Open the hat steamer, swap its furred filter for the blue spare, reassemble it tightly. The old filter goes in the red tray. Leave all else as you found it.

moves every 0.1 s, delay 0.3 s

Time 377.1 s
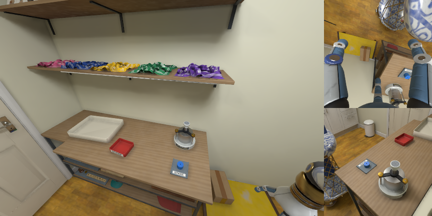C530 R606628283500600500411500546142t500418647i571541647m429541647e549533235

hold
R504503503500512500500t500506500i495497500m505497500
R509508508500530500500t500512500i490494500m510494500
R514512512500545500500t500511500i490494500m510494500
R516514514500553500500t500509499i491495499m509495499
R516514514500556500500t500506500i491495500m509495500
R517514514500556500500t500505500i490495500m510495500
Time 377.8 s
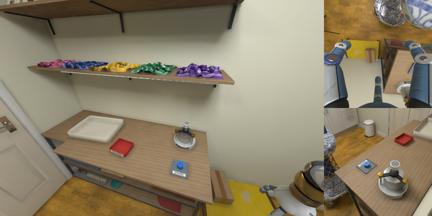C530 R609631286500600500435500576126t500429647i561535647m439535647e554534238

R517515515500556499500t500506500i490494500m510494500
R517515515500557499500t500507500i490494500m510494500
R516514515501557499500t500508500i490494500m510494500
R516514514501557500500t500508500i496498500m504498500
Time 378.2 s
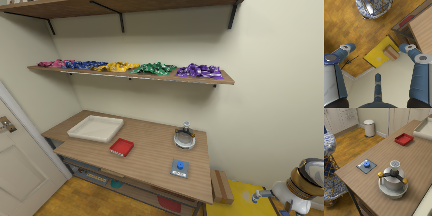C530 R617637292500600499512501599103t500437647i550529647m450529647e563535246

R517514514500557500500t500508500i496498500m504498500
R517515514500556499500t500508500i497498500m503498500
R515513513500550499500t500504500i500499500m501500500
R512510510501541499500t500511498i482490496m518490496
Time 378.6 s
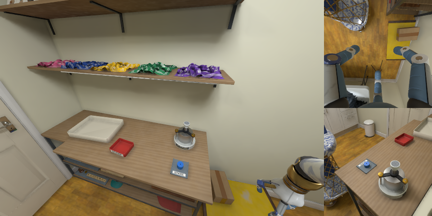C530 R624644298499600499582501557084t500447647i542525647m458524647e572539254

R508506506501527500500t500502500i498499500m502499500
R503503502t500510499i490494498m510494498
R500500501500502499500t500499501i507504501m493504501
hold
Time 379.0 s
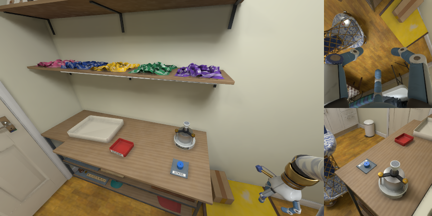C530 R629648303499600500600501500062t500456646i532519645m468519645e576542260

R500500500500500500500
R500500499
hold
hold
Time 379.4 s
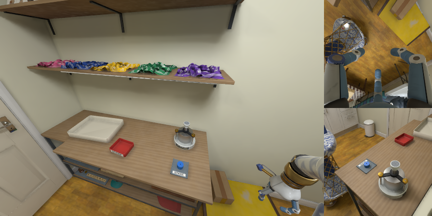C530 R629648303500600500600500497071t500456647i538522646m462522646e576542261

R500499500
R500494500e501494499
R500486500e501486499
R500479500e500480499
R500476500e499478499
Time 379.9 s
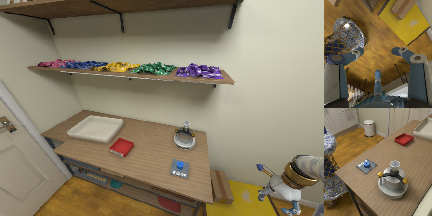C530 R629648303500600500600500497073t500456647i539522646m462522646e576541260

R500478500e500478500
R500484500e502481502
R500492500e501489502
R500498500
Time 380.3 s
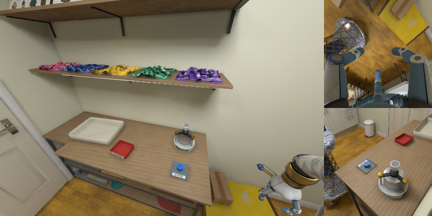C530 R629647303500600500600500497073t500456647i539522646m462522646e576540260

hold
hold
hold
hold
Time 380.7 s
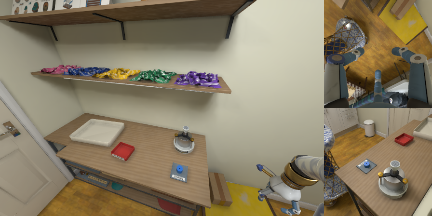C530 R629649303500600500600500497073t500456647i539522646m462522646e576542261

B503505500
B508513500
B514524500
B520533500
B525542500
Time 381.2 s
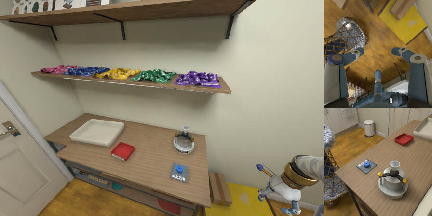C530 R629649303500600500600500497073t500456647i539522646m462522646e576542261

B529548500
B532553500
B533556500
B534556499
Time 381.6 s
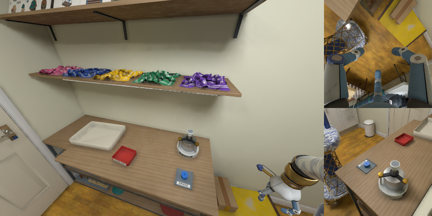C530 R629649303500600500600500497073t500456647i539522646m462523646e574542263

B533555499
B531552500
B528547500
B524540500
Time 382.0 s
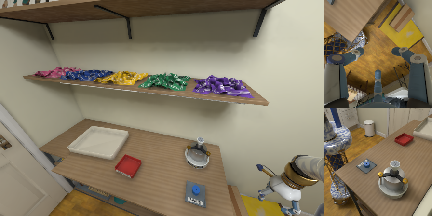C530 R629648303500600500600500498073t500456647i539522646m462523646e574542263

B519532500
B513523500
B507512500
hold
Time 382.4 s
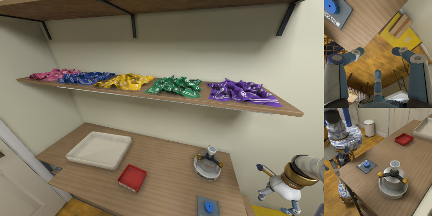C530 R629649303500600500600500498073t500456647i539522646m462523646e575542261

hold
hold
hold
hold
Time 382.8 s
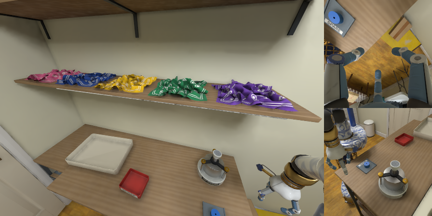C530 R629649303500600500600500498073t500456647i539522646m462523646e576542260

R500499500
R500499500e497505497
Re495510495
Re494514494
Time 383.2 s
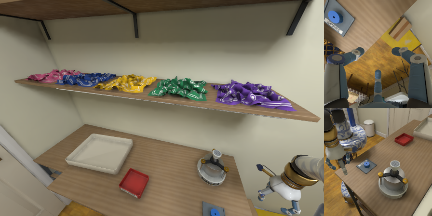C530 R629649303500600500600500497073t500456647i539522646m462523646e576542260

Re494514494
Re495514495
R500500500e496512496
Re498509498
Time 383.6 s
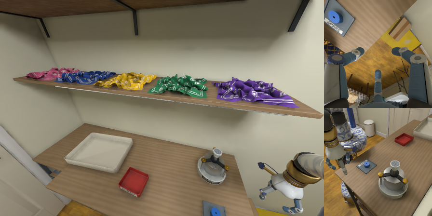C530 R629644303500600500600500497073t500456647i539522646m462522646e574541259

hold
hold
hold
hold
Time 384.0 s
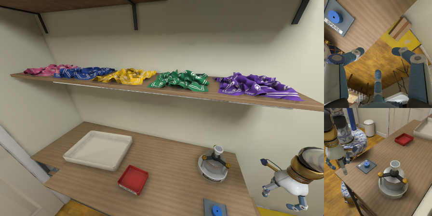C530 R629637303500600500600500498073t500456647i539522646m462523646e572540257

R499500501
R495496508500498500500
R490492517500495500500
R482490531500492500500
R475490542500489500500
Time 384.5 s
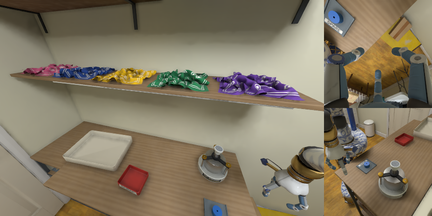C530 R629637303500600500600500498073t500456647i539522646m462523646e572540257

R470491549500487500500
R468491552500487500500
R468492554501487500500
R467493554501486500500
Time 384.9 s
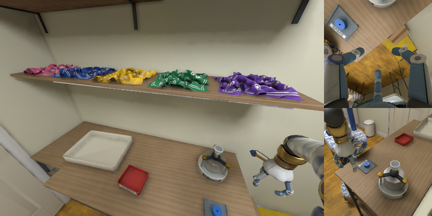C530 R620633318500600500599500511073t500456647i539522646m462523646e571541262

R467495553500486500500
R468496551500487500500
R472497546501489501500
R477499538501490501500
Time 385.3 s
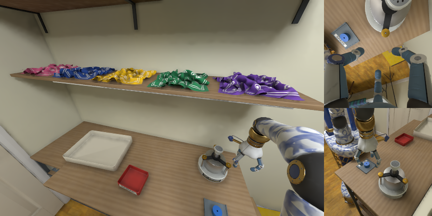C530 R606630341500600499595500531073t500455647i539522646m462523646e570546274

R484502526501493500500
R490503517501495500500
R496502508
hold
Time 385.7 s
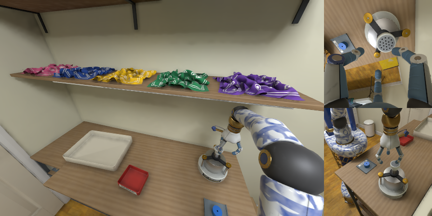C530 R595629359500600499589500546073t500455647i539522646m462523646e569553284

hold
hold
hold
hold
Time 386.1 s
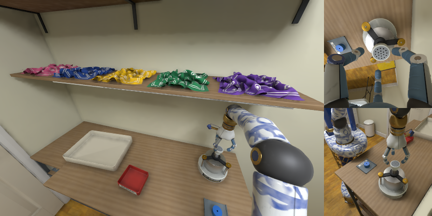C530 R593630362500600500587500549073t500455647i539522646m462523646e569554286

hold
R500499499
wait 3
R502507503t500505500i496498500m504497500
R503514506
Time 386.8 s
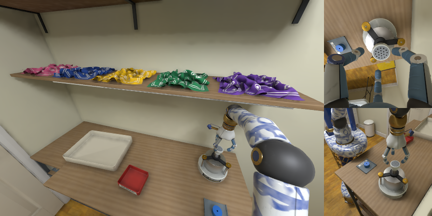C530 R593630362500600500587500549073t500455647i539522646m462523646e569554286

R503518506t500505500i496498500m504497500
R501517503t500505500i496498500m504498500
R500513501t500506500i496498500m504498500
R500508500t500506500i496497500m504498500
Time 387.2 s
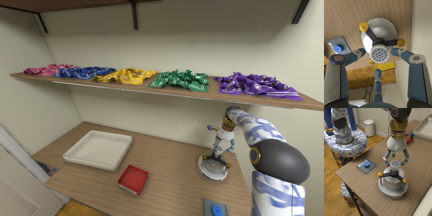C530 R594634364500600500587500549065t500460647i535521646m465520646e570556288

Rt500506500i496497500m504498500
Rt500503500i496497500m504498500
Rt500500499i496498500m504498500
Ri500501500m504498500
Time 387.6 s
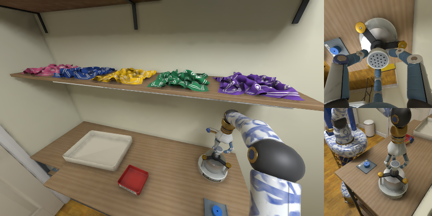C530 R594638364500600500587500549053t500467647i531518646m469518646e571557289

Ri501500500m504498500
Rt500506499i493496498m505497498
Rt500517495i479488492m517490493
Rt500525490i469482484m528484485
Rt500527489i467481482m530483483
Rt500526489
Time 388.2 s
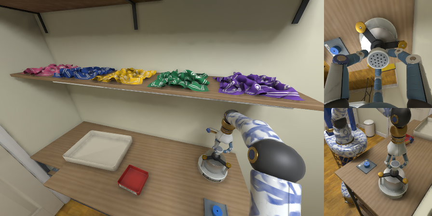C530 R594638364500600500587500549047t500468646i529516646m474515646e571557289

hold
Rt500525489
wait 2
R500498500
R500497500
R500495500
R500492500
R500488500
R500484500
R500484500
R500489500
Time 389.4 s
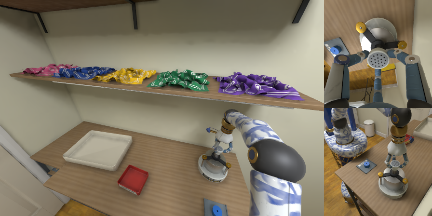C530 R594637364500600500587500549046t500469646i528516646m474515646e570556288

R500494500
R500498499
hold
hold
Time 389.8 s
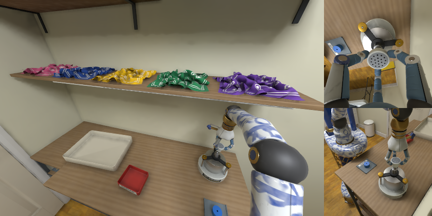C530 R594631364500600500587500549046t500469646i528516646m474515646e570556288

R502496496500503500500
R505494489500506500500
R511497476500513500500
R517505463499520500500
R521514453500526500500
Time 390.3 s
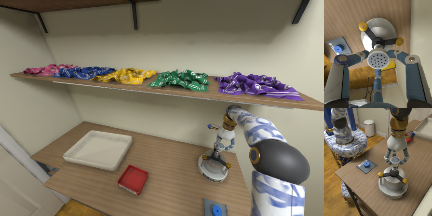C530 R595630362500600500589500545046t500469646i528516646m474515646e570554286

R523521449500529500500i469480483m531484483
R522528449499530500500
R521534452499530500500
R519541457500530500500
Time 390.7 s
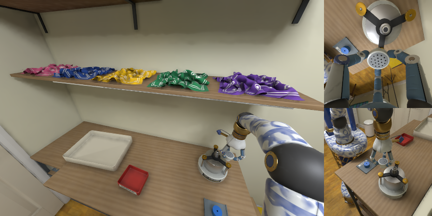C530 R604636344500600500599500511046t500469646i528516646m474515646e569546275

R517545463500530500500
R513549470499529500500
R510550477499527499500
R506546485500524499500
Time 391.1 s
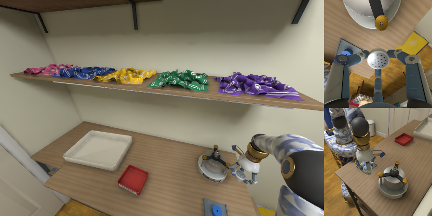C530 R612653325499600501594501466046t500469646i528516646m475515646e571545272

R504540490500521499500
R502534494500517500500
R501527498500513500500
R500519499500508500500
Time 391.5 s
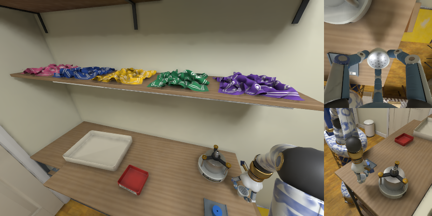C530 R615673318500600500576500434046t500469646i528516646m475515646e576551279

R500512500
R500506500
hold
hold
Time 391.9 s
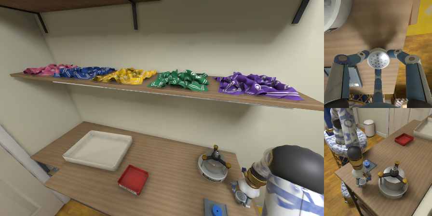C530 R615682317500600500566500425046t500469646i528516646m475515646e579556284

Rt500513496i483489493m516491493
R500501500500499500500t500499500i499500500m501500500
R500501500500500500500i501500500m499500500
Rt500499500i501500500m499501500
Rt500499500i501501500m499501500
R500499500500499500500t500498500i502501500m498501500
R500491500t500491500i507504500m491505500
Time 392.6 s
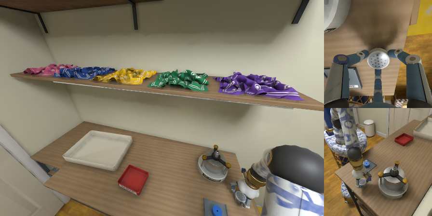C530 R615683317500600500566500425050t500467646i530517646m473516646e579556284

R500481500500502500500t500490500i508504500m490506500e494491489
R500468501500513500500i505503500m492504500e487485485
R499457502500526500500e480482485
R498450507499534500500e476482486
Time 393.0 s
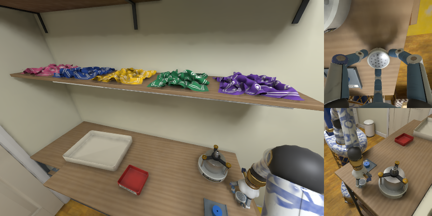C530 R615680317500600500566500425061t500461646i534520647m467519646e577554282

R496449514499537500500
R494454525500538500500
R491461534500538500500
R489471542499537500500
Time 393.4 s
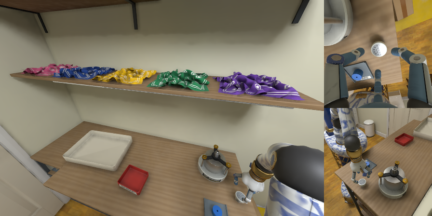C530 R615661319500600500532500405071t500456646i537522646m462522646e568546276

R488480546499536500500
R488490543500531500500
R490497535500525500500
R494502523500518500500
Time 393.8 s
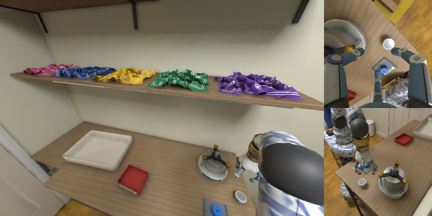C530 R611646334500600500478500403071t500456646i537522646m462522646e562549281

R497505513501511500500
R499504505501505500500e495504506
Re496502503
hold
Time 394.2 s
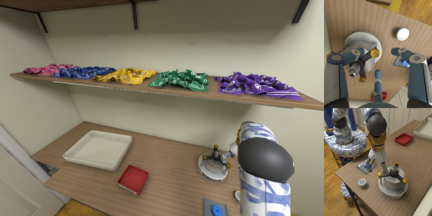C530 R607645347500600499448499414071t500456646i537522646m462522646e560553288

R500500500
R500501500t500502500i498499500m502499500
R499506500t500504500i496498500m504498500e496503503
R498512499t500504500m504498500e493505507
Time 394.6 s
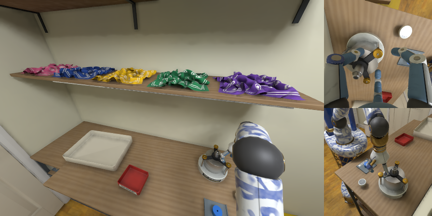C530 R607646348500600500444500417071t500456646i537522646m462522646e559554289

R498516500t500504500i496497500m504498500e491507509
R499516500t500504500i496497500m504498500e492508510
R500512500t500504500i496497500m504498500e495506506
R500507499t500504500i496498500m504498500
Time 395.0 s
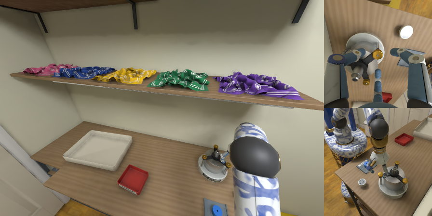C530 R606649348500600500445500417064t500460646i534520647m465520646e557556292

Rt500504500i496498500m504498500
R500500500t500504500i496498500m504498500
Rt500504500i496498500m504498500
Rt500504500i496498500m504498500
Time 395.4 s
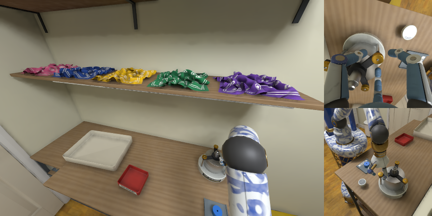C530 R606654348500600500445500417053t500465646i530517647m470518646e556558294

Rt500504500i496498500m504498500
Rt500504500i496498500m504498500
Rt500504500i496498500m504498500
Rt500504500i496498500m504497500
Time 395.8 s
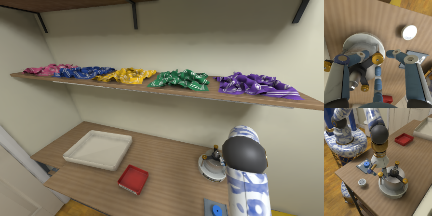C530 R606654348500600500445500417043t500470646i525514647m474515646e556558294

Rt500504500i496498500m504497500
Rt500504500i496497500m504497500
Rt500504500i496497500m504498500
Rt500504500i496497500m504498500
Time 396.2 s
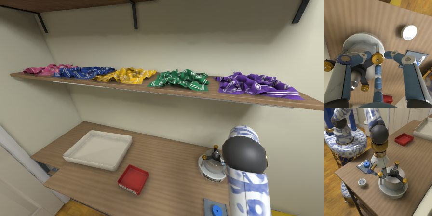C530 R606654348500600500445500417033t500475646i520512647m479512646e556558294

Rt500501500i497498499m503498499
Rt500506497i491495495m509495495
R500500500500496500500t500511495i484491491m516491491
R500500500500476500500t500513494i483490490m517490490
R500499500500455500500m517491491
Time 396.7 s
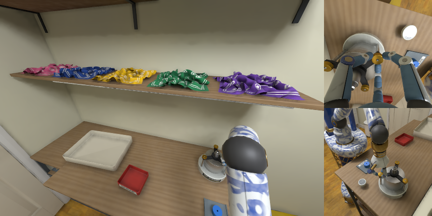C530 R606654348500600500445500417026t500478647i517510647m482510647e556558294

R500499500500444500500
R500499500500441500500
R500499500500441501500
R500499500500441501500
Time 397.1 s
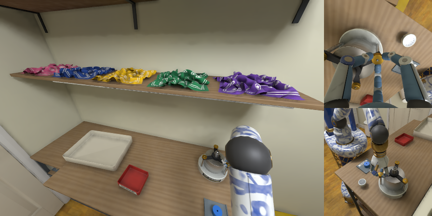C530 R606654348500600500486500401023t500479646i516509646m483510646e559556292

R500499500500441500500
R500499500501441500500
R500499499500441501500
R500499499500441501500
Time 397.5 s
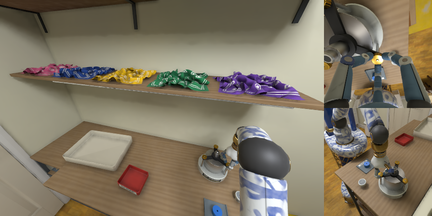C530 R606654348500600500567500426023t500479646i516509646m483510646e565555289

R500499499500441500500
R500499499500441500500
R500499499500442500500
R500499499500442500500
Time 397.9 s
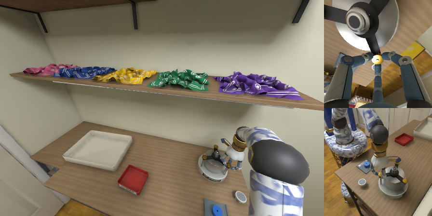C530 R607654348500600500600500504023t500479646i517509646m483510646e570554285

R500499499500441500500
R500499499499441500500
R500499499499441500500
R501499499500441501500
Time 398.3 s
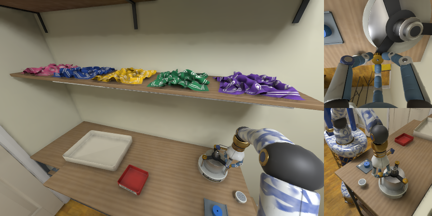C530 R607654348501600501562499579023t500479646i517509646m483510646e575553283

R501499499500441501500
R501499499500442500500
R501499499500442500500
R501499499500441500500
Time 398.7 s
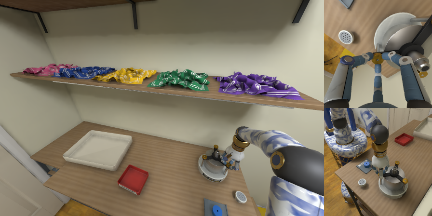C530 R607654348500600500479500598023t500479646i517510646m483510646e581554280

R501499499500441500500
R501499499500441500500
R502499499501441500500
R502499500501442500500
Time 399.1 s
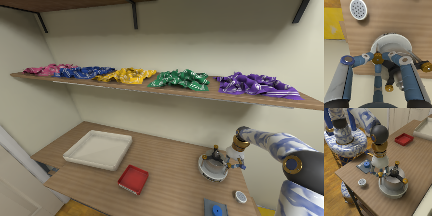C530 R606654348500600500412500547023t500480646i517510646m483510646e586555278

R501499500500442500500
R501499500500441500500
R501499500500441500500
R501498500501445500500
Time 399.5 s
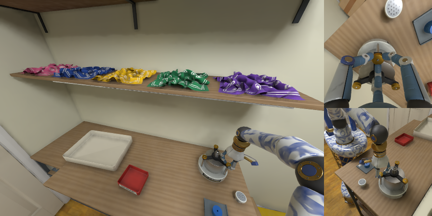C530 R607654348500600500407500464023t500480646i516510646m483510646e592557276

R501499500501465500500
hold
hold
hold
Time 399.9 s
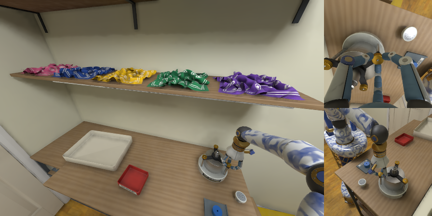C530 R607654348500600500462500407023t500480646i516510646m482510646e597560273

R500498500t500506498i492494496m509495496
R500498500500502500500t500499500i499500500m501500500
R500498500500503500500i501500500m499500500
R500498500500508500500t500499500i501501500m499501500
R500499500500527500500t500498499i502501499m499501499
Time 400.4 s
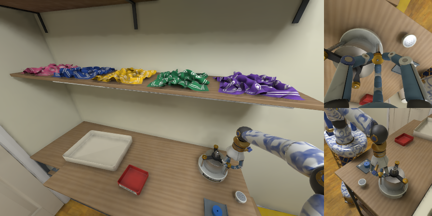C530 R607653348500600500466500406025t500479646i517510647m482511647e597560273

R499499500500547500500t500497499m498501499
R499500500499557500500t500498500i502501500
R499500500499558500500
R500500500500558500500i503501501
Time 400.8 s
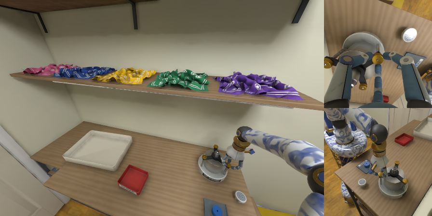C530 R607653348500600501434501425030t500476645i519511646m480512646e594558274

R500500499500558500500t500499501m499501501
R500499500500558500500
R500499500500558500500
R500500500500558500500t500499500i501501500
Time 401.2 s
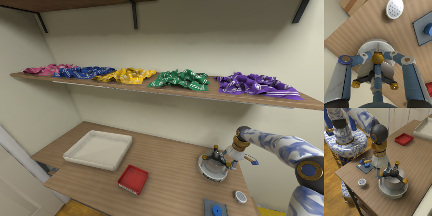C530 R607653348500600500400500502033t500475646i521512647m478513646e588556277

R500500500500559500500
R500500500499559500500
R500499500500558500500
R500499500500558500500
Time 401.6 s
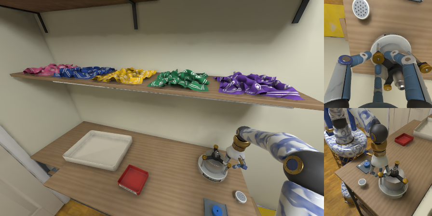C530 R607653348500600500437500577036t500474646i522513647m477513647e582554279

R500500500500558500500
R500500500500558500500
R500500500500558500500
R500499500500558500500
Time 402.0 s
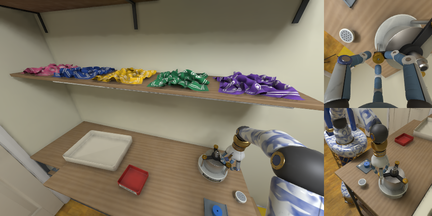C530 R607653348500600500518500598036t500474646i522513647m477513647e577553282

R500500500500558500500
R500500500500558500500
R500500500500558500500
R500499500500559500500
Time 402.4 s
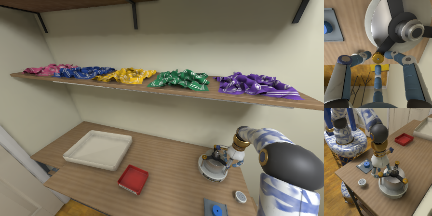C530 R606653348500600500586500550036t500474646i522513647m477513647e572553284

R500499500500559500500
R500500499500558500500
R499500499500558500500
R500500500499558499500
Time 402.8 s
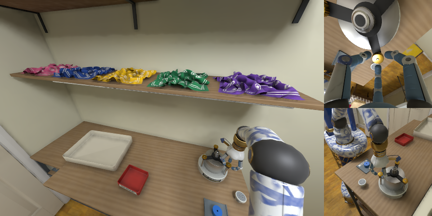C530 R606653348500600500594500466036t500474646i522513647m478513647e567554287

R500500500499558500500
R500500500500558500500
R500500500500558499500
R500501500500558499500
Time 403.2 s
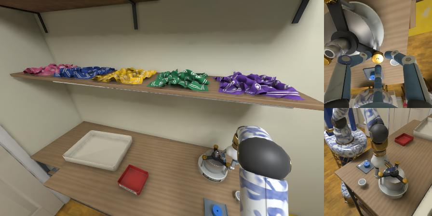C530 R606653348500600500536500407036t500474646i522513647m478513647e561555290

R500502500500554500500e491504506
R500501500500535500500
R500500500
hold
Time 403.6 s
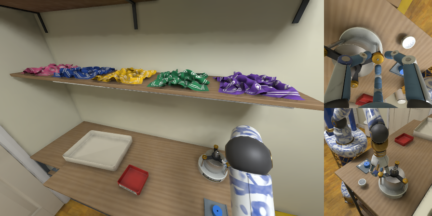C530 R606653348500600500455500411036t500474646i522513647m478513647e556557293

hold
Rt500502500i497498500m503498500
R500500500500499500500t500505500i495497500m505497500
R500500500500498500500m505497500
R500500500500498500500t500505500i495497499m505497499
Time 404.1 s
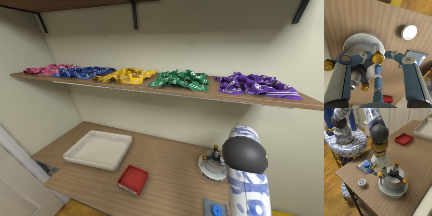C530 R606653348500600500445500417036t500474646i522513647m478513647e556558294

R500500500500497500500t500502500i498498499m501499499
R500500499500496500500t500505498i493496497m507495497
R500500499500495500500t500510495i486492493m514492493
R500500500500490500500t500514493i482489490m519490489
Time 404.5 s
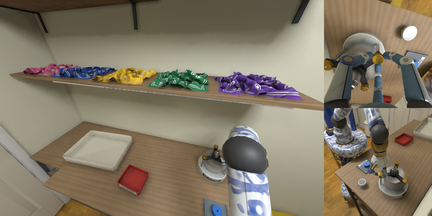C530 R606653348500600500447500415027t500478647i518511647m482511647e556558294

R500499500500472500500m519490490
R500499500500454500500
R500499500500445500500m518491491
R500499500500442500500i484489491
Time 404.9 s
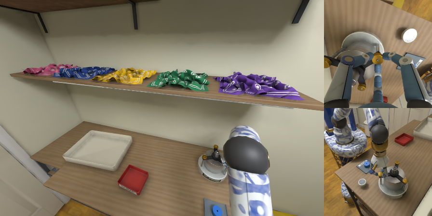C530 R606654348500600500459500409023t500480646i517510646m483509646e557557293

R500499500500442500500
R500499499500442501500
R500499499500442501500
R500499499500442500500
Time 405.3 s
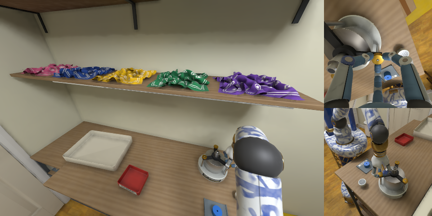C530 R606654348501600500528500404023t500480646i516510646m483509646e561555290

R500499500500442500500
R500499500500442500500
R500499499500442501500
R499499499500443501500
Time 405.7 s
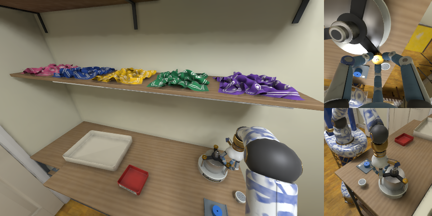C530 R606654348501600500595500468023t500480646i517510646m483509646e568554287

R499499499500443500500
R500499499500442500500
R500500499500442500500
R500500499500442500500
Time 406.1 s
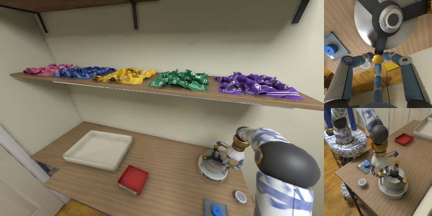C530 R606654348500600500586500551023t500480646i517510646m483510646e573553284

R500499499500442500500
R500499499499443501500
R500499499499443500500
R500500499500442500500
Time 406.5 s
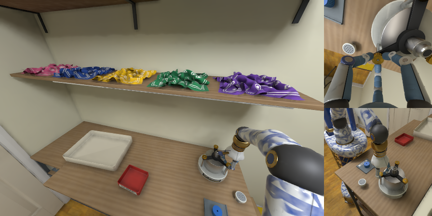C530 R607654348501600501518499598023t500480646i517510646m483510646e578553281

R500500499500442500500
R501499499500442500500
R501499499500442500500
R500500499500442500500
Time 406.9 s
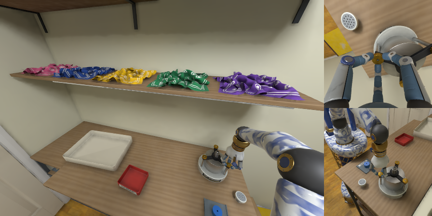C530 R607654348500600500437500578023t500480646i517510646m483510647e583554279

R500500499500443500500
R500499499500443500500m519492490
R501499500500442500500
R500499500500442500500
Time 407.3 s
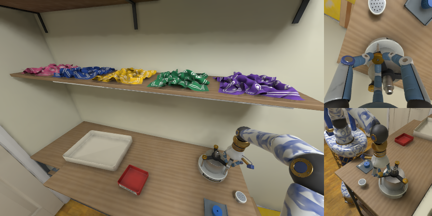C530 R607654348500600500400500504023t500480646i516510646m483510647e589556276

R500499499500442500500
R500499500501446500500
R500499500500466500500
R500499500500487500500
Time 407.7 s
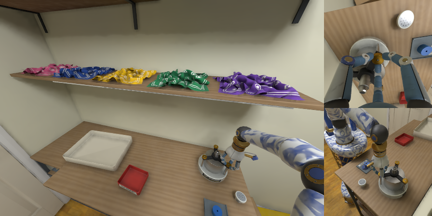C530 R607653348500600500431500427023t500480646i517510646m483510647e595559274

hold
hold
hold
hold
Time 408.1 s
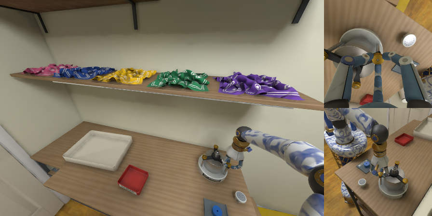C530 R607654348500600500467500406023t500480646i517510646m483510646e597560273

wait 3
R500498500500501500500t500506498i492494496m510495496
Rt500499500i499500500m501500500
R500497500500503500500i501500500m499500500
R500497500500508500500t500499500i501501500m499501500
R500498500500526500500t500498499i501501499m499501499
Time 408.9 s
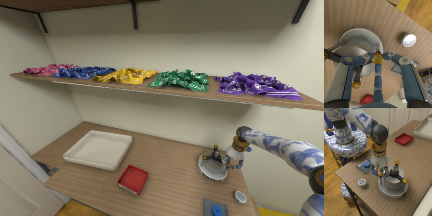C530 R607653348500600500466500406024t500479646i517510647m483510647e597560273

R500499500500546500500i502501499m498501499
R500500500500557500500t500497500i502501500m497501500
R500500500500558500500t500499500i503502500m496502500
R500499500500558500500t500499501
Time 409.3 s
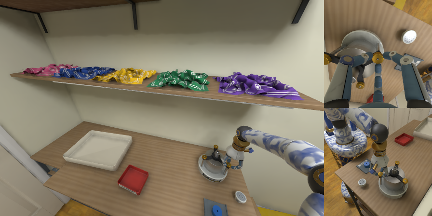C530 R607653348500600500442500419029t500477646i519511647m481512647e594558274

R500500499499558500500t500499501m499501500
R500500500499558500500i501500500
R499500500500558500500
R499499500500558500500
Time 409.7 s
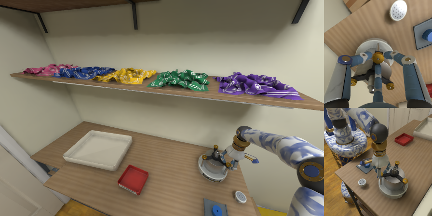C530 R607653348500600500402500481034t500475646i522513646m478513647e589556276

R500499500500558500500
R500500500500559500500
R500500500500559500500
R500500500499558500500
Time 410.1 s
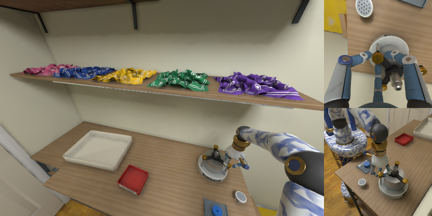C530 R606652348500600500429500570036t500474647i522513646m478514647e582554279

R500500500499558500500
R500500500500558500500
R500499500500558500500
R500499500500558500500
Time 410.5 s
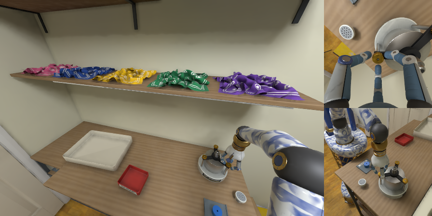C530 R606653348500600500507500600036t500474647i522513646m478514647e577553282

R500500500500558499500
R500500499500558499500
R500499499500558500500
R500499500500558500500
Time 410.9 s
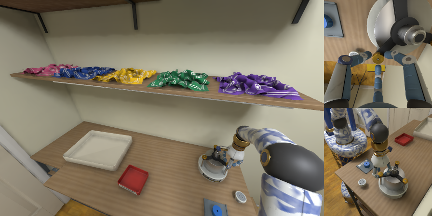C530 R606652348500600500581500559036t500474647i522513646m478514647e572553284

R500500500500558500500
R500500500500558500500e491502505
R500500500500558500500
R500500500500558500500
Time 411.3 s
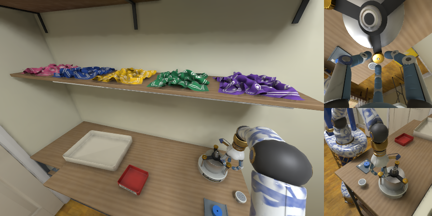C530 R606652348500600500597500478036t500474647i522513646m478514647e566554287

R500500500500558499500
R500500500500558499500
R500500500500559500500
R500501499500559500500
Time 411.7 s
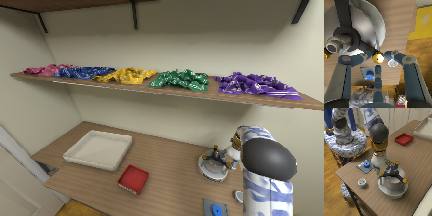C530 R606652348500600500546500411036t500474647i522513646m478514647e562555289

R500502500500554500500
R499501500500534500500
hold
R500500500500502500500
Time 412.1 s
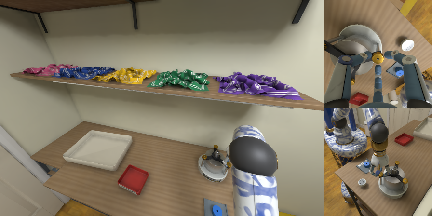C530 R606653348500600500472500404036t500474647i522513646m478514647e558556292

hold
hold
R501500499500499500500t500503500i498499500m502498500
Rt500505500i496498500m504497500
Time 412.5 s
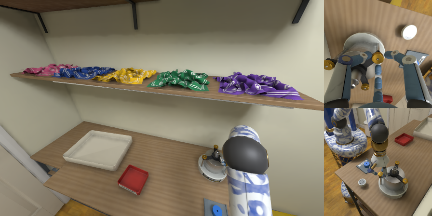C530 R606653348500600500445500417036t500474647i522513646m478514647e556557293

R500500500500498500500t500505500m504497500
R500500500500497500500t500505500i496498500m504497500
R500500500500497500500t500500499i496498500m505497500
R500500500500497500500t500499499i499499500m500500499
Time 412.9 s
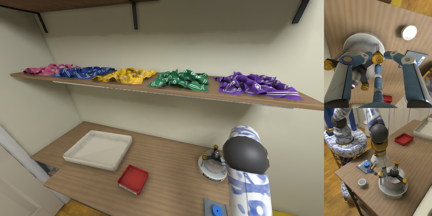C530 R606653348500600500446500416029t500478647i520511646m480511647e556557293

R500500500500495500500t500507497i494496497m507496496
R500500500500490500500t500513496i488493494m514492493
R500500500500472500500t500514495i486491492m516491492
R500499499500453500500t500511496i489492494m513493494
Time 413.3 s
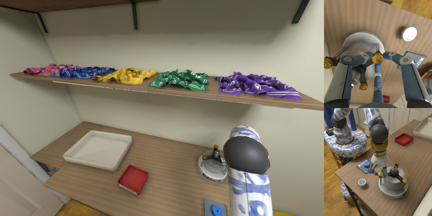C530 R606653348500600500450500414028t500477646i518511647m481511647e556557293

R500499499500444500500i488491493m514493493
R500500499500443500500t500513494i487490492m515492492
R500500500500442500500t500514493i485489491m517492491
R500499500499442500500t500515493i485488491m518491491
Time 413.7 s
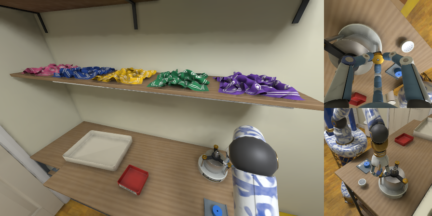C530 R606653348500600500507500400024t500480647i517511646m482509646e560556291

R500499499500442500500t500514494
R500499499500442500500
R500499499500443500500
R500500500500443501500
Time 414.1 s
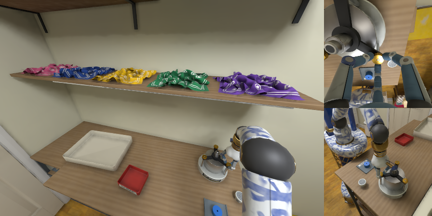C530 R606653348500600500580500440024t500480646i517511646m482510646e565554288

R500500500500442501500
R500499500500442500500
R500499500500442500500
R500500499500442500500
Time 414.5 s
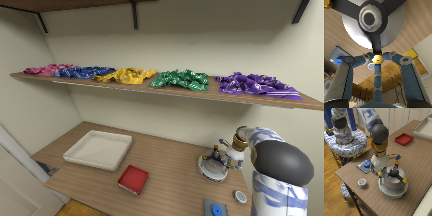C530 R606653348500600500598500521024t500480646i517510646m483510646e570554285

R500500499500442500500
R500499499500442500500
R500500500500443501500
R500500500500443501500
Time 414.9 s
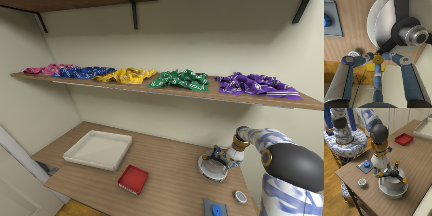C530 R606653348501600500548500588024t500480646i517511646m483510646e575553283

R500499500500442500500
R500500500500442500500
R500500499500442500500
R500499499500442500500i485487491m518492491
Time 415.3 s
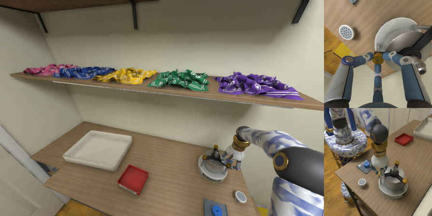C530 R606653348500600500476500597024t500480646i517511646m483510646e579554281

R500500500500442500500
R500500500500442501500
R500499499500442501500
R500500499501443500500
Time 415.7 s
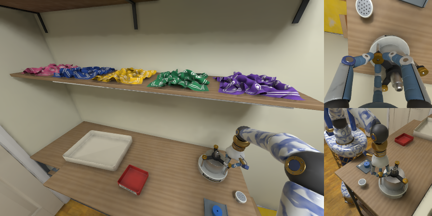C530 R607653348501600500406501535024t500480646i517510646m483510646e586555278

R500500499501442500500
R500499499500442500500
R500498500500442500500
R500496500500446500500
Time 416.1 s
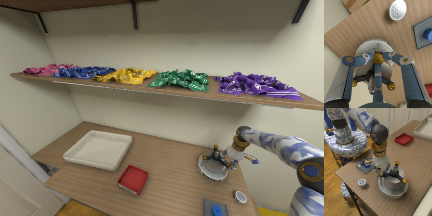C530 R607653348500600500412500452024t500480646i517510646m483510646e592557275

R500497499500466500500
R501499500500488500500
hold
Ri484490491
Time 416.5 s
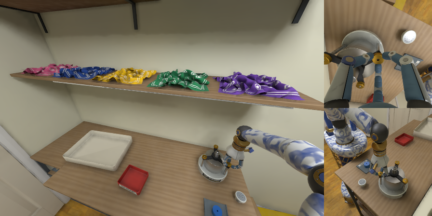C530 R607652348500600500465500406024t500480646i518509646m483510646e597559273

R500498500
R500490500
R499481500500503500500
R492476500500514500500
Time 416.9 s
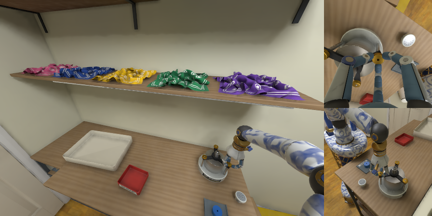C530 R607652348500600500467500406024t500480646i518510646m483510646e597559273

R482476500500526500500
R467481501500538500500m517490491
R454488501500546500500
R446497502500551500500
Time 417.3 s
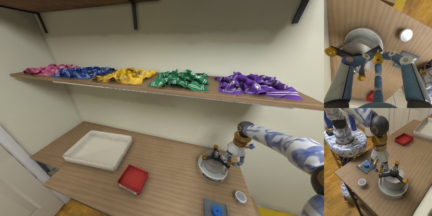C530 R603643348500600500449500414024t500480646i518510646m483510646e592555272

R443506502499554501500
R444513502499555501500
R446519502500554500500
R449525501500554500500
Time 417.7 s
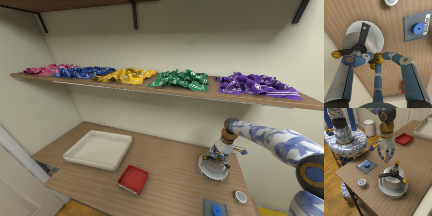C530 R581641349500600500404500471024t500480646i518510646m483510646e578549274

R451530501500555501500
R457536501500555500500
R462541501500554500500
R469544501500552500500
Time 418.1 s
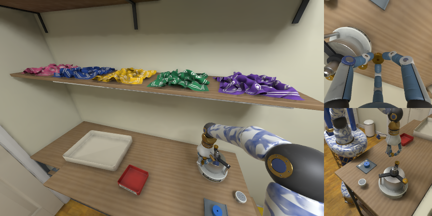C530 R562650350500600500408500539024t500480646i518510646m483510646e569548278

R477544500500548501500
R484541500500542500500
R491536500500537500500
R495530500501530500500
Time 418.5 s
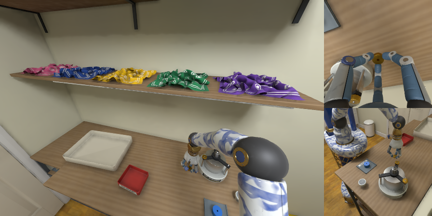C530 R545671350500600500470501595024t500480646i518510646m483510646e556555290

R498525499501523500500
R500517499500513500500
R500511500500505500500
R500505500
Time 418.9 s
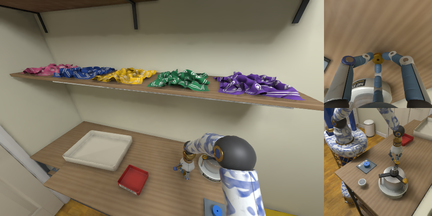C530 R542684350500600500516500599024t500480646i518510646m483510646e550561297

hold
hold
R500500500500499500500t500511496i487492494m513492494
Rt500504499i495497498m504497498
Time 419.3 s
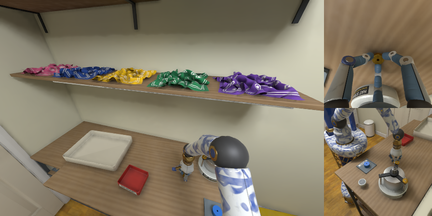C530 R542687351500600500520500598024t500480646i518510646m483510646e550563299

R500500500500500500500t500499500i501500500m500501500
R500499499500501500500i501500500m499501500
R500491500500503500500t500498500i502500500m499501500
R501479500500505500500t500498500i502501500m498501500
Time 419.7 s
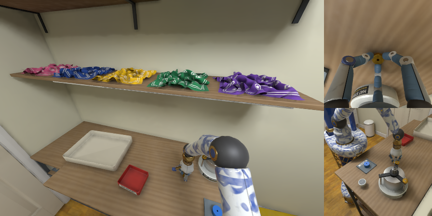C530 R542687351500600500520500598026t500479647i518511646m481510647e550563299

R502464501500511500500t500494500i505503500m495503500
R503452502500519500500t500490500i509505500m491505500e501478477
R508446505500524500500i507504500
R516445509500526500500
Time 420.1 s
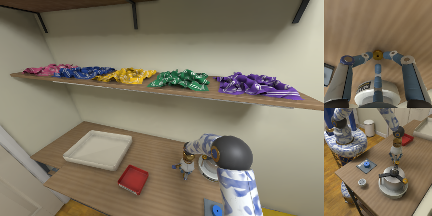C530 R543679350500600500529500596032t500476647i521512646m479512647e549558294

R525449514499527500500
R533454519499527500500i501501500
R540462523500527500500
R545468526500527500500
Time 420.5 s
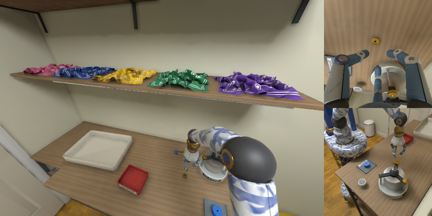C530 R549656354500600500562500579049t500468647i528516646m472516647e551550285

R549475528499527499500
R551480529499527499500
R553486529500527499500
R553491529501527500500
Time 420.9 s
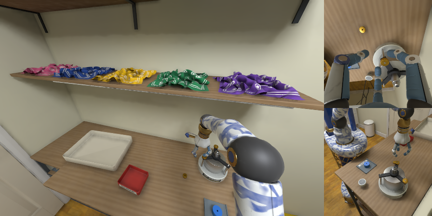C530 R567641364500600500588501548049t500467647i529516647m472516647e555553289

R552497529501526500500
R549503527500525499500
R538512521500521499500
R527519515501517499500
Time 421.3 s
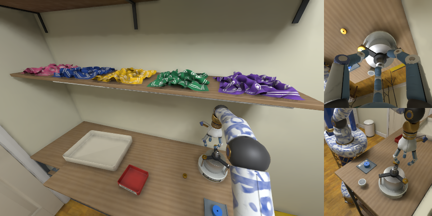C530 R589636376499600500599501511049t500467647i529516647m472516647e564566300

R515521508501512499500
R506519504500508500500
R501511501500505500500
hold
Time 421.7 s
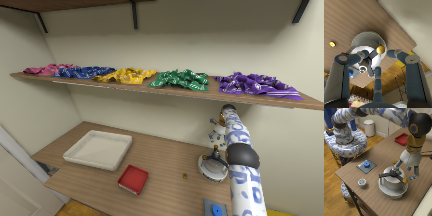C530 R601643383500600500599500485049t500467647i529516647m472516647e572582308

hold
hold
hold
hold
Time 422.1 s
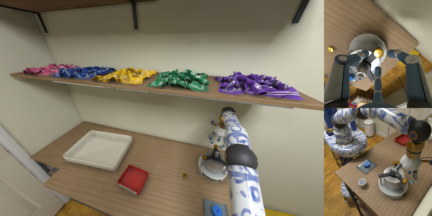C530 R602645383500600499598500480049t500467647i529516647m472516647e572583308

R501506499t500506500i496498500m505497500
R502512499
R502516499t500506500i496498500m505497500
R501516500t500506500i496498500m505497500
R500511500t500506500i496498500m505497500
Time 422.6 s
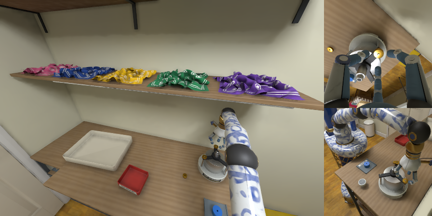C530 R602648383500600500598500480042t500472647i526515647m475515647e572583308

R500507500t500506500i496497500m505497500
Rt500506500i496497500m505497500
Rt500500499i496497500m505497500
Ri496498500m503498500
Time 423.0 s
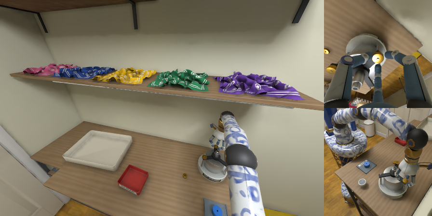C530 R602653383500600500598500480030t500478647i522513647m480511647e572583308

Rt500503499i499500500m502499499
Rt500510497i493497497m508496496
Rt500515495i487493493m515492492
R500500500501496500500t500517492i483490490m519489489
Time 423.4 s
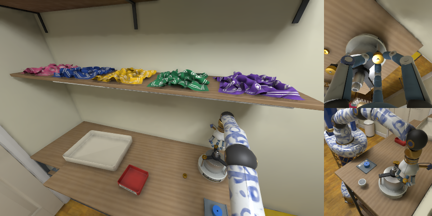C530 R602653383500600500598500480026t500478647i519511647m482510648e572583308

R501500500501477500500t500516493
R501499500500457500500t500513494i487491493m516490491
R501499500500448500500t500511496i490492495m513493494
R501499500500446500500t500512495i488491494m515492492
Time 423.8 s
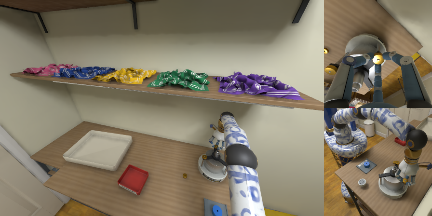C530 R602653383500600500600500494023t500481647i518511646m483509647e572583308

R500499500500445500500t500514494i486491493m517491491
R500500500500445500500t500516493i484490491m518490490
R500499500501445500500
R500499500501445500500i484489491
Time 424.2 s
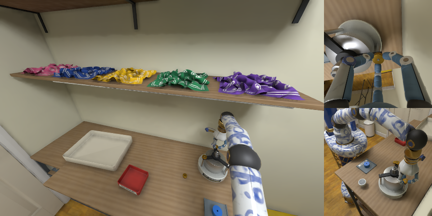C530 R602653383500600500575500567023t500481647i518510646m483509647e574583307

R500500500500445500500
R500500500500445500500
R500499500500445500500
R500499500500445500500
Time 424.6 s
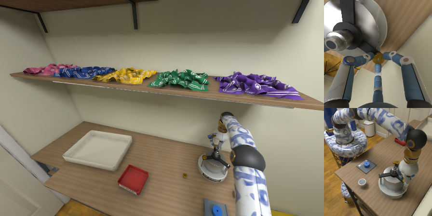C530 R602653383500600500503500600023t500481647i518511646m483510647e577582306

R500500500500445500500
R500500499500445500500
R500499499500445500500
R500500499500445500500
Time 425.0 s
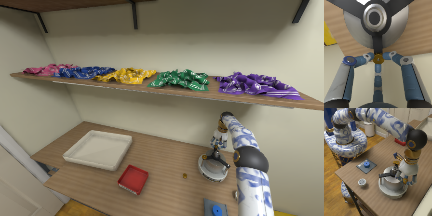C530 R603653383500600500429500571023t500481647i518511646m483510647e579583305

R499500499500445500500
R500500499500445500500
R500500499500445500500
R500500499500445500500
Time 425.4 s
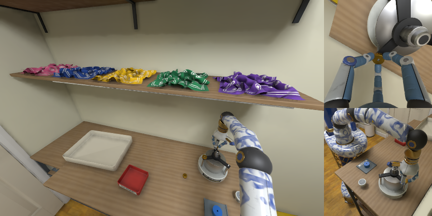C530 R603653383500600500400500497023t500481647i517511646m483510647e582583305

R500500499500446500500i486488491
R500499498500449500500
R500500498500467500500
R501500499
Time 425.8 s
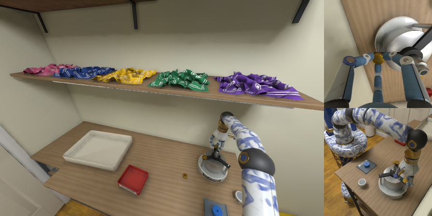C530 R603653383500600500426500433023t500481647i517511646m483510647e583584304

hold
hold
R501499499t500511495i489491494m515492493
R501498499499501500500t500504498i496497498m505497498
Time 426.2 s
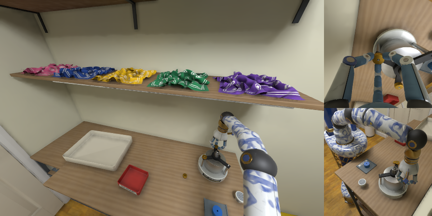C530 R603653383500600501457501410023t500481647i518510646m483510647e585585304

R501498499499503500500t500499500i501500500m499500500
R500498499500508500500t500499500i501501500m499501500
R500498499500526500500t500499500i502501500m499501500
R500499499500545500500t500498500i502501500m499501500
R500499500500554500500t500495499i505503500m496502499
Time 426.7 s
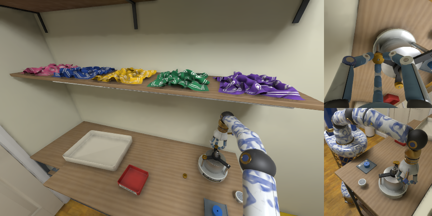C530 R603653383500600500455500411026t500479647i519511646m481511647e585585304

R500499500500555500500i503502500
R500500500499556500500i501501500
R499500500499556500500m499500500
R499500500500556500500
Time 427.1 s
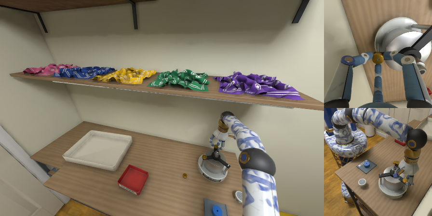C530 R603652383500600501410500456034t500475647i522513646m479512647e582583304

R500500499500556500500
R500500499500555500500
R500499500500555500500i501500500
R500499500500556500500
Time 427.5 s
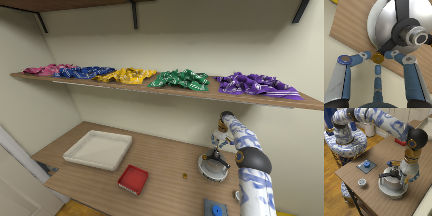C530 R602653383500600500407500537037t500473647i522513646m477513647e580583305

R500500500500556500500
R500500500500556500500
R500500500500555500500
R500499500500555500500
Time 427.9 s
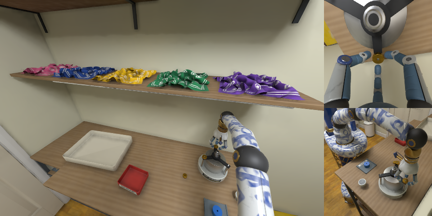C530 R602652383500600500464500593037t500473647i523513646m477513647e577582306

R500500500500556500500
R500500500500556500500
R501501500500556500500
R500501500500555500500
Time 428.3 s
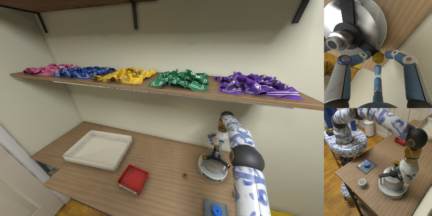C530 R602652383500600500544500590037t500473647i523513646m477513647e575582307

R500501500500552500500
R500500500500533500500
R500500500
hold
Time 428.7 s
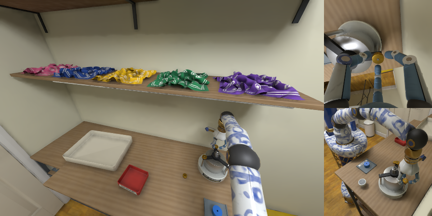C530 R602653383500600500596500529037t500473647i523513646m477513647e573583308

R500500499500500500500
hold
hold
Rt500503500i498499500m503499500
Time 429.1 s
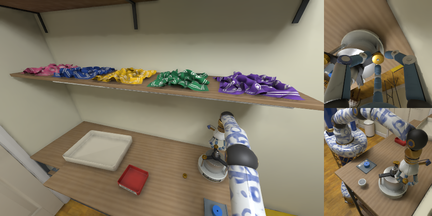C530 R602653383500600500599500510037t500473647i523513646m477513647e572583308

R500499500500499500500t500505500i496498500m505498500
R500499500500498500500t500505500m505498500
R501500500500497500500t500505500i496498500m505497500
R501500500500497500500t500505500i496498500m505497500
R500500500501497500500t500500499i496498500m502499500
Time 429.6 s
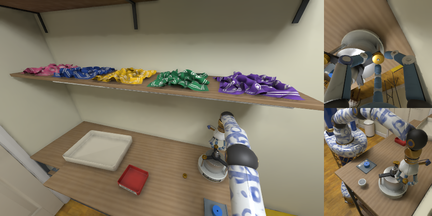C530 R602653383500600500599500511031t500477647i521512646m480512647e572583308

R500500500501495500500t500504498i496498498m505497497
R500500500500490500500t500509496i490494495m512493494
R500500500499473500500t500515494i484490491m518490490
R500500500500454500500t500515493i484490491m518491490
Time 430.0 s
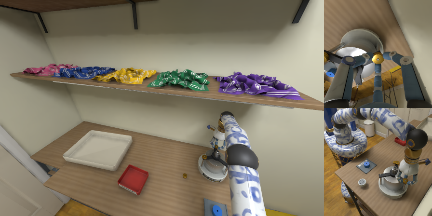C530 R602653383500600501599500516026t500478647i518511647m482510647e572582308

R500500500500445500500
R500499500500444500500t500514494
R500499500500444500500
R500499500500443500500
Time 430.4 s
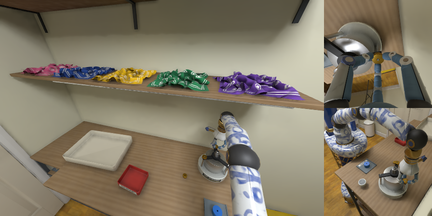C530 R602653383500600500580500560023t500480646i517511646m483509646e574583307

R500500500500443500500
R500500500500443500500
R500499500500444500500
R500499500500444500500
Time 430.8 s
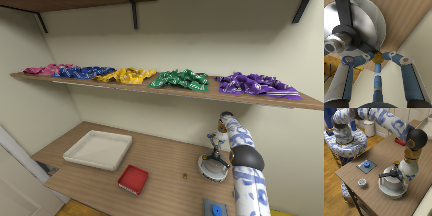C530 R602653383501600500509500600023t500480646i517511646m483509646e577583306

R500500500500443500500
R500500499500443500500
R500499499500443500500
R500499499500444500500t500513494i485489491
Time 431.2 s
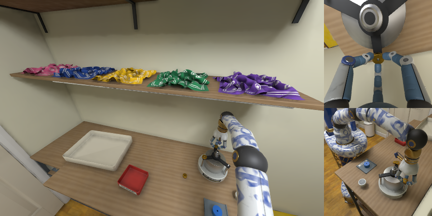C530 R603653383500600500433500574023t500480646i517511646m483509646e579583306

R500500500500444500500
R500500499500443500500
R500499499500443500500
R500499499500447500500
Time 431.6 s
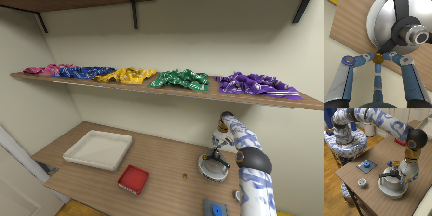C530 R602653383500600500400500499023t500480646i517511646m483510646e582584305

R501500499500467500500
R501500500500488500500
hold
hold
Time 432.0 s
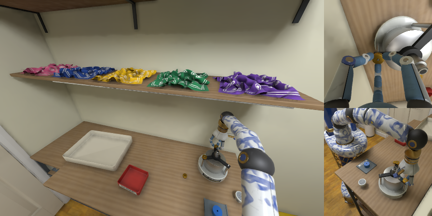C530 R602653383500600500429500429023t500480646i517510646m483509646e584584304

R501499499t500510496i489491494m514493493
R501498499500501500500t500503499i496497498m505498498
R501498500500503500500t500499500i501500500m499500500
R500498500500508500500t500499500i501501500m499500500
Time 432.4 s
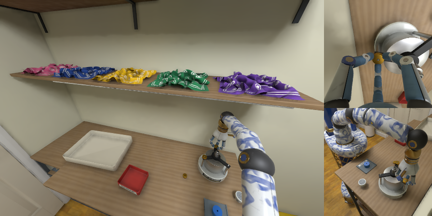C530 R603653383500600500433500426023t500480646i517510646m483510646e584585304

R500498500500527500500t500498500i501501500m499500500
R500498500500546500500t500498500i502501500m499501500
R500499500500555500500t500497500i503502500m497501500
R500500500500557500500m498501499
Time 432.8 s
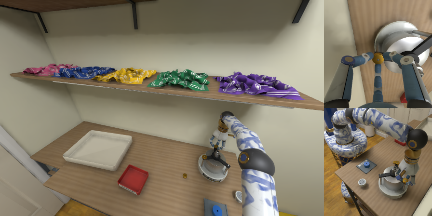C530 R602653383500600500425500433027t500478647i519511646m481511647e583584304

R499500500499558500500t500498500i501500500m497501499
R500500499499558500500i501500500
R500500499500557500500t500499500m499501500
R500499499500557500500t500499500
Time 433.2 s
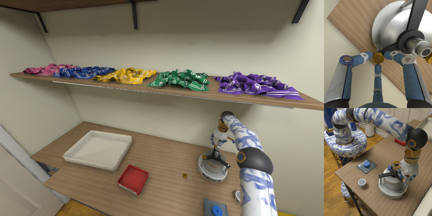C530 R603652383500600500400500508033t500475647i521513646m479512647e581583305

R500499500500558500500
R500500501500557500500
R500500500500557500500i501500500
R500500500500557500500
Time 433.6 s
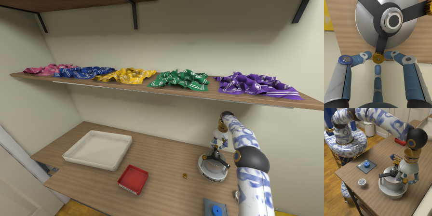C530 R602652383500600500440500580035t500474647i522513646m477513646e578583306

R500499500500558500500
R500500500500558500500
R500500500500557500500
R500500500500557500500
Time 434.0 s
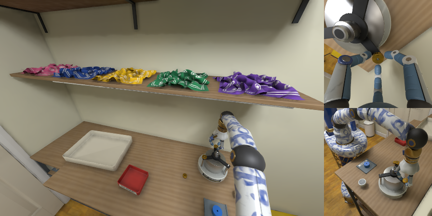C530 R602652383500600500521500598036t500474647i523513646m477513646e576583307

R500501500500557500500
R500501499500554500500
R500501500500534500500
R500500500500512500500
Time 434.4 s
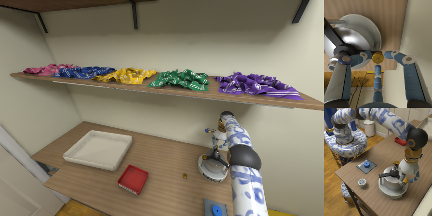C530 R602652383500600500582500558036t500474647i523513646m477513646e574583308

hold
hold
hold
Rt500503500i498499500m502499500
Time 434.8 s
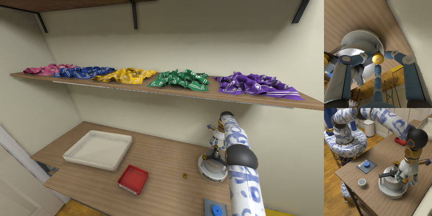C530 R602653383500600500600500510036t500474647i523513646m477513646e572583308

R500500500500499500500t500505500i496498500m504498500
R500500500500498500500t500505500
R500500500500498500500t500505500i496498500m504498500
R500500500500497500500t500501500i496498500m504498500
R500500500500496500500m499500500
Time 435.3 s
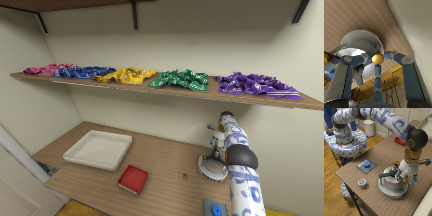C530 R602653383500600500599500511030t500478647i521512646m480512646e572583308

R501500500500495500500t500505498i496498498m504497498
R500500500500491500500t500511496i490494495m511494495
R500500499500473500500t500512495i489493494m513493494
R500499499500454500500
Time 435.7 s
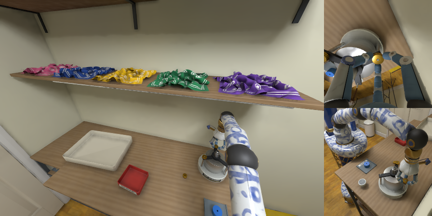C530 R602653383500600500599500517026t500479647i518511647m481510647e573583308

R501499500500445500500t500511495i489492494m513493494
R501499500500444500500t500512495i487491493m514492493
R501499500500444500500t500514494i486490492m516492492
R500499500500443500500t500515493i485490491m517491491
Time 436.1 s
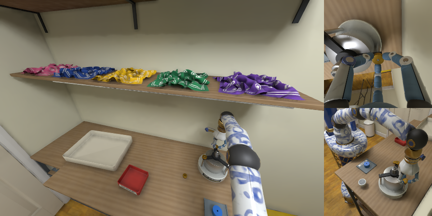C530 R602653383500600500573500568024t500480647i517511646m482510646e574583307

R500499500500443501500
R500499500500444501500
R500499500500444500500
R500499500501443500500
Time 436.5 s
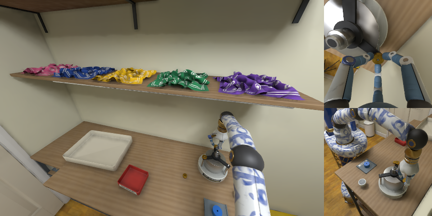C530 R602653383500600500509500600023t500480647i517510646m483510646e576583307

R500499500501443500500
R500499500500443500500
R500499500500443500500
R500499500500444500500
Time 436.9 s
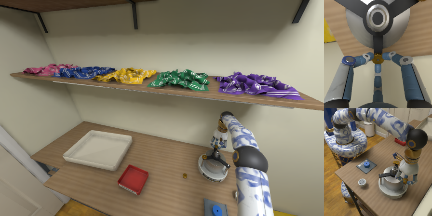C530 R602653383500600500425500566023t500481646i517510646m483510646e579583305

R500499500500444500500
R500499500500443500500i485489491
R500499500500443500500
R500499500500447500500
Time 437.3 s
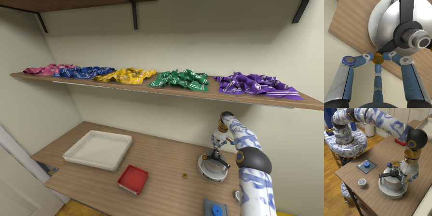C530 R602653383500600500401500489023t500481646i517510646m483510646e581584305

R500499500500467500500
R500499499500488500500
hold
hold
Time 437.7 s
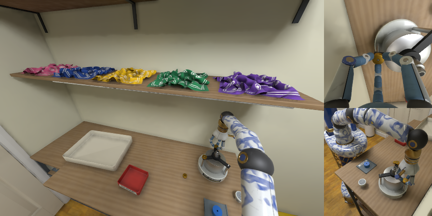C530 R602653383500600500431500427023t500481646i517510646m483510646e583585305

Rt500511495i489491494m513493494
R500498500500501500500t500504498i496497498m504498498
R500498500500503500500t500499500i501500500m499500500
R500498500500508500500t500499500i501501500m499500500
R500498500500526500500t500498500i501501500m499501500
R500498500500546500500t500498500i501501500m498501500
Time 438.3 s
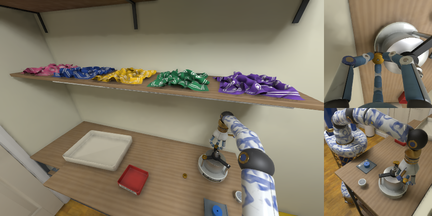C530 R603653383500600500432500427025t500480647i518511646m482511646e583585305

R500499499500556500500t500496500i503502500m497501500
R500500499500557500500
R500500500500557500500i502501500m498501500
R500500500500558500500
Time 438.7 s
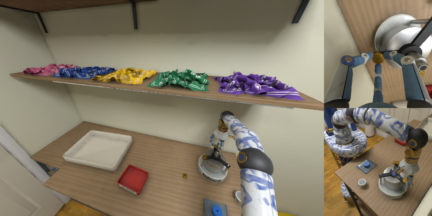C530 R603652383500600500406500466030t500477647i520512646m480512647e582584305

R500500500500558500500
R500500499500557500500
R500500500499557500500i501500500
R500499500499557500500
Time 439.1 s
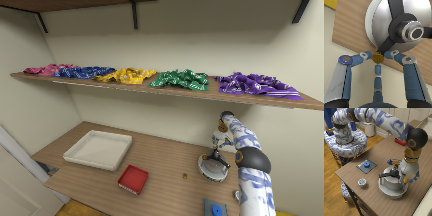C530 R602652383500600500413500549035t500474647i522513646m478513647e579583305

R500500500500557500500
R500499499500557500500
R500499500500558500500
R500500500500558500500
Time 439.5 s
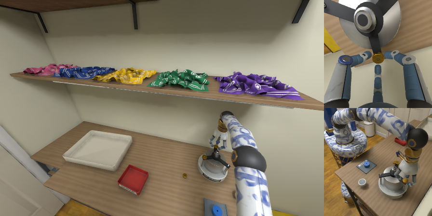C530 R602652383500600500468500595036t500474647i523513646m477513647e577583306

R500500500500557500500
R501500500500557500500
R500501500500557500500
R500502499500554500500
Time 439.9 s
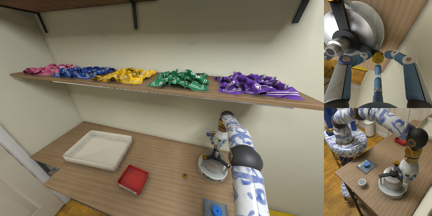C530 R602652383500600500551500586036t500474647i523513646m477513647e575583307

R500501500500534500500
hold
R500500500500502499500
hold
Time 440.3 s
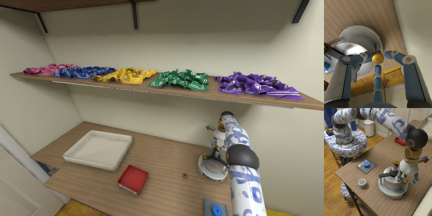C530 R602653383500600500599500514036t500474647i523513646m477513647e572583308

hold
R501500500500499500500t500503500i498499500m503499500
Rt500506500i496498500m504498500
R500499500500498500500m504498500
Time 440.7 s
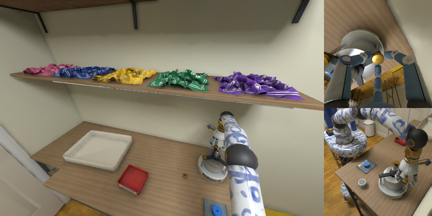C530 R602653383501600500600499510036t500474647i523513646m477513647e572583308

R500499500500497500500i496498500m504497500
R500500500500497500500t500500499i496498500m504497500
R500500499500497500500i496498500m500500499
R500500499500495500500t500506498i496498498m505497497
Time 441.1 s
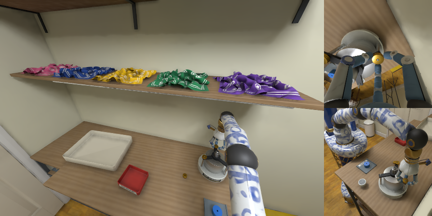C530 R602653383500600500599500512028t500478647i520511646m481511647e572583308

R500500500500490500500t500511496i490494494m511494494
R500500500500473500500t500512496i488492493m514493494
R500499500500455501500m513493494
R501499500500445501500t500511496i489492494m514493494
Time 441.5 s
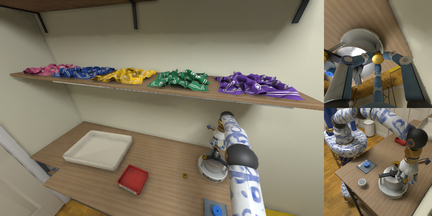C530 R602653383501600500598500519026t500479646i518511647m482510646e572583308

R501499500500443500500t500512495i487490493m516492493
R500499500500444500500t500514494i485489492m517492492
R500499500500444500500t500515493i484489491m518492491
R500499500501443500500
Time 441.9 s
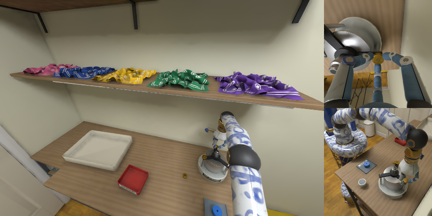C530 R602653383500600500573500568024t500480647i517511646m482509646e574583307

R500500500501443500500
R500500500500444500500
R500499500500444500500
R500499500500443500500
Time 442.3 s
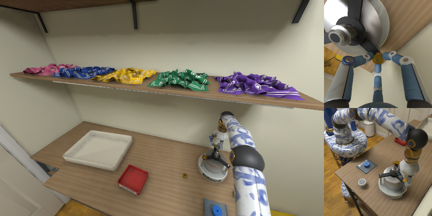C530 R602653383500600500488500599023t500480647i517510646m483510646e577582306

R500499500500443500500
R500500500500444500500
R500500500500444500500
R500499499500443500500
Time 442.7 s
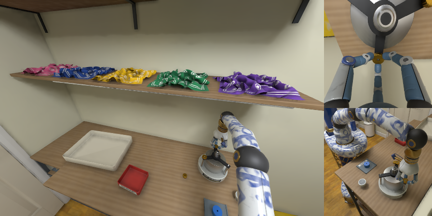C530 R602653383500600500418500558023t500481646i517510646m483510646e580583305

R500499499500443500500
R500500499500443500500
R500500499500447500500
R500499500500467500500
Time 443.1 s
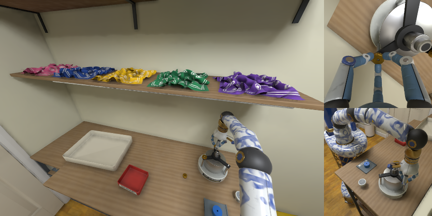C530 R602653383500600500402500478023t500481646i517511646m483510646e582584305

R500499500500488500500
Rt500512495i487489492m515492492
Rt500510496i490491494m512494494
Rt500507497i492493496m509495496
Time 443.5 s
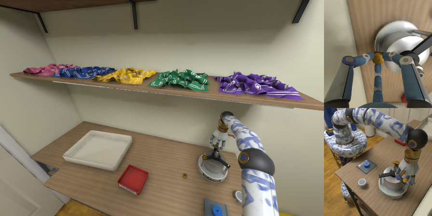C530 R602653383500600500432500426023t500481646i517511646m483510646e583585304

Rt500503499i497498499m503498499
R500498499500501500500t500500499i500501500m500501500
R500498499500503500500t500499500i501501500m499501500
R500498500500508500500t500499500i501501500
R500498500500526500500t500498500i502501500m499501500
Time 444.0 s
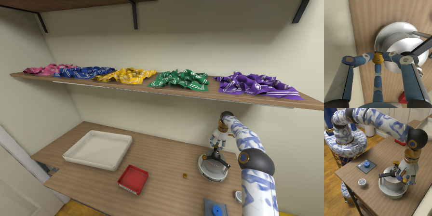C530 R602653383500600500432500426025t500479647i518511646m482510647e583584304

R500499500500546500500t500496499i503502499m497502499
R500500500500555500500
R500500500500557500500t500498500i502501500
R500500499499558500500
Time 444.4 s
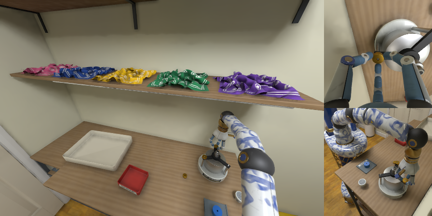C530 R603652383500600500415500448030t500477647i520512646m480512647e582584305

R500500499499558500500
R500500500500557500500
R500499500500557500500
R500499500500557500500
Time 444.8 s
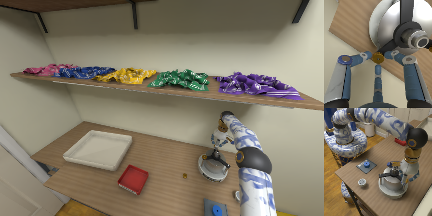C530 R602652383500600500404500529035t500474646i522514646m478513646e580583306

R500500500500558500500
R500500500500557500500
R500499500500557500500
R500499500500557500500
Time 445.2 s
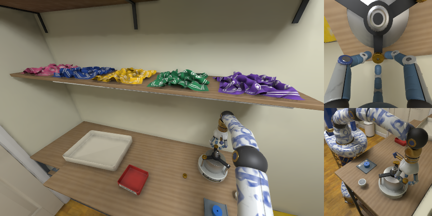C530 R602652383500600500459500591036t500474646i522514646m478513646e577583306

R500500500500558500500
R500500499500558500500
R500501499500557500500
R500501500500557500500
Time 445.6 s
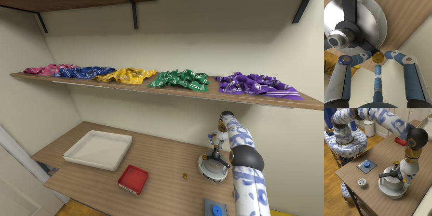C530 R602652383500600500541500591036t500474646i522514646m478513646e575583307

R501501500500553500500
R500501500500534500500
hold
hold
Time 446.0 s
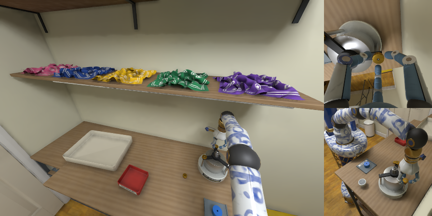C530 R602652383500600500595500530036t500474646i522514646m478513646e573583308

hold
hold
Rt500503500i499499500m501499500
R500500500500499500500t500505500i497497500m503498500
R500500500500498500500t500505500
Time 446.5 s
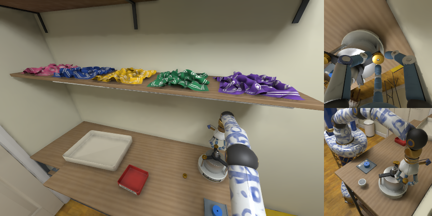C530 R602653383500600500599500510035t500474646i522514646m478513646e572583308

R500499500500498500500t500505500i497498500m503498500
R501499500500497500500t500500501i496498500m503498500
R501500500500496500500t500499499m503498500
R501500500500495500500t500504498i497499499m502499499
R500500500500491500500t500511496i492495496m509496496
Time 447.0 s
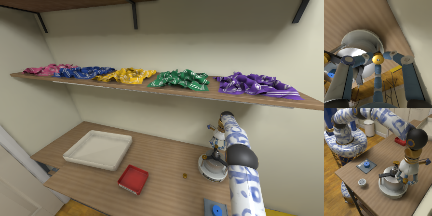C530 R602653383500600500599500512028t500479647i520511646m480512646e572583308

R500500499500473500500t500516494i485491492m515492492
R500500499500454500500t500516493i484490491m517491491
R501499500500445500500
R501499500500444500500i485489491
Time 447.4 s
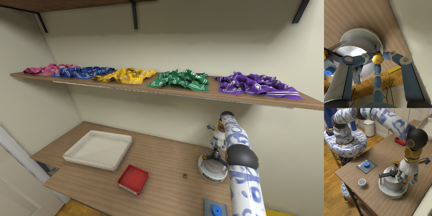C530 R602653383500600500597500526025t500480646i518511646m481510646e573583308

R501499500500444500500m517492492
R500499500501443500500
R500499500501443500500
R500499500500443500500
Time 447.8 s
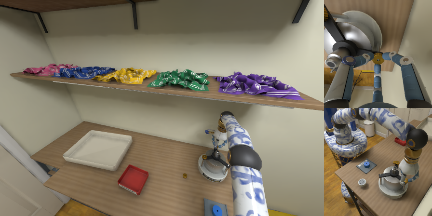C530 R602653383500600500549500587024t500481646i517511646m482509646e575583307

R500500501500443500500
R500500501500444500500
R500499500500444500500
R500499500500443500500
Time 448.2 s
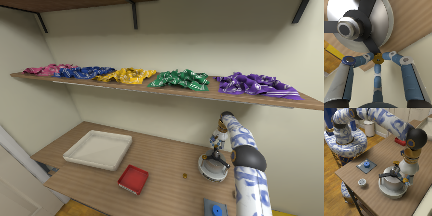C530 R602653383500600500468500595024t500481646i517510646m482510646e578583306

R500499500500443500500
R500500500500444500500
R499500500500444500500
R499499500500443500500
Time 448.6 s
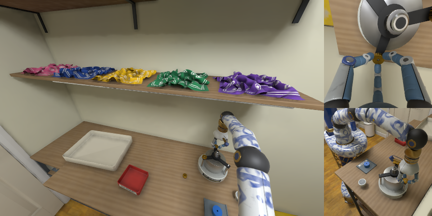C530 R603653383500600500408500539024t500481646i518510646m482510646e580583305

R500498500500443500500i485488491m517493491
R500496500500447500500
R500497500500467500500
R500498499500488500500
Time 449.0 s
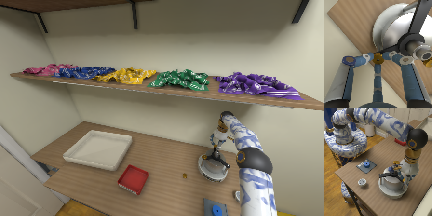C530 R602653383500600500405500468024t500481646i518510646m482510646e582584305

Rt500514494i483492491m515490492
hold
R500498500
R500489500500502500500i482493492
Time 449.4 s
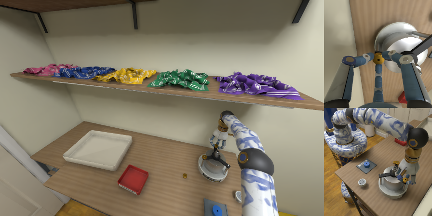C530 R602652383500600500433500426024t500481646i520507646m484512645e583584304

R498480499500505500500
R490475499500515500500
R479476500500526500500
R462482501500538500500t500513494i482492490m515489491
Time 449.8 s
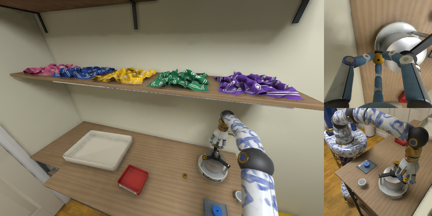C530 R602649383500600500431500427024t500481646i519509646m483511646e582583304

R448492499500547500500
R441503499500551500500e476480496
R440513499500553501500
R443523500500554501500
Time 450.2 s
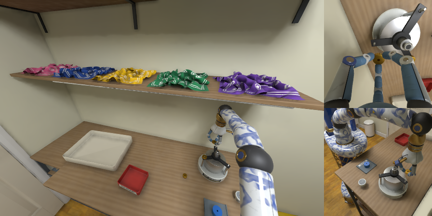C530 R590640383500600500407500464024t500481646i519510646m482511646e574575303

R446530500500554500500
R451537499500554500500
R457542499500554501500i484490492m518492491
R465546499500552501500
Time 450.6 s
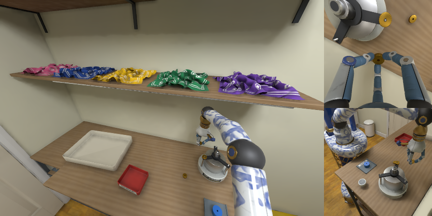C530 R566648383501600500408500540024t500481646i517511646m481509646e563571304

R473548500500549500500
R483545500500543500500
R490540500501537500500
R495533499501530500500
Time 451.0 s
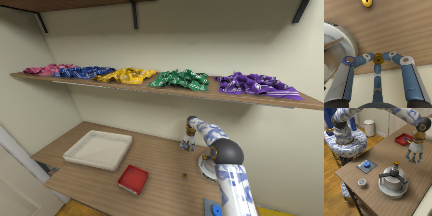C530 R548666383500600500463500593024t500482646i518511646m482510646e552577308

R497527499500523500500i484489491m517492491
R499519499500514501500
R500512500
R501505500501501500500
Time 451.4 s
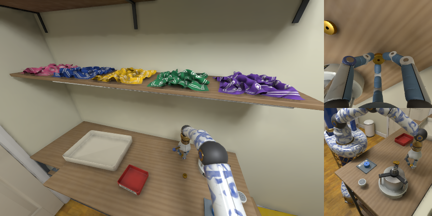C530 R544683383501600500513500599024t500482646i518511646m482510646e547584312

hold
hold
R500500500500500500500
hold
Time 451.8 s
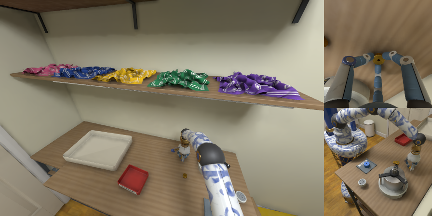C530 R544687384500600500522500598024t500481646i518510646m482510646e547585312

hold
hold
R500500500
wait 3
Rt500512494i483492491m516492492
R500501500t500506498i492496497m508496497
R500502500500499500500t500499500i500499500m500500501
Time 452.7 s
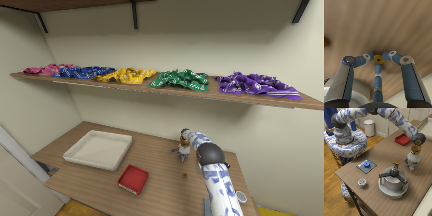C530 R544687383500600500522500598024t500481646i518510646m482510646e547585312

Ri501500500m499500500
R501500499499502500500t500498500i501500500m499500500
R501491499499508500500t500498500i502501500m499501499
R500479500500515500500t500497500i502501500m498502500
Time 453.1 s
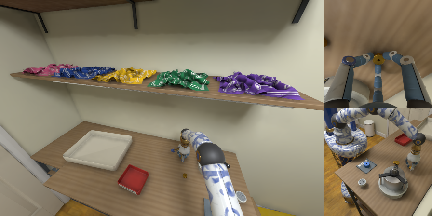C530 R544687384500600500521500598027t500480647i520510646m481511647e547585312

R501469499500531500500t500490500i507505500m492505500
R503464498500548500500t500490500i507505500m492505500
R505461497500556500500t500492500m494503500
R507461496500557499500i503502500
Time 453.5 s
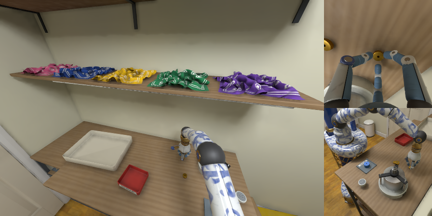C530 R544679383500600500546500589035t500475647i523512647m478513646e546581310

R509463493500557499500
R512465491500557500500
R516466489500557500500
R519468487499557500500
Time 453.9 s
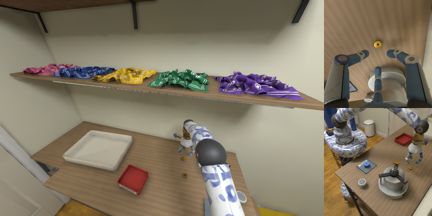C530 R547663381500600500597500526049t500467647i528516647m472516646e542572305

R522472484499557500500
R525477482500556500500
R528482480500556500500
R530487479499557500500
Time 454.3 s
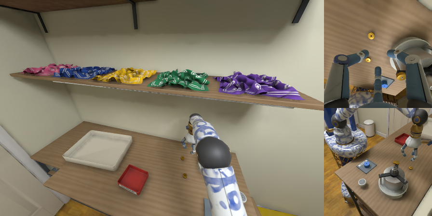C530 R553651377500600500589500454049t500467647i528516647m472516646e540566300

R531493478499556499500
R529498479499552499500
R522503484500541499500
R514505491500528500500
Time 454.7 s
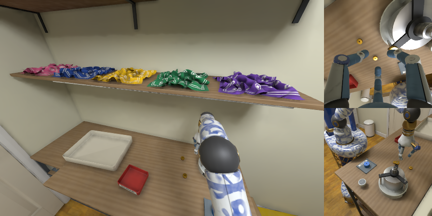C530 R567644367500600500515500401049t500467647i528516647m472516646e540558293

R506504495499515500500
R502502498
hold
hold
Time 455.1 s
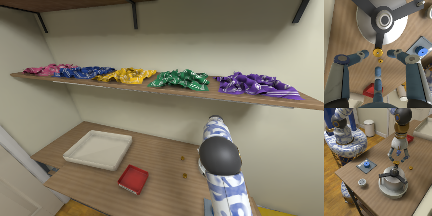C530 R574645362500600500471500404049t500467647i528516647m472516646e539557293

R499506501t500503500i498499500m502499500
R498513502t500505500i496498500m503498500
R499517502t500505500i496498500m503498500
R499517501t500505500i496498500m503498500
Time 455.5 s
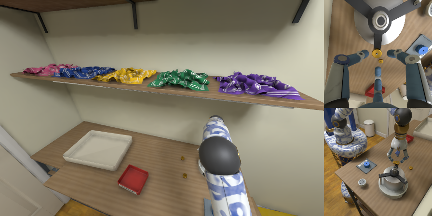C530 R574646362500600500470500405048t500468647i528516647m472516646e539558293

R499512500t500505500i496498500m503498500
R500506500t500505500i496498500m503498500
Rt500505500i496497500m503498500
R500501500t500505500i496497500m503498500
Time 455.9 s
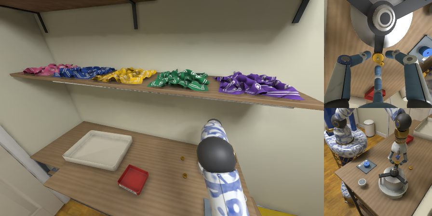C530 R573653362500600500470500405037t500475647i523514647m476514646e539560295

Rt500505500i496497500m503498501
Rt500500499i495498500m503498501
Rt500499499i500500499m504498500
Ri500500499m505497499
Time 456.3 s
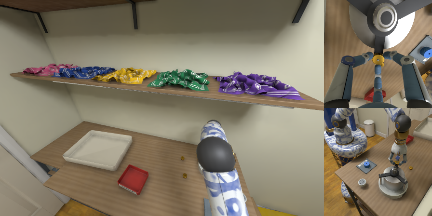C530 R573654362500600500470500405028t500479647i520511647m479512646e539561296

Rt500501500i498499499m502499499
Rt500506498i490495497m506497497
Rt500510496i486492494m511494494
Rt500510496i485492493m512493494
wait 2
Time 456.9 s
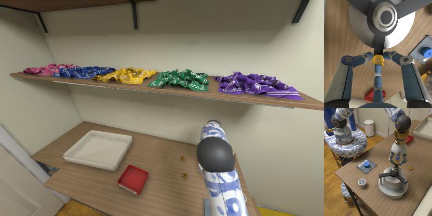C530 R573654362500600500470500405024t500479646i518510647m483510646e539561296

R500499500500476500500
R500499500500452500500
R500499500500442500500t500510496i486491493m513494494
R500499500500441500500t500511495i485490492m515493493
R500499500500441501500t500513494i484488491m517492491
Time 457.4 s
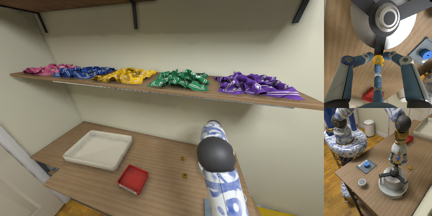C530 R573654362500600500493500400024t500480646i517511646m482509646e541560295

R500499500500441501500i483488490m518492491
R500499500500441501500
R499499500500441500500
R500499500500441500500
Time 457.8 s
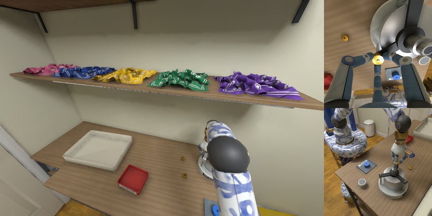C530 R574654362500600500572500430023t500480646i517511646m482509646e547557293

R500499500500441501500
R500499500500441501500
R500499499500442500500i484487490m519492490
R500500499500442500500
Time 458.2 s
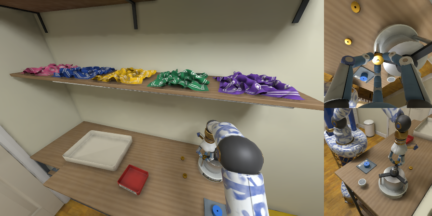C530 R574654362501600500599499510023t500480646i517511646m482509646e553556292

R500500500500441501500
R500499500499441501500
R499499500500441500500
R499500499500441500500
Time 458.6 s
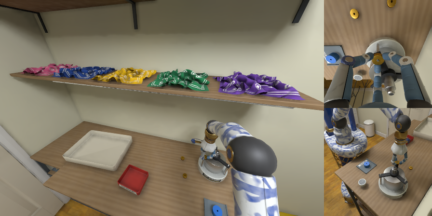C530 R574654362501600500557499582023t500480646i517510646m483509646e559555291

R500499499500441500500m519493491
R500499500500442500500
R500500499500441500500
R500500499500441500500
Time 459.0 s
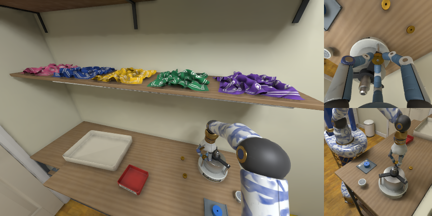C530 R574654362500600500473500596023t500480646i517510646m482509646e565556289

R500499499499441500500
R500499499499441500500
R500500500500442500500
R500500499500442500500
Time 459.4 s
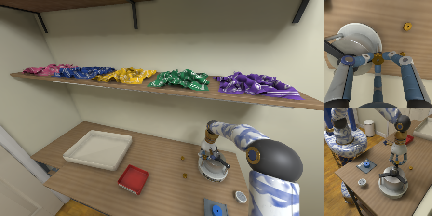C530 R574654362500600500409500541023t500480646i517510646m483510646e571557289

R500499499500441500500e511503498
R500499499500441501500
R500499499500441501500
R500500500500441500500
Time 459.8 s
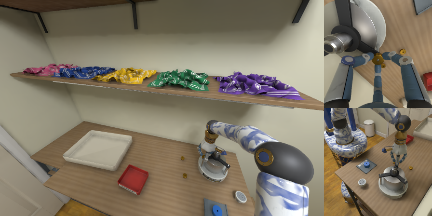C530 R574654362501600500409500458023t500480646i517510646m483509646e577558288

R500499500501445500500
R500499500501465500500
hold
Rt500511495i486489493m515494493
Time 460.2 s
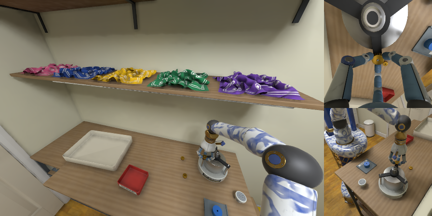C530 R574654362500600500474500403023t500480646i517510646m483509646e583561287

Rt500509496i489491494m512496494
Rt500507497i492493496m509497496
Rt500502499i497498499m503499499
R500498500500501500500t500499500i500500499m500499500
R500498500500503500500t500499500i501500500m499500500
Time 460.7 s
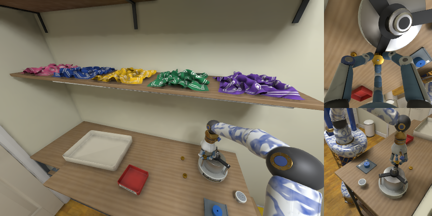C530 R574654362500600500494500400024t500480646i518510647m483510646e584561287

R501498500500508500500t500498500i501500500m499501500
R501499500500526500500t500498500i501501500m498501500
R500500500500546500500t500497499i502502499m498501499
R499500500500556500500t500499500m498501499
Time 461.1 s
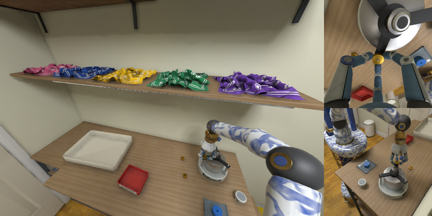C530 R574653362500600500488500401028t500478646i520510647m481511647e583561287

R500499500500558500500t500499500i502501500m498501500
R500499499500559500500i502501500m498501500
R500500500500559500500t500499500
R500500500500558500500i501501500
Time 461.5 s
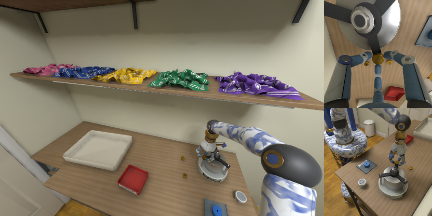C530 R574653362500600500424501436033t500475646i521512646m479512646e578558288

R500500500499558500500
R500499500500558500500
R500499500500558500500
R500500499500558500500
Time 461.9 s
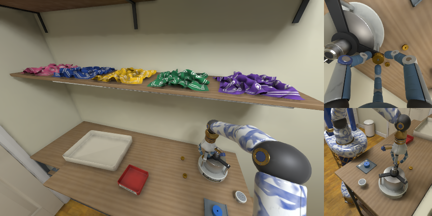C530 R574653362500600500401500517035t500475646i523513646m477513646e572557288

R500500500500559500500
R500500500500559500500
R500500500500558500500
R500500500500558500500
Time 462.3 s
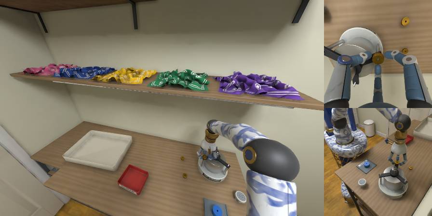C530 R574653362500600500449500586036t500475646i523513646m477513646e566556289

R499499500500558500500
R500499500500558500500
R500499500500558500500
R500500500500558500500
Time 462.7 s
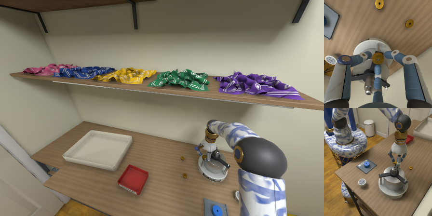C530 R574653362500600500532500595036t500475646i523513646m477513646e560555290

R499500500500558500500
R500500500500559499500
R500500500500559499500
R500500500500558500500
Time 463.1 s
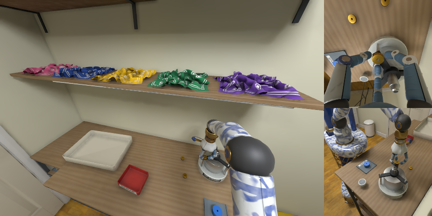C530 R574653362500600500593500537036t500475646i523513646m477513646e554556291

R500500500500558500500
R500499500500558499500
R500499500500558499500
R500500499500558500500
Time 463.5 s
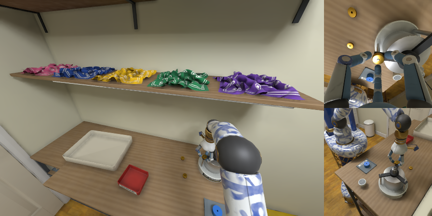C530 R574653362500600500588500453036t500475646i523513646m477513646e549557293

R501501500500558500500
R500501500500558499500
R500502500500554499500
R500501500501534500500
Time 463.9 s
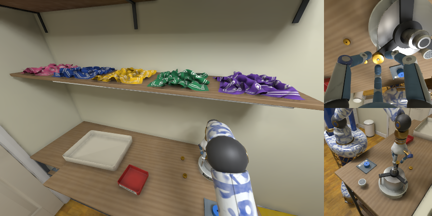C530 R574653362500600500522500402036t500475646i523513646m477513646e543559294

R500500500500513500500
hold
hold
hold
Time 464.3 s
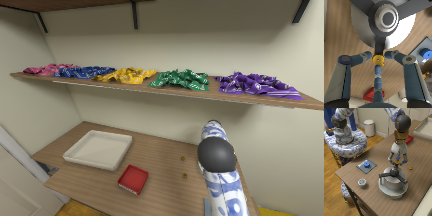C530 R574653362500600500470500405036t500475646i523513646m477513646e539560296

hold
Rt500504500i497498500m504498500
R500500500500499500500
R500500500500498500500i496498500
R500500500500497500500t500504500i496498500m504498500
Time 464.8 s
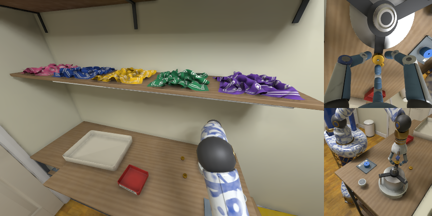C530 R573653362500600500470500405034t500475646i522513646m478512646e539560296

R500500499500497500500m504498500
R500500499500497500500t500499500i499500500m501500500
R500500499500495500500t500505498i493496497m507496497
R500500500500490500500t500511495i487492493m513493493
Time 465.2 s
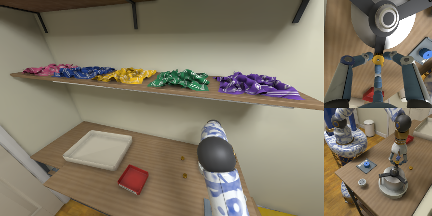C530 R573653362500600500473500404027t500479646i519511647m481511647e539560296

R500500500500472500500t500514494i483490491m517491491
R500500500500454500500
R500499500500444501500
R500499500500442501500i485489491
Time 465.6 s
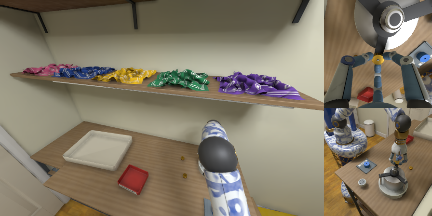C530 R573654362500600500486500401025t500479646i518511646m482509646e540560295

R500499500500442500500
R500499500500442500500
R500500500500442500500
R500500500500442501500
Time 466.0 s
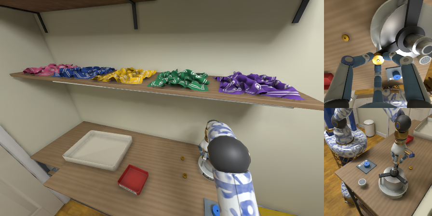C530 R573654362500600500570500429024t500480646i518510646m483509646e547557293

R500499500500442501500
R500499500500442500500
R500500500500442500500
R500500500500443500500
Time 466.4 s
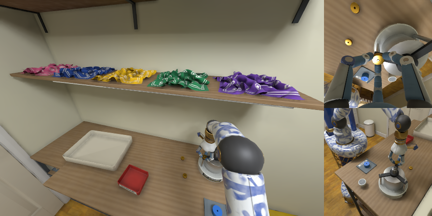C530 R574654362500600500600500507024t500480646i518510646m483510646e553556292

R500499500500443501500
R499499500499442500500
R499500500500442500500
R500500500500442500500
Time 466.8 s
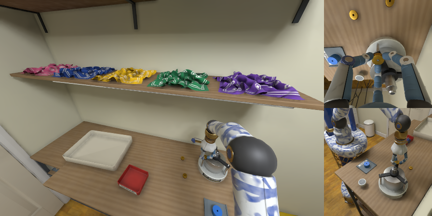C530 R574654362500600500560500580024t500480646i518510646m483510646e559555291

R500499499500442501500
R500500499499442500500
R500500499500442500500
R500499499500443500500
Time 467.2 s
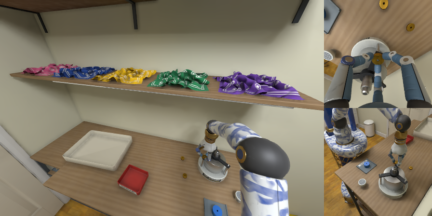C530 R574653362500600500479500598024t500480646i518510645m483510646e564555289

R500500499500443500500t500513494i485491492m516491491
R500500500500442500500
R500499499500442500500
R500499499500442500500
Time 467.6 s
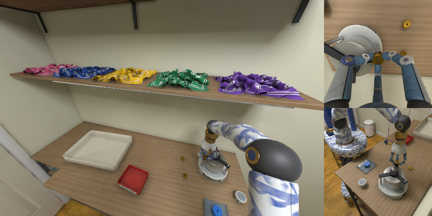C530 R574654362501600500413500549024t500480646i517510645m483510646e570556288

R500500499500442500500
R500500500499442500500
R500499500499443500500
R500500499500443500500
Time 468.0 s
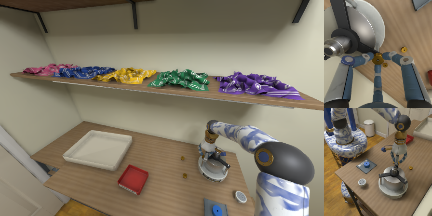C530 R574654362501600501406501465024t500480646i517510645m483509646e576558288

R500500499501442501500e512504498
R500499500500446501500
R500499500500466500500
hold
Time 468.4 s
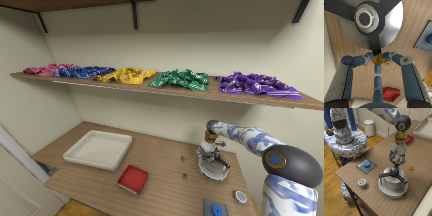C530 R574654362500600500465500406024t500480646i517510645m483509646e582560287

R500499499500498500500
Ri486490493
hold
Rt500510496i489493495m512493494
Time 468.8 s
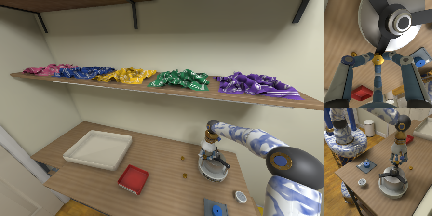C530 R574654362500600500494500400024t500480646i518510646m483510646e584561287

Rt500503498i496498498m504498498
R501498500500501500500t500499500i500501500m499500500
R501498500500503500500t500499500i501501500m499501500
R500498500500508500500t500499500i501501500m499501500
R500498500500527500500t500498500i502501500m499501500
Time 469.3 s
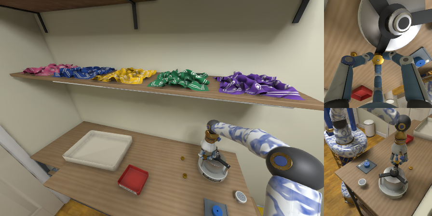C530 R574654362500600500494500400025t500479646i518510646m482510646e584561287

R500499500500546500500t500498500m498501500
R500500500500556500500
R500500500500558500500
R500500500500558500500t500499500i501501500m499501500
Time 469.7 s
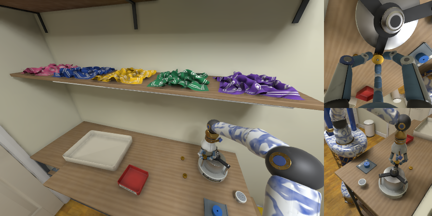C530 R574653362500600500476500403029t500477646i520511646m481511646e582560287

R500500500500558500500m498501500
R499499500499559500500t500499500i501501500
R500500500499559500500t500499500i501501500
R500500500500558500500
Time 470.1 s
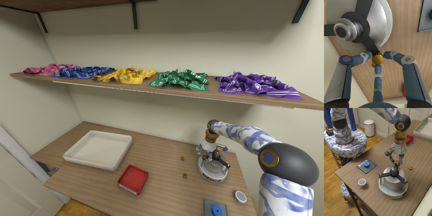C530 R574653362500600500407500463033t500475646i521512646m479512646e575557288

R500499500500558499500
R500499500500558500500
R500500500500558500500
R500500500500558500500
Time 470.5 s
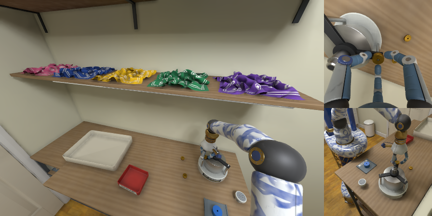C530 R574653362500600500412500547036t500474646i522513646m477513646e568556289

R500500500500558500500
R500500500500558500500
R500499500500558500500
R500499500500558500500
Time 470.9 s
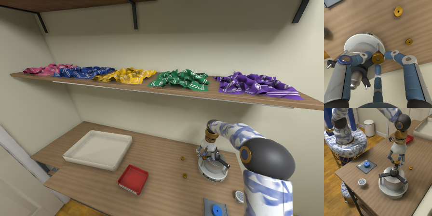C530 R574653362500600500479500598036t500474646i522513646m477513646e563555290

R500500499500558500500
R500500499500559500500
R499500500500559500500
R500500500500558500500
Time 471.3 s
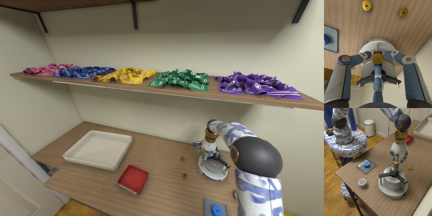C530 R574653362500600500560500580036t500474646i522513646m477513646e557555291

R500500500500558500500
R500499500500558500500
R500499500500558499500
R500500500500558499500
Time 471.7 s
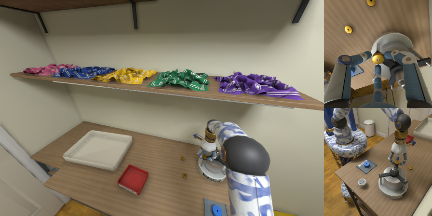C530 R574653362500600500600500506036t500474646i522513646m477513646e552556292

R500500500500559500500
R500500500500558500500
R500501500500558500500
R500501500500558499500
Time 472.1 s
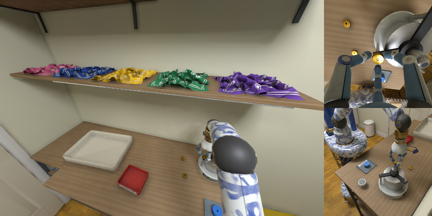C530 R574653362500600500569500428036t500474646i522513646m477513646e546557293

R500501499500554499500
R500501500500534500500
R500500500500513500500
hold
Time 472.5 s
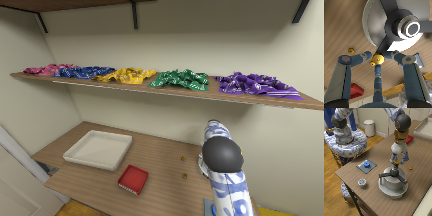C530 R573653362500600500491500400036t500474646i522513646m477513646e539560295

hold
R500500500500499500500t500502500i498499500m502499500
Rt500504500i496498500m504498500
R500500500500498500500t500504500
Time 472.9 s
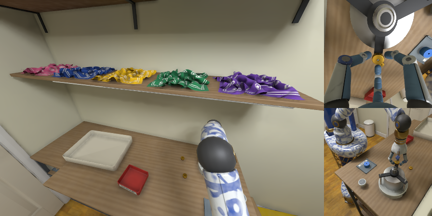C530 R573653362500600500470500405036t500474646i522513646m477513646e539560295

R500500500500497500500t500504500i496498500m504498500
R500500500500497500500t500504500i496498500m504498500
R500500500500497500500t500499500i501500500m504498500
R500500500500495500500t500502499i497497498m503498498
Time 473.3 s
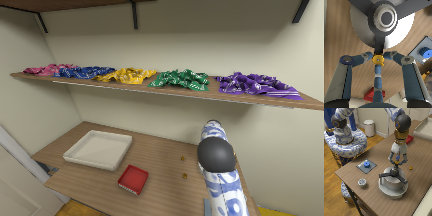C530 R573653362500600500471500404029t500478646i519512646m480511646e539560295

R500500500500490500500t500508497i490493495m510494495
R500500500500472500500t500511496i487492494m512493494
R500500500500453500500m512494494
R500499500500444501500i488491494m513494494
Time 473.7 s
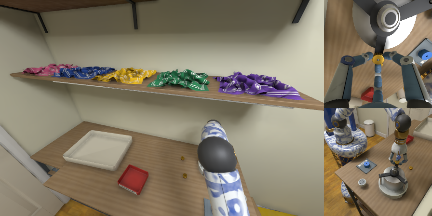C530 R573653362500600500479500402026t500479646i519511646m482510646e540560295

R500499500500443501500t500510495i486490492m515493492
R500500500500442500500t500512494i484489491m516492491
R500500500500442500500m517492491
R500499500500442500500
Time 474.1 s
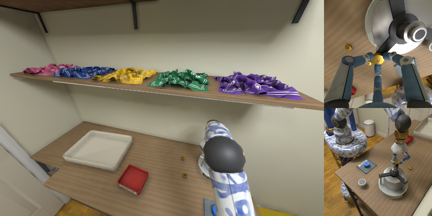C530 R573653362500600500545500411024t500480646i517511646m483509646e545558294

R500499500500442501500
R500499500500443501500
R500500500500443500500
R500500500500442500500
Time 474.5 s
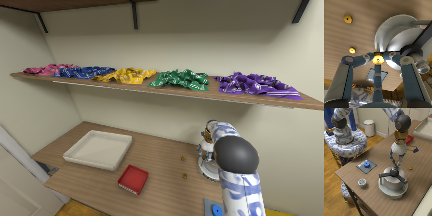C530 R573653362501600500597499475023t500481646i517511646m483509646e551556292

R500499500500442500500
R500499500500442500500
R499500500499442500500
R499500500499442501500
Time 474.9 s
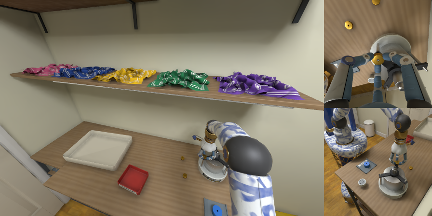C530 R574653362501600500582499557023t500481646i517511646m483509646e557555291

R499499500500442501500
R500499500500442500500
R500500500500443500500t500513494i485489491m518493491
R499500500500443500500
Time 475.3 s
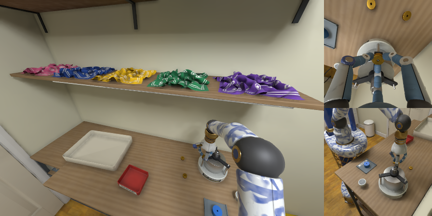C530 R574653362500600500511500599023t500480646i517511646m483509646e563555290

R499499500500442500500
R499500500500442500500
R500500500500442500500
R500499499500442500500
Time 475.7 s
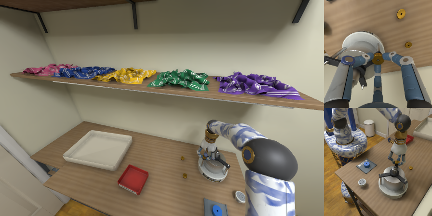C530 R574653362501600500432500574023t500480646i517511646m483509646e568556289

R500500499499442500500
R500500499499442500500
R500499499500443500500
R500499499500443501500
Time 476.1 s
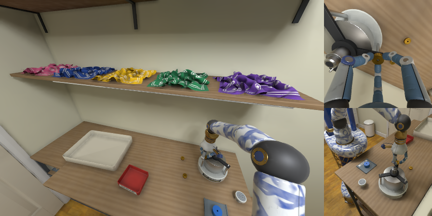C530 R574653362500600500400501497023t500480646i517511646m483509646e575557288

R500499500500442501500
R500498500500442500500
R500496499501446500500
R500497499500466500500
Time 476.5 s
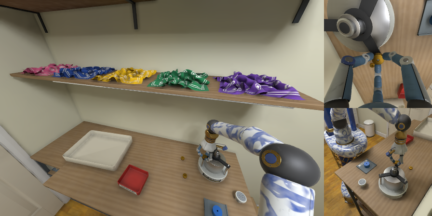C530 R574653362500600500437500423023t500480646i517510646m483509646e581560287

R501499500500488500500
R500500500500498500500
hold
hold
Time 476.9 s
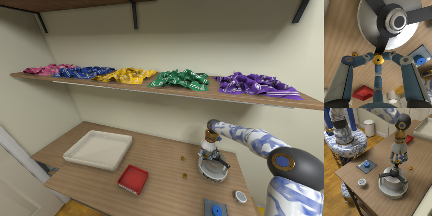C530 R574652362500600500494500400023t500480646i518510646m484510646e585561287

R500490500500501500500
R498482500500503500500
R487482502500510500500
R473489505500519500500i483491491m516492492
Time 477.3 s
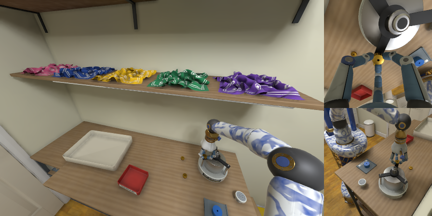C530 R574652362500600500495500400023t500480646i518510646m484510646e584561286

R458501507500530500500
R448513508500538500500
R448528507500541500500
R456540506500542500500
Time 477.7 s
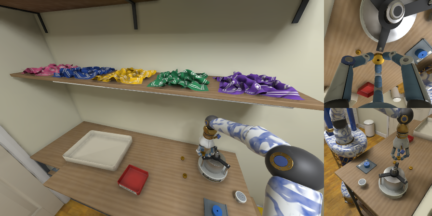C530 R566646364500600500474500403023t500480646i518510646m484510646e577559288

R467548505500541500500
R476551503500539501500
R485548502501534501500
R493542501501530500500
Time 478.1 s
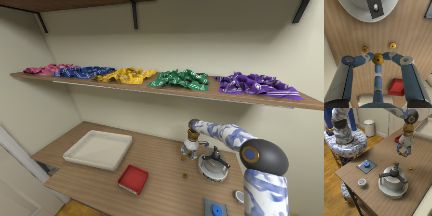C530 R546660367501600500424500435023t500480646i517511646m484510646e566564298

R497534500500525500500
R498527500500519500500
R500519500501511500500
R500513500
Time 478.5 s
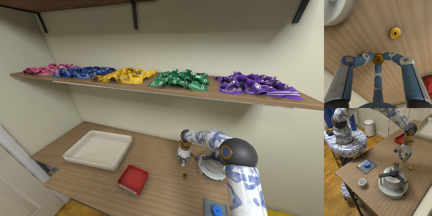C530 R540678368500600500403500474023t500480646i517511646m484510646e561570303

R500506499t500511495i485492493m514494493
R500501500500500500500t500508497i488493495m511495495
hold
Ri487493494
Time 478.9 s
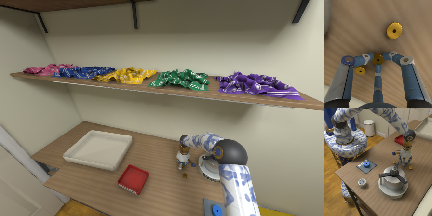C530 R540687368500600500400500492023t500480646i517511646m484510646e559574306

Rt500507497i490495495m508496496
Rt500502499i497498499m503499499
R500500500500499500500t500499500i501500500m499500500
R500500500500500500500t500499500i501500500m499501500
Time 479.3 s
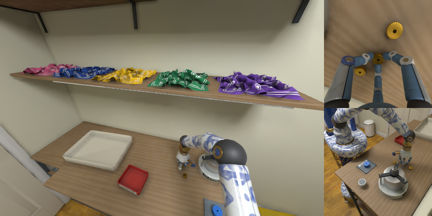C530 R540687368500600500400500492024t500480646i518511646m484510646e559575307

R500498500500501500500t500498500i502501500m499501500
R500489499500502500500t500498500i502501500m499501500
R501477499500504500500t500494500i505503500m495503500
R505461500500510500500t500490500i508504500m491505500
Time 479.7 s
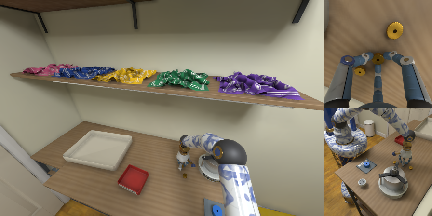C530 R540687368500600500400500492027t500478646i519512647m482511646e559575306

R509449500500517500500
R517443499499520500500m494503500
R525443499499521500500i502501500
R534446499499522500500
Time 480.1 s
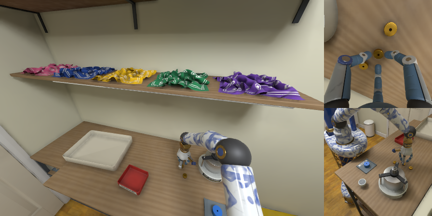C530 R541675368500600501400500503042t500470646i525515647m476514646e559566301

R541451498500522500500
R548458498500521500500
R553464498499521500500
R557472498499522500500
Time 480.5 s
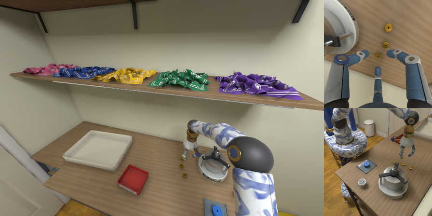C530 R551654367500600500405500531049t500468646i528516647m472516646e561558293

R558479498500521500500
R554490498500519500500
R546499498499516500500
R531506499499511499500
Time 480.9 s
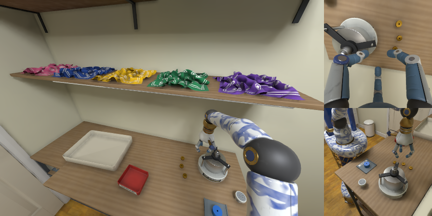C530 R576637366500600500422499563049t500467646i528516647m472517646e569555287

R517510499500507499500
R506507500
R502503500
hold
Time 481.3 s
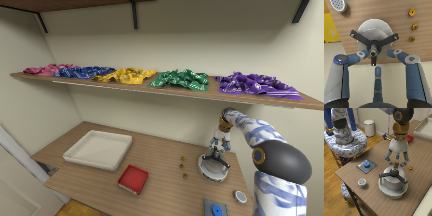C530 R592636365499600500436500577049t500467646i528516647m472516646e573557288

hold
R500509499500501500500t500502500i497499500m502499500
R501520498t500504500i496497500m504498500
R502526498500500500500i496497500
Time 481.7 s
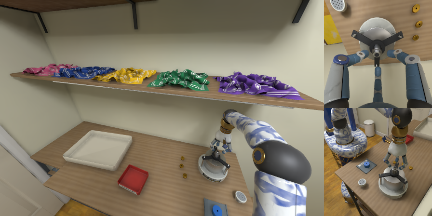C530 R594638365500600500438500578049t500467646i528516647m472516646e574558288

R501526499t500504500i496497500m504498500
R500519500t500504500i495498500m504498500
R500511500t500504500i495498500m504498500
Rt500504500i495498500m504498500
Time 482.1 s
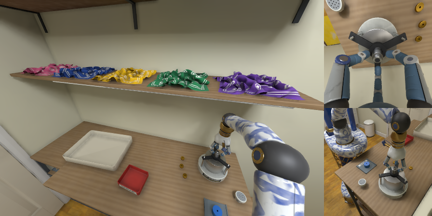C530 R594647365500600500438500579041t500471646i525514647m475515646e575560290

Rt500504500i496497500m504497500
Rt500504500i496497500m504497500
Rt500504500i500499499m504497500
R500500500t500499500i500500499m504498500
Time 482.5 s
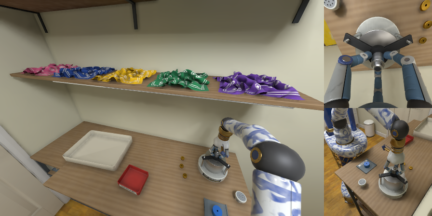C530 R594651365500600500438500579030t500476646i519511647m479512646e575560291

Rt500507497i489493495m509495496
Rt500514494i480489490m516490491
Rt500515493i479488489m518490489
R500494499
R500484499i481489490
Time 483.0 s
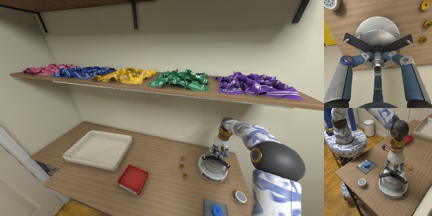C530 R594651365500600500438500579025t500478646i518510646m483510647e575560291

R500472500t500515493i480488489m518489489
R500463500t500517492i478487486m521488487
R494465498500498500500t500519490i475485484m523487485
R483474493500496500500t500521490i474485483m525486484
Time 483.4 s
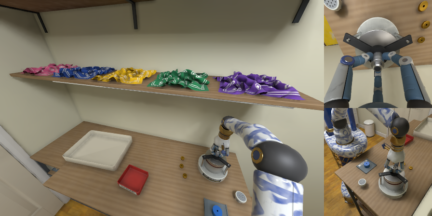C530 R594647364500600500438500579024t500479646i517510646m483510646e575559290

R468483488500493500500
R454489483500491500500
R447494479500489500500
R444499478499489500500
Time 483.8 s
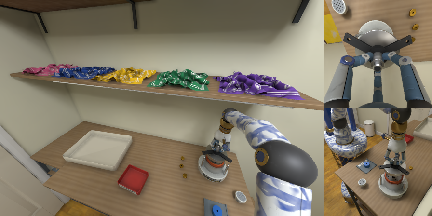C530 R587634362500600501434500575023t500479646i516510646m483509646e571553284

R443503478499489500500
R443506478500489500500i475484483
R444509478500489501500
R445512479499489501500
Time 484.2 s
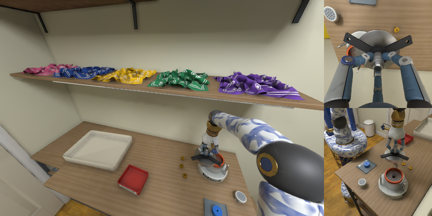C530 R563634353501600500423500564023t500480646i516510646m483510646e562545276

R446517479499489500500
R447521480500489500500
R450525480500489501500
R454531481499489501500
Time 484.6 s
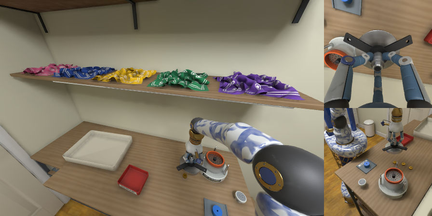C530 R540640344501600500413501550023t500479646i516510646m483510646e554542272

R459536484499489501500
R466539487500490501500
R475539490500491501500
R483537493500492500500
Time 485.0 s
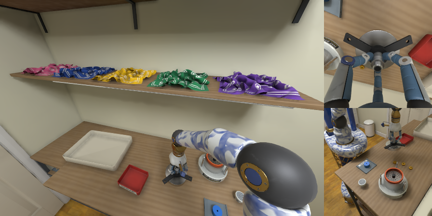C530 R520654337500600500406501535023t500479646i516510646m483510646e549545277

R490533496500493500500t500520489i476483483
R495527497500495500500
R499520498501496501500
R500513499
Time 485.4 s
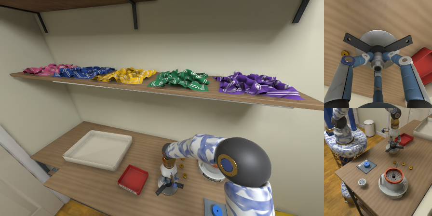C530 R511671334501600500403501523023t500479646i516510646m483510646e544551286

R500507500500500500500
hold
hold
R500500500500499500500t500516493i481488489m519489489
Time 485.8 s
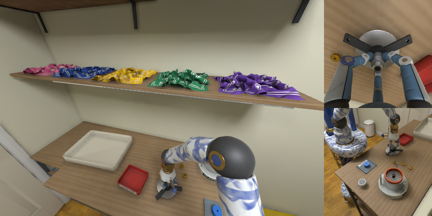C530 R511678333500600500402500520023t500479646i517509646m483510646e543554290

Rt500505498i493496497m507496497
R500500500500500500500t500499500i501500500m500501500
R500498500500502500500t500499500i501500500m499501500
R501490500500501500500t500499500i501501500m499501500
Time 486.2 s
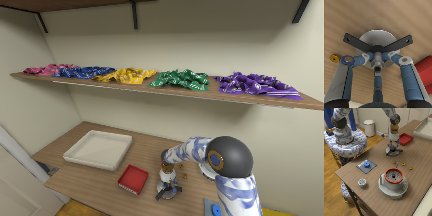C530 R511678333500600500402500519023t500479646i517509646m483509646e543555290

R501479500t500498500i501501500m498501500
R504472501500503500500t500495500i505503500m495503500
R511470504500507500500i506503500
R525470510500514500500t500498500i504502500m496502500
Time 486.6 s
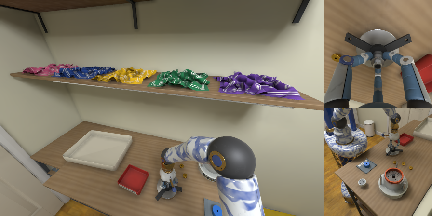C530 R511675333500600500402500520029t500477646i519511647m481511647e543554289

R539472516500520500500
R549475519500524500500
R553477520500526500500
R556479521500526500500
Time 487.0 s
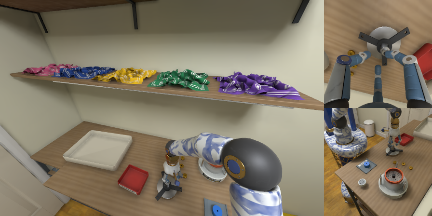C530 R521661337500600500408500539039t500472646i524514647m476514647e549547281

R556481522500526499500
R556483522500526499500t500499500
R557485522500526500500
R557487522500526500500
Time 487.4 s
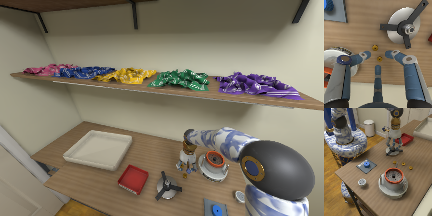C530 R544652346500600500429500571039t500473646i524514647m476514647e556546278

R558488522500526499500
R558491522500526499500
R557495521500525499500
R551501519500523499500
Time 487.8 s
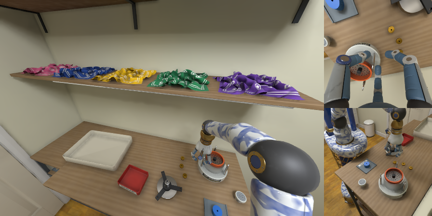C530 R566646354499600500457500590040t500472646i524514647m476514647e561548280

R542506516501519499500
R527511511501514500500
R514513505501509500500
R505509502501505499500
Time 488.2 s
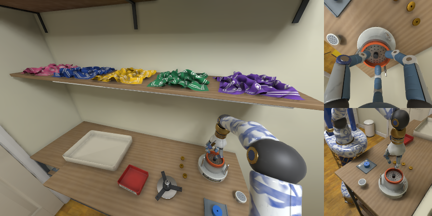C530 R591645363500600499495501600040t500472646i524514647m476514647e570557289

R501503500
hold
hold
R500510500t500505500i495497500m504498500
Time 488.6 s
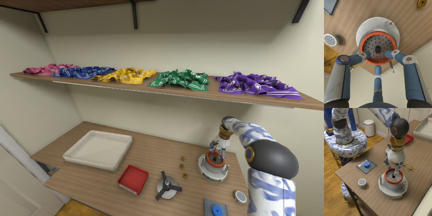C530 R594649365500600500504500600040t500472646i524514647m476514647e572559291

R500521500
R500529500t500505500i495497500m504497500
R499529499t500505500i495497500m504497500
R499521499t500504500i495497500m504497500
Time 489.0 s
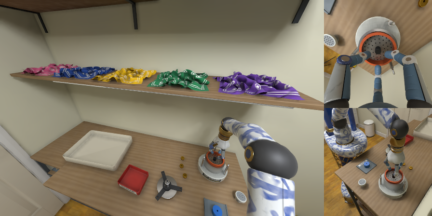C530 R594653365500600500504500600033t500475646i521512647m478513647e572561292

R500511500500500500500t500505500i495497500m505498500
R500504500t500505500i495497500m505498500
Rt500505500i495497499m505498500
Rt500502500i499500499m505497500
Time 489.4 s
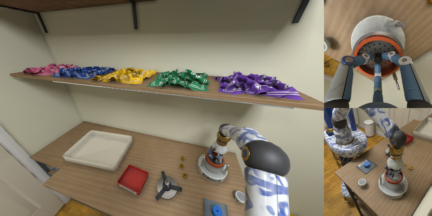C530 R594663365500600500504500600021t500481646i515509647m483509647e573564295

Rt500503498i494497497m505497497
Rt500509495i486492492m512493492
Rt500511495i483490491m514492491
R500498500t500511495
R500493500i485492491
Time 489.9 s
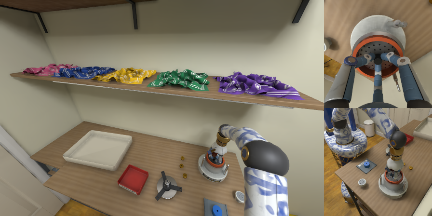C530 R594663365500600500504500600015t500484646i513507647m486508646e573564295

R500485500
R500476500
R500470500i485491491m515492492
R500470500t500513493i483490489m517491490
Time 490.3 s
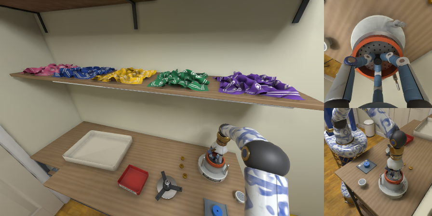C530 R594660365500600500504500600014t500484646i512507647m486508646e572563294

R500472500t500515493i481489488m519490489
R496478501500503500500t500515492i480488487m519489488
R490484502500506500500
R481489503499508500500
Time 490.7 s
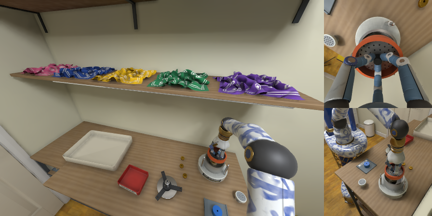C530 R594648365500600500504500600014t500484646i512507646m487508646e571559291

R474491505499510500500
R464493507500514500500
R457496509500516500500
R452500510500518500500
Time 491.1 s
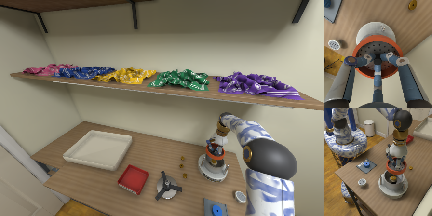C530 R587643366500600500515500599014t500485646i512507646m486508646e567557291

R450505510500519501500
R449508510500519501500
R451511510500519500500
R451515509500519500500
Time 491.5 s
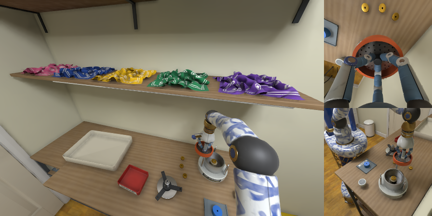C530 R567643370500600500540500592014t500485646i512507646m486508646e558557293

R452518509501519500500
R455522509501519500500
R457526509500519500500
R461532507500519500500
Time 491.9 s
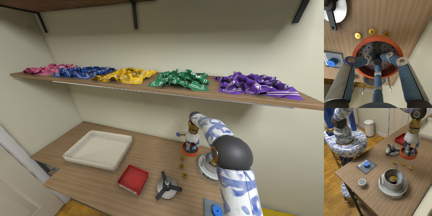C530 R546649374500600500564500577014t500485646i512507646m486508646e547561297

R465535506501519500500
R472537505501518501500
R479538504501517501500
R486537503500515500500
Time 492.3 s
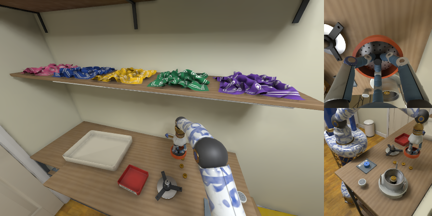C530 R529663378501600500583500556014t500485646i512507646m486508646e537570303

R491533502500513500500
R496528500501511500500i481487487m520490488
R499522499501508500500
R500515500500504500500
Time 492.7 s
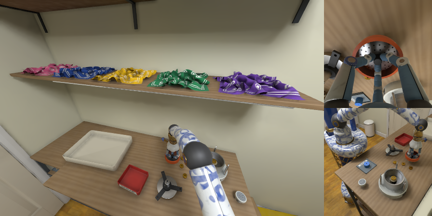C530 R522679380500600499594500535014t500485646i512507646m486508646e532580308

R500510500
R500504500
R500501499501500500500
hold
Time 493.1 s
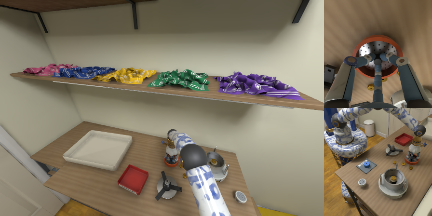C530 R521686379500600499596500528014t500485646i513507646m487508646e530584309

hold
R500499500
hold
R500500500
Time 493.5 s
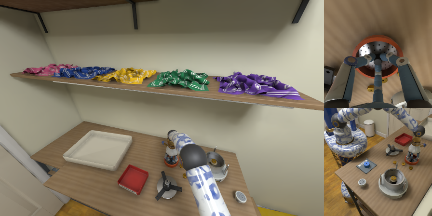C530 R521686380500600500596500528014t500485646i513507646m487508646e530583309

hold
Rt500513494i483489490m516491490
Rt500505498i493495497m507496497
R500501500t500499500i501500500m499500500
Rm499501500
R500501499500501500500t500499500i501501500m499501500
R501496499t500498500i501501500m499501500
R501490500t500495500i504502500m496502500
R500486500500499500500t500495500i506504499m496502500
R500486500i505503499
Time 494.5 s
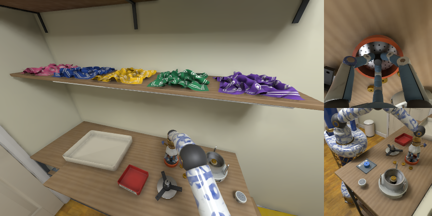C530 R521686380500600500596500527018t500483646i515508647m485509647e530583309

R500490500m498501500
Ri501501500
hold
hold
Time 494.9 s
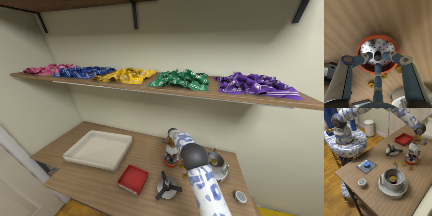C530 R521681379500600500596500528029t500477646i520511646m481511647e531580308

hold
R501488500500509500500t500498500i502501500m498501500
R503474500500519500500t500492500i506504500m493504500
R509460498500529500500t500492500i507504500m493504500
R518452496500536500500m494503500
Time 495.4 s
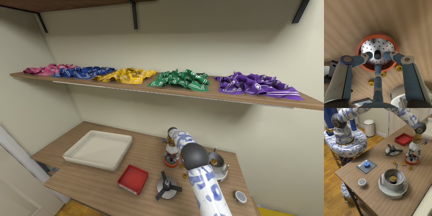C530 R521680379500600500596500526030t500477646i520512646m480512647e530579307

R530451494499541500500
R540456492499543500500
R548465491500543500500
R554472489500543500500
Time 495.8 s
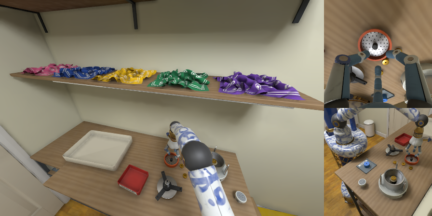C530 R525665379500600501599500489045t500469646i526515646m474515647e531572303

R558480488499544500500
R559486488499543500500
R559492488499543499500
R560496488499543499500
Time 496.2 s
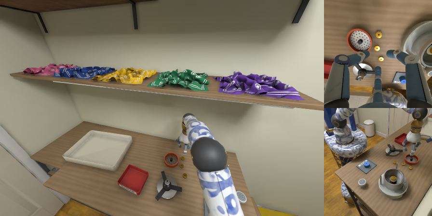C530 R548648374500600501567501426047t500469646i527516646m473516647e538562296

R560500488500543499500
R558503489500541499500
R549506490500536500500
R539510492500529500500
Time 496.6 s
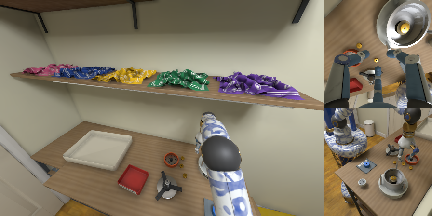C530 R574645369500600500508500400047t500469646i527516646m473516647e545561297

R524517495500518499500
R510523498500508499500
R503523499
R501518499
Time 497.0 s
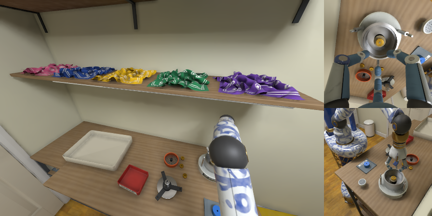C530 R593649365499600500460500408047t500469646i527516646m473516647e551564300

R500510500500500500500
hold
hold
hold
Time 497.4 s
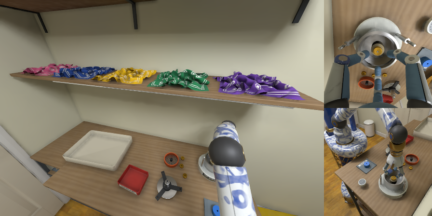C530 R595657364500600500456500410047t500469646i527516646m473516647e551567302

R499508500t500504500i496498500m504498500
R498516500
R498521500t500504500m504498500
R499520500t500504500i496498500m504497500
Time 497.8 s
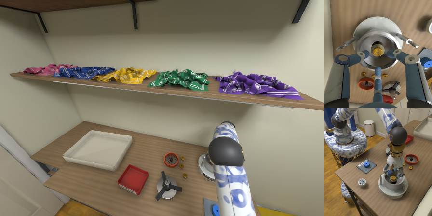C530 R594658365500600500456500410047t500469646i527516646m473516647e551567302

R500515500t500504500i496498500m504497500
R500509500t500504500m504497500
Rt500504500i496498500m505498500
Rt500504500i496498500m505498500
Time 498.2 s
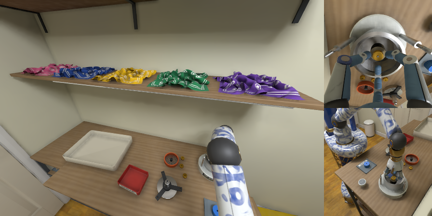C530 R594667365500600500456500410035t500475646i523513646m478513647e551571305

Rt500499500i496498500m505498500
Rt500502499i498498499m503498498
Rt500508497i492495496m510494495
Rt500514494i485491492m515491491
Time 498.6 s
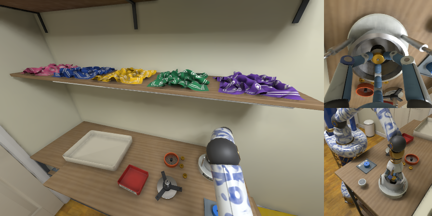C530 R594668365500600500456500410027t500478647i519511647m482511647e551571305

R500500500500496500500t500514494i483490491m517490490
R500499500500476500500
R500499500500454500500
R501499500500443500500m517492491
R500499500500441500500i485489491
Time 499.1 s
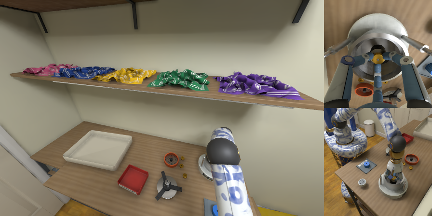C530 R594668365500600500470500405024t500479646i518511646m483509646e552571304

R500499500500441500500
R500499500500441501500
R500499500500441501500
R500499500500441500500
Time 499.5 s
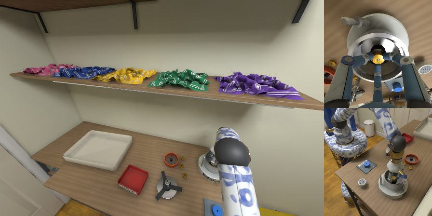C530 R594668365500600500552500415024t500480646i518511646m483509646e558568302

R500499500500442500500
R500499500500442501500
R500499501500441501500
R499500501500441501500
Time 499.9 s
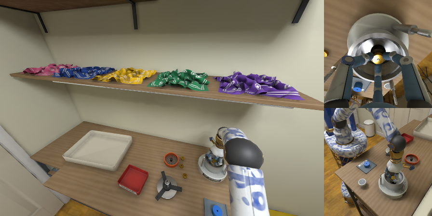C530 R594668365501600500599499485024t500480646i518511646m483509646e564566300

R499500500500441500500
R499499500500441500500
R499499500500441501500
R499500500500441501500
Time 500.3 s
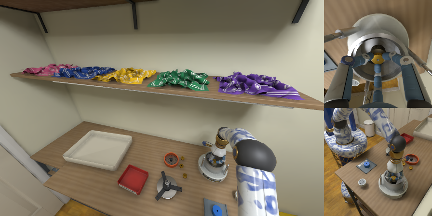C530 R594668365500600500575500566024t500480646i517511646m483510646e570566298

R499500500500442500500
R499499500500442500500
R499499500500441501500
R499500499500441501500
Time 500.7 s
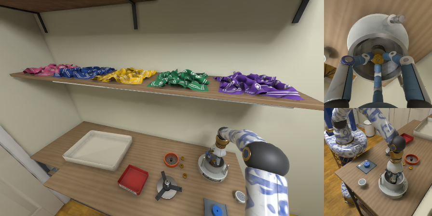C530 R594668365501600500498500600024t500480646i517510646m483509646e576566296

R499500499500441500500
R499499499500441500500
R499499499500441500500
R499500499500442500500
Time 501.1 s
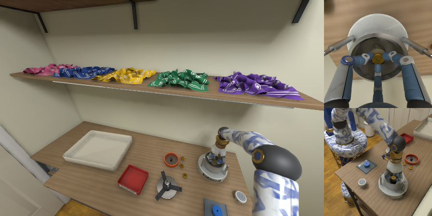C530 R594668365500600500422500563024t500479646i517510646m483509646e583568294

R500499499500442500500
R500499499500441500500
R500500500500441500500
R500499500500441500500
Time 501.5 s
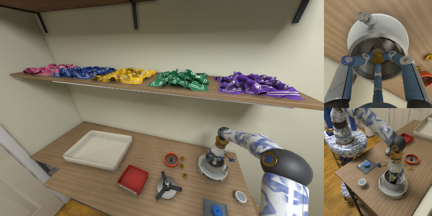C530 R594668365500600500402500481024t500480646i518510646m483510646e589570292

R500499500500441500500
R500499500500445500500
R500499500500466501500
R500499500500487501500
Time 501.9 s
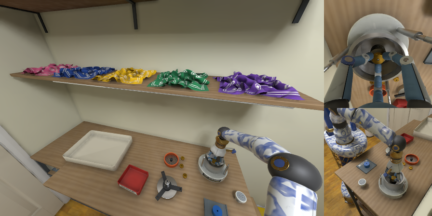C530 R594668365501600500451500413024t500480646i518510646m484510646e595573290

hold
Rt500511495i487491493m513492493
Rt500507497i492494496m508495496
R500499500500501500500t500502499i497498499m503498499
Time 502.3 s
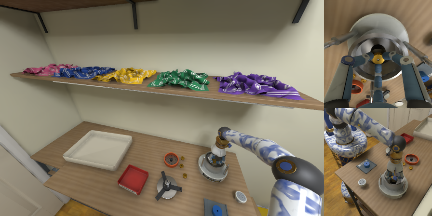C530 R594668365500600500480500402024t500480646i518510646m484510646e597575290

R500498500500502500500t500499500i500501500m499500500
R500498500500503500500t500499500i501501500m499500500
R500498500500507500500t500498500m499501500
R500499499500526500500t500498500i502501500m499501500
R500499499500547500500t500498500m498501500
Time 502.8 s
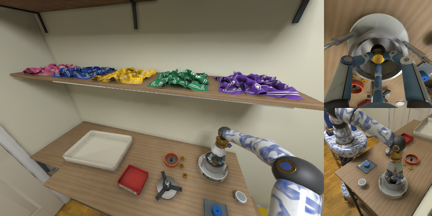C530 R594668365500600500478500402027t500478646i519511646m482511647e597574290

R500499500500557500500t500498500m497501500
R500500500500558500500t500498500m497501500
R500500500499558500500i501501500
R500500500499558500500
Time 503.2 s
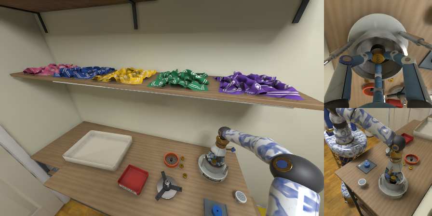C530 R594667364500600500436500423031t500476646i521512646m480512647e594572290

R500499500500558500500
R500500500500558500500i501500500
R500500500499559500500
R500500500499559500500
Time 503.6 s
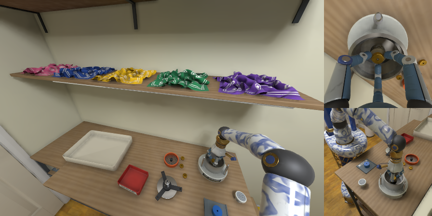C530 R594667365500600500400500509035t500474646i522513646m478513647e587568292

R500499500500558500500t500499500
R500499500500558500500
R500500500499558500500
R500500500499558500500e489499504
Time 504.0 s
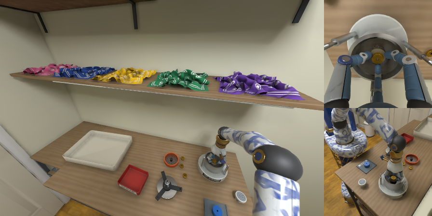C530 R594667365500600500443500582035t500474646i523513646m478513647e580566294

R500500499500558499500
R500500499500558499500
R500499500500558500500
R500499500500558500500
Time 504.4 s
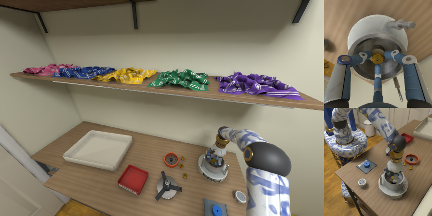C530 R594667365500600500525500597036t500473646i523513646m478513647e575566296

R500500500500558500500
R500500500500558500500
R500500500500559500500
R500500500500559500500
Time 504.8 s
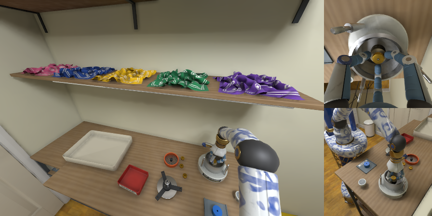C530 R594667365500600500590500544036t500473646i523513646m478513647e568566298

R500500500500558499500
R500499500500558499500
R500499499500558500500
R500500499500558500500
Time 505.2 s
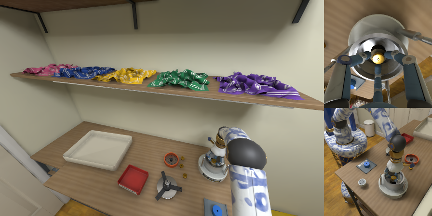C530 R594667365500600500591500459036t500473646i523513646m478513647e562567300

R500500500500558500500
R499501500500558500500
R500501500500558500500
R500501500500554499500
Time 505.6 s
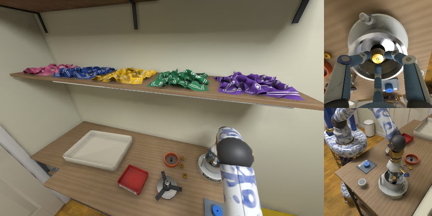C530 R594667365500600500529500404036t500473646i523513646m478513647e556568303

R500501500500534499500
R500500500500513500500
hold
hold
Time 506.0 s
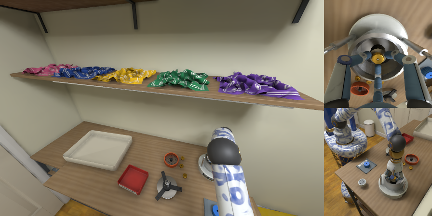C530 R594668365500600500461501408036t500473646i523513646m478513647e551570304

hold
hold
R500500500500499500500t500504500i496498500m505497500
hold
R500500500500498500500t500504500i496498500
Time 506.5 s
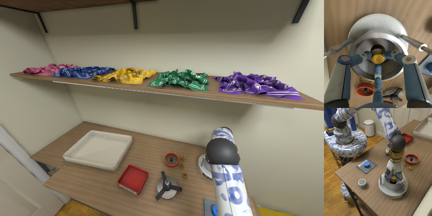C530 R594668365500600500456500410036t500473646i523513646m478513647e551571305

R500500500500497500500t500504500i496498500m505497500
R500500500500497500500t500504500i496498500m501500500
R500500500500497500500t500501500i499499499m502499499
R500500500500495500500t500505497i492495496m509495495
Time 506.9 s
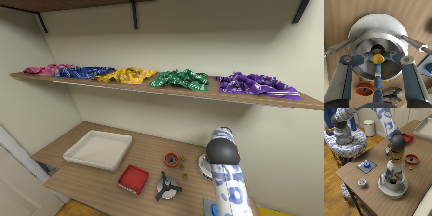C530 R594668365500600500459500409027t500478646i519511647m482510647e551571305

R500500500500490500500t500510496i486492493m516491492
R500500500500472500500t500509496i488492494m514493493
R501499500500453500500
R501499500500444500500t500509496i488492493m514493493
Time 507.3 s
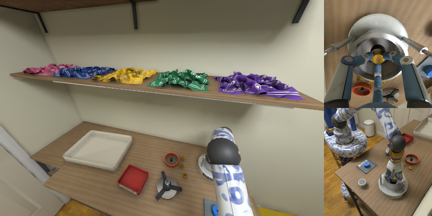C530 R594668365500600500467500406024t500479646i518511646m483509646e552571304

R501500500500443500500t500510495i486491492m516492492
R500499500500443500500t500512495i485490492m518491491
R500499500500442500500i484490491m519491490
R500500500500442500500t500512495
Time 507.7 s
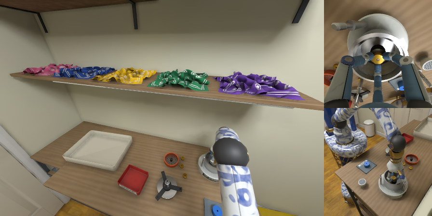C530 R594668365500600500541500409023t500480646i517510646m483509646e557568303

R500499500500442501500i484489491
R500499500500442501500
R500500500500442500500
R499500500500442500500
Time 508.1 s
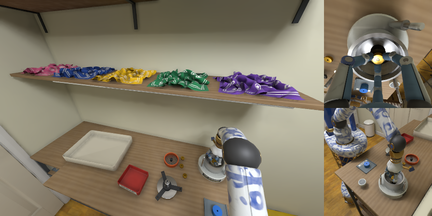C530 R594668365501600500592499461023t500480646i517511646m483509646e561567301

R500499500500443501500
R500499500500442501500
R499500500500442500500
R499500500500442500500
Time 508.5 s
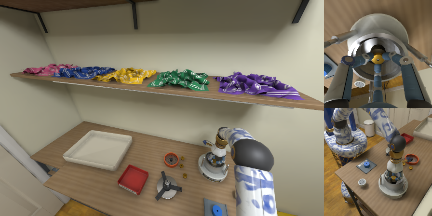C530 R594668365500600500584500554023t500480646i517510646m483509646e569566298

R499500500500443501500
R499500499500442501500
R499499499500442500500
R499499499500442500500
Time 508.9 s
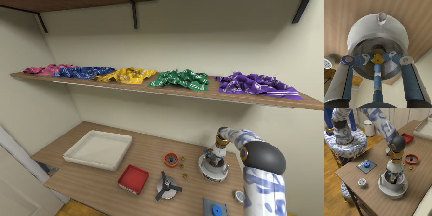C530 R594668365500600500515500599023t500480646i517510646m483509646e575566296

R500500499500442500500
R500500499500442500500
R500499499500443500500
R500500499500443500500
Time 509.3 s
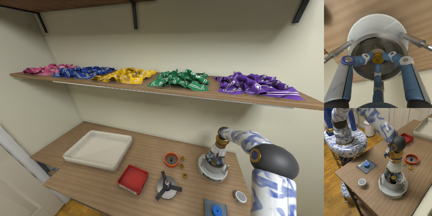C530 R594668365500600500435500576023t500480646i517510646m483509646e581567294

R500500499500442500500t500512494i485489491m519492490
R500499499500442500500
R500499499500442500500
R500499499500442500500
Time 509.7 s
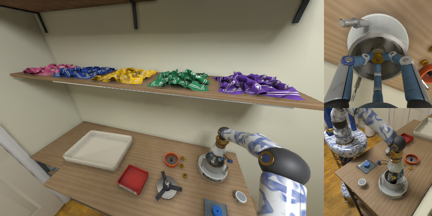C530 R594668365500600500400500501023t500480646i517510646m483509646e588569292

R501499500500442500500
R501499500500443500500
R501499500500447500500
R501499500500466500500
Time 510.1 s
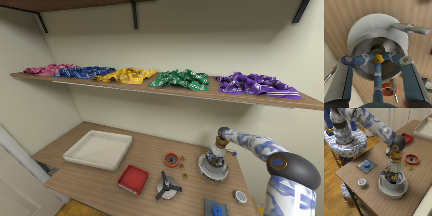C530 R594668364500600500427500432023t500480646i517510646m483509646e592571291

R501499500501487500500
hold
hold
R501499500500501500500t500509496i488492494m514494493
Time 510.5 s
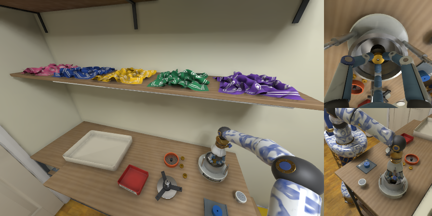C530 R595668364500600500480500402023t500480646i517510646m484509646e597574289

R501498500500502500500t500503499i496497498m505498498
R501498500500504500500t500499500i501500500m499500500
R501497500500508500500t500499500i501501500m499500500
R500498500500527500500t500498500i501501500m499501500
R500499500500547500500t500498500i502501500m499501500
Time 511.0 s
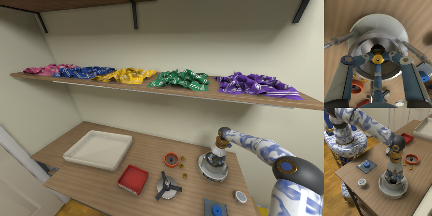C530 R595668364500600500479500402025t500479646i518510646m483510647e597574289

R500500500500557500500t500497500i503501500m499500499
R500500500499559500500t500499500i502501500m499500499e489495504
R500499500499558500500
R500500500500558500500
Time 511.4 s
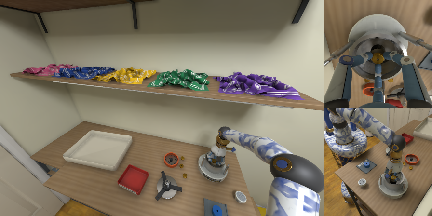C530 R595667364500600500428500431031t500476646i520512646m480512647e593571290

R499500500500558500500t500499500i501501500m498501500
R499499500500558500500
R500499500499559500500m498501500
R500499499500559500500t500499500
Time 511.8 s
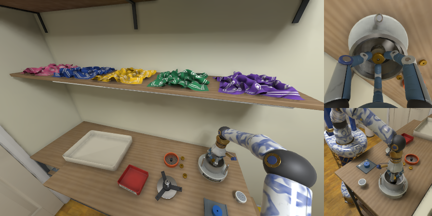C530 R594667365500600500400500510032t500476646i521512646m479512646e587569292

R500500500500558500500i501500500
R500500500500558500500
R500500500500558500500
R500500500500558500500
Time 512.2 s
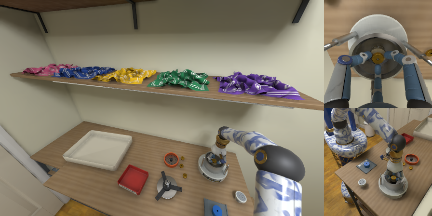C530 R594667365500600500443500582035t500474646i522513646m478513646e581566294

R500500500500558500500
R500499500500558500500
R500499500500558500500
R500500500500558500500
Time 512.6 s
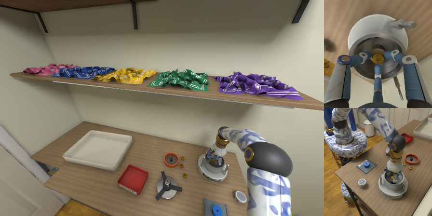C530 R594667365500600500525500597036t500474646i523513646m477513646e575565296

R500500500500558500500
R500500500500558500500
R500500499500558500500
R500500499500558500500
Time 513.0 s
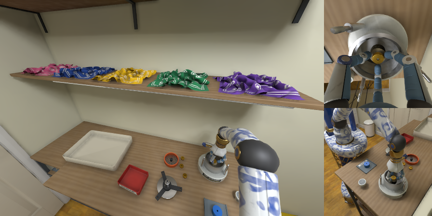C530 R594667365500600500585500553036t500474646i523513646m477513646e570565298

R500499500500559500500
R500499500500558500500
R500500500500558500500
R500500500500558500500
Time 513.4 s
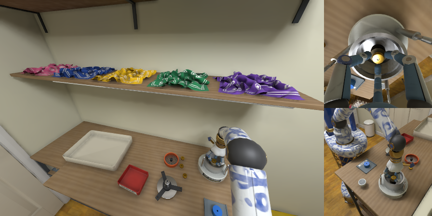C530 R594667365500600500591500460036t500474646i523513646m477513646e562566300

R500500500500558500500
R500501500499558500500
R500501500499558500500
R500501500500554499500
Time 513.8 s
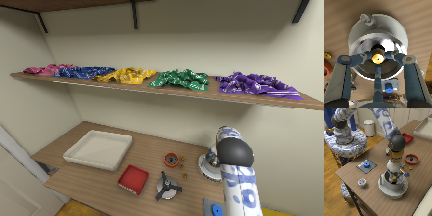C530 R594667365500600501529501404036t500474646i523513646m477513646e556568302

R499501499500535499500
hold
hold
hold
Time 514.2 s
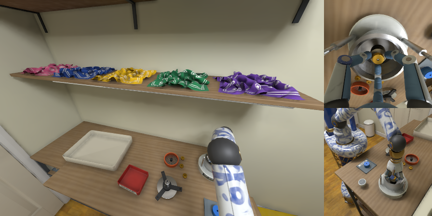C530 R594667365500600500458500409036t500474646i523513646m477513646e551571305

hold
Rt500501500i498499500m502499500
R501500500500499500500t500504500i496498500m504498500
R501500500500498500500
R500500500500498500500t500504500i496498500m504498500
R500500500500497500500t500504500i496498500m504498500
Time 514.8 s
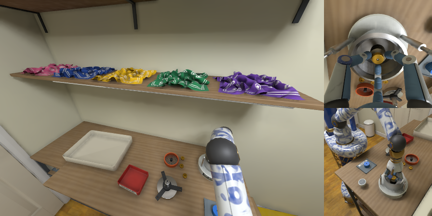C530 R594667365500600500457500410034t500475646i522512646m478512646e551571305

R500500500500496500500t500499500i496498500m499500500
R500500500500495500500t500504498i494497497m506497497
R500500500500490500500t500509496i488493493m513493493
R500500500500472500500i489493494
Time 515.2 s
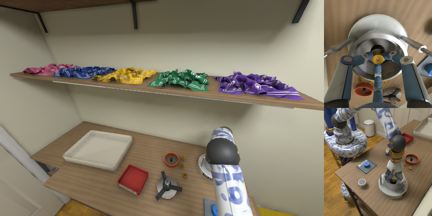C530 R594668365500600500461500408027t500478647i519511647m481511647e551571305

R500499500500454500500
R500499500500445501500t500509496i489492494m513494494
R500499500500442501500t500510496i488491493m515493493
R500499500500442500500t500512495i486490492m517492492
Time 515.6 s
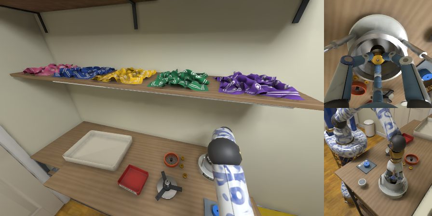C530 R594668365500600500490500401024t500479646i517510646m482509646e554569304

R500499500500442500500
R500499500500442500500
R500499500500442501500i485490492
R500499499500442501500
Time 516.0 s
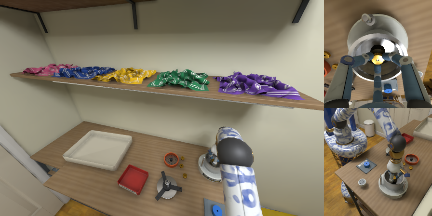C530 R594668365500600500568500426024t500480646i517510646m482509646e560567301

R500499499500442500500
R500499499500443500500
R500499500500443500500
R500499500500442501500i485489491
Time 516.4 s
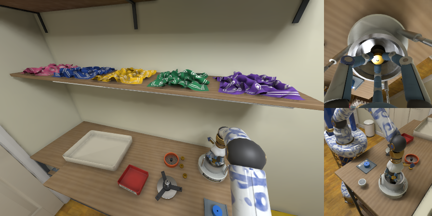C530 R594668365500600500600500504024t500480646i517510646m482509646e566566299

R500499499500442501500
R500500499500442500500
R500500499500442500500
R501499500500443500500
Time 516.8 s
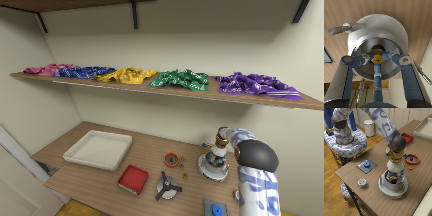C530 R594668365500600500563500578024t500480646i517510646m482509646e572566297

R501499500500443500500
R500499499500442500500
R501500499500442500500
R501499500500442501500
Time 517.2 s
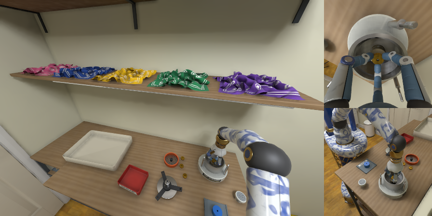C530 R594668365500600500483500599024t500480646i517510646m483509646e578566295

R501499500500442501500
R501500500500442500500
R500499500501442500500
R500499500501443500500
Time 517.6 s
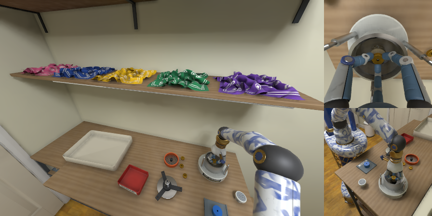C530 R594668365500600500414500551024t500480646i517510646m483510646e585568293

R501499500500443500500
R501499500500442500500
R500499500500442500500e517509495
R500498500501442500500
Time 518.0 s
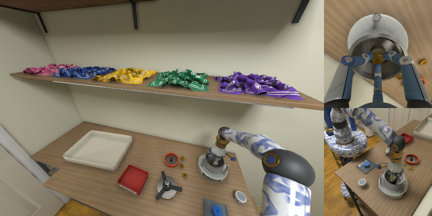C530 R594668365500600500405500469024t500480646i517510646m482510646e590570291

R501496500501446500500
R500497500500466500500
hold
R500500500500498500500
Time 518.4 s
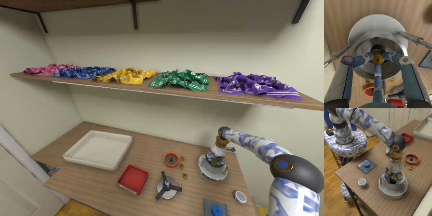C530 R595667364500600500461500408024t500480646i517510646m482510646e597574289

hold
hold
R500488500
R500474500
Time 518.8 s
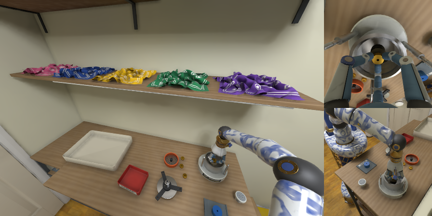C530 R595667365500600500480500402024t500480646i517510646m483510646e597575289

R500460500
R499453499500501500500t500510495i488490493m514494493
R496455497500504500500t500511495i487489492m516493492
R489464493500508500500t500512494i485489491m516492491
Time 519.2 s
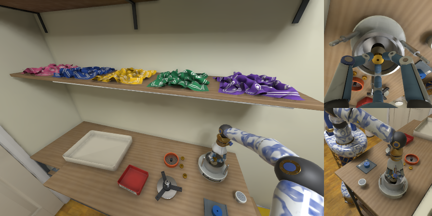C530 R595660365500600500480500402024t500480646i517510646m483510646e596570287

R476476486499513500500m516492492
R464486477499517500500i484491491
R455498471500519500500
R450510468500521501500
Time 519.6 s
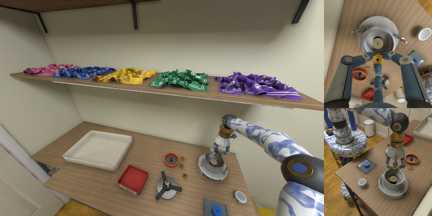C530 R593644363500600501474501403024t500479646i518508646m483510646e593564283

R450521469499522501500
R453529471499522501500m515491492
R458538474499521501500
R464544476499521501500
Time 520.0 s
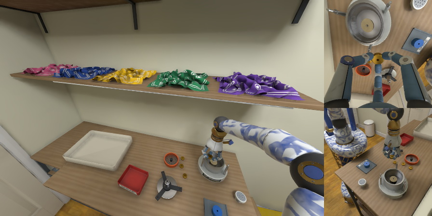C530 R572644350501600501445501416024t500480645i518509646m483510646e582551275

R471548481500521500500
R478549486500520500500
R485545491500517501500
R491540494500514501500
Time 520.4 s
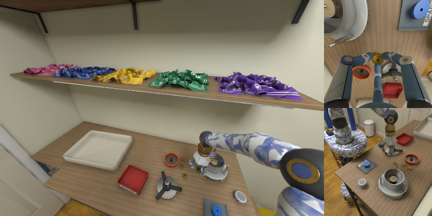C530 R556658341500600500425500434024t500480645i517509646m483510646e576550277

R496533496500512500500
R498527498500510500500
R499519499
R500512500500502500500
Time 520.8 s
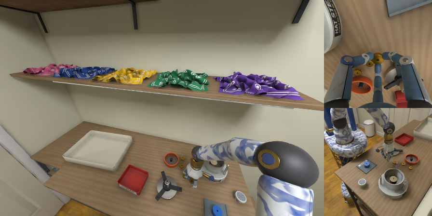C530 R549680336500600500409500458024t500479645i517509646m483510646e571557289

R500506499
hold
Rt500510496i487492494m513493494
Rt500509497i489493495m511494495
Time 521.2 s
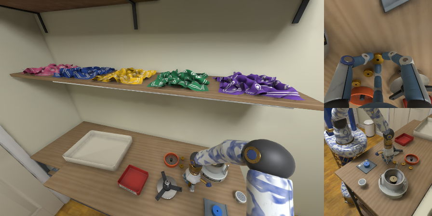C530 R549688336500600499406500465024t500480645i517509646m483510646e570560293

Rt500508497i490493495m510494495
hold
Rt500504498i495496498m505497498
R500500501500499500500t500501500i499500500m501500500
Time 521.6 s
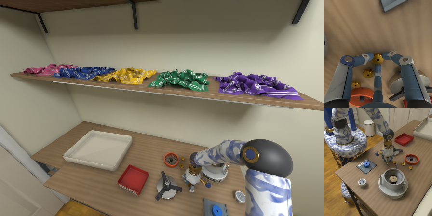C530 R549688336500600500406500465024t500479646i518509646m483510646e570560292

Rt500499500i501501500m500501500
R500500500500501500500t500499500i501501500m499501500
R500495500500502500500t500498500i502501500m498501500
R500486500500503500500t500497500i502501500m498501500
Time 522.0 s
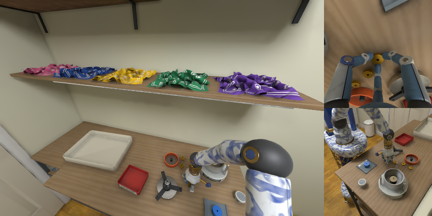C530 R549688336500600500407500464027t500478646i519510647m481511646e570560293

R502472501500507500500t500492500i507504500m493504500
R504459502500515500500i507504500m493504500
R509450505500522500500
R515447510500525500500i503502500
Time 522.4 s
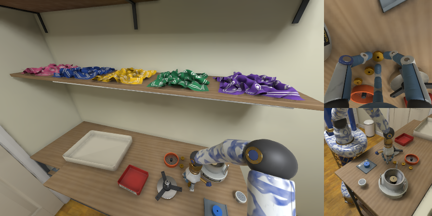C530 R549683336500600500405500468032t500475646i521511646m480512646e570558291

R522448515499526500500
R529452519499527500500
R535458523500527500500
R540464526500526500500
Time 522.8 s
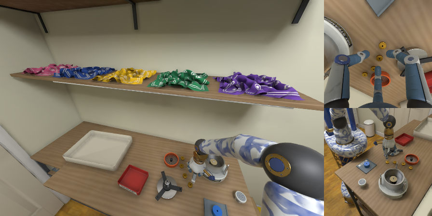C530 R555660340500600500400500504046t500469646i527515647m473515646e569547277

R545472529499526500500
R549481531499527500500
R549492531500526499500
R546502529500524499500
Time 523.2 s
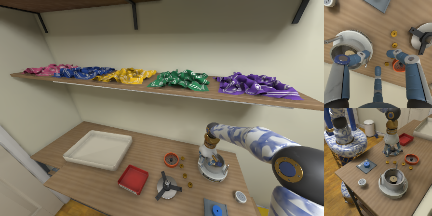C530 R571644351499600500409500542046t500469646i527516647m473515646e571548277

R538512524500522499500
R528522517501519499500
R516530510501513499500
R506535504501506500500
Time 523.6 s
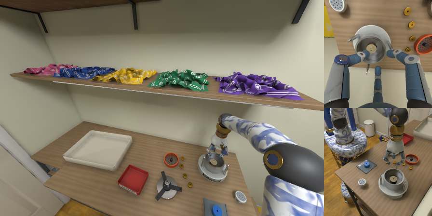C530 R590643362499600499430500571046t500469646i527516647m473515646e577557286

R501534501
R500526500
R500515500500500499500
R500506500
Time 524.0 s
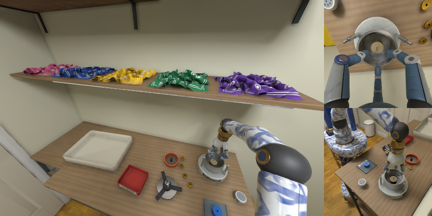C530 R594657365499600500439500579046t500469646i527516647m473515646e580563291

R500501499
hold
hold
R501507500
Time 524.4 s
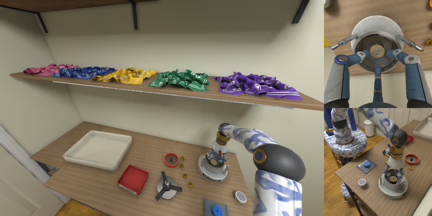C530 R594661365500600500439500579046t500469646i527516647m473515646e580564292

R501514499
R501517499
R501518499
R501516499
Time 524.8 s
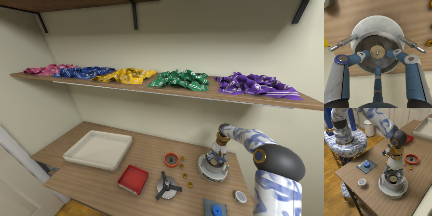C530 R594664365500600500439500579046t500469646i527516647m473515646e581565293

R501513499
R501509499
R500507500
R500506500t500499501m498501501
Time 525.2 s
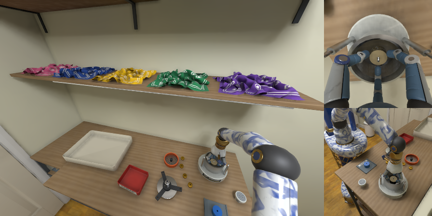C530 R595671364500600500439500579045t500469646i526515646m474515646e582568295

hold
Rt500498501i503502501m497502501
Ri503503501m496502501
Rt500502500i502502501m498501501
Rt500505500i501501501m499501501
Rt500505500m499500500
Rt500505500
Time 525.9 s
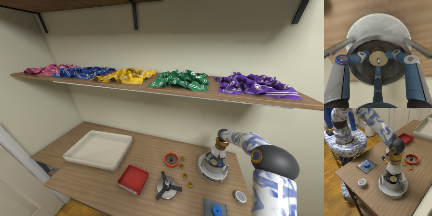C530 R595671365500600500439500579043t500470647i525515646m475515646e582568295

Rt500502499i498499499m502498499
Rt500504498i494496498m506496498
Rt500508497i490493496m510493497
Rt500509497i489493496m511493496
Ri489494496m511494496
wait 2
R499490500
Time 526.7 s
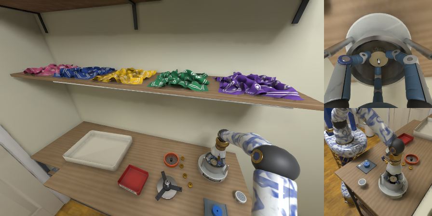C530 R595672364500600501439500579038t500474646i525514646m476514646e582568295

R500475500
R500456500
R500445500
R500446500
R498454500500499500500
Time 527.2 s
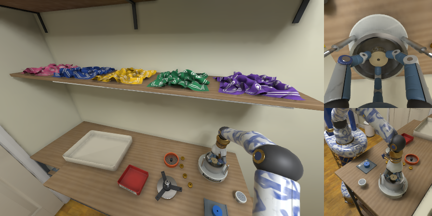C530 R595662364500600500439500579039t500474646i525514646m476514646e581564292

R488467498500494501500
R476479496499487501500
R459491493499481500500
R446498491500477500500m512495496
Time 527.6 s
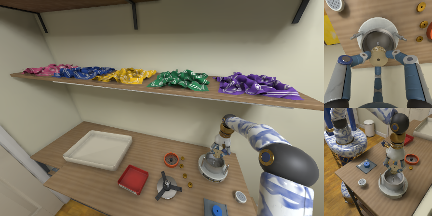C530 R593642364500600501436499577039t500474646i525514646m476514646e578558287

R439503489500475500500
R437506489500474500500e485492495
R437509489500473500500
R437510489500473501500
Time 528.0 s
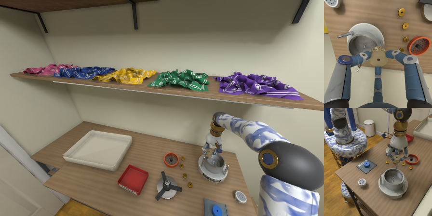C530 R572641360500600500415500553039t500474646i525514646m476514646e571552283

R437511489500474501500
R438512489500474501500
R438512489500473500500
R438513490500473500500
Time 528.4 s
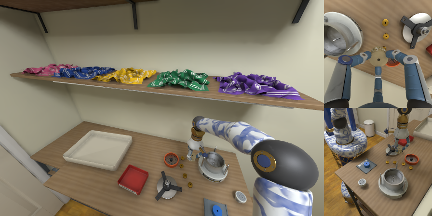C530 R544645356500600500401500515039t500474646i525514646m476515646e564551284

R438514490500474501500i488495496m511495496
R439515489500474501500
R439515489500474501500
R438515489500474500500
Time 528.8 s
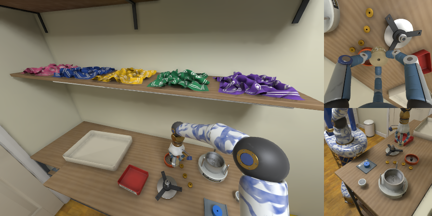C530 R518651352500600500403500476039t500474646i525514646m476515646e556553289

R439516489500474500500
R439516490500473501500
R440517490500473501500
R441517490501475501500
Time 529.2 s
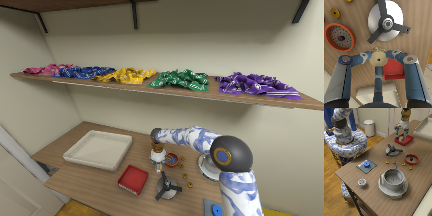C530 R491658347501600500420500441039t500474646i525515646m476515646e544561296

R448516490501478501500
R456514492501481501500
R469512495500486501500
R481509497500491501500
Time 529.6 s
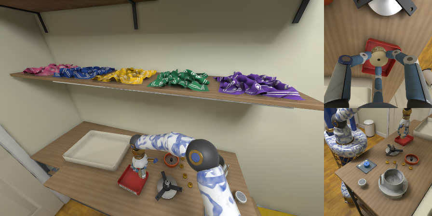C530 R467665343500600500447500415039t500474646i525515646m476515646e530572302

R492504499501495501500
R497501499
R500500500
Ri487495495
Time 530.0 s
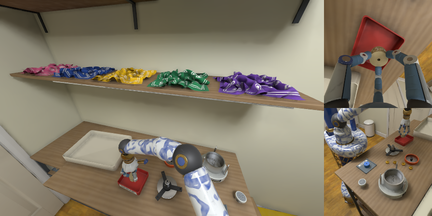C530 R457669341500600500461500408039t500474646i525515646m476515646e523577304

hold
hold
R497508502
R494517504
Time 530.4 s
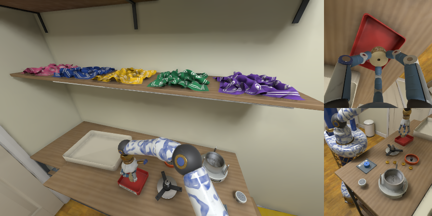C530 R457669342499600500461500408039t500475646i525515646m476515646e523577304

R494524504
R498525501
R500520500500501500500
R500514500
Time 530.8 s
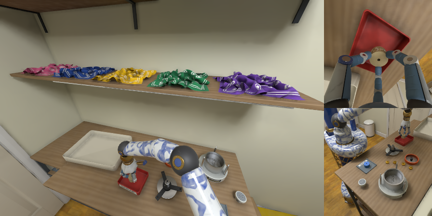C530 R455674343500600500461500408039t500475646i525515646m476515646e521580305

R500507500500500500500
hold
hold
hold
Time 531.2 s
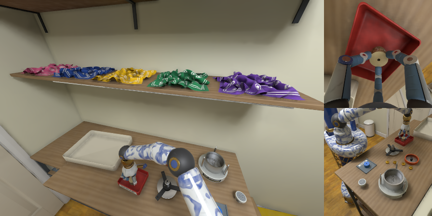C530 R455682343500600500461500408039t500475646i524515646m476515646e519585306

R500500500500499500500t500504498i494497498m506498498
Rt500501500i499500500m501500500
R500500500500500500500t500499500i501500500m499500500
R500498500500502500500t500498500i501501500m499501500
R500490500500501500500t500498500i502501500m498501500
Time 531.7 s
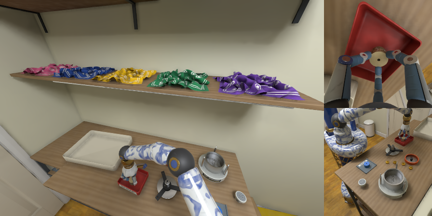C530 R455682343500600500461500408040t500474646i525515646m475515646e519585306

R501481500t500497500i502501500m498501500
R507477501500504500500t500491500i507504500m493504500
R516478502500510500500t500490500m493503500
R532481502500518500500i505502500
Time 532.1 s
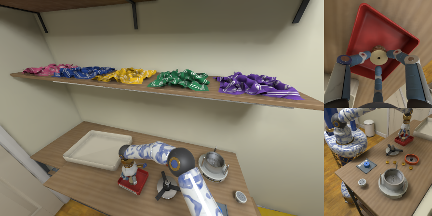C530 R455678343500600500460500408045t500471647i527516647m473516647e520583306

R547483503499525499500
R557485501499529499500
R560488498499532500500e539469486
R562490495499533500500e537470483
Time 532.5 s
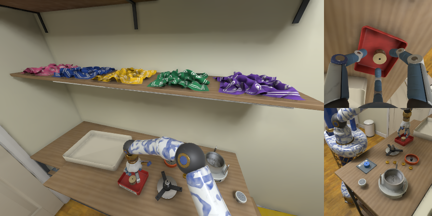C530 R465670344500600500443500418060t500462647i533519647m467519647e526576304

R562491493499532499500e532471479
R562492490499532499500e528473475
R562493488499533499500e526475473
R561494486499533499500
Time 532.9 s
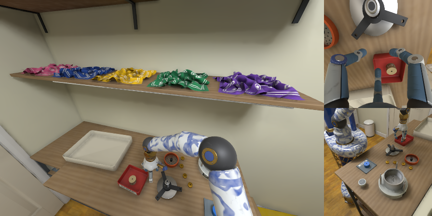C530 R493665342499600500410500457061t500461647i534519647m467519647e544559295

R561495484499532499500
R560497480499532499500
R559497478499532499500
R558498476499532499500
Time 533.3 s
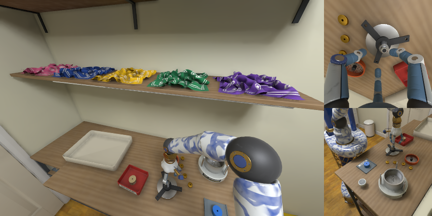C530 R520662336500600500400500504061t500461647i534519647m466519647e555549283

R556499474500532500500
R555501471500532500500
R554503468499532499500
R551505466499532499500
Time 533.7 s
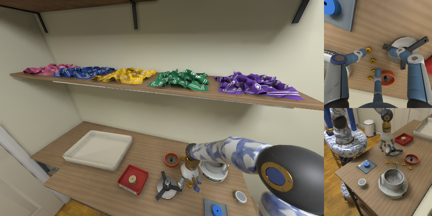C530 R544662326499600500414499550061t500461647i534519647m466519647e560542270

R547508464499531499500
R540513466499528499500
R531517472499524499500
R519519482499518500500
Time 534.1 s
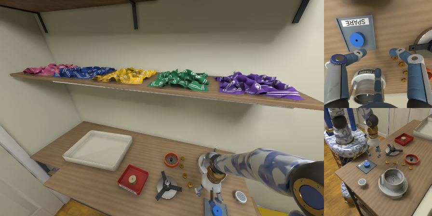C530 R566664311500600500446499584061t500461647i534519647m466519647e562538260

R509517490500512500500
R503510496500506499500
hold
R500500500
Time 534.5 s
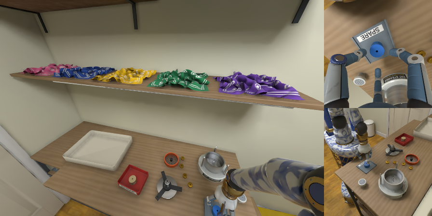C530 R576672302499600500472500596061t500461647i534519647m466519647e566540262

R500500500500500500500
R500501500i499500500
R499506501t500504499i495497499m505497499
R499512501t500502500i498499500m501499500
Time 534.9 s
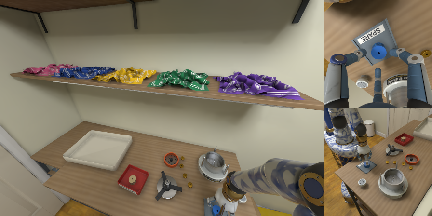C530 R576673302500600500474500597061t500461647i534519647m466519647e566540262

R499517501t500504499i496498499m504498499
R499517500t500499500i501501500m499501500
R500512500
R500507500
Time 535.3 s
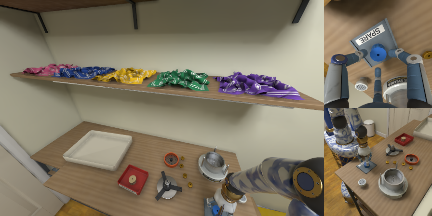C530 R576677302500600500474500597055t500464646i531518646m469518646e568542267

hold
hold
hold
Rt500504500i497498500m503498500
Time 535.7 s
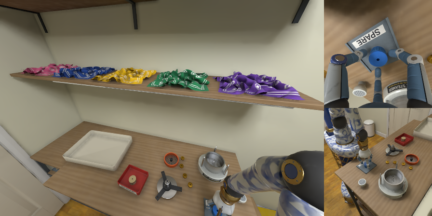C530 R575681302500600500474500597057t500463646i531518646m468518646e569544271

hold
Rt500504500i497498500m503498500
Rt500504501i497498501m503498501
Rt500504501i497498501m503498501
Rt500504500i496498500m504498500
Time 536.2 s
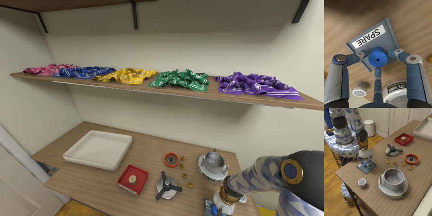C530 R575681302500600500474500597051t500467646i529517646m470517646e569544271

Rt500506500i495497500m505497500
Rt500506500i495497500m505497500
Rt500501500i499499500m501499500
Rt500504498i493496497m506496497
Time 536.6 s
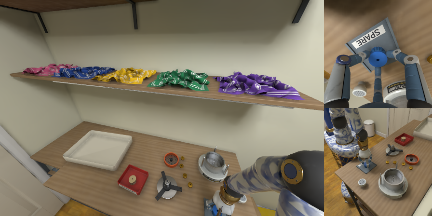C530 R575681302500600500474500597042t500472647i525515647m475515647e569544271

Rt500509496i488493495m512493495
Rt500512495i485491493m515492493
Ri486492494
Rm514492494
hold
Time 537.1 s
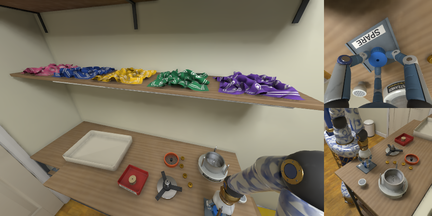C530 R575681302500600500474500597039t500473647i524514647m476514647e569544271

hold
R501489500
R501477502500498500500
R502463507500496500500
R505453516500494500500
R509449527500492500500
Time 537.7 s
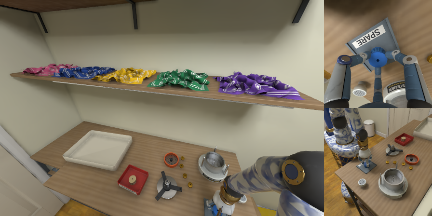C530 R576678302500600500474500596038t500474646i524514646m476514646e568542266

R511451536499492500500
R513457544499492501500
R515463550500492501500
R517469554501492500500
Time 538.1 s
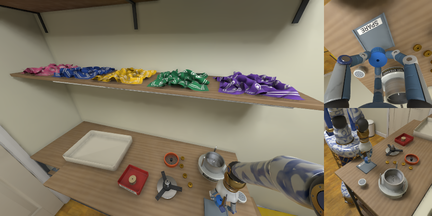C530 R578658311500600500465500594038t500474646i524514646m476514646e563537257

R517474556500491500500
R518479558500491500500
R518486559501492500500
R517495557501493499500
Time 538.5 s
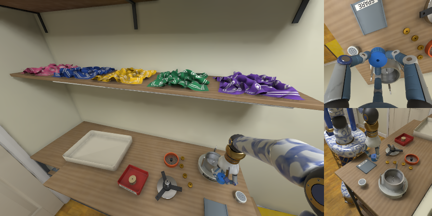C530 R584644329500600500455500589038t500474646i524514646m476514646e566540262

R516503552501493499500
R512515538501494500500
R507525523501496500500
R503534511
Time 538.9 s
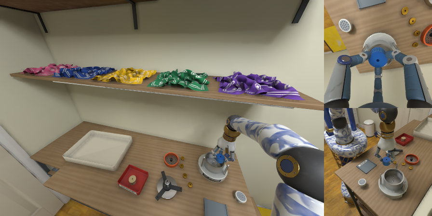C530 R592638356500600499444501583038t500474646i524514646m476514646e576554282

R501539504501499499500
R500534500
R500524499
R500512499
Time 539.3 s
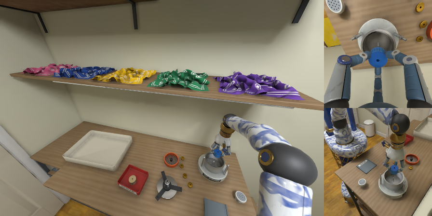C530 R595649364499600499440500580038t500474646i524514646m476514646e579562290

hold
hold
hold
R500501500
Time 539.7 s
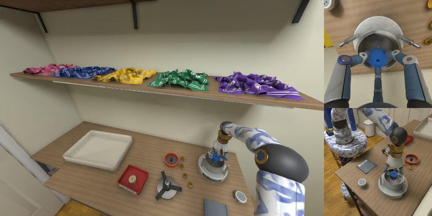C530 R595658364500600500439500580038t500474646i524514646m476514646e580563291

R499503500
R499505500
R499505500
R499505500
R499505500
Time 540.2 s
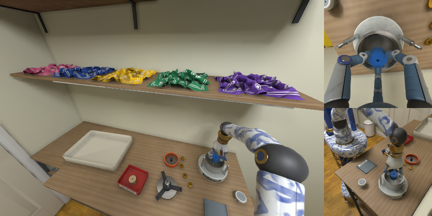C530 R595659364500600500439500580038t500474646i524514646m476514646e580563292

R500506500
R500506499
R500505499
R500505500
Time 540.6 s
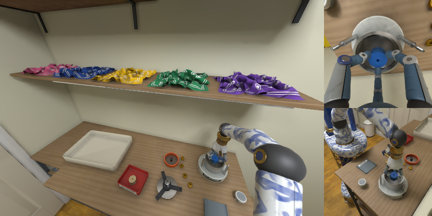C530 R594662364500600500439500580038t500474646i524514646m476514646e580565293

R500505500
R500505500
R500505500
R500506500
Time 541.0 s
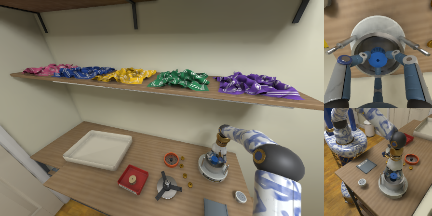C530 R594664364500600500439500580038t500474646i524514646m476514646e581565293

R500506500
R500505500
R500505500
R500505499
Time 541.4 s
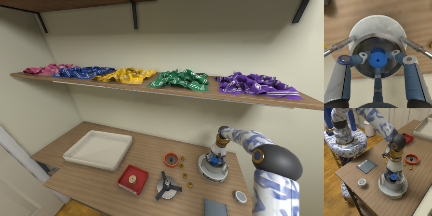C530 R594666364500600500439500580038t500474646i524514646m476514646e581566294

R500505499
R500505500
R500506500
R500506500
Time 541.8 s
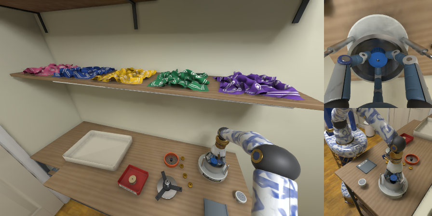C530 R594669364500600500439500580038t500474646i524514646m476514646e581567294

R500505500
hold
R500499500
R499499500
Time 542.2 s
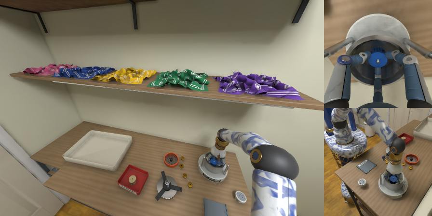C530 R594671364500600500439500580038t500474646i523514646m476514646e582569295

hold
hold
hold
hold
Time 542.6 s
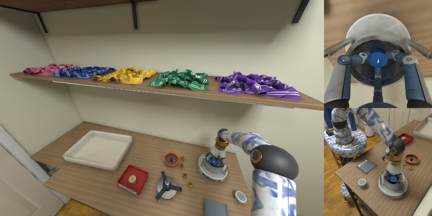C530 R594671364500600500439500580038t500473646i523514646m476514646e581568295

Rt500507497i491495496m510494496
R499500500500499500500t500502499i497498499m503498499
R499500500500500500500t500499500i501500500m499500500
R499498500500501500500t500499500i502501500m499501500
R499488500t500499500m498501500
R500476500t500498500i503502500m498502500
R500463500
R500455500i502501500
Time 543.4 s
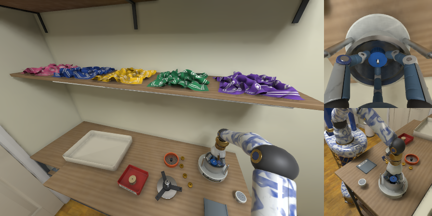C530 R594670364499600500440500580042t500471647i525514647m474514647e581568294

R499457499500498500500t500499500
R496465497500496500500
R486477491500491500500
R473485483500484500500
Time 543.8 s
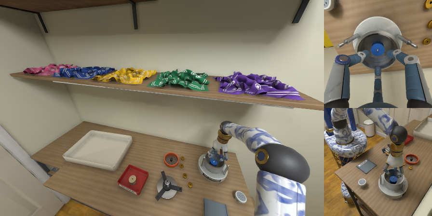C530 R594652364500600500439500579046t500469647i527516647m473516647e579561290

R460491475500477500500
R453496470499473500500
R450503469499471500500
R450511469500470500500
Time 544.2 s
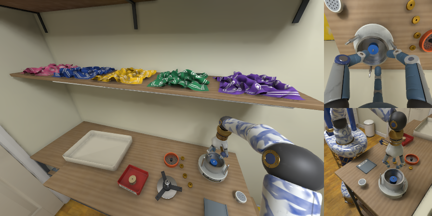C530 R583645358500600501423500564047t500469647i527516647m473516647e575553282

R453521470500470501500
R457529473499471501500
R464540478499471500500
R471547482500472500500
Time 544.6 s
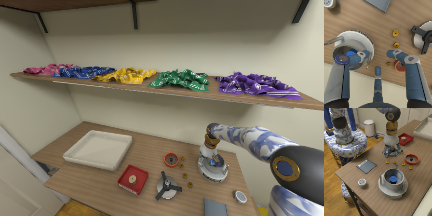C530 R562650345500600501403500525047t500469647i527516647m473516647e568546275

R481547488500474501500
R489543493500478501500
R495534496500483501500
R498524498500488500500
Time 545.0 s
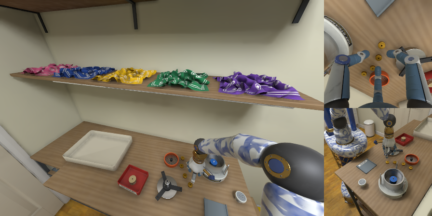C530 R550669337500600500401500484047t500469647i527516647m473516647e568550281

R500513499500493500500
R500504500
hold
hold
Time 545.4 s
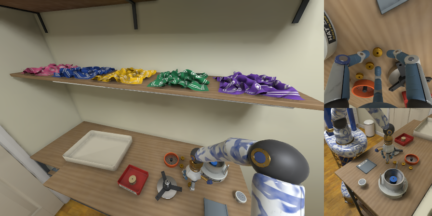C530 R548680336500600500406500465047t500469647i527516647m473516647e569555288

R500505501t500503500i497498500m503499500
R500511501t500505500i496497500m504498500
R501515501t500505500i496497500m504497500
R501515500t500505500i495497500m504497500
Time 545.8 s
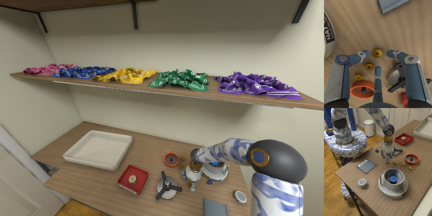C530 R548681336500600500406500465046t500469647i527516647m473516647e569556288

R500511500t500505500i495497500m504497500
R500506500t500505500i495497500m505498500
Rt500505500i495497500m505498500
Rt500503500i498499500m505498500
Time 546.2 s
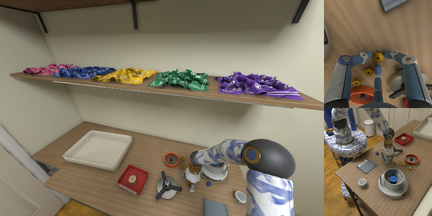C530 R548686336500600500406500465034t500475647i522512647m477513647e569559291

Rt500499500i500500499m504497500
Rt500504498i494496497m504497498
Rt500510496i487492494m510494494
Rt500512495i485492493m512494493
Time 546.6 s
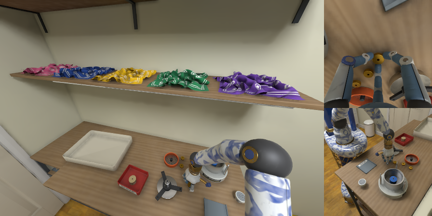C530 R548687336500600500406500465027t500479647i519511647m482511647e569559292

R500501500
Ri487492494
Rt500510496
hold
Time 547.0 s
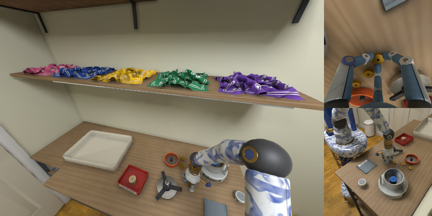C530 R549687336500600500406500465024t500480646i517511646m483510646e569560293

hold
R500490500501498500500
R501478500501495500500
R504464502500490500500
R507453505500485500500i487490493m513493494
R514447509500481500500t500512495i485489492m514492493
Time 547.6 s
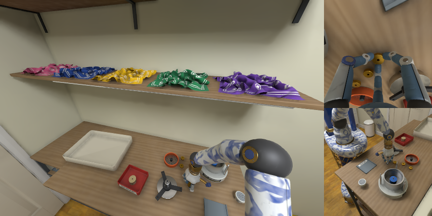C530 R548685336500600501407500463024t500480646i518511647m483510646e570557289

R520445512500479500500t500513494i483488491m516491492
R527449517499479500500t500514493i482488490m516491491
R533454521499479500500
R540461525500479500500
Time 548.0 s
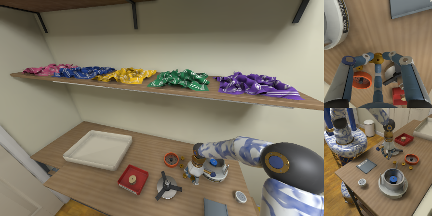C530 R553665339500600501418501442024t500480646i518510647m483510646e574550278

R545468528500479500500
R548477530500479500500
R549486531500479499500
R547498529500481499500
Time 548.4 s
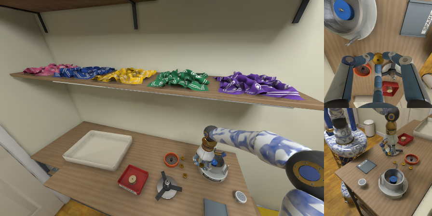C530 R568646348500600500440500420023t500481646i518510646m483510646e582551275

R542508526501483499500
R531519519501486500500
R518527512501489500500
R507535506501493499500
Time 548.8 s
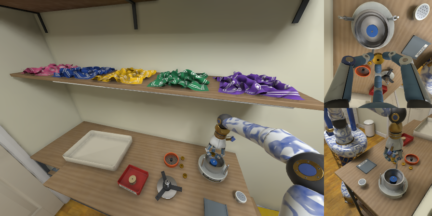C530 R588642360500600500465500406023t500481646i518510646m483510646e591562282

R502538502
R500532500
R500521499
R500511499
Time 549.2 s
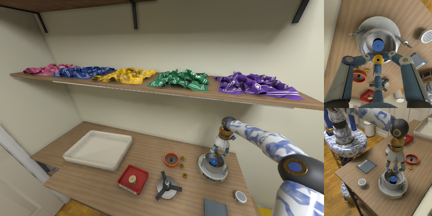C530 R594654365500600500479500402023t500481646i518510646m483510646e595570287

hold
hold
hold
R500500500
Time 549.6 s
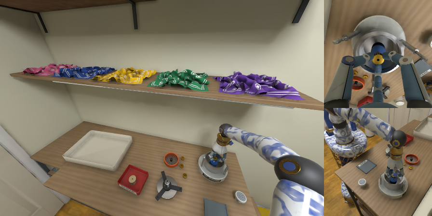C530 R595662365500600501479501402023t500481646i518510646m483510646e596572288

R500503500
R500505499
R500505499
R500505500
R500505500
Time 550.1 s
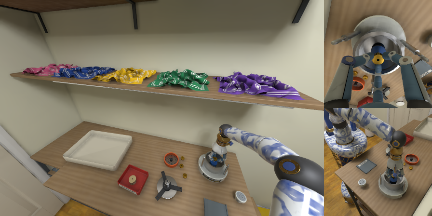C530 R595663365500600501479501402023t500481646i518510646m483510646e596572288

R500505500
R500505500
R499505500
R499505500
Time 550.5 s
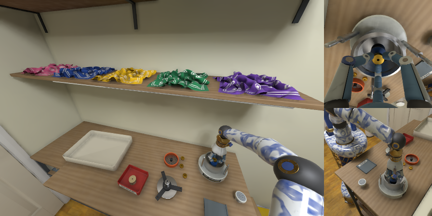C530 R595666364500600501479501402023t500481646i518510646m483510646e596573289

R500504500
hold
hold
R500501500500524500500
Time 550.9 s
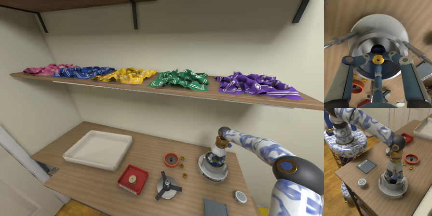C530 R594668365500600501479501402023t500481646i518510646m483510646e596574289

R500501500500548501500
R500501500499559501500
R500501500499559500500
R500501500500559500500
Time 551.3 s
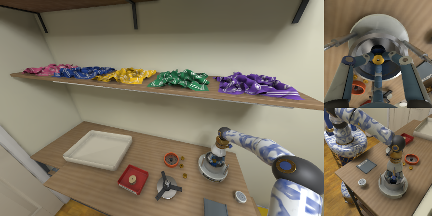C530 R594668365500600501457501410023t500481646i518509646m484510646e594572290

R500501499500560500500
R500501499500560501500i481490490m514490492
R499501500500559501500
R499501500499559500500
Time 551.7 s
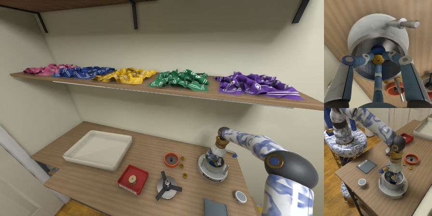C530 R595668365500600501403501474023t500480646i518509646m484510646e588569292

R499501500499559500500
R499501500500559500500
R500501499500559500500
R500501500500559500500i483489491m516492492
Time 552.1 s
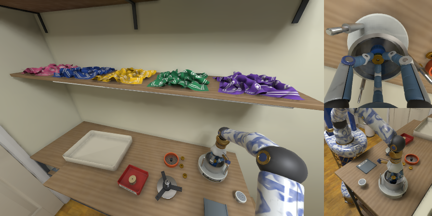C530 R594668365500600500419500558023t500480646i517510646m483509646e582567294

R500501500500559500500
R499501500500558500500
R499501500500559501500
R499501500500559501500
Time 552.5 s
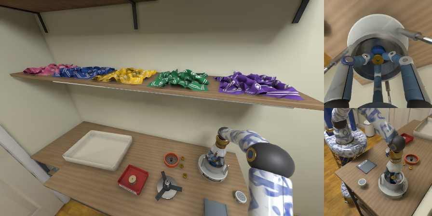C530 R594668365500600500492500600023t500480646i517510646m483510646e575566296

R499500500500559500500
R499500500500559500500
R499501500500559500500
R500501500500558500500
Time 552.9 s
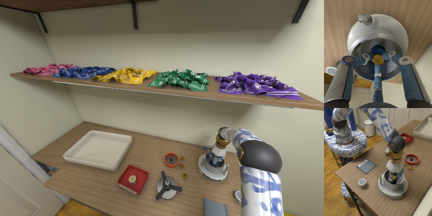C530 R594668365500600501571500571023t500480646i517510646m483510646e569566298

R500500500500558500500
R500500500500559500500e489503505
R500500500500559500500
R500500500500559500500
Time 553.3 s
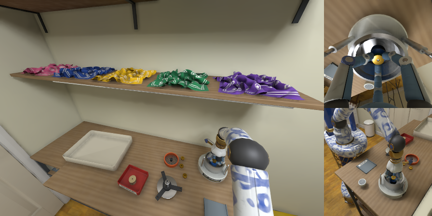C530 R594668365500600501600500502023t500480646i517510646m483510646e564566300

R500500500500559500500
R500500500500559500500
R500500500500559500500
R500500500500558500500
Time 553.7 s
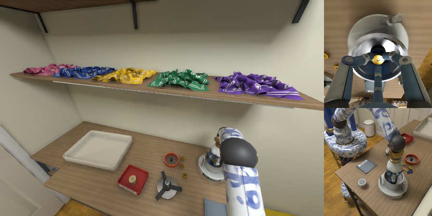C530 R594668365500600501566500425023t500481646i518510646m483510646e559567302

R500500500500554500500
R500500500500535500500
R500500499500513500500
hold
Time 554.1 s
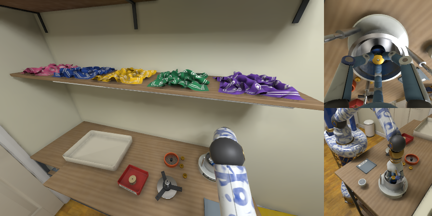C530 R594668365500600501485501401023t500480646i518510647m483510646e552570304

hold
R500499500t500507497i491494495m508495496
R500498500500499500500t500501500i499500500m501500500
R500498500500497500500t500499500i501500500m499501500
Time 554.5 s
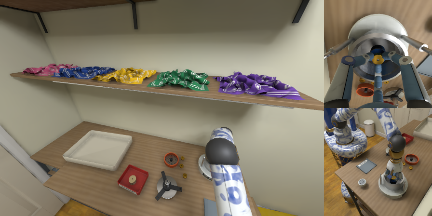C530 R594668365500600501456501410023t500480646i518509647m483510646e550571305

R500497499500492500500t500499500i501500500m499501500
R500497499500473500500t500498499i501501499m499501499
R500498500500453500500t500498499i502501499m498501499
R500499500500443500500t500497500i503501500m497501500
R500500500500441500500t500498500i503501500
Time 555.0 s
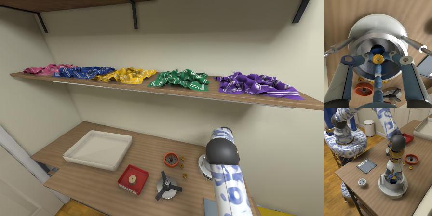C530 R594667364500600500465500406028t500478647i519510647m481511646e551570304

R500500500500440500500i502502500
R500500500500440500500t500499500m499501500
R500500500500441500500
R500500500500441500500m499501501
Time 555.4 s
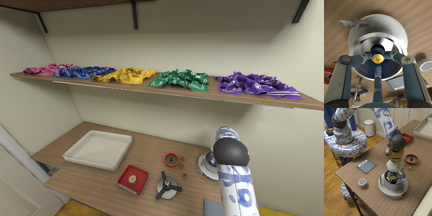C530 R594667364500600500536500407033t500475646i522511646m479512646e556568302

R500500500500441500500
R501500500500441500500
R500500500500441500500
R500499500500441501500
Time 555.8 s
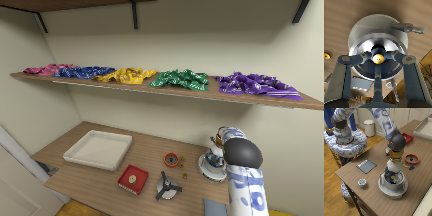C530 R594667365501600501598500479036t500474646i523513646m478513646e564566299

R500499500499440500500
R500500500500441500500
R500500500500441500500
R501500499500441500500
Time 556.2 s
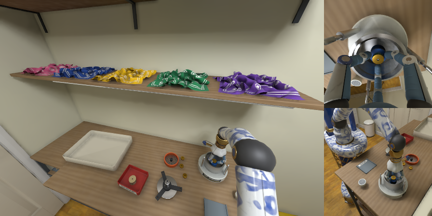C530 R594667365500600501578500562036t500474646i523513646m477513647e570565297

R500500500500441500500
R500500500500441500500
R500500500500441500500
R500500500500441500500
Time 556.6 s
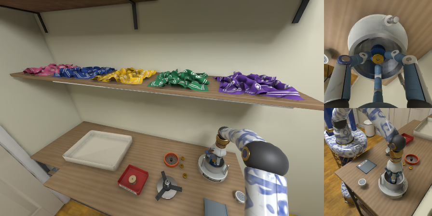C530 R594667364500600501502499600036t500474646i523513646m477513647e577565295

R500500500500441500500
R500500500500441500500
R501500500500440500500
R501500500500440500500
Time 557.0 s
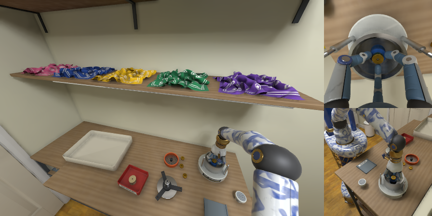C530 R594667365500600500432500573036t500474646i523513646m477513647e581567294

R500501500500441500500
R500501499501445500500
R500501500501465500500
hold
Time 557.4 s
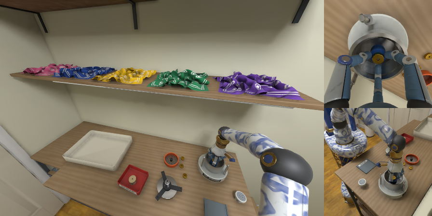C530 R595667364500600500401500483036t500474646i523513646m477513647e589570291

hold
hold
R500500499500501500500t500501501i498499501m503498500
R500500499500502500500t500504501i496498501m505497500
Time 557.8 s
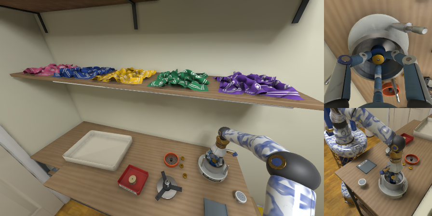C530 R595668365500600501417500444036t500474646i523513646m477513647e592571291

R500500500500503500500i496498500
R500500500500506500500t500506500i495497500m505497500
R500500500500518500500t500506500i495497500m505497500
R500500499500531500500t500502499i498499499m502498499
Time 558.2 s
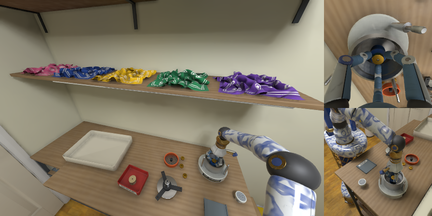C530 R595668364500600501416500446030t500477647i521512647m481511647e591570291

R499500499500543500500t500507496i491495495m510493494
R499500499499552500500t500513493i483491490m517489490
R500500500499556501500t500517492i479489488m521487487
R500499500500558500500t500517492i481489489
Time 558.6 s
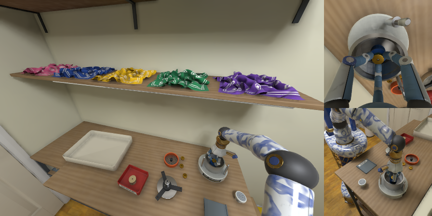C530 R595668364500600501403500477026t500479647i519511647m482511648e588569291

R500499499500558500500
R500499499500557500500
R500499499500557500500
R500499499500558500500
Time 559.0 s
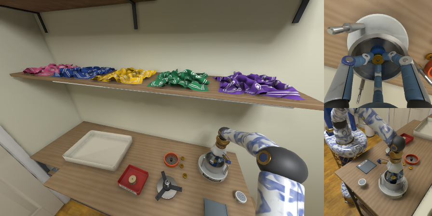C530 R594668364500600501417500556023t500480646i517510646m483510646e582567294

R499499500500558501500
R500499500500557501500
R500499499499557500500
R500499499499557500500
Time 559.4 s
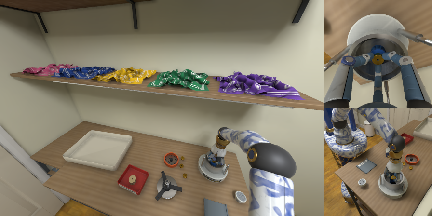C530 R594668364500600501477499597023t500481646i517510646m483510646e577566295

R500499499500558500500
R499499499500558500500
R499499499500557500500
R500499499500557500500
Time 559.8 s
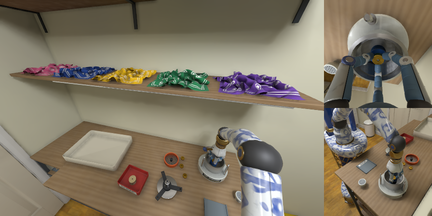C530 R594668364500600500558500582023t500481646i517510646m483510646e571566297

R500499499500557500500
R500499500500557500500
R500499500500557500500i479490489
R500499499500558500500
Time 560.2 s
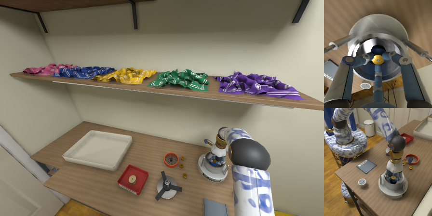C530 R594668364500600500600500500023t500480646i518510646m484510646e563566300

R500499499500558500500
R500499499500553500500
R500499499500533500500
R500499499500513499500
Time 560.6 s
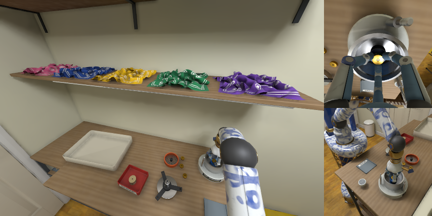C530 R594668364500600501565501424023t500480646i517510646m483510646e557568302

hold
hold
R500498500500499500500t500512495i485492492m515490492
R500498500500498500500t500504499i495497498m505496498
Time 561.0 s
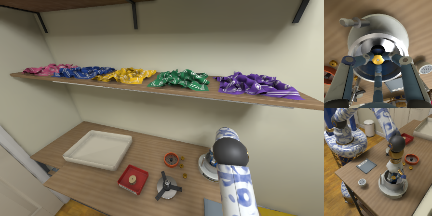C530 R594668364500600501530501405023t500480646i517510646m483510646e555569303

R500497500500497500500t500499500i501500500m500501500
R499497500500492500500i501501500m499501500
R499498500500474500500t500499499i501501499m499501499
R500499500500456500500t500498499i501501499m499501499
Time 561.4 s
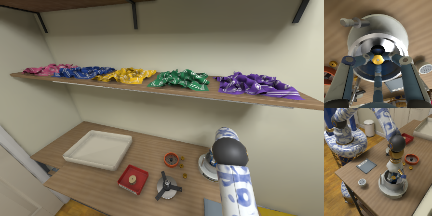C530 R594668365500600501531501405025t500479647i518510647m482510647e555568303

R501500500500446500500t500496500i503501500m497502500
R500500500500444500500m497502500
R500500500500444500500
R500500500500445500500t500499500m498501500
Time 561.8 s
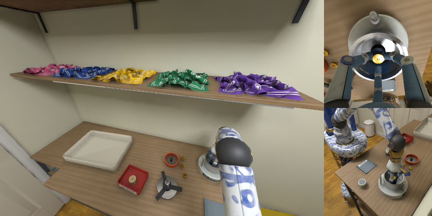C530 R594667365500600501563500422029t500478646i519512646m481511646e557567302

R500500500500445500500
R500500499499444500500m499500500
R500500499499444500500
R500499500500445500500
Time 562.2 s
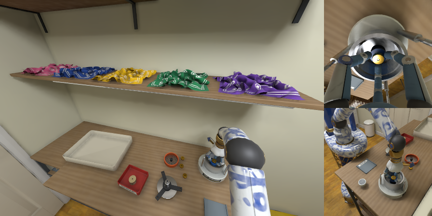C530 R594667365500600501600500493035t500475646i522513647m478513646e563566300

R500499500500445500500
R500500500500444500500
R500500500500444501500
R500500500500445500500
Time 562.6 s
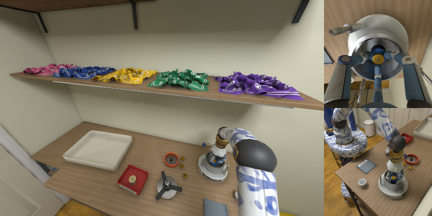C530 R594667364501600500565499576035t500474646i522513647m477513646e571565297

R500500500500445500500
R500500500500444500500
R501500500500444500500
R500500500500445500500
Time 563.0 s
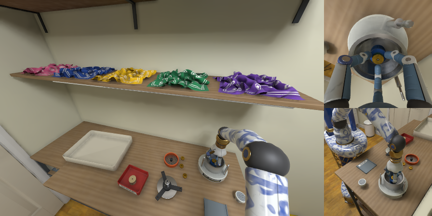C530 R594667364500600501499499600035t500474646i522513647m477513646e575565296

R500500500500445500500
R500499500500445500500
R500500499500445500500
R500501500500444500500
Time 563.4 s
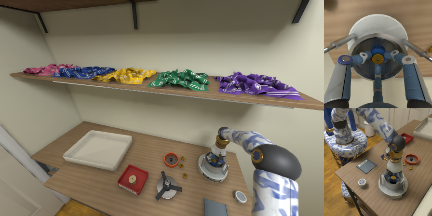C530 R594668365500600500419500559035t500474646i522513647m477513646e583567293

R500501500501444500500
R500501500501448500500
R500501500500467500500
hold
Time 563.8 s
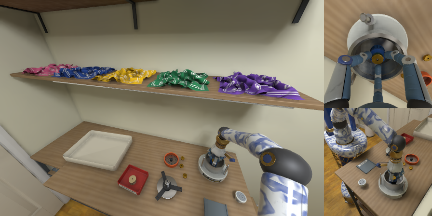C530 R594668365500600500402500480035t500474646i522513647m477513646e589569291

hold
hold
R500500499500501500500t500504500i496497500m504498500
R500500499500502500500
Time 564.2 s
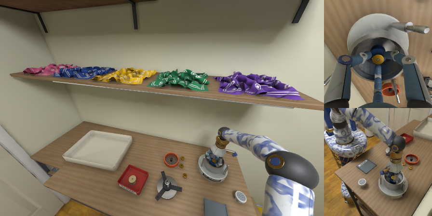C530 R594668364500600500417500444035t500474646i522513647m477513646e591571291

R500499500500504500500t500504500i495497500m504498500
R500499500500507500500t500504500i495497500m504498500
R500500500500517500500t500499500i499500500m504497500
R500500500500530500500t500502499i496498498m503498499
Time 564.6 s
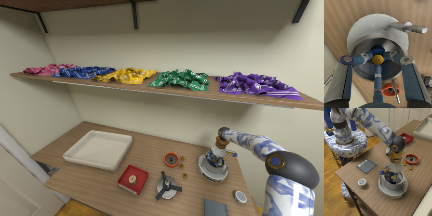C530 R594668364500600500415500447028t500478647i519511647m481511647e591570291

R500500500500543500500t500509496i488494494m510494495
R500500500500552500500t500515493i481489489m517489489
R500499500500556500500t500516493i478489488m519488488
R500499500500558500500i479489488
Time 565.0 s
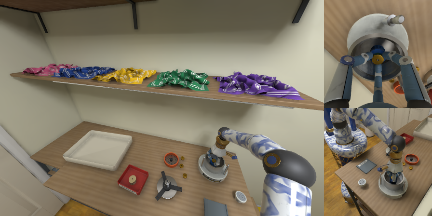C530 R594668364500600500401500486025t500479646i518509647m483511647e588569292

R500499499500558500500
R500499500500557500500
R500499500500557500500
R500499500500558500500
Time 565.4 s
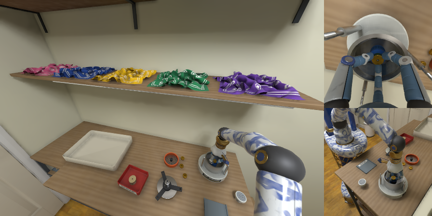C530 R594668364500600501423500564023t500480646i517509646m483511646e581567294

R500499499500558501500
R500499499500557501500
R500499499499557500500
R500499499499557500500
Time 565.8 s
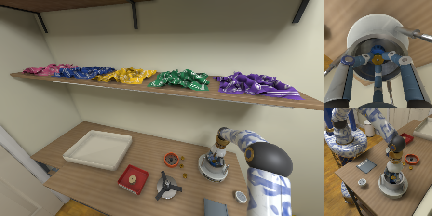C530 R594668364500600501498499600023t500480646i517509646m484511646e575566296

R500499499500557500500
R500499499500557500500
R499499499500558500500
R499499499500558500500
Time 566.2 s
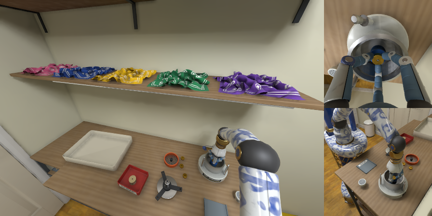C530 R594668364500600500574500568023t500480646i517509646m484511646e569566298

R499499499500557500500e488501504
R499499499500557500500i479490488
R500499499500557500500
R499499499499558500500
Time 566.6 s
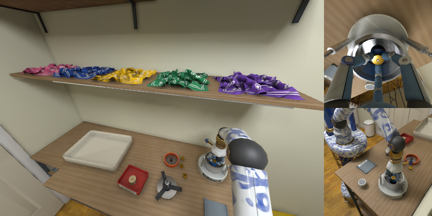C530 R594668364500600501599500489023t500480646i517509646m484511646e563566300

R499499500499558500500
R499499500500553500500
R499498500500533499500
R499498500500513500500
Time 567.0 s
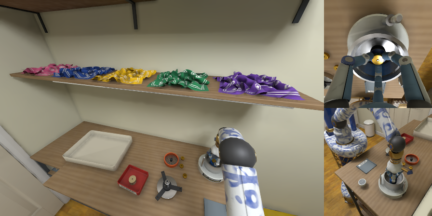C530 R594669364500600500557500418023t500480646i517509646m484511646e557568302

R499499500500502500500
hold
Rt500511495i483492492m513490493
R500498500t500504499i494497498m505497498
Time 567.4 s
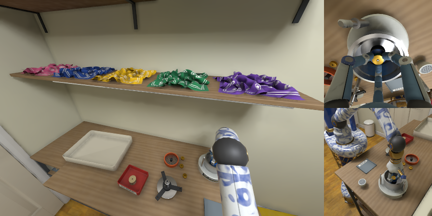C530 R594669365500600500530500405023t500480646i517509646m484511646e555569303

R500497500500498500500t500499500i501500500m500501500
R500497499500497500500t500499500m499501500
R500498499500492500500t500498499i501500499m499501499
R500499500500474500500t500498499i501501499m498501499
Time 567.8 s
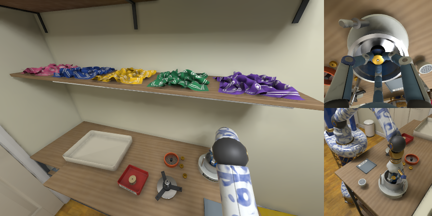C530 R594668365500600500531500405026t500479646i518510647m482512647e555569303

R500499500500455500500t500497500i502502500m497501500
R500499500500446500500t500498500i502501499
R500500500500445500500i503501500
R500500500500445500500t500499500i502501500m498500500
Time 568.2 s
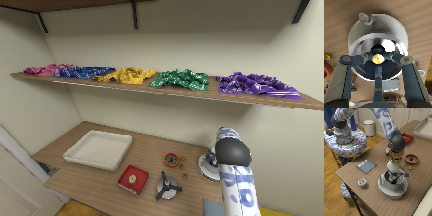C530 R594668365500600500555500416030t500477646i520511647m481513646e556568302

R500500500500444500500
R500500500500444500500
R500500499500445500500
R500499499500445500500
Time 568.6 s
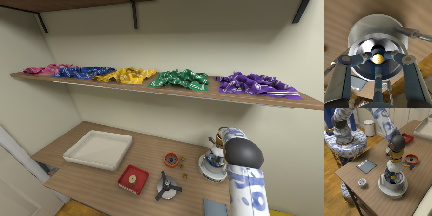C530 R594668365500600501600500493034t500475646i522513646m478513646e564566300

R500499500500444500500t500499500
R500500500499444500500
R500500500499444500500
R500500500500445500500
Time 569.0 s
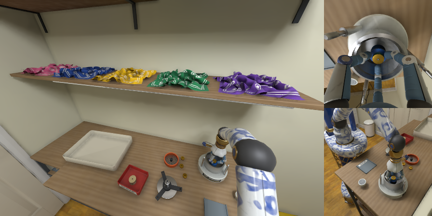C530 R594668364501600501573499569035t500474646i522513646m478513646e570565297

R500500500500445501500
R500500500500444500500
R500500500500444500500
R500499500500445500500
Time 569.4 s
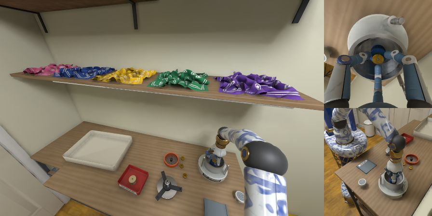C530 R594668364500600500499500600035t500474646i522513646m478513646e576566296

R500499500500445500500
R500500500500445500500
R500500499500445500500
R501500499500444500500
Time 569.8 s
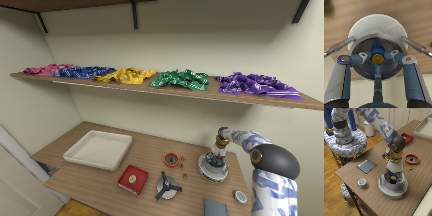C530 R594668364500600500426500567035t500474646i522513646m478513646e582567294

R500501500500444500500
R500501500501445500500
R500501500501449500500
R500501500500467500500
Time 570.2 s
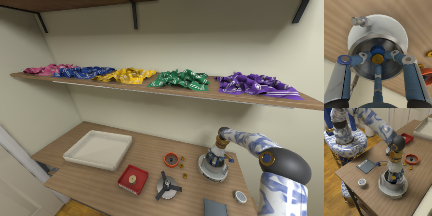C530 R594668364500600500400500491035t500474646i522513646m478513646e588569292

hold
R500500500500498500500
hold
hold
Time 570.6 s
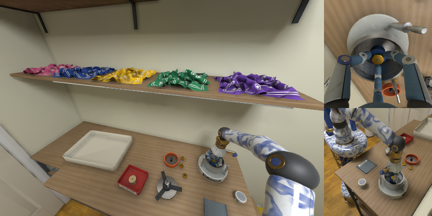C530 R594668364500600500417500444035t500474646i522513646m478513646e591571291

R500499500500502500500t500501500i498499500m501499500
R500499500500503500500t500503500i496498500m503498500
R500500500500503500500
R500500500500506500500t500503500i496498500m503498500
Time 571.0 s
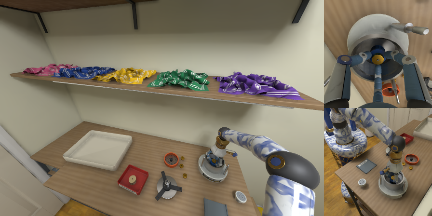C530 R595668364500600500417500444035t500474646i522513646m478513646e591571291

R500500500500517500500t500503500i496498500m503498500
R500500500500530500500t500503501i499500500m499500500
R500500500500543500500t500503501i501500500
R500500500500551500500t500499500i498499499m501499500
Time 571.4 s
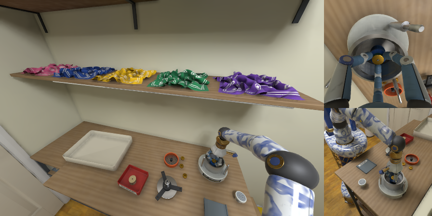C530 R595668364500600500410500456027t500478646i518510647m481511646e590570291

R499500500500555500500t500505497i489495495m509495496
R499499501500555500500t500511494i482490491m517491492
R500499500500555500500t500515493i478489488m520488489
R500499500500556501500
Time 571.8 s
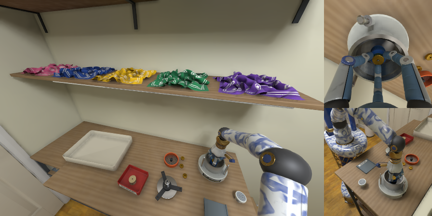C530 R595668364500600501403500526026t500479646i518509646m482511646e585568293

R500499500500556501500m518489490
R500499500500555500500
R500499500499555500500
R500499500499556500500i480490489
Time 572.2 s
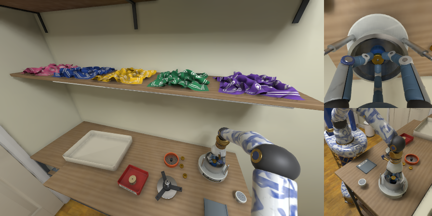C530 R594669364500600501453499588023t500480646i517508646m483510646e579566295

R500499500500556500500
R500499500500556500500
R500499499500555500500
R500499499500553500500
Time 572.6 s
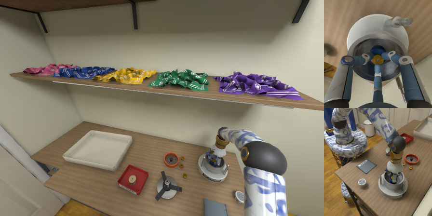C530 R594669365500600500533500595023t500480646i517508646m483510646e573566297

R500499500500545500500
R500499500500536500500
R500499500500531500500t500512495i482492491m514490492
R500499500500530500500t500509496i485494493m511491494
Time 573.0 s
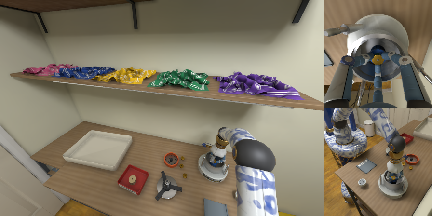C530 R594669365500600500589500546023t500480646i517508646m483510646e567566299

R500499500500530500500
R500499499500530500500m512492494
R500499499500530500500
R499499500500530500500
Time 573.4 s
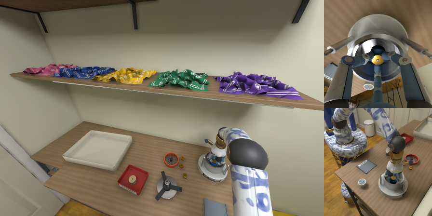C530 R594669365500600500600500502024t500480646i517509646m482510646e564567300

R499499500500530500500
R500499500500530500500t500510496i484493492m512490493
R500499500500531500500t500512495i481492491m514488492
R500499500500529500500t500514494i479492489m516487490
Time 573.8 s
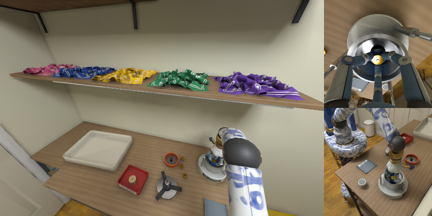C530 R594668365500600500591501459024t500480646i518508646m483511646e561567301

R500499500500522500500t500515493i478492488m516486489
R500500500500492500500t500514493i477493488m515484489
Ri477495488m515482489
hold
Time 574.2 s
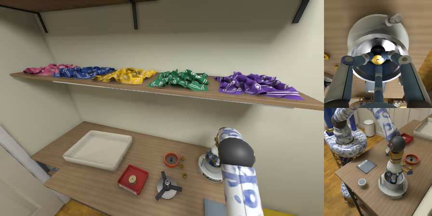C530 R594668365500600501568501427023t500480646i518506646m484513646e558568302

Ri479494489
hold
Rt500509496i487496494m511490494
R499499499500499500500t500502499i498499499m502498499
Rt500499500i501500500m499500500
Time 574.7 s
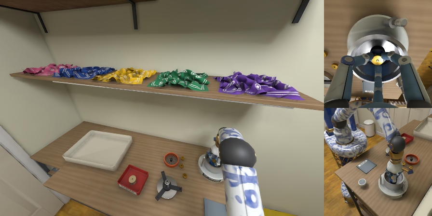C530 R594669365500600501577501437023t500480646i517507646m482511646e559568302

R499500499500501500500t500499500i501501500m499500500
R500496499t500498500i501501500m498500500
R500486499t500497500m498501500
R500472500t500495500i505504499m496502500
R500459501500499500500i505505500
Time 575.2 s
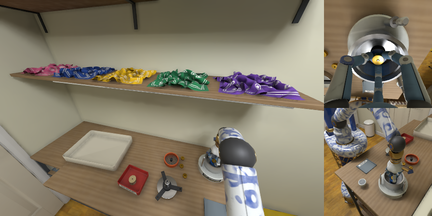C530 R594668365500600501577501436028t500478646i520509647m480512646e559567302

R499453501500498500500i504504500m497501500
R497456501500496500500
R490465502499493500500
R478477504499491500500i500501500
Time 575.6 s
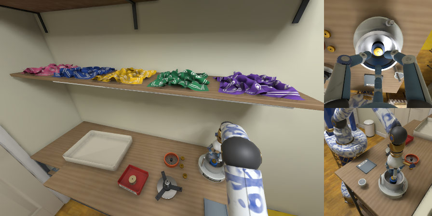C530 R594652365500600501578501437038t500473646i524513646m477514646e558562297

R465489507499488500500
R453500509500484500500
R446510510500482500500
R444517510500482500500
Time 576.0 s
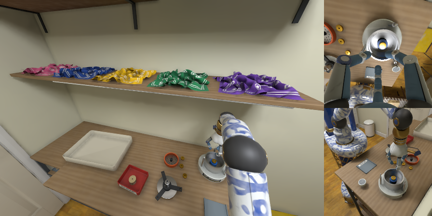C530 R585642367500600500585500448039t500473646i524514646m476514646e554558294

R445521511500482500500
R447523511500481500500
R447526510500481501500
R448528510500482501500
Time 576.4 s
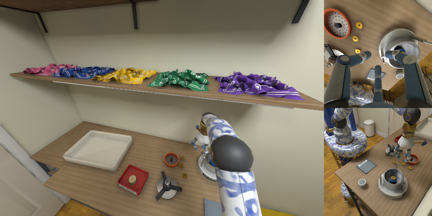C530 R562648371500600500596500473039t500473646i524514646m476514646e546560296

R450530509500482500500
R451532509500481500500
R455532508500482501500
R463530507501485501500
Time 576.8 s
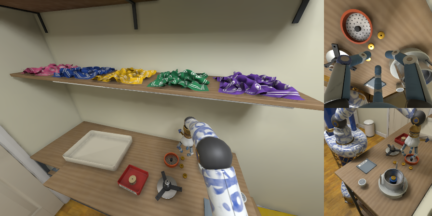C530 R540660376500600500600500500039t500473646i524514646m476514646e538567301

R473526505501488500500
R483520503500492500500
R491514502500495501500
hold
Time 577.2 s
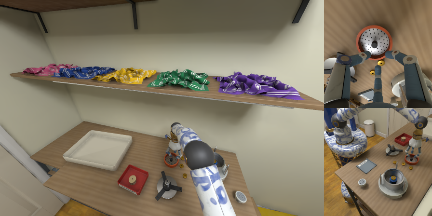C530 R524672378500600500598500521039t500473646i524514646m476514646e532574305

R500501500
hold
hold
R500507499t500503500i497498500m503498500
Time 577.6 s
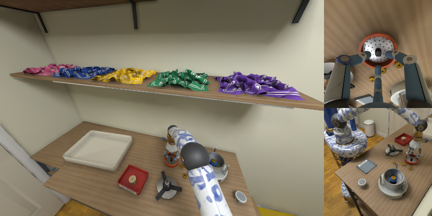C530 R521677379500600500596500528039t500473646i524514646m476514646e530579307

R501515499i496498500m504498500
R501520499t500504500i496498500m504498500
R500519500501500500500t500503500i496498500m504498500
R500514500t500503500i496498500m504498500
R500508500t500503500i496498500m504498500
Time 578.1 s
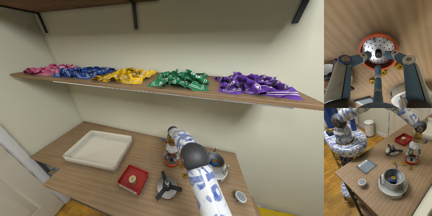C530 R521681379500600499596500528033t500475646i521512646m479513646e530581308

Rt500503500i496498500m504497500
Rt500503500i496498500m504497500
Rt500503501i496497500m504497500
Rt500503501i496497500m504498500
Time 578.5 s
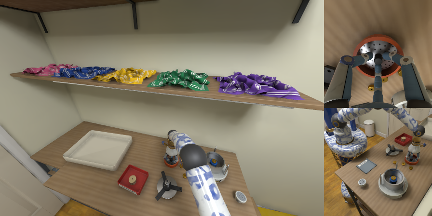C530 R521686379500600500596500528024t500479646i517510646m483510646e530583309

Rt500504500i501500500m501500500
Rt500501499i498499499m502499499
R500499500t500506497i490494495m509495495
R500493500500499500500t500512494i482490490m517490490
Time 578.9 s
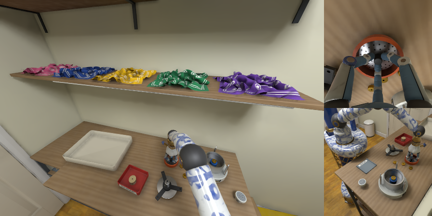C530 R521686379500600500596500528017t500482647i515508647m486508647e530583309

R500486500500497500500t500513493i481489489m518490489
R502477499500494500500t500513493
R504470499500490500500
R509463498500486500500t500515493i480489487m520490488
R515459497499484500500
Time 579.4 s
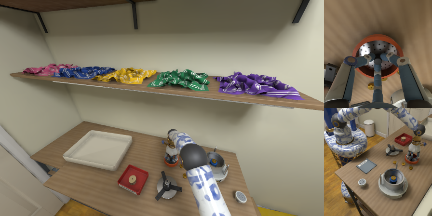C530 R521682379500600500595500531014t500484646i513507646m487506646e531580308

R522457496499483500500
R528459495500482500500
R535463493500481500500
R540467492500481500500
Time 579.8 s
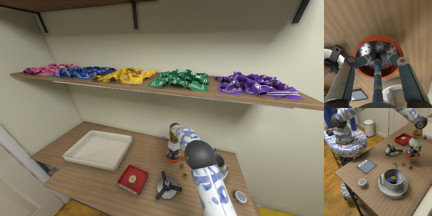C530 R526666378500600500587500550014t500485646i513508646m487507646e536570303

R544472492499481500500
R546476491499481499500
R548480490500481499500
R549484490500481500500
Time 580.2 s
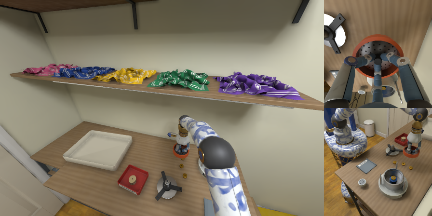C530 R541651375500600501570500572014t500485646i513508646m487507646e546561297

R550488491500481500500
R551492491499481500500
R549494490499481500500
R546498490500483500500
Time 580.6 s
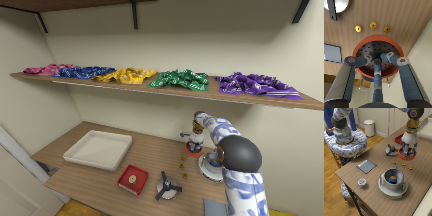C530 R562643371500600501547500589014t500485646i513508646m487507646e556557293

R541501492500485499500
R534504493500487499500
R527506495500489500500
R521507496500491500500
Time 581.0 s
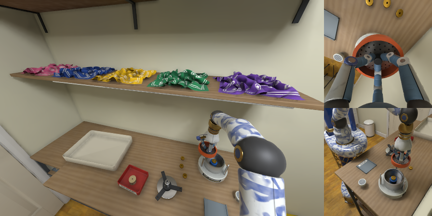C530 R583642367500600500522500598014t500485646i513508646m487507646e566557291

R514508497500494499500
R507508498500496499500
R502504499500498500500
R500501500
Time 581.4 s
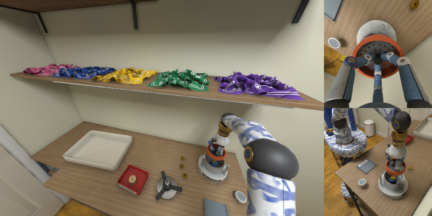C530 R593645365500600500506500600014t500485646i513508646m487507646e571558291

hold
hold
R500506500i479488487m521491488
R500513500
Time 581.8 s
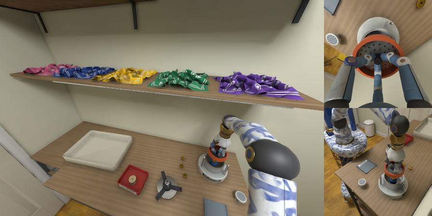C530 R595647364500600500504500600014t500485646i513508646m487507646e571559291

R500520500
R500523501
R500521500
R500517500
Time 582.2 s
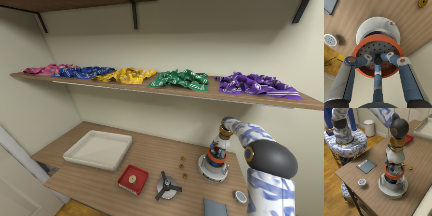C530 R595652364500600500504500600014t500485646i513508647m488507646e572560292

R500513499
R500510500
R500508500
R500508500
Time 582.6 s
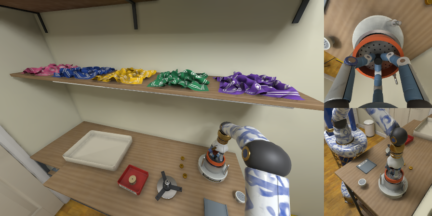C530 R595660365500600500504500600014t500485646i513508647m488507646e572563294

hold
hold
hold
R500500500500499500500t500511495i484491491m516493491
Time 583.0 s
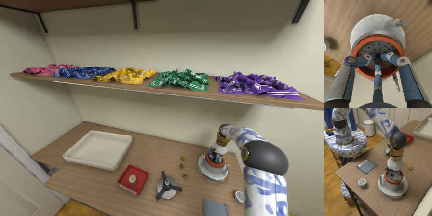C530 R595663365500600500504500600014t500485646i513508647m488507646e573564295

Rt500504498i494497497m506497497
R500500500500500500500t500499500i501500500m499500500
R500499500500501500500t500499500i501500500m499501500
R500493500t500498500i501501500m499501500
R500487500t500498500i501501500m499501500
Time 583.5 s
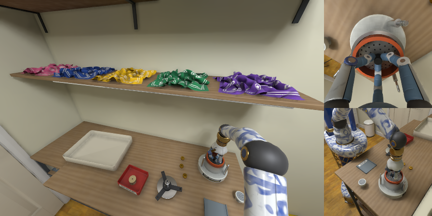C530 R595663365500600500503500600015t500484646i514508647m487507646e573564295

R500483499t500495500i505503500m495503500
R500483500m495503500
R500489500
hold
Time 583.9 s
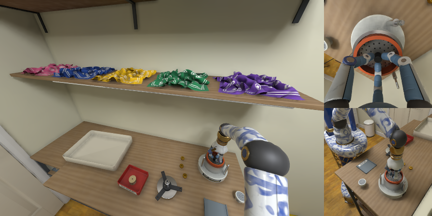C530 R595660365500600500504500600020t500481646i516509647m485509647e572562294

hold
hold
R500489500t500495500i504502499m495503500
R499479500500499500500t500490500i508505499m491505500
R495474498500496500500t500491500
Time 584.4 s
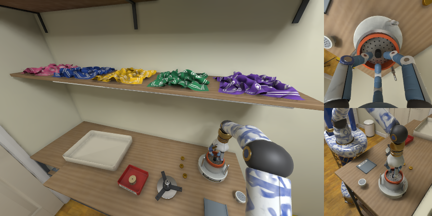C530 R595656365500600500504500600029t500477646i520512647m481511647e572561293

R489475496500492500500i505503500
R474481490500486500500
R460490484500481500500
R449498480500477500500
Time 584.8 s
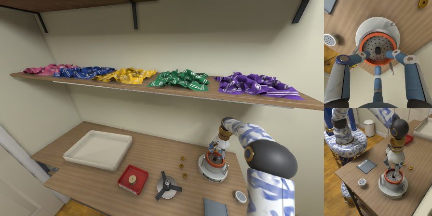C530 R593648364500600500500500600047t500468647i527516646m473516647e570558290

R444505479499475500500
R443509478499474500500
R443511478499473500500
R443512478499473501500
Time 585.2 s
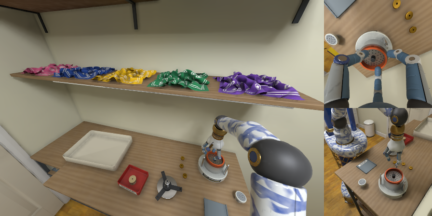C530 R575644357501600501471499596049t500467647i528516646m472516647e563549282

R443514478500474501500
R444516478500474501500
R444517478499474501500
R445518479499474500500
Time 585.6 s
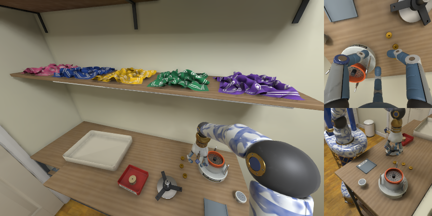C530 R551650348501600500436500577049t500467647i528516646m472516647e556546278

R447518480500475500500
R454517482500478501500
R462516484500482501500
R473513489500487501500
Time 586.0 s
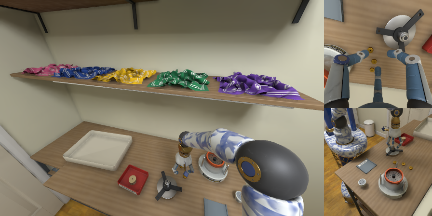C530 R527657339501600500411501546049t500467647i528516646m472516647e549546279

R483509494500491501500
R493505497
R498501499500499500500
hold
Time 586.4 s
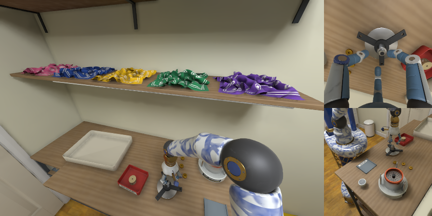C530 R512664333500600500403500524049t500467647i528516646m472516647e545548282

hold
R501510501t500503500i498499500m503498500
R501521501t500505500i496498500m505497500
R500528501
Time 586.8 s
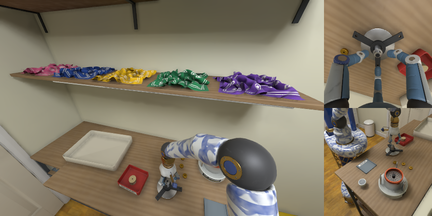C530 R511664333500600500402500521049t500467647i528516646m472516647e545548282

R500527500t500505500i496498500m505497500
R500520500t500505500i497498500m505497500
R500511500t500505500i497498500m505497500
R500504500t500505500i497498500m505497500
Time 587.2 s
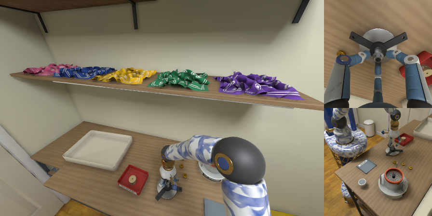C530 R511674333500600500402500521040t500472646i525515646m476514647e543553288

Rt500505500i497498500m505497500
Rt500499500i496498500m505497500
Rt500499500m501500500
R500500499t500502500i500499500m503498499
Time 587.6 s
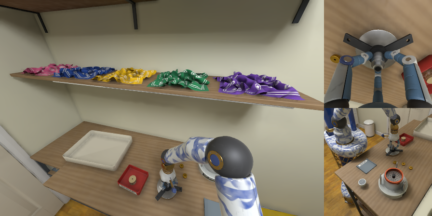C530 R511678333500600500402500521030t500477647i522513646m481511647e543554290

Rt500511496i490494495m513493493
Rt500519492i480489489m522487487
Rt500522488i474485483m528484481
R500494500t500516493i481489490m520488488
R500484500500501500500t500515493i482490490
R504469502500504500500i481489489m520488487
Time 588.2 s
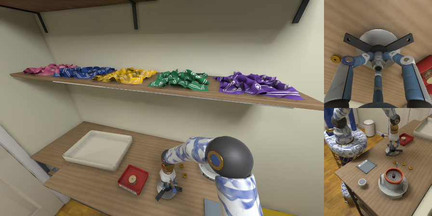C530 R511678333500600500402500521024t500480646i519511646m484509647e543554290

R510454504500508500500t500518491i478488487m523486485
R519447507500510500500t500520490i476486485m525485483
R528447511500511500500t500521489i475486484m526485482
R537453515499511500500
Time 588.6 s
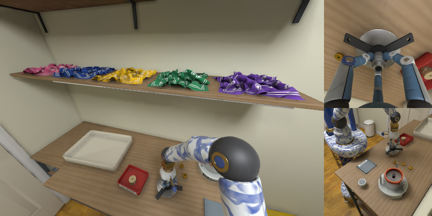C530 R512669334500600500403500525023t500480646i519511646m484509647e545549283

R544459518499511500500
R550465519500511500500
R553471520500512500500
R555477521500512500500
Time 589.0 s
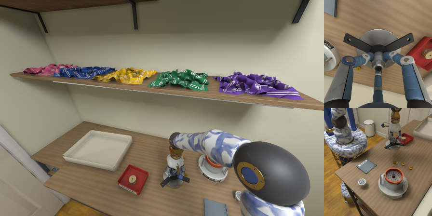C530 R525648339500600500408500540023t500480646i518511646m485509647e552543274

R556482522500511500500
R557485522500511499500
R558489522500511499500
R559493522500511499500
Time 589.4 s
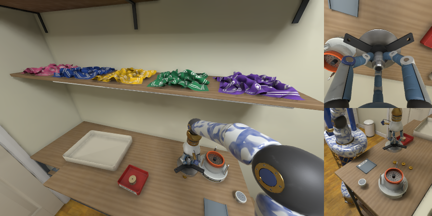C530 R548637347499600500417499555023t500480646i518511646m485509647e558543273

R559496522500512499500
R556500521501511499500
R551505519501510500500
R541510515500508500500
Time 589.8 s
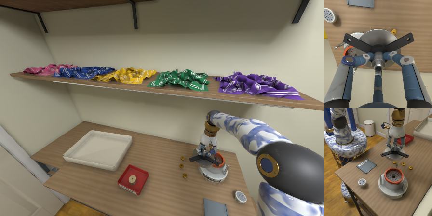C530 R573633356500600499427500568023t500480646i518511646m485509647e567549280

R527516510500506499500
R513519505501504499500
R504518502
R501512500i474487484
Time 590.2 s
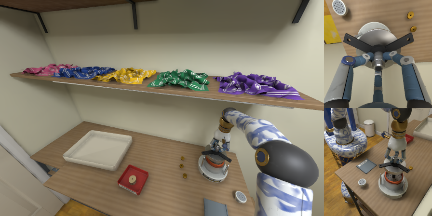C530 R593636364499600499437500578023t500480646i518511646m485509646e574557288

R499505500
hold
hold
hold
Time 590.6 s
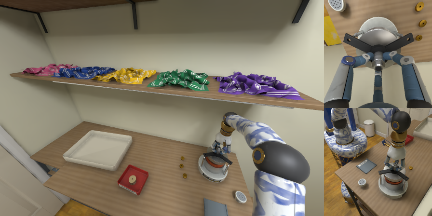C530 R595643365500600500439500579023t500481646i518511646m485509647e575559289

hold
R500498499
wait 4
R500501499500501500500
R500503499
R500504499m527486482
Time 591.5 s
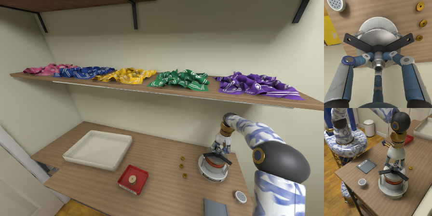C530 R595644365500600500439500579023t500481646i518511646m485509647e575559289

R500504499
R500504499
R500504500
R500504500
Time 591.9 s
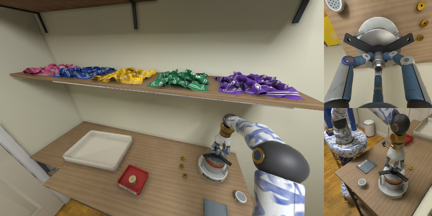C530 R595646364500600500440500580023t500481646i518511646m485510647e575559289

R500503500
R500503499
R500504499
R500504499
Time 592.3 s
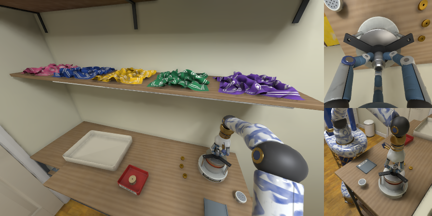C530 R595648365500600500440500580023t500481646i518511646m485510647e575560290

R500504500
R500504500
R500503500
hold
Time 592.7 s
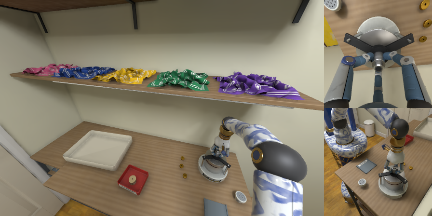C530 R595650364500600500440500580023t500481646i518511646m485510647e576560291

hold
R500499500t500516492i480490489m521489487
Rt500505498i493497497m508496497
Rt500499500i501500500m499500500
R500497499500501500500t500499500i501500500m499500500
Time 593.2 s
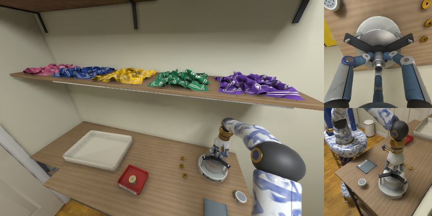C530 R595652365500600500440500580023t500480646i519511646m485510647e576561291

R500490499t500498500i501501500m499501500
R500481500500500500500t500498500i501501500m499501500
R500474500t500495500i504503500m495503499
R500473500t500490500i509505500m489506499
R500482500i507504500
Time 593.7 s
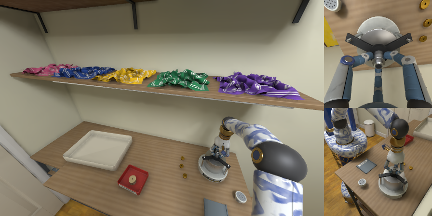C530 R595647365500600500440500580029t500478647i521513646m482511647e575559290

Rt500494500i504502500m493503500
Ri501500500
hold
hold
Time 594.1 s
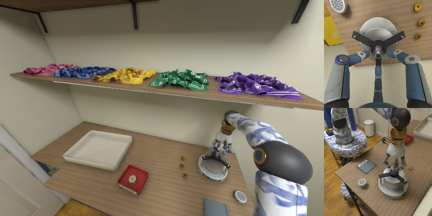C530 R595640365500600500440500580048t500468647i528517646m473516646e575558288

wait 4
R495494500500497500500
R486488501500494500500
R470488501500490500500
R456493502500486500500
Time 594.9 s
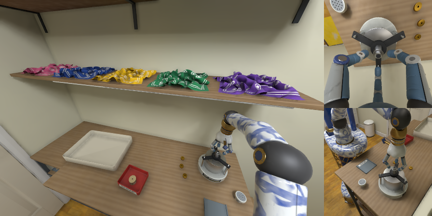C530 R595640365500600500440500580050t500467647i528517646m471517646e574558288

R446502502500484500500
R442510503500483500500
R443519502500483500500
R446526502499483501500
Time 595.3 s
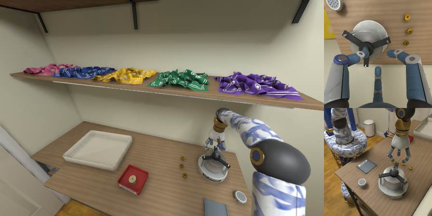C530 R577637366500600500425500566050t500467647i528517646m471517646e568554287

R451534502499482501500
R456540502500482501500
R463547501501483500500
R471551500501483500500
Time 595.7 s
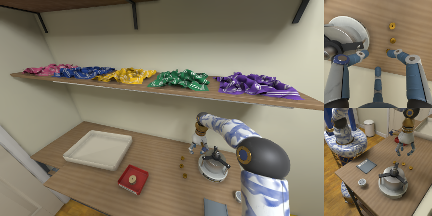C530 R554647367500600499411500545050t500467647i528517646m471517646e561557291

R481549500500485501500
R489544500500487501500
R495535500501490500500
R498525500501492500500
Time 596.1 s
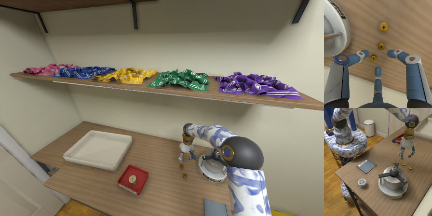C530 R541668367500600499402500521050t500467647i528517646m471517646e558565300

R499512500
R500503500
hold
hold
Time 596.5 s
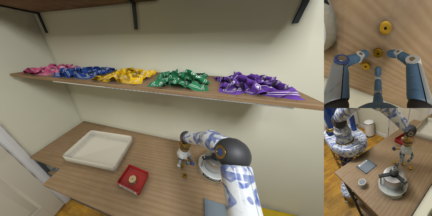C530 R540680367500600500400500510050t500467647i528517646m471517646e558570304

hold
hold
R500506500t500505500i496498500m504498500
R500512500
R500515501t500505500i496498500m504498500
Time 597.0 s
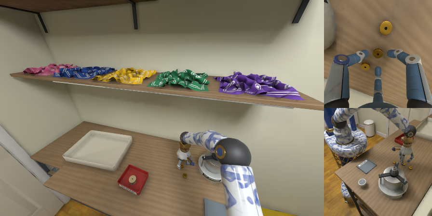C530 R540680367500600500401500510050t500467647i528517646m471517646e558570304

R499515501t500505500i496497500m504497500
R499511500t500505500m504497500
R500506500t500505500i496497500m504497500
Rt500505500i496498500m504498500
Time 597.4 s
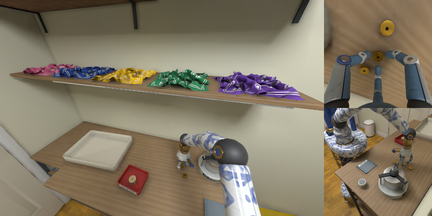C530 R540686368500600500401500510039t500473647i524514646m476514646e558574306

Rt500505500i496498500m504498500
Rt500505500i496498500m504498500
Rt500499500i499499500m501500500
Rt500505498i494496497m507496497
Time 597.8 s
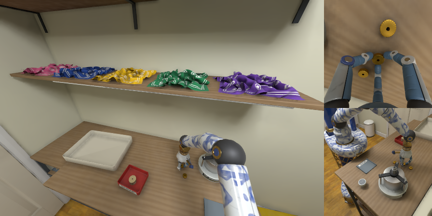C530 R540687368500600500401500510028t500479647i520511646m480511647e558574307

Rt500511495i487492493m513492493
Rt500513494i485491492m515491492
Ri486492493
hold
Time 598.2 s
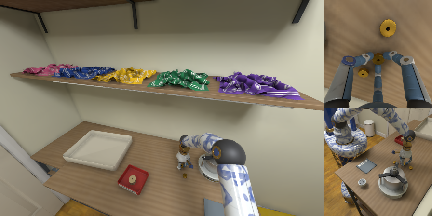C530 R540687368500600500401500510025t500481647i518511646m482511646e558574307

hold
R500491500500496500500
R501480500500490500500
R504466499500478500500
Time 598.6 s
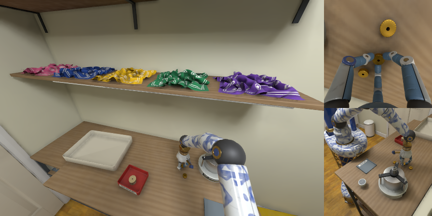C530 R540687368500600500401500510024t500482646i518511646m482510646e558574307

R508454499500467500500i486491493m515492492
R516448498500460500500t500513494i484490491m517491491
R523448497500457500500
R531452496500456500500
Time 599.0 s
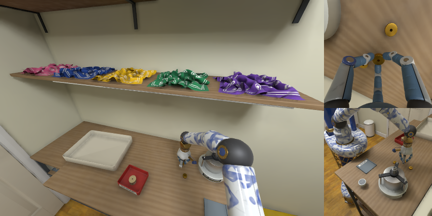C530 R541674367500600500402500480024t500482646i518511646m482510646e562568302

R537456495500456500500i484490492
R543463494500457500500
R545471494499459500500
R541483494499464500500
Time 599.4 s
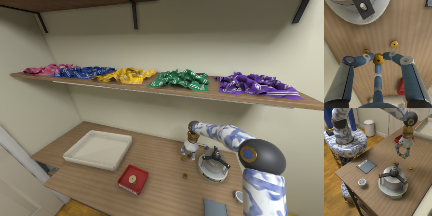C530 R554653366500600501434501425024t500482646i518511646m482510646e572560292

R534495495500471500500e517500491
R522504497500479500500
R511509498500487500500
R504507499500493500500
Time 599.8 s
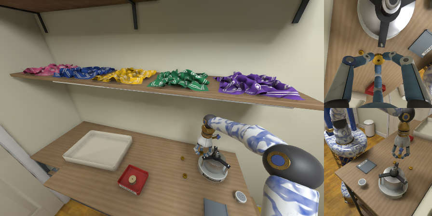C530 R569645363500600500476500403024t500482646i518511646m482510646e580559287

hold
R500500500t500511495i487492493m514492493
Rt500509496i490493495m512493495
hold
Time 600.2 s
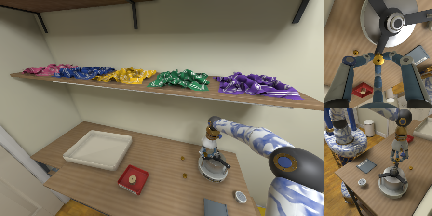C530 R574648362500600500494500400024t500482646i518511646m482510646e584560286

R500502500
R500504500m512493494
R501505500
R501505499
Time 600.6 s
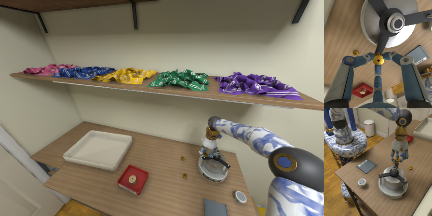C530 R574648363500600500494500400024t500481646i518511646m482511646e584560286

R500505499
R500505500
R500506500
R500506500
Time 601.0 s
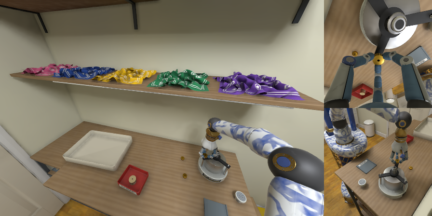C530 R574651362500600500494500400024t500481646i518511646m482510646e584561286

R500505500
R500505500
hold
Ri489492495m513493494
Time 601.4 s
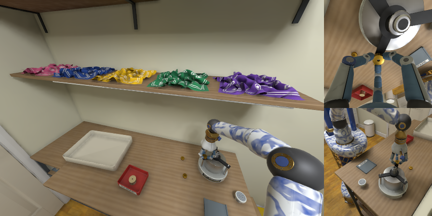C530 R574653363500600500494500400024t500481646i518511646m482510646e585562287

R501500500t500511495i487492493m515492492
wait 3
R500500500
hold
R501500500500513500500t500513494i485490492m517491491
R501500500500536500500
R500500500500553500500m517490491
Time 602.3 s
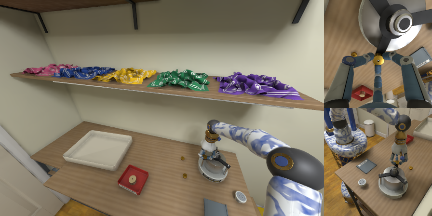C530 R574654363500600500494500400024t500481646i518510646m482510646e585562287

R500500500499559500500
R500500500499559500500
R500500500499558500500
R500500500500558500500
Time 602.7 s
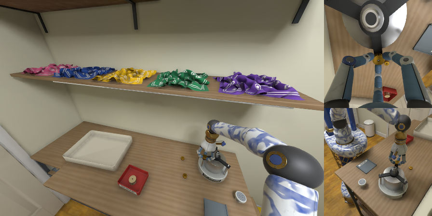C530 R574654363500600500433500426024t500481646i518510646m482511646e580560288

R500500500500559499500
R500500500499559499500i483492491m516490491
R499500500499559500500
R499500500500559500500
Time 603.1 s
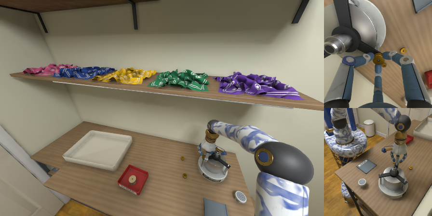C530 R574653363500600500400500503024t500481646i519509646m483511646e573557289

R499500500500559500500
R499500501500559500500
R500500501500559500500
R500500501500559500500
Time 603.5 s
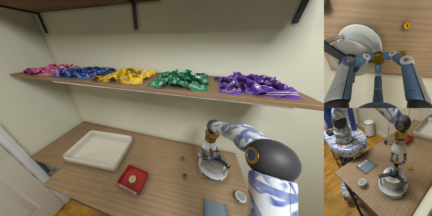C530 R574653362500600500439500579024t500481646i518510646m483510646e567556289

R500500501500559500500
R500500501500558499500
R500500501500558499500
R500500501500559500500
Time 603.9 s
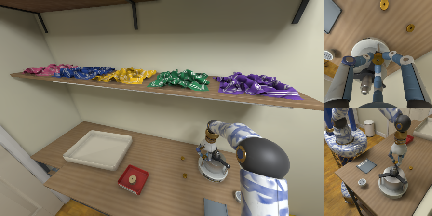C530 R574654362499600500521500598024t500481646i518510645m483510646e562556290

R500500501500559500500i484493493m516490492
R501500501500559500500
R501500500500559499500
R501500500500559499500
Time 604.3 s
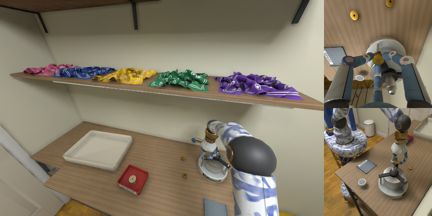C530 R574654362500600500582500557023t500481646i518510645m482510646e557556291

R501500500500559499500
R501500500500558500500i485491492m517491491
R500500499500558500500
R500500499500559500500
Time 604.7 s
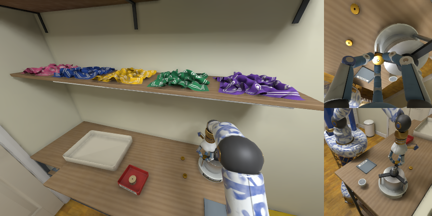C530 R574653362500600500593500463024t500481646i517510646m481509646e550557293

R500500499500559499500
R500500499500559499500
R500500499500559500500
R500500499500546500500
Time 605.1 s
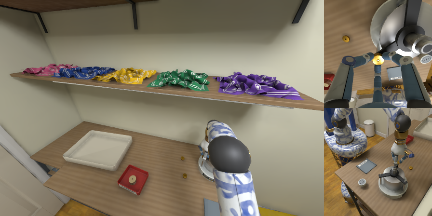C530 R574654362500600500532500405024t500481646i517510646m482510646e544558294

R500500500499523500500
hold
hold
R500499499500499500500t500509496i491494496m511494495
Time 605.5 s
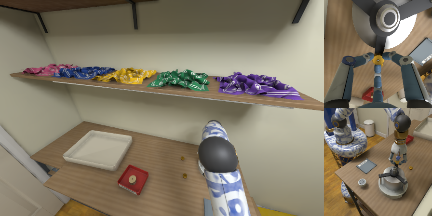C530 R574654362500600500469500405023t500481646i517510646m482510646e539560295

R500498499500498500500t500503499i497498499m504498499
R500497500500497500500t500499500i501500500m500501500
R500497500500492500500t500499500i501501500m499501500
R500497500500474500500t500499499i501501499m499501499
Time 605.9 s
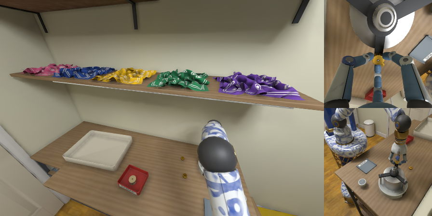C530 R574653362500600500470500405025t500480646i518510646m481510646e539560295

R500498500500454500500t500498499i501501499m498501499
R500499500500444500500t500497500i503501500m497502500
R500500500500442500500t500497500m498501500
R500500499500442501500t500497500m499501500
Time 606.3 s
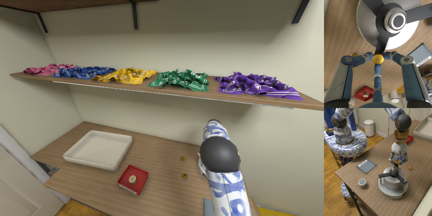C530 R574653362500600500507500400029t500478646i519511646m480511646e542559295

R501500499500442501500t500498500i501501500
R501500500500442501500
R500500500500443500500
R500499500501443500500m499501501
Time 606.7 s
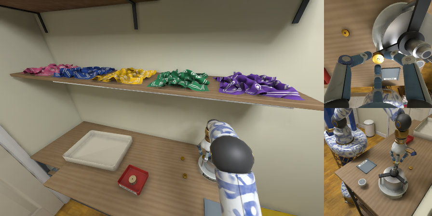C530 R574653362500600500580500440034t500474646i522512646m478512646e548557293

R500499500500442501500i501500501
R500500500500442501500
R500501500500442500500
R500500500500442500500
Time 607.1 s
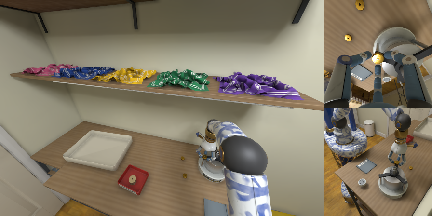C530 R574652362500600500599500510035t500474646i522513646m478513646e552556292

R500499500500442501500
R501500500500443501500
R501500500500443500500
R500500500500442500500
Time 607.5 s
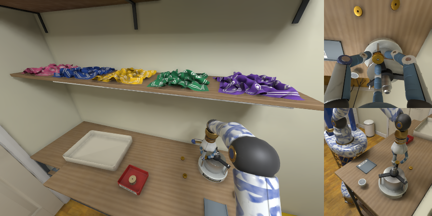C530 R574653362500600500548500588036t500474646i523513647m477513647e560555290

R500500500500442500500
R500500499500442500500
R500500499500442501500
R500500500500442501500
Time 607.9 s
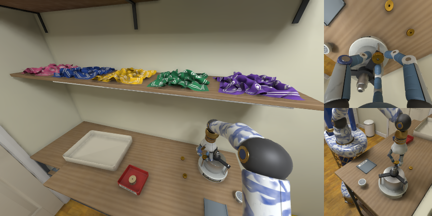C530 R574653362500600500465500594036t500474646i523513647m477513647e566556289

R500500500500443500500
R500500500500443500500
R500499500500442500500
R500499500501442501500
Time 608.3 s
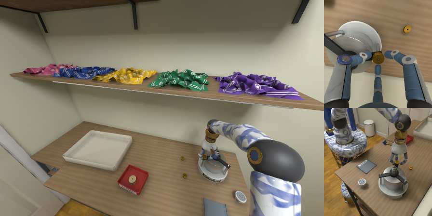C530 R574653362500600500406500535036t500474646i523513647m477513647e571557288

R500500500501443501500
R501501499500442500500
R501501500500442500500
R500501500501443500500
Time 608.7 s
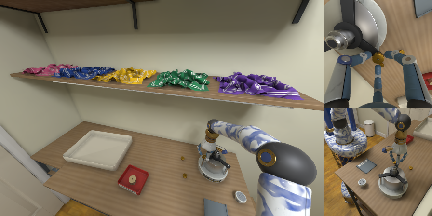C530 R574653362500600500408500462036t500474646i523513647m477513647e576558288

R500501500501447500500
R500501499500466500500
R500500500500487500500
hold
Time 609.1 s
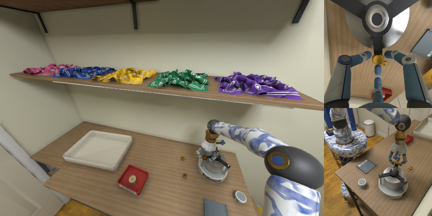C530 R574653362500600500476500403036t500474646i523513647m477513647e584561287

hold
R500500500500501500500t500502501i497499500m503498500
R499500500500502500500t500504501i495498500m505497500
R499500500500504500500t500505500i495497500m505497500
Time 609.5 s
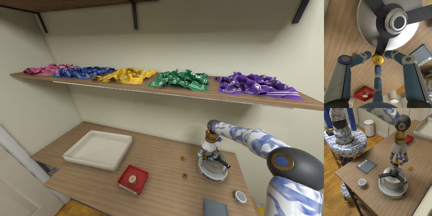C530 R574653362500600500488500401036t500474646i523513647m477513647e585562287

R500500499500507500500t500506500i495497500m505497500
R500500499500517500500t500506500i495497500m501499500
R500500500500530500500t500503499i496498498m505497498
R500500500499544500500t500509495i488494493m512493493
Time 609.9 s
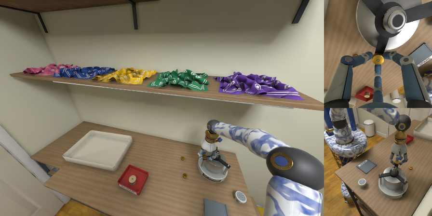C530 R574654362500600500483500401027t500478647i519511647m481511647e584562287

R500500500499554500500t500515492i481490489m519488489
R500500500500558500500t500517492i479489488m521487488
R500499500500559500500t500516492
R500499500500559500500
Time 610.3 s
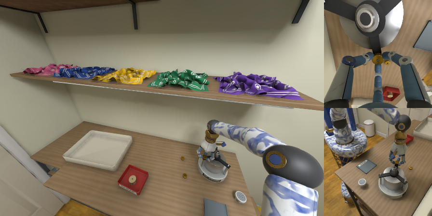C530 R574654362500600499429499429023t500480646i517509646m483510646e580560288

R499499500500559500500
R499499500499558500500
R500499500499558500500
R500499500499559499500
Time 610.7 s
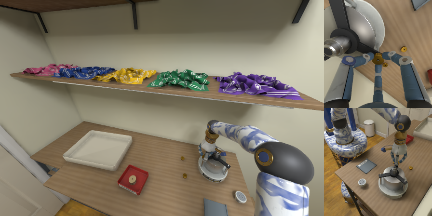C530 R574654362500600500400500509023t500481646i517509646m483510646e573557288

R500499500500559499500
R500499500500559500500
R500499500500559500500i478491488m519487488
R500499500500559500500
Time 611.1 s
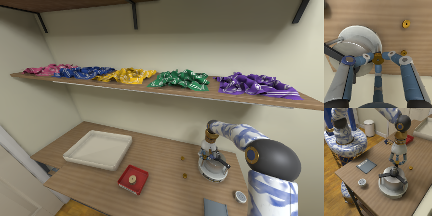C530 R574654362500600500442500582023t500480646i518509646m484510646e567556289

R499499500500559500500
R500499500500559500500
R500499500499558500500
R500499500499559500500
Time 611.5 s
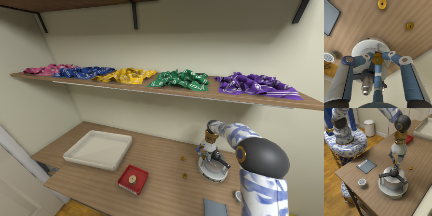C530 R574654362500600500526500597023t500480646i517509646m483510646e561555290

R500499500500559499500
R500499499500559499500
R500499499500559500500
R500499500500559500500
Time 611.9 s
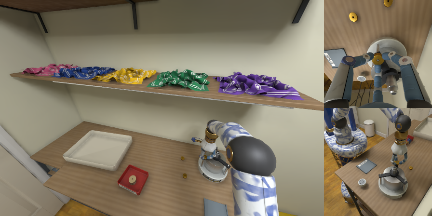C530 R574654362500600500590500543023t500480646i517510646m483510646e555556292

R500499500500558499500
R500499500500558499500
R500499499500559500500
R499499499500559500500
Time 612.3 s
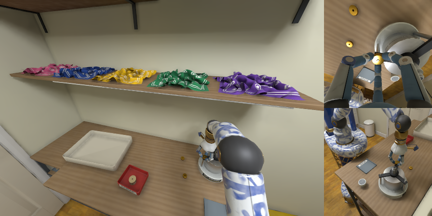C530 R574654362500600500591500459023t500481646i517510646m483510646e550557293

R499499500500559500500
R499499500500559499500
R500499500500555499500
R499499500500534500500
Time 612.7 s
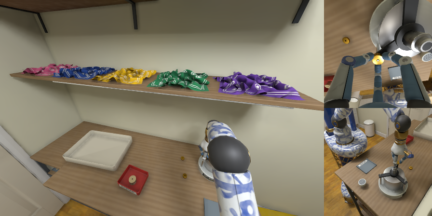C530 R574654362500600500527500404023t500481646i517510646m483510646e544558294

R499498500500512500500
R499499500500502500500
hold
Rt500512495i484491492m515490492
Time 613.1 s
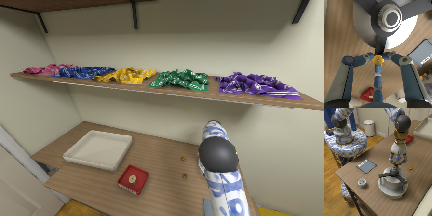C530 R573654362500600500475500403023t500481646i517510646m483510646e540560295

R500498500t500504499i494497498m505496498
R500497500500498500500t500499500i500501500m499500500
R500497500500496500500i501501500m499501500
R500498500500492500500t500499499i501501499m499501499
R500499499500474500500t500498499i501501499m498501499
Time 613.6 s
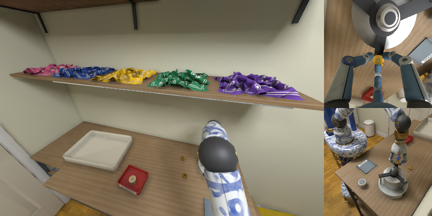C530 R574654362500600500474500403024t500480647i518510647m483510647e540560295

R500499499500454500500t500496500i504502500m496502500
R500499499500444500500t500495500i504502499
R500500500500443501500t500497501i503501500
R500500500500443501500t500499500i501500500
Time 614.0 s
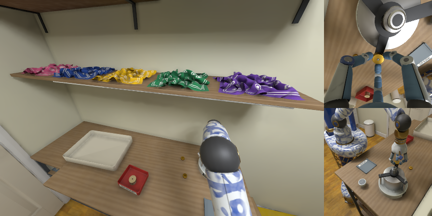C530 R574653362500600500502500400030t500477646i520512647m480511646e543558294

R500500500500443500500
R500500500500443500500
R500500500500442501500
R501499500500442501500
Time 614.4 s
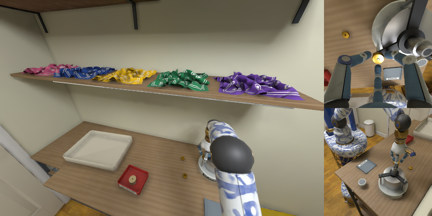C530 R574653362500600500576500435036t500474647i523513647m477513647e548557293

R500499500500443500500
R500500500500443500500
R500500500500443501500
R500500500500443501500
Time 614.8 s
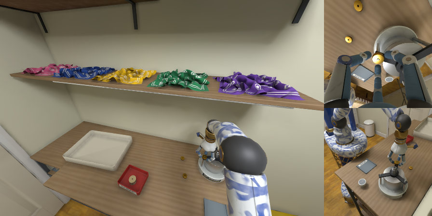C530 R574653362500600500599500515036t500474646i523513647m477513647e554556291

R500499500500443500500
R500499500500443500500
R500500499500443501500
R500500499500443501500
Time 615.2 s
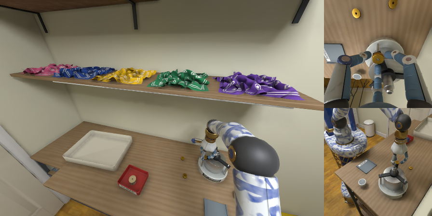C530 R574653362500600500554500584036t500474646i523513647m477513647e560555290

R500500500500443500500
R500500500500443500500
R500500500500443501500
R500500500500443501500
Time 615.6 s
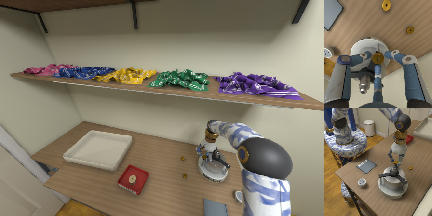C530 R574653362500600500483500599036t500474646i523513647m477513647e564555289

R501500500501443500500
R500499500501443500500
R500499499500443500500e510503499
R500500500500443500500
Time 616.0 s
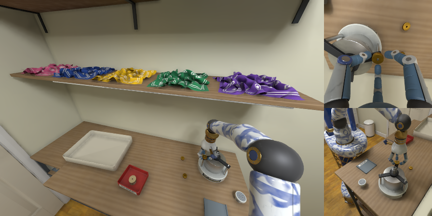C530 R574653362500600500410500543036t500474646i523513647m477513647e572557288

R500500500500443500500
R500500500500443500500
R500500500500443500500
R500501500501442501500
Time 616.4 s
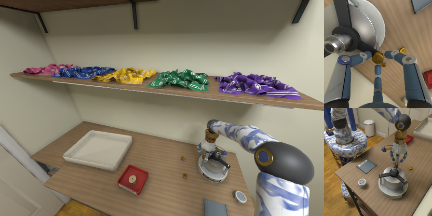C530 R574653362500600500408500461036t500474646i523513647m477513647e577558288

R501502500501446501500
R501501499500466500500
hold
hold
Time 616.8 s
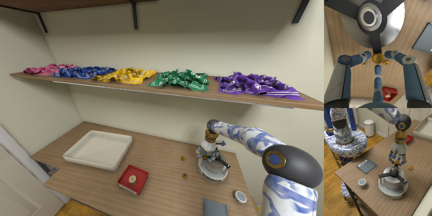C530 R574653362500600500468500405036t500474646i523513647m477513647e583561287

R500500500
Rt500502500i497499500m503499500
R500500500500501500500t500504500i496498500m504498500
R500500500500502500500t500504500i496498500m504498500
R500500500500503500500t500504500i496497500m504497500
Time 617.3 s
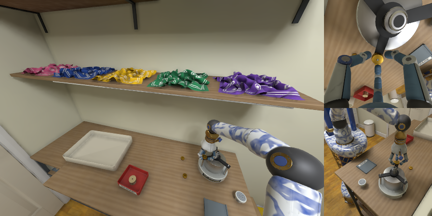C530 R574653362500600500487500401036t500474646i523513647m477513647e584561287

R500500500500506500500t500504500i496497500m504497500
R500500500500517500500t500499500i495497500m501500500
R500500500500531500500t500505498i493496496m508496496
R500500500500544500500t500511495i485493492m515491492
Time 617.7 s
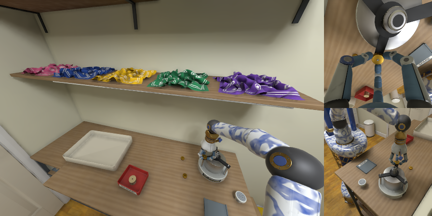C530 R574654362500600500484500401027t500478647i519511647m481511647e584561287

R499500500500553500500t500515493i482492489m518487489
R499500500500558500500t500515493i480491489m519486488
R500500500499559500500i480492489
R500499500499559500500
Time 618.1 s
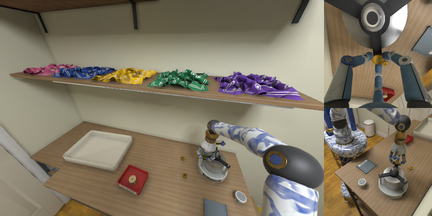C530 R574654362500600500437500422024t500480646i517508646m483511646e579559288

R500499500500559499500
R500499500500559499500
R500499500500559500500
R500499500500559500500
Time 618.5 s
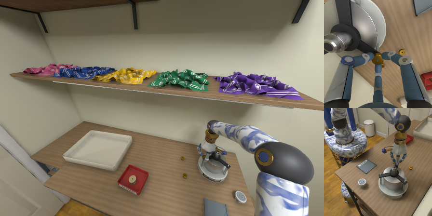C530 R574654362500600500400500497023t500480646i517509646m483511646e573557288

R500499500499559500500
R500499500499559500500
R501499500500559500500
R501499500500558500500
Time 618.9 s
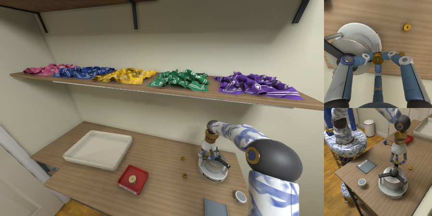C530 R574654362500600500434500575023t500480646i517509646m483510646e567556289

R500499499500558500500
R500499499500559500500i480493489m518486488
R500499499500559500500
R500499499499559500500
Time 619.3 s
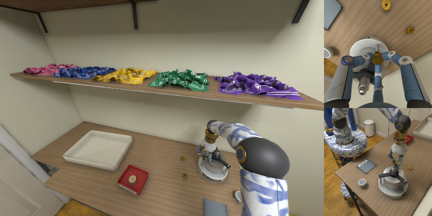C530 R574654362500600500514500599023t500480646i517509646m483510646e561556290

R500499499499559500500
R500499499500559499500
R500499499500559499500
R500499499500559500500
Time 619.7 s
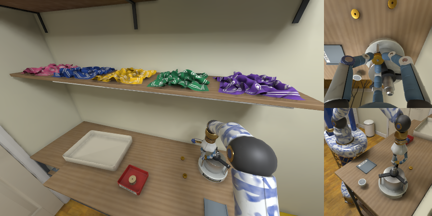C530 R574654362499600500585501552023t500480646i516510646m483510646e555556292

R499499499500559500500
R499499499500558500500
R499499499500558500500
R499499499499559500500
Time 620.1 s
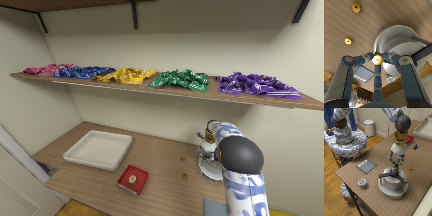C530 R574654362500600500595500468023t500480646i516510646m482510646e549557293

R499499499499559499500
R499499500500559499500
R499499500500555500500
R499499500500534500500
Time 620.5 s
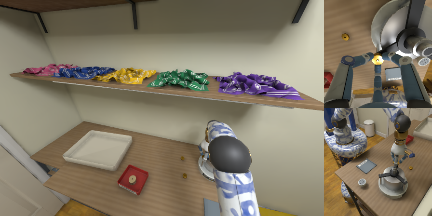C530 R574654362499600500537500407023t500480646i516510646m482510646e543559294

R499499500500512500500
R499499500500502500500
hold
Rt500511495i486493493m515490492
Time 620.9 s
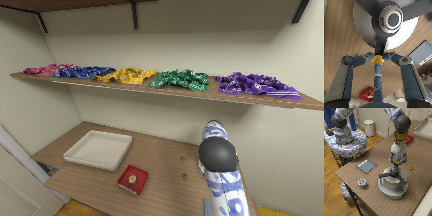C530 R574654362500600500475500403023t500480646i516510646m482510646e539560295

Rt500504499i495498498m505496498
Rt500499500i500501500m499500500
Rt500499500i501501500m499500500
R499498500500500500500t500498500m498501500
R500490500t500498499i501501499
R499481501500496500500t500494500i505503500m495503500
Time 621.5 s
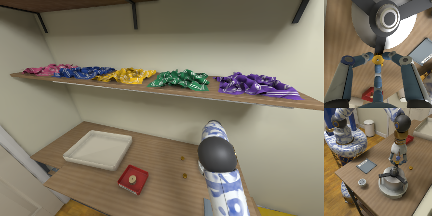C530 R574654362500600500474500403027t500478646i518511647m481511647e539560295

R495478504500477500500t500490500i510506500m491505500
R489481507500457500500
R485489511500447500500i505503500m495503500
R481496514500444500500
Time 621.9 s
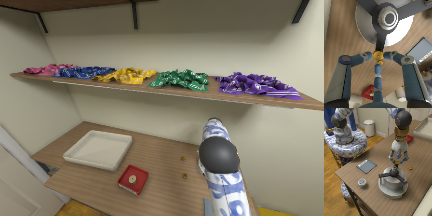C530 R573648363500600500480500402035t500474646i521513646m478512647e540559294

R480502515500444500500
R479505514500444500500
R480508514500444501500t500500501
R481510514500444501500
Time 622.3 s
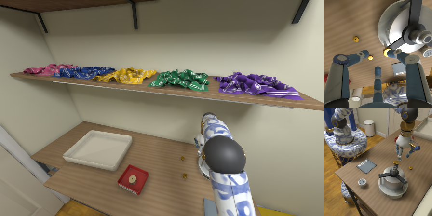C530 R565645368500600500563500423049t500467646i528517647m472516647e543558294

R482513513500444500500
R482514512501444500500
R483515511501444501500
R485517511500444501500
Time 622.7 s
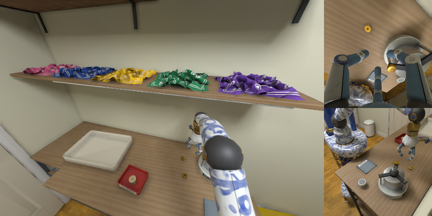C530 R557649374500600499600500495049t500467647i528517647m472516647e545562298

R486519510500443500500
R487520509501443500500
R489521508501444501500
R491522507500444501500
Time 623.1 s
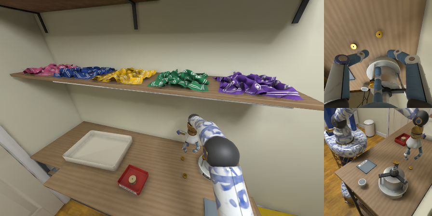C530 R550656379500600500571500571049t500467647i528517647m472516647e547568302

R492524506500444500500
R492524505500444500500
R494524503500444500500
R496525502501445501500
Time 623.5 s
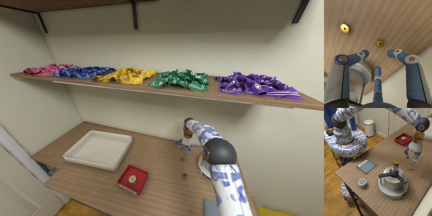C530 R546666382500600500495500600049t500467647i528517647m472516647e550574307

R498523501501449501500
R499519501500456500500
R499511500500474500500
R499504500500491500500
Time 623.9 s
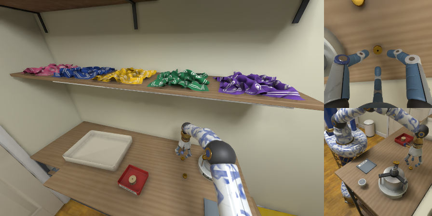C530 R544677384500600500425500566049t500467647i528517647m472516647e555581310

hold
hold
R502505499t500504500i498498500m503499500
R503511499t500506500i496497500m505498500
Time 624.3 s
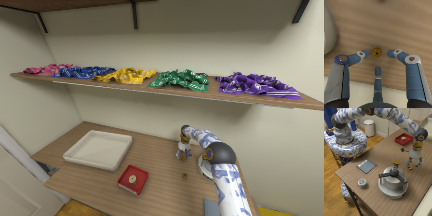C530 R544680384500600500411500546049t500467647i528517647m471516647e556583311

R502515500t500506500m505497500
R501516500t500506500i496498500m505497500
R500512499t500506500i496498500m505497500
R500506499t500506500i496498500m505497500
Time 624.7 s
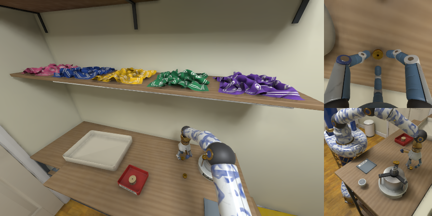C530 R544684384500600500412500547040t500473647i525514647m475514647e556585312

R500502500t500506500i496498500m505497500
Rt500506500i496498500m505497500
Rt500501500i496498500m505497500
Rt500504498i496498498m504497498
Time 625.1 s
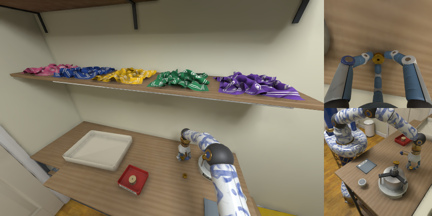C530 R545687384500600500412500547028t500480647i521512647m481511647e556587313

Rt500509496i490494495m511493494
Rt500515493i484491491m517490490
R500498500500499500500t500515493i483490491m518489490
R500489500500496500500
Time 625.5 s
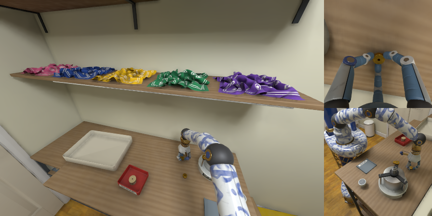C530 R544687384500600500412500547025t500481647i519511646m483510647e556587313

R501477500501491500500
R505462499501482500500
R511449499500472500500
R521444501500467500500
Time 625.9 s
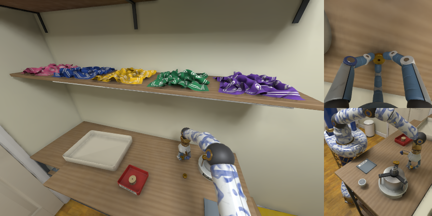C530 R545683384500600500409500541023t500482647i519511646m483510647e557584311

R530445501500465500500
R539451500499464500500
R547458500499464500500
R554467501500464500500
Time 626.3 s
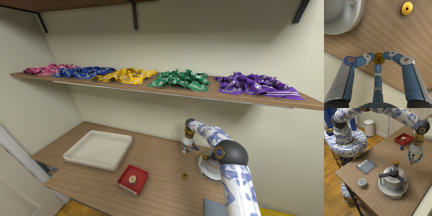C530 R553660384500600501400500496023t500482647i519511646m483510647e563575306

R558475501500464500500
R560483501500464499500
R561491501500465499500
R555500500500468500500
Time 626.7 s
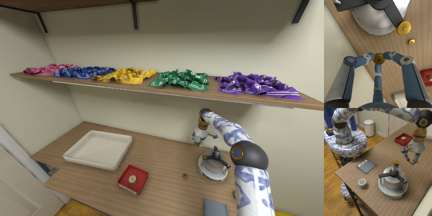C530 R572646384500600501412500452023t500482647i519511646m483510647e571573303

R545507500500473500500
R530511501500481499500
R516512501501487499500
R507508500
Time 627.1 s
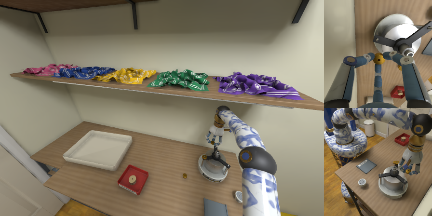C530 R598644383499600500449500414023t500482647i519511646m483510647e583583304

R502503499500498500500
hold
hold
hold
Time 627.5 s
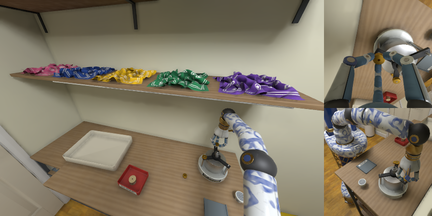C530 R603648384500600500460500408023t500482647i519511646m483510647e585585304

R500499500
R500500500
R501502499
R502504498
R501504499
R500504500
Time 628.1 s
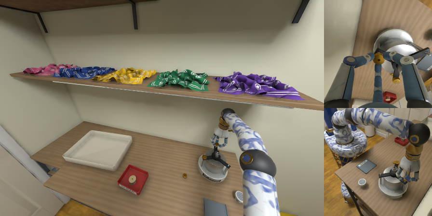C530 R603648384500600500460500408023t500482647i519511646m483510647e585586304

R500505500
R500505500
R500499500
R500499500
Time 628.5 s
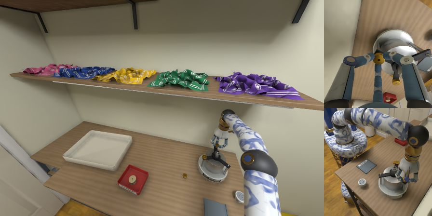C530 R603650383500600500460500408023t500482647i519511646m483510647e586586304

hold
hold
hold
hold
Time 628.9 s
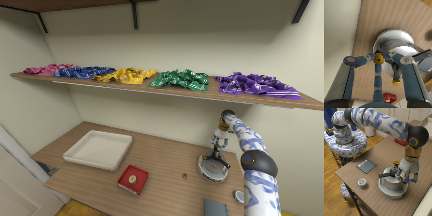C530 R603650383500600500460500408023t500482647i519511646m483510647e586586304

hold
R500501500
R500503500
R500505500
R500500500i483491492m517488490
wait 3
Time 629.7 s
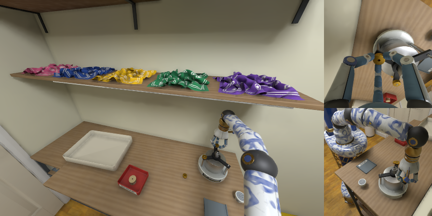C530 R603650384500600500460500408023t500483646i519511646m483510646e586586304

hold
hold
R500500500
R500498500
R500497500
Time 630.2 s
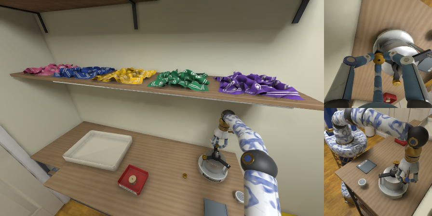C530 R603650383500600500460500408023t500482647i519511646m483510646e586586304

R500497500
R499498501
hold
hold
hold
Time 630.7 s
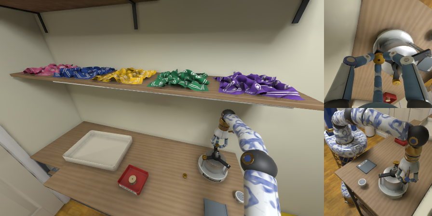C530 R603649383500600500460500408023t500482647i519511646m483510646e585586304

R500501500
R500502500
R500504500
R500504499
R500504499
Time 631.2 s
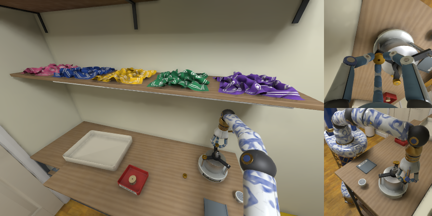C530 R603650384500600500460500408023t500482647i519511646m483510646e585586304

R500504500
R500504500
R500504500
R500503500
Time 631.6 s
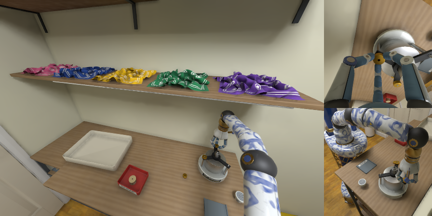C530 R603652384500600500460500408023t500482647i519511646m483510646e586586304

hold
hold
R500500500500522500500
R500500500500545500500
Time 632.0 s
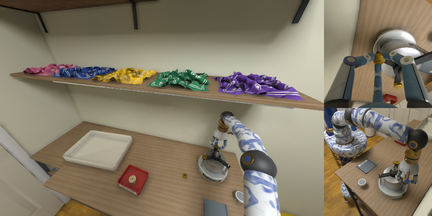C530 R603653384500600500460500408023t500483646i519511646m483510647e586587304

R500500499500554500500
R500500499500555500500
R500501500499555500500
R499500500499555500500
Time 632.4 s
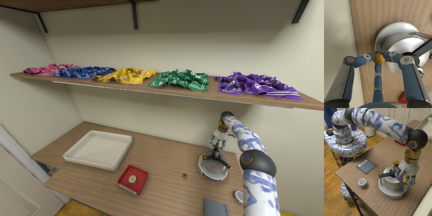C530 R603653384500600501420500440023t500482647i519511646m483510646e585585304

R499500500500555500500
R499501500500555500500
R499501500500555500500
R499501500500555500500
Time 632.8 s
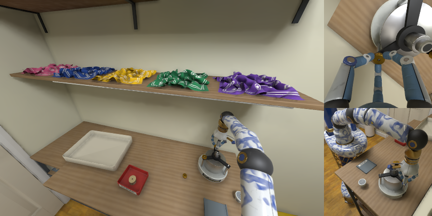C530 R603653383500600500402500518023t500482647i519510646m484510646e582584305

R498501500500555500500
R498501501500554501500
R499501501500554501500
R499501501500555500500
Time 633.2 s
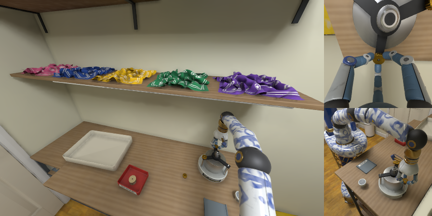C530 R603653383501600500437500578023t500482647i519510646m484510646e580584305

R499501501500555500500
R499501501501555500500
R499501501500555500500
R499501501500555500500
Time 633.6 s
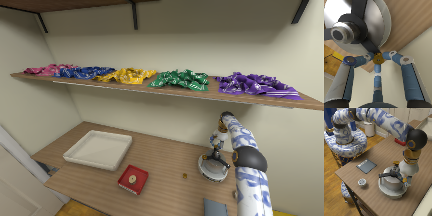C530 R603653383500600500523500597023t500481647i519510646m483509646e578583306

R499501501500555500500
R500501501500555500500
R500501501500555500500
R500501501500551499500
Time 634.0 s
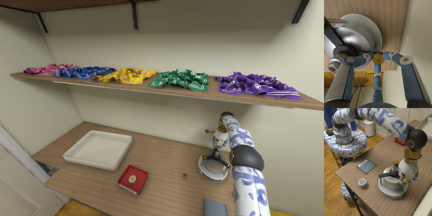C530 R602653383500600500586500550023t500482647i518510646m483509646e575582307

R500501500500532499500
R500501500500512500500i485491492m518491490
hold
hold
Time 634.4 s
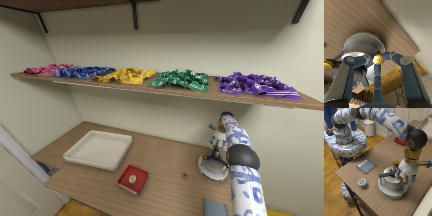C530 R602653383500600500599500485023t500482647i518510646m483509646e573583308

R501500500t500511495i488493494m513492493
R501499500500498500500t500504498i496498498m505497498
R501499501500497500500t500499500i500501500m499500500
R501498501500492500500t500499500i501501500m499501500
R501498500500472500500t500499500i502501500m499501500
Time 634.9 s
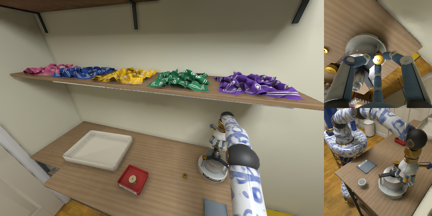C530 R602653383500600500599500484024t500481647i519510646m483510647e573582308

R500498500501452500500t500498500i502501500m499501500
R500499500501443500500t500494499i504502500m497503499
R500500500500441500500m497503499
R500500499500440500500t500497500i501501501m498502500
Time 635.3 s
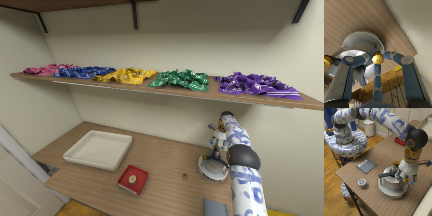C530 R602652383500600500597500523029t500478647i521512646m480511647e574582307

R500500499500440500500
R500500500500440500500i499500500
R500500500500440500500
R500500500500440500500
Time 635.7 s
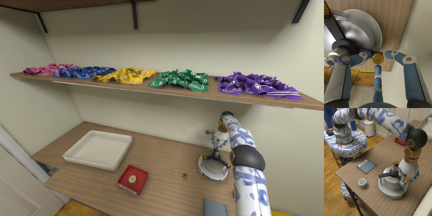C530 R602652383500600500544500590037t500474647i523513647m477513647e577582306

R500499500500440500500
R500500500500441500500
R500500500500441500500
R500500499500440500500
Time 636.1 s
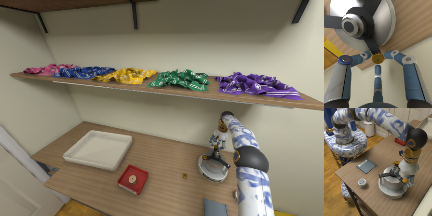C530 R603652383500600500458500591036t500474647i522513647m477513647e579583306

R500500500500440500500
R500500500500440500500
R500500500500440500500
R499500500501440500500
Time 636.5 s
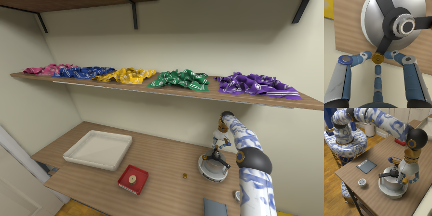C530 R603653383500600500403500526036t500474647i522513647m477513647e582584305

R500500500501441500500
R500501500500441500500
R500502500500444500500
R500501500500465500500
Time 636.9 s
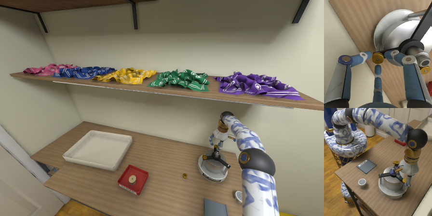C530 R603653383500600500419500442036t500474647i522513647m477513647e584584304

R500500499500487500500
hold
hold
R500499500500501500500t500504500i498498500m503498500
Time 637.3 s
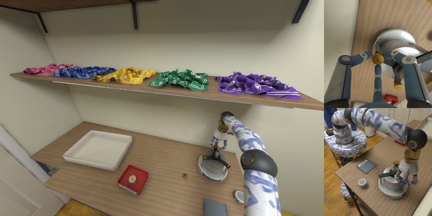C530 R603653383500600500460500408036t500474647i522513647m477513647e585585304

R500499500500502500500t500506500i496497500m505497500
R500500500500504500500t500506500
R500500500500507500500t500506500i496498500m505497500
R500500500500517500500t500501499i499500500m502499500
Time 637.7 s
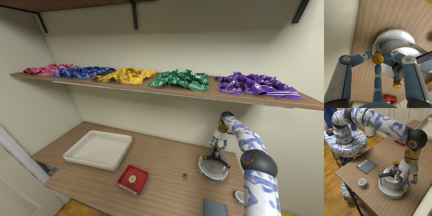C530 R603653383500600500459500409031t500477647i521512647m479512647e585585304

R500500500500530500500t500507496i492496496m508495496e501500499
R501500499500543500500t500513494i484491492m515491492
R501499499500551500500t500518492i479488488m519488488
R500499500500555500500i480489489
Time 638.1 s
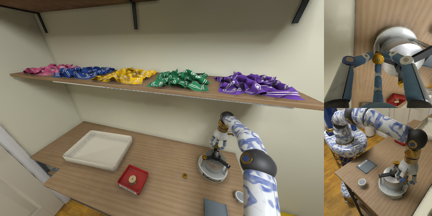C530 R603653383500600500437500422026t500479647i519511647m483510647e585585304

R500499500500556500500t500516492
R500499499500557500500
R500499499500557500500
R500499500500556500500
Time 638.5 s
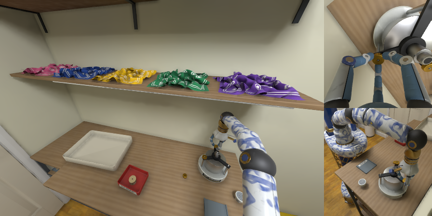C530 R603654383500600500401500489023t500481646i518510646m484510646e583584304

R499499500500556500500
R499499500500556500500
R500499500500556501500
R500499500500556501500
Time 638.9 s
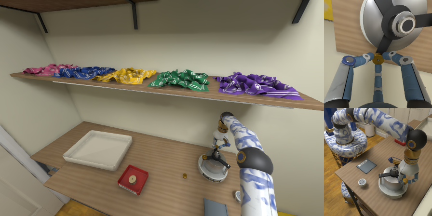C530 R603654383501600500426500567023t500481646i518510646m484510646e581583305

R500499500500556500500
R499499500500556500500
R499499500500556500500
R500499500500556500500
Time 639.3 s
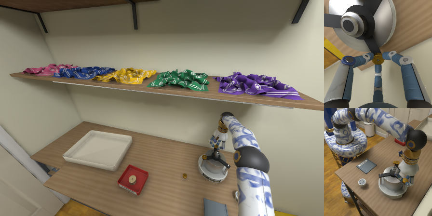C530 R603654383500600500489500599023t500481646i518509646m484510646e579583306

R500499500500556500500
R500499500500556500500
R500499501500556500500
R500499501500557500500
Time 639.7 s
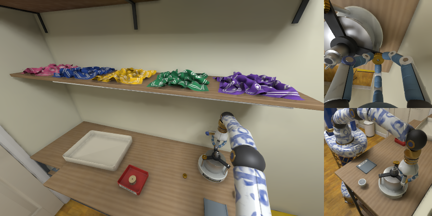C530 R603654383500600500573500568023t500481646i518509646m484510646e576582307

R500498500500553500500
R500498500500533500500
hold
hold
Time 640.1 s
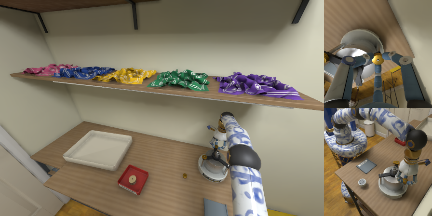C530 R602654383500600500600500494023t500481646i518510646m483510646e573583308

Rt500516493i480490489m518487489
Rt500512495i485493492m514490492
Rt500504499i495497498m505497498
R500498500t500499500i501500500m500501500
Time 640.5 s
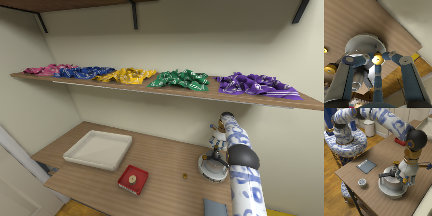C530 R602654383500600500599500484023t500481646i517510646m483510646e573583308

R500497500500498500500i501500500m500501500
R500497500500492500500t500499499i502501499m499501499
R500499500500473500500t500498499m499501499
R500500500500452500500t500496500i503501500m498502500
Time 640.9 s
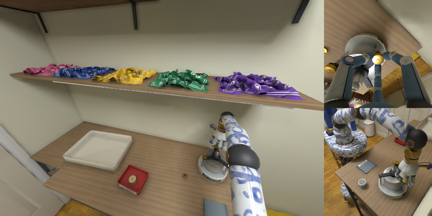C530 R602653383500600500599500485027t500479647i519511646m481511647e573583308

R501500500500442500500t500497500m498502500
R501500500500441500500m498501500
R500500500500440500500t500499500i501501500
R500500500500440500500m499500500
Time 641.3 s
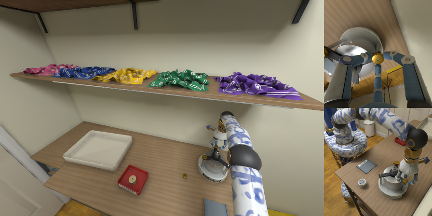C530 R603653383500600500590500543033t500475646i521512646m479513646e575583307

R500499500500441500500
R500499499500440500500
R500500499500440500500
R499500500500440500500
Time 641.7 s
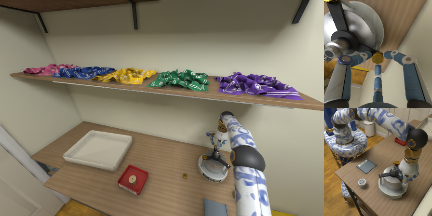C530 R603653383501600500524500597035t500474646i522512646m478513646e577583306

R500500500500441500500m499500500
R500500500500441500500
R500500500500440500500
R500500500500440500500
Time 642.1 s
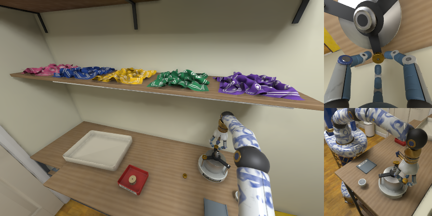C530 R603653383500600500449500586035t500474646i522512646m478513646e579583305

R500499500500440500500
R500500499500440500500
R499500499500440500500
R500500500500441500500
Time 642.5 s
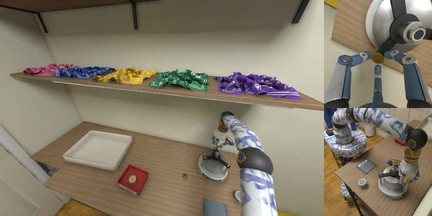C530 R603653383500600500400500504035t500474646i522512646m477513646e582584305

R500501500500441500500
R500502500500444500500
R500501500500464500500
hold
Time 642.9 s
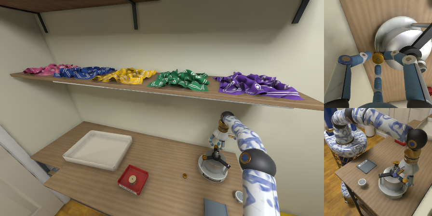C530 R603653383500600500425500433035t500474646i522512646m477513646e584585304

hold
hold
Rt500504500i497499500m504498500
R500500500500502500500
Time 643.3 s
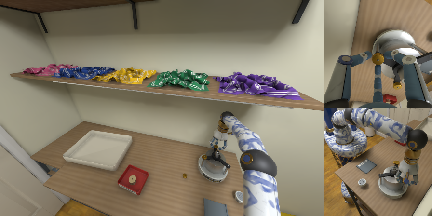C530 R603653383500600500460500408035t500474646i522512646m477513646e585586304

R500499500500504500500t500504500m504498500
R500499499500507500500t500504500i497498500m504498500
R500500499500517500500t500504500i497498501m504498500
R500500500500530500500t500501500i501500500m501500500
R500500500500543500500t500506497i493497497m508495496
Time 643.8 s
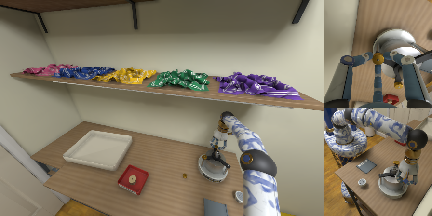C530 R603653383500600500455500411028t500479647i520511646m481511647e585585304

R500500500500551500500t500512494i486492492m515490492
R500499499500555500500t500516492i480490489m519487488e498498500
R500499499500556500500
R500499499500556500500i482491490m517488489
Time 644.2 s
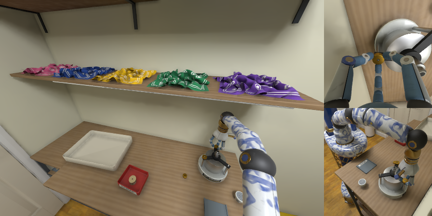C530 R603653383500600500413500451024t500480646i518510646m483511646e584585304

R500499500500556500500
R500499500500557500500
R500499500499556500500
R500499500499556500500
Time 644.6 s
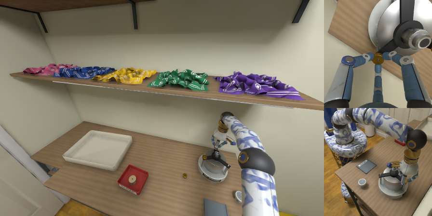C530 R603653383500600501405500531023t500481646i518510645m483510646e582583304

R500499500500556500500
R500499500500556500500
R500499500500556500500
R500499500500556500500
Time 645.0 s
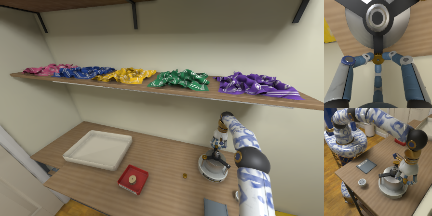C530 R603653383500600500459500591023t500481646i518510645m484510646e579583306

R500498500500556500500
R500498500500556500500
R500499500501557500500
R500499500500557500500
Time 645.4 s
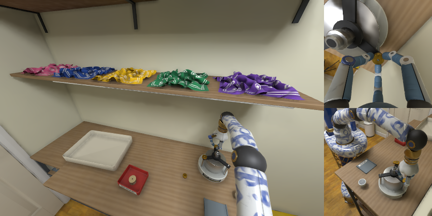C530 R603653383500600500539500592023t500481646i518510645m483510646e577583306

R500499500500556500500
R500499500500556500500
R500498500500552499500
R500499500500533500500
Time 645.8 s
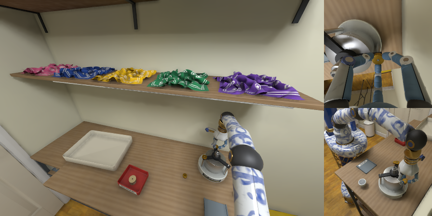C530 R602653383500600500594500533023t500480646i517510645m483510646e575583307

R500498500500512500500
hold
hold
Rt500511495i487493494m513491493
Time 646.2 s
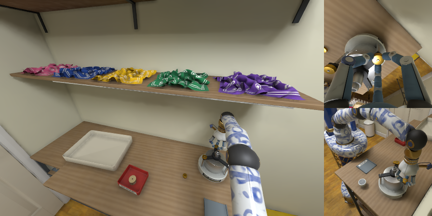C530 R602653383500600500599500483023t500481646i517510645m483510646e573583308

R500497500500499500500t500504498i495498498m505497498
R500497500500497500500t500499500i501500500m499500500
R500497500500492500500t500499500i501500500m499501500
R500497500501474500500t500499500i502501500m499501500
R500499500500455500500t500498500m499501500
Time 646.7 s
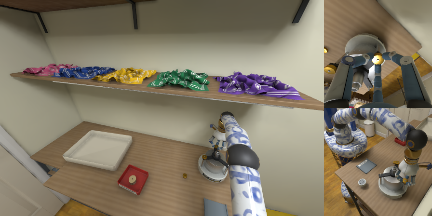C530 R602653383500600500599500484025t500480646i518510646m482510646e573583308

R500500499500445500500t500497500i502501500m499501500
R500501500500444500500i501500500m499501499
R500500500500443500500t500498500i501501500m498501500
R501500499500443500500t500498500i502501500m498501500
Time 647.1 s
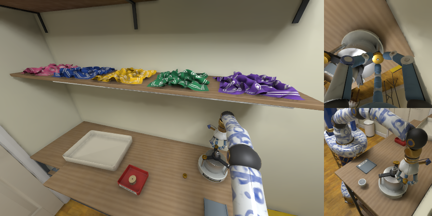C530 R602652383500600500595500531029t500477646i520511646m480511647e575582307

R500500500500443500500
R500499500500443500500
R500500500500443500500i501501501
R500500499500443500500
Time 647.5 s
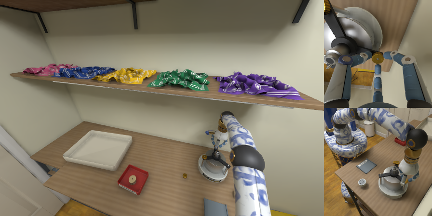C530 R603652383500600500540500592034t500474646i521512646m478512646e577582306

R500500499500444500500
R500499500500444500500
R500500500500443500500
R500500500500443500500
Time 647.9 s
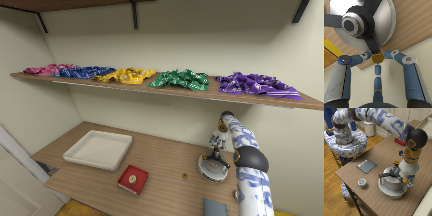C530 R603653383500600500458500591036t500474646i523513647m478513646e580583305

R500500500500443500500
R500500500500443500500
R500501500500443500500
R499502500500447500500
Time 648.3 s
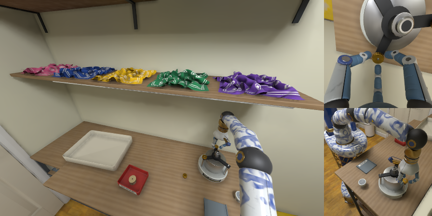C530 R603652383500600500405500530036t500474646i523513647m478513646e582584305

R500501500501467500500
R500500500501488500500
hold
hold
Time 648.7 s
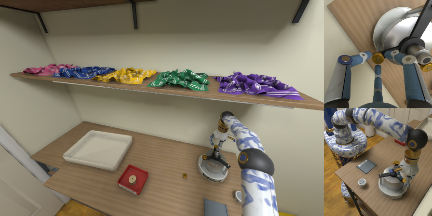C530 R603653383500600500411500454036t500474646i523513647m478513646e584585304

R500499499500501500500t500502500i497498500m502499500
R500499499500502500500t500504500i495497500m504498500
R500500500500504500500t500504500
R500500500500507500500t500504500i495497500m504498500
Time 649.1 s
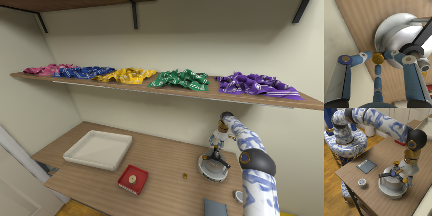C530 R603653383500600500413500450036t500474646i523513647m478513646e584584304

R500500500500517500500t500504500i498499500m504498500
R500499500500530500500t500499500m500499500
R500500500500543500500t500505497i491495495m507495496
R500500500500551500500t500512495i483491491m514490492
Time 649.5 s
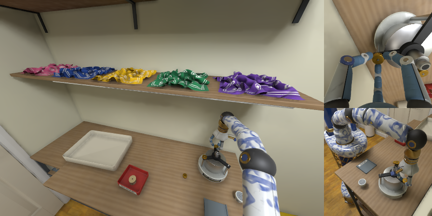C530 R603653383500600500409500458027t500478647i518510647m481511647e584584304

R500500500500555500500t500516492i478489487m519488488
R500499500500556500500t500515493i479490488
R500499500500556500500m518489489e498500501
R500499500500555500500i480490489
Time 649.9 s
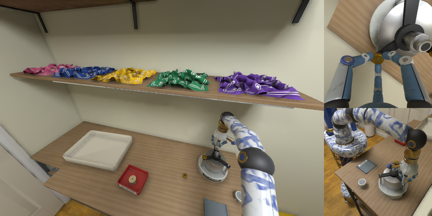C530 R603653383500600500402500522024t500480646i518509646m483510646e581583305

R500499500500555501500
R500499500500556501500
R500499499500556500500
R500499499500556500500
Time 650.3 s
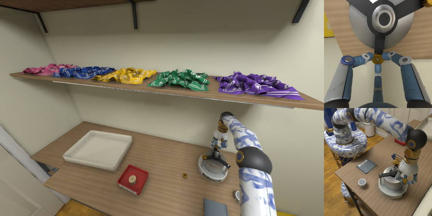C530 R602653383500600500449500586023t500480646i517509646m483510646e580583305

R500499500500556500500
R500499500500556500500
R500499499500555500500
R500499499500552500500
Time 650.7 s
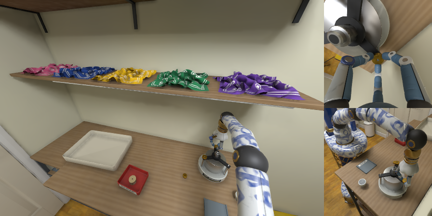C530 R602653383500600500519500598023t500480646i517509646m483510646e578582306

R500499499500533500500
R500499499500512500500
hold
hold
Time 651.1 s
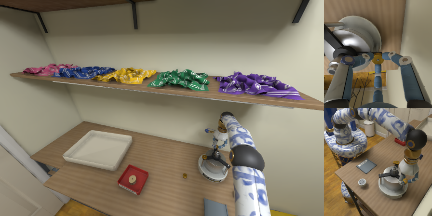C530 R602653383500600500587500549023t500480645i517509646m483510646e575582307

Rt500507497i489495495m510494495
R500498500500499500500t500499500i499500500m501500500
R500498500500497500500i501500500m499500500
R500498499500493500500t500499500i501500500m499501500
R500498499500476500500t500499500i501501500m499501500
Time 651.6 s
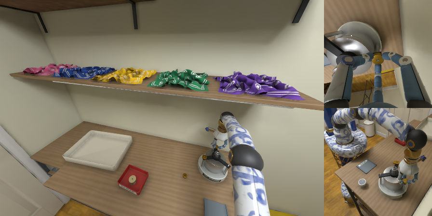C530 R602653383500600500589500545025t500479646i518510647m482511646e575582307

R500499500500457500500t500497500i502501500m498501500
R500500500500448500500t500498500i502501499
R500500500500447500500
R500499500500447500500t500499500i502501500m499501500
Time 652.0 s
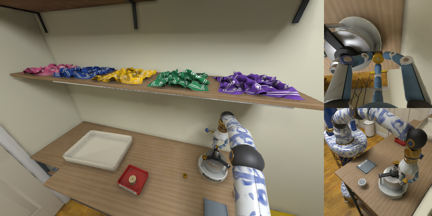C530 R603653383500600500568500573029t500477646i520512647m480512646e576582306

R500500500500447500500m498501500
R499500500500447500500t500498500
R500500500500447500500i501501500
R500499500500446500500
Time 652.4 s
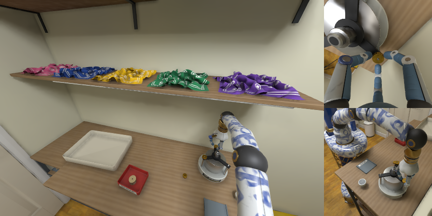C530 R603653383500600500506500600033t500476646i521512646m479512646e578582306

R500499500500446500500t500500501
R500500500500447500500
R500500500500447500500
R500500499500447500500
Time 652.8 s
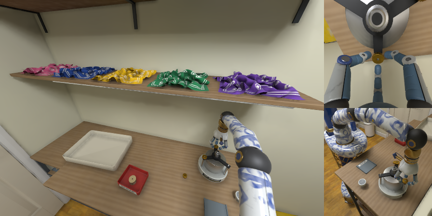C530 R603653383500600500426500567036t500474646i523513647m478513646e581583305

R500500499500447500500
R499501500500447500500
R500502500500450500500
R500501500500469500500
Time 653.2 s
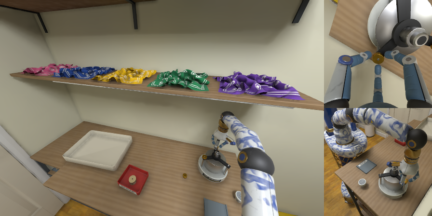C530 R603653383500600500400500496036t500474647i523513647m478513646e583584304

R500500500501489500500
hold
R500499500500500500500
hold
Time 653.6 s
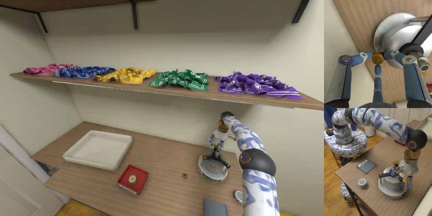C530 R603653383500600500413500450036t500474647i523513647m478513646e584584304

hold
R500500499500501500500t500504500i498499500m502499500
R500500499500502500500t500506500i496497500m504498500
R500500500500504500500t500506500
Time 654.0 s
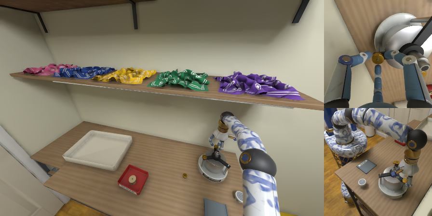C530 R603653383500600500413500450036t500474647i523513647m478513646e584584304

R500499500500506500500i496497500m504498500
R500500500500517500500t500500499i496498500m504498500
R500500500500530500500i495498500m499500500
R500500500500543500500t500506498i495498498m504497498
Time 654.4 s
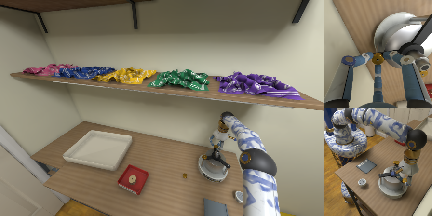C530 R603653383500600500411500455027t500479647i519511647m481511647e584584304

R500500500500551500500t500513495i488494493m512492493
R500500500500555500500t500518492i481490488m519487489
R500500500500556500500t500518492i480489488m520487488
R500499500500556500500m519487489
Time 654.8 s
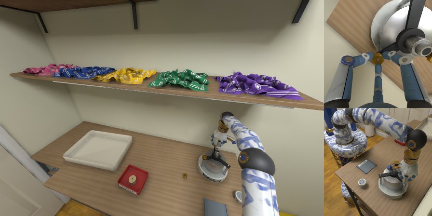C530 R603653383500600500401500512025t500480647i518509647m482511646e582583304

R500499500500556500500
R500499500500555500500
R500499500500555500500i480490489
R500500500500556500500
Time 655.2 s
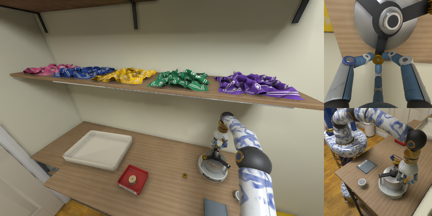C530 R603653383500600500441500581023t500481646i517509646m483511646e580582305

R500500500500556500500
R500499500500556500500
R501500500500556500500
R501500500500556500500
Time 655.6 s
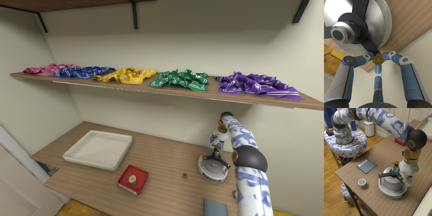C530 R602653383500600500519500598023t500481646i517510646m483511646e577582306

R501499500500552500500
R501499500501533500500
hold
hold
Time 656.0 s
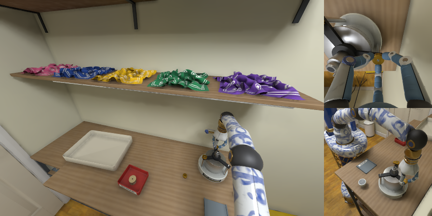C530 R602653383500600500584500554023t500481646i517510646m483511646e575583307

hold
Rt500509496i490495495m510493495
R501498499500498500500t500501500i499500500m501500500
R501498499500497500500t500499500i501500500m499500500
R501498500500492500500t500499500i501501500m499501500
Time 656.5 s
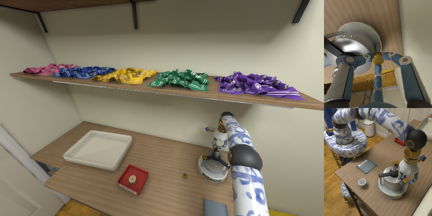C530 R602653383500600500590500544023t500481647i517510646m483511646e574582307

R500498500500475500500t500499499i501501499m498501499
R500499499500457500500t500498499i502501499
R500500499500448500500t500496499i503502500m498501500
R500500500500447500500t500497500
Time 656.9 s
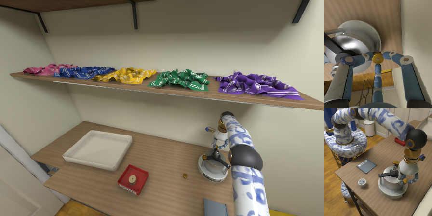C530 R603653383500600500580500559028t500478647i519511646m481512646e575582307

R499500500500447500500t500498500
R500500500500447500500m498501500
R500499500500447500500t500499500
R500500500500447500500
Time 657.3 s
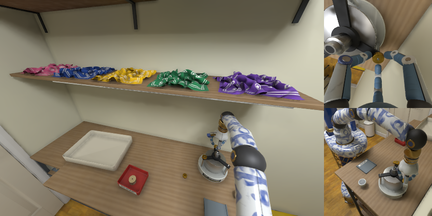C530 R603653383500600500516500599033t500475646i522513646m479512646e577582306

R500500500500447500500m499500500
R500500500500446500500m499500501
R500499500500446500500
R500499500500447500500
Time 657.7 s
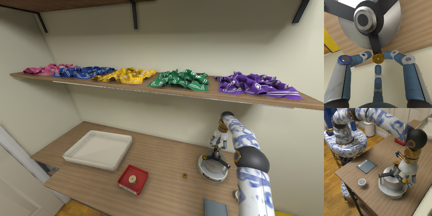C530 R603653383500600500441500581035t500474646i522513646m478513646e580583305

R499500500500447500500
R500501500501447500500
R500501499501447500500
R500501499500450500500
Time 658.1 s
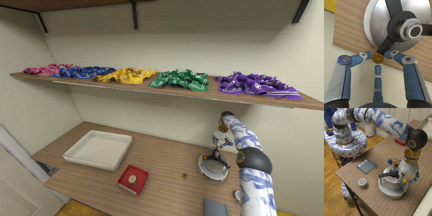C530 R603653383500600500401500515036t500474646i522513646m477513647e582584305

R500501500500469500500
R500501500500489500500
hold
R500499500
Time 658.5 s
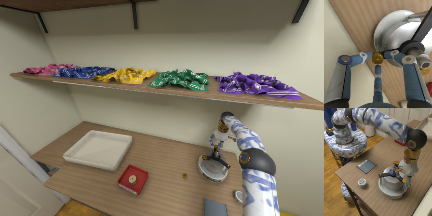C530 R603653383500600500412500452036t500474646i522513646m477513647e584584304

R500499500500500500500
hold
Rt500502500i498499500m503498500
R500500500500501500500t500504500i496498500m505497500
R500500500500502500500t500504500
R500500500500504500500t500504500i496498500m505497500
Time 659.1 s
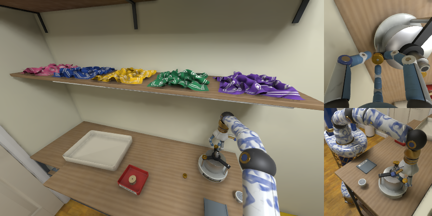C530 R603653383500600500413500450035t500474646i522513646m477513647e584584304

R500500500500507500500t500504500i496498500m505497499
R500500500500517500500t500499500i499499500m501500499e502500500
R500500500500529500500t500505498i493496497m508495496
R500500500500540500500t500512495i485492492m515490492
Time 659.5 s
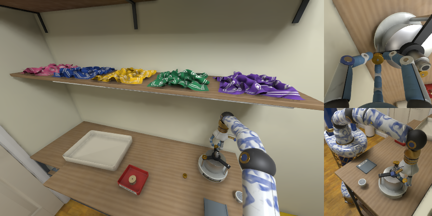C530 R603653383500600500410500456026t500478647i518510647m482511647e584584304

R500499500500546500500t500512495
R500499500500548500500t500512494i484493491m516489491
R500499500500549500500t500514494i482492491m517488490
R500499500500549500500t500515493i480491489m519486488
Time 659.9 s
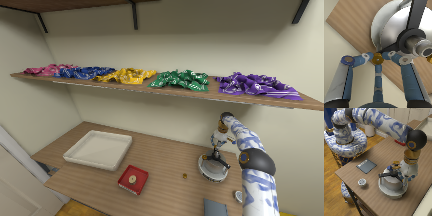C530 R603654383500600500400500499024t500479646i517509646m483511646e583584304

R500499500500548500500
R500499500500541500500
R500499500500534500500t500512494i483493491m516488491
R501499500500531500500t500510495i486495493m513489493
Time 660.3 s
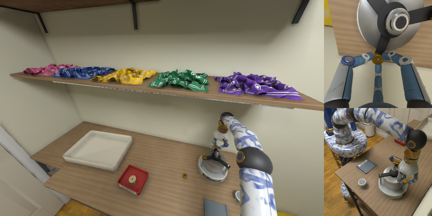C530 R602654383500600500424500565023t500480646i517509646m483511646e581583305

R501499500500531500500
R500499499500530500500m512489493
R500499499500530500500t500512495i483494492m514488492
R500499499500530500500t500514494i481493491m516486490
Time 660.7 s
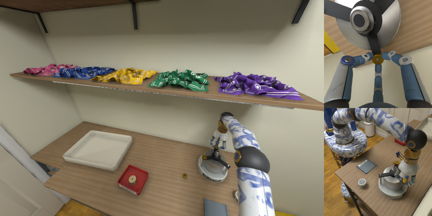C530 R603654383500600500472500596024t500479646i518509646m483511646e579583305

R501499499500529500500t500515493i479493489m518484488
R501499499500523500500m517483488
R500499500500515500500i478495489m516482488
R500499499500499500500m516481488
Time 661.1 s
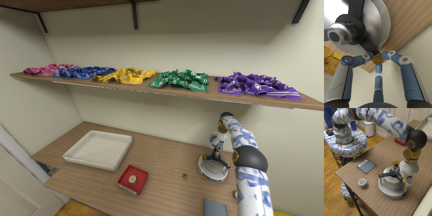C530 R602654383500600500515500599024t500480646i518507646m484513646e578582306

hold
hold
Ri478496489m516481488
hold
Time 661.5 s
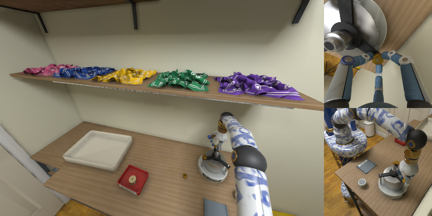C530 R602654383500600500522500598023t500480646i518508646m484512646e577582306

Rt500513494i482493490m517485489
Rt500506497i491498496m507492496
Rt500499500i501500500m501500500
Rt500499500m499500500
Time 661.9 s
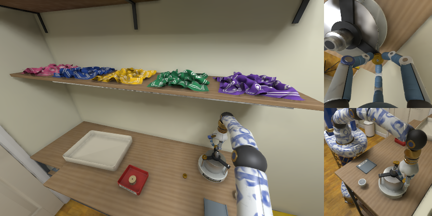C530 R602654383500600500521500598024t500480646i517508646m484512646e577582306

R501499500500501500500t500498500i501501500m499500500
R500493500t500498500i501501500m498500500
R500484500500500500500t500496500i502502500m497501500
R496473498500495500500t500490501i508506500m491504500
R491467495500489500500i508506500m491503499
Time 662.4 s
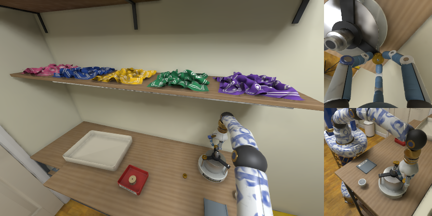C530 R602654383500600500522500598028t500478646i520509646m482514647e577582306

R480467489500484500500i506505500m493502500
R467473482499481500500t500498500
R456483476499479500500
R450493472500478500500m499500500
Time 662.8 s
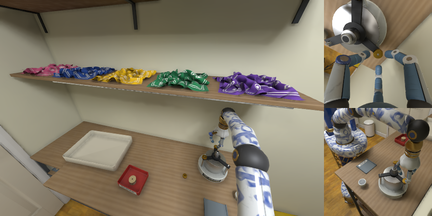C530 R600642382501600501512499599046t500468647i527514646m474516646e575574302

R448502471500477501500
R448510471499477501500
R450519472499477500500
R452525473499477500500
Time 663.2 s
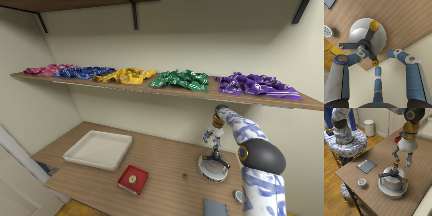C530 R584636373501600501485499599049t500467647i528516646m472517647e569560293

R455531475499477501500
R459537478499477501500
R465544481499477501500
R471548483500477500500
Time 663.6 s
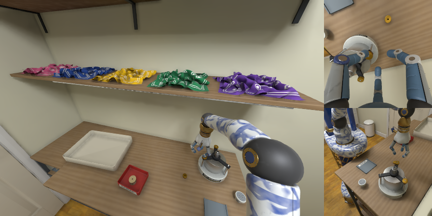C530 R560645360501600501448500585049t500467647i528516646m472517647e561551285

R479548488500478500500
R486545492500481501500
R493537496500485501500
R497528498500489500500
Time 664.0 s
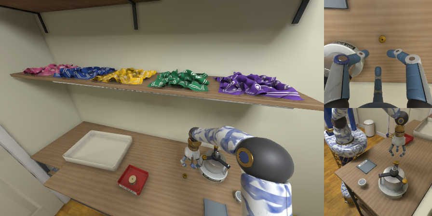C530 R547662353501600500425500566049t500467647i528516646m472517647e559553287

R499516499500494500500
hold
R501500500
hold
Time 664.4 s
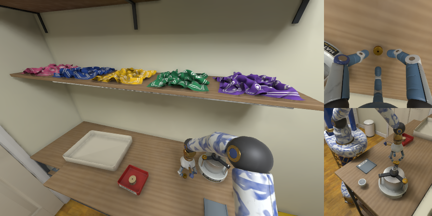C530 R542678351500600500412500547049t500467647i528516646m472517647e559559295

Rt500501500m501499500
R500504499t500505500i496498500m504497500
R501510498
R501514499t500505500i496498500m504497500
R500515500t500505500i496498500m505498500
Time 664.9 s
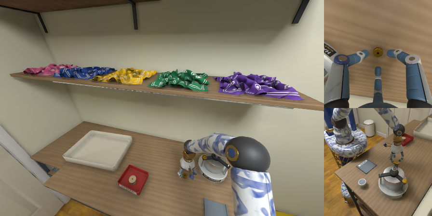C530 R543680351500600500411500545048t500468647i528516646m472516647e560561296

R500513499t500505500i496498500m505498500
R500508500t500505500i496498500m505498500
Rt500505500i496498500m504497500
Rt500505500i496498500m504497500
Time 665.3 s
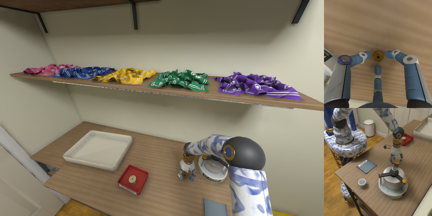C530 R543686350500600500411500545036t500475647i523513646m478513647e560564299

Rt500505500i496498500m505497500
R500500499t500503499i496498499m505497498
Rt500508496i490494495m511493494
Rt500513493i483490491m517490490
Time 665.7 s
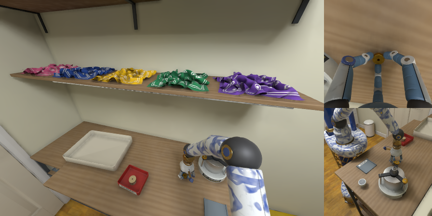C530 R543687350500600500411500545027t500480647i520512647m482511647e559564299

Rt500514493i482490490m517490490
R500492500501497500500
R500482500501494500500
R500467500500487500500i483491491m516489491
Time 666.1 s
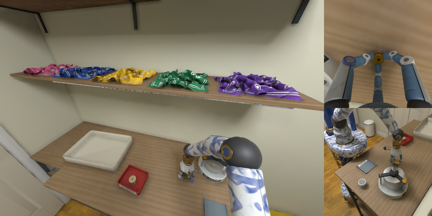C530 R543688350500600500411500545024t500481646i519511646m484510646e559564299

R500454500499478500500
R505446500500472500500
R512444500500469500500
R525449500500468500500
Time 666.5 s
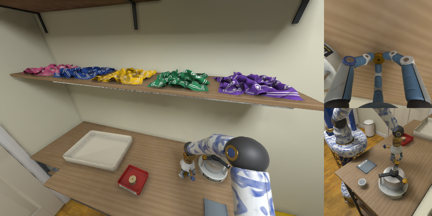C530 R543677350500600501405500532023t500481646i519511646m484510646e562558292

R538457500499468500500
R549466499499468500500
R555475498500468500500
R559483498500467500500
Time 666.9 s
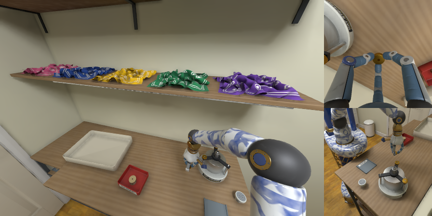C530 R550655350500600501401500486023t500481646i519511646m483510646e569550281

R561489498500467500500
R562496498500468500500
R561500498500468499500
R555503499500471499500
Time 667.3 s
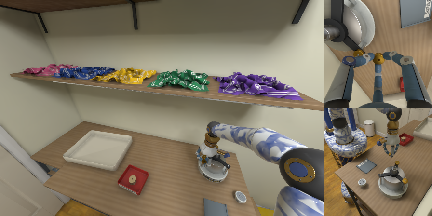C530 R574645349500600500418500442023t500481646i519511646m483510646e581550274

R546505499500475499500
R534506499500481500500
R521507499500487500500
R511505500501493499500
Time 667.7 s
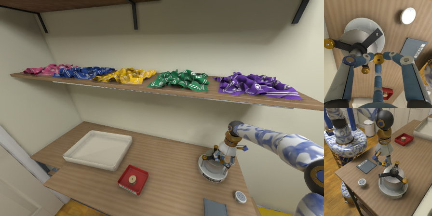C530 R599645348500600500451500413023t500481646i519511646m483510646e593556272

hold
hold
hold
hold
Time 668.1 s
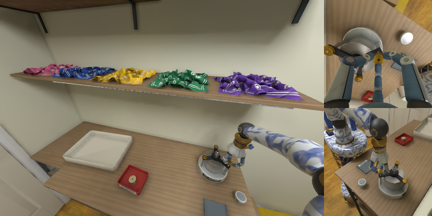C530 R607648348500600500466500406023t500481646i519511646m483510646e596558272

R499501499
R499503499
R499504499
R499505499
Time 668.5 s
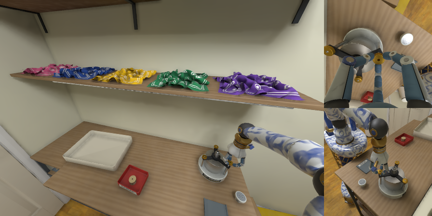C530 R607648348500600500466501406023t500481646i519511646m483510646e596558272

R499505499
R499504500
R500504500
R500505500
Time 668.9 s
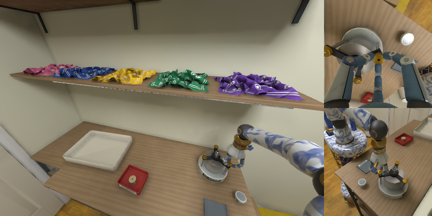C530 R606650347500600501466501406023t500481646i519511646m483510646e596558272

R500500500
R500499500
hold
hold
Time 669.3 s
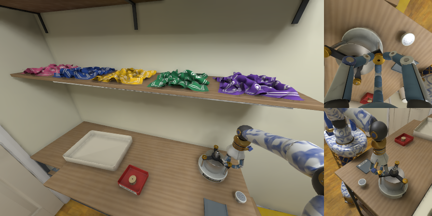C530 R606651348500600501466501406023t500482646i518511646m483510646e596558272

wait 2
R500498500
R500496500
hold
R501499500
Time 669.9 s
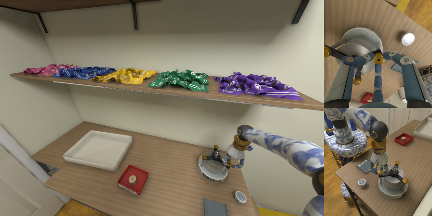C530 R606650347500600500466501406023t500482646i518511646m483510646e596558272

hold
hold
hold
R500500500
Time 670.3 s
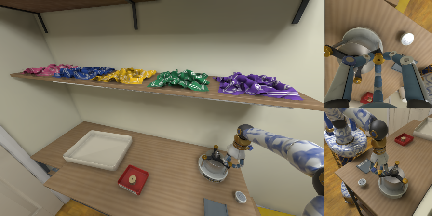C530 R606650348500600500466501406023t500482646i518511646m483510646e596558272

R500502500
R500504500
R500505500
R500506500
R500499500
hold
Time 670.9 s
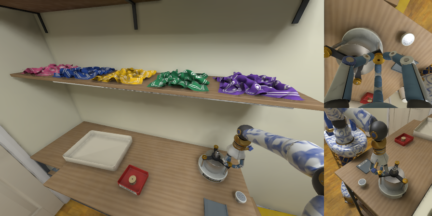C530 R607651348500600501466501406023t500482646i518511646m483510646e597559272

hold
hold
hold
hold
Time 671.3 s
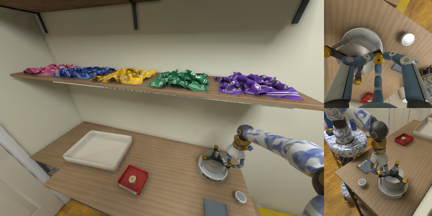C530 R606651348500600501466501406023t500481646i518511646m483510646e597558272

R500498500
R500496500
R500497499499500501500
hold
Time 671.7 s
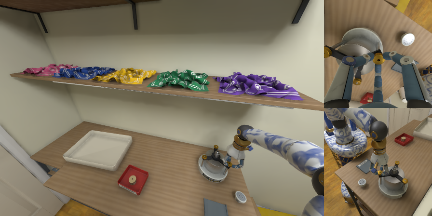C530 R606650348500600500466501406023t500481646i518511646m483510646e596558272

hold
R500499499
hold
hold
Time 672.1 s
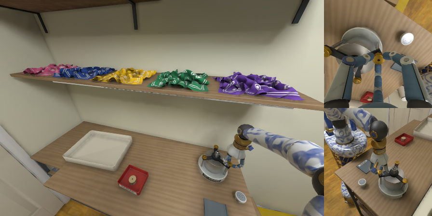C530 R606650347499600500466499406023t500481646i518511646m483510646e597559272

hold
R500502500
R500504500
R500505500
R500505500
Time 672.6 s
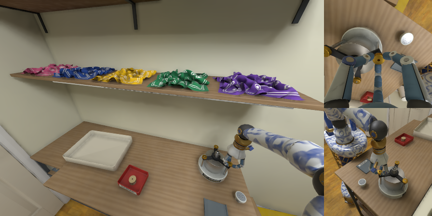C530 R606650347499600500466499406023t500481646i518511646m483510646e597558272

R500500500
hold
hold
hold
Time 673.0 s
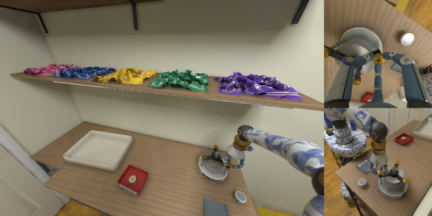C530 R606651347499600500466500406023t500482646i518511646m483510646e597559272

R500500500
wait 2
R500499500
R500497500
R500497501
R500498502501500499500
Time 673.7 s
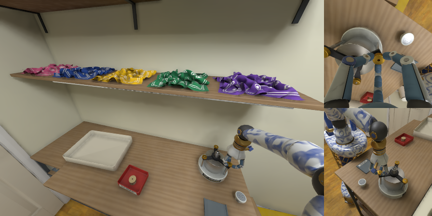C530 R606651347499600500466499406023t500482646i518511646m483510646e597559272

hold
hold
hold
R500501500
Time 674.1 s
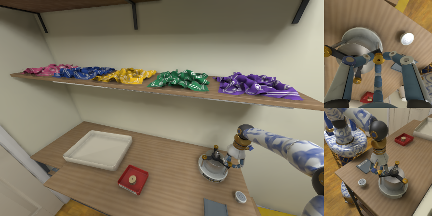C530 R606650348500600500466500406023t500481646i518511646m483510646e596558272

R500503500
R500504500t500512495i483492492m517489490
R500505499
R500505499
R500505500
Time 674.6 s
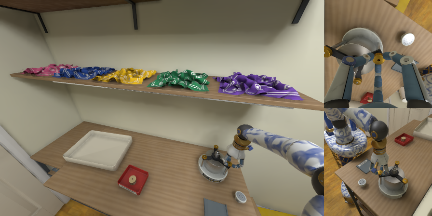C530 R606651348500600500466500406023t500481646i518511646m483510646e597559272

R500505500
R500504500
R500503499
hold
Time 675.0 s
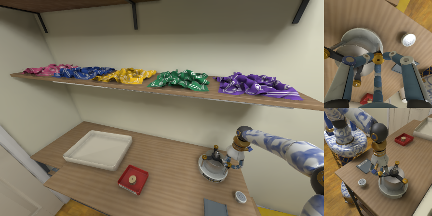C530 R607653348500600500466500406023t500481647i518511646m483509646e597560273

R500500500
hold
hold
R500500499t500513493i485491492m517491490
hold
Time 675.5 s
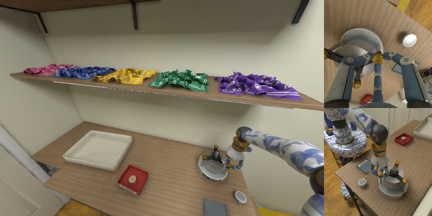C530 R607654348500600500466501406023t500480646i518510646m483509646e597560273

hold
R500500499500524500500
R500500499500548500500
R500500499500558500500
R500500499500559500500
R500500499499559500500i484494492m516491491
R500500499499559500500
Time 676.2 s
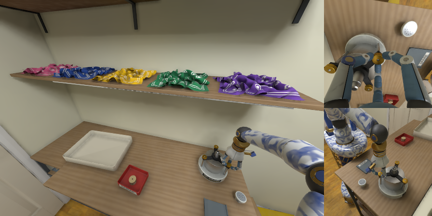C530 R606654348500600501422501438023t500480646i519509645m484509646e593557274

R500500499500559500500
R499500499500559500500
R499500499500560500500
R499500499500560500500
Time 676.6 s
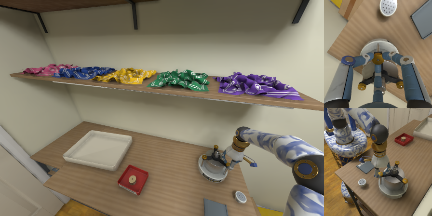C530 R607654348501600500402501519023t500480646i518510645m483510646e587555277

R499500499500559500500
R499500499500559501500
R499500499500559500500m517489491
R499500499500560500500
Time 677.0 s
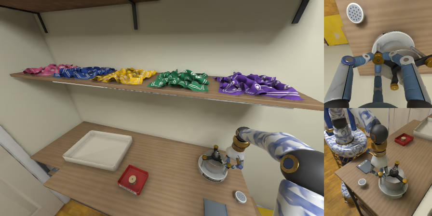C530 R606654348501600500443500582023t500481646i518510645m483510646e582554279

R499499500500559500500
R499500500500559500500
R499500500500559500500
R499499500500559500500
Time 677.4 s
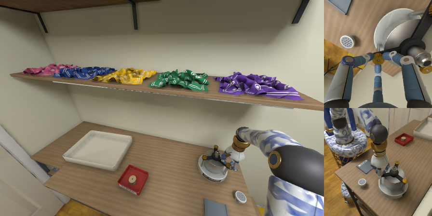C530 R606654348500600500536500593023t500481646i518510645m483510646e576553282

R500500500500559500500
R500500499500559500500
R500499499500559500500
R500500500500558500500
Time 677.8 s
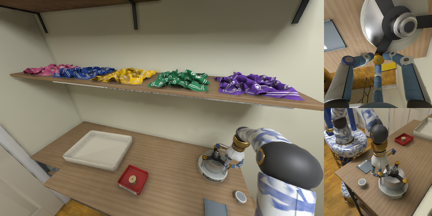C530 R606654348500600500595500532023t500481646i518510645m483510646e570553285

R500500500500558500500
R500499499500559499500
R500500499500559499500
R500500499500559500500
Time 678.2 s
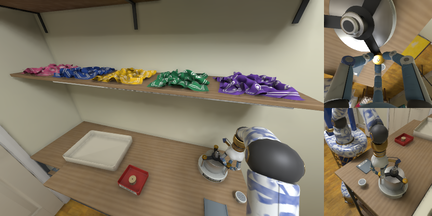C530 R606654348500600500586500449023t500481646i519510645m484510646e565554288

R501499499500559500500
R501499499500559500500i483494492m515489491
R501500499500559499500
R500500498500555499500
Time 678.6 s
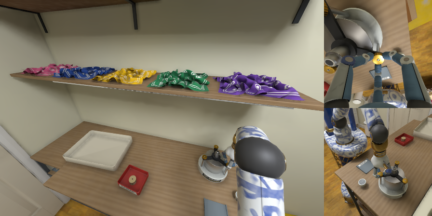C530 R606654348500600500516500401023t500480646i519509645m484509646e560556291

R500499498500534500500
R500499498500513500500
hold
hold
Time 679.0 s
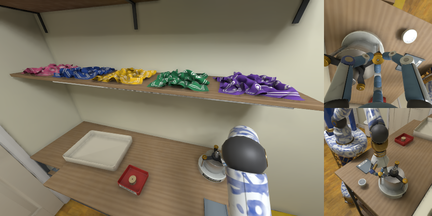C530 R606654348500600501446501416023t500480646i518510645m483508646e555558293

Rt500511496i489495495m512493494
R501498499500498500500t500504499i496498499m504498498
R501497499500496500500t500499500i501500500m499500500
R501497499500491500500i501501500m499500500
R501497499499473500500t500499499i501501499m499501499
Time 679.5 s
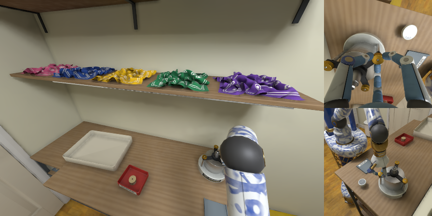C530 R606654348501600501444501417024t500479646i518509645m483508646e554558294

R500498500499454500500t500498499i502501499m499501499
R500499500500445500500i502501500m499502500
R500500499500444500500t500498500m498502500
R500500499500443500500i501501501m498502500
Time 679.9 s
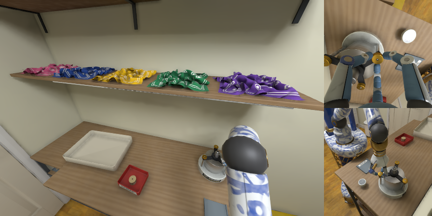C530 R606653348501600500470500405029t500477646i519510645m480509646e557557292

R500500500500443500500i502502501m498502500
R500500500500443500500t500499501m499502501
R500500500500444500500
R500500500499444500500
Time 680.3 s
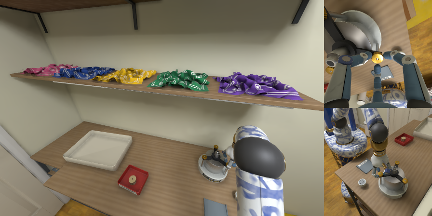C530 R606653348501600500551500414033t500475646i521511646m478511646e562554289

R500499500499443500500
R500499500500443501500
R501500500500444501500
R501500500500443500500
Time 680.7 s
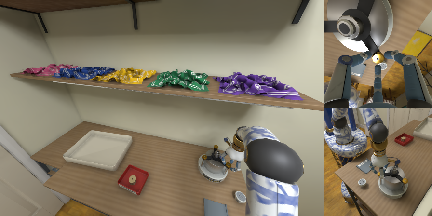C530 R606653348501600500598499480036t500474647i522513646m477513647e567553286

R500500500500443500500
R499500500500444500500
R500500500500444500500
R500500500499443500500
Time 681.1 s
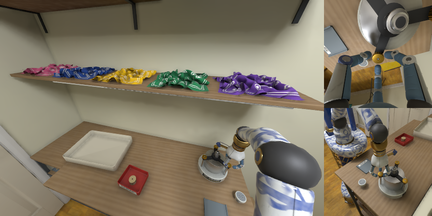C530 R606653348501600501580499560036t500474647i522513646m477513647e573553283

R500500500499443500500
R500500500500444500500
R500500500500444501500
R500500499500443500500
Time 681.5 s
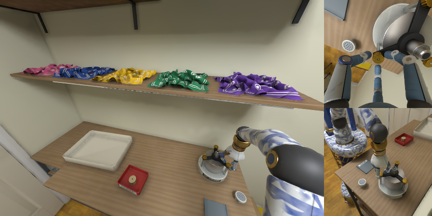C530 R606653348501600500509500600036t500474647i522513646m477513647e577553281

R500500500500443500500
R500500500500443500500
R500500500500444500500
R500500499500444500500
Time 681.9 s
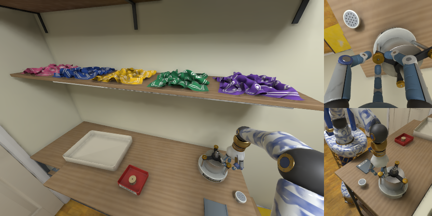C530 R607653347501600500432500573036t500474647i522513646m477513647e583554279

R500500499500443500500
R500501500500443500500
R500502501500447500500
R500501500500467500500
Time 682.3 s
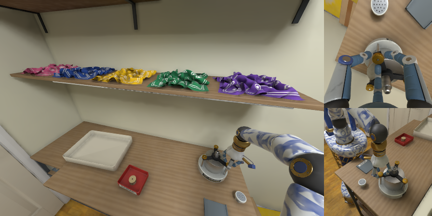C530 R607653347500600500400500498036t500474647i522513646m477513647e588555276

R500500499500488500500
hold
hold
R500500500500501500500t500504500i499499501m503499500
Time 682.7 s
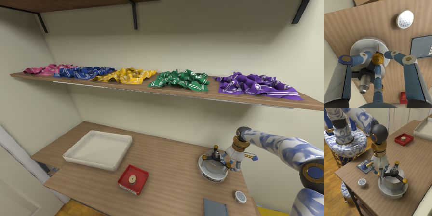C530 R607653347500600500419500441036t500474647i522513646m477513647e592557275

R500500500500502500500t500506500i497498501m505497500
R500500500500504500500t500506500
R500500500500507500500t500501500i495497500m505497500
R500500500500517500500i495497499m501500499
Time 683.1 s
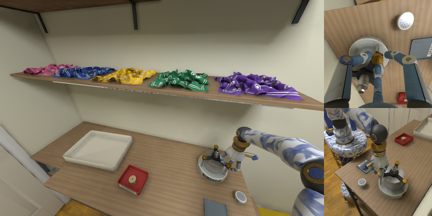C530 R607654347500600500419500441031t500477647i522512647m479512647e592557275

R500500500500530500500t500500499i495497499
R500500500500543500500t500505498i496498498m505496498
R500500500500552500500t500511495i489494494m513491494
R500500500500556500500t500516493i481491489m520487489
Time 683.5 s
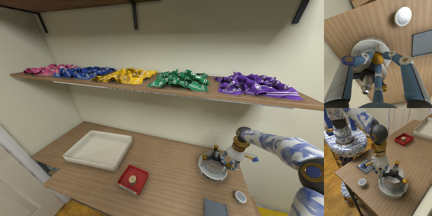C530 R607654347500600500407500464027t500478647i518509647m481512647e590556276

R500499500500557500500t500517492i479490488m521486488
R500499500500556500500
R500499500500556500500
R500499500500557500500t500516493
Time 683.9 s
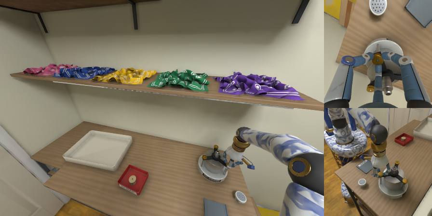C530 R606654347500600500409500542023t500480646i517508646m483512646e585554278

R501499500500557500500
R501499500500556500500
R501499500500556500500
R501499500500557500500
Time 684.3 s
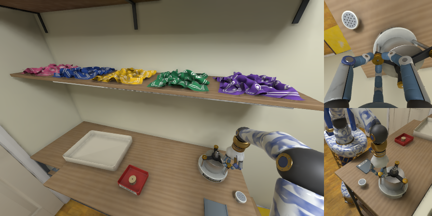C530 R606654348500600500470500595023t500481646i517508646m483512646e579553281

R501499500500557500500
R501499499500557500500
R501499499500556500500
R500499499500556500500
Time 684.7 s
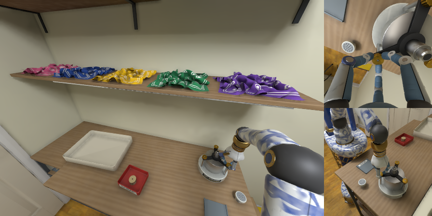C530 R606654348500600500551500586023t500480646i517508646m484512646e574553283

R500499499500557500500i478492488
R500499499500557500500
R500499499500557500500e491501504
R500499498500556500500
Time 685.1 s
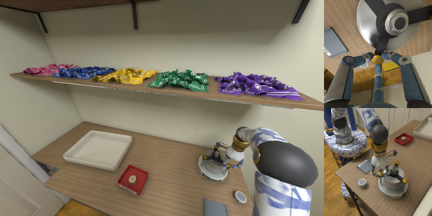C530 R606654348500600500598500520023t500480646i517508646m484512646e569554286

R500499498500556500500
R500499498500557500500
R500499499500557500500
R500499499500556500500
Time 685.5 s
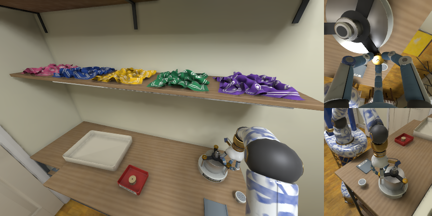C530 R606654348500600501580500441023t500480646i517508646m483511646e565554288

R499499499500552500500
R499499499499533500500
R499499499499513500500
hold
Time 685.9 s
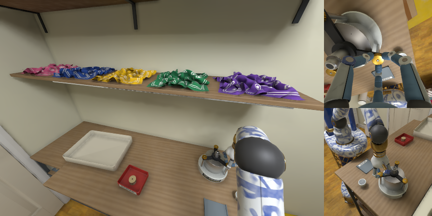C530 R606654348500600501512501401023t500480646i517508646m483511646e560556291

hold
R499498499500498500500t500512495i483494492m516490492
Rt500504499i494498498m506496498
R499497499500497500500t500499500i501500500m499500500
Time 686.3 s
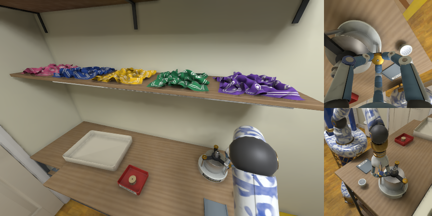C530 R606654348500600500500500400023t500480646i517508646m483511646e559556292

R499497499500491500500i501501500m499501500
R500498500500472500500t500499499i501501499m499501499
R500499500500452500500t500498499i501501499m498501499
R500500500500442500500t500496500i503502500m496502500
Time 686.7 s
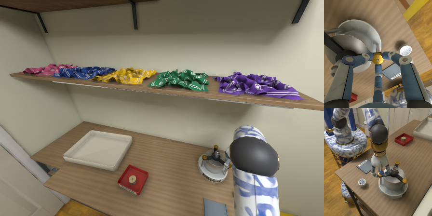C530 R606653348500600500506500400027t500478647i519509647m482512647e559556291

R500500499500440500500t500496500i504503500
R500500500500440500500t500498500i503502500m497501500
R500500500500441500500
R500500500500441500500m499499500
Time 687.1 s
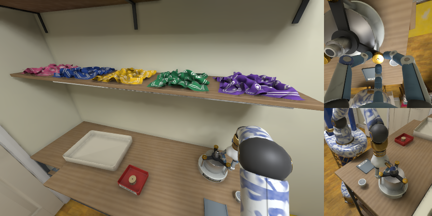C530 R606653348500600500574500433034t500474647i522512646m479514647e564554288

R500500500500440500500
R500500500500440500500
R500500500500441500500
R500499499500441500500
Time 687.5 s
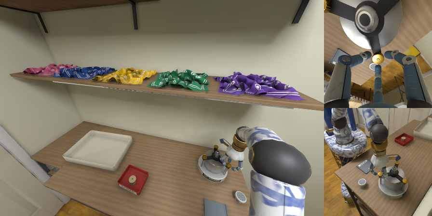C530 R606653348501600500600499504036t500474647i523513646m477513646e568553286

R500499499500441500500
R500500500499440500500
R500500500499440500500
R500500500500441500500
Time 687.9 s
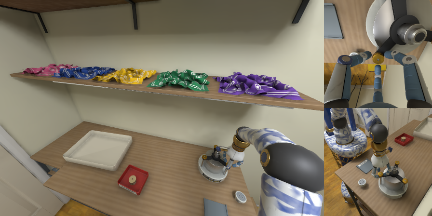C530 R606653348501600501551499586036t500474647i523513646m477513647e574553282

R500500500500441500500
R500500500500440500500
R501500500500440500500
R500500500500441500500
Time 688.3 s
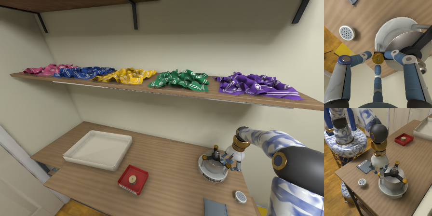C530 R606653348501600500466500594036t500474647i523513646m477513647e580553280

R500500500500441500500
R500500500500441500500
R500500499500440500500
R500501499500440500500
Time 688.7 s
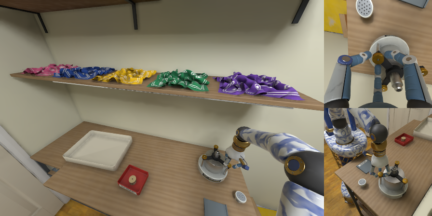C530 R607653348500600500406500534036t500474647i523513646m477513647e585555278

R500502500500445500500
R500501500500465500500
R500500500
hold
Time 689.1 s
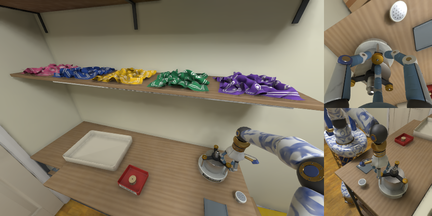C530 R607654348500600500413500451036t500474647i523513646m477513647e591557275

hold
Rt500505500i496498500m504498500
R500500500500502500500
R500500500500504500500t500505500i496498500m504498500
R500500500500507500500t500505500i496498500m504498500
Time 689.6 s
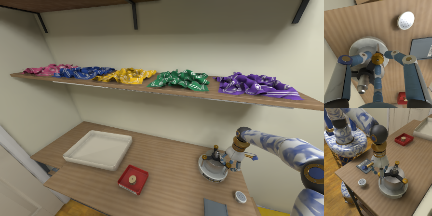C530 R607654348500600500419500441036t500474647i523513646m477513647e592557275

R500500500500517500500t500500499i496498500m504498500
R499500500500530500500t500499500m500500499
R499500500500543500500t500505498i496498498m505496497
R500500500500552500500t500513496i488494494m512492494
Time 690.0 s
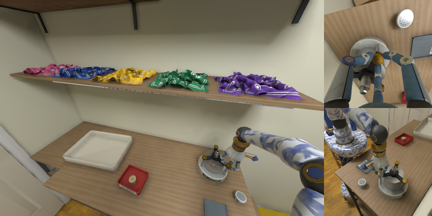C530 R607654348500600500412500453026t500479647i518510647m481511647e591557276

R500500500500555500500t500518492i481491489m519488489
R500499500500556500500t500518492i480490489m519487489
R500499500500557500500
R500499500500557500500
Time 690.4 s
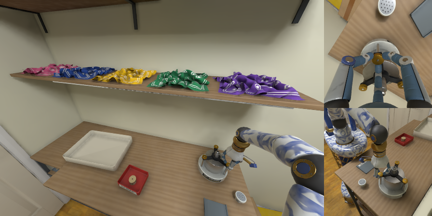C530 R607654348500600500402500522024t500480647i517509646m483511646e586555278

R500499500500557500500t500516492i481489489m519486489
R500499500500557500500
R500499500500556500500
R500499500500556500500
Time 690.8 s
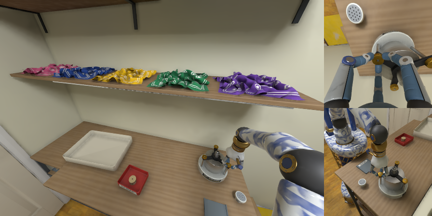C530 R606654348500600500451500587023t500481646i517510646m483511646e581554280

R500499500500557500500
R500499500500557500500
R500499500500556500500
R500499500500556500500
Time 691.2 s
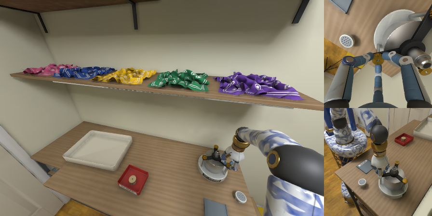C530 R606654348500600500533500595023t500481646i517509646m483511646e575553283

R501499499500556500500
R501499499500557500500
R500499499500557500500
R500499499500557499500m517486489
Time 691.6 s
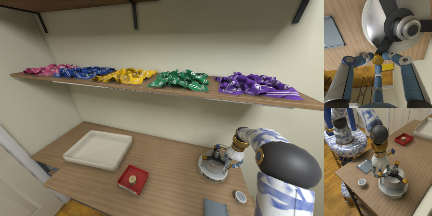C530 R606654348500600500592500540023t500481646i517509646m483511646e570554285

R500499499500556499500
R500499499501556500500
R500499499501557500500
R500499499500557500500
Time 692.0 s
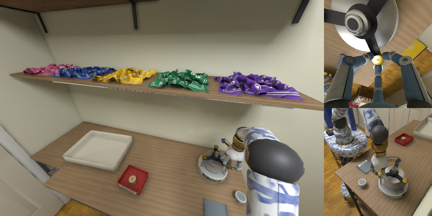C530 R606654348500600500595500468023t500480646i517509646m483511646e567554287

R500499499500556500500
R500499499500553500500
R500499500500534500500
hold
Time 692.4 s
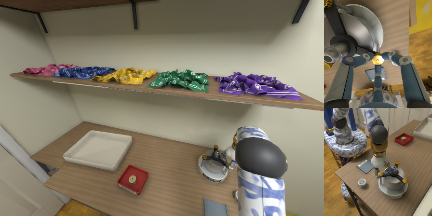C530 R606654348500600501530501404023t500480646i517509646m483510646e560556291

hold
hold
hold
hold
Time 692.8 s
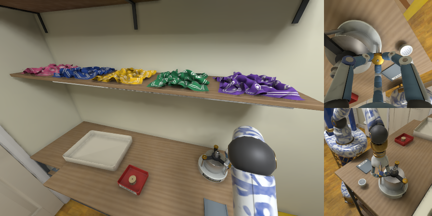C530 R606654348500600501500501400023t500480646i517509646m483510646e558557292

R499498500
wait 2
R499497500t500509496i490494495m509493495
R499497500500499500500t500499500i499500500m501500500
R499496500500497500500i501500500m499500500
R500496500500492500500t500499500i501500500m499500500
R500498500500473500500t500498500i501500499m498501500
R500500500499453500500t500497500i501501499m498501500
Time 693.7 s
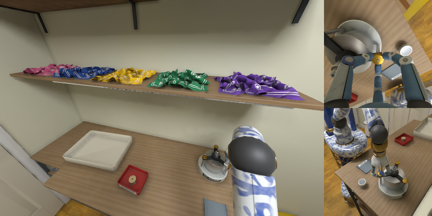C530 R606653348500600501502501400027t500479647i519511647m482511647e558556292

R500500499500443500500t500496500i503502499m497502500
R500500499500440500500
R500500499500440500500
R500500500500441500500i501501501
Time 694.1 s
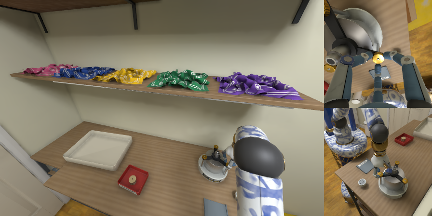C530 R606653348500600500558500418032t500476647i520512646m479512647e562555289

R500500500500441500500
R500500500500440500500
R501500500500440500500
R501500500500441500500
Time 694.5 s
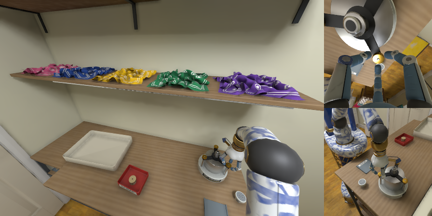C530 R606653348500600500600500492036t500474647i523513646m478513647e567554286

R500499500500441500500
R500500500500440500500
R500500500499440500500
R500500499499441500500
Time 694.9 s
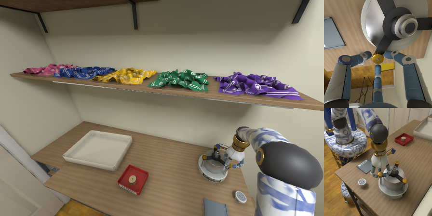C530 R606653348501600501569499572036t500474647i523513647m478513647e573553284

R500500500500441500500
R500500500500441500500
R500500500500441500500
R500500500500440500500
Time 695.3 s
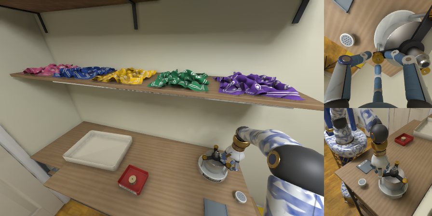C530 R606653348501600500488500599036t500474647i523513647m478513647e578553281

R500500499500440500500
R500500499500440500500
R500500500500441500500
R500500500500441500500
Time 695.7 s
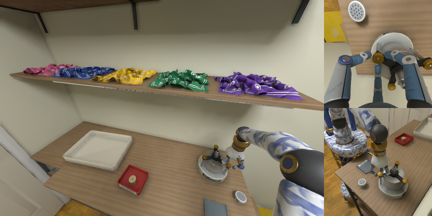C530 R606653348500600501415500553036t500474647i523513647m478513647e583554278

R500501500500440500500
R500502500500444500500
R500501500500465500500
hold
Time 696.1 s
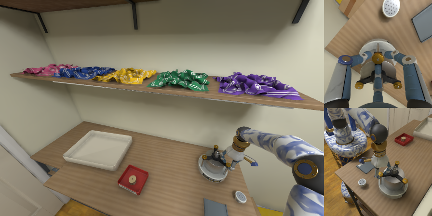C530 R607654348500600500405500468036t500474647i523513647m478513647e590556276

hold
R500500500500500500500
hold
hold
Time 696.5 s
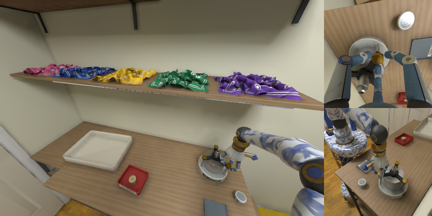C530 R607654348500600500419500441036t500474647i523513647m478513647e592557275

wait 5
R500500500500501500500t500505500i496497500m504497500
R500501500500502500500
R500500500500504500500t500505500i495497500m505498500
R500500499500507500500t500505500i495498500m505498500
R500500499500517500500t500501500i495498500m501500500
R500500500500529500500t500504498i495498498m505497498
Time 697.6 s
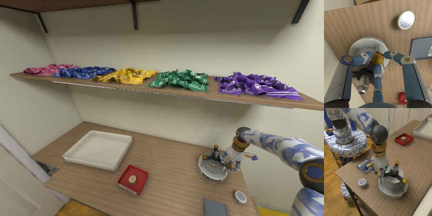C530 R607654348500600500418500443028t500478647i520511647m481511647e592557276

R500500500500542500500t500511495i488494493m513492493
R500500500500550500500t500516492i482490489m519488488
R500500500500554500500t500517492i480489488m521487488
R500499500500555500500m520487488
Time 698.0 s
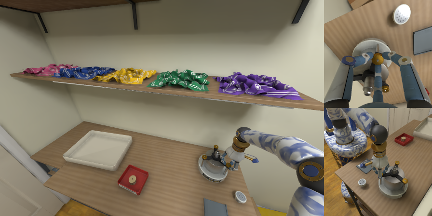C530 R607654348500600500404500472025t500479647i517510647m482511647e589556277

R500499500500555500500
R500499500500554500500
R500499500500554500500
R500499500500555500500
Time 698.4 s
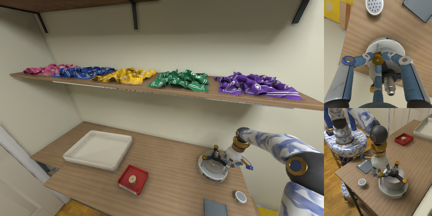C530 R606654348500600500413500549023t500480646i517509646m483511646e583554279

R500499500500555500500
R500499499500554500500
R500499499500554500500
R500499499500554500500i480490488m519486488
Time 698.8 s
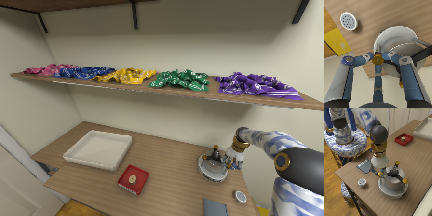C530 R606654348500600501465500594023t500480646i517509646m483511646e579554281

R500499500500555500500
R500499499500555500500
R500499499500554500500
R500499499500552500500
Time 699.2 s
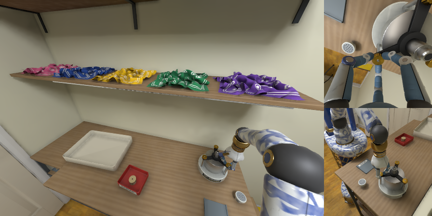C530 R606654348500600500552499585023t500481646i517509646m483511646e573553284

R500499499500545500500i479491488m518485488
R500499499500536500500
R500499499500531500500
R500499499500529500500
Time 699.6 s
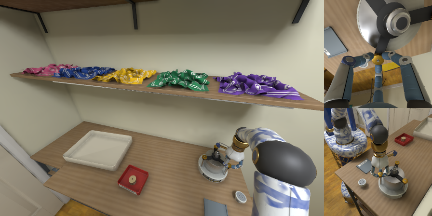C530 R606654348500600500597500524023t500481646i518509646m484511646e569554286

R500499499500522500500i478492489m517484489
R500500500500499500500
hold
hold
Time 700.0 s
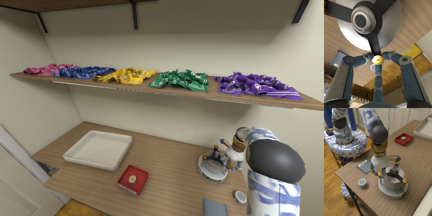C530 R606654348500600500598500479023t500480646i518508646m484512646e566554287

hold
R500499499
Rt500514493i481492490m517487490
R500500499500500500500t500507497i491496496m507493496
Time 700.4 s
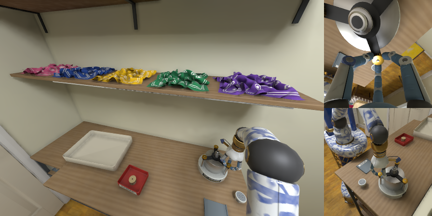C530 R606654348500600500599500485023t500480646i517509646m483510646e567554287

R500499499500499500500t500499500i500500501m499500500
R500499499500500500500i501501500
R500499499500502500500t500499500i501501500m499501500
R500494500t500499500i501501499m498501500
R500485500500499500500t500497500i502502500m497502500
R497475501500488500500t500490499i508505499m492504500
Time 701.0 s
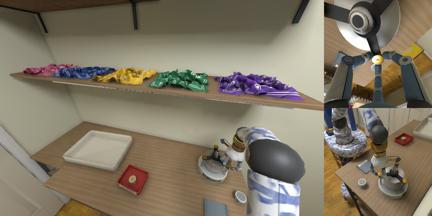C530 R606654348500600500599500484027t500478647i520510647m482511646e567554287

R492467503500473500500t500490500i509506500m491504500
R483467508500461500500
R474472512500453500500i503502500
R466480515500449500500
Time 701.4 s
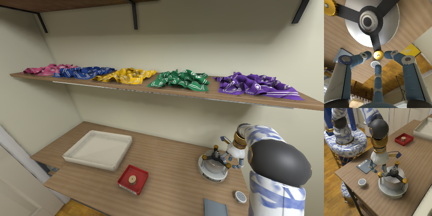C530 R605647348500600500600500496039t500472646i524513646m477514646e566552285

R461488516499448500500
R459497517499448500500
R459505517500449501500
R464513515500452501500
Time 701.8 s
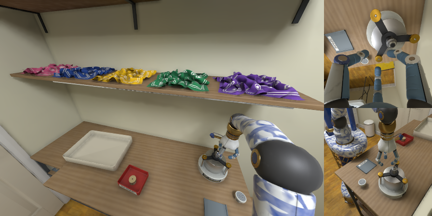C530 R591635354501600500572499569049t500467647i528516646m472516647e564549281

R472521512500456501500
R482522508500464501500
R492519503500474500500
R497511500501486500500
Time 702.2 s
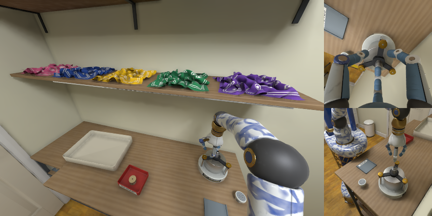C530 R576641361500600500509500600049t500467647i528516646m471516647e563552285

hold
R500500500500499500500
hold
Rt500501500i499500500m501500500
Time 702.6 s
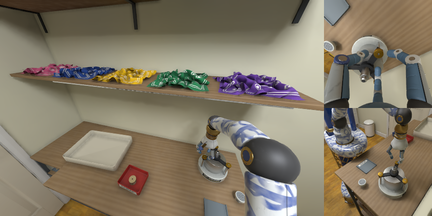C530 R574646361500600500484500599049t500467647i528516646m471516647e563553287

R501504500t500505500i496498500m504498500
R501510501
R501515501t500505500i496498500m504498500
R500516501t500505500i496498500m504498500
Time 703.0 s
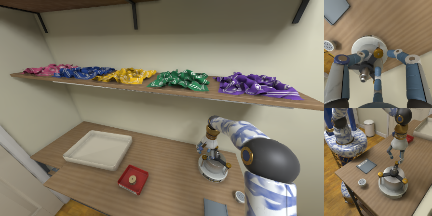C530 R574647362500600500484500599047t500469647i527516646m473516647e564553287

R500513500t500505500i496498500m504498500
R500508500t500505500i496498500m504498500
Rt500505500i496498500m504498500
R500501500t500505500i496497500m504497500
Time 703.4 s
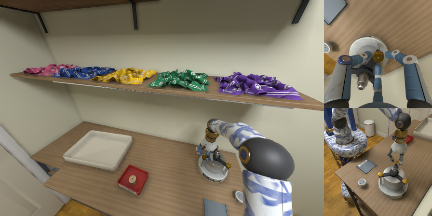C530 R574653362500600500484500599035t500476647i523513646m477513647e564555289

Rt500505500i496497500m504497500
Rt500500499i499499500m504497500
Rt500505497i494497497m506497497
Rt500512495i487492493m513493493
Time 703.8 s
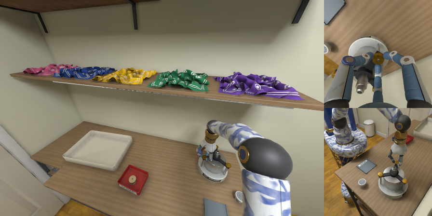C530 R574654362500600500484500599027t500480647i519511647m481511647e564556290

R500500499500501501500t500518492i480489489m519489488
R500499500500514500500i480489489m519489489
R500499500500532500500
R500499500500544500500m518488489
R500499500500547500500
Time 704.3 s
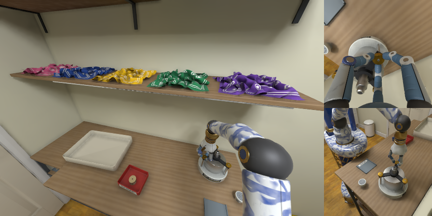C530 R574654362500600500492500600023t500482646i518510646m483511646e564556290

R500499500500547500500
R500499500500547500500
R500499500500547499500
R500499501500547499500
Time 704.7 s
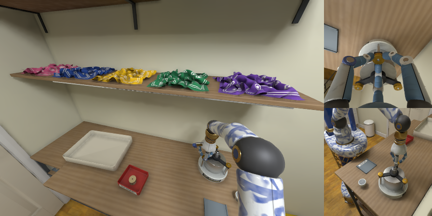C530 R574654362499600500555500583023t500482646i518510646m484511646e560555291

R501499501500543500500m516486489
R501499500500536500500i478492488
R501499500500525500500
R500500500500496500500
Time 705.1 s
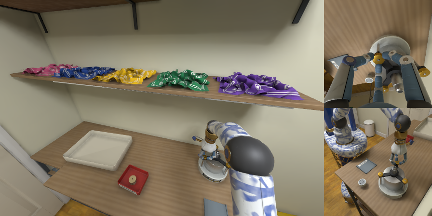C530 R574654362499600500595500531023t500481646i519508646m484512646e555556292

Ri478493489m515484490
hold
hold
hold
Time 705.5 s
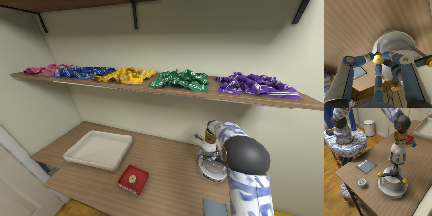C530 R574654362499600500597501523023t500481646i518510646m483510646e554556292

Rt500513494i483493492m514489492
R501500500500500500500t500505498i493497497m505495497
Rt500499500i501500500m499500500
R500498499500501500500t500499500i501501500m499501500
R500490500t500499500i501501500m499501500
R501480499500501500500t500498500i501501500m498501500
R504470496500506500500t500494500i504502500m496502500
R509466490500511500500t500489500i509506500m491505500
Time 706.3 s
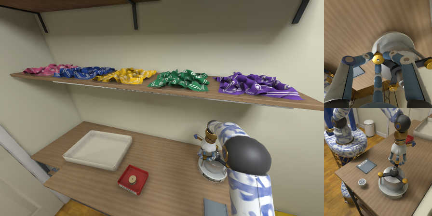C530 R574653362499600500597501523027t500479647i520511647m482511646e554555291

R518470480500515500500t500485500i513508500m487507500
R528479470499518500500t500483500i515509500m484509500
R536491462499520500500
R540501458499521500500
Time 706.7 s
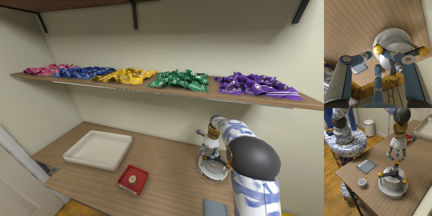C530 R577641359499600500599501512042t500471647i526514646m476515646e555550284

R541511457500522499500
R539518458500522499500
R537525460499522500500
R535532462499522500500
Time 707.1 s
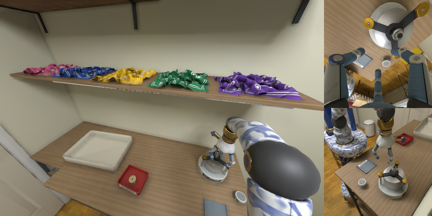C530 R592638343499600500598501482071t500456647i538522646m462522646e558544275

R531539467499522499500
R527543471499521499500
R519544479500519499500
R513541486500516499500
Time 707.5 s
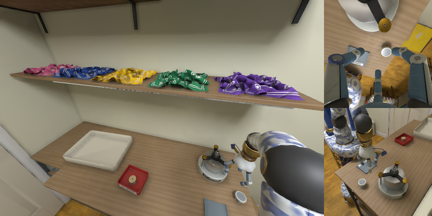C530 R608651326499600500587501450072t500456647i538522646m462522646e563545275

R507532492500513499500
R503523497500509500500
R500512499
hold
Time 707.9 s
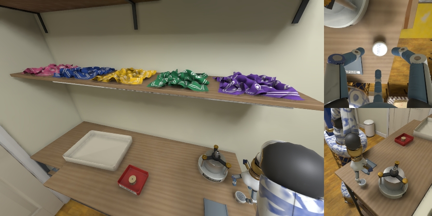C530 R615669318500600500571500429072t500456647i538522646m462522646e569551282

R499500500500500499500
hold
hold
R500506500t500503499i498499500m502498500
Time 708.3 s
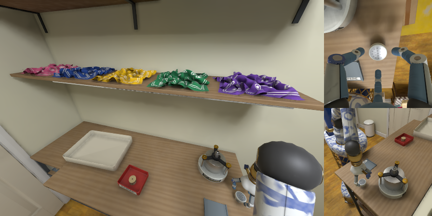C530 R616673317500600500566500425072t500456647i538522646m462522646e570552284

R500514500t500506499i496498500m504497500
R501518500t500505500i496498500
R501518500t500504500i496498500m504498500
R500513500t500504500i496498500m504498500
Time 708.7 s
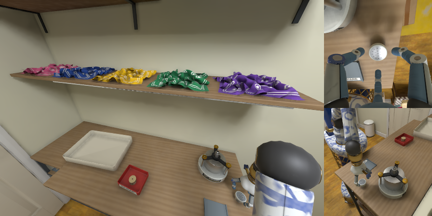C530 R615674317500600500566499425071t500457647i538522646m462522646e570553285

R500507500t500505500i496498500m504498500
Ri496498500m504498500
R500500500t500504500i496498500m504498500
R500500500t500504500i496498500m504498500
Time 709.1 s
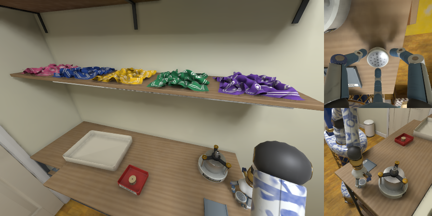C530 R616682317500600499566499425058t500464646i533519646m467519646e573557288

Rt500504500i496497500m504498500
Rt500501500i499499500m501500500
Rt500510497i487492496m512493496
R500498500t500520493i475486489m524486489
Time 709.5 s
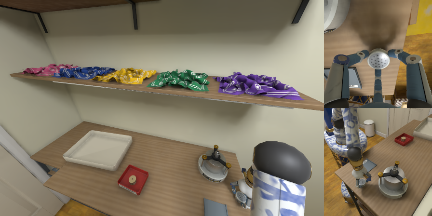C530 R616682317500600500566499425050t500468647i529517647m472517647e573557288

R500489500500497501500t500526488i468481482m531481482
R499477501500493501500
R498462504500484500500m530483483
R496449509500476500500t500524489
R493443516500471500500
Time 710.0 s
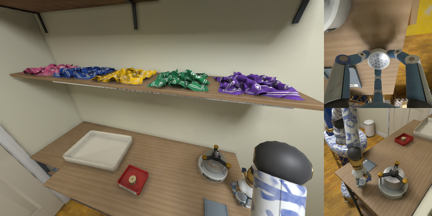C530 R616679317500600500569500427046t500470646i528517646m473515646e572554285

R490443523500470500500
R487447532500469500500
R484452538500468501500
R480459545500468501500
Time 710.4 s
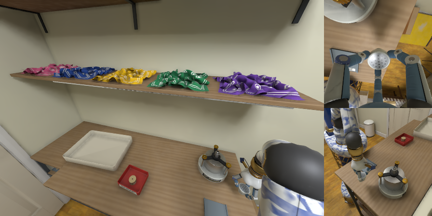C530 R613657322500600500590500456046t500471646i528517646m473516646e566546276

R478466550500469500500
R476474553500469500500
R476481553500470501500
R479489547500475501500
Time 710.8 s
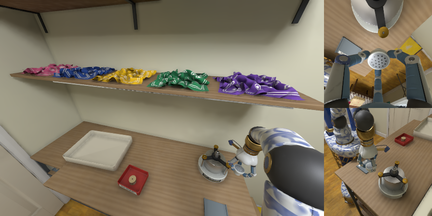C530 R606638339500600500600500501046t500471646i528517646m473516646e564546277

R483496537500480500500
R490503523501487500500
R495507511501494500500
R499506503
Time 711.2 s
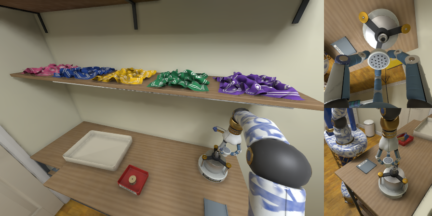C530 R597630359500600499592500540046t500471646i528517646m473516646e564554288

hold
hold
Ri470480482m531484483
hold
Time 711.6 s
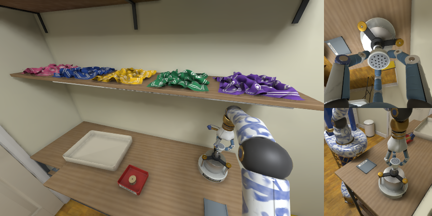C530 R595633364500600500588500548046t500471646i528517646m473516646e565556290

R499501500
R498503499
R498505499500499500500
R499506499
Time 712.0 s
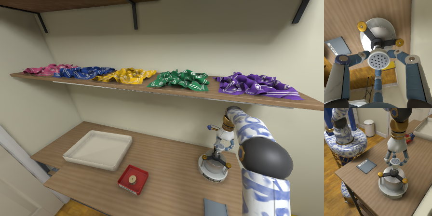C530 R595633364500600500588500548046t500471646i528517646m473516646e565556290

R500507500
R500507500
R500507500
R500508499
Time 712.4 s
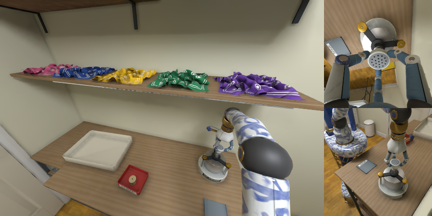C530 R594636364500600500587500549046t500471646i528517646m474516646e564556290

R500511500
R500512500i469482483m529483484
R500514500
R500515500
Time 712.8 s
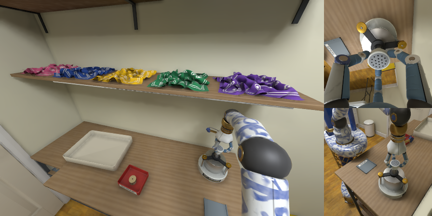C530 R594637364500600501587499549046t500470646i529516646m474516645e565556291

R501513500
hold
hold
R500506500
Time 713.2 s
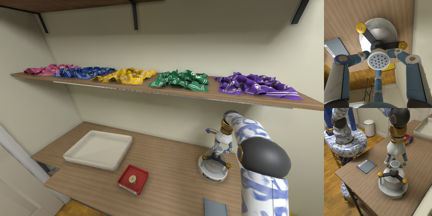C530 R594639364500600501587499549046t500471645i529516645m474516645e565556291

R500502500
R500499500
R500497500
hold
hold
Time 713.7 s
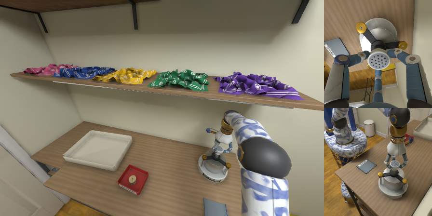C530 R594638364500600500587500549046t500470645i528516646m474516645e564556290

R500499500
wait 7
Rt500523490i470483485m528483485
Rt500511497i485491495m514491495
R500498500t500499500i500500501m501500500
Ri501500500m499500500
R500498500500501500500t500499499i501501499m499501499
Rt500499499i501501499m499501499
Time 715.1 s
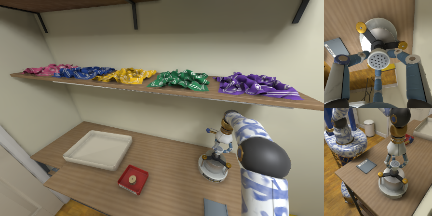C530 R594638364500600500587500549047t500469646i529516646m473516646e564556290

R500498500500499500500t500498500i502501500m498501500
R500490499t500490501i507504501m492505501
R500482499500500500500t500485501i512507501m487507501
R496480495t500482501i515509501m484509501
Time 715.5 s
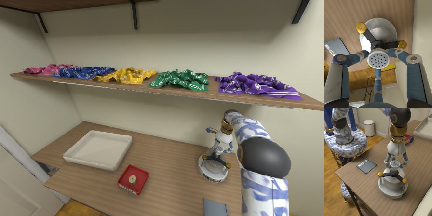C530 R594638364500600500588500548052t500467645i531518646m471517645e564556290

R490482489t500482500i517510500m483509500
R480485478t500482500i517510500m483509500
R471488468t500485500m487507500
R465491460i507504499
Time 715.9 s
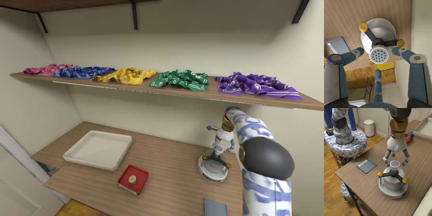C530 R593631362500600500587499549085t500449647i544525647m457525647e563553287

R463494458
R467498462
R473501469
R481503479
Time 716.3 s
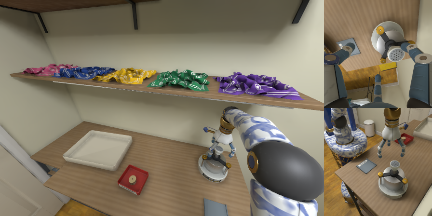C530 R582627351501600501587499549117t500433647i558533647m443533647e557544275

R488504487
R495504494
hold
R500500500
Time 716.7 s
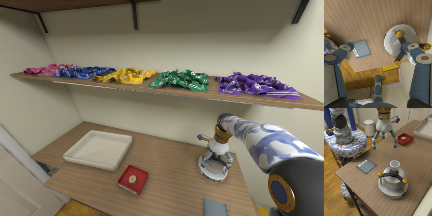C530 R570627337501600501587499548120t500432647i559534646m442534647e553538261

hold
hold
hold
hold
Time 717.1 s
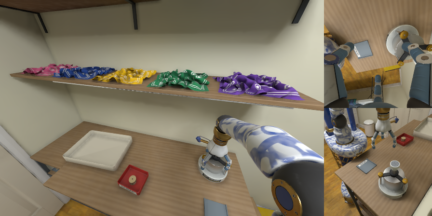C530 R569628336500600500587500548120t500432647i559534646m442534647e553538261

hold
hold
hold
hold
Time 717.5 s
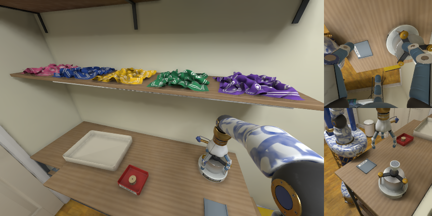C530 R569628336500600500587500548120t500432647i559534646m442534647e553538261

hold
hold
hold
hold
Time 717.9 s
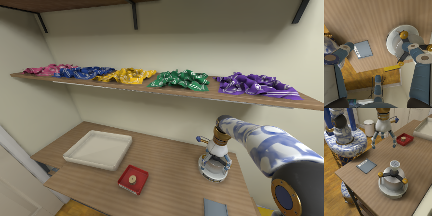C530 R569628336500600500587500548120t500432647i559534646m442534647e553538261

done
